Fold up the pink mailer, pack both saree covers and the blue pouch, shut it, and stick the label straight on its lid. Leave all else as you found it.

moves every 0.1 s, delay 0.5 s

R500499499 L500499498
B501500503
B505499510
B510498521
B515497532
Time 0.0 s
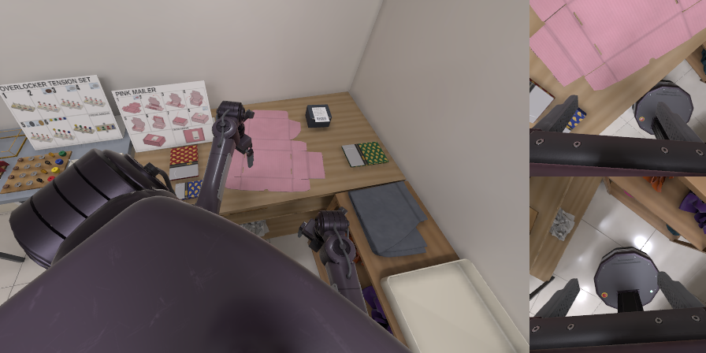C556 R547686301500600500577500437110e551622210 L479662378500600500577500437110e467621289 E540557

B519496541
B523496549
L500499499 B527495556
B530495563
B533495569
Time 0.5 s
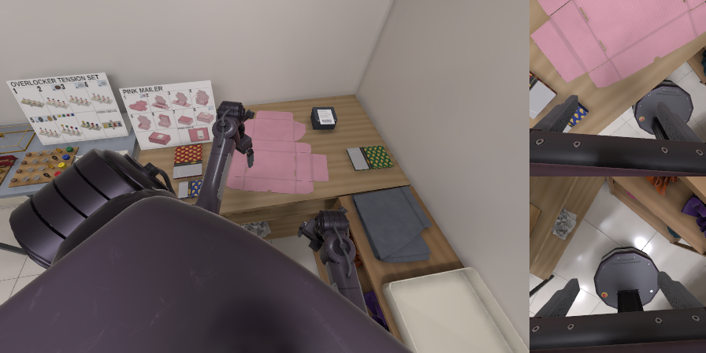C556 R548686301500600500577500437110e550622210 L479662379500600500577500437110e468621290 E540557

B534495573
B536495576
B536495577
B536495577
B535494575
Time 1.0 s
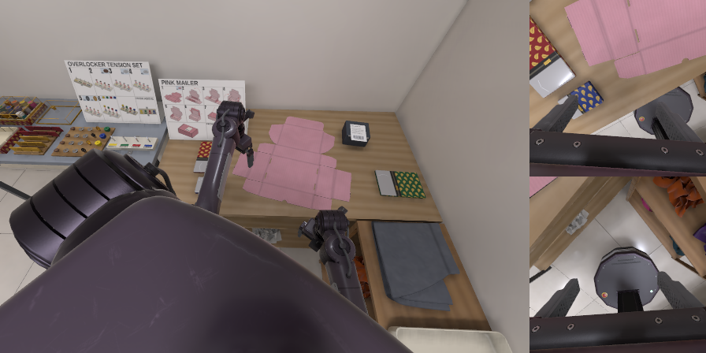C556 R547686301500600500578500437110e549622209 L479662379500600500577500437110e467621290 E540557

B534494573
B532495569
B530496563
B527496556
B523496548
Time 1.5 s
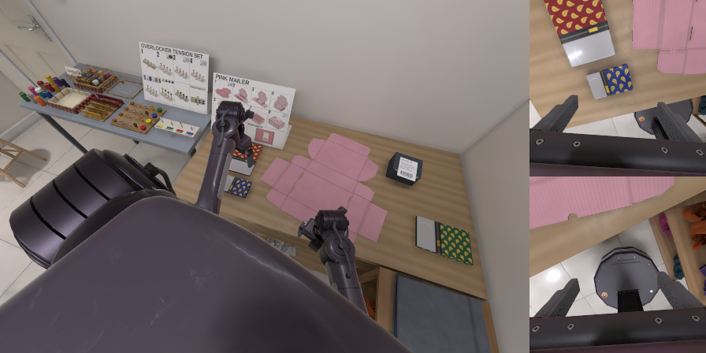C556 R547686301500600499578500437110e548622208 L479662378500600500577500437110e467621289 E540557

B518496540
R500499497 B514497530
B509498520
B505499510
hold
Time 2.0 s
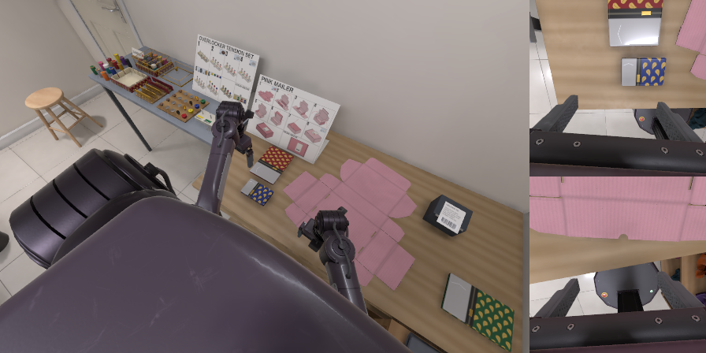C556 R547686301500600499578500437110e549622208 L478662378500600499577500437110e467621289 E540557

hold
hold
E490499
E465496
E432492
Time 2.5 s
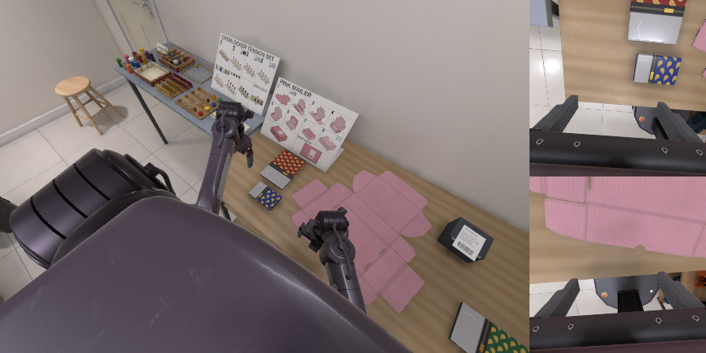C556 R547686300500600499578500437110e550622210 L479662378500600500577500437110e467621289 E540557

E402488
E386486
E389487
E411490
E445494
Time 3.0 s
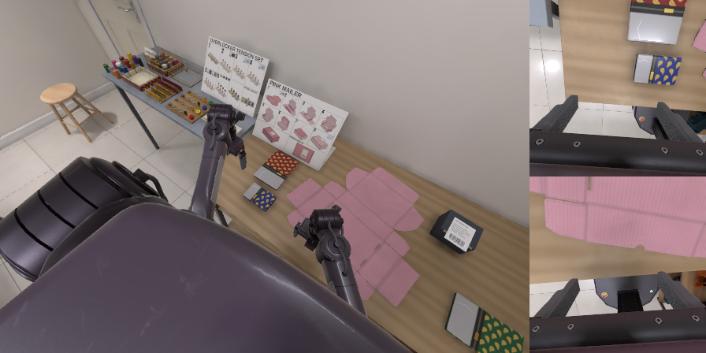C556 R542687304500600499582500443110e552623214 L467662375500600500582500443110e462621286 E535556

hold
hold
hold
hold
hold
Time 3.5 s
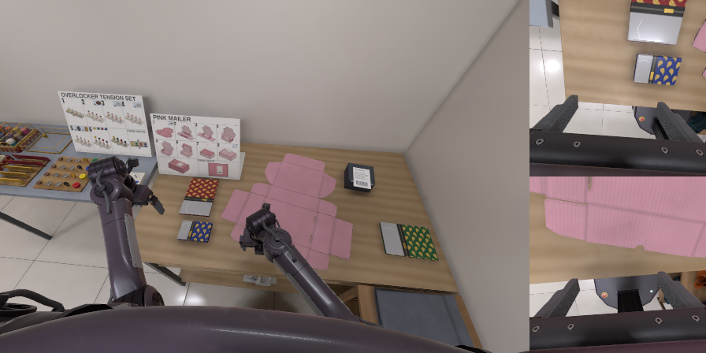C552 R499688312500600500600500495110e555624241 L398663333500600500600500495110e441622255 E503552

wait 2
R500498501501500500500
R497495508504499500500
R493491517508499501500
R489487525512498502500
R485482530515497503500e511496524
R481477533517496505500e515494530
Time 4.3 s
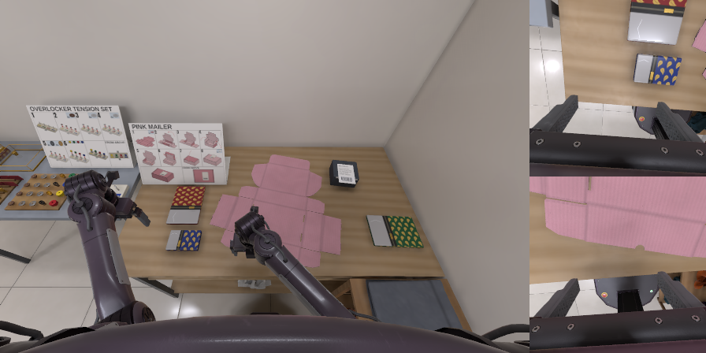C551 R494688311500600500600500501110e555624244 L392663327500600500600500501110e440622251 E500552

R479475533518495507500e516491533
R477475529518494508500e517488536
R478477523516492508500e518485538
R482480516512491508500e519481539
R489486509508491508500e520476539
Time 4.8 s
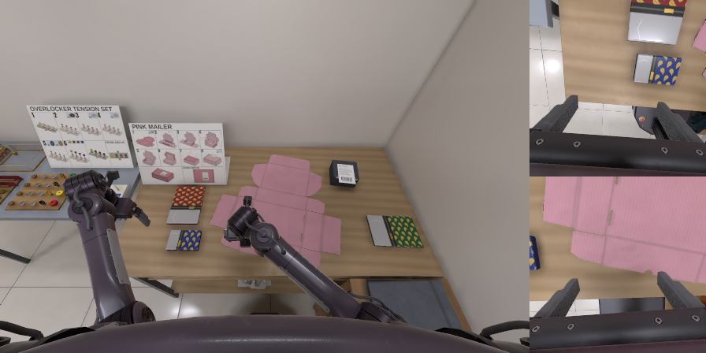C551 R488681324497598521600502505110e558623252 L392663327500600500600500501110e440622251 E500552

R499494503504491506500e522472538
R512502499499492503500e521469535
R525508497495495501500e521466532
R537512496491498498500e521464529
R548513495489501495500e519465525
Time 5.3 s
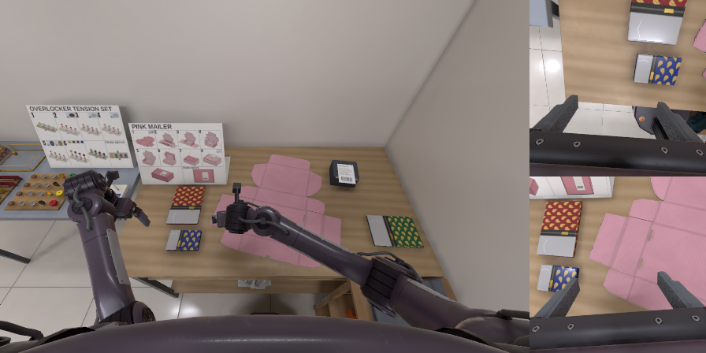C552 R476669337478586546597513521110e568615272 L392663327500600500600500501110e440622251 E500552

R556511496488505493500e518465520
R560508497488508491500e516467516
R560505497489509491500e514469513
R556502497491510491500e512474509
R548499498493510492500e509479506
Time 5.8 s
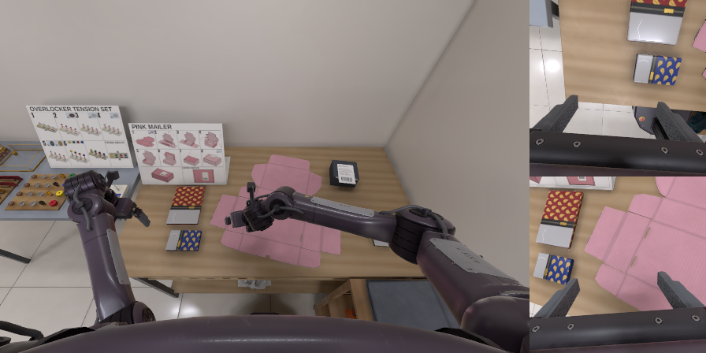C552 R488673337473589537594517529110e580598290 L392663326500600500600500501110e440622250 E500552

R538498497494508494500e506485504
R526498497496506496500e504489503
R514499498498503497500e500494503
R504499499
R501499499
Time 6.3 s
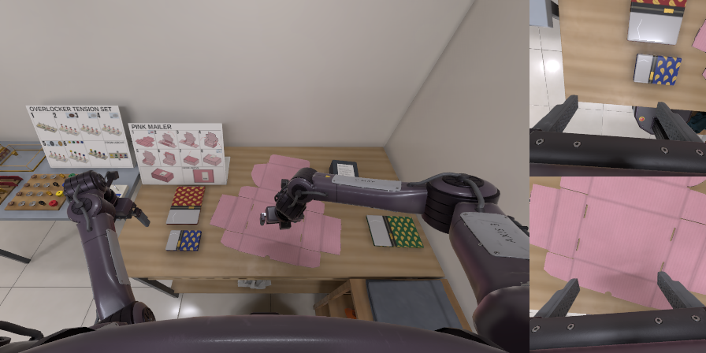C552 R519676336493597522599505511110e590580298 L392663326500600500600500501110e439622250 E500552

hold
hold
hold
hold
hold
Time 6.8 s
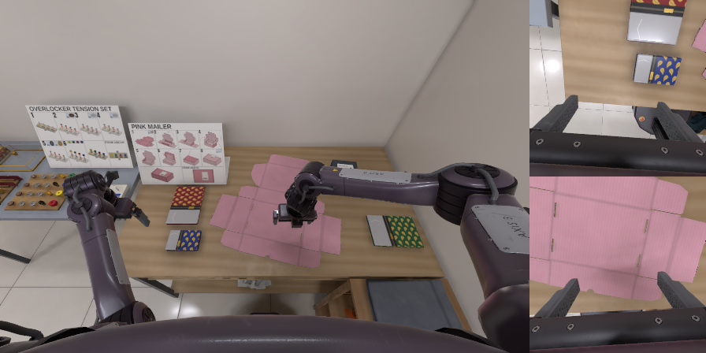C552 R529675335500598517600500503110e593574299 L392663326500600500600500501110e439622250 E500552

R500499498
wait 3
L501499500
L503497504501500501500
L506495511503501502500
L509493519504501504500
L513490526506502505500
L517487533508503505500
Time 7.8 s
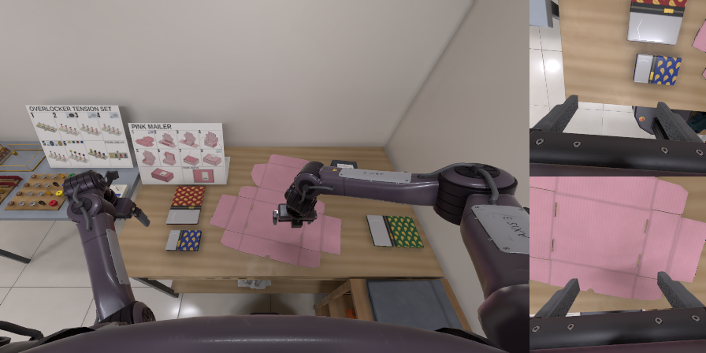C552 R529675335500598517600500503110e593574299 L392663326500600500600500501110e439622250 E500552

L523484539510503506500
L530480544512503506500
L537477547514504505500
L546474550516505504500
L555472550517506503500e499494515
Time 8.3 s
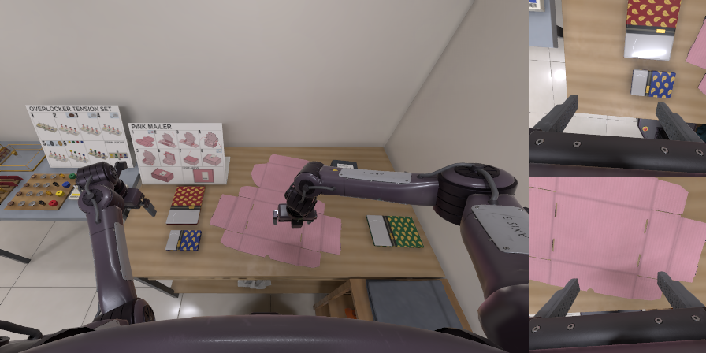C552 R529675335500598517600500503110e593574299 L396659337494600507600506498110e439622252 E500552

L565470548519508501500e497493516
L575470542519509498500e498493517
L584472537517509495500e500492520
R501499499 L589477530514510493500e502489523
L593482521511510491500e503488525
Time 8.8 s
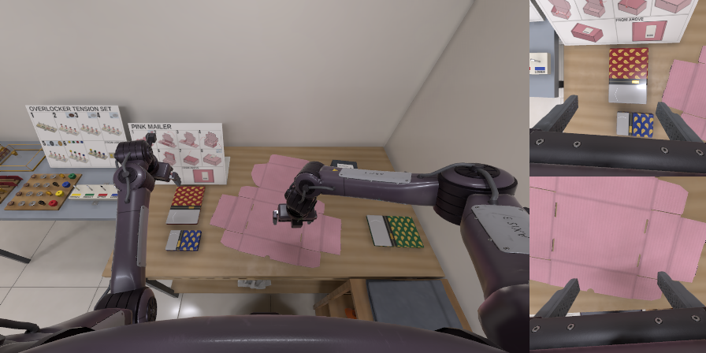C552 R529675335500598517600500503110e593575299 L417648364486593533598517494110e438620258 E500552

L593488512509510490500e503486526
L590494504506510491500e503485526
L584500495503510491500e504483526
L577507487501510492500e504483525
L567514481499509493500e503482524
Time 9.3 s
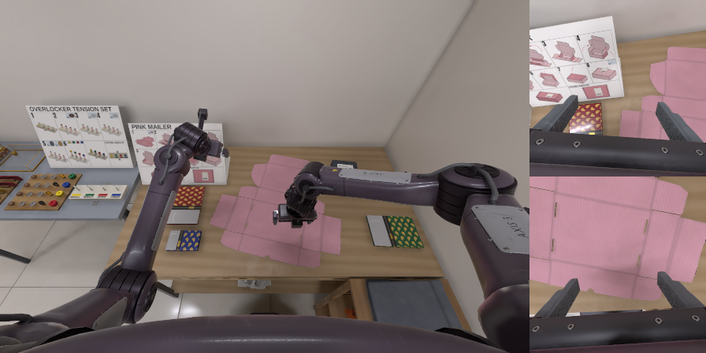C552 R529675335500598518600500503110e592575299 L461634385499579561597514483110e437616267 E500552

L555520477496508495500e503481523
L543526475494507496500e504480522
L531530475492505498500e503480520
L518533475491503500500e503480518
L506534477491501501500e502481516
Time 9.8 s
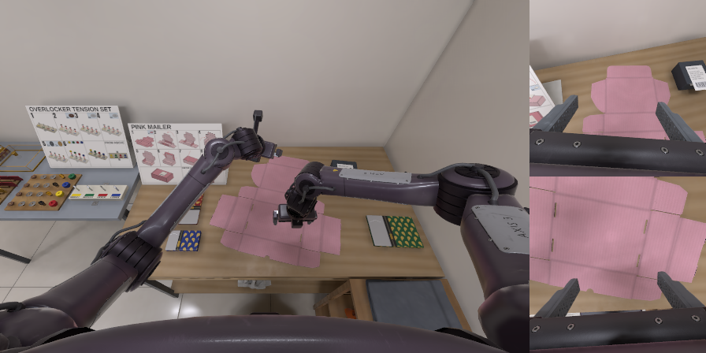C552 R529675335500598517600500503110e592574299 L507634384522573565594501466110e437608280 E500552

L496534481491499502500e501481515
L487532484491497504500e502482514
L481529487492496505500e502483512
L477526490493495505500e502484510
L474523493494495505500e502485509
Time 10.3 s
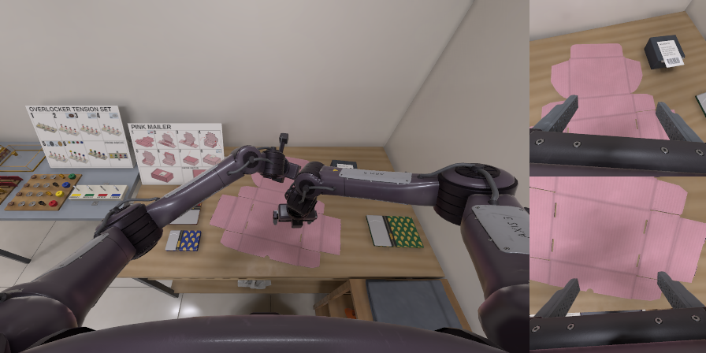C552 R529675335499598518600500503110e592575299 L526650372530579553591493459110e438598291 E500552

L473518495494495505500e502487508
L474514497495494505500e503489507
L477511498497495504500e503491505
L481508499497496503500e503493504
L486504499498497502500e503495503
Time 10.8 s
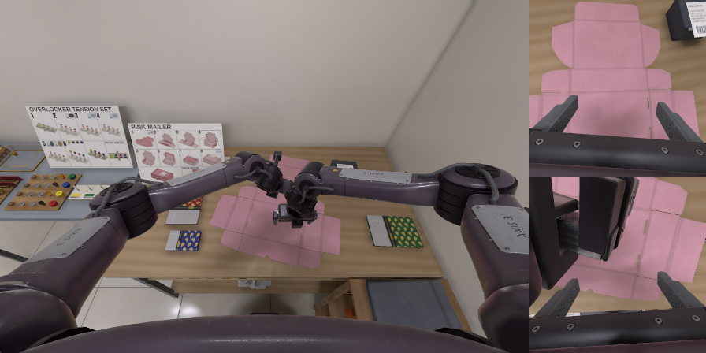C552 R529675335499598517600500503110e592575299 L517667365520588542594494466110e438589298 E500552

L492502498499498501500e503497502
L495501499500499501500
L498500499
hold
hold
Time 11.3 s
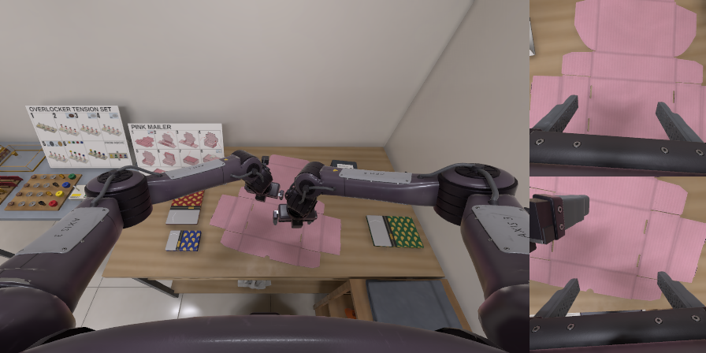C552 R529675335499598517600500503110e592574299 L505674364510592537597499476110e437583301 E500552

hold
hold
hold
L499498498
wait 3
R500500499
R500505499e498506501 L499504498e503506500
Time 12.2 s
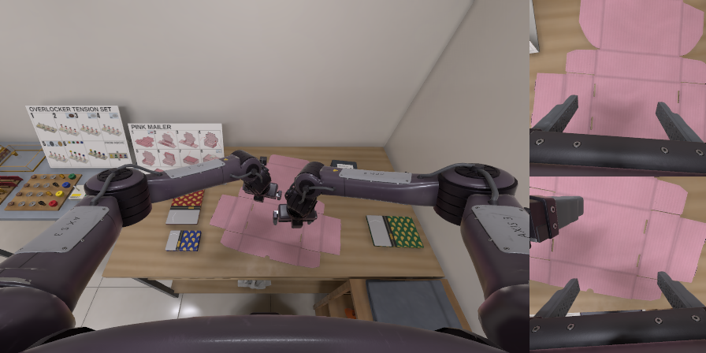C552 R529675335499598517600500503110e592575299 L503675364509593536597500477110e437582301 E500552

R500512498e498514501 L499512498e503513500
R499519498e498520501 L499519499e503519500
R499523499e497523501 L500523500e505522500
R500523499e497523500 L500523499e504523500
R500521499e498521500 L500521498e503522500
R500519499e498520501 L499519498e502520500
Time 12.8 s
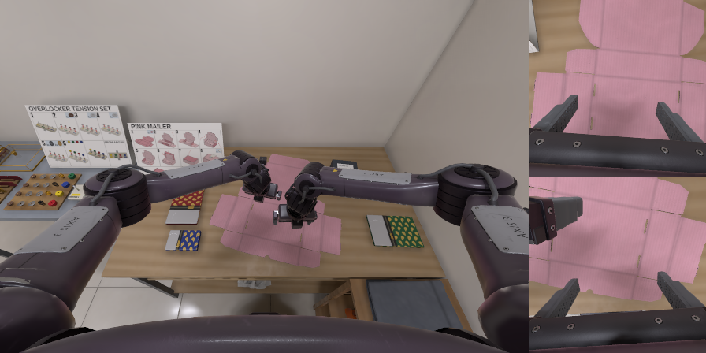C552 R529676335500598517600500503110e592574299 L503675364509593536597500477110e437581301 E500552

R500519499e498520501 L499519498e503520500
R499517499e498519501 L499517499e503519501
R499518499e498520501 L500517499e503520501
R499518499e499521501 L500518499e503521500
R500515499e500519501 L499515499e502519501
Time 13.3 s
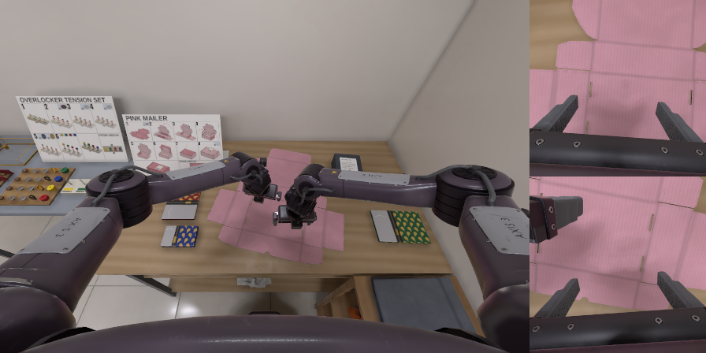C552 R529677335500598517600500503110e592574298 L503677364509593536597500477110e437581301 E500552

R500509499e500513501 L499509499e501513501
hold
hold
hold
hold
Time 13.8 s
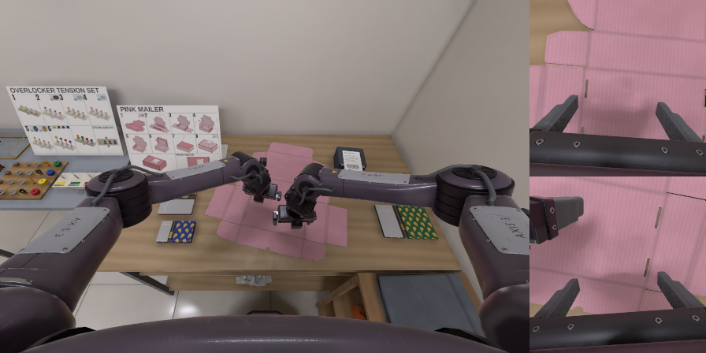C552 R529677335499598517600500503110e592574299 L503676364509593536597500477110e437581301 E500552

hold
R500506501500500500470 L500506501500500500470
R501514503 L501513503
R501521505 L501520505
R501524506 L501524505
R501519503 L501520503
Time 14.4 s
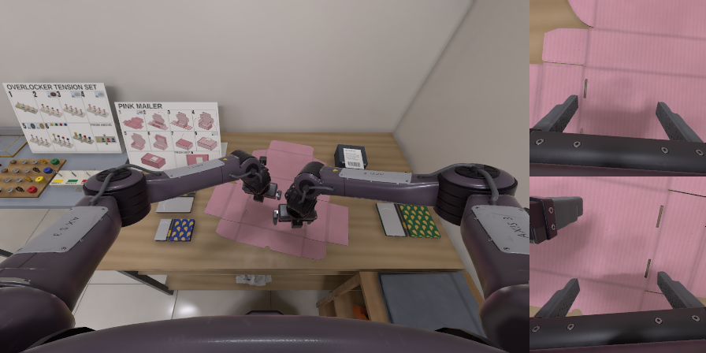C552 R529675335499598518600500503110e592575299 L503675364509593537597500477110e437582301 E500552

R500512500 L500512500
R500507499 L500506499
R499504499 L499504499
R499502499
hold
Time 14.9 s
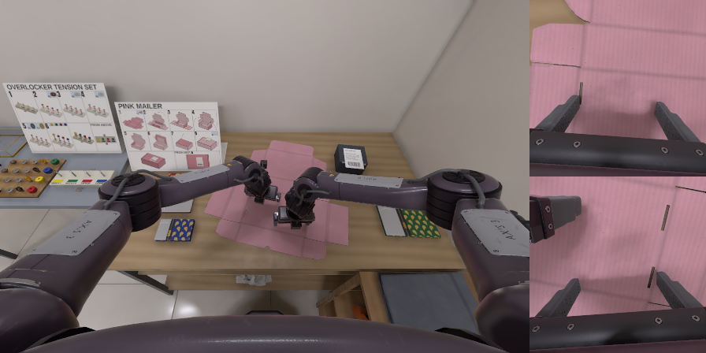C552 R529684337500599517600500503100e589579298 L504684367508593536597500477099e443585300 E500552

hold
R502503494499499500500 L500504492498498501500
R505504488499497500500 L501505485497497501500
R509504479500495500500e513497496 L503505473495495501500
R514504471500493500500 L505506463493493501500e502505498
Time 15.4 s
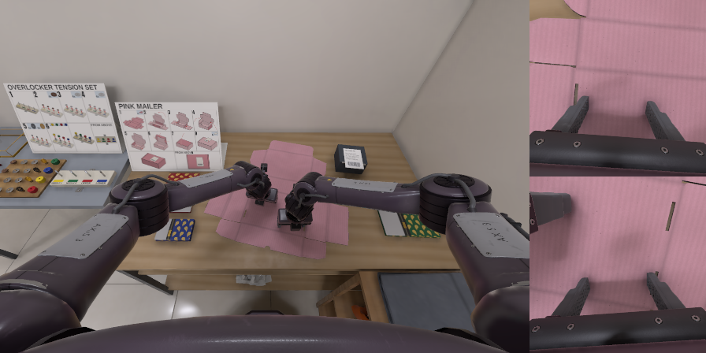C551 R529688338500598518600500503080e588581299 L504687368509593537597500477080e445587300 E500552

R516504468499492500500 L506506460492492501500
R516504469499491500500 L505506459491492501500
R515504469499492500500 L505505459491492501500
R514504471499492500500 L504505462492493501500
R511504477499494500500 L503505469493495500500
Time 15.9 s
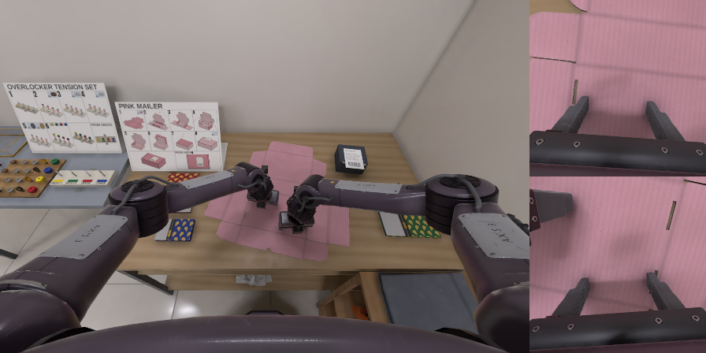C552 R531688334499598518600500507080e591580297 L505687362506594534598500482080e445588299 E500552

R507503482499496500500 L502505478495497500500
R505496485500495499500e505494499 L500505488497498500500
R503489484502492497460 L499505494
R501487479505482493460
R502492470507473489460
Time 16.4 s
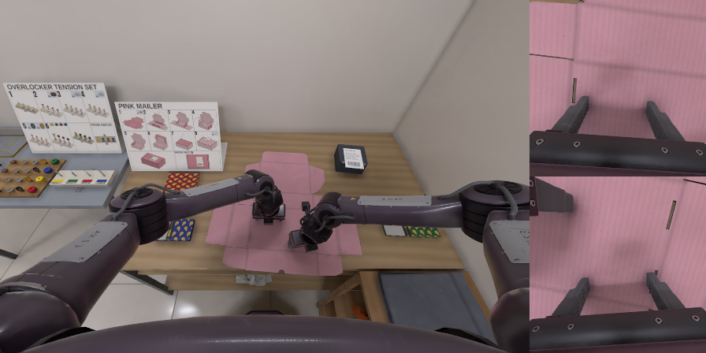C552 R539688319496598517597500523080e603577292 L508687343501598522600500497080e444592297 E500552

R502496466509468487500e494497506
R503498466509466486500e495501504
R504498467509467487460e501507495
R503499468509469488460e497503501
R502499478506478491460
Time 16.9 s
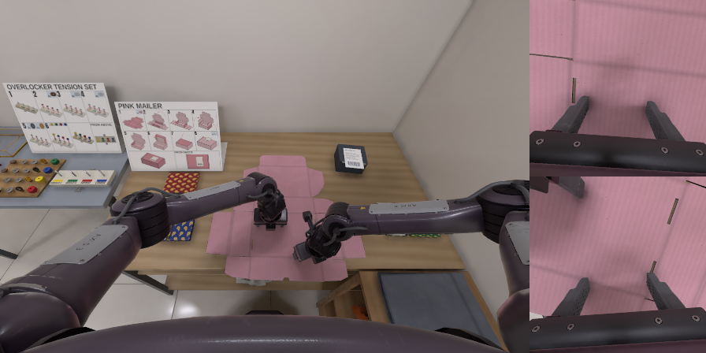C552 R541684310498598520591493540080e606574290 L509687338500598518600500500080e444593296 E500552

R501499490503489495500
R500500494501494497500
R500499494501494498500
R500499494502494498500
R501500494502495498500
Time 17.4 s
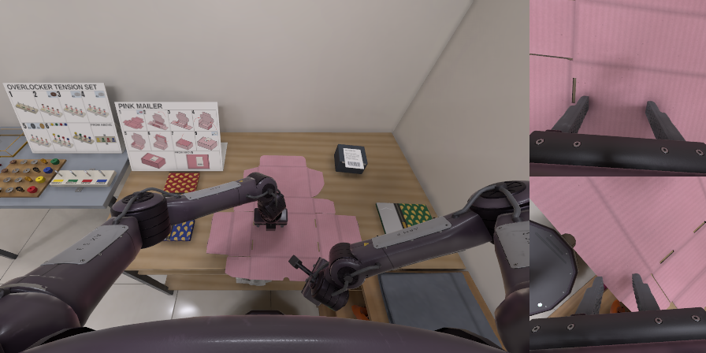C551 R543683292504592538547465581040e604575291 L509688338500598518600500500080e444593296 E500552

R500500494501495498500
R499500493501494498500e503502498
R500499493502494498500e514506488
R498500492501494498500e520511481
R498500493501494498500e523515475
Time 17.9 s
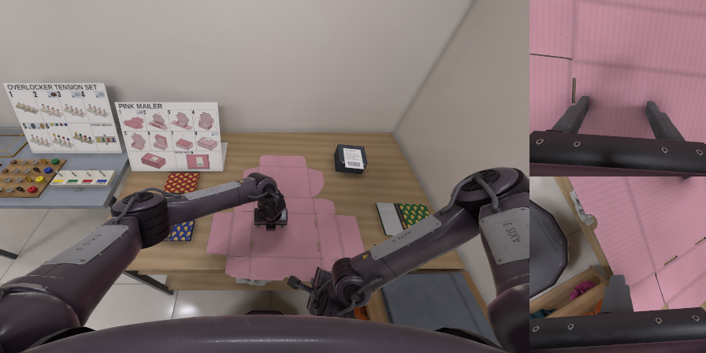C551 R544683288503590543530459586000e599573296 L509688338500598518600500500080e444593296 E500552

R501499495503493498500e523519471
R503498495503492497500e516521472
R504498493504491496500e507522477
R502499492504491496500e501519485
R501499493503492497500e498514490
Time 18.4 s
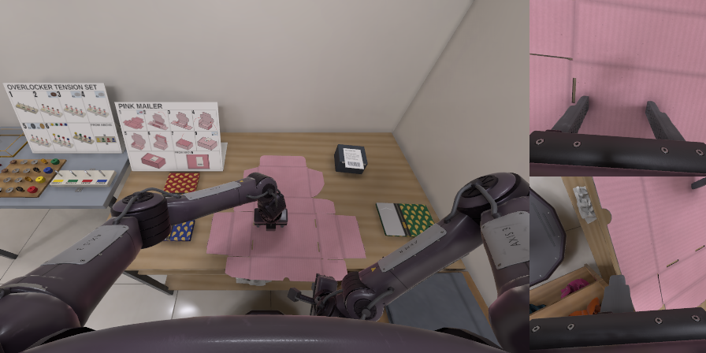C552 R544683284502589545519456588000e602576293 L509688338500598518600500500080e444593296 E500552

Re499507495
hold
hold
hold
hold
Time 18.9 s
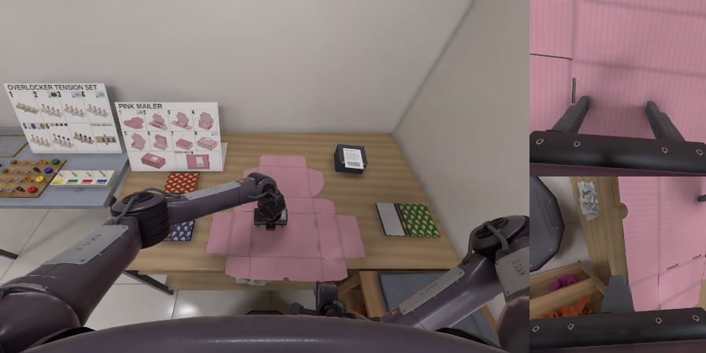C551 R545683281501587549504451587000e609587280 L509688339500598518600500500080e444593296 E500552

hold
hold
R498499499
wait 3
R496516502500501500500e503510485 L498507496
R493531507500503500500e505520472 L498509496
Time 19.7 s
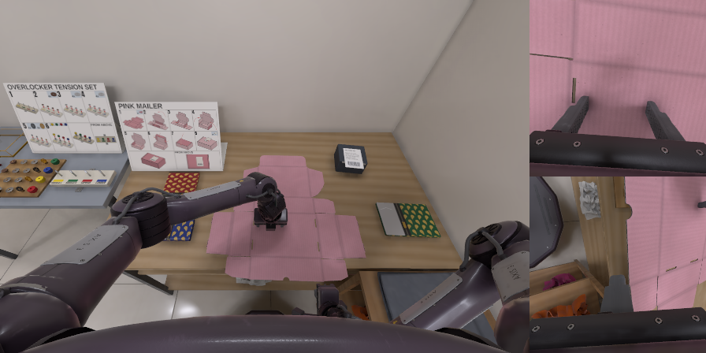C551 R545682280500587550500450587000e609588279 L509688339500598518600500500080e444593296 E500552

R497530513e507515473
R500520519e507505483
R501505520
R500492516
R499483510
R499477508501500500500
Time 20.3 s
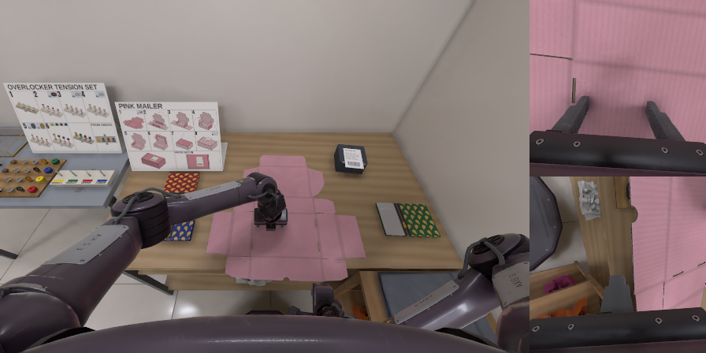C551 R543689282501587550502450587000e610593273 L509688339500598518600500500080e445593297 E500552

R499476509
R498477510
R498478513
R498480515
R498483517
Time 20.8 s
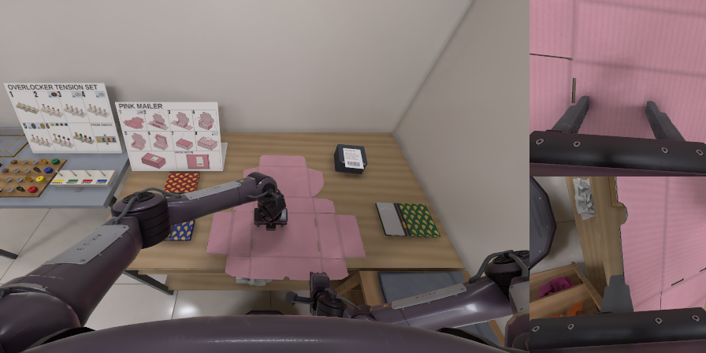C551 R544691290501587549502451587000e614592268 L509688339500598518600500501080e445593297 E500552

R498486519
R498489521
R498493523
R499497525
R499502524
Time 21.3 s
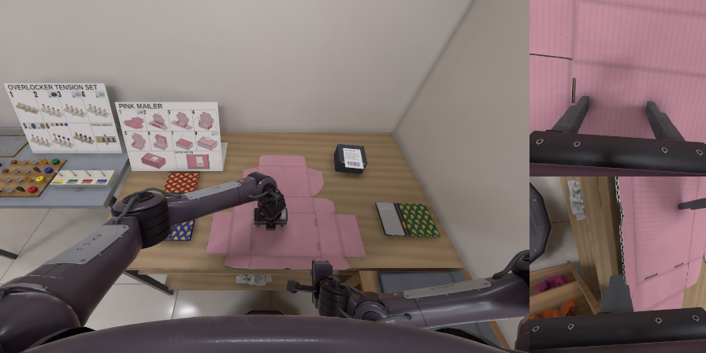C551 R544680296501587550502450587000e619586267 L509688339500598518600500501080e445593297 E500552

R499506523
R499510521500500500500
R499512517
R499512512
R499510508
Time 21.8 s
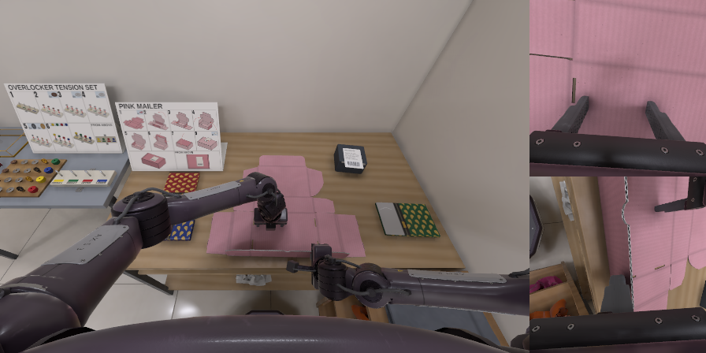C551 R544676307501587550502450587000e621586263 L509688339500598518600500501080e445593297 E500552

R499508505
R499503501
R499498497
R499492489
R499488481499500500540
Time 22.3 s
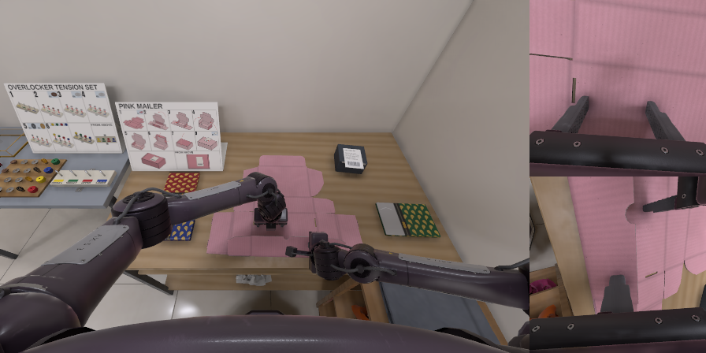C551 R544680317501587550502450587000e618589264 L509688339500598518600500501080e445593297 E500552

R500489471496500500500
R503494463493500500540e508494488
R509501458489500500540e509494485
R514507457487500500540
R524510459486500501540
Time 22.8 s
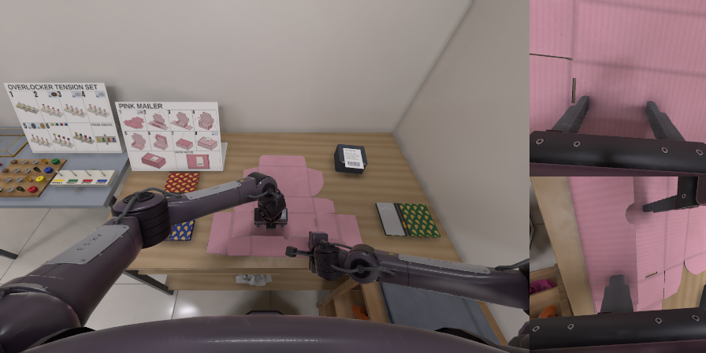C551 R544679315501587550502450587000e619589263 L509688339500598518600500501080e445593297 E500552

R533510466487500501540
R536509476488500500533
R533508485490500500500
R523506493
R513503498
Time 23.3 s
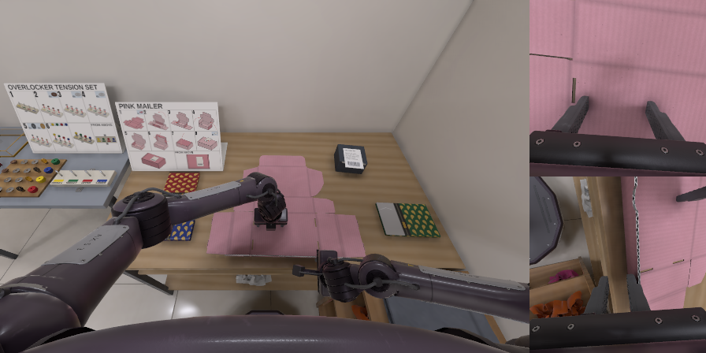C551 R548677296501593536502464593032e624585256 L509688339500598518600500501080e445593297 E500552

hold
R500500500
hold
hold
hold
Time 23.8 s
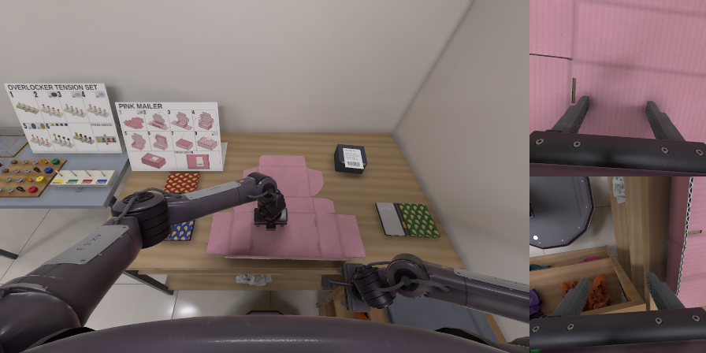C551 R565682284500598518502482598080e630575249 L509688339500598518600500501080e444593297 E500552

hold
R500500500
R500500500499500500500
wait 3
R496499512
R494499524
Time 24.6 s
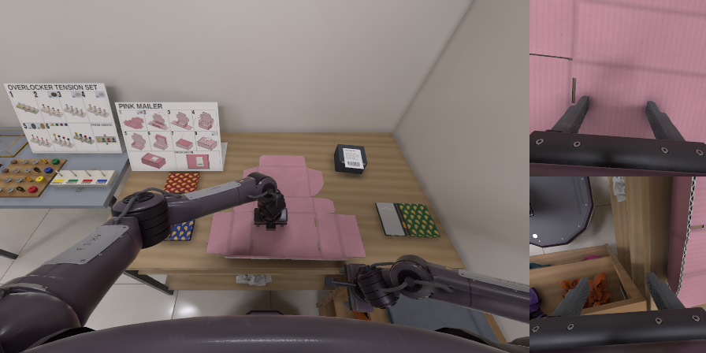C551 R567682284500598518502482598080e631574248 L509688339500598518600500501080e444593297 E500552

R497499529500499500500
R501499528
R499499528
R493500527
R486499525
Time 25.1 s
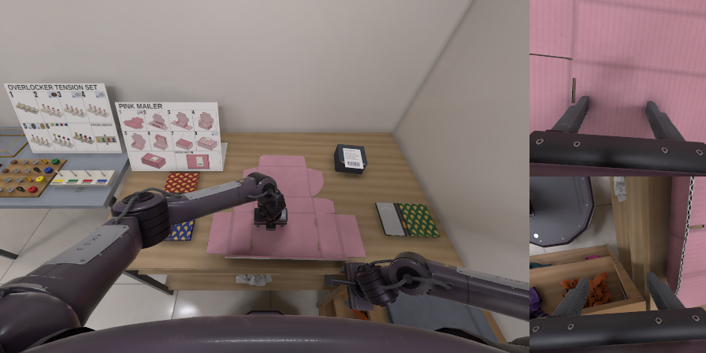C551 R566682287500599517502483598080e630575250 L509688339500598518600500501080e444593297 E500552

R481499521e486514520
R476499516e484514520
R473500511
R473500504
R474500498
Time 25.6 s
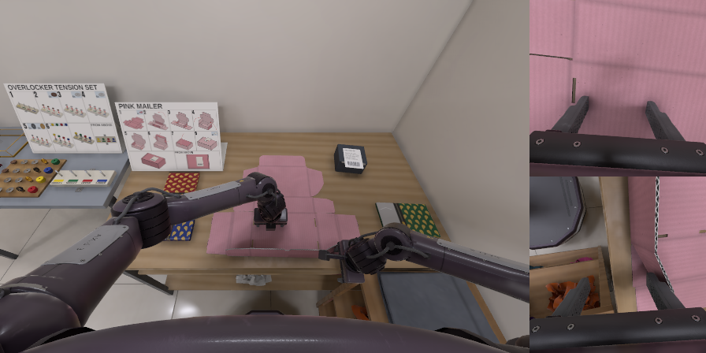C551 R565682302500599517501483599079e626581257 L509688339500598518600500501080e444593297 E500552

R476500493
R479499490500500499460
R484498494500500500460
R490496500500500500460
R493496503
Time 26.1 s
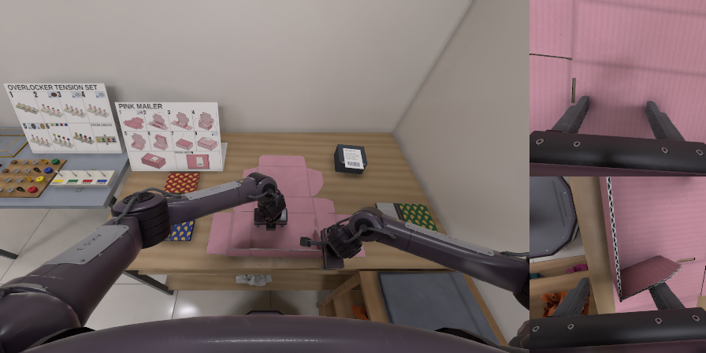C551 R553682309500599517502483599080e617589265 L509688339500598518600500501080e445593296 E500552

R493496503500500500460
R496497502500500500460
R498498501500500500490
R500500500500500500490
R500500500500500500493
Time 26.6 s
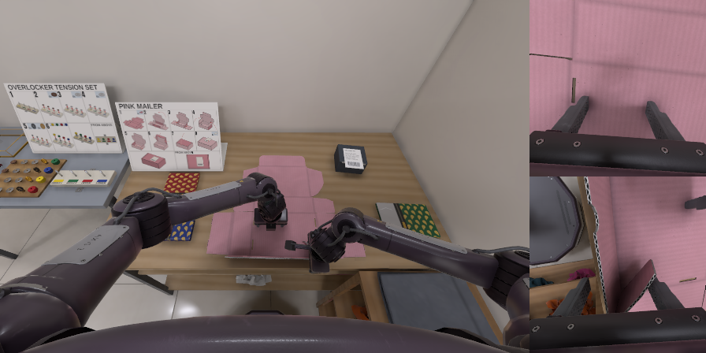C551 R543681307501598517502483598072e612594269 L509688339500598518600500501080e445593296 E500552

hold
R499500500500500500489
hold
R499499500500500500539
hold
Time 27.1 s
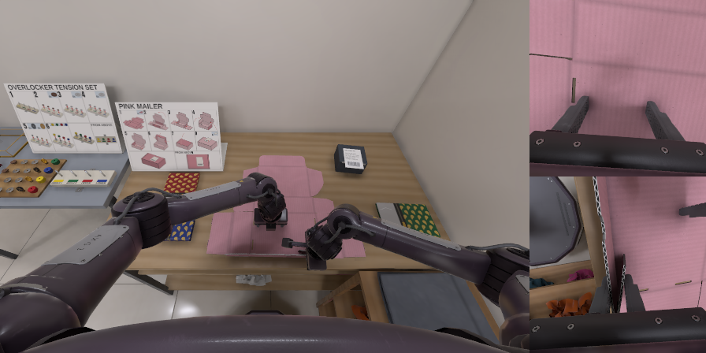C551 R541680308500598517502483598017e610595270 L509688339500598518600500501080e445593296 E500552

hold
hold
R500499499
R500492498501500500500
R500482497504501500500
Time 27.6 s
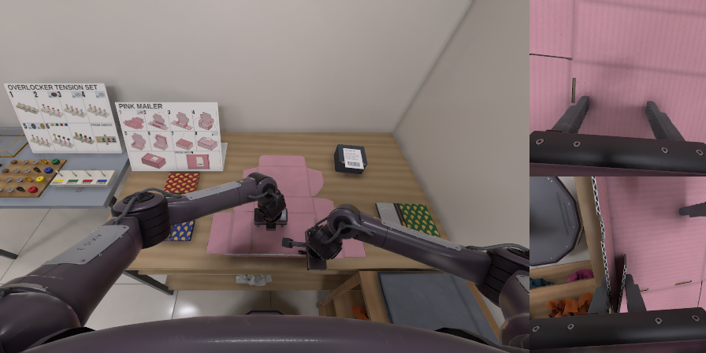C551 R541680308500598517502483598026e610595270 L509688339500598518600500501080e445593296 E500552

R502469498509505501500
R507460499512510503500
R515461504512517505500
R524468509509524507500
R533478514503528510500
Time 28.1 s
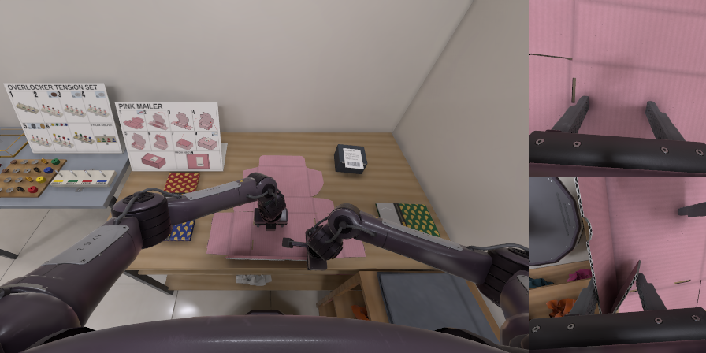C551 R541679308500598518502482598051e611594270 L509688339500598518600500501080e445593296 E500552

R539489518497530513540
R541500519495531514500
R541508520494531513500
R540514519494531513500e509484491
R539519519494531514500
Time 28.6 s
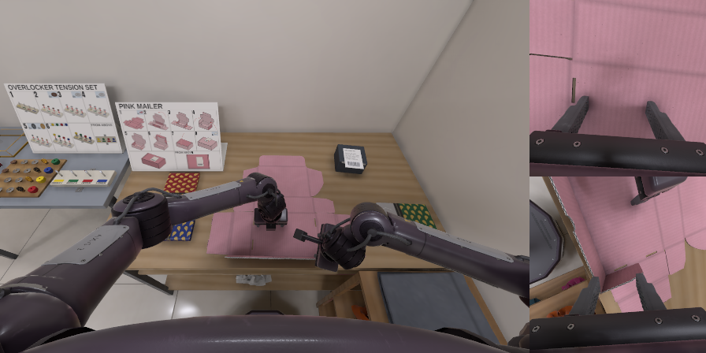C551 R548660310501593536529465589050e620586263 L509688339500598518600500501080e445593297 E500552

R535523519492530512500
R529528516489529509500
R518533513486527505500
R509536509483523503500
R502528506486516501500
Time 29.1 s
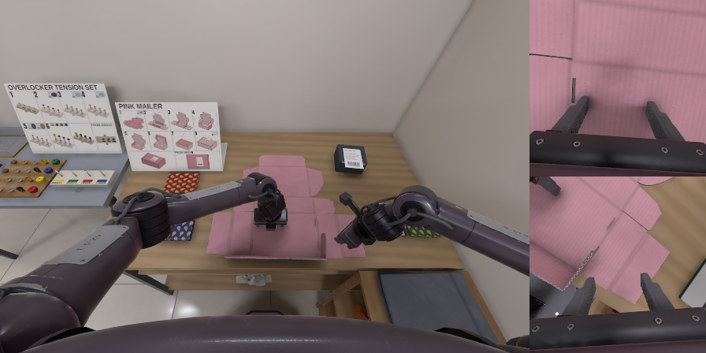C551 R570661320496596528581486557070e629574255 L509688339500598518600500501080e444593296 E500552

R500518503490509499500
R499509500495504499500
hold
hold
hold
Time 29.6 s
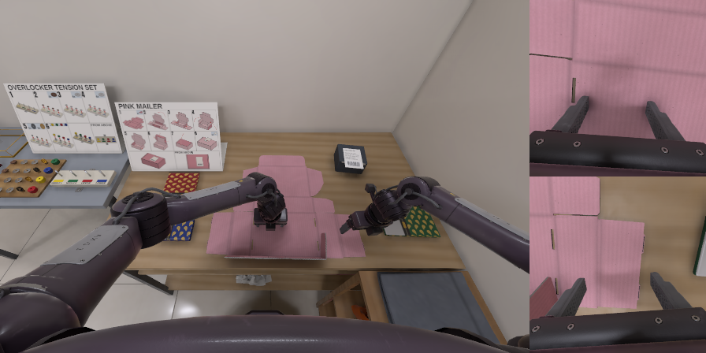C551 R584677329492599508599507508090e623583262 L509688339500598518600500501080e444593296 E500552

R499507500
R498514501
R497513500
R497508500
R495504500
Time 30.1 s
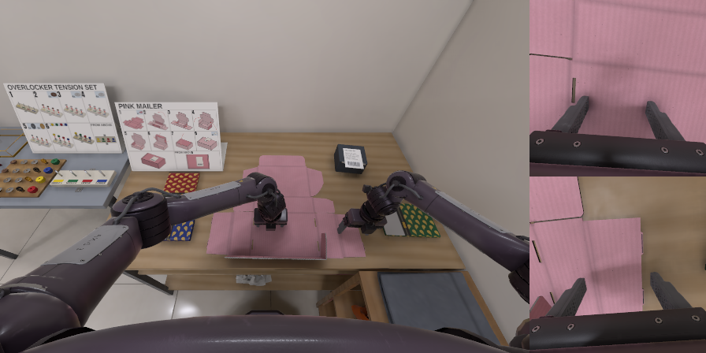C551 R584683329493600500600507498090e618587267 L509688339500598518600500501080e444593296 E500552

R493501500
R492501499
R493500499
R494499499
R495497500
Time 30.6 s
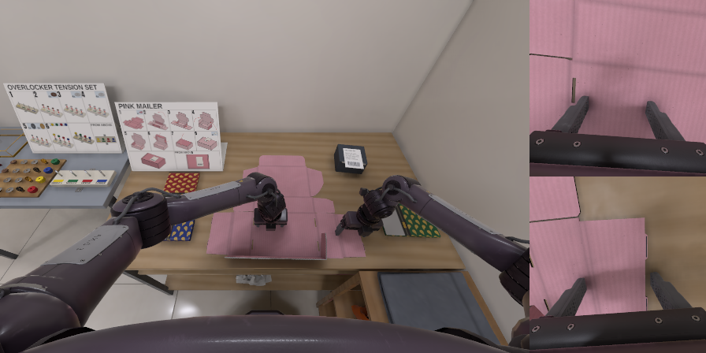C551 R583688329493600500600507499090e616589267 L509688339500598518600500501080e444593296 E500552

R495495500
R495494500
R495493500
R494491500
R493489500
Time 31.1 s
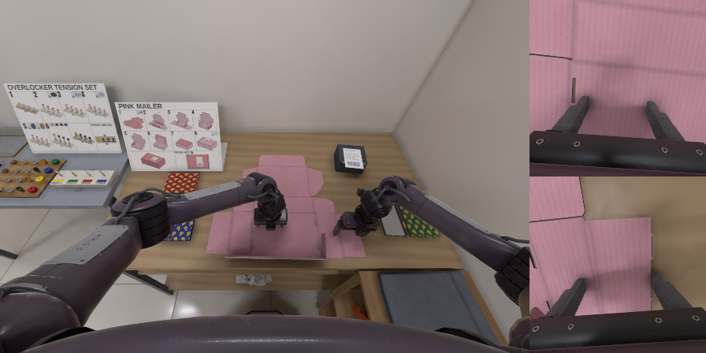C551 R582688329494600500600506498091e615590268 L509688339500598518600500501080e444593296 E500552

R492488500
R490487500502500502500
R488485500504500502500
R486485500504500502500
R484485499504500502500
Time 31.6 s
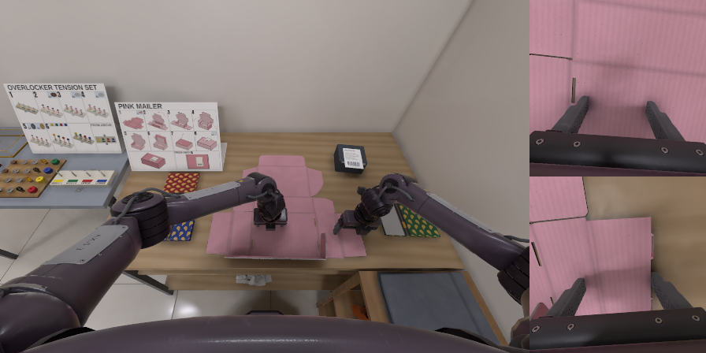C551 R581685330494600500600506498092e616589268 L509688339500598518600500501080e444593296 E500552

R482485500505500502500
R480487500505500502500
R478489500505500502500
R476491500505500502500
R474493500505500502500e499500502
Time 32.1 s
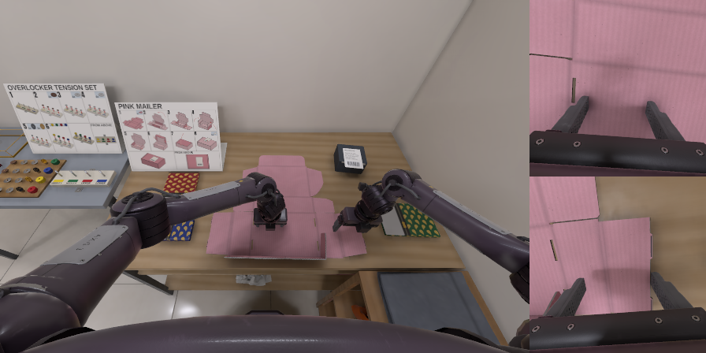C551 R578678330495600504600506498092e618587266 L508688339500598518600500501080e444593296 E500552

R474496500504500502500e498502502
R476499500504499502500
R479500500504499502500
R486500500503500502500
R494499501502500502460
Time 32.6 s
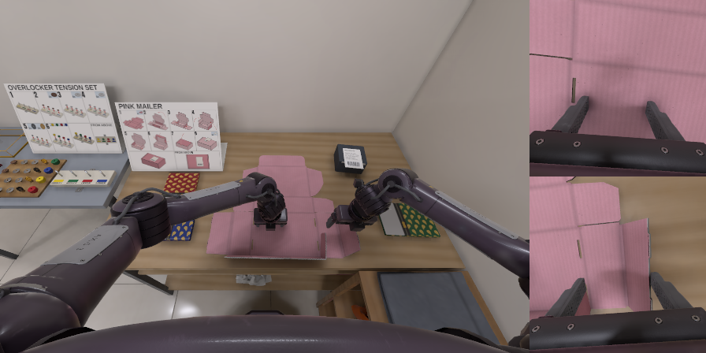C551 R570671330495599513600505499091e619586265 L509688339500598518600500501080e444593297 E500552

R503494505502500501500
R511489513503500501500
R517488530503500501500
R520490545503500500500
R516497553501500499500
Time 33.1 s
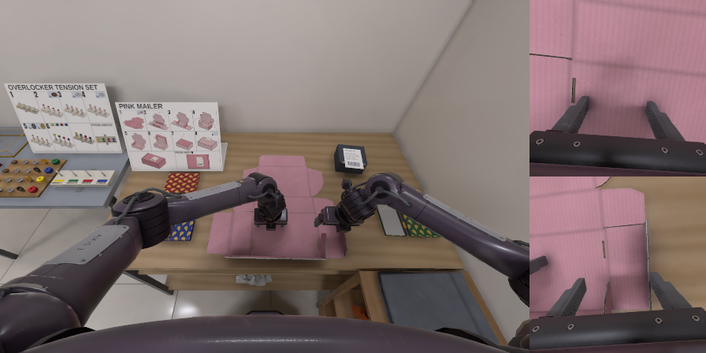C551 R560669330494598520600506499091e618588266 L509688339500598518600500501080e445593297 E500552

R511508551497500500500
R507524536492500500500
R503538518487500500500e461504539
R500538505487499500500e464499535
R500528500490499499500e469498526
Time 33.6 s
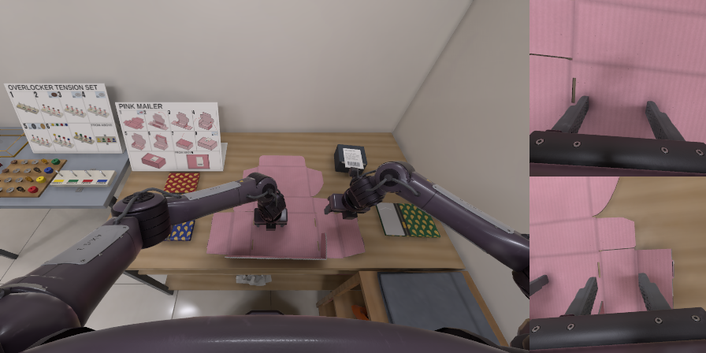C551 R567665343493597525600507500051e618586268 L509688339500598518600500501080e444593297 E500552

R500516498495500499500
hold
hold
hold
R498508500498500500500
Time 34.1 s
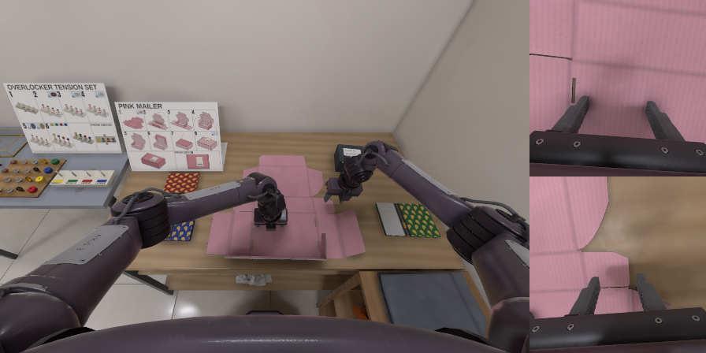C552 R571678359492599508600508499051e601588287 L509688338500598518600500501080e444593296 E500552

R497516500496500500500
R496514500
R497508499
R495504498
R493502498
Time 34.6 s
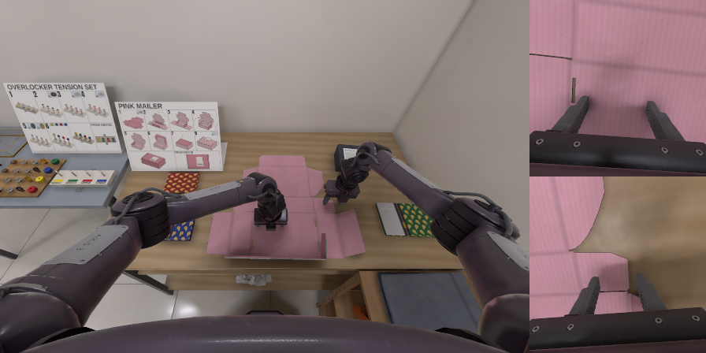C551 R571683359493600504600507499051e596588290 L509688339500598518600500501080e444593296 E500552

R491501498
R490501499
R492498500
R493494501
R494487501
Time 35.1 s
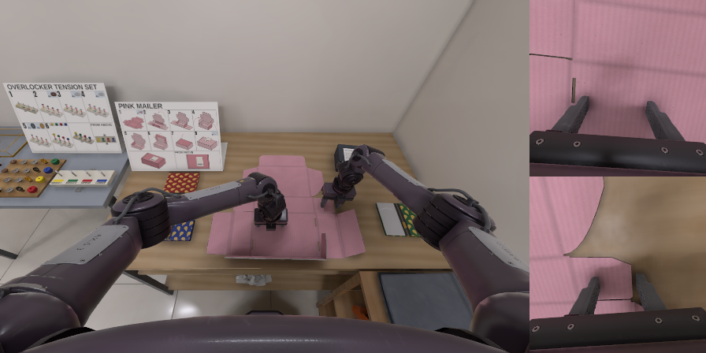C551 R570688359494600500600506499051e590589293 L509688339500598518600500501080e445593296 E500552

R493482501
R490479501503500501500
R487477500505500501500
R484477500506500502500
R481478500507500501500
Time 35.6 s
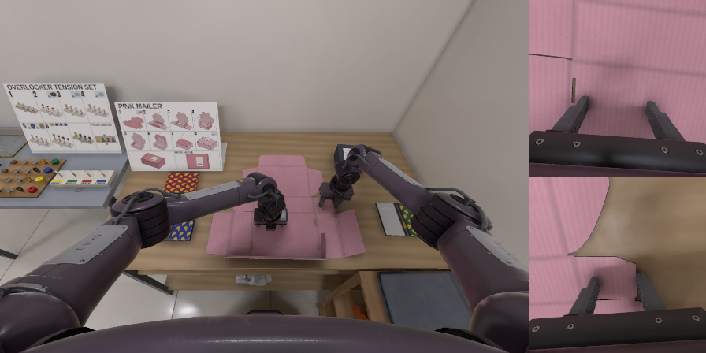C551 R568688359494600500600506498052e589589293 L509688339500598518600500501080e444593296 E500552

R478480500507500501500
R480485500506500501500
R500495499
R521505499
R528518499501500501500
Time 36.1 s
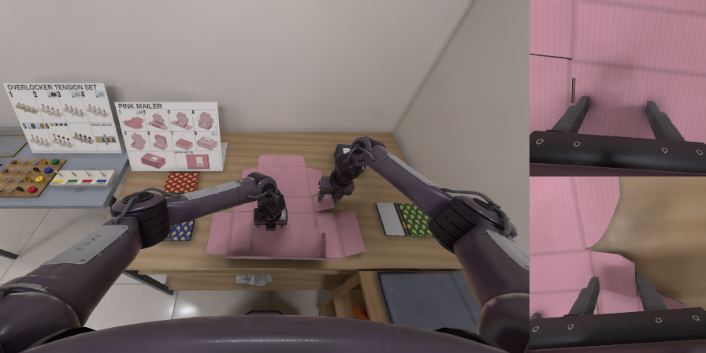C551 R564677360494600506600506498052e596587290 L509688339500598518600500501080e444593296 E500552

R520528499
R506529499
R494524499
R488509500e491501506
R486494500499500500500
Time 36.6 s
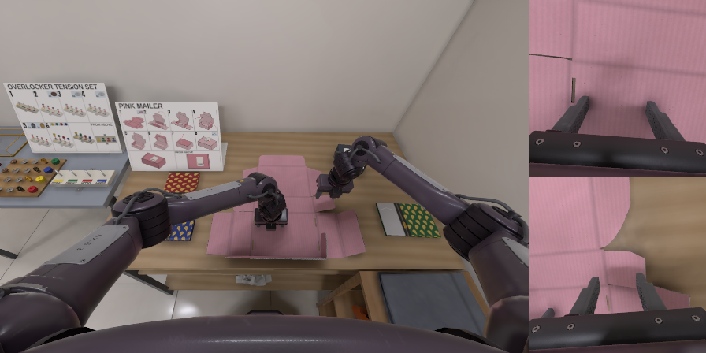C551 R564672360494599514600506499051e602587286 L509688338500598518600500501080e445593296 E500552

R483483501
R479480500
R476481500
R475484500
R473487500500500502500
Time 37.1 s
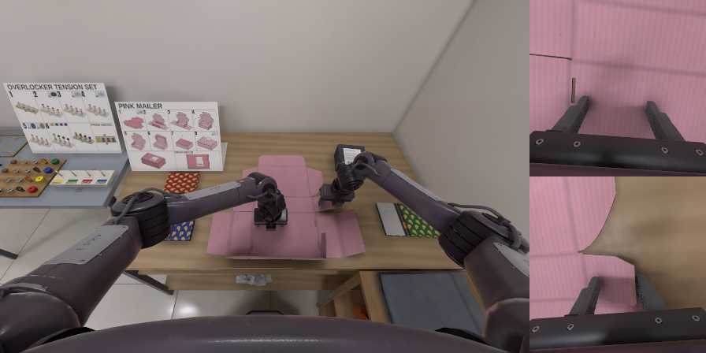C551 R566684359494599514600507499051e600591285 L509688338500598518600500501080e444593296 E500552

R471491500500499504500
R470496500501499506500
R472502500500500507500
R473509500496499507500
R476514500493499506500
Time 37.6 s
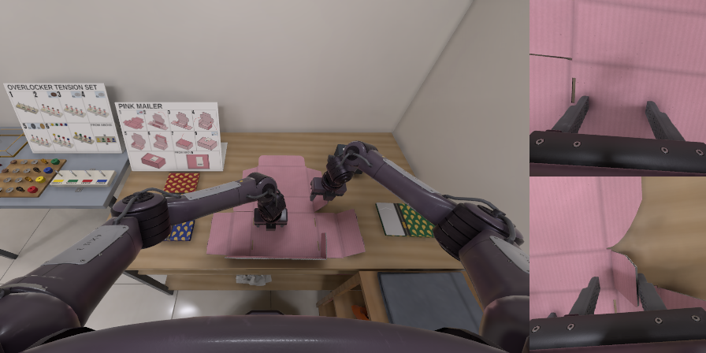C551 R556675360493599514600507499051e597589288 L509688339500598518600500501080e445593296 E500552

R481517500
R486518499499500501500
R491516498
R495514499
R498509499
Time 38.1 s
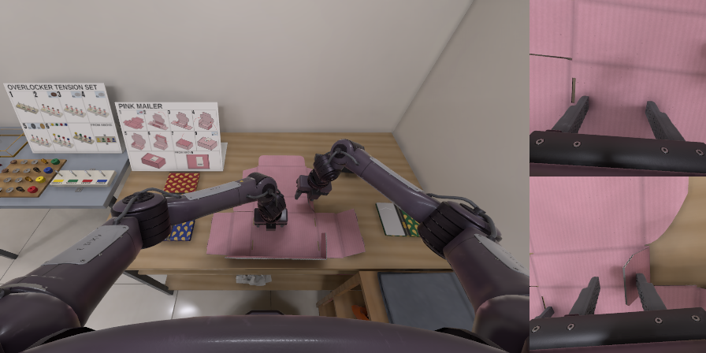C551 R540675360483598511598517500051e591591291 L509688339500598518600500501080e444593296 E500552

hold
R501495499
R504487499 L498508495499501500500
R510480498 L498501494500505501500
R514478494 L498490492502510503500
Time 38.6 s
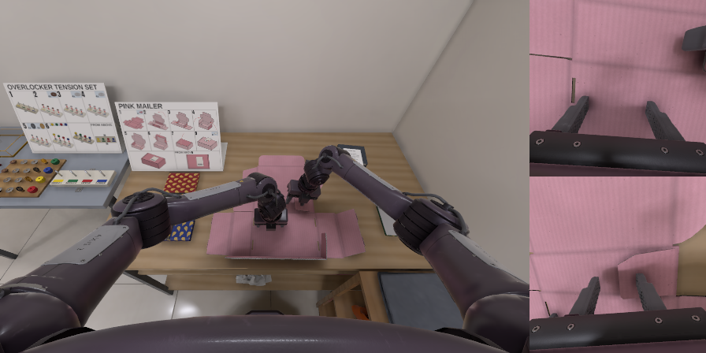C551 R533684360480598507598520499051e582594293 L509688338500598518600500501080e445593296 E500552

R510485482502500496500 L497472490505517505500e492486509
R504496470504500492500 L496456487507522507500
R501509461506501488500e515507484 L487455479508526508500
R500517460506502486530 L478461470508527508500
R499518472504501490500 L469469462508528508500e466482501
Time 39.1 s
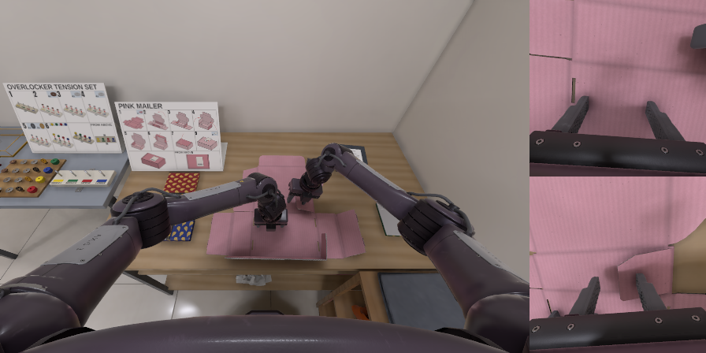C552 R536680359480598507598520499051e586593292 L509687337500598518600500498080e444593296 E500552

R499516488502500496500 L463477455507528509500e465481499
R500515497 L464488451504529510500e469486496
R500514499 L469496449502531511500e475492494
R500510500 L473504448500532512500e483496493
R500507499 L476510450497532513500e489499494
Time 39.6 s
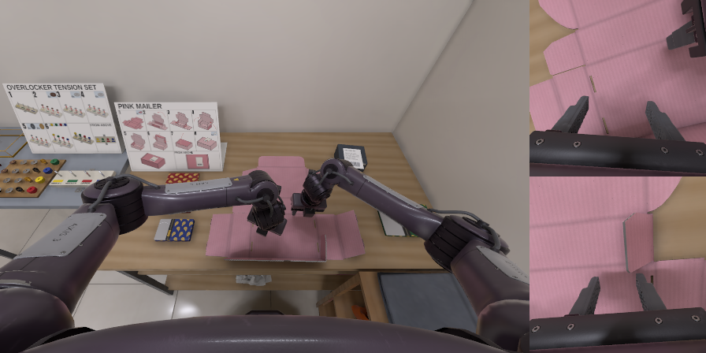C552 R539680344496599515600504499051e595596283 L504668328498595531590516459080e432585299 E500552

L479516456495529512500e491500495
R500506499 L482522464493526510500e490498495
L487530478490520507500e490496496
L492535491489514505500e493497498
L497530499490509502500
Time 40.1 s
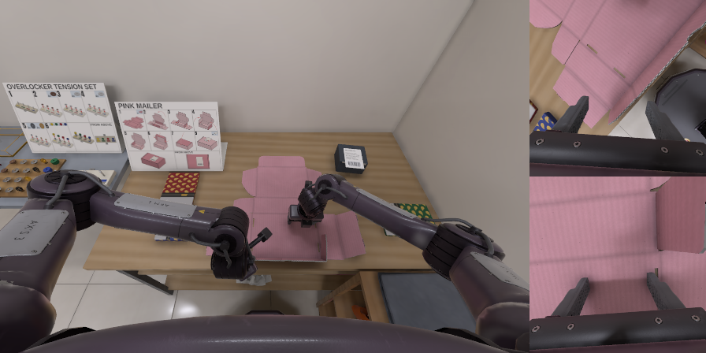C552 R539688341500599517600500499081e595598282 L487662301501592539548533419080e418578297 E500552

L499520501493504501500
L500510500496501500500
hold
L500499500500500500500
hold
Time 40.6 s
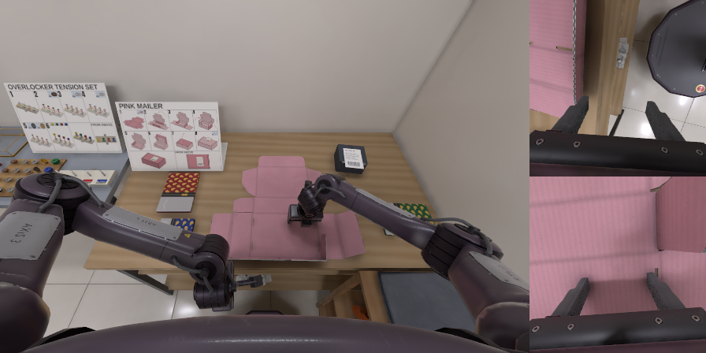C551 R539688342500599517600500499081e595598283 L478676286500597524503524403080e413578296 E500552

L500500502
R500507499 L503500509
R500508499 L505499518
L503499524
L500500527
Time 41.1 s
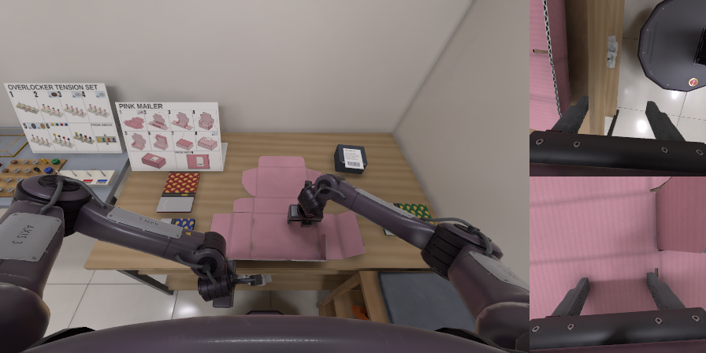C551 R539688342500599517600500499081e595598283 L478682286500598517499517402080e413578295 E500552

L502500528e504492506
L507499528
L514499524
L519499521
L523499515
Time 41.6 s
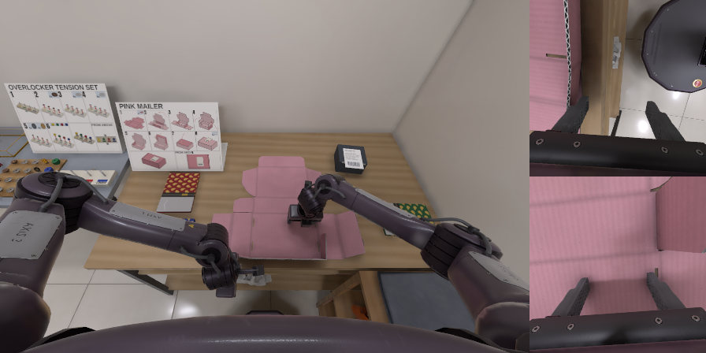C551 R539688342500599517600500499081e594598283 L479682293500598518499518402080e414577297 E500552

L526500509
L527500503
L526500498
L523499493
L520499491500500500460e521504503
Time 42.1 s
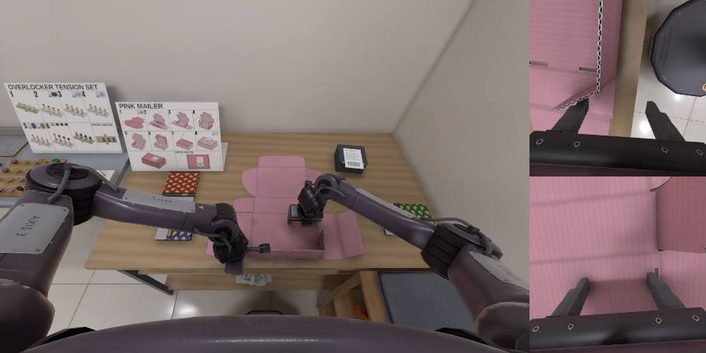C551 R539688342500599517600500499081e595598283 L484682307500598517499517402080e419575300 E500552

L514498495500500500460
L509497500500500500460
L506496503
L506496503500500500460
L504497502500500500460
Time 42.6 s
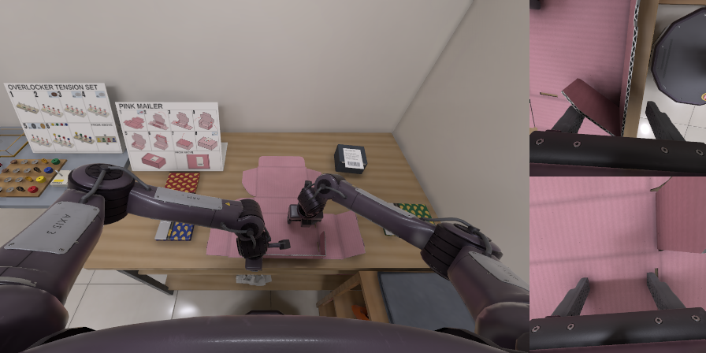C551 R539688342500599517600500499081e594598283 L498682308500598517499517402080e431579303 E500552

L501499501500500500490
L499500500500500500490
L499500500500500500496
hold
hold
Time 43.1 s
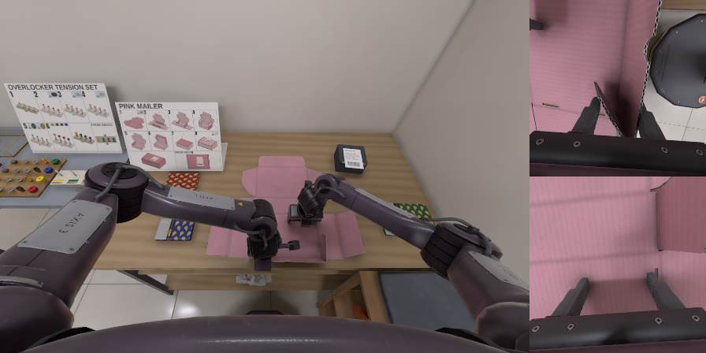C551 R539688342500599517600500499081e594598283 L504680308500598517499517402040e437579304 E500552

hold
hold
hold
L499500500500500500539
hold
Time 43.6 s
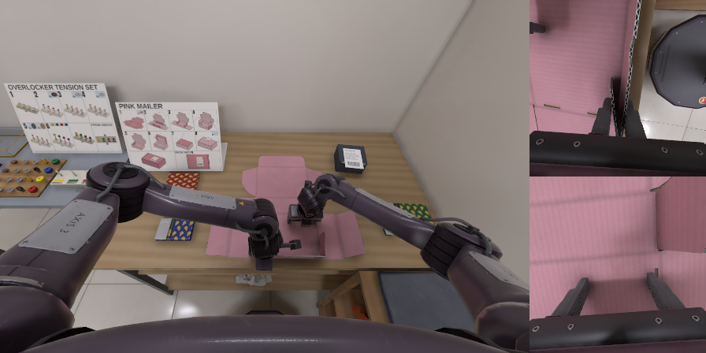C551 R539688342500599517600500499081e594598283 L504680308500598518499518402023e437579304 E500552

hold
hold
hold
hold
L500499500
L500492499501500500500
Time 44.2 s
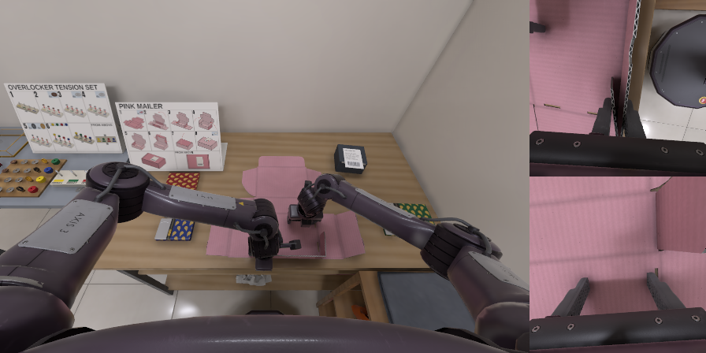C551 R539688342500599517600500499081e594598283 L504680308500598518499518402022e437579304 E500552

L500482498504499500500
L497469498508495498500
L493459500512490496500e495479507
L485460505512483494500e496466510
L476468510509476492500e491459509
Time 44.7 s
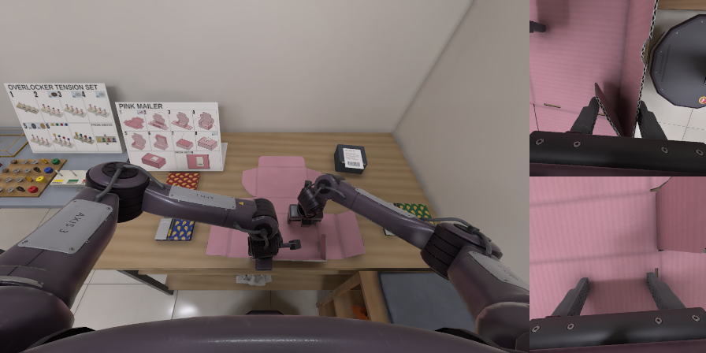C551 R539688342500599517600500499081e594598283 L504679308500598518499518402050e437579304 E500552

L466479516502471490500e471466500
L461490519497470488540e451482488
L458500520494469487500e441493479
L459508520493469487500e445501473
L460515521493469487500e452505470
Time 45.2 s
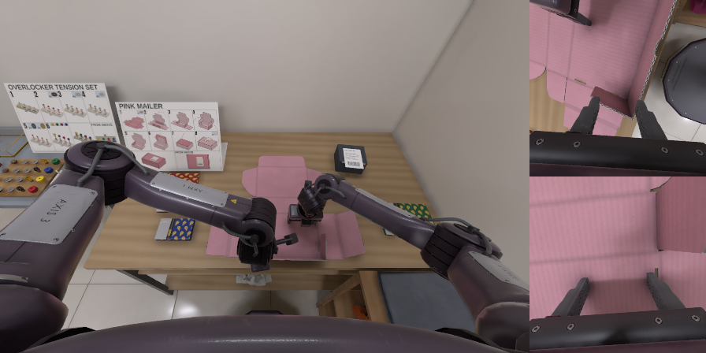C551 R539688342500599517600500499081e594598283 L499661309501594535521534408050e434570307 E500552

L462520521493469487500e459507470
L466524520492470488500e474508477
L471528518490471491500e489510488
L481533514486473495500e507515502
L491536510483477498500
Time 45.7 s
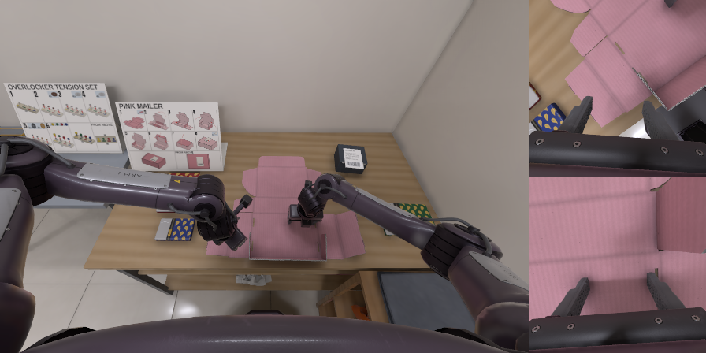C551 R539688342500599517600500499081e595598283 L478659319503596529575517436077e410560299 E500552

L498529506485484500500
L501518503490491500500
L501509501495496500500
hold
hold
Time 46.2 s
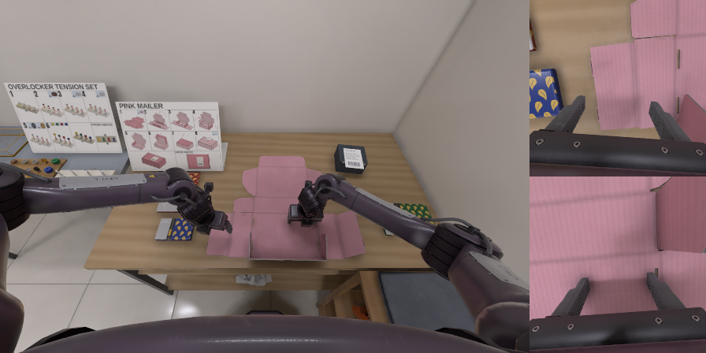C551 R540688342501599517600500499081e595598283 L462675329508599512599494486090e400566290 E500552

hold
hold
hold
L500500501
L500501501
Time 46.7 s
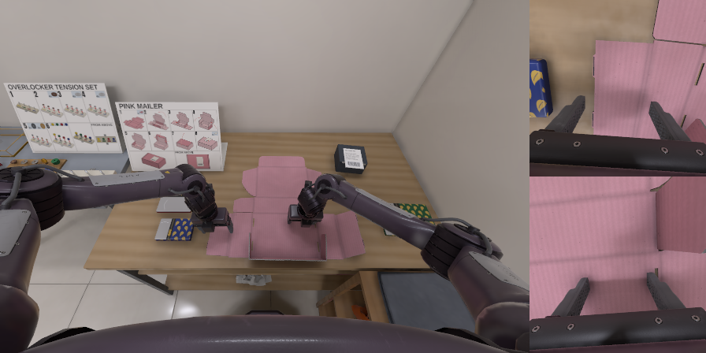C551 R539688342500599517600500499081e595598283 L462683330507600499600493499090e407572294 E500552

L501501501
hold
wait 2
L501507499
L502514498
L503513498
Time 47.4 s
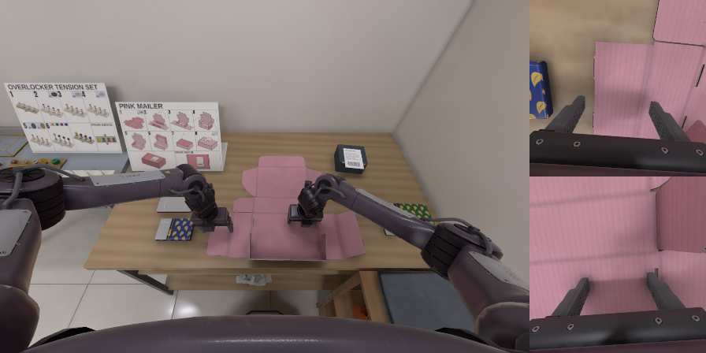C551 R539688342500599517600500499081e595598283 L462683331507600499600493499090e407572294 E500552

L503509500
L505505500
L507502500
L508501500
L509501500
L506499500
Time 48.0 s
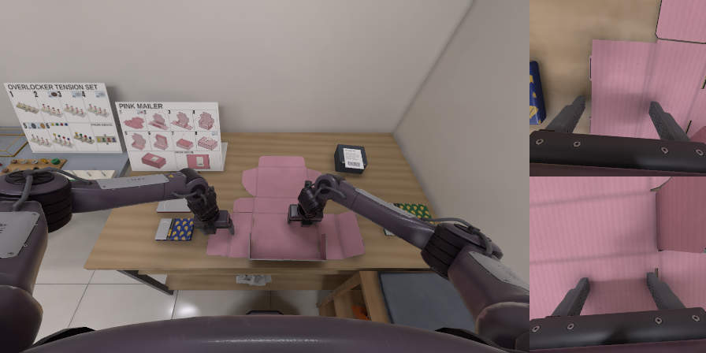C551 R539688342500599517600500499081e595598283 L462687330507600499600493499090e409574295 E500552

L506498500
L505496500
L505493500
L505492500e499494502
L506491500
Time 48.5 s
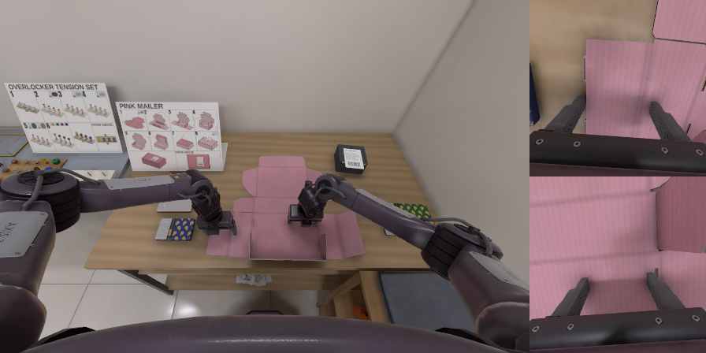C551 R539688342501599517600500499081e595598283 L464688330505600500600495499091e412575296 E500552

L507490500
L508488500501500499500
L510486500502500499500
L512485499503500498500
L514485499504500498500
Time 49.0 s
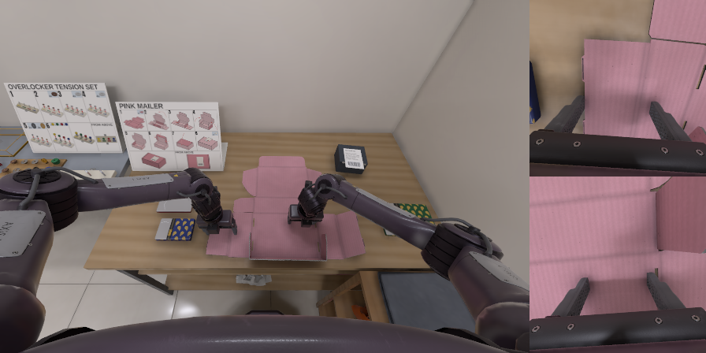C551 R540688342501599517600500499081e595598283 L465686330506600499600494499091e411574296 E500552

L516485500504500498500
L514485500504500499500
L514486500505500499500
L516488499505500500500
L518489499505500500500e508496506
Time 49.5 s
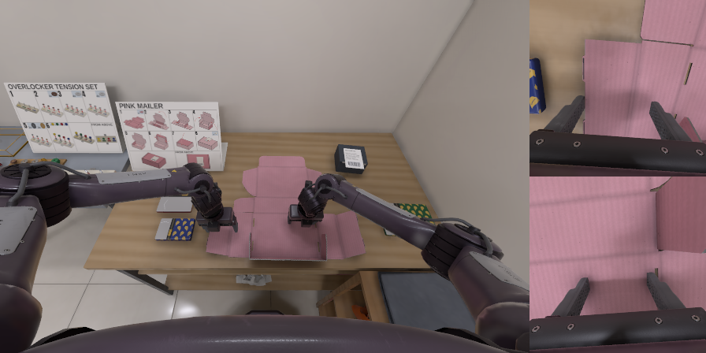C551 R540688342501599517600500499081e595598283 L467680330505600502600495499092e409571296 E500552

L520492500505500500500
L521494500504500500500
L521497499504500500500
L518498499504500500500
L511498500
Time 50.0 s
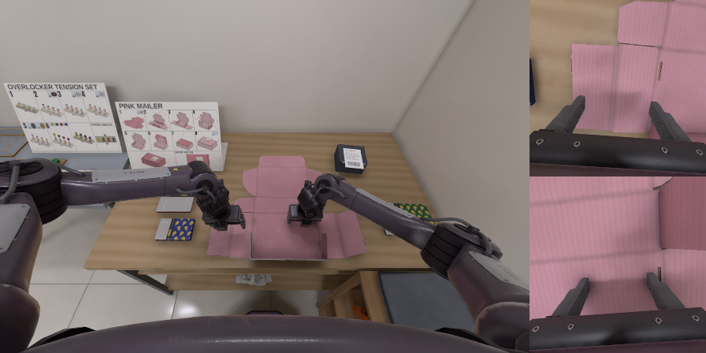C551 R539688342500599517600500499080e595598283 L475672330507599511600493499090e409569296 E500552

L503497501501500500460
L494494506502500500500
L488490514503500500500
L484489531504500500500e492489499
L482491546503500500500e498489502
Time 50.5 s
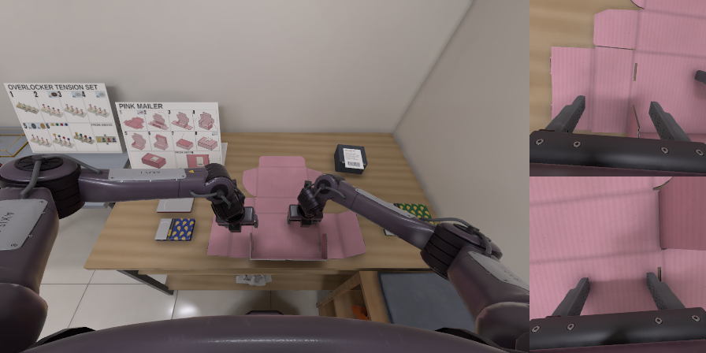C551 R539688342500599517600500499080e594598283 L485669330507598519600493498090e415570300 E500552

L485498554500500500500e508494506
L490509552497500500500e522501511
L495526537491500500500
L498540518486500500500e545518512
L499538505487500500500e544518509
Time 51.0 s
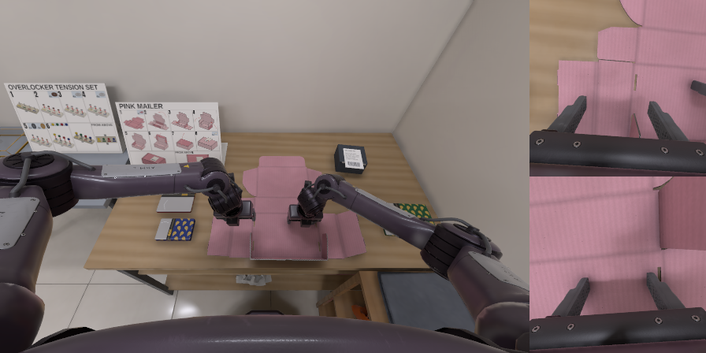C551 R539688342500599517600500499080e595598283 L482666337507597524600494498079e413567299 E500552

L500527501491500500500
L499514499
L499504499499500501500
hold
hold
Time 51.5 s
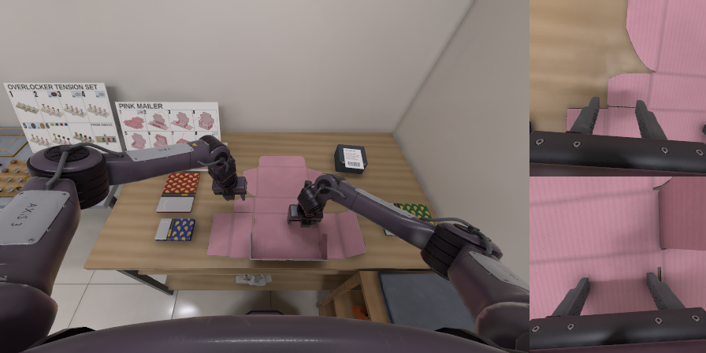C551 R539688342500599517600500499080e595598283 L476675359507599511600493499050e427570304 E500552

L499494498
L497488494500500500540
L490485485499500500500
L484486475498500500500
L477491465
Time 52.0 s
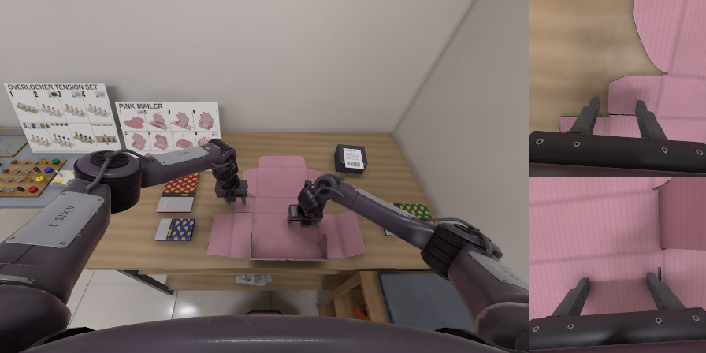C551 R539688342500599517600500499080e595598283 L476683359507600503600493499050e436574305 E500552

L475499458498499499500e458493484
L479507456
L486512460499500500500
L493512470
L498511482
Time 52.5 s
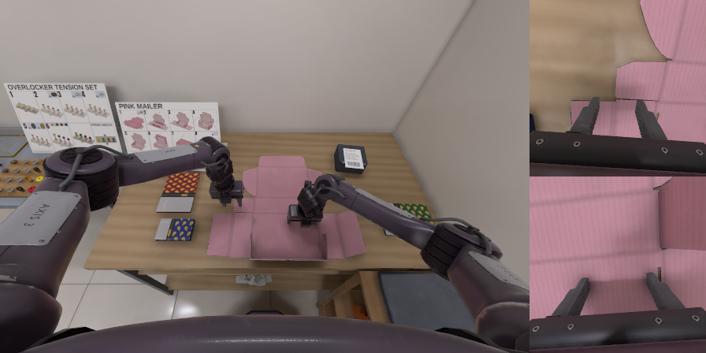C551 R539688342500599517600500499080e594598283 L472677353506600502600494499050e425570304 E500552

L502515491
L503519498
L503516500
L504509500
L505504499
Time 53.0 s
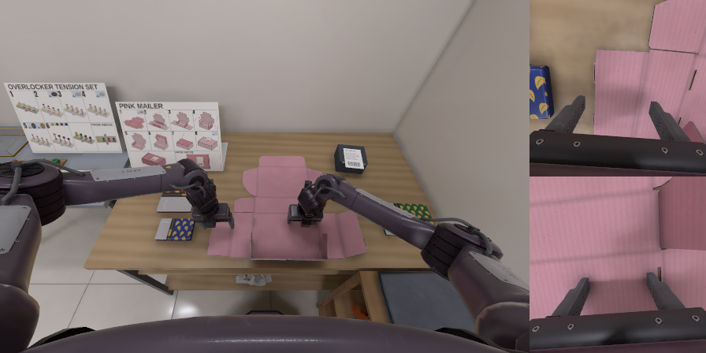C551 R539688342500599517600500499080e595598283 L463680332507600500600493500090e408570295 E500552

L507502499
L509502499
L509501500
L507500500
L505498500
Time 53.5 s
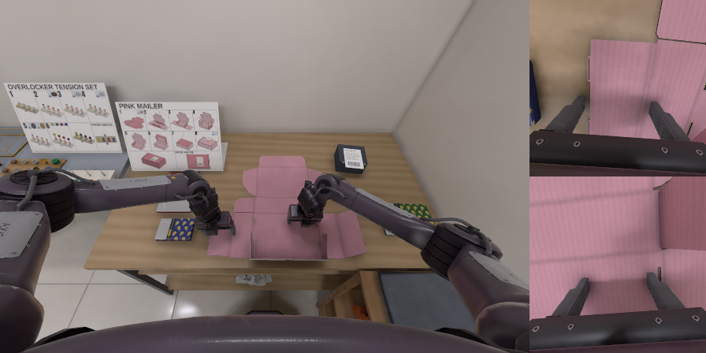C551 R539688342500599517600500499080e595598283 L464688330507600500600493500090e410575295 E500552

L505496500
L505494500
L505492500
L506491500e500495502
L507490500e500492503
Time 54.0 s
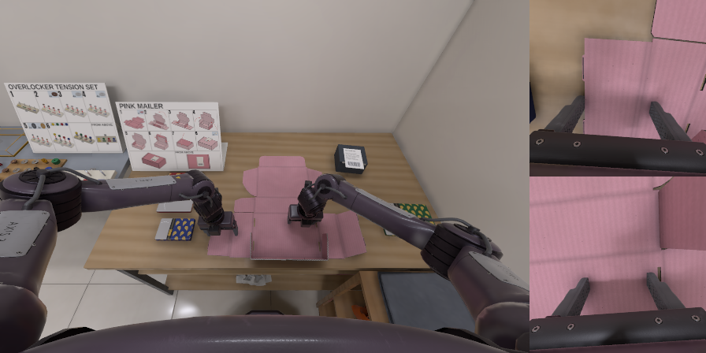C551 R539688342500599517600500499080e595598283 L465688330505600500600495500091e412575296 E500552

L508488500e499494502
L510486500502500499500
L512485500503500499500
L515484500504500498500
L517484500504500498500
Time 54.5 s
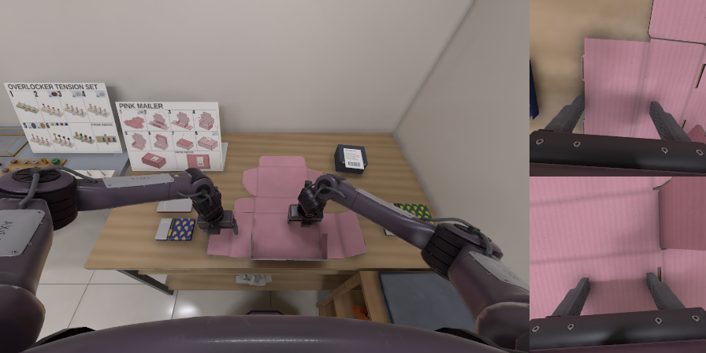C551 R539688342500599517600500499080e595598283 L466685330506600500600494500091e411574296 E500552

L519485500504500498500
L521486500505500498500
L523488500505501498500
L523489499505500498500
L523491500505500498500e508498505
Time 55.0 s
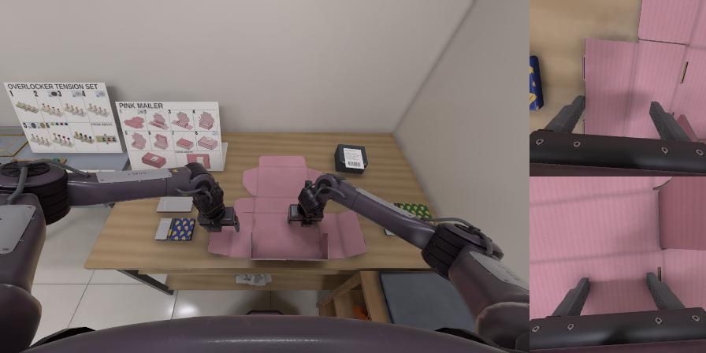C551 R540688342500599517600500499080e595598283 L468678330505600504600495500092e410570296 E500552

L522494500505500499500
L522496500505500499500
L520498499504500499500
L513498499
L505498501501500500460
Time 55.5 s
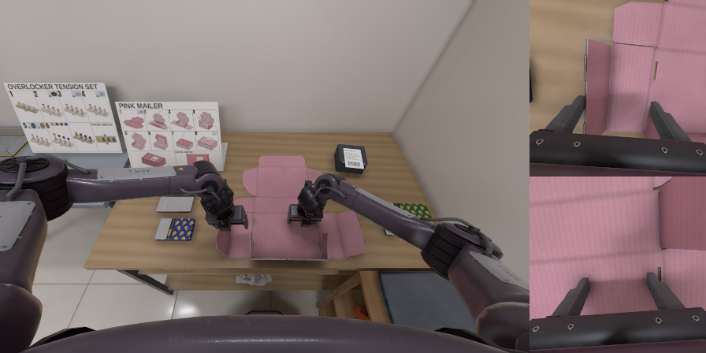C551 R539688342500599517600500499080e595598283 L477671330506599513600494500091e411569298 E500552

L496494506502500500500
L488489515503500500500
L483488531503500499500e491487499
L482491546503500499500
R501509499500500500500 L485498555501500500500
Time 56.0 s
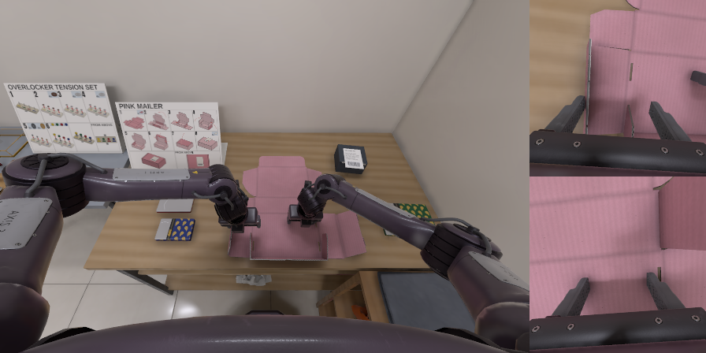C551 R539688342500599517600500499080e594598283 L487669330507598520600493499090e416570300 E500552

L489508553497500500500
L495526536491500500500
L497540518486500501500e544517511
L499538505487501501500
L500527501491501500500
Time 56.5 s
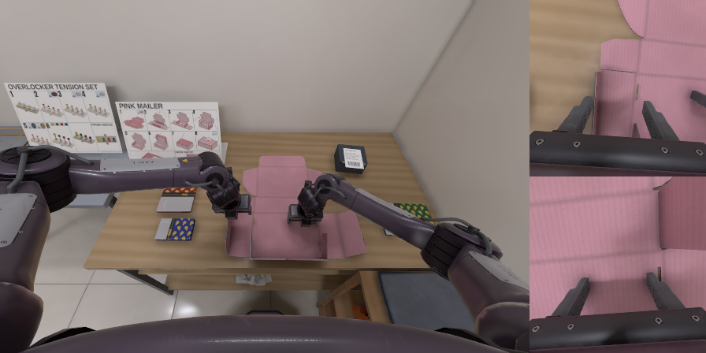C551 R539688342500599517600500499080e595598283 L480664343507597525600493499063e413565300 E500552

L499515498495500500500
L499505499
hold
hold
L501508500498500500500
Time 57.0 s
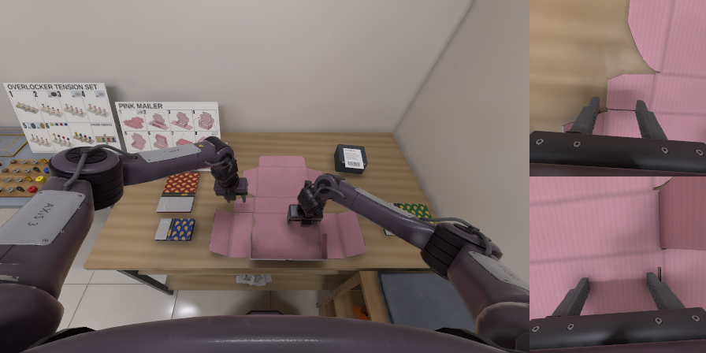C551 R539688342500599517600500499080e594598283 L477679359507599508600493499050e431572305 E500552

L502516501496500500500
L503514500
L503508500
L504505500
L507502499
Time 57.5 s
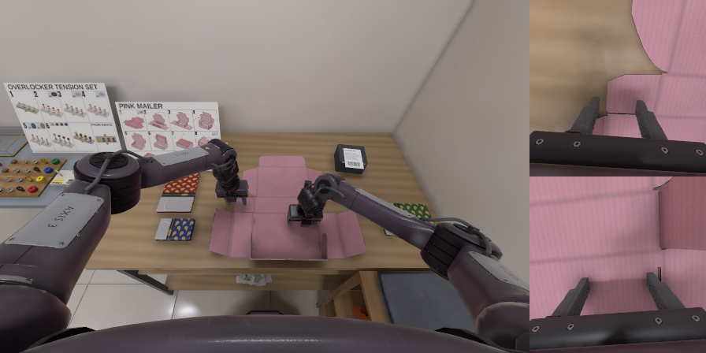C551 R539688342500599517600500499080e594598283 L477683359507600503600493499050e436575305 E500552

L509502499
L508501499
L508498500
L506494501
L506488501
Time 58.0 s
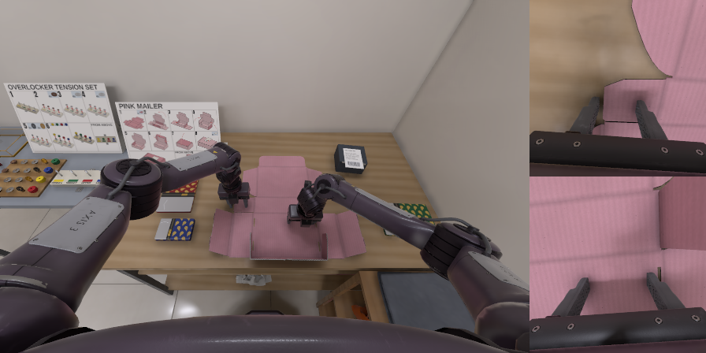C551 R539688342501599517600500499080e594598283 L478688360506600500600494500051e444579305 E500552

L506484499
L509480499503500499500
L512478499505500499500
L516477499506500498500e484486503
L519478499506500498500
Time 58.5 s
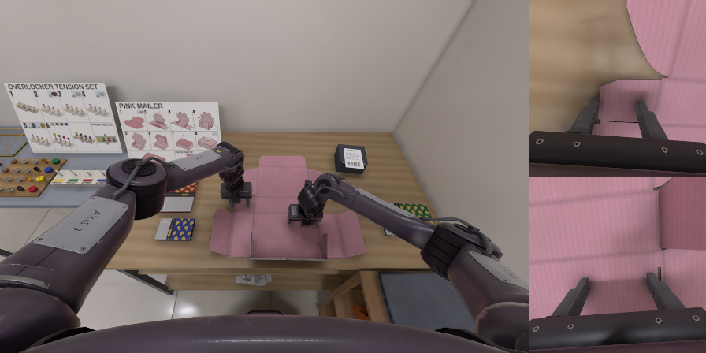C551 R539688342501599517600500498080e595598283 L480687360506600500600494500052e446578305 E500552

L522481499506500498500
L521485499506500499500
L501495499504500499500
L478506500
L472519500
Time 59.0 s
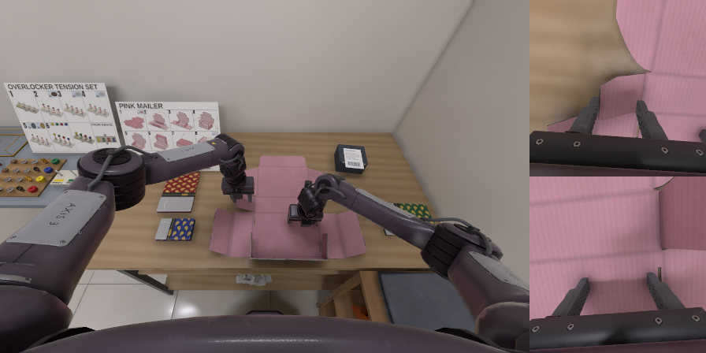C551 R539688342501599517600500498080e595598283 L483677360506600506600494500052e437572307 E500552

L479528500
L493530500
L505524500
L512509499
L514494499e511496504
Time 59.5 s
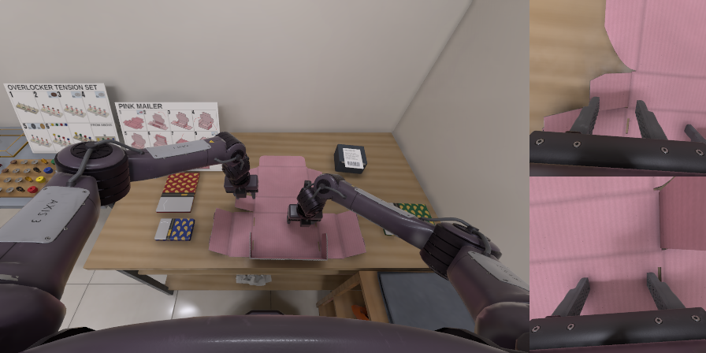C551 R538688342500599517600500498080e594598283 L484672360506599514600494499050e430570306 E500552

L516483501
L521480500
L524482499499500499500
L525484500
L526488500500500498500
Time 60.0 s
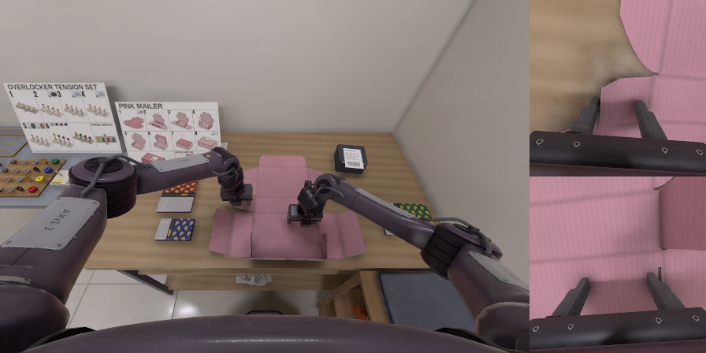C551 R539688342501599517600500498080e594598283 L481684360506599514600494499051e433576304 E500552

L527491500500501496500
L528497499500501495500
L528503499499500494500
L526509499496500493500
L523514500494501493500
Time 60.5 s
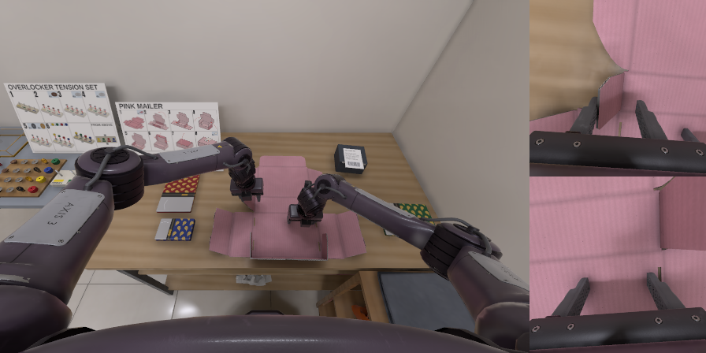C551 R539688342501599517600500498080e594598283 L492675360507599513600493499051e438572307 E500552

L519517500496501496500
L514518499
L508517499
L504514500500500500500
L502509500
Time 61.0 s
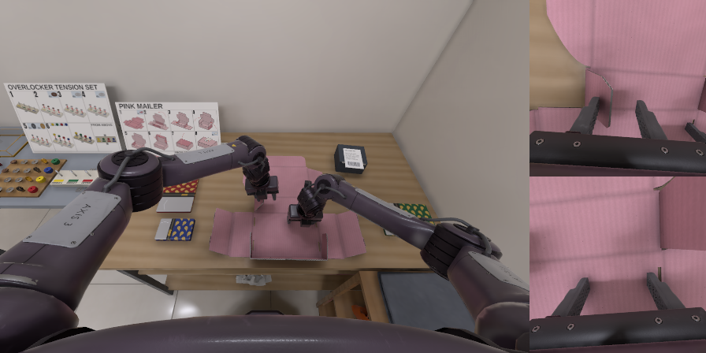C551 R539688342501599517600500498080e594598283 L507675360517598511599483499051e447575306 E500552

hold
L498496500
L495488500500500500500
L489482501498500503500e492486507
L483481500496500507500
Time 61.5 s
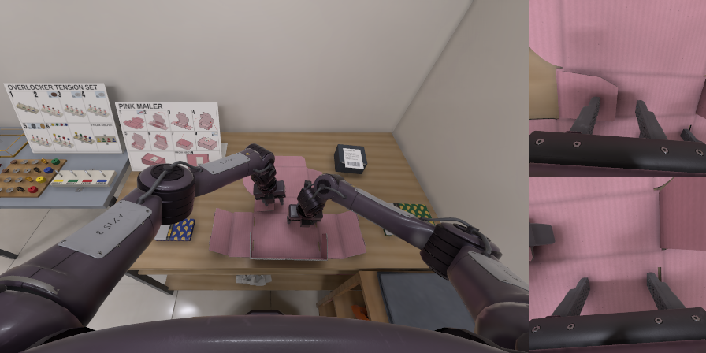C551 R539688342501599517600500498080e594598283 L514684360520598507598480499051e460580303 E500552

L478483500498500509500
L475487500499500509479
L474494500498500507500
L475500500498500505500
L476503500498500505500
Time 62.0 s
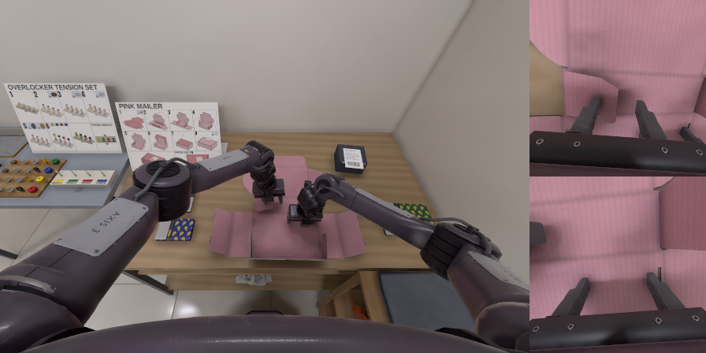C551 R539688342501599517600500498080e594598283 L512680360518598505598482499050e458578305 E500552

L478503499498500505500
L487502499499500503462
hold
hold
hold
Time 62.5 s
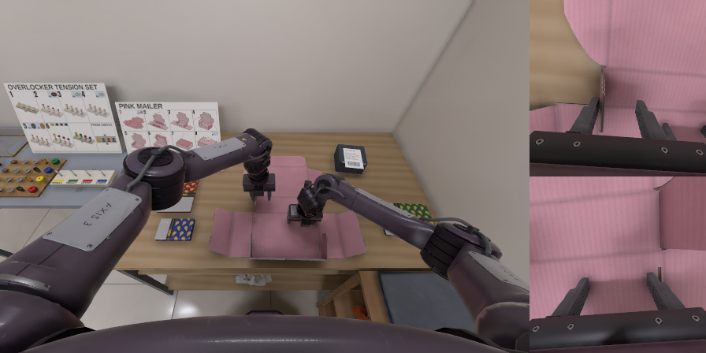C551 R539688342501599517600500498080e594598283 L499675360504600502600496499050e455573307 E500552

L499500499
R501507498500500500460
R501500497501500500500 L498500497503500500500
R501490495502499500500 L498499495508500500500
R500472493504499500500 L498498493513500500500
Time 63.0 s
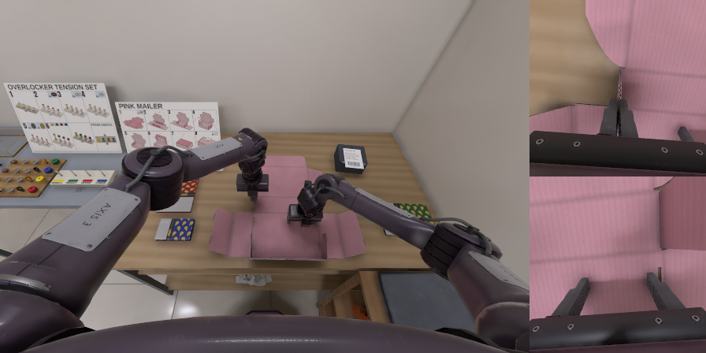C551 R539688342501599517600500498080e594598283 L493676360500600500600500499002e455573307 E500552

R500457492505500500500 L498497491517500500500e466497499
R504454492503500500500 L499498489518500500500e470497497
R511456494e512485504 L499498489519500499500e475500496
R519463499495500500500e511477511 L500499489519500499500
R525471505490500500500e507470519 L500499489519500500500
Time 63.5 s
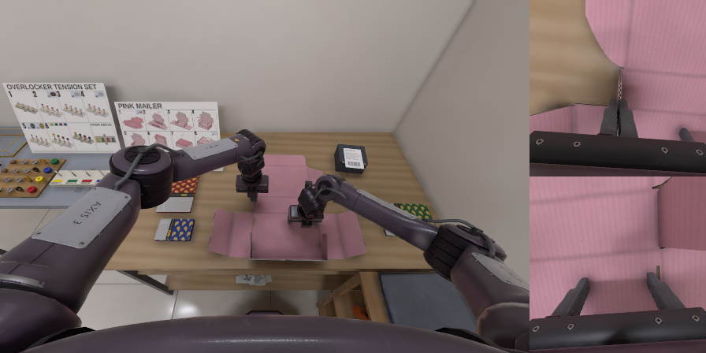C552 R539686340500598518600500499075e596598281 L493675359500600505600500499002e448572306 E500552

R525485516485500500500e495469528 L500500489519501500500
R521496526482500500500e479470537 L500501489519501499500e490509494
R513501526485500500500e472474535 L499501490517500499500e491511493
R508501520490500500500e474481526 L499502492514500499500e497508496
R504501509495500500500e483491515 L499502494508500500500e502503500
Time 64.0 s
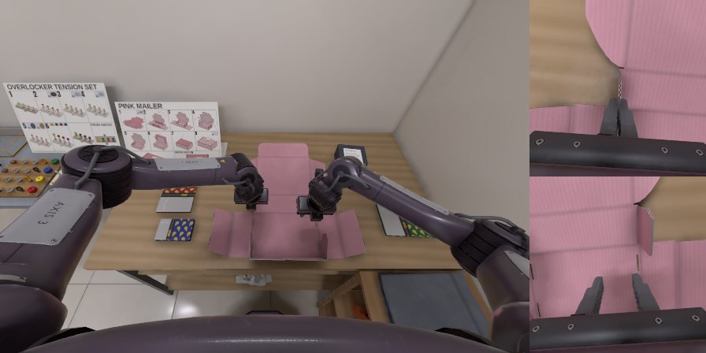C552 R544664338500598521600500499040e605590281 L493674354500593538600500500002e432571305 E500552

R501500501
hold
hold
hold
hold
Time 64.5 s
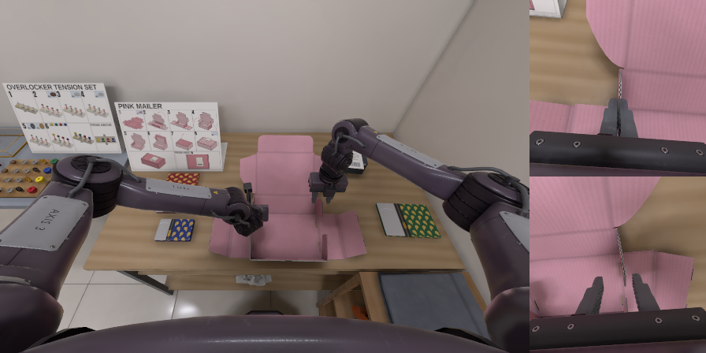C552 R554661349500600494600500499040e597575296 L493673349501576565600500499002e427574302 E500552

hold
R499499498
hold
hold
R500509499e494500504
R501519500e491500506
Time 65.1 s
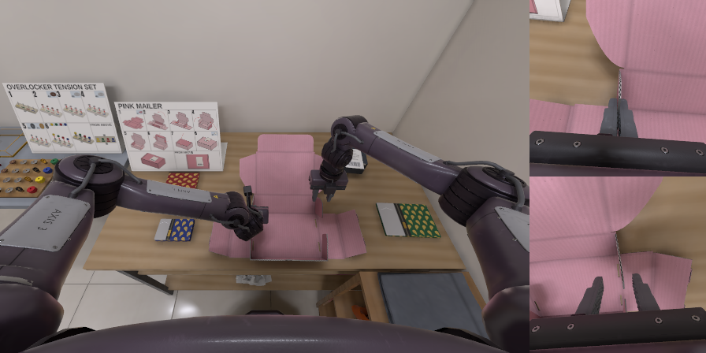C552 R554661350500600493600500499040e596575297 L493673349500574567600500500002e427574302 E500552

R501523501e490500506
R500521501500500500460e489500506
R500511500
R500502499
hold
hold
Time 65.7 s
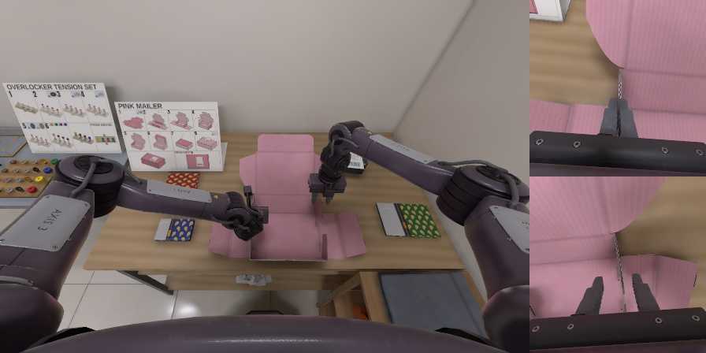C552 R555667350500600493600500499040e595574298 L493673349500574567600500500002e427574302 E500552

hold
hold
hold
L499501499500500500523
hold
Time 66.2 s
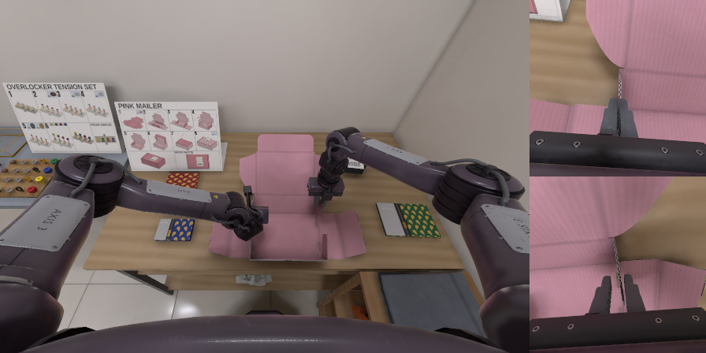C552 R555671350500600493600500499010e593574299 L493673349500574567600500500002e427574302 E500552

hold
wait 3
L500498498
L500490494
R499500499502500500500 L500481489
R499501496506500500500 L499471482499502501500e487494497
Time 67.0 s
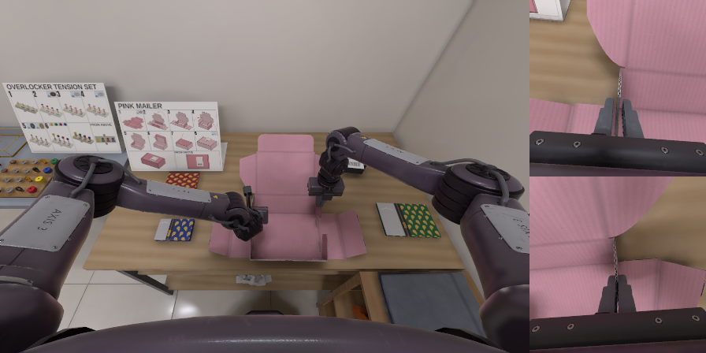C552 R555671350500600492600500499002e593574299 L493674349500575567600500500019e427574302 E500552

R500501493512500500500 L499465477498506502540e483490497
R500502489517500500500 L500471478495514505540e485483499
R500503487520500500500 L500482479492521509540
R500505486521500500500 L500490481490526511540
R500506486522500500500 L499495482488529511540
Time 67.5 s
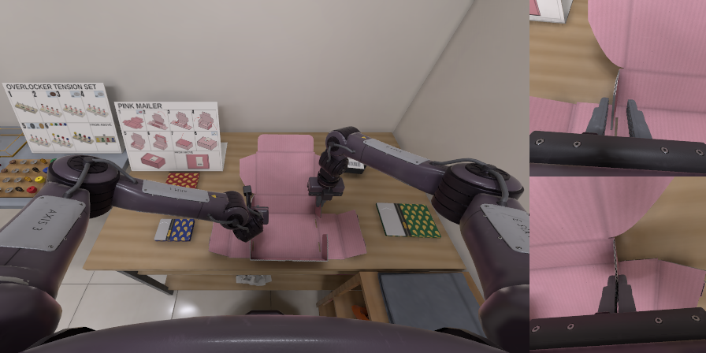C552 R555671350500600492600500499002e593574298 L493670346500574567600500500025e424574301 E500552

R499507487522500500500 L499496483488530512533e496477503
R499508487521500500500 L499497483488530512500e503477505
R500509488519500500500 L500502484488530511500
R500509489518500500500 L500506486489529511500
R500507491514500500500e501503497 L499510487489529512500
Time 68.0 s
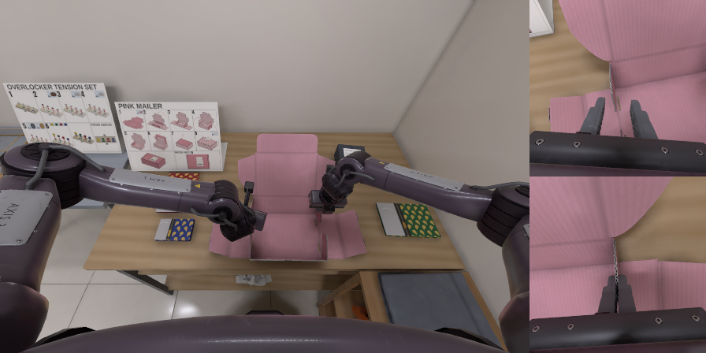C552 R554672346500597524600500500002e610576286 L493657335510582556594510468042e416565301 E500552

R501505494509500500500 L499512488488530512500
R501503497505500500500 L500512489488530511500e528494510
L500512489489528511500
L499509491492522509500
L499507494495515506500
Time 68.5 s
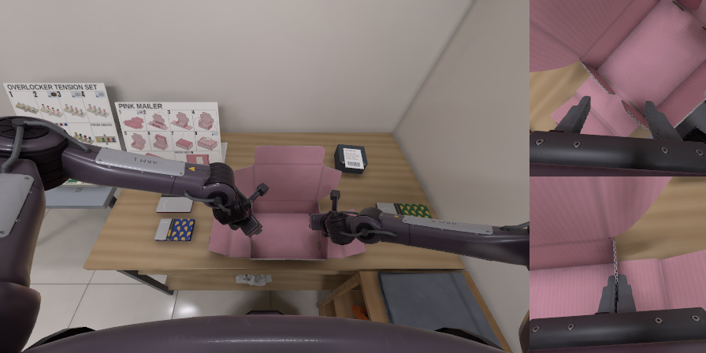C552 R554675340500580560600500500002e619577274 L493657327515595528558515420075e417555304 E500552

L499510503497508503500
L499513512
L499511514
L500507512
L499506508
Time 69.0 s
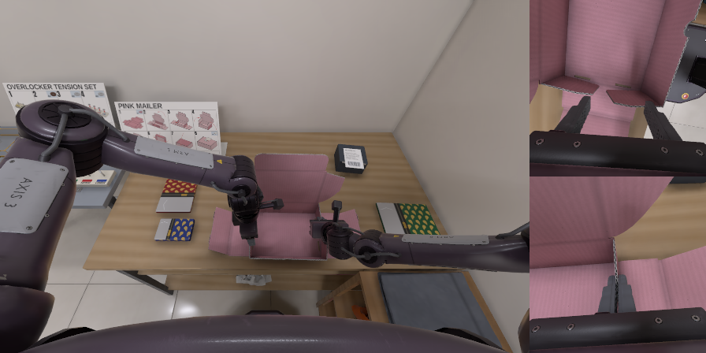C552 R554676338500574567600500500002e618578274 L493664321502600502506502400075e431552308 E500552

L499506506
L499506504
L499506500
L499506498
R499501498500500500523 L499506496
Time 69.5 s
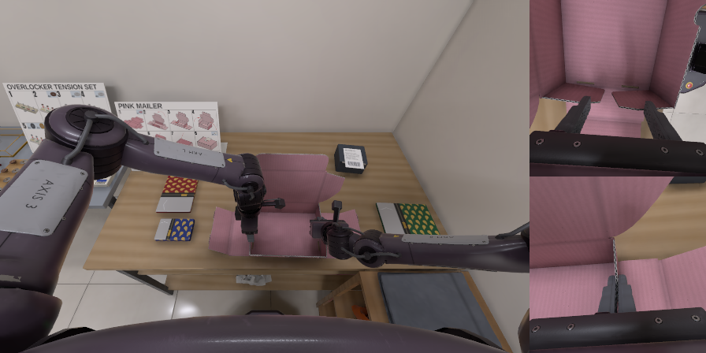C552 R555676338500574567600500500002e619578275 L493669327499600499499499400075e437555309 E500552

L499506496
hold
hold
hold
R499499500
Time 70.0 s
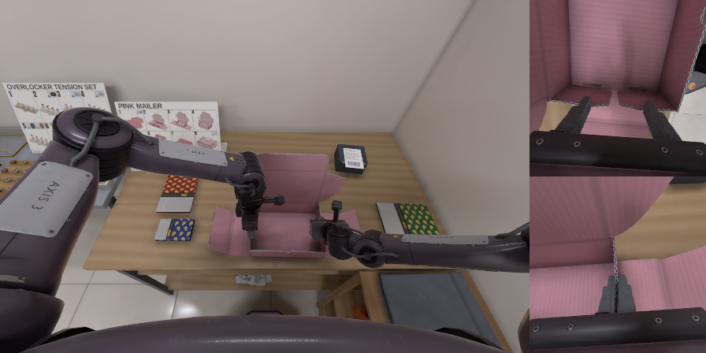C552 R554676338500574567600500500002e619578275 L493670330499600499499499400074e438556309 E500552

R499498499
R499493495
R500487488
R503478480499500501500
R508470476497499502500
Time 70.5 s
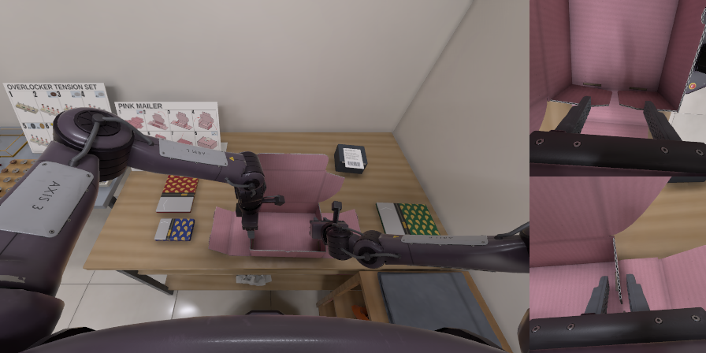C551 R554677338500574567600500500025e618578275 L493670330499600500499500400074e438556309 E500552

R520470482494497506500
R533476490490496510475
R545484497485495513500
R552491502482494515500
R556501502481494516500
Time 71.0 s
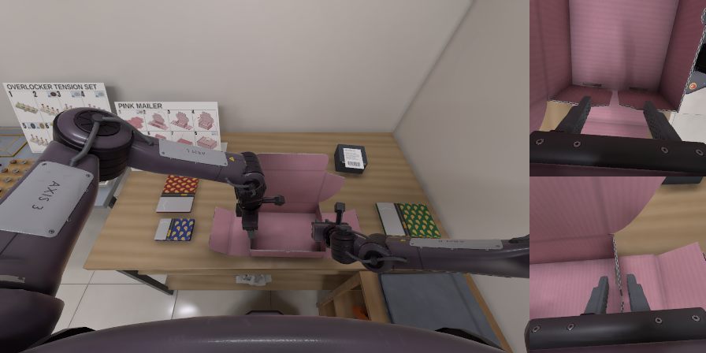C552 R555671333500575566600501500025e622575271 L493670330499600500499500400074e438556309 E500552

R555509501482494516500
R547518500482494516500e496503519
R535527499482494516500
R518535500483494515500
R503541499484494514500
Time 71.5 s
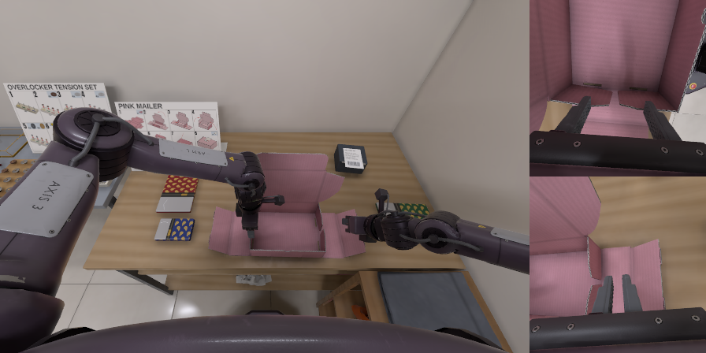C551 R575660329479585548598521506005e634558251 L493670330499600500499500400074e438556310 E500552

R496534499488496511500
R495523499493498507500
R497511499497499503500
R499503499
hold
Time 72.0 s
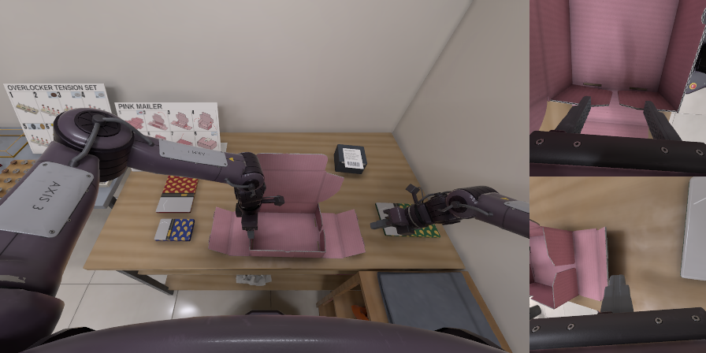C551 R597673329449585513586551503000e630562262 L493671330499600500499500400074e437556309 E500552

hold
hold
hold
hold
R499498500
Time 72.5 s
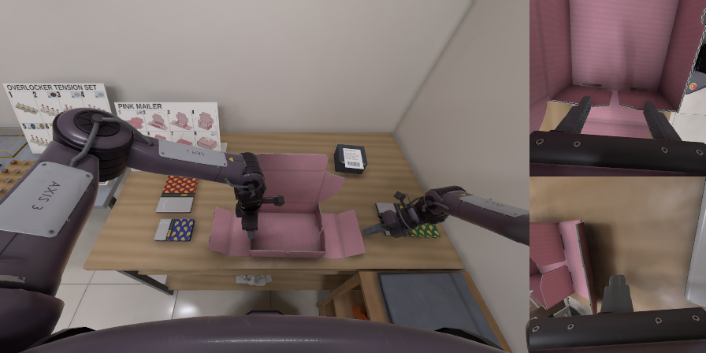C552 R596684329438579500579562500000e620572275 L493671330499600500499500400074e437556309 E500552

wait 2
R485504499500501500500
R471508498
R467506498500501500500
R470502500
R474500500
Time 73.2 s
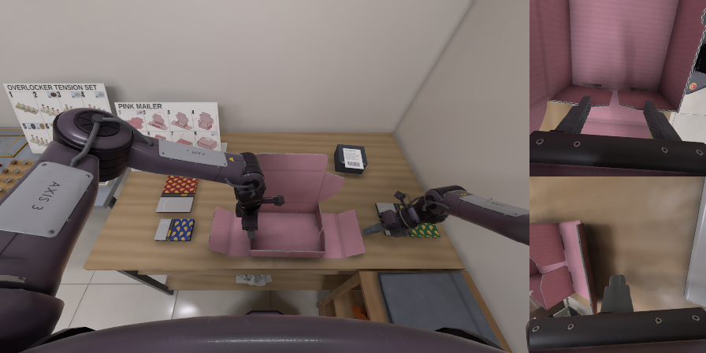C552 R596684329438579500579562500000e621572275 L493671330499600500499500400074e437556309 E500552

R478498500e498499504
R486491500500500502500
R490483500500500504500
R489478499500500506500
R487477499500500507500
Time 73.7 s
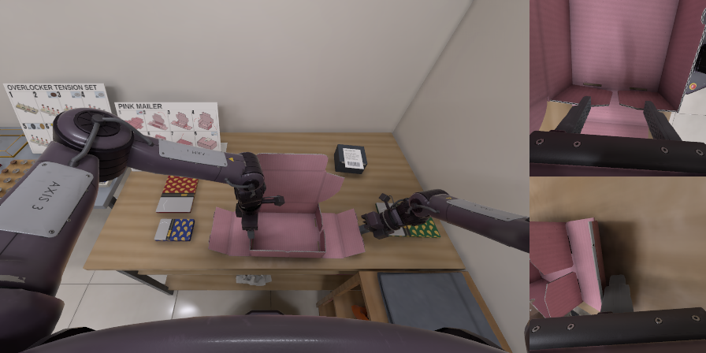C552 R582687329438579501579562499000e620574274 L493671330499600500499500400074e437556309 E500552

R484478499500499506500
R481479500500499505510
R478480500500500503509
R477483500500500502524
R479488500
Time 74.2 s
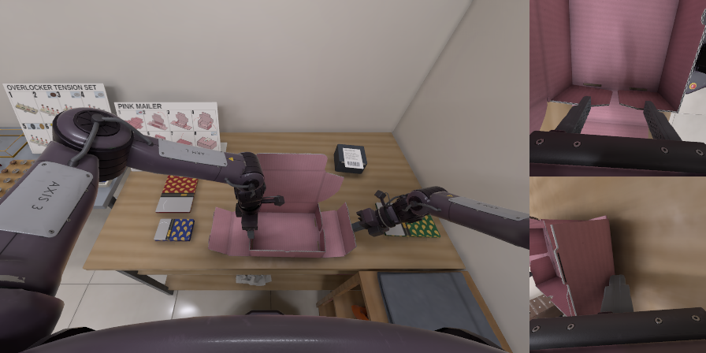C552 R575680329434575501575566498000e622572272 L493670330499600500499500400074e437556309 E500552

R480492500500500500530
R481496500
R481499499500500500533
R481500499500500498500
R483502500501500496500
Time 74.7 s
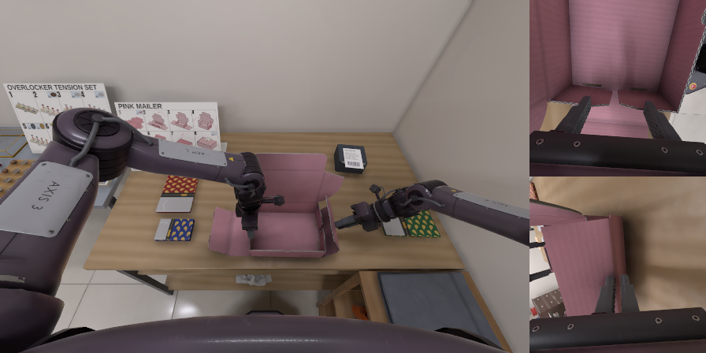C551 R565670329429571501571571498010e624569270 L493670330499600500499500400074e437556309 E500552

R485503503505502491500e498498505
R488505506508504486500
R491508507510504482500
R494511507510504480500
R496511507510505478497
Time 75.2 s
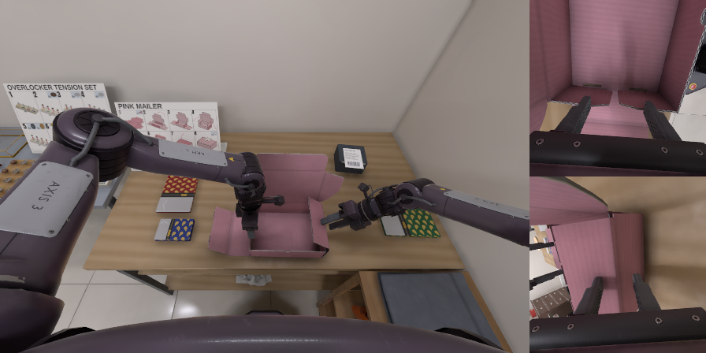C552 R555669330431572501572569498042e624570271 L493670330499600500499500400074e437556309 E500552

R498510507510505477500
R500510506510505478500
R502510506511504479510e485508517
R504512506511504480507e483509518
R505514506511504483500
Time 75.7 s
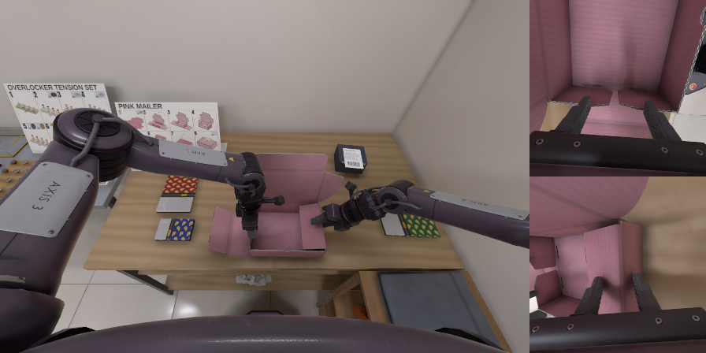C551 R551673333456588518590544502042e623569273 L493670330499600500499500400074e437556310 E500552

R506516506511503489500
R505514505511501496500
R504510503507500499500
R504507500502500499462
R502505500
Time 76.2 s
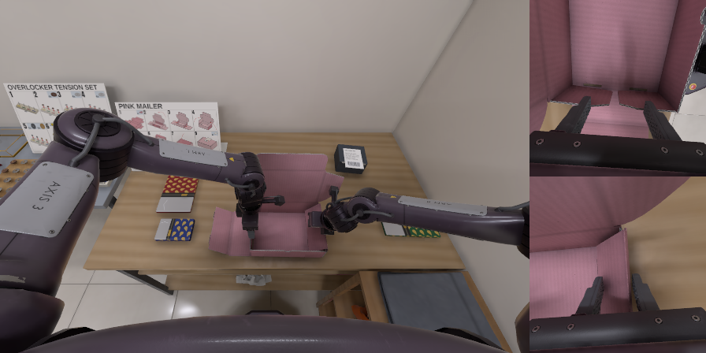C551 R551678337494592539600506500039e616573281 L494670330499600500499500400074e438556309 E500552

hold
hold
R499502500
R499505500
R499509500501500500495
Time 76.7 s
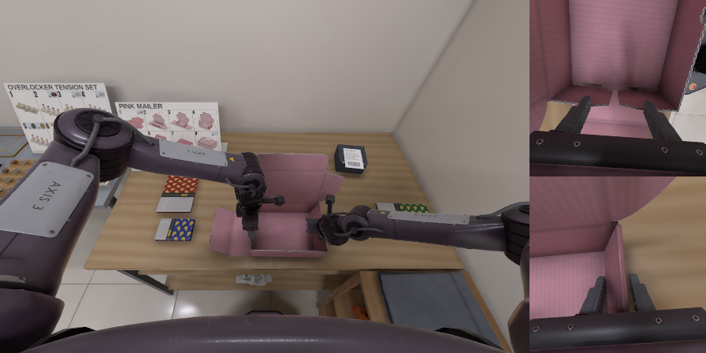C551 R553684338500587550600501499026e614577282 L494670330499600500499500400074e438556310 E500552

R499512500
R499515500500500500504
R499517500
R498518500501499500510
R498518500501499500504
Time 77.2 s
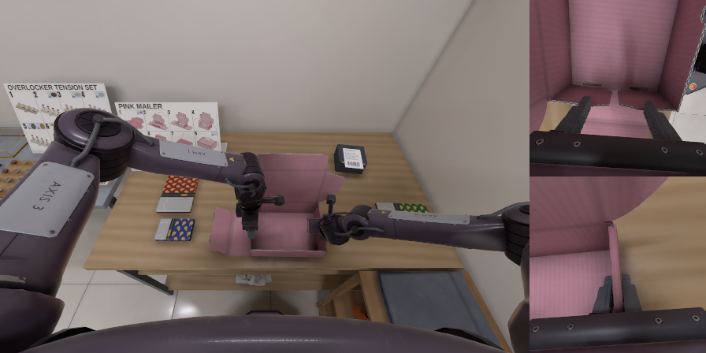C551 R554684339501587550600500498012e614578282 L493671330499600500499500400074e438556310 E500552

R498517500
hold
hold
hold
hold
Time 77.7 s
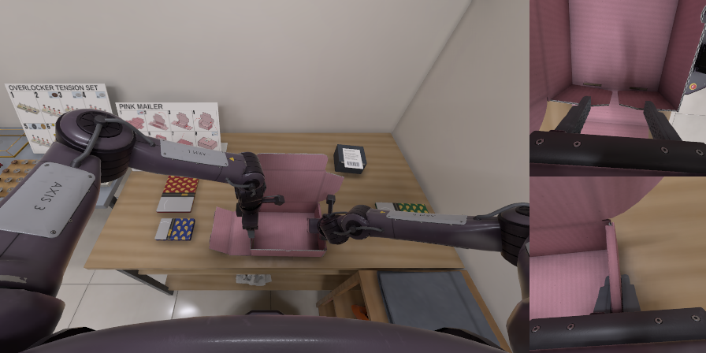C551 R554686340501587549600500498011e613579283 L493671331499600500499500400074e438557311 E500552

R500515502504501498500
R501516502504501496500
hold
L498505496500500500460
R498509502504501501500e496502503 L498498493500499500460
R497502502504500502500 L495490490499497499460
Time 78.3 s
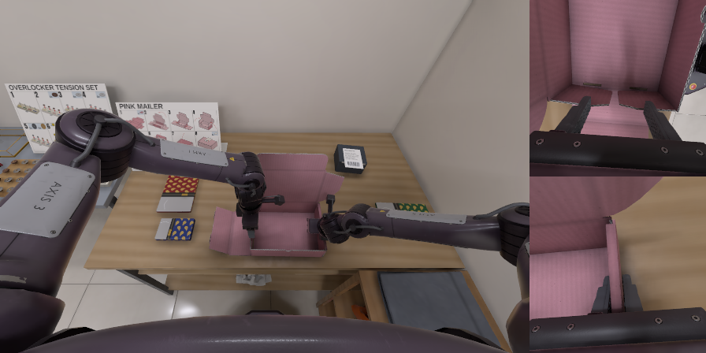C551 R554686339501588547600500498014e613579283 L493671331499600500499500400074e438557311 E500552

R498501502504500501500 L486479490498491496460
L474474489495484494460e456485490
L461479491492476492460e446490483
L452487495489470490460e440498475
L449495499488468488468e441505468
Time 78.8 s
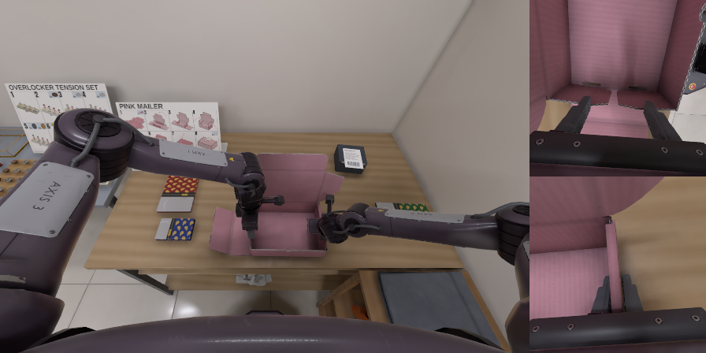C551 R554686339502588547600499498014e613578283 L493670329499600500500500400075e438556310 E500552

L450500503488467488500
L451508506488467489500
L454514509488467489500
L464522509489467489500
L477530508489468489500
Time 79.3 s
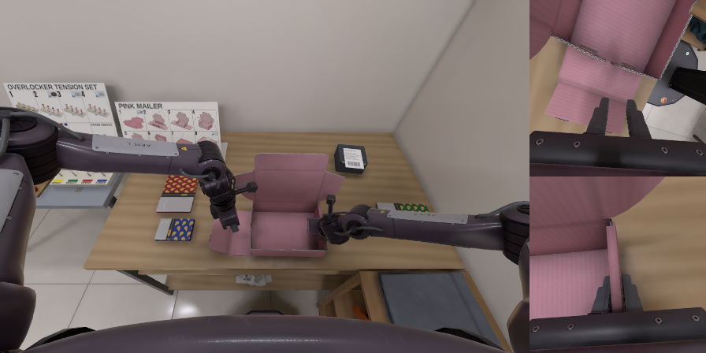C551 R554685339501587549600500498014e613578282 L477660324513599490534486407017e412551301 E500552

L492538508489469489500
L502541507490471490500
L506532504493478493500e507526498
L506521503496486496500e506516499
L504510502498493498500e505510501
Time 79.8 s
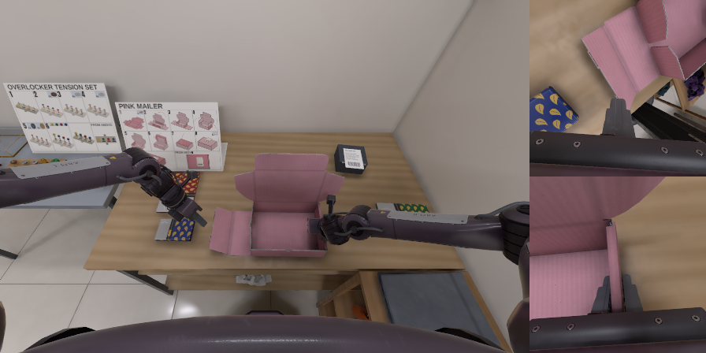C551 R555686339501587549600500498014e614578282 L452666328543589487575456451000e392559283 E500552

Le503504501
hold
hold
hold
hold
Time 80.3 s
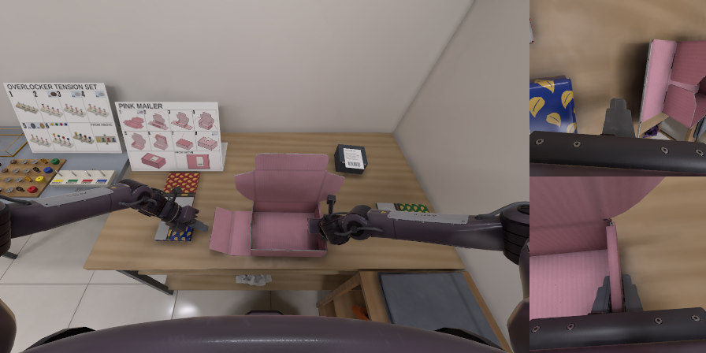C551 R555685339501587549600500498014e614578282 L451683331561579498579439497000e393573280 E500552

L501499499
hold
L501499499
hold
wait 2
L513504499500499500500
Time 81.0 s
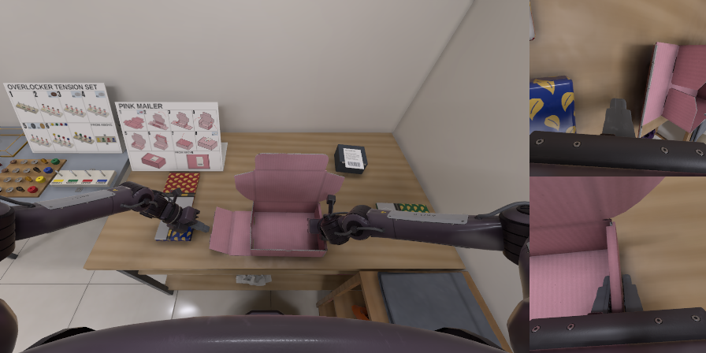C551 R555685339501587549600500498014e614578282 L451684331561579498579439498000e393574280 E500552

L527508499
L531506499500499500500
L529502499
L525500499
L521498499
L514491499500500498500e502497504
L509484499500500496500
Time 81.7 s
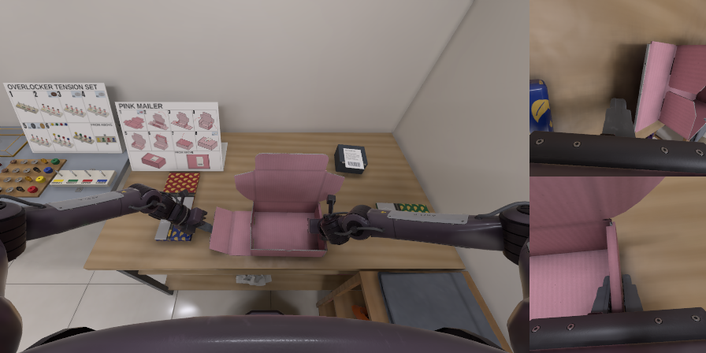C551 R555685339501587549600500498014e614578282 L459686331561579499579439499000e395576281 E500552

L510479499500500494500
L512478499500500493500
L516478499500501493500
L518479499500500495510
L521481499500500497509
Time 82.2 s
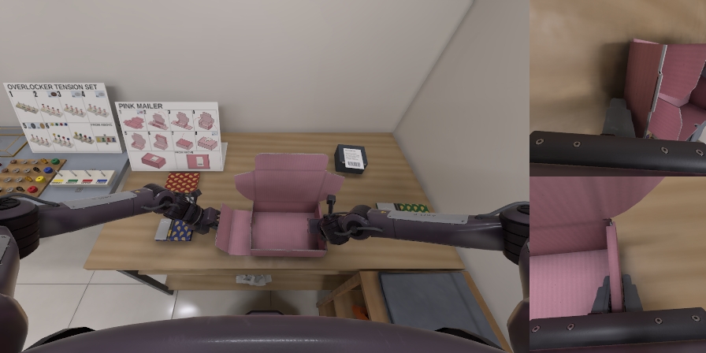C552 R555685339501587549600500498014e614578282 L469684331563578499578437500000e398578283 E500552

L522483499501500498524
L521488499
L519493499500500500537
L519496499
L518499499500500500534e509500509
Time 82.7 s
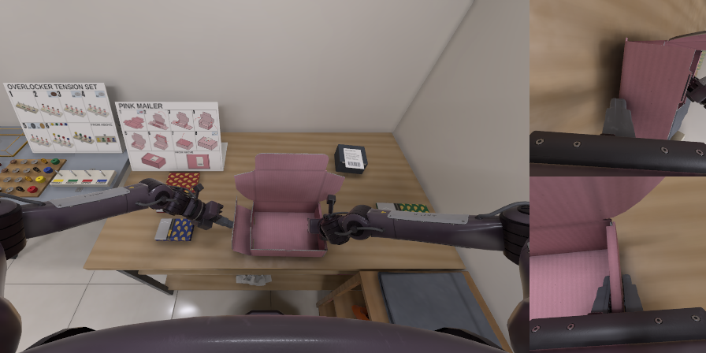C551 R555685339501587549600500498014e614578282 L477673331570572499572430500000e395575281 E500552

L517501499500500502500e511501511
L516502500501500505500
L514503502505498509500
L511505505509497513500
L509509506510496517500
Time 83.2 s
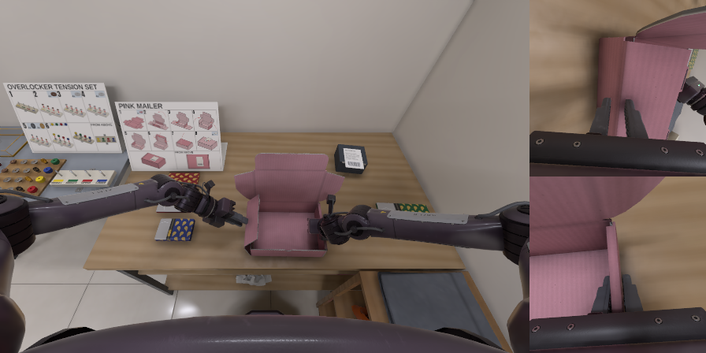C551 R554685339501587549600500498014e614578282 L488669331571571499571429500026e397576283 E500552

L506511507511495520500
L503512507511495522497
L501512507511495523500e530500520
L499511507511496522500e532501519
L497510506511496521504e534504516
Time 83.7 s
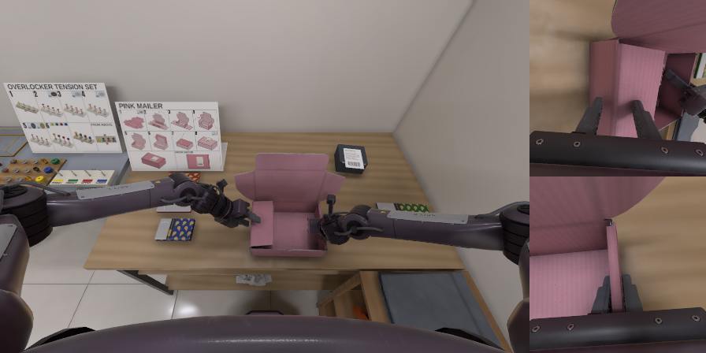C551 R555685339501587549600500498014e614578282 L495670333558581508581442497042e402576288 E500552

L495512506512495520500e535508513
L494514506512496517500
L494515506511498510500
L494514506511499504500
L495511503
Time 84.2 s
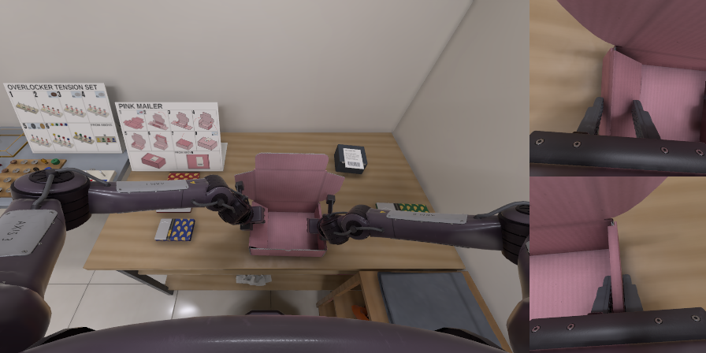C551 R554685339501587549600500498014e613578282 L496676337521593530598480496039e415576297 E500552

L496508501502500500463
hold
hold
hold
hold
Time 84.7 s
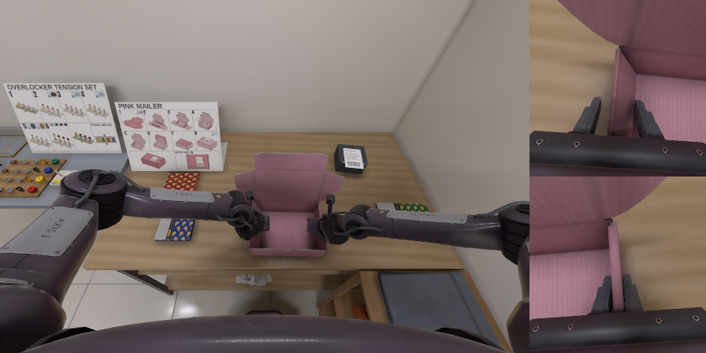C551 R554685339501587549600500498014e613578282 L494683340500587549600500499046e427581300 E500552

hold
hold
L498502500
hold
hold
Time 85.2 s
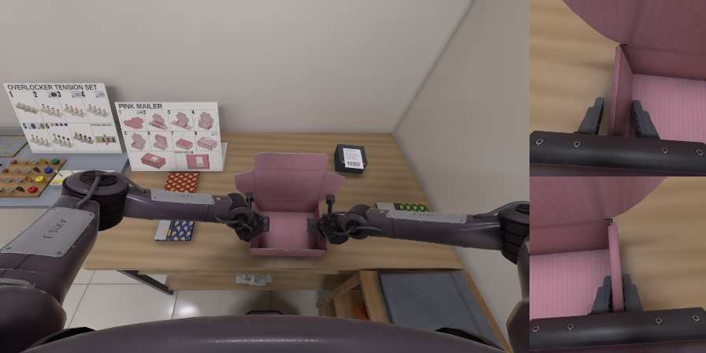C551 R554685339501587549600500498014e613578282 L494684340501587549600499499031e427581300 E500552

L500502500501500500495
hold
hold
L500502500501499500504
hold
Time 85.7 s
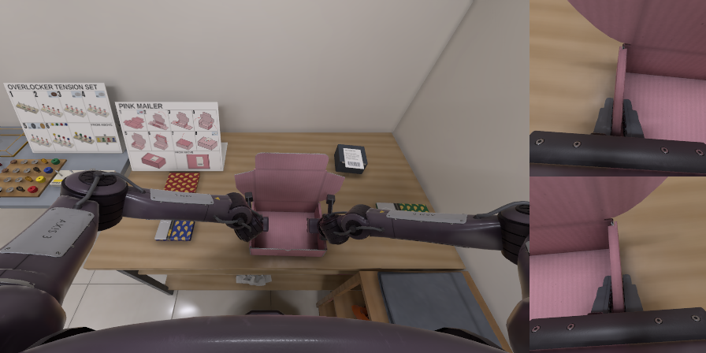C551 R554685339501587549600500498014e613578282 L494684340501587549600500499012e427581300 E500552

hold
hold
L500505500
L500509500
L500512500
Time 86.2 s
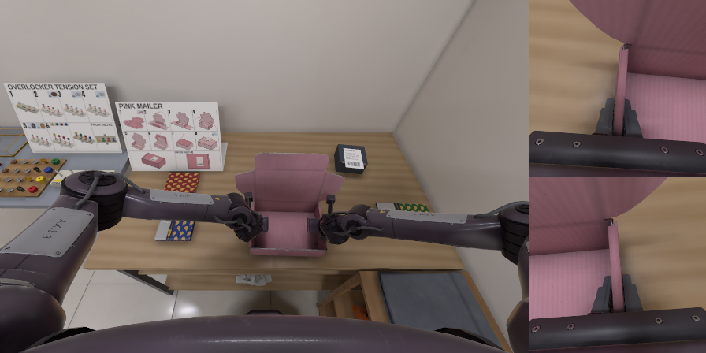C551 R554685339501587549600500498014e613578282 L493684340501587549600500499010e427581300 E500552

R499504498 L500515499e508504501
L500517499
L500518499500500500510
L500518500501500501504
hold
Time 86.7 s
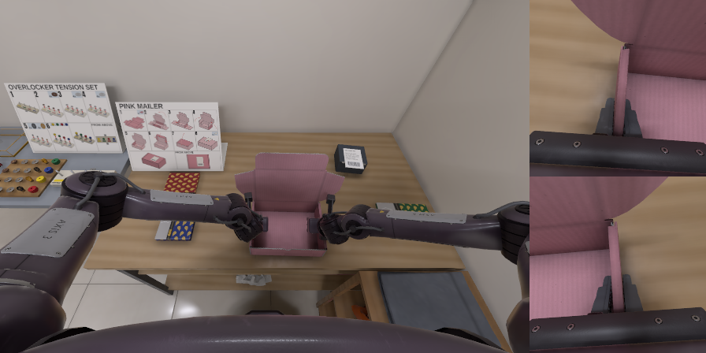C551 R554685340501587549600500498014e613578283 L493684341500587550600500499010e427582301 E500552

L499517500502500502500
L498517500503499503500
L498517501503499503500
hold
L500510501504499500500
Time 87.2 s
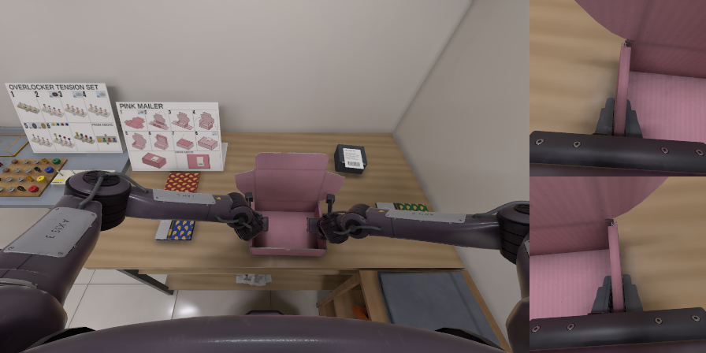C551 R554685340501587549600499498014e613578284 L493686341500588548600500499010e428582301 E500552

L501503501505500498500
L501502501505500498500
L501502501
hold
hold
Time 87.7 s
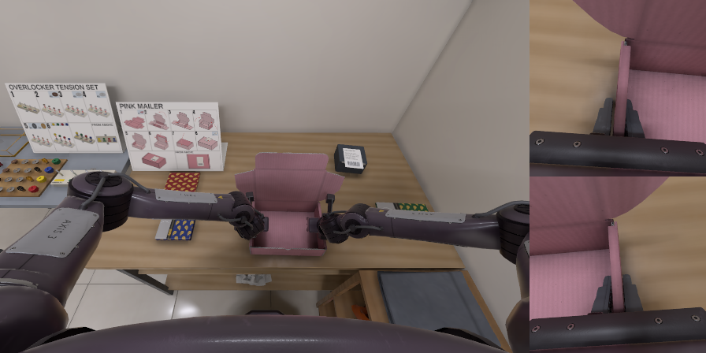C551 R554685340501587549600500498014e613578284 L493686341498589546600502499014e429582301 E500552

R500503498501500500527 L500504500501499500526
hold
hold
hold
hold
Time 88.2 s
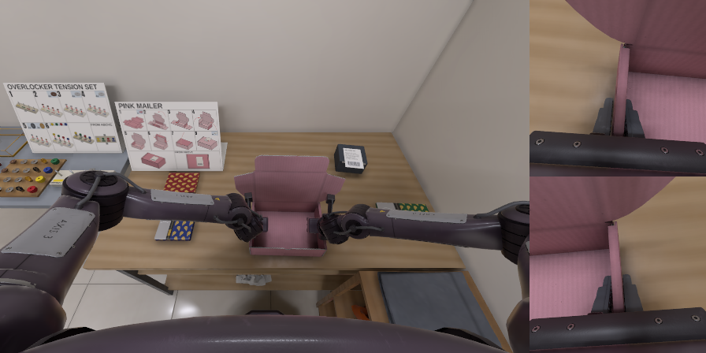C551 R554685339501587549600500498014e613578283 L493685340501587549600500499014e427581300 E500552

L500504500501500500500
hold
hold
R499502498501500501497 L500503499
R499494498 L500496500
R500483498 L500485500e497493502
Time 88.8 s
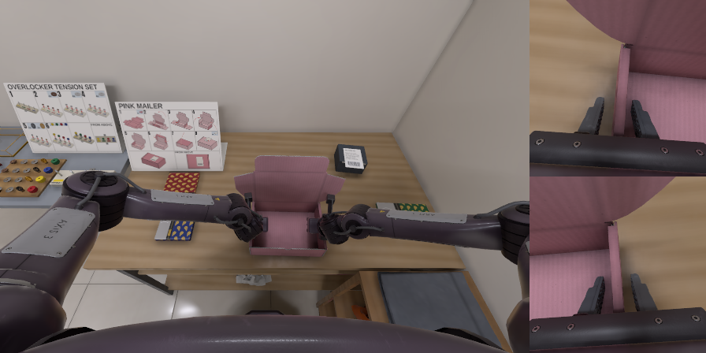C551 R554685339502587549600499498041e613578282 L493685340500587549600500499040e427582300 E500552

R499463499 L501467499e493487503
R501449498 L499453498501500500500e488484502
R509448494498499500500 L491453497500504501500e482480501
R520454491495499499500 L481459497498509503540
R534466486491500500500 L466473496495517505540
R546475481488500500500 L453486495493524507540
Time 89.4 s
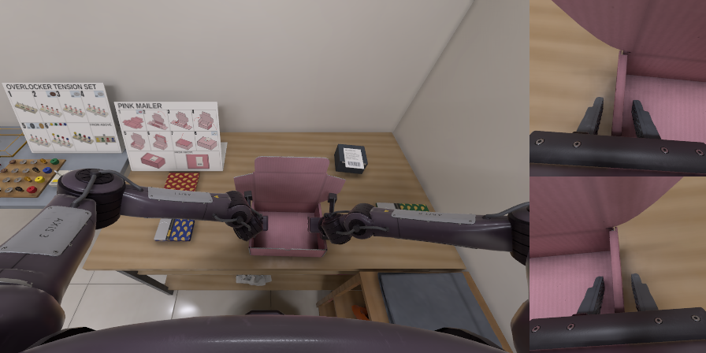C552 R554680338501587549600500498038e615576280 L493681339500587549600500499040e426580299 E500552

R550480478488500500500 L445494494492528507540e453470475
R548482478488500500500 L442497493492530508540e458473472
R536487483491500500500 L442497492492531508540e465477471
R523492490494500500500 L442498493491531508530
R512496496 L441498494491530508500
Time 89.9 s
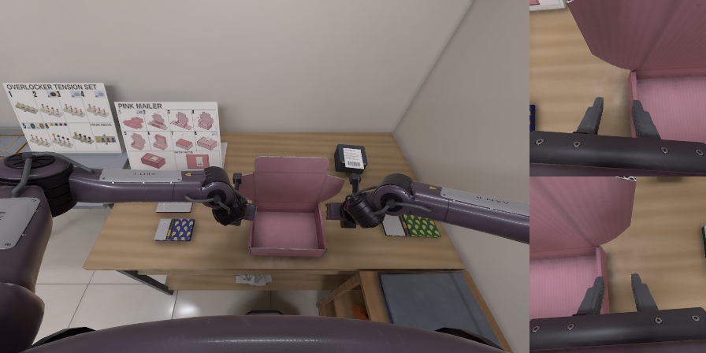C552 R566656334500591542600500498038e625564271 L482660338504589545598505479044e412568298 E500552

R503499498 L442500494492530509500
L446507494492531509500
L453516494492531508500
R500500499 L462527495492529508500
L472535496493527508500
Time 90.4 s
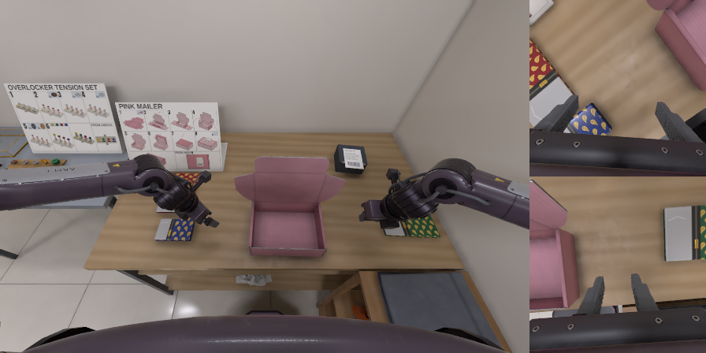C551 R586649326500596526600500499038e633556257 L451658335511596525569511428110e390555283 E500552

L482530497495520506500e513516515
L489520498497513504500e507516506
L495509498
L498502498
hold
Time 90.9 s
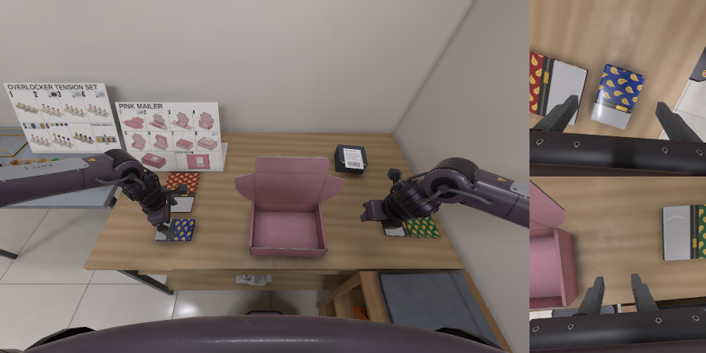C551 R586649326500597526600500499038e633555256 L425668332504600504517504402110e388553279 E500552

L500500499500500500500
hold
hold
L500499499
hold
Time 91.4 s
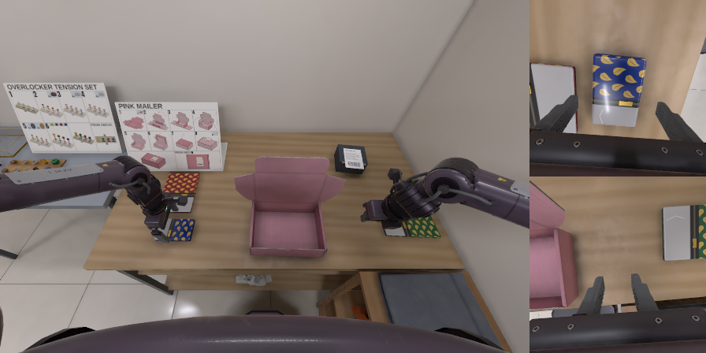C552 R586649325500597526600500499038e633555256 L421675332500600500501500400110e391558282 E500552

R501500498 L499499498
hold
L500499499
hold
hold
L499509500500501500500
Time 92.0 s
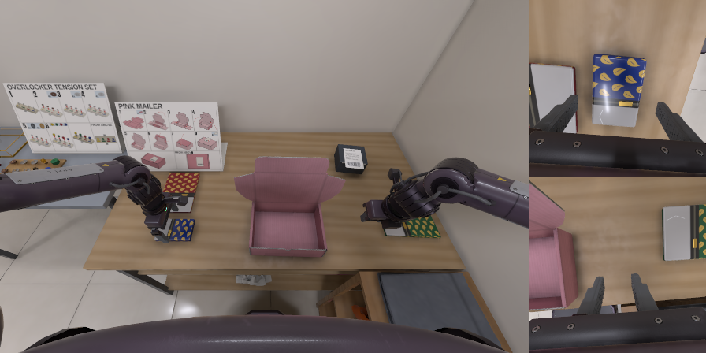C552 R586649325500597526600500499038e633555256 L421675332500600500501500400110e391558282 E500552

L498519500
L498524500500501500500
L499523500
L500517499
L500510499501500500497
L501504499
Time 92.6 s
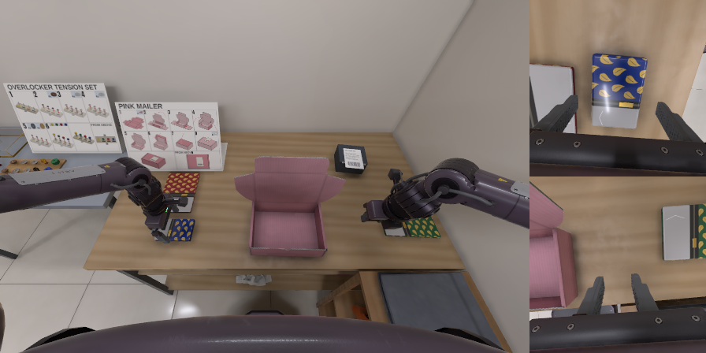C552 R586649325500597526600500499038e633555256 L420678332500600500500500400110e391559283 E500552

L500501499
L500500499500500500497
hold
L500499499500500500497
hold
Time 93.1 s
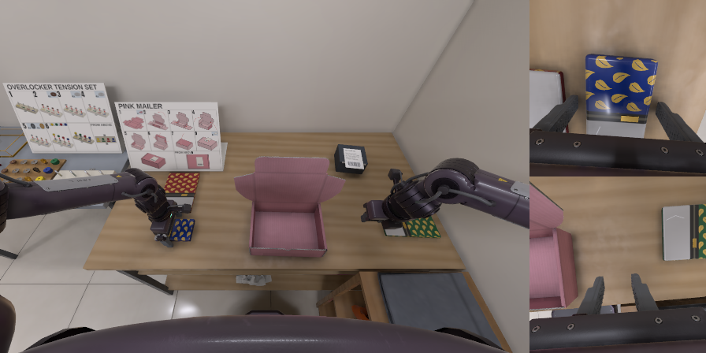C552 R586649325500597526600500499038e633555255 L420688332500600500499500400109e395565285 E500552

L500499499500500500497
hold
L499499499500500500497
hold
L500500499500500500497
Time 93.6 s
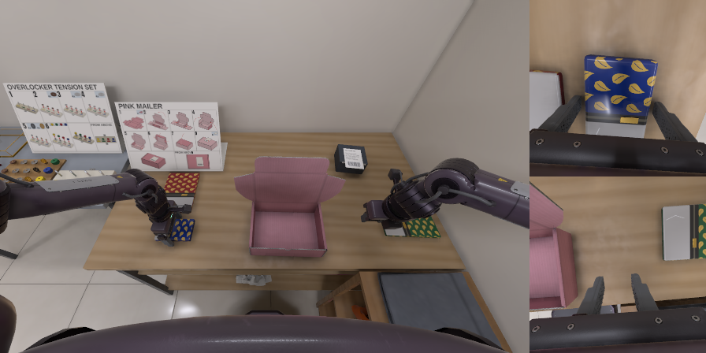C552 R586649325500597526600500499038e633555255 L420688332500600500499500400101e395565285 E500552

L500500499
L500499499500500500497
hold
L500499499500500500497
hold
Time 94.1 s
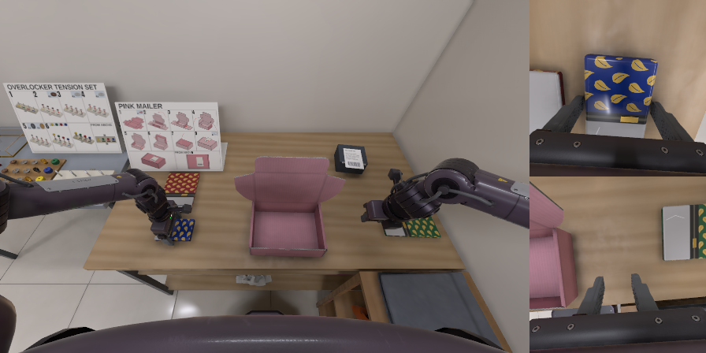C552 R586649325500597526600500499038e633555255 L420688332500600500499500400092e395565285 E500552

L500500499500500500497
hold
L500500499501500500497
hold
L500500499500500500497
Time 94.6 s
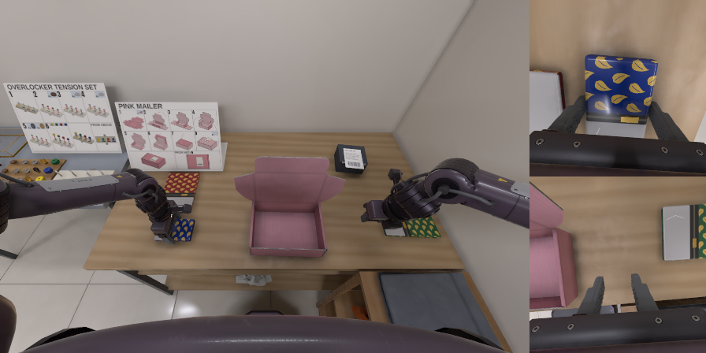C552 R586649325500597526600500499038e633555255 L420688332500600500499500400086e395565285 E500552

hold
L500500499500500500497
L500499499500500500497
L500499499500500500497
L500500499500500500497
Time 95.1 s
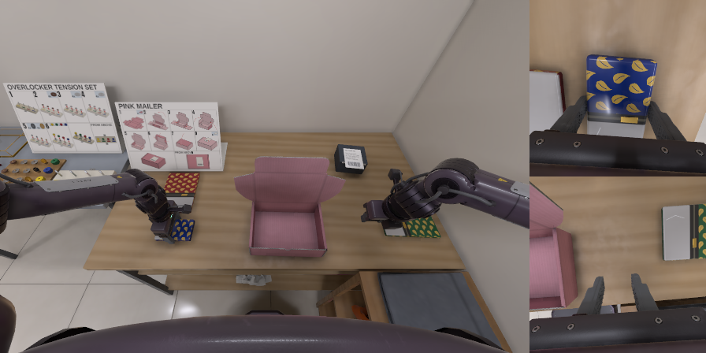C552 R586649325500597526600500499038e633555255 L420688332499600500499500400081e395565285 E500552

L499500499500500500497
L499500499500500500497
L499500499500500500497
L500499499500500500497
L500499499500500500497
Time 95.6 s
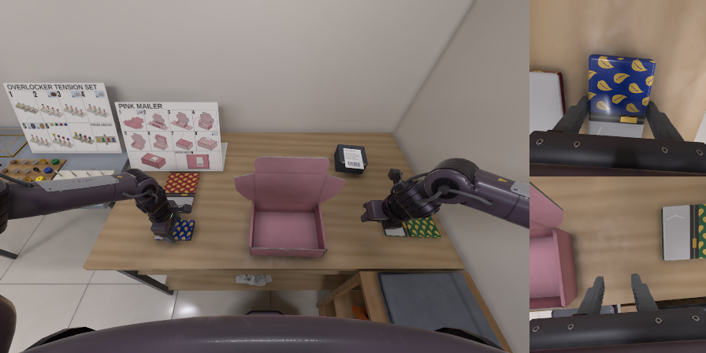C552 R586649325500597526600500499038e633555255 L420688332499600500499500400077e395565285 E500552

L500498500500500500497
L500488500500500500497
L500475499500500500497
L500459499500500500497e489478493
L499449498e487474490
L499455499500500500497e490479491
L500469499
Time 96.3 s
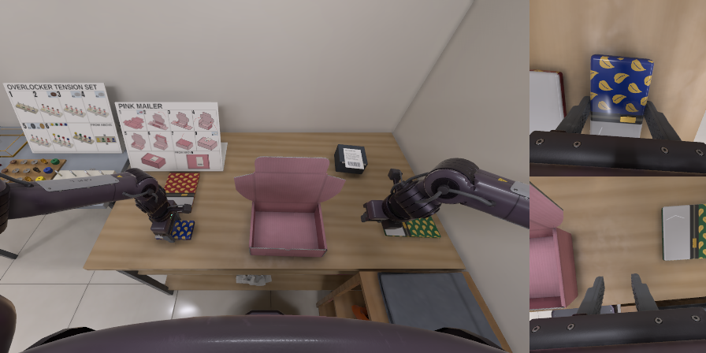C552 R586649325500597526600500499038e633555255 L420687332499600500499500400073e395565285 E500552

L500484499500500500497
L500495499
L500499499500500500497
hold
L502499499500500500497
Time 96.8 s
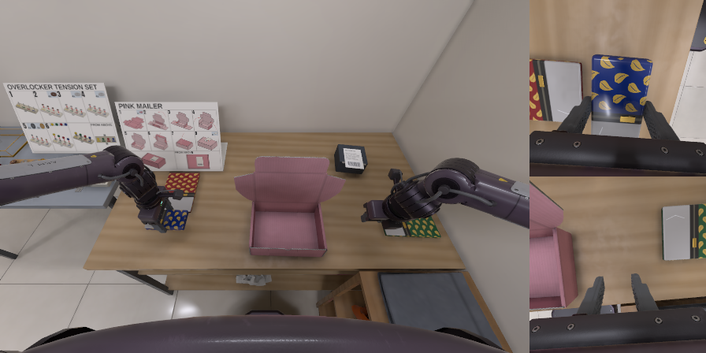C551 R586649325500597526600500499038e633555256 L420665332499600500499500400070e388554280 E500552

L510499499
L521499499500500500497
L538498498
L553498497500500500497
L560497497e528503529
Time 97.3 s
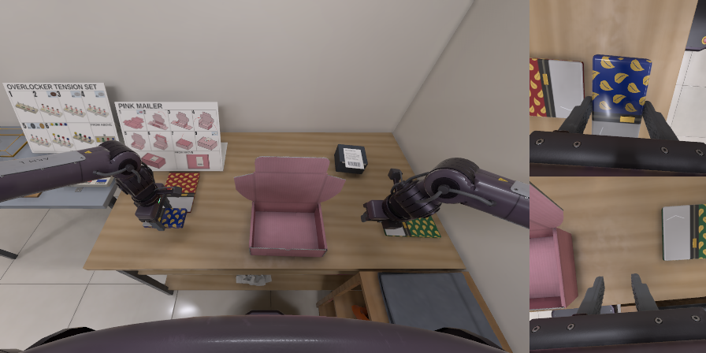C552 R586649325500597526600500499038e633555255 L420663332499600500499500400069e388552279 E500552

L563497497500501500500
L563497498500501500497
L563497497
L562497497e545507526
L562497497e547505523
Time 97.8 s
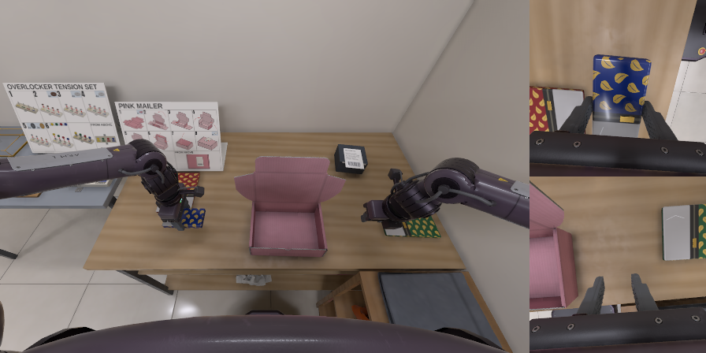C552 R586649325500597526600500499038e633555255 L440662332499600500499500400067e393554286 E500552

L562498498500500499497e551506520
L562499498
L561499498
L561501498
L557504498
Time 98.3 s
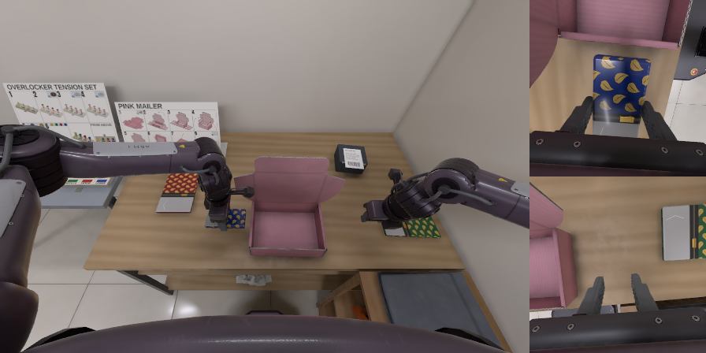C552 R586649325500597526600500499038e633555255 L475661331499600500498500400066e414557301 E500552

L550509499501500500497
L534521500
L518532501
L506538502
L500538502
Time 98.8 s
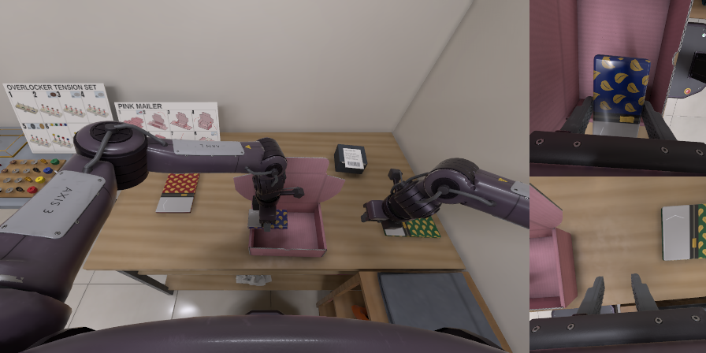C552 R586649325500597526600500499038e633555255 L510661331500600499498499400066e443562309 E500552

L498532501
L499523500
L499514499
L499507499500500500538
hold
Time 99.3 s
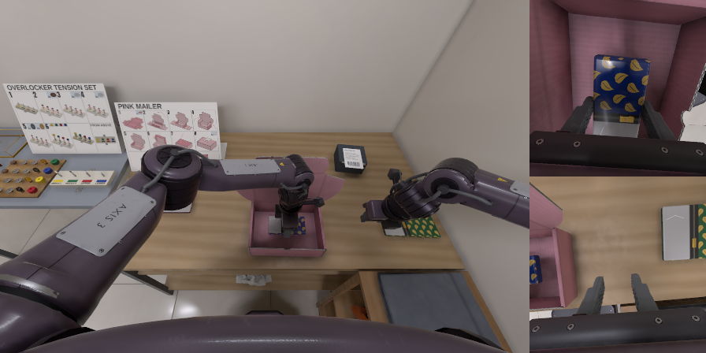C552 R586649325500597526600500499038e632555256 L523677332499600500499500400065e463571305 E500552

hold
hold
hold
hold
hold
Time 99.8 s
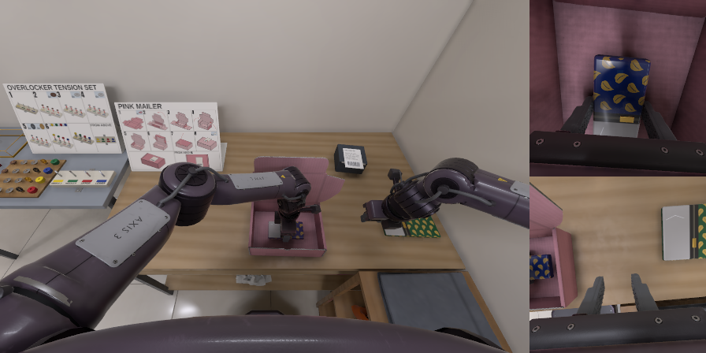C552 R586649325500597526600500499038e632555256 L523687332499600500498500400065e468578301 E500552

hold
hold
hold
hold
hold
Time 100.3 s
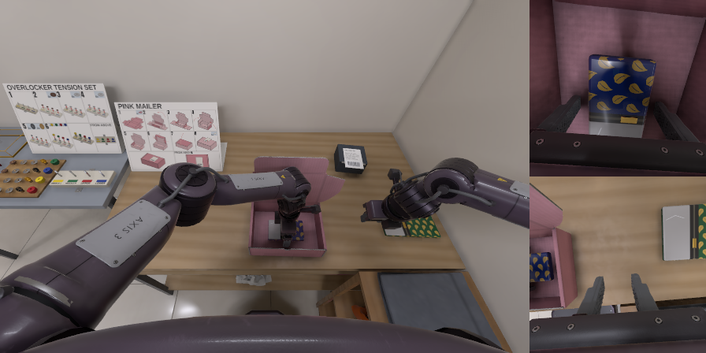C552 R586649325500597526600500499038e632555255 L523687332499600500498500400103e468578301 E500552

R498499499 L498499499
hold
L498499499
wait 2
R490500499 L499490499e500492503
R478502499 L499479499e495485507
R462506500e487507532 L498464499
R449508500 L496452498
R441508501 L489451499501496499500
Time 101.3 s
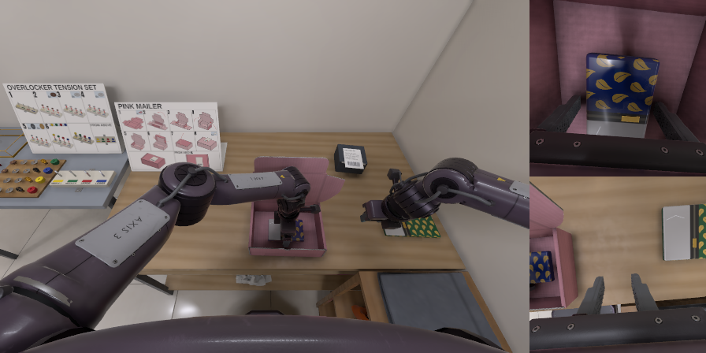C552 R586649325500597526600500499038e632555256 L523687332499600500498500400103e468578301 E500552

R439509500 L479459499502491499507
R441509500500501500500 L464473499502484499500
R446509499e461513541 L450486499503478498500
R458506499e468509530 L442494499504475498500e441497495
R473503499 L440497499504473498500e443497490
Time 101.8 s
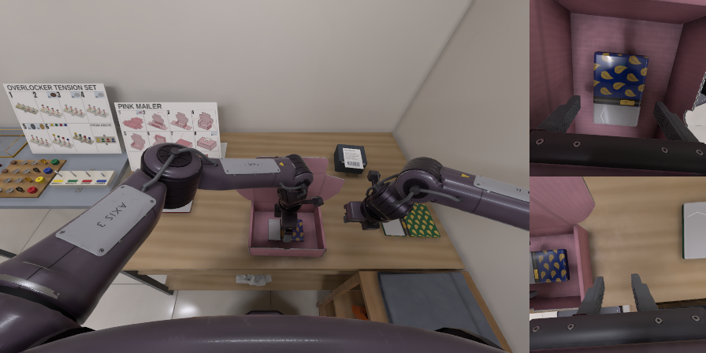C552 R570652326500597526600500499038e627559268 L522672332500600500499500400103e462569306 E500552

R487501498 L440498499505472498500
L440498499505472498500
L440497500504473498500
L440498500504473498500
L442498504505473498500e460496472
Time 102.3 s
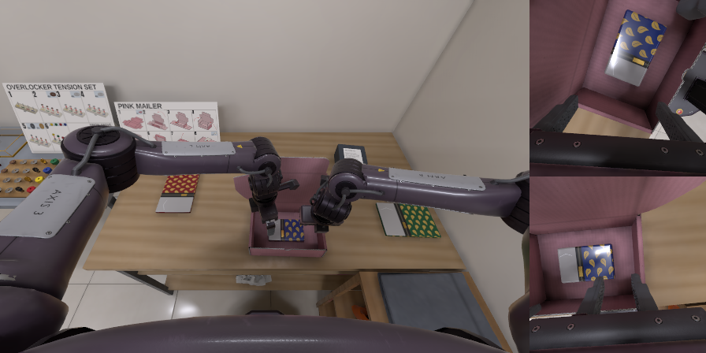C552 R541657326501597526600500498038e609567290 L502659332502600506531506405110e435563307 E500552

L445498511505473498500e467495474
L451498523505473498500e479495482
L457499533505473498500
R501500500 L461499542505472498500
L463500545505473498500
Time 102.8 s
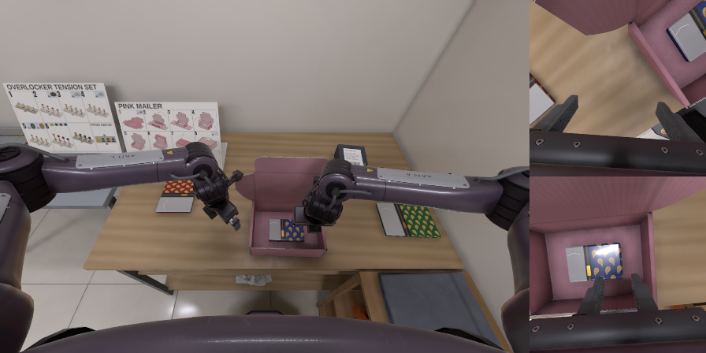C552 R538657326501597526600500498038e607568292 L468658332500599516576510436110e405562294 E500552

L464499546505473498500
L464500544505473498500
L465507539505473498500
L468517532505473498500e520510515
L473530522505474498500
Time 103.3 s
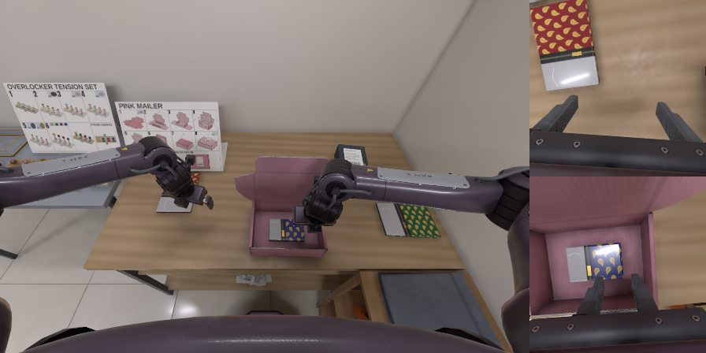C552 R538657326501597526600500498038e607568292 L442658347493597524598510484110e394561286 E500552

L478537514505476498500
L485533506504482499500
L492521502503489499500
L497510500502495500500
hold
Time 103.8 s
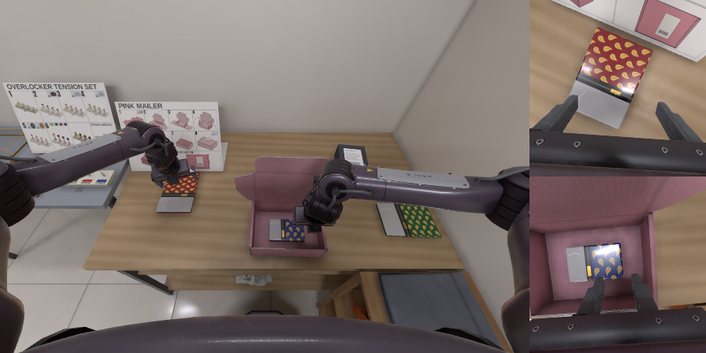C552 R538657326501597526600500498038e607568292 L421662370484595526593505537110e401565291 E500552

hold
hold
hold
hold
R501499499 L502499499
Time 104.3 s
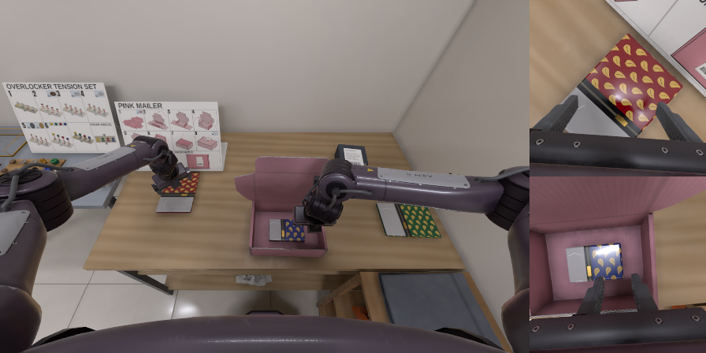C552 R538657325501597526600500498038e607568292 L413676374479594526578500563110e408574293 E500552

R502500499
L502498498
hold
hold
L500499499
L498505500
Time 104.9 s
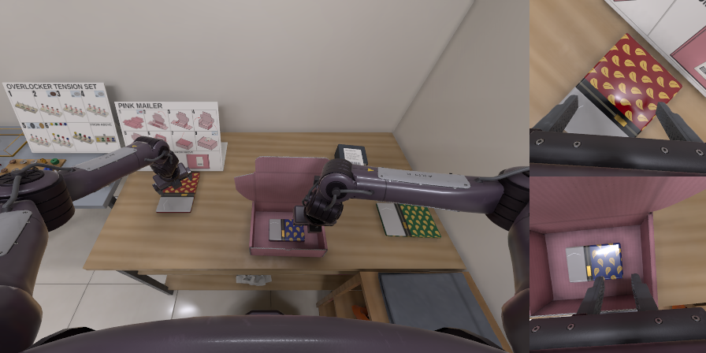C552 R539657326501597526600500498038e607568292 L414676375479594526578500563110e409574293 E500552

L496515502
L495518501
L498514500
L500509499500499500500
L501508498
L499505495500502500500
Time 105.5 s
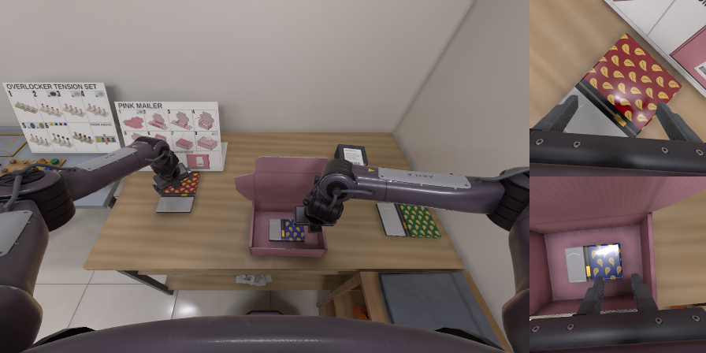C552 R539657326501597526600500498038e608568292 L414677375479594526578500563110e409574294 E500552

L495504490500504500500
L490504483499508500500
L484504473499514499500e470491483
L479504464498519499500
L476504458498522499500
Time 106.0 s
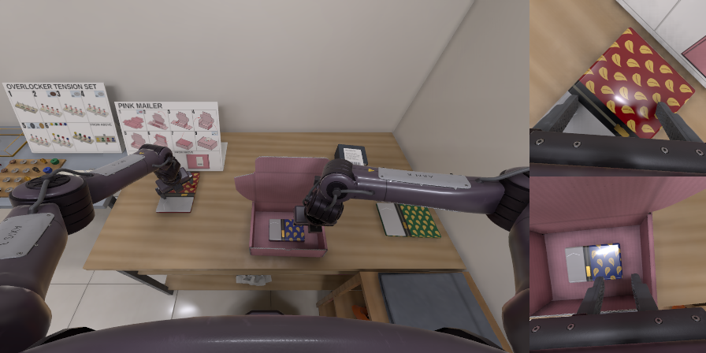C552 R539657326501597526600500498038e607568292 L412685376479594526577500563110e414579295 E500552

L475504454498523500500
L475504453498523500500
L481504454498524500500
L491504456497524500500
L505505457497524500500e487489482
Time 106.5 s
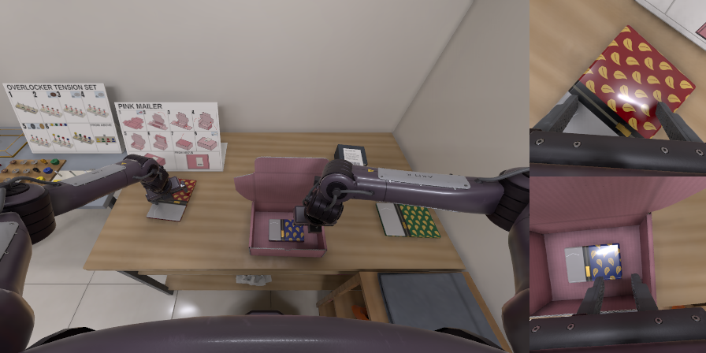C552 R539658326500597526600500498038e607568292 L406685366485594530589500546110e400575287 E500552

L519504460498524500500
L530504463497524500500
L538504470497524501500
L544504477498525501500
L547504486498524501500
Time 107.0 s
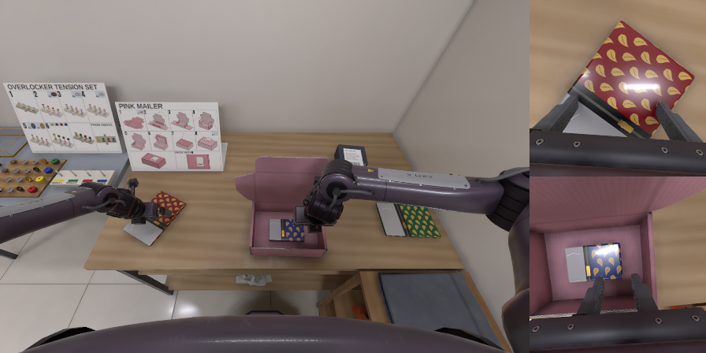C551 R539658326501597526600500498038e608568292 L397685344499595531600500504110e384567269 E500552

L550504492498524501500e512505523
L551504497498524501500
R496499500500499500500 L549503498498523501500
R487499501500498500500 L545503498499520501500
R473499503500497500500 L537503498499516500500
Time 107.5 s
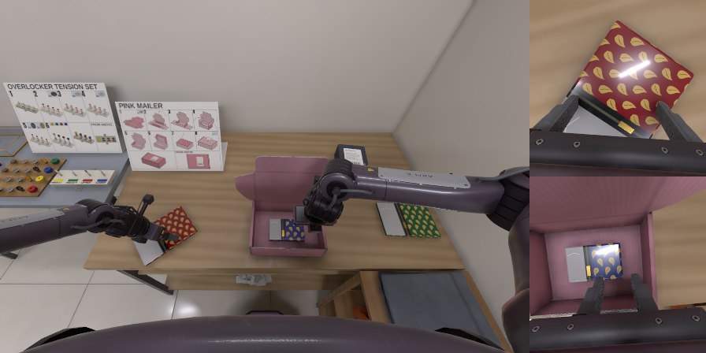C551 R539657326501597526600500498038e608568292 L413685328511596527592500460109e381563264 E500552

R457500506500495500500 L525503498500511500500
R446500508500493500500e453505525 L514498498500503500500
R442499508500492500500e449502523 L505489498500492500500
R441498508500492500500e447503518 L493481497500479500460
R441498507500492500500e446502514 L479480492500468500460
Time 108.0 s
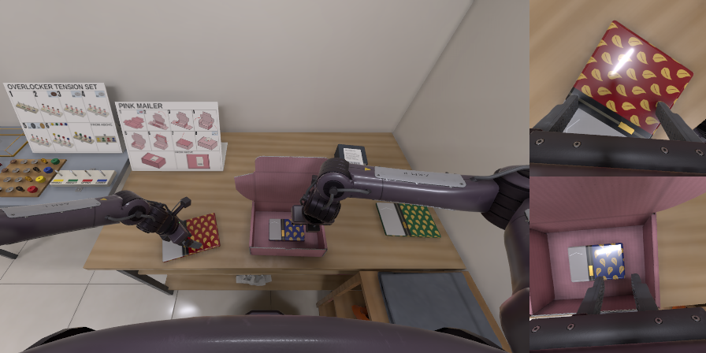C551 R536657327500597526600500500038e605569294 L438685327519597518568500426109e387566275 E500552

R443499506500492500500 L466485488501462500460
R445501507501492501500 L456493486500461500500e484492473
R454509506501494501500 L452498486500461500460e487491476
R469520505500496500500 L452499486500460500460
R485530503500497500500 L459499488500465500471
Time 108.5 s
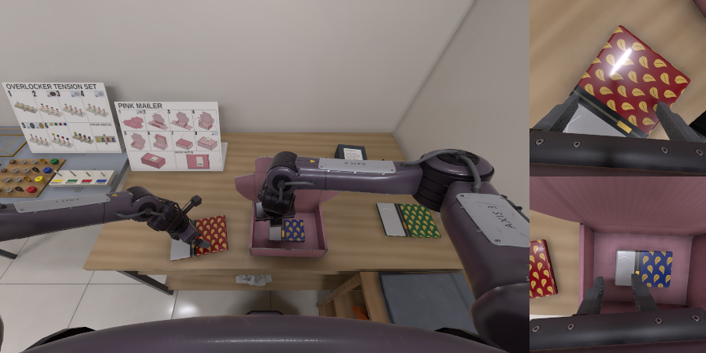C552 R507658330497597525599500512038e580571304 L444681326517597518573500431110e388565275 E500552

R496536501 L470499491500475501500
R502533499 L482499494500485501500
R502524499 L493499497
R501513499 L499500498500499500500
hold
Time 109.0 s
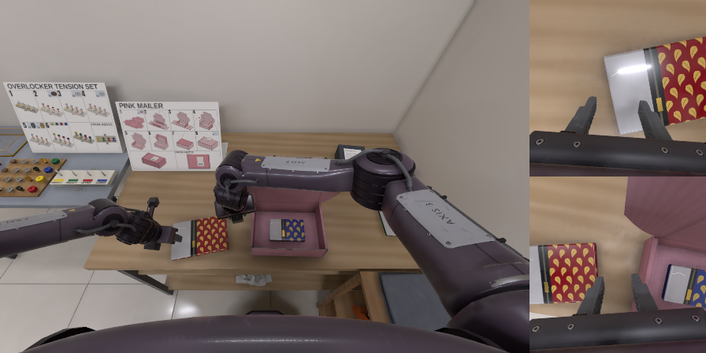C552 R480662335495597524597499525038e555574306 L420678319500597525600500500051e380561260 E500552

R501500499
L501499499
hold
hold
hold
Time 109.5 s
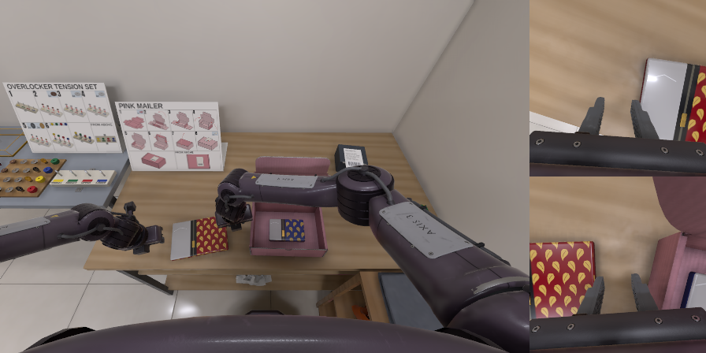C552 R479677335494597525597499526038e551581303 L411677317494597525597500526037e378560255 E500552

R502499498
hold
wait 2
R501510495500503501500 L502510504500503500500
R501521492500506501500e491510494 L503520508500506500500
R500522494500505500500 L504521505
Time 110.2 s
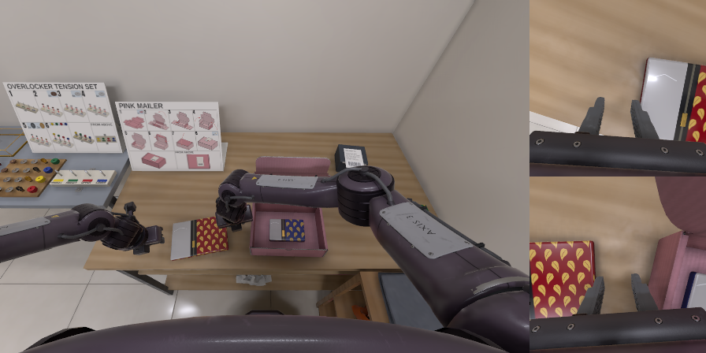C552 R479677335494597525597500526038e551581303 L411678317494597525597500526037e378560255 E500552

R499515499 L502516501
R500509498 L502509499
R500504498 L503504499
R497501498 L505501499
R494500497 L508499500
R492499497 L510499501
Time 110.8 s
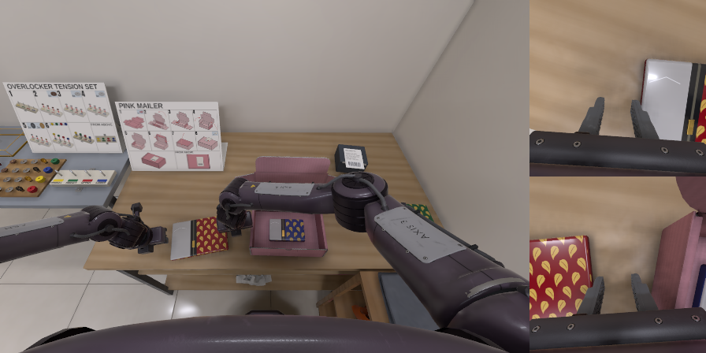C552 R479684333495597525598500520038e549584301 L412684319495597525598500520037e380564260 E500552

R493499497 L509499501
R493498497 L509498501
R494494498 L508495501
R494484498 L507484501
R495473497 L506472501
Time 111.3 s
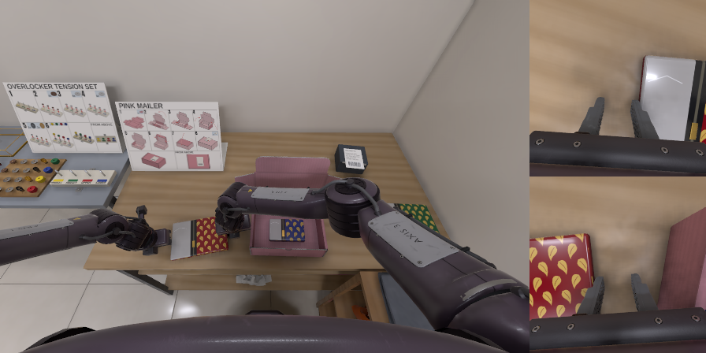C552 R477688332495597525598500520038e546586299 L414687319495597525598500521036e381566262 E500552

R497465496e505485509 L506465500e494484492
R497460497e505482510 L506461500
R497462498 L505462501
R497468498 L504468501500501499500
R497480498 L504481500
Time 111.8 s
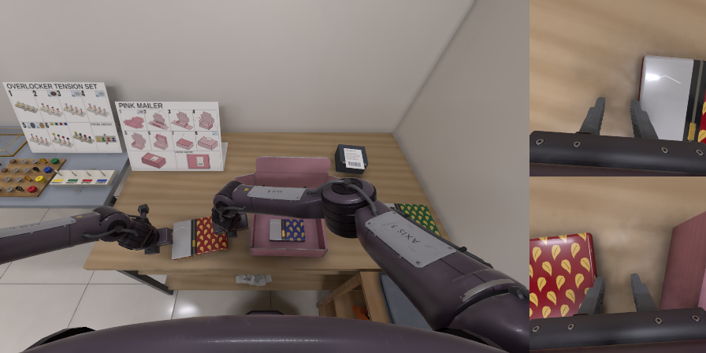C552 R476685332496597525598499520036e545585299 L415685319494597524598501521035e381565261 E500552

hold
hold
hold
R508497495500502501500 L512496502501503499500
R519495491500506501500 L522494505501507499500
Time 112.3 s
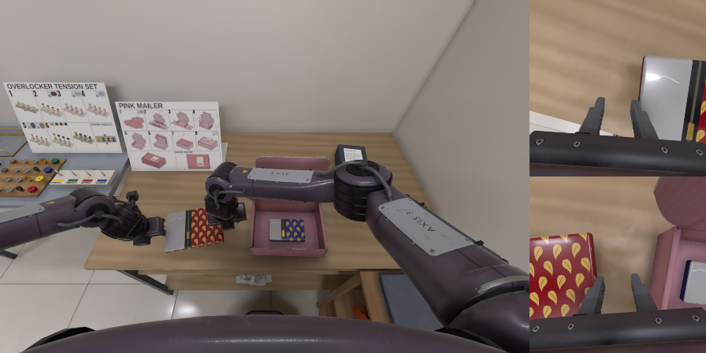C552 R475667332496597525598499520037e549577304 L415667320494597524598501521036e378557255 E500552

R535493487500510501500 L536492510500511500500
R548492484500513501500e540500502 L549491514500513500500
R555493488500512501500 L557492513501512499500
R557494493500508501500 L560494510501509499500e523507541
R556496497 L561496506
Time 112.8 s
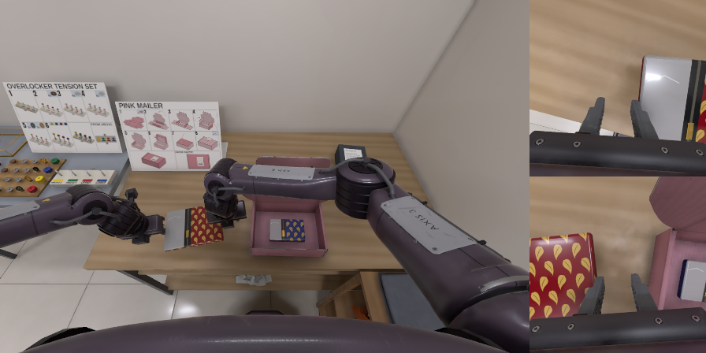C552 R477665332496597525598499518037e551577305 L417665320495597525598500519036e378557255 E500552

R556497502500501500500 L560497505
R556498504 L560498504
R557498504e551488480 L561497504e543511540
R558498503e550485476 L561498503e547510537
R557498503e546486473 L560498504e550511531
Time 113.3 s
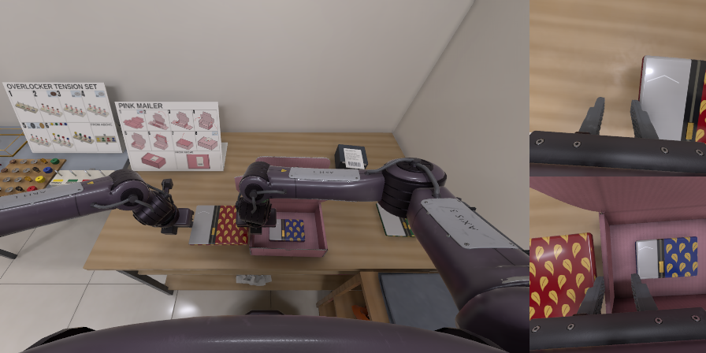C552 R502662326500597526600500499037e573577304 L441662326500597525600500499036e385561272 E500552

R552500503e539488472 L556500503e548511525
R545503503 L549503503e544509519
R531505503 L534505502500501499500
R516507502 L519507501
R504516501 L508516501
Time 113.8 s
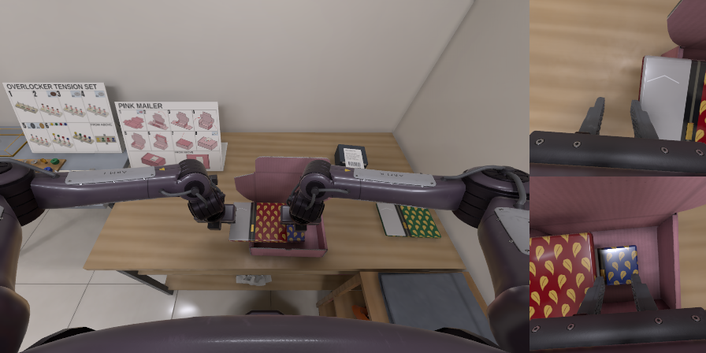C552 R533661328501597526600499498037e602572294 L472662329500597525600501499036e406567294 E500552

R499525500 L502526501
R498528500 L500529500
R498526501 L500527501
R498521502 L501520502
R498514503 L501514502
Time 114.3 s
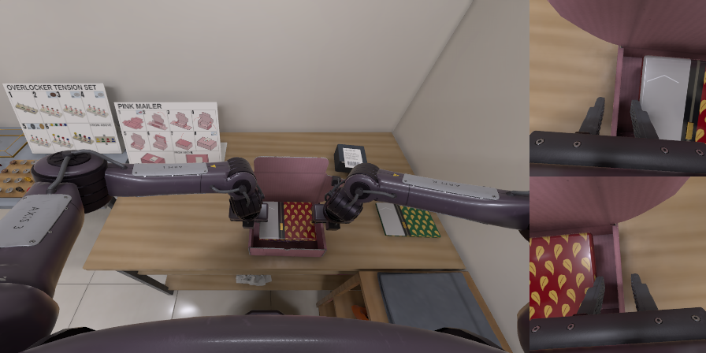C552 R554664331501597526600500498037e615568283 L493664332500597525600501498036e424572302 E500552

R498508504 L500508503
R498504504 L500505504e506499502
R498502504 L500502504
R499501503 L499501503
R503500501 L495500501
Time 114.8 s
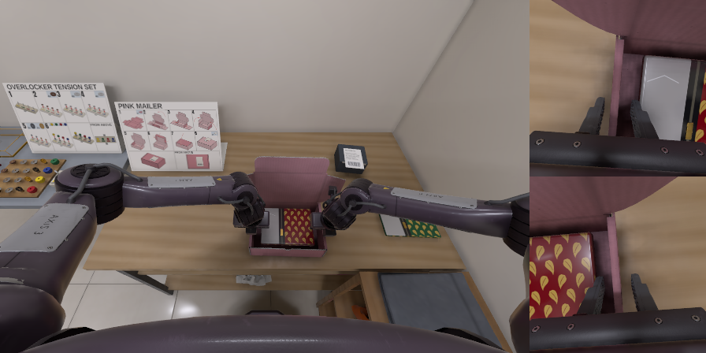C552 R554678332501597526600499498037e613574283 L494678333500597525600500498036e427579301 E500552

R508499499e503495500 L490499500
R507497499 L491497499
R502495500 L496496499
hold
R500498499
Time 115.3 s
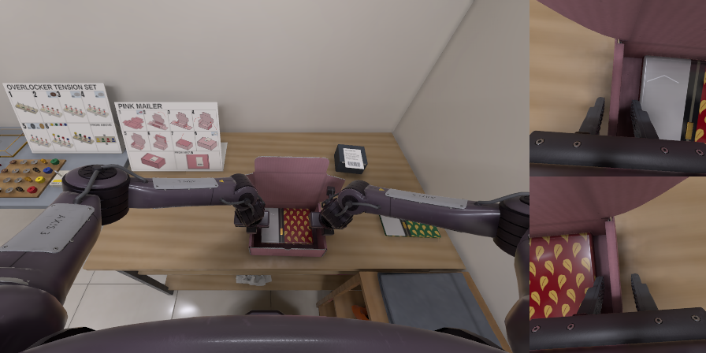C552 R555682334501597526600499498037e611576284 L494682335500597525600500498036e429579301 E500552

L499499499
hold
hold
hold
R498499499 L498500499
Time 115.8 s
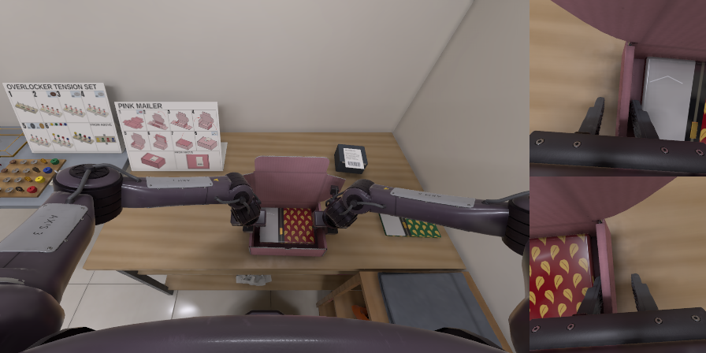C552 R557681334501597526600500499038e613574284 L492681336501597525600500498037e426578301 E500552

hold
R498499500
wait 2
R498494499500500500483 L499494499500500500483
R496489499 L500489499
R493492499 L503492500
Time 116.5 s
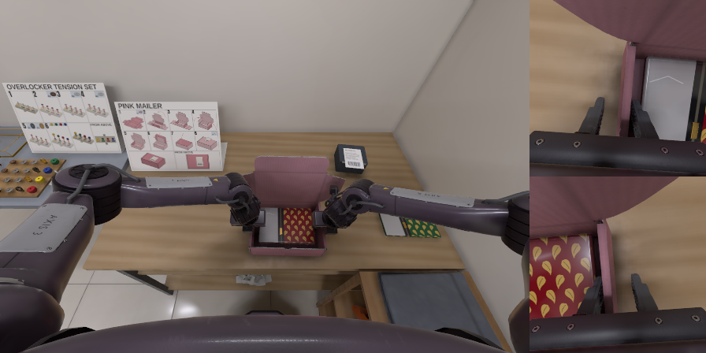C552 R557681334501597526600500498038e613574284 L491681336501597525600500498037e426578301 E500552

R492497499 L505497499
R495499499 L504499499
hold
hold
R499499499500500500487 L500499498500500500488
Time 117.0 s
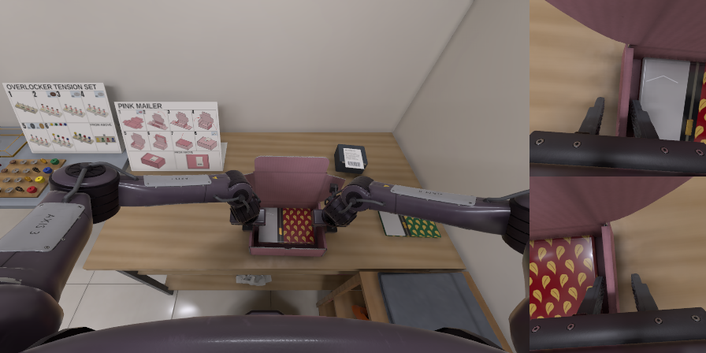C552 R556678334500597526600500498038e613573284 L491678335501597525600500498037e425577301 E500552

hold
L500499499500500500497
hold
R498499499500500500497 L499499499500500500497
R494499498 L496499499
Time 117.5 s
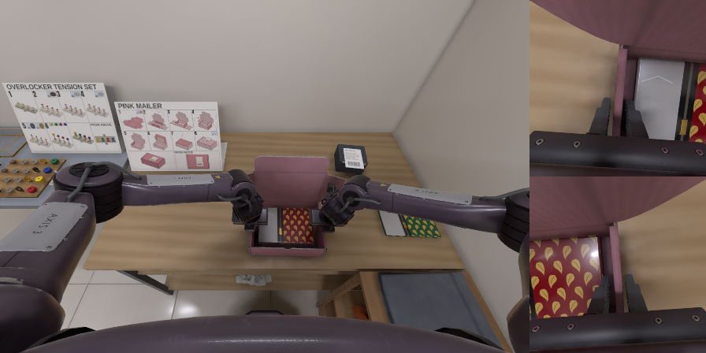C552 R554678334501597526600500498014e612574285 L493678336500597525600500498013e427577301 E500552

R490499498 L491499498
R482499497 L484499497
R475499497 L476499497e482495495
R468499496 L470499497e476492493
R464499496 L466500496e473491491
R462499495 L464500495e472493488
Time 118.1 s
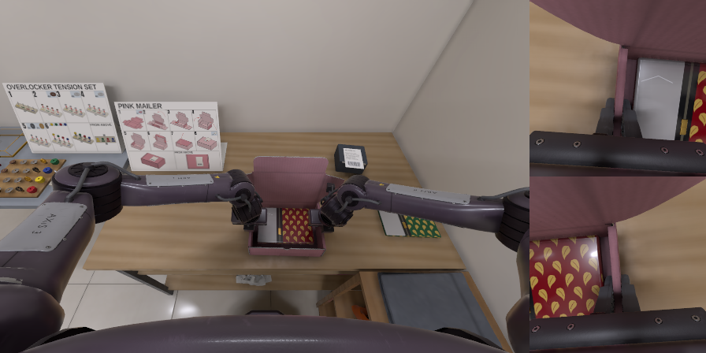C552 R553678334501597526600499498009e611574285 L492678335500597525600501498009e426577301 E500552

R462499495 L464499495500500500504e473492487
R463499495 L464499496e474492486
R464499496 L466499496e476492486
R468499496 L470499496e480493487
R474499496 L475499496e485494489
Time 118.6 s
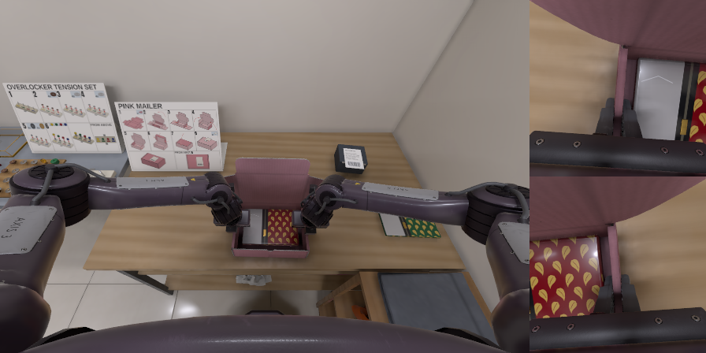C552 R538678333501597526600499498010e603578291 L477678334500597525600500498009e415574297 E500552

R482499497 L483499497
R489499498 L491499498
R495499499 L497499499
hold
hold
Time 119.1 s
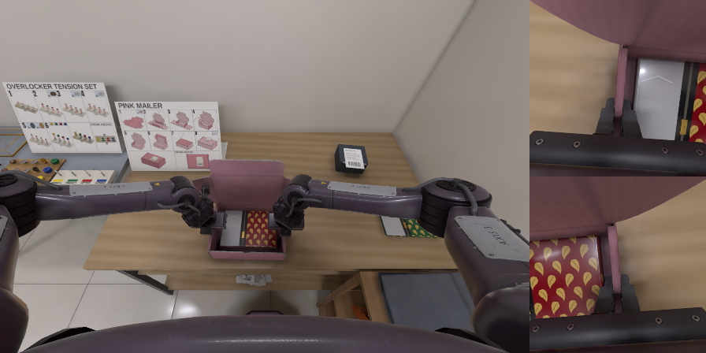C552 R520678331501597525600499498009e589583297 L458678332500597526600500498009e401570289 E500552

R500499499500500501531 L502499499500500500531
hold
hold
hold
hold
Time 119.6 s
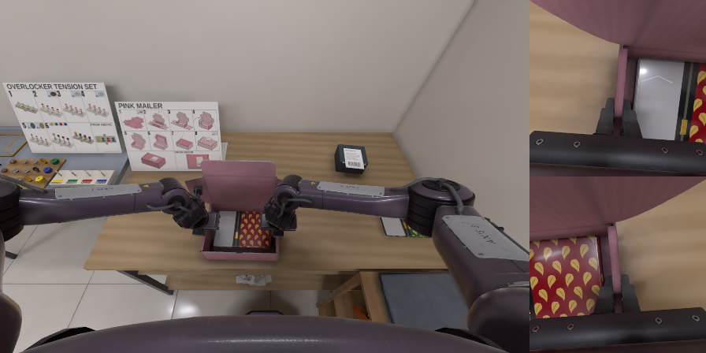C552 R515678331501597525600499498009e584584298 L454678332500597526600500498009e397568286 E500552

hold
hold
hold
hold
hold
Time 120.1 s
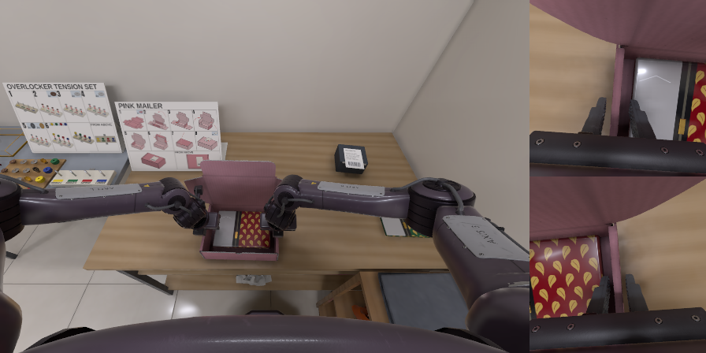C552 R515678331500597525600500498029e584584298 L454678332500597525600500498039e397569286 E500552

R501498499 L500498499500500500497
R501490499 L500490499
R502479499 L501479499
R506467498e507485505 L505466497
R513459497 L511458492
R528466496500501500500 L523464485e505488509
R544479494500502500540 L532476480e515493517
R555489493499502500540 L531486482e517501516
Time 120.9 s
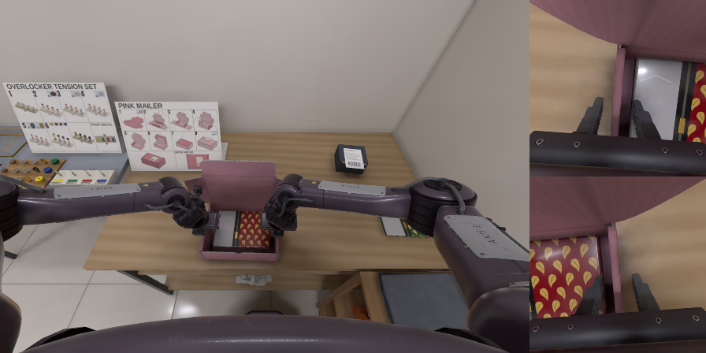C552 R515676330500597525600500498040e584584298 L454676331500597525600500498040e397568285 E500552

R561494493499502500540 L523494486e513505511
R562496494499502500540 L511498492e508503506
R561497496499502500540 L502499497e503499503
R559498502500502500537
R560499507500503500500 L499500499
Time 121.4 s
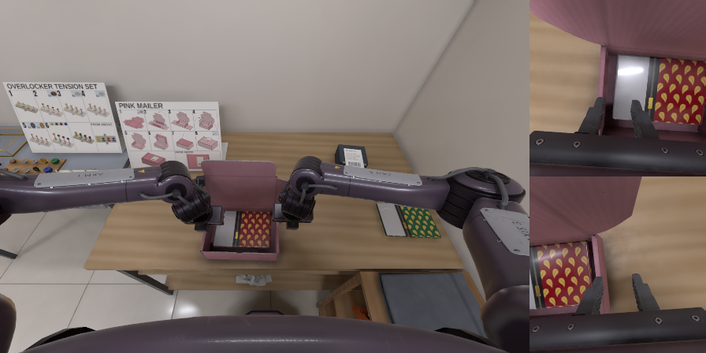C552 R527659329501597526600500497040e598575296 L464659326501597526600500498037e398562288 E500552

R561499510499503500500
R561499511499502500500
R561500511499502499500
R560499511500502499500
R560498511500502500500
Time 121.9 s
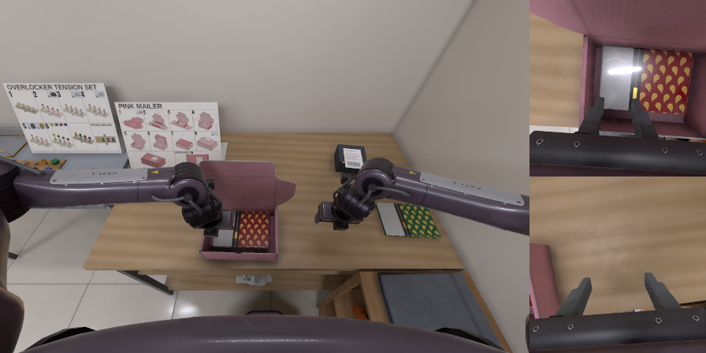C552 R560657328501597524600500493080e621567277 L469657323500597525600500498037e401563291 E500552

R560499511499502500500e504493492
R560499511500503500500e501495499
R559500512500503500500
R555507509
R548516508500502499500
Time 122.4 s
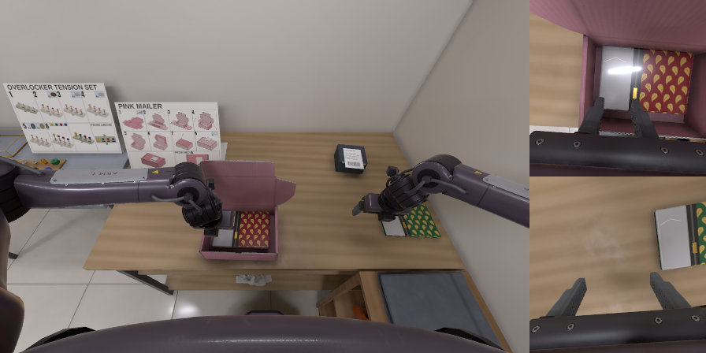C552 R595658335503597522599500489090e630561261 L469657323500597525600500498037e400563291 E500552

R539528505499503499500
R528538503
R518533501500501499500
R510522500
R504510499500501500500
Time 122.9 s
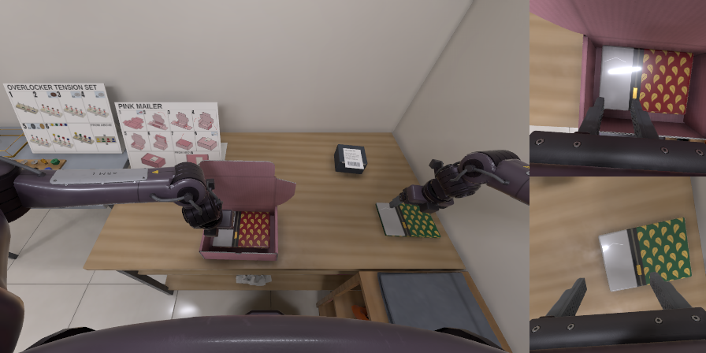C552 R628659341502598521599501485090e631559259 L469657323500597525600500498037e400563291 E500552

R500502498500501500500
hold
hold
hold
hold
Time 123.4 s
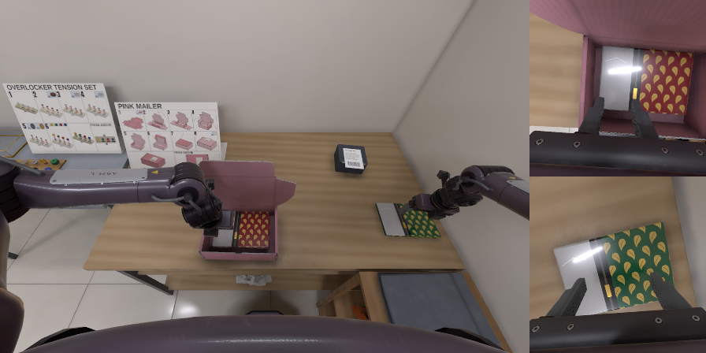C552 R643675343504598520598500482090e626567267 L468658323500597525600500498037e400563291 E500552

hold
R498499500
hold
R499498499
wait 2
R496510503
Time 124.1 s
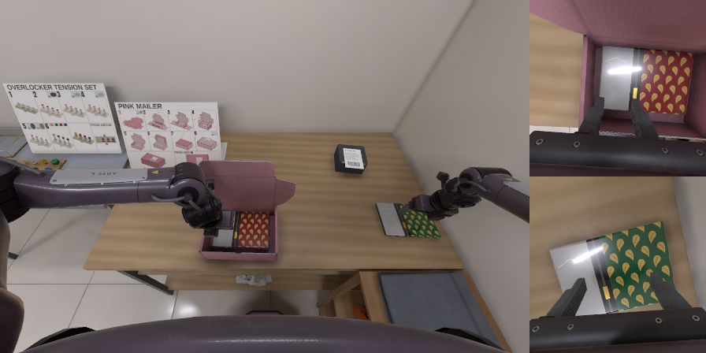C552 R643676343504598520598500481090e626567268 L469658323500597525600500498037e400563291 E500552

R494520506
R495518504
R498511500
R500508498
R498507498e494503507
R494503497
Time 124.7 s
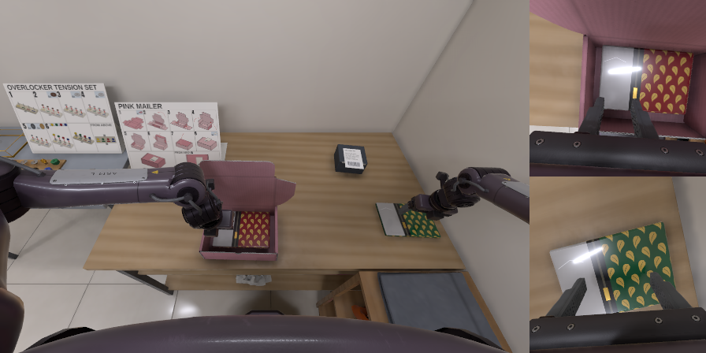C552 R643678345504598520598500481090e625569269 L469657323500597525600500498037e400563292 E500552

R488502496500501500500
R477502493
R467502491500501500500
R459502488500502500500
R454503486
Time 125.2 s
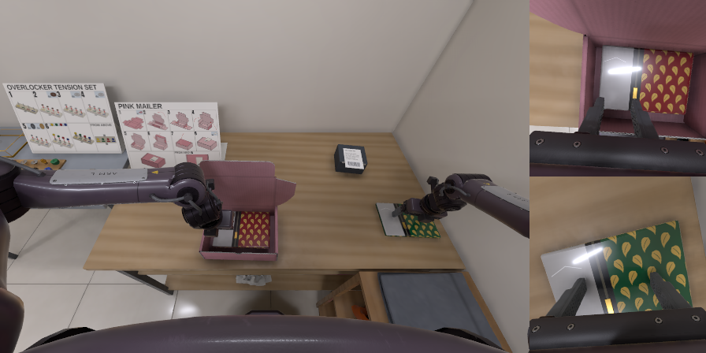C552 R642685346504598520598500481090e622573273 L469657323500597525600500498037e400563291 E500552

R452503486499501501500
R452503486499502501500
R451503487499502500500e497503504
R452503487500502500500e495504507
R453503487500502500500
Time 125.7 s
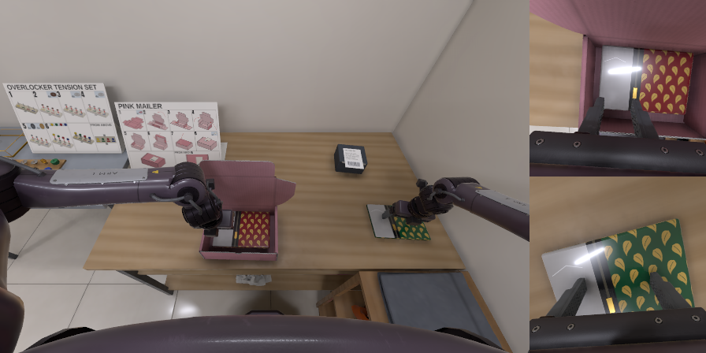C552 R629685343505598521598500478090e625571269 L469657323500597525600500498037e400563292 E500552

R451503486
R451503486499501501500
R452503485499502501500 L501500499
R452503486499502500500e487512514 L508500500
R452503487e485512516 L518499501500501500500
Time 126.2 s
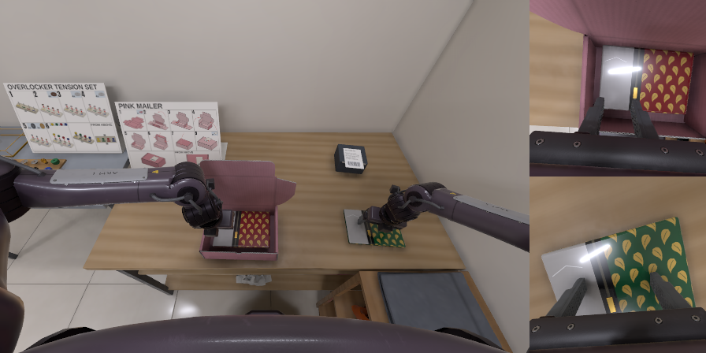C552 R604685337506598520597500475090e625571268 L469657323500597525600500498037e401563292 E500552

R459503488500501500500e485512514 L533499502500502500500
R465503489500502501500 L547500503500503500500
R475503491 L555499504500503500500
R484501493 L558499504500503500500
R493492495500499500500 L559499504500504500500e555505517
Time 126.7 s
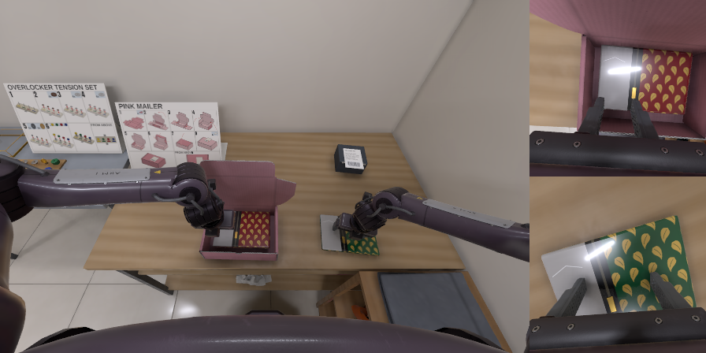C551 R578686330506598520596500471090e621577272 L471658323500597525600500498037e402563293 E500552

R503482496501497500460 L557500503500504500500e555503512
R525479494502494500460 L554501503501503500500e553505506
R544483490502493500460 L549505502501503499500e549506501
R557490488502493500500 L536515501
R560496488502492499460 L521525501500502499500
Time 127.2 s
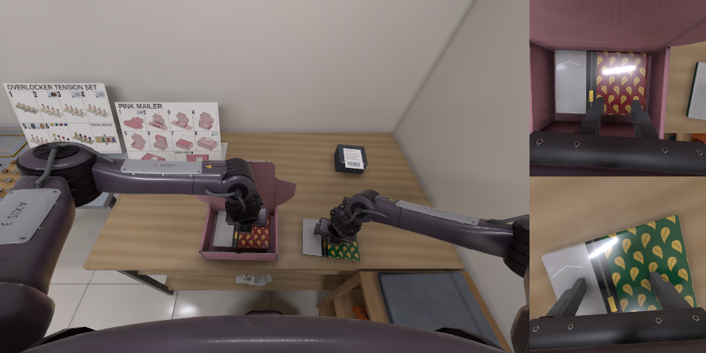C552 R563685325507598520595500469090e615581277 L496658325502597525600500493037e425568304 E500552

R548499489502494499470 L508533501
R532499493501496500500 L500535501
R516499496 L497528500
L498517499e506506497
R499499499501500499500 L499508498
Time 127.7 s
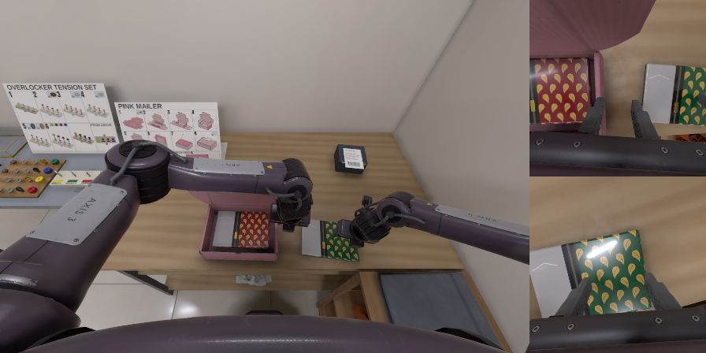C552 R579677322505597523598500479067e626570264 L524661328503597525599500487037e451571307 E500552

hold
R500500499500500500500
hold
R499499499
hold
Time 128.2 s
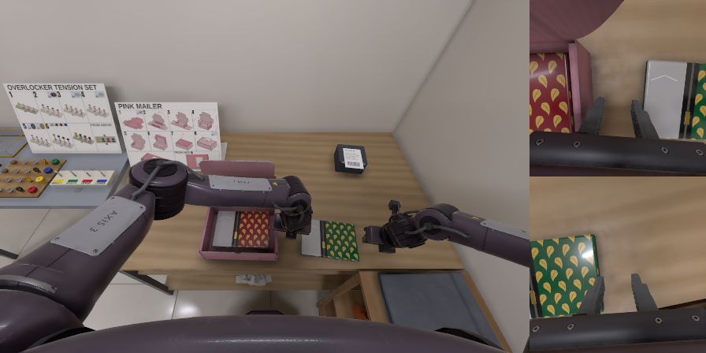C552 R595677319503597525599500486037e632564254 L526677328504597525599500486037e456578304 E500552

hold
R499499499
hold
R501505500 L502505500
R504516503500499500500 L507516500500499500500
R504521503 L508521500
R502518501 L505518500501499500500
R499512500 L501512499
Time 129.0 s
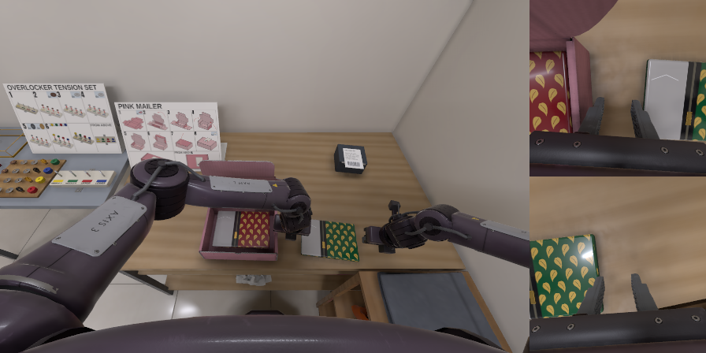C552 R595678319503597525599500486037e632564254 L526678328504597525599500486037e456578304 E500552

R497507499 L500507498500500500500e502510494
R495503499 L502502498
R493500499 L504501498
R492499500e498501506 L508499498
R491499501e497501508 L509499498
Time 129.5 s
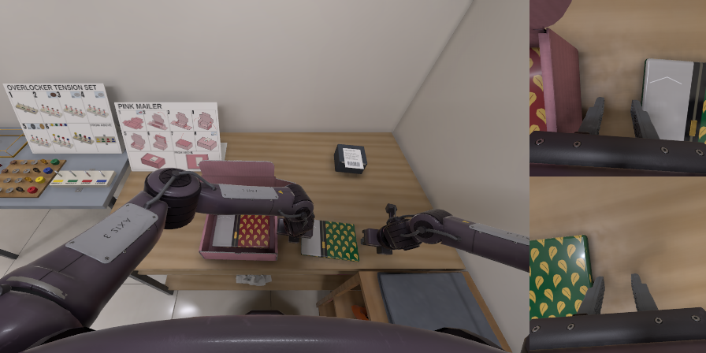C552 R597685320503597525599500487037e630568257 L529686329503597525599500487037e461582301 E500552

R491498501 L508498498e506506495
R491497501 L507497497e501507496
R491489501 L505489497e498502500
R493478500 L504478497e496494504
R493469500 L504468497
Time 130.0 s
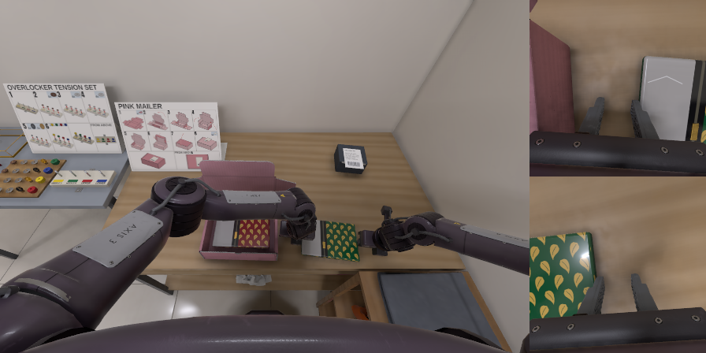C552 R595688320504597525599500487037e629569259 L531688328503597525599501487036e463585299 E500552

R494462500 L503462497
R495461500 L503462497
R495464500 L503464498
R495475500 L502474499
R496487500 L502487499
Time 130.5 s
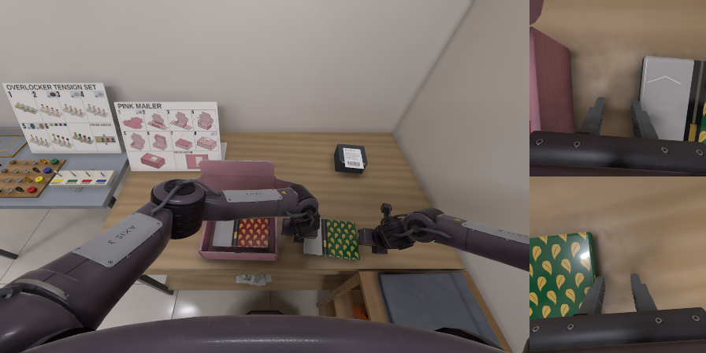C552 R594683320505597525599499487036e630567258 L532683328502597525599501488036e462586299 E500552

hold
hold
L501498498
R492498501501499501500 L496497497500500499500
R484496502501498501500 L488496496500498499500e490497503
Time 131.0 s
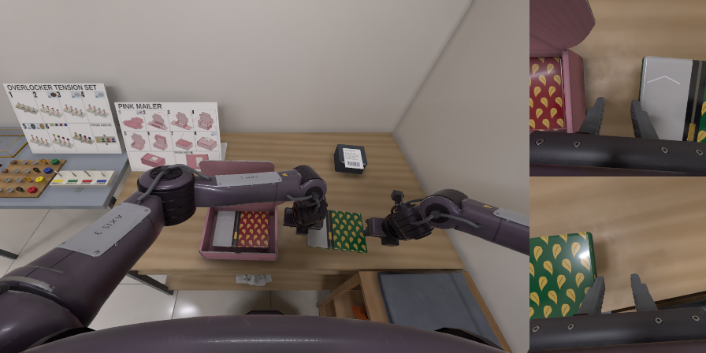C552 R593666320504597525599499487036e633560253 L533666328502597525599501488036e459580303 E500552

R471494505500496500500 L474494495500496499500e478497504
R456492508500494500500 L459492495500495499500e463497504
R445491508500494501500 L448492495500494499500
R440492506500495501500e481516537 L444494496500495499500
R439495505501496500500e476517541 L443496498
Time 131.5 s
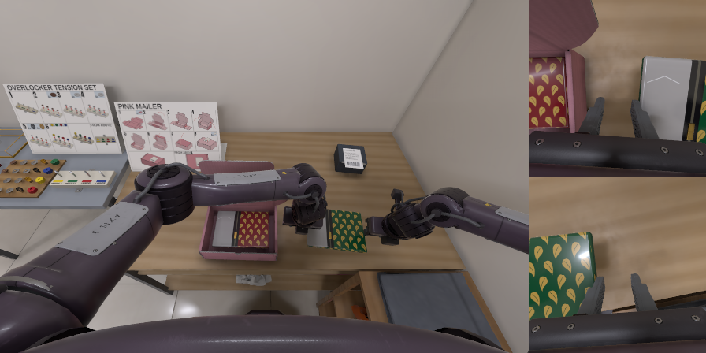C552 R592665320503597525599500488037e632560253 L531665328502597525599501488036e458580303 E500552

R439497503e471519542 L443497500500499500500
R440497502500500501500e466519541 L444498501
R440498502e460519539 L444498502
R439498503e455518537 L443498502
R439498502e452515534 L443498502
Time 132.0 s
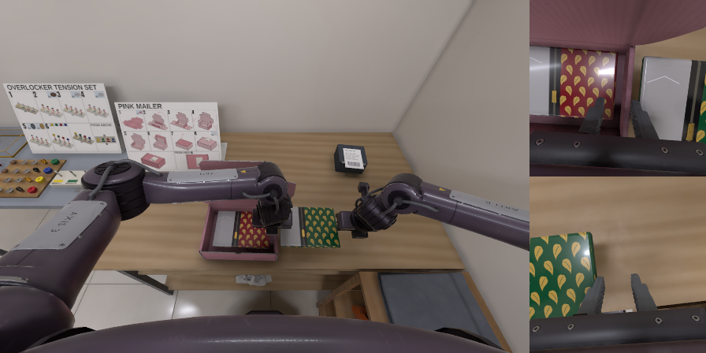C552 R567662324502597525600499497037e627567266 L506662326501597526600500497036e437579303 E500552

R441498502e451512530 L445499501
R446501502e452510524 L450501501
R458503501 L461504501
R474505501 L477505501
R487511501 L491510501
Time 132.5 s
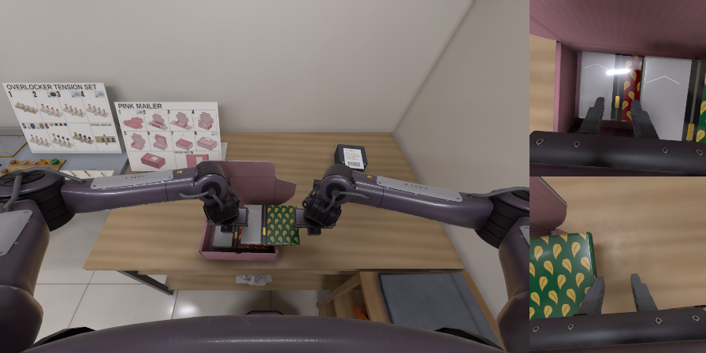C552 R536662326501597525600499497037e607577288 L475662327500597525600501498036e409574294 E500552

R496518500 L500518500
R500522500 L503522500
R499523501 L502522501
R499519502 L502519501
R499513501 L502513501
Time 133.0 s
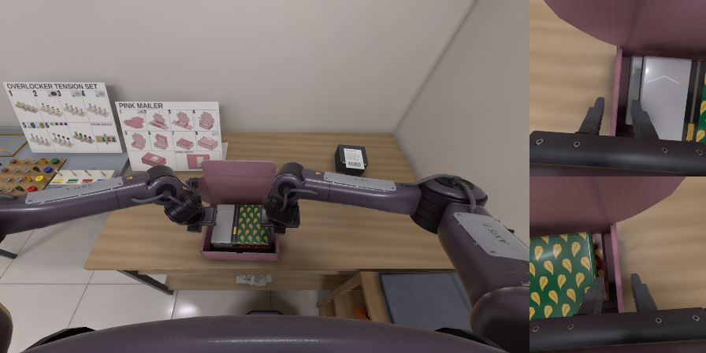C552 R515664327502597525600499497037e587582299 L455664329500597526600500498036e393569280 E500552

R500507503 L503507503
R500504505 L503504505
R500503505 L503503504
R500502503 L502502503
R503501501 L499500502
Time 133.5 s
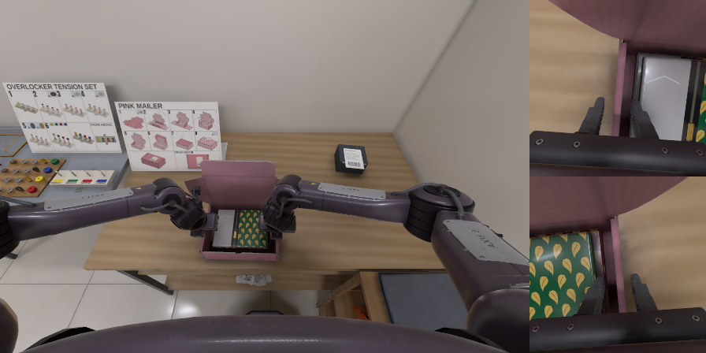C552 R514676328501597525600499497037e584587297 L454676329500597525600501498037e394574280 E500552

R508499500 L494499500
R510498499 L492498499
R506496499 L496496499
hold
R501498499
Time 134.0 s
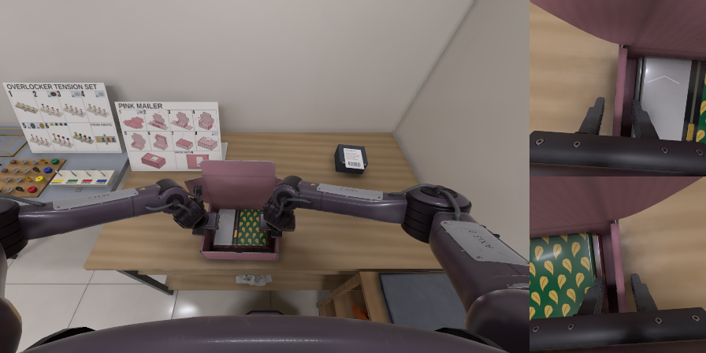C552 R514678331501597525600500498037e583587296 L454679332500597525600501498037e395575281 E500552

hold
hold
hold
hold
R502499499 L501498499
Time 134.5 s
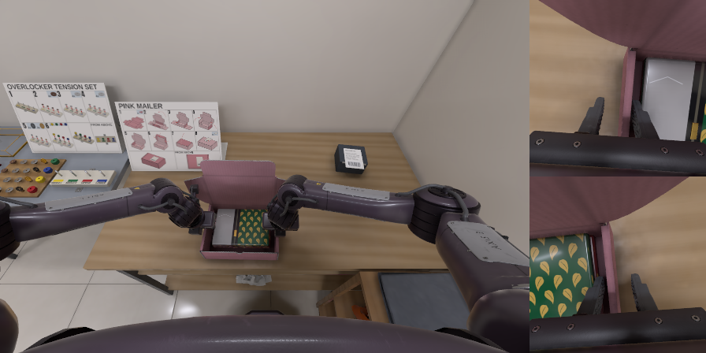C552 R517677331501597525600500498037e586587296 L451678332500597525600500498037e394574280 E500552

R503500498 L502498499
L502499499
hold
R501499499
hold
R501496499e499496503 L501496499e501496503
R501487499e500493504 L501488499
R501476499501499500500e504491504 L501477499500501500500
R500461497501496501500e509486504 L501462497500503500500
R500451494502491503500e517481502 L503451495500508500500
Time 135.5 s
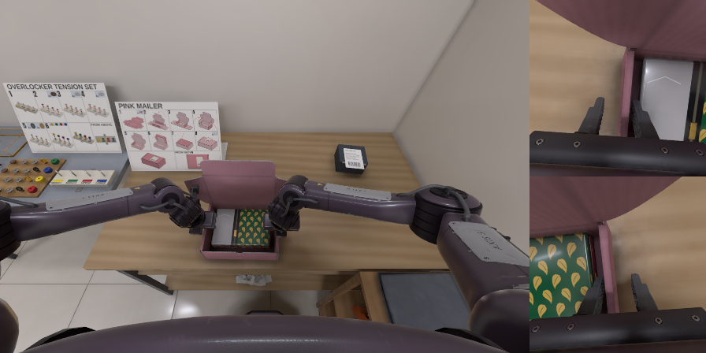C552 R518678330501597525600500498037e587587296 L452678332500597525600500498037e394574280 E500552

R500451488505481505500e529480495 L507448490501518499500
R501455483508473508503e541480484 L509449486501526499503
R501458482509468510500 L511450483501531498500
R504463485510466510500 L511453483500535498500
R510470496510465510500 L508456488501536498500
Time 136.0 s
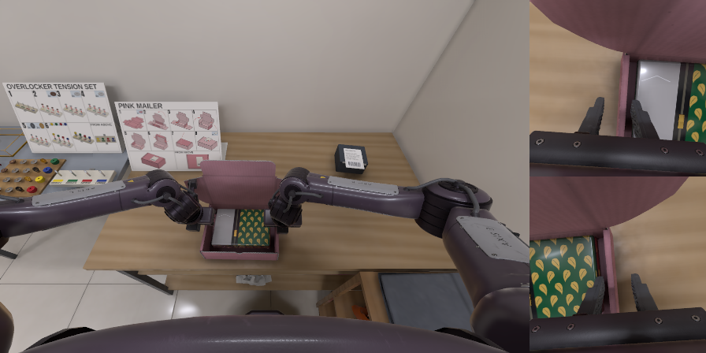C552 R518667330499596526600501500037e589582297 L452667332501597525600500496037e392569279 E500552

R518477509510465510500 L501461497501536498500
R525483521510465511500 L490470512501536498500
R530487528510464511500 L480478525501536498500
R532489531510464510500 L472483534501536498500e506490514
R528490531510467510500 L471487538501534498500e512489524
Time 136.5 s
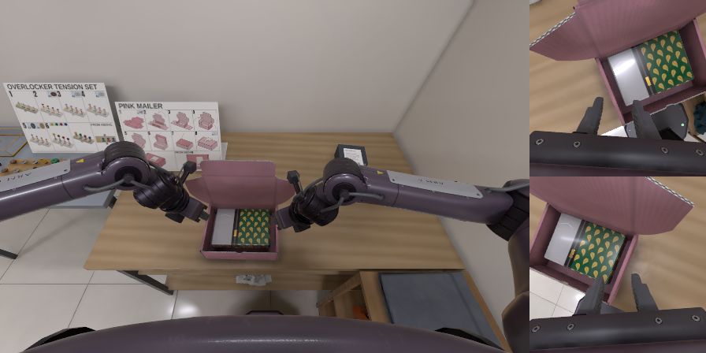C552 R518643323470590532586511550040e612571287 L456640325516596523585498448040e383558271 E500552

R518494531508473509500 L476494538501528499500e519483530
R507499530506480506500 L482500535501521499500e523481532
R498502523503489503500e480500529 L489502528501512500500
R493502514501496501500 L496504517
R495501505 L499502505501501500500
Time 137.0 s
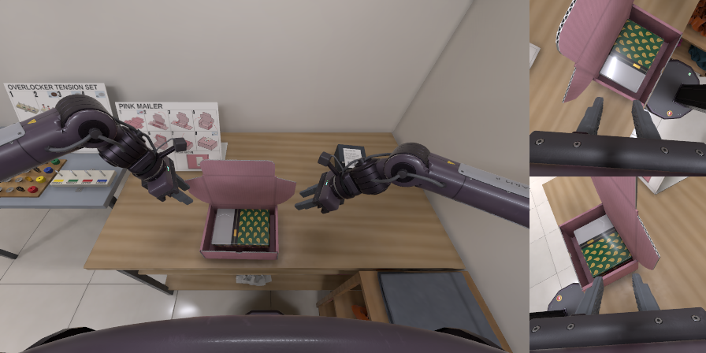C551 R532634335437576515533509594040e626563271 L449624334531595508532497405040e382552270 E500552

hold
L500499498
hold
hold
hold
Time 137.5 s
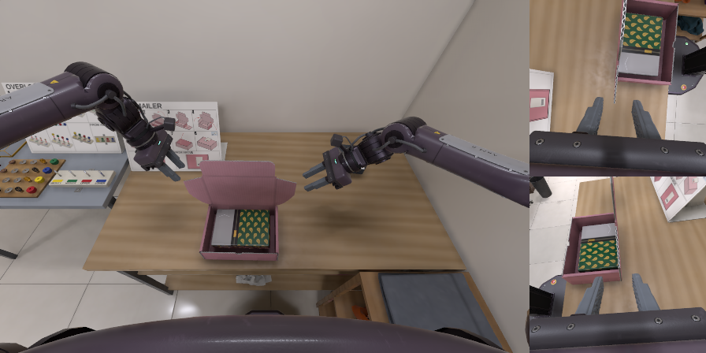C552 R535633348427568499501502600040e618562282 L440624350534594497499497400040e391545282 E500552

R499500500 L500500499
L500500499
hold
hold
R495504499 L502505498
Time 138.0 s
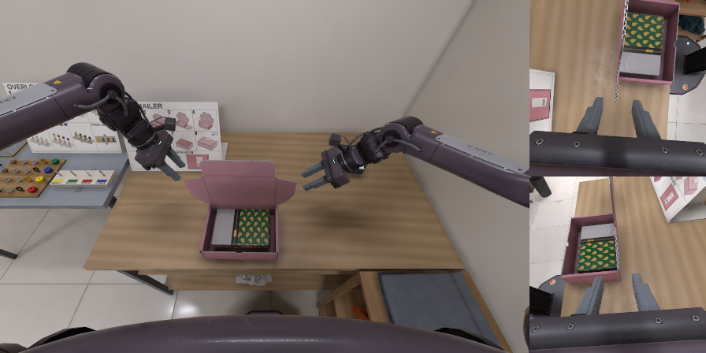C552 R535634349427568499501502600040e618563283 L440624351534594498499498400040e391545283 E500552

R489509499 L505513498
R483514498 L507521497
R479517499 L509525497
R481516499 L508521497
R487511498500500500460 L505514498500500500460
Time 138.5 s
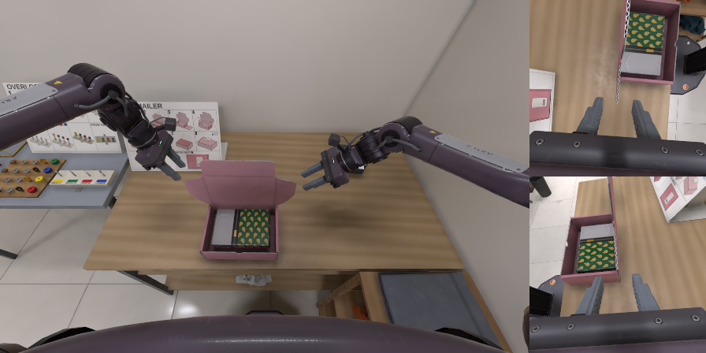C552 R534634350427568499501502600040e618563283 L440625351534594498499498400040e391545283 E500552

R494504498 L503507498
hold
R501499499
hold
hold
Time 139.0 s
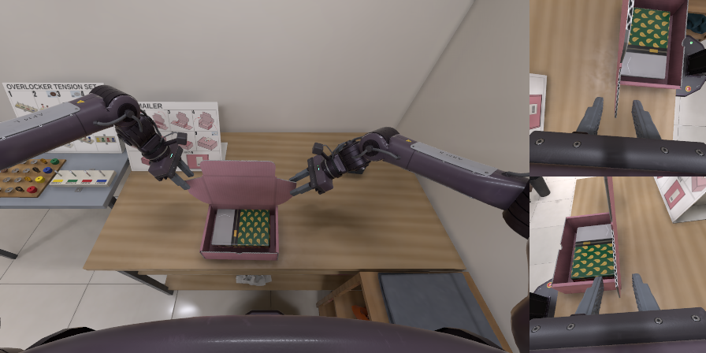C552 R525642349427568499501502600040e613568287 L444636350534594497499498400040e393550285 E500552

R500499499500501500500 L500499499500499500500
R502498498500506500500 L502498499500494500500
R503497498500512499500 L504496498500489501500
R504496497501517499500 L506495497501484501500
R505496497503520499500 L508496496503480500500
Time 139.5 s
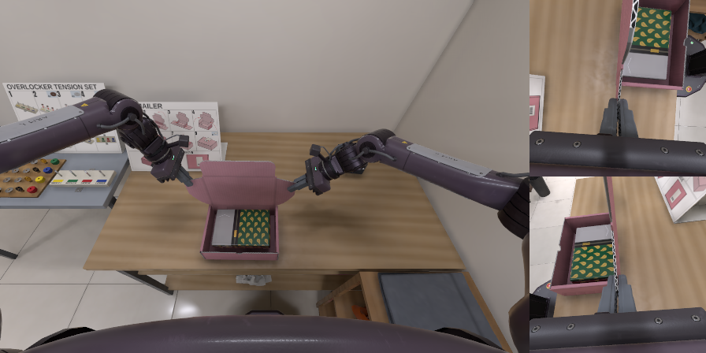C552 R524643349427568499501502600003e612568287 L445637350534594497499498400002e393551285 E500552

R505498496504523500500 L510498495504476500500
R504499496505526500500 L512499495505474499500
R504500497506528501500 L514501496506473498500
R504502499506529502500e506507485 L516501497506472498500e497504495
R503502502506529502500e500510492 L518502499505471497500e501504503
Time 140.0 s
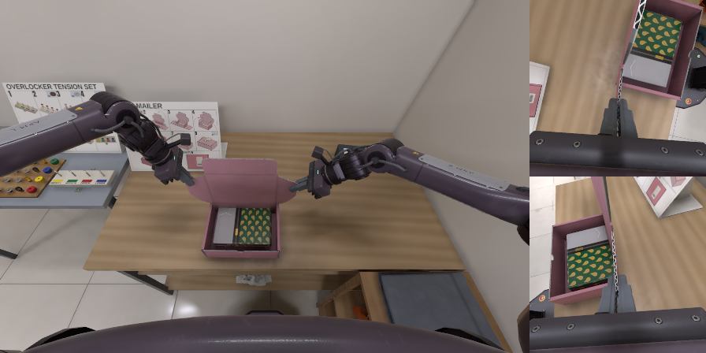C552 R525642349429569515522501598002e617570281 L446636350533594505519499402002e391552282 E500552

R503502504506529503500 L520502502505471497500
R503503507506529504500 L522502504505471496500
R502503508506529504500 L523503505505471495500
R500502508505529504500e477529513 L522503505505471494500
R498503507505529505500e469530520 L521503504505471494500
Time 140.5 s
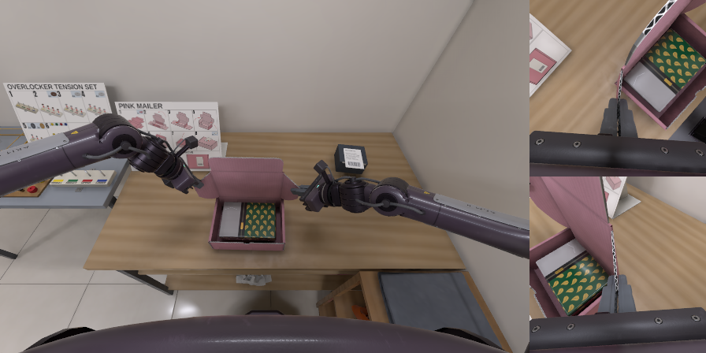C551 R528642348446564555567494574002e625573269 L454637349525592530565507424002e386555276 E500552

R497503507505529506500e459529527 L520502505505471494500
R497503506505527506500e453523532 L519503505505473493500
R499504505506518504500 L515503504507481495500
R501505504508510502500 L511504501509489497500
R504505500510504501500 L509505498511496498500e502505500
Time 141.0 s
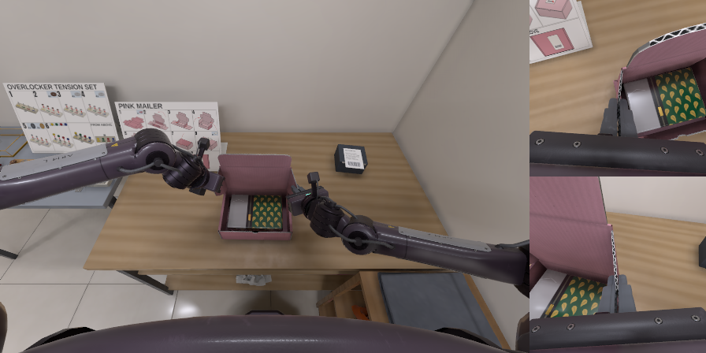C552 R529644352482555582597495525002e618585269 L465638352509587549596505472002e392560283 E500552

R505507497512501500500 L507506495513499499500e496503497
R505508496513500499500e486514495 L506507494514500499500e495501496
R505508497513500499500e488519488 L505509494513501500500e497496499
R505509498512498498500e493518485 L504510494512503501500
R505510498511496498500e496516485 L503511495511504501500
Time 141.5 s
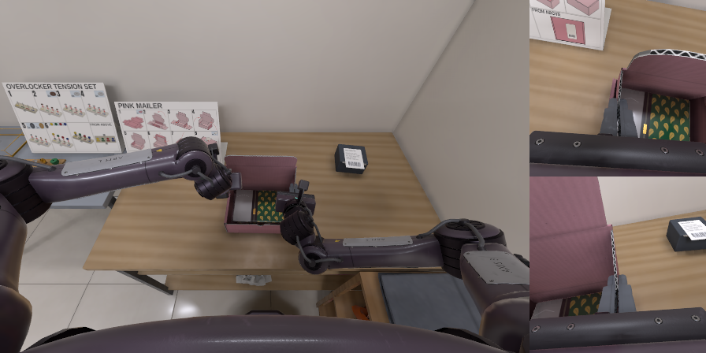C552 R529646354509544589599503489002e598595282 L474641354497580560600498509002e404566292 E500552

R506510497511495497500e497513485 L503511495510505502500
R505509497510495496500e497511486 L501510496509506504523
R503506498506497497500 L500506497
L500502498501501500500
hold
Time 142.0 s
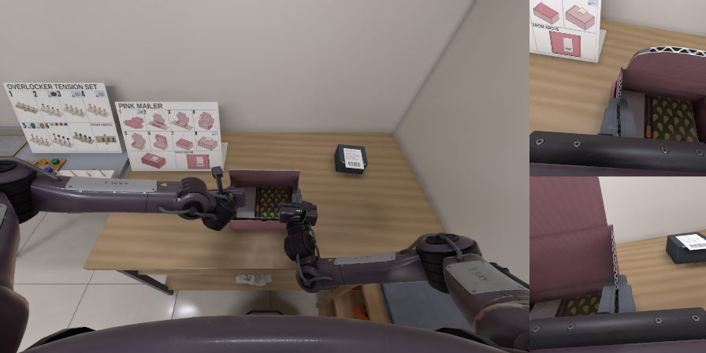C552 R532652353506522597600504493002e593602279 L476647351498563577600497505002e403565293 E500552

L500500499499500500500
hold
L500499497
L499493489
L498486481499501501500
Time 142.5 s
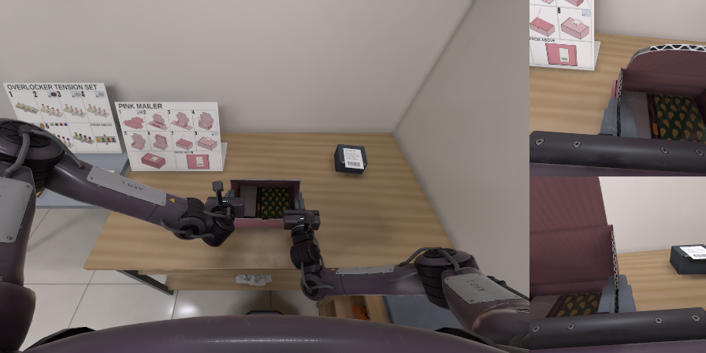C552 R533655353501510599600500499002e592607274 L476650351501554584600500499009e413555301 E500552

L491475474497506505500
L482465473495513509500e470462480
L477459480492520514500e460453465
L477457490490524518500e452465449
L488457501489526519500e467474459
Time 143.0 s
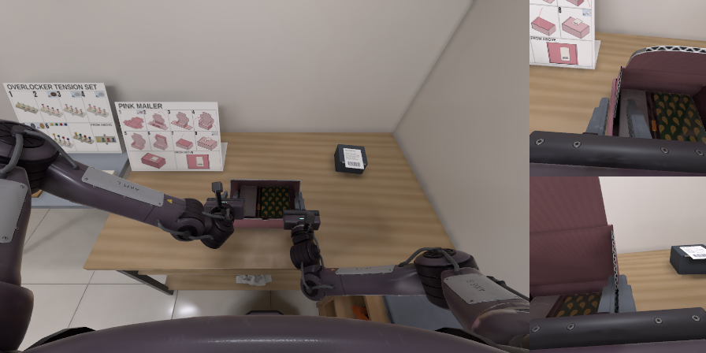C552 R533655353501510599600500499002e592607273 L476648347501555583600500498025e412555300 E500552

L501458510489525519540e491480483
L517463518488525520540e515478510
L532473524487526521540e539472531
L545483527488528522540e558470541
L551491528488528521530e571476541
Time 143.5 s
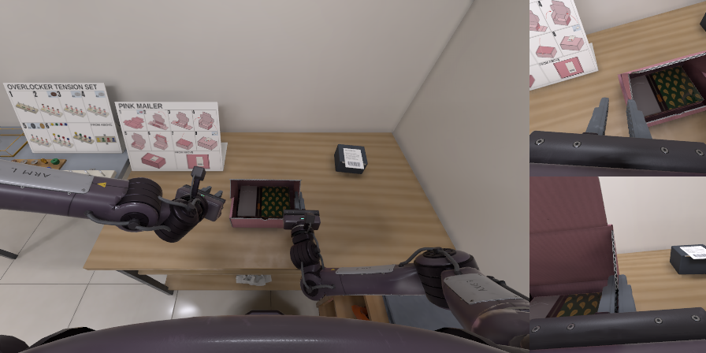C551 R533655353501510599600500499002e592607274 L467628338513567573591521465025e393537284 E500552

L553501524488528521500e578487537
L551511518488528520500e583497530
L543516512490523517500
L531514507493516512500
L516509502496509506500
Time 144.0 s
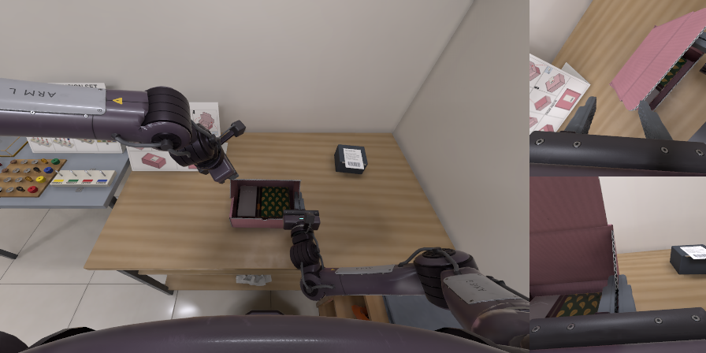C551 R533655353501510599600500499002e592607274 L482613350514587547548536420064e405523291 E500552

L505503500500504502500
hold
hold
hold
hold
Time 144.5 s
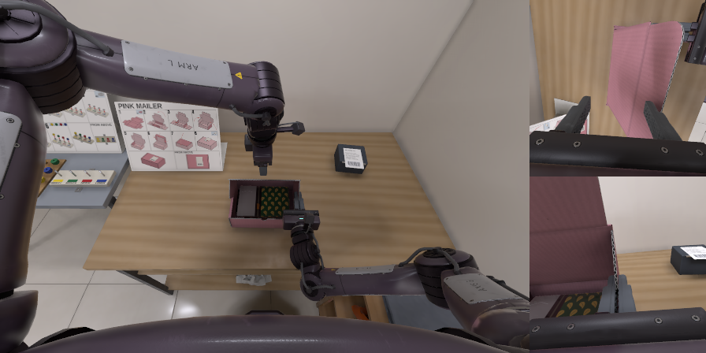C552 R532655353501510599600500499002e591607273 L504619358500597526501526403075e443521304 E500552

hold
L499498499
hold
L499499499
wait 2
L499510490
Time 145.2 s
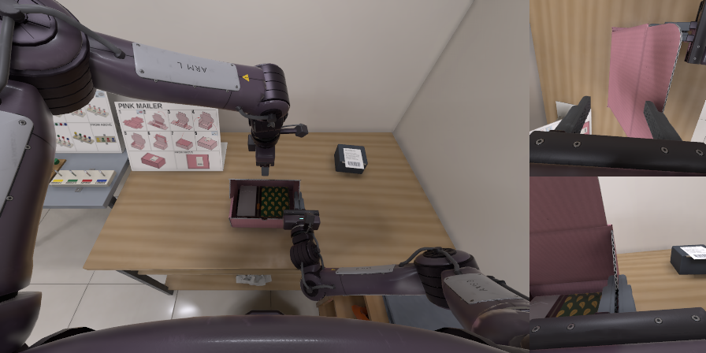C552 R533655353501510599600500499002e592607274 L505620359500596526499526404075e447521305 E500552

L499520481
L499524481504500500500
L499526486507500500496
L499530491506500500500e505514505
L499532496503500500475e507515505
L499530499498500500500
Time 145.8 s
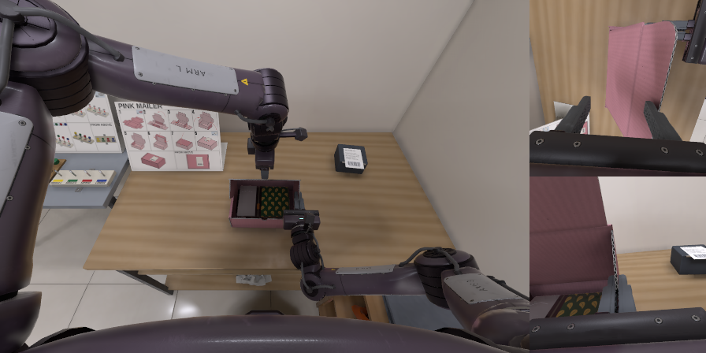C552 R533655353501510599600500499002e592607274 L504622356500596526499526404074e446522305 E500552

L499527500493500501474
L499520506490500501500
L499514511488500500500
L499509509490500500500
L499505505495500500500
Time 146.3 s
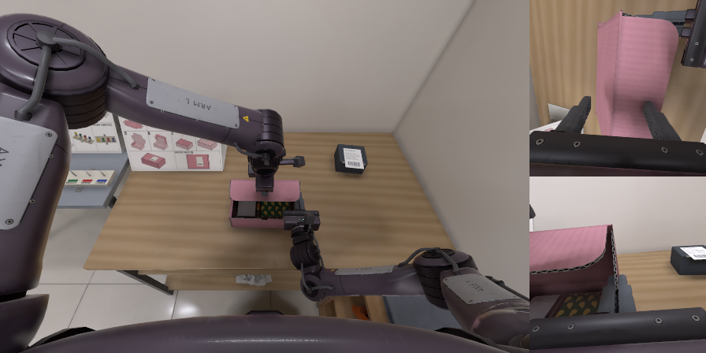C552 R533655353501509600600500499002e591607273 L504637351500594533499533406073e446528307 E500552

L499503502498500500500
R499499498500500500518
hold
hold
hold
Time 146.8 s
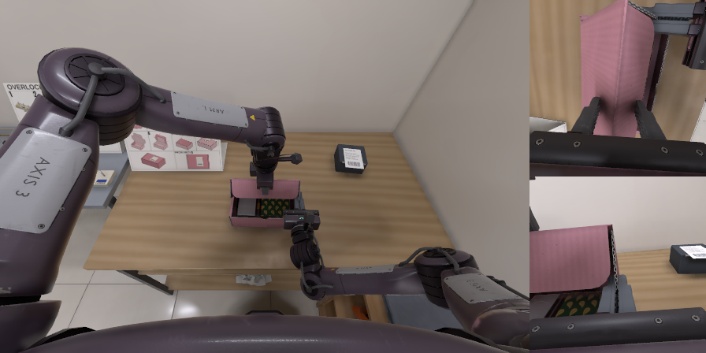C552 R533655353501511599600500499002e591607274 L504645354500599515499515401048e451536309 E500552

hold
hold
R499499497
R499499485e503506488
R500499470e506511475
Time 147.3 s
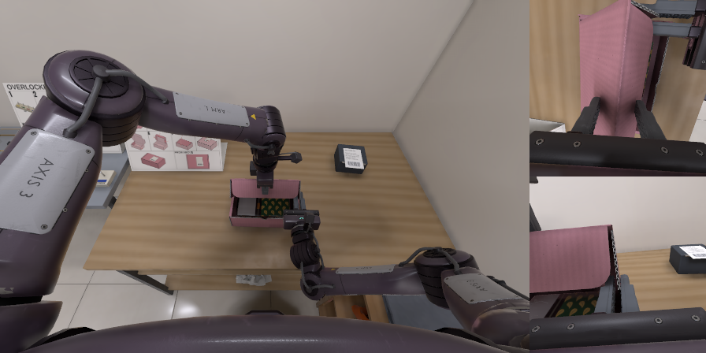C552 R533655353501511599600500499015e591607273 L504645354500599514499514401048e451537309 E500552

R502499454e509515458
R508498448e514514445 L499501499501500500500
R527498458e525502446 L498504496504500500500
R544497475e534489455 L498507493508500500500
R544497487e531484466 L498512490513500500500
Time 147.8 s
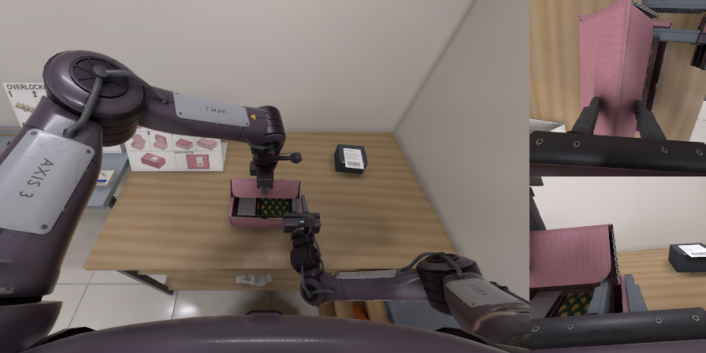C552 R533655348501511599600500499020e592608271 L505645354500599514499514401048e451537309 E500552

R535497494501500499518e523485476 L499516488516500500500e491513502
R523498502500499495500e514489486 L499518489517500500500e495518502
R516500511498498488500e510491494 L498519490518500499500e499521502
R520502521496497478500 L499520491518500499500e501526503
R528503530495496470500 L499520491518500500500e502532501
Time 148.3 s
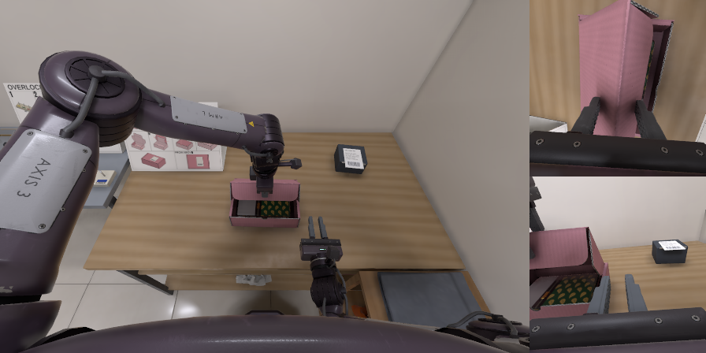C551 R547654329502511599600500498020e604610246 L504647353500597522498522403048e450537310 E500552

R533503535495496466500 L499520493517500500500e503534499
R534503535494495464500 L499518494512500500500e501530498
R534502535493495464500 L498510493493500500500
R533501535494495464500 L498502492473500500513
R533502535494495464500 L498500491468500501500
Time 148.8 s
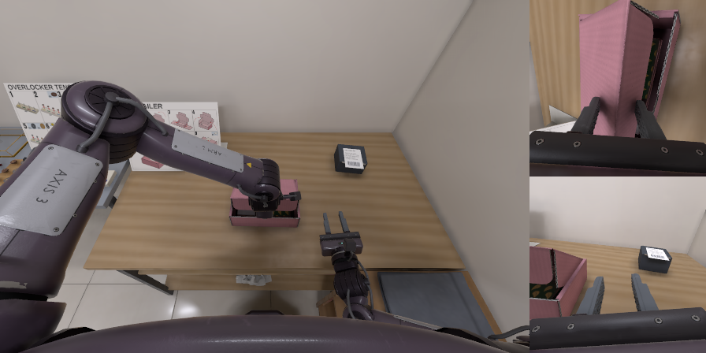C551 R561654335501515599597475503038e614603240 L504658347500584554499554416049e447547311 E500552

R533503535494496464500 L498504489471500501521
R533503536494496466500 L499509489479500500500
R530506537494496470500 L499511491488500500500
R523511540496497478500 L499512493494500500500
R514515540498498487500 L499511496
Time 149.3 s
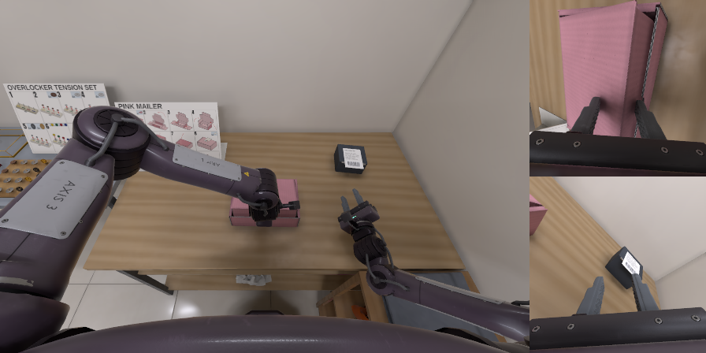C551 R580657355505523597557420516038e620594248 L504664344500590544499544410048e444556310 E500552

R507514532499499494500e478512525 L499510497e507505500
R502510521e483508519 L499507498
R499505509 L499504499
hold
hold
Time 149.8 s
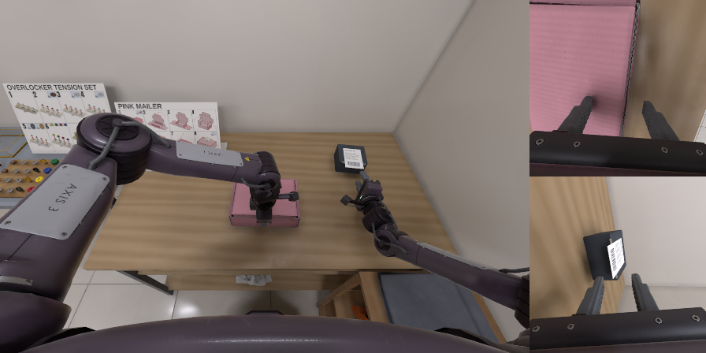C552 R596661377512527595506404527038e617593258 L504669339500598518499518402070e444559309 E500552

hold
hold
hold
hold
R499498499
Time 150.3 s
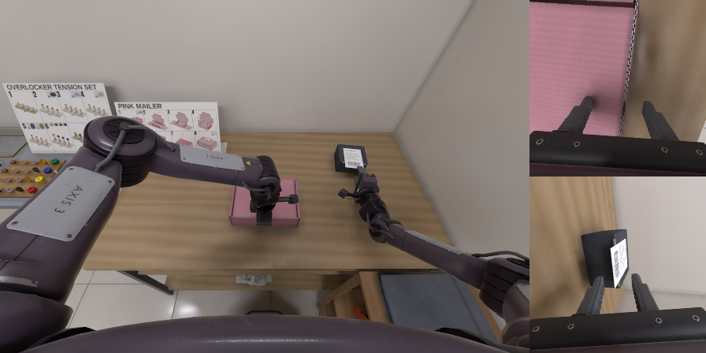C552 R598665385512528595503404527038e611597265 L504672339500598518499518402070e445560309 E500552

R498497499
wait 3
R501503510
R502506522
R501506525 L499500499
R501506522
R501503515
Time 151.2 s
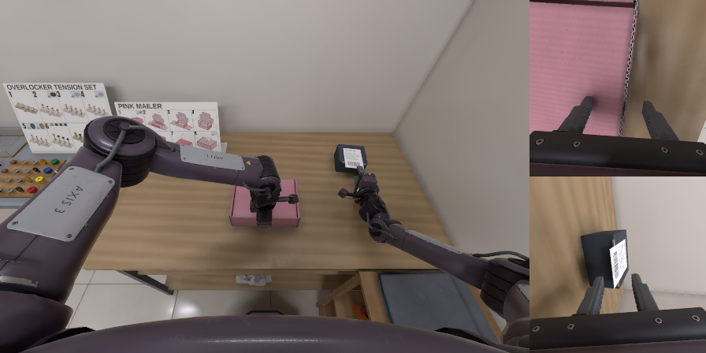C552 R597665385512528595503404528038e611596265 L504672339500598518499518402070e445560309 E500552

R501501509500500500462
R501499504
R499499500
hold
hold
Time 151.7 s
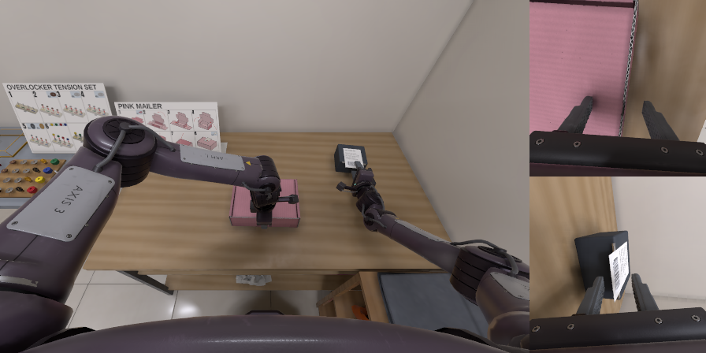C552 R599668396512528595503404527038e602600273 L504672339500598518499518402070e445560309 E500552

hold
hold
hold
R499500498 L499498499
R499498497 L499491499
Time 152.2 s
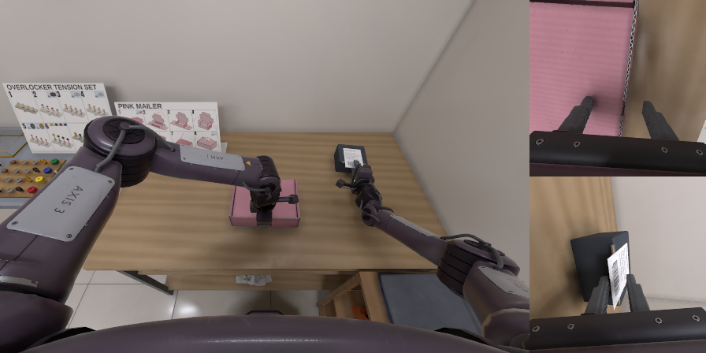C552 R599669399512528595504404527017e599600275 L504672339500598518499518402070e445560309 E500552

R499495496 L497483501501500500460
R498487491501500500500 L488475506502500500460
R497479485504500499500 L477470510502500500460
R497470482507500499500 L465472518502500500500
R496467481508500499500 L456478524502500500460
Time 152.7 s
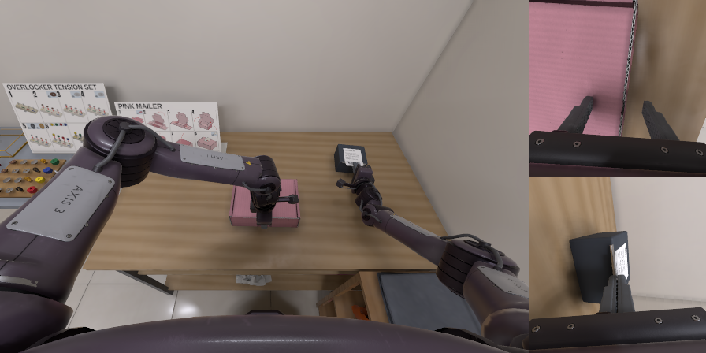C552 R599669399512527595503404527000e599600275 L504671339500598518499518402070e446560309 E500552

R497473485507500499500 L453482526502500500460e470483493
R498482490506500499500 L457485525502500500470e474484492
R499490495 L468489518502500500500e482491494
L479492511
L489496504501500500500
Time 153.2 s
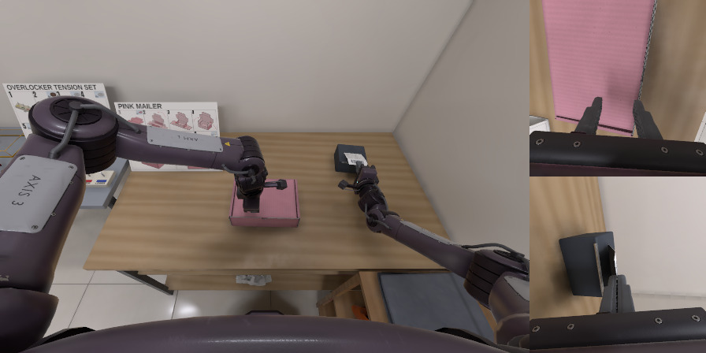C552 R598659392512521597503402520000e607598269 L492658346500598521499521402036e435551309 E500552

hold
hold
hold
R491499493
R481499486500499500500
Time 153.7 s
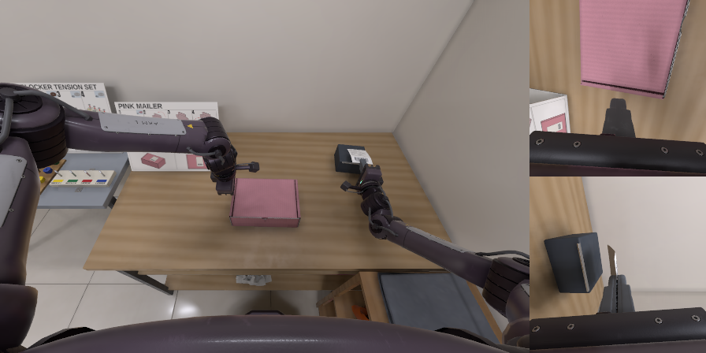C552 R598652389513514598502401514000e612596265 L474651356500597524499524403000e422544305 E500552

R467498476500498500500e502501496 L499499499
R456497469501498500500e500503495
R450498465501498500500
R448498463500497500500
R447498463500497500500
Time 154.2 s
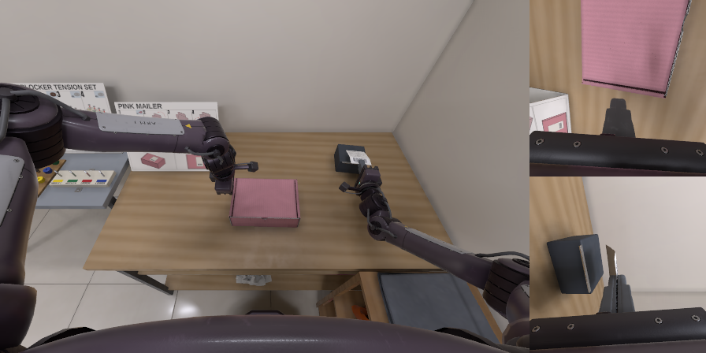C552 R595653387512514598502401514000e612596265 L474651356500597524499524403000e421544304 E500552

R448498464501497500500
R447498463501497500500
R448498464500498500500e480517499
R446499468500498499500e474519501
R444500474501498499500e467525495
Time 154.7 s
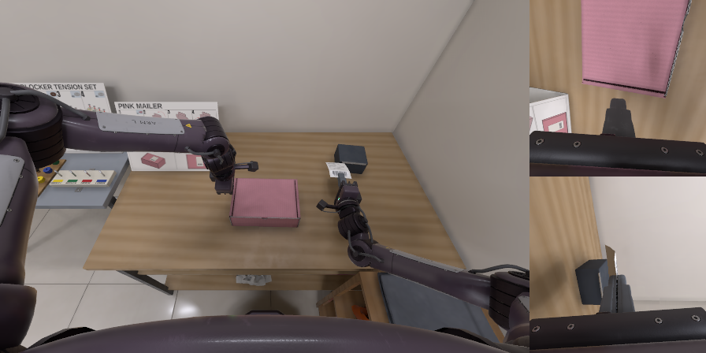C552 R571652369508514599501401514000e612598261 L474651356500597524499524403000e421544305 E500552

R441501484e456531486
R440502494e449528490 L501499500
R444504498e450519498 L509500504
R452507500e453515495 L520503509
R469513500e465510493 L537506516
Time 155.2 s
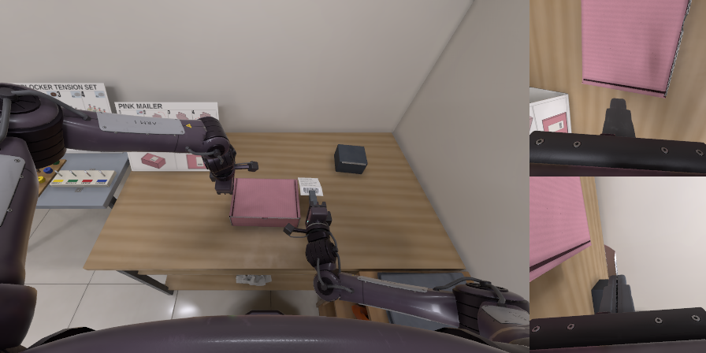C552 R541651350503514599500401514000e602608258 L474651356500597524499524403000e421544305 E500552

R486519499 L552508520
R497521499 L560512517
R501520499 L557515510500501500500
R501515499 L544513504
R500509499 L528511501e536513496
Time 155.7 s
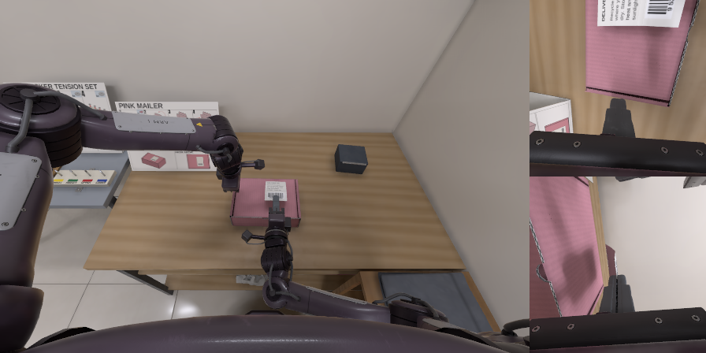C552 R512654348503513599500401513000e577621253 L481652360500597524499524403000e427545307 E500552

R498504499 L512515500
L502520499
L498519499
R500499499 L498513499
L500508499
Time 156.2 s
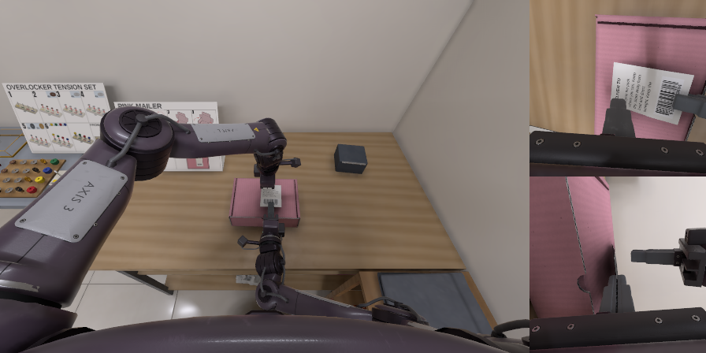C552 R509664348503513599500401513000e567622251 L508660367500597524498524403000e454556309 E500552

R500499499500500500510 L500505499
R500499499500500500508
hold
hold
R500500498
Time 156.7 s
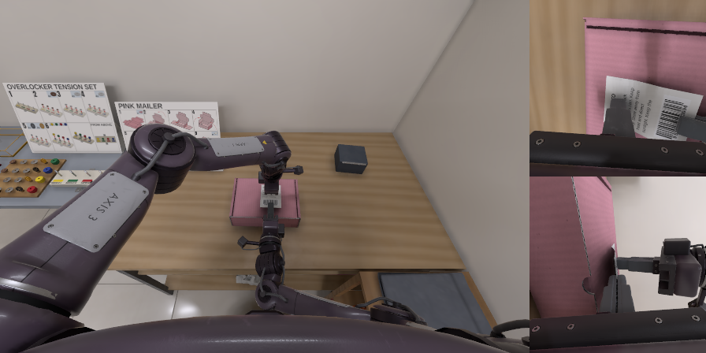C552 R509665348503514599500401514000e567623251 L510669367500597524498524403000e462562308 E500552

R500499495
R500498490
R500497485
R501497480
R508493473e514501481
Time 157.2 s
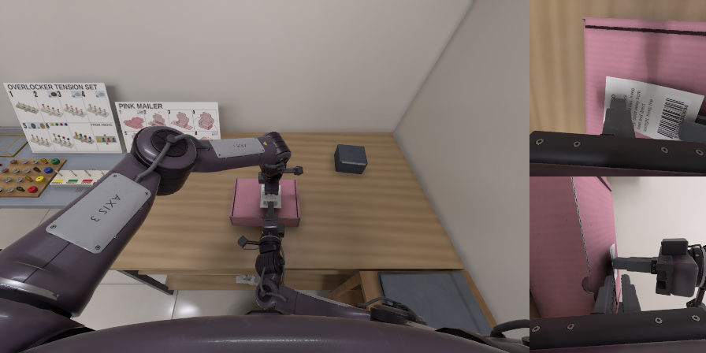C551 R509665348503514599500401514007e567623252 L510669368500597524498524403000e462563308 E500552

R517490467e523500469 L500502497
R529486467e531497462 L500495492
R539482470500500500540e540491464 L499489484
R546480475500500500540e546484475 L499492479
R549480479501500500540e546479476 L499500478
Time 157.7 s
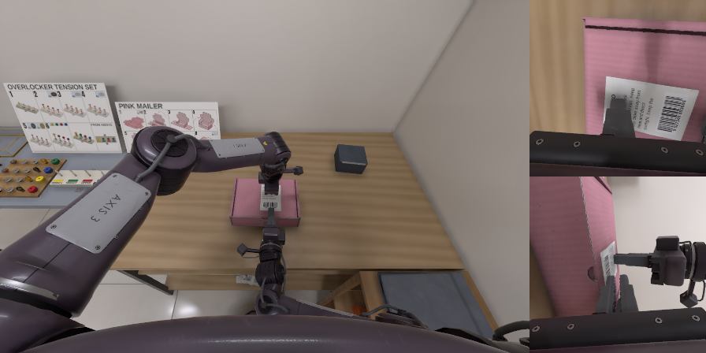C551 R510664340502514599500401514006e569623249 L510669367500597524498524403000e462563308 E500552

R550481482501500500540e544475479 L499506485
R549482483501500500540 L499508494
R539485487501500500534 L499507499
R526490490 L499503498
R512495495 L499494492
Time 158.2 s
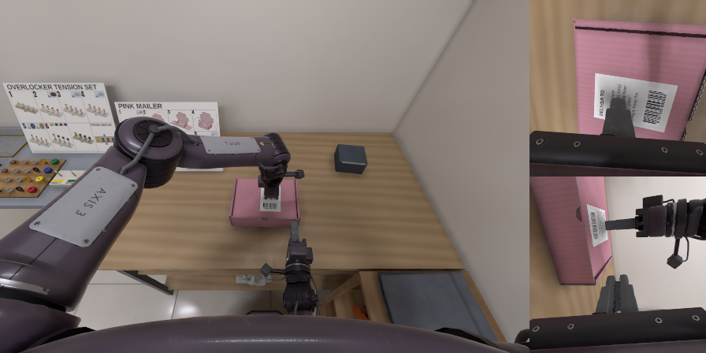C551 R530655324502515599500401515006e588619231 L510667360500597524498524403000e457560309 E500552

R503498498 L498488484
R499499499 L498492479
L498500477
L499506484
L500508494
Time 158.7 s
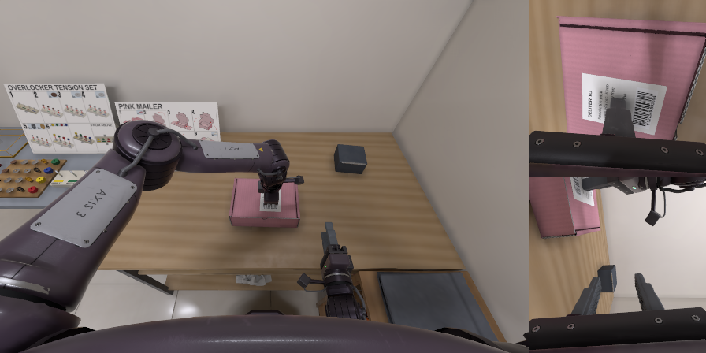C551 R551648317502514599500401514050e609605224 L509669358500597524498524403000e456562309 E500552

L499507499
L499505500
hold
L498503499
hold
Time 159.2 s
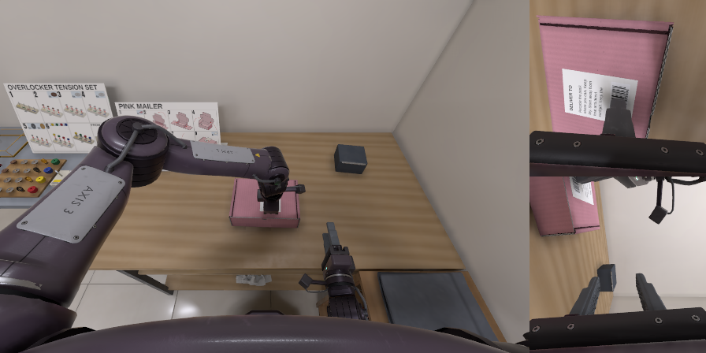C551 R551648317502514599500401514050e610605224 L509669349500597524498524403000e451560310 E500552

hold
hold
hold
R500500499
hold
hold
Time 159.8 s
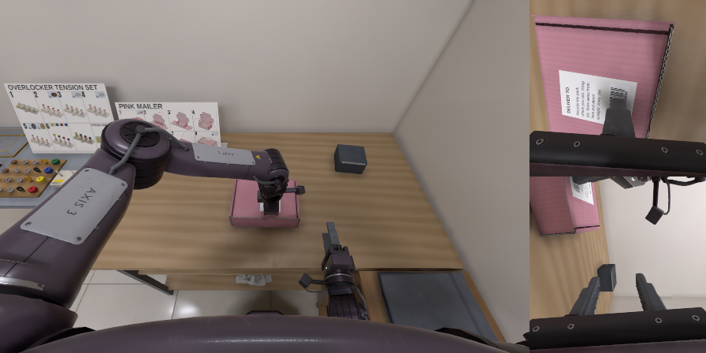C551 R551648317502514599500401514050e610605224 L510670349500597524498524403000e451561310 E500552

R499499500
hold
L498502499500499500540
L498493497501498500540e499494501
L496483495503497499540e491487502
L488472490505495498540e477482502
L476467484507492497540e464479501
L460472480508491496532e453481496
L447482477507491496500e444486491
L442487476507491496500e442489484
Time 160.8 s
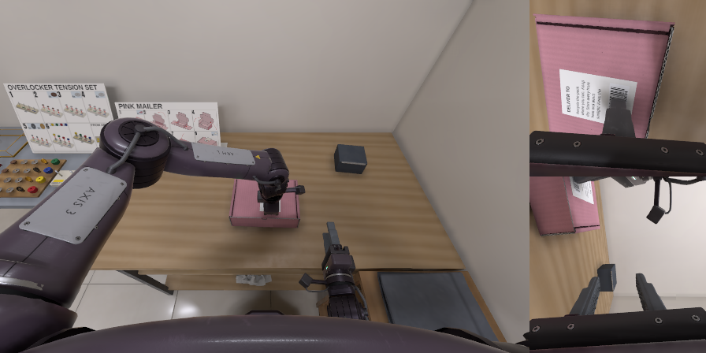C551 R551648317502514599500401514050e610605224 L509669348500597525499525403000e451560310 E500552

L441489476507491496500e442490480
L443489477507491496500
L448490478507492497500e441504465
L461492482505494498500e453508467
L474495488503496498500e468505473
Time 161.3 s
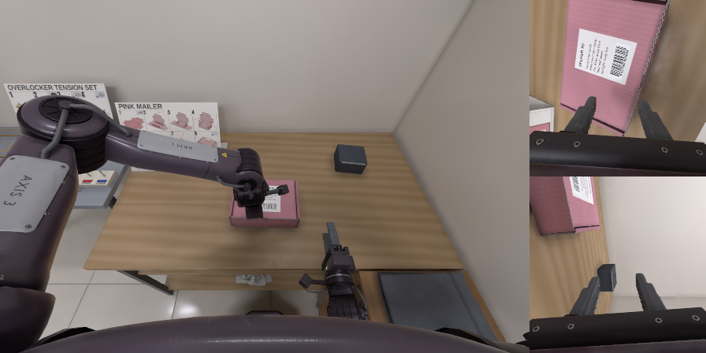C551 R551648317502514599500401514050e610605224 L493655340501593537514536408060e429550308 E500552

L488498495e483504485
L497500499
hold
hold
hold
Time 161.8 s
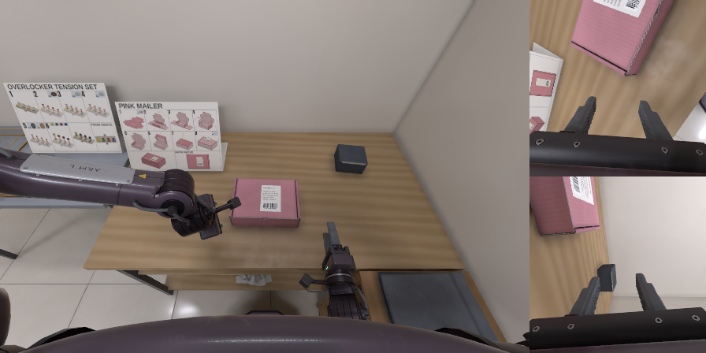C551 R552648317502514599500401514050e611605224 L465649328501587549531546417060e399548291 E500552

hold
hold
L500499499
hold
hold
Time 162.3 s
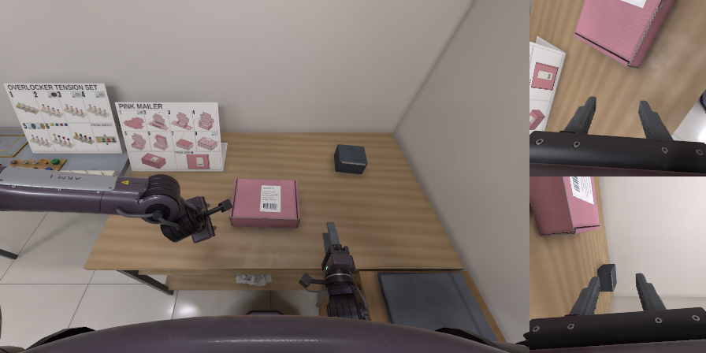C551 R552648317502514599500401514050e610605224 L461649327501587549533547418060e394550287 E500552

hold
hold
hold
hold
hold
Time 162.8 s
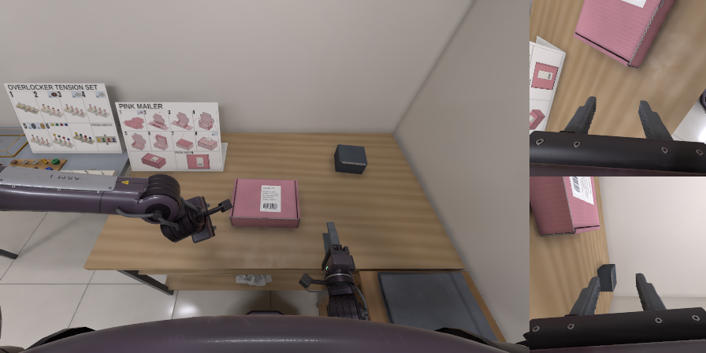C551 R552648317502514599500401514050e610605224 L461649327501587549533547418060e394550287 E500552

hold
hold
hold
hold
hold
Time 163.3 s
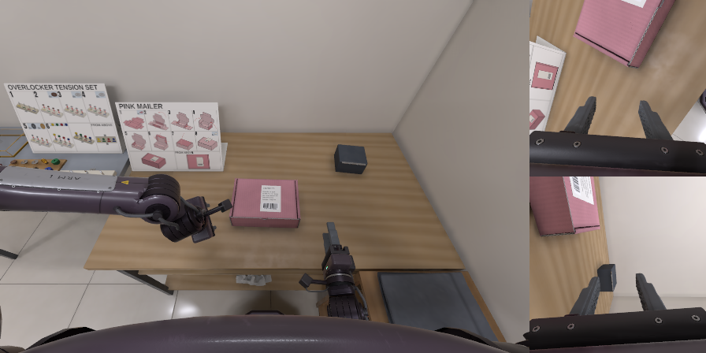C551 R552648317502514599500401514050e610605224 L461649327501587549533547418060e394550287 E500552

done
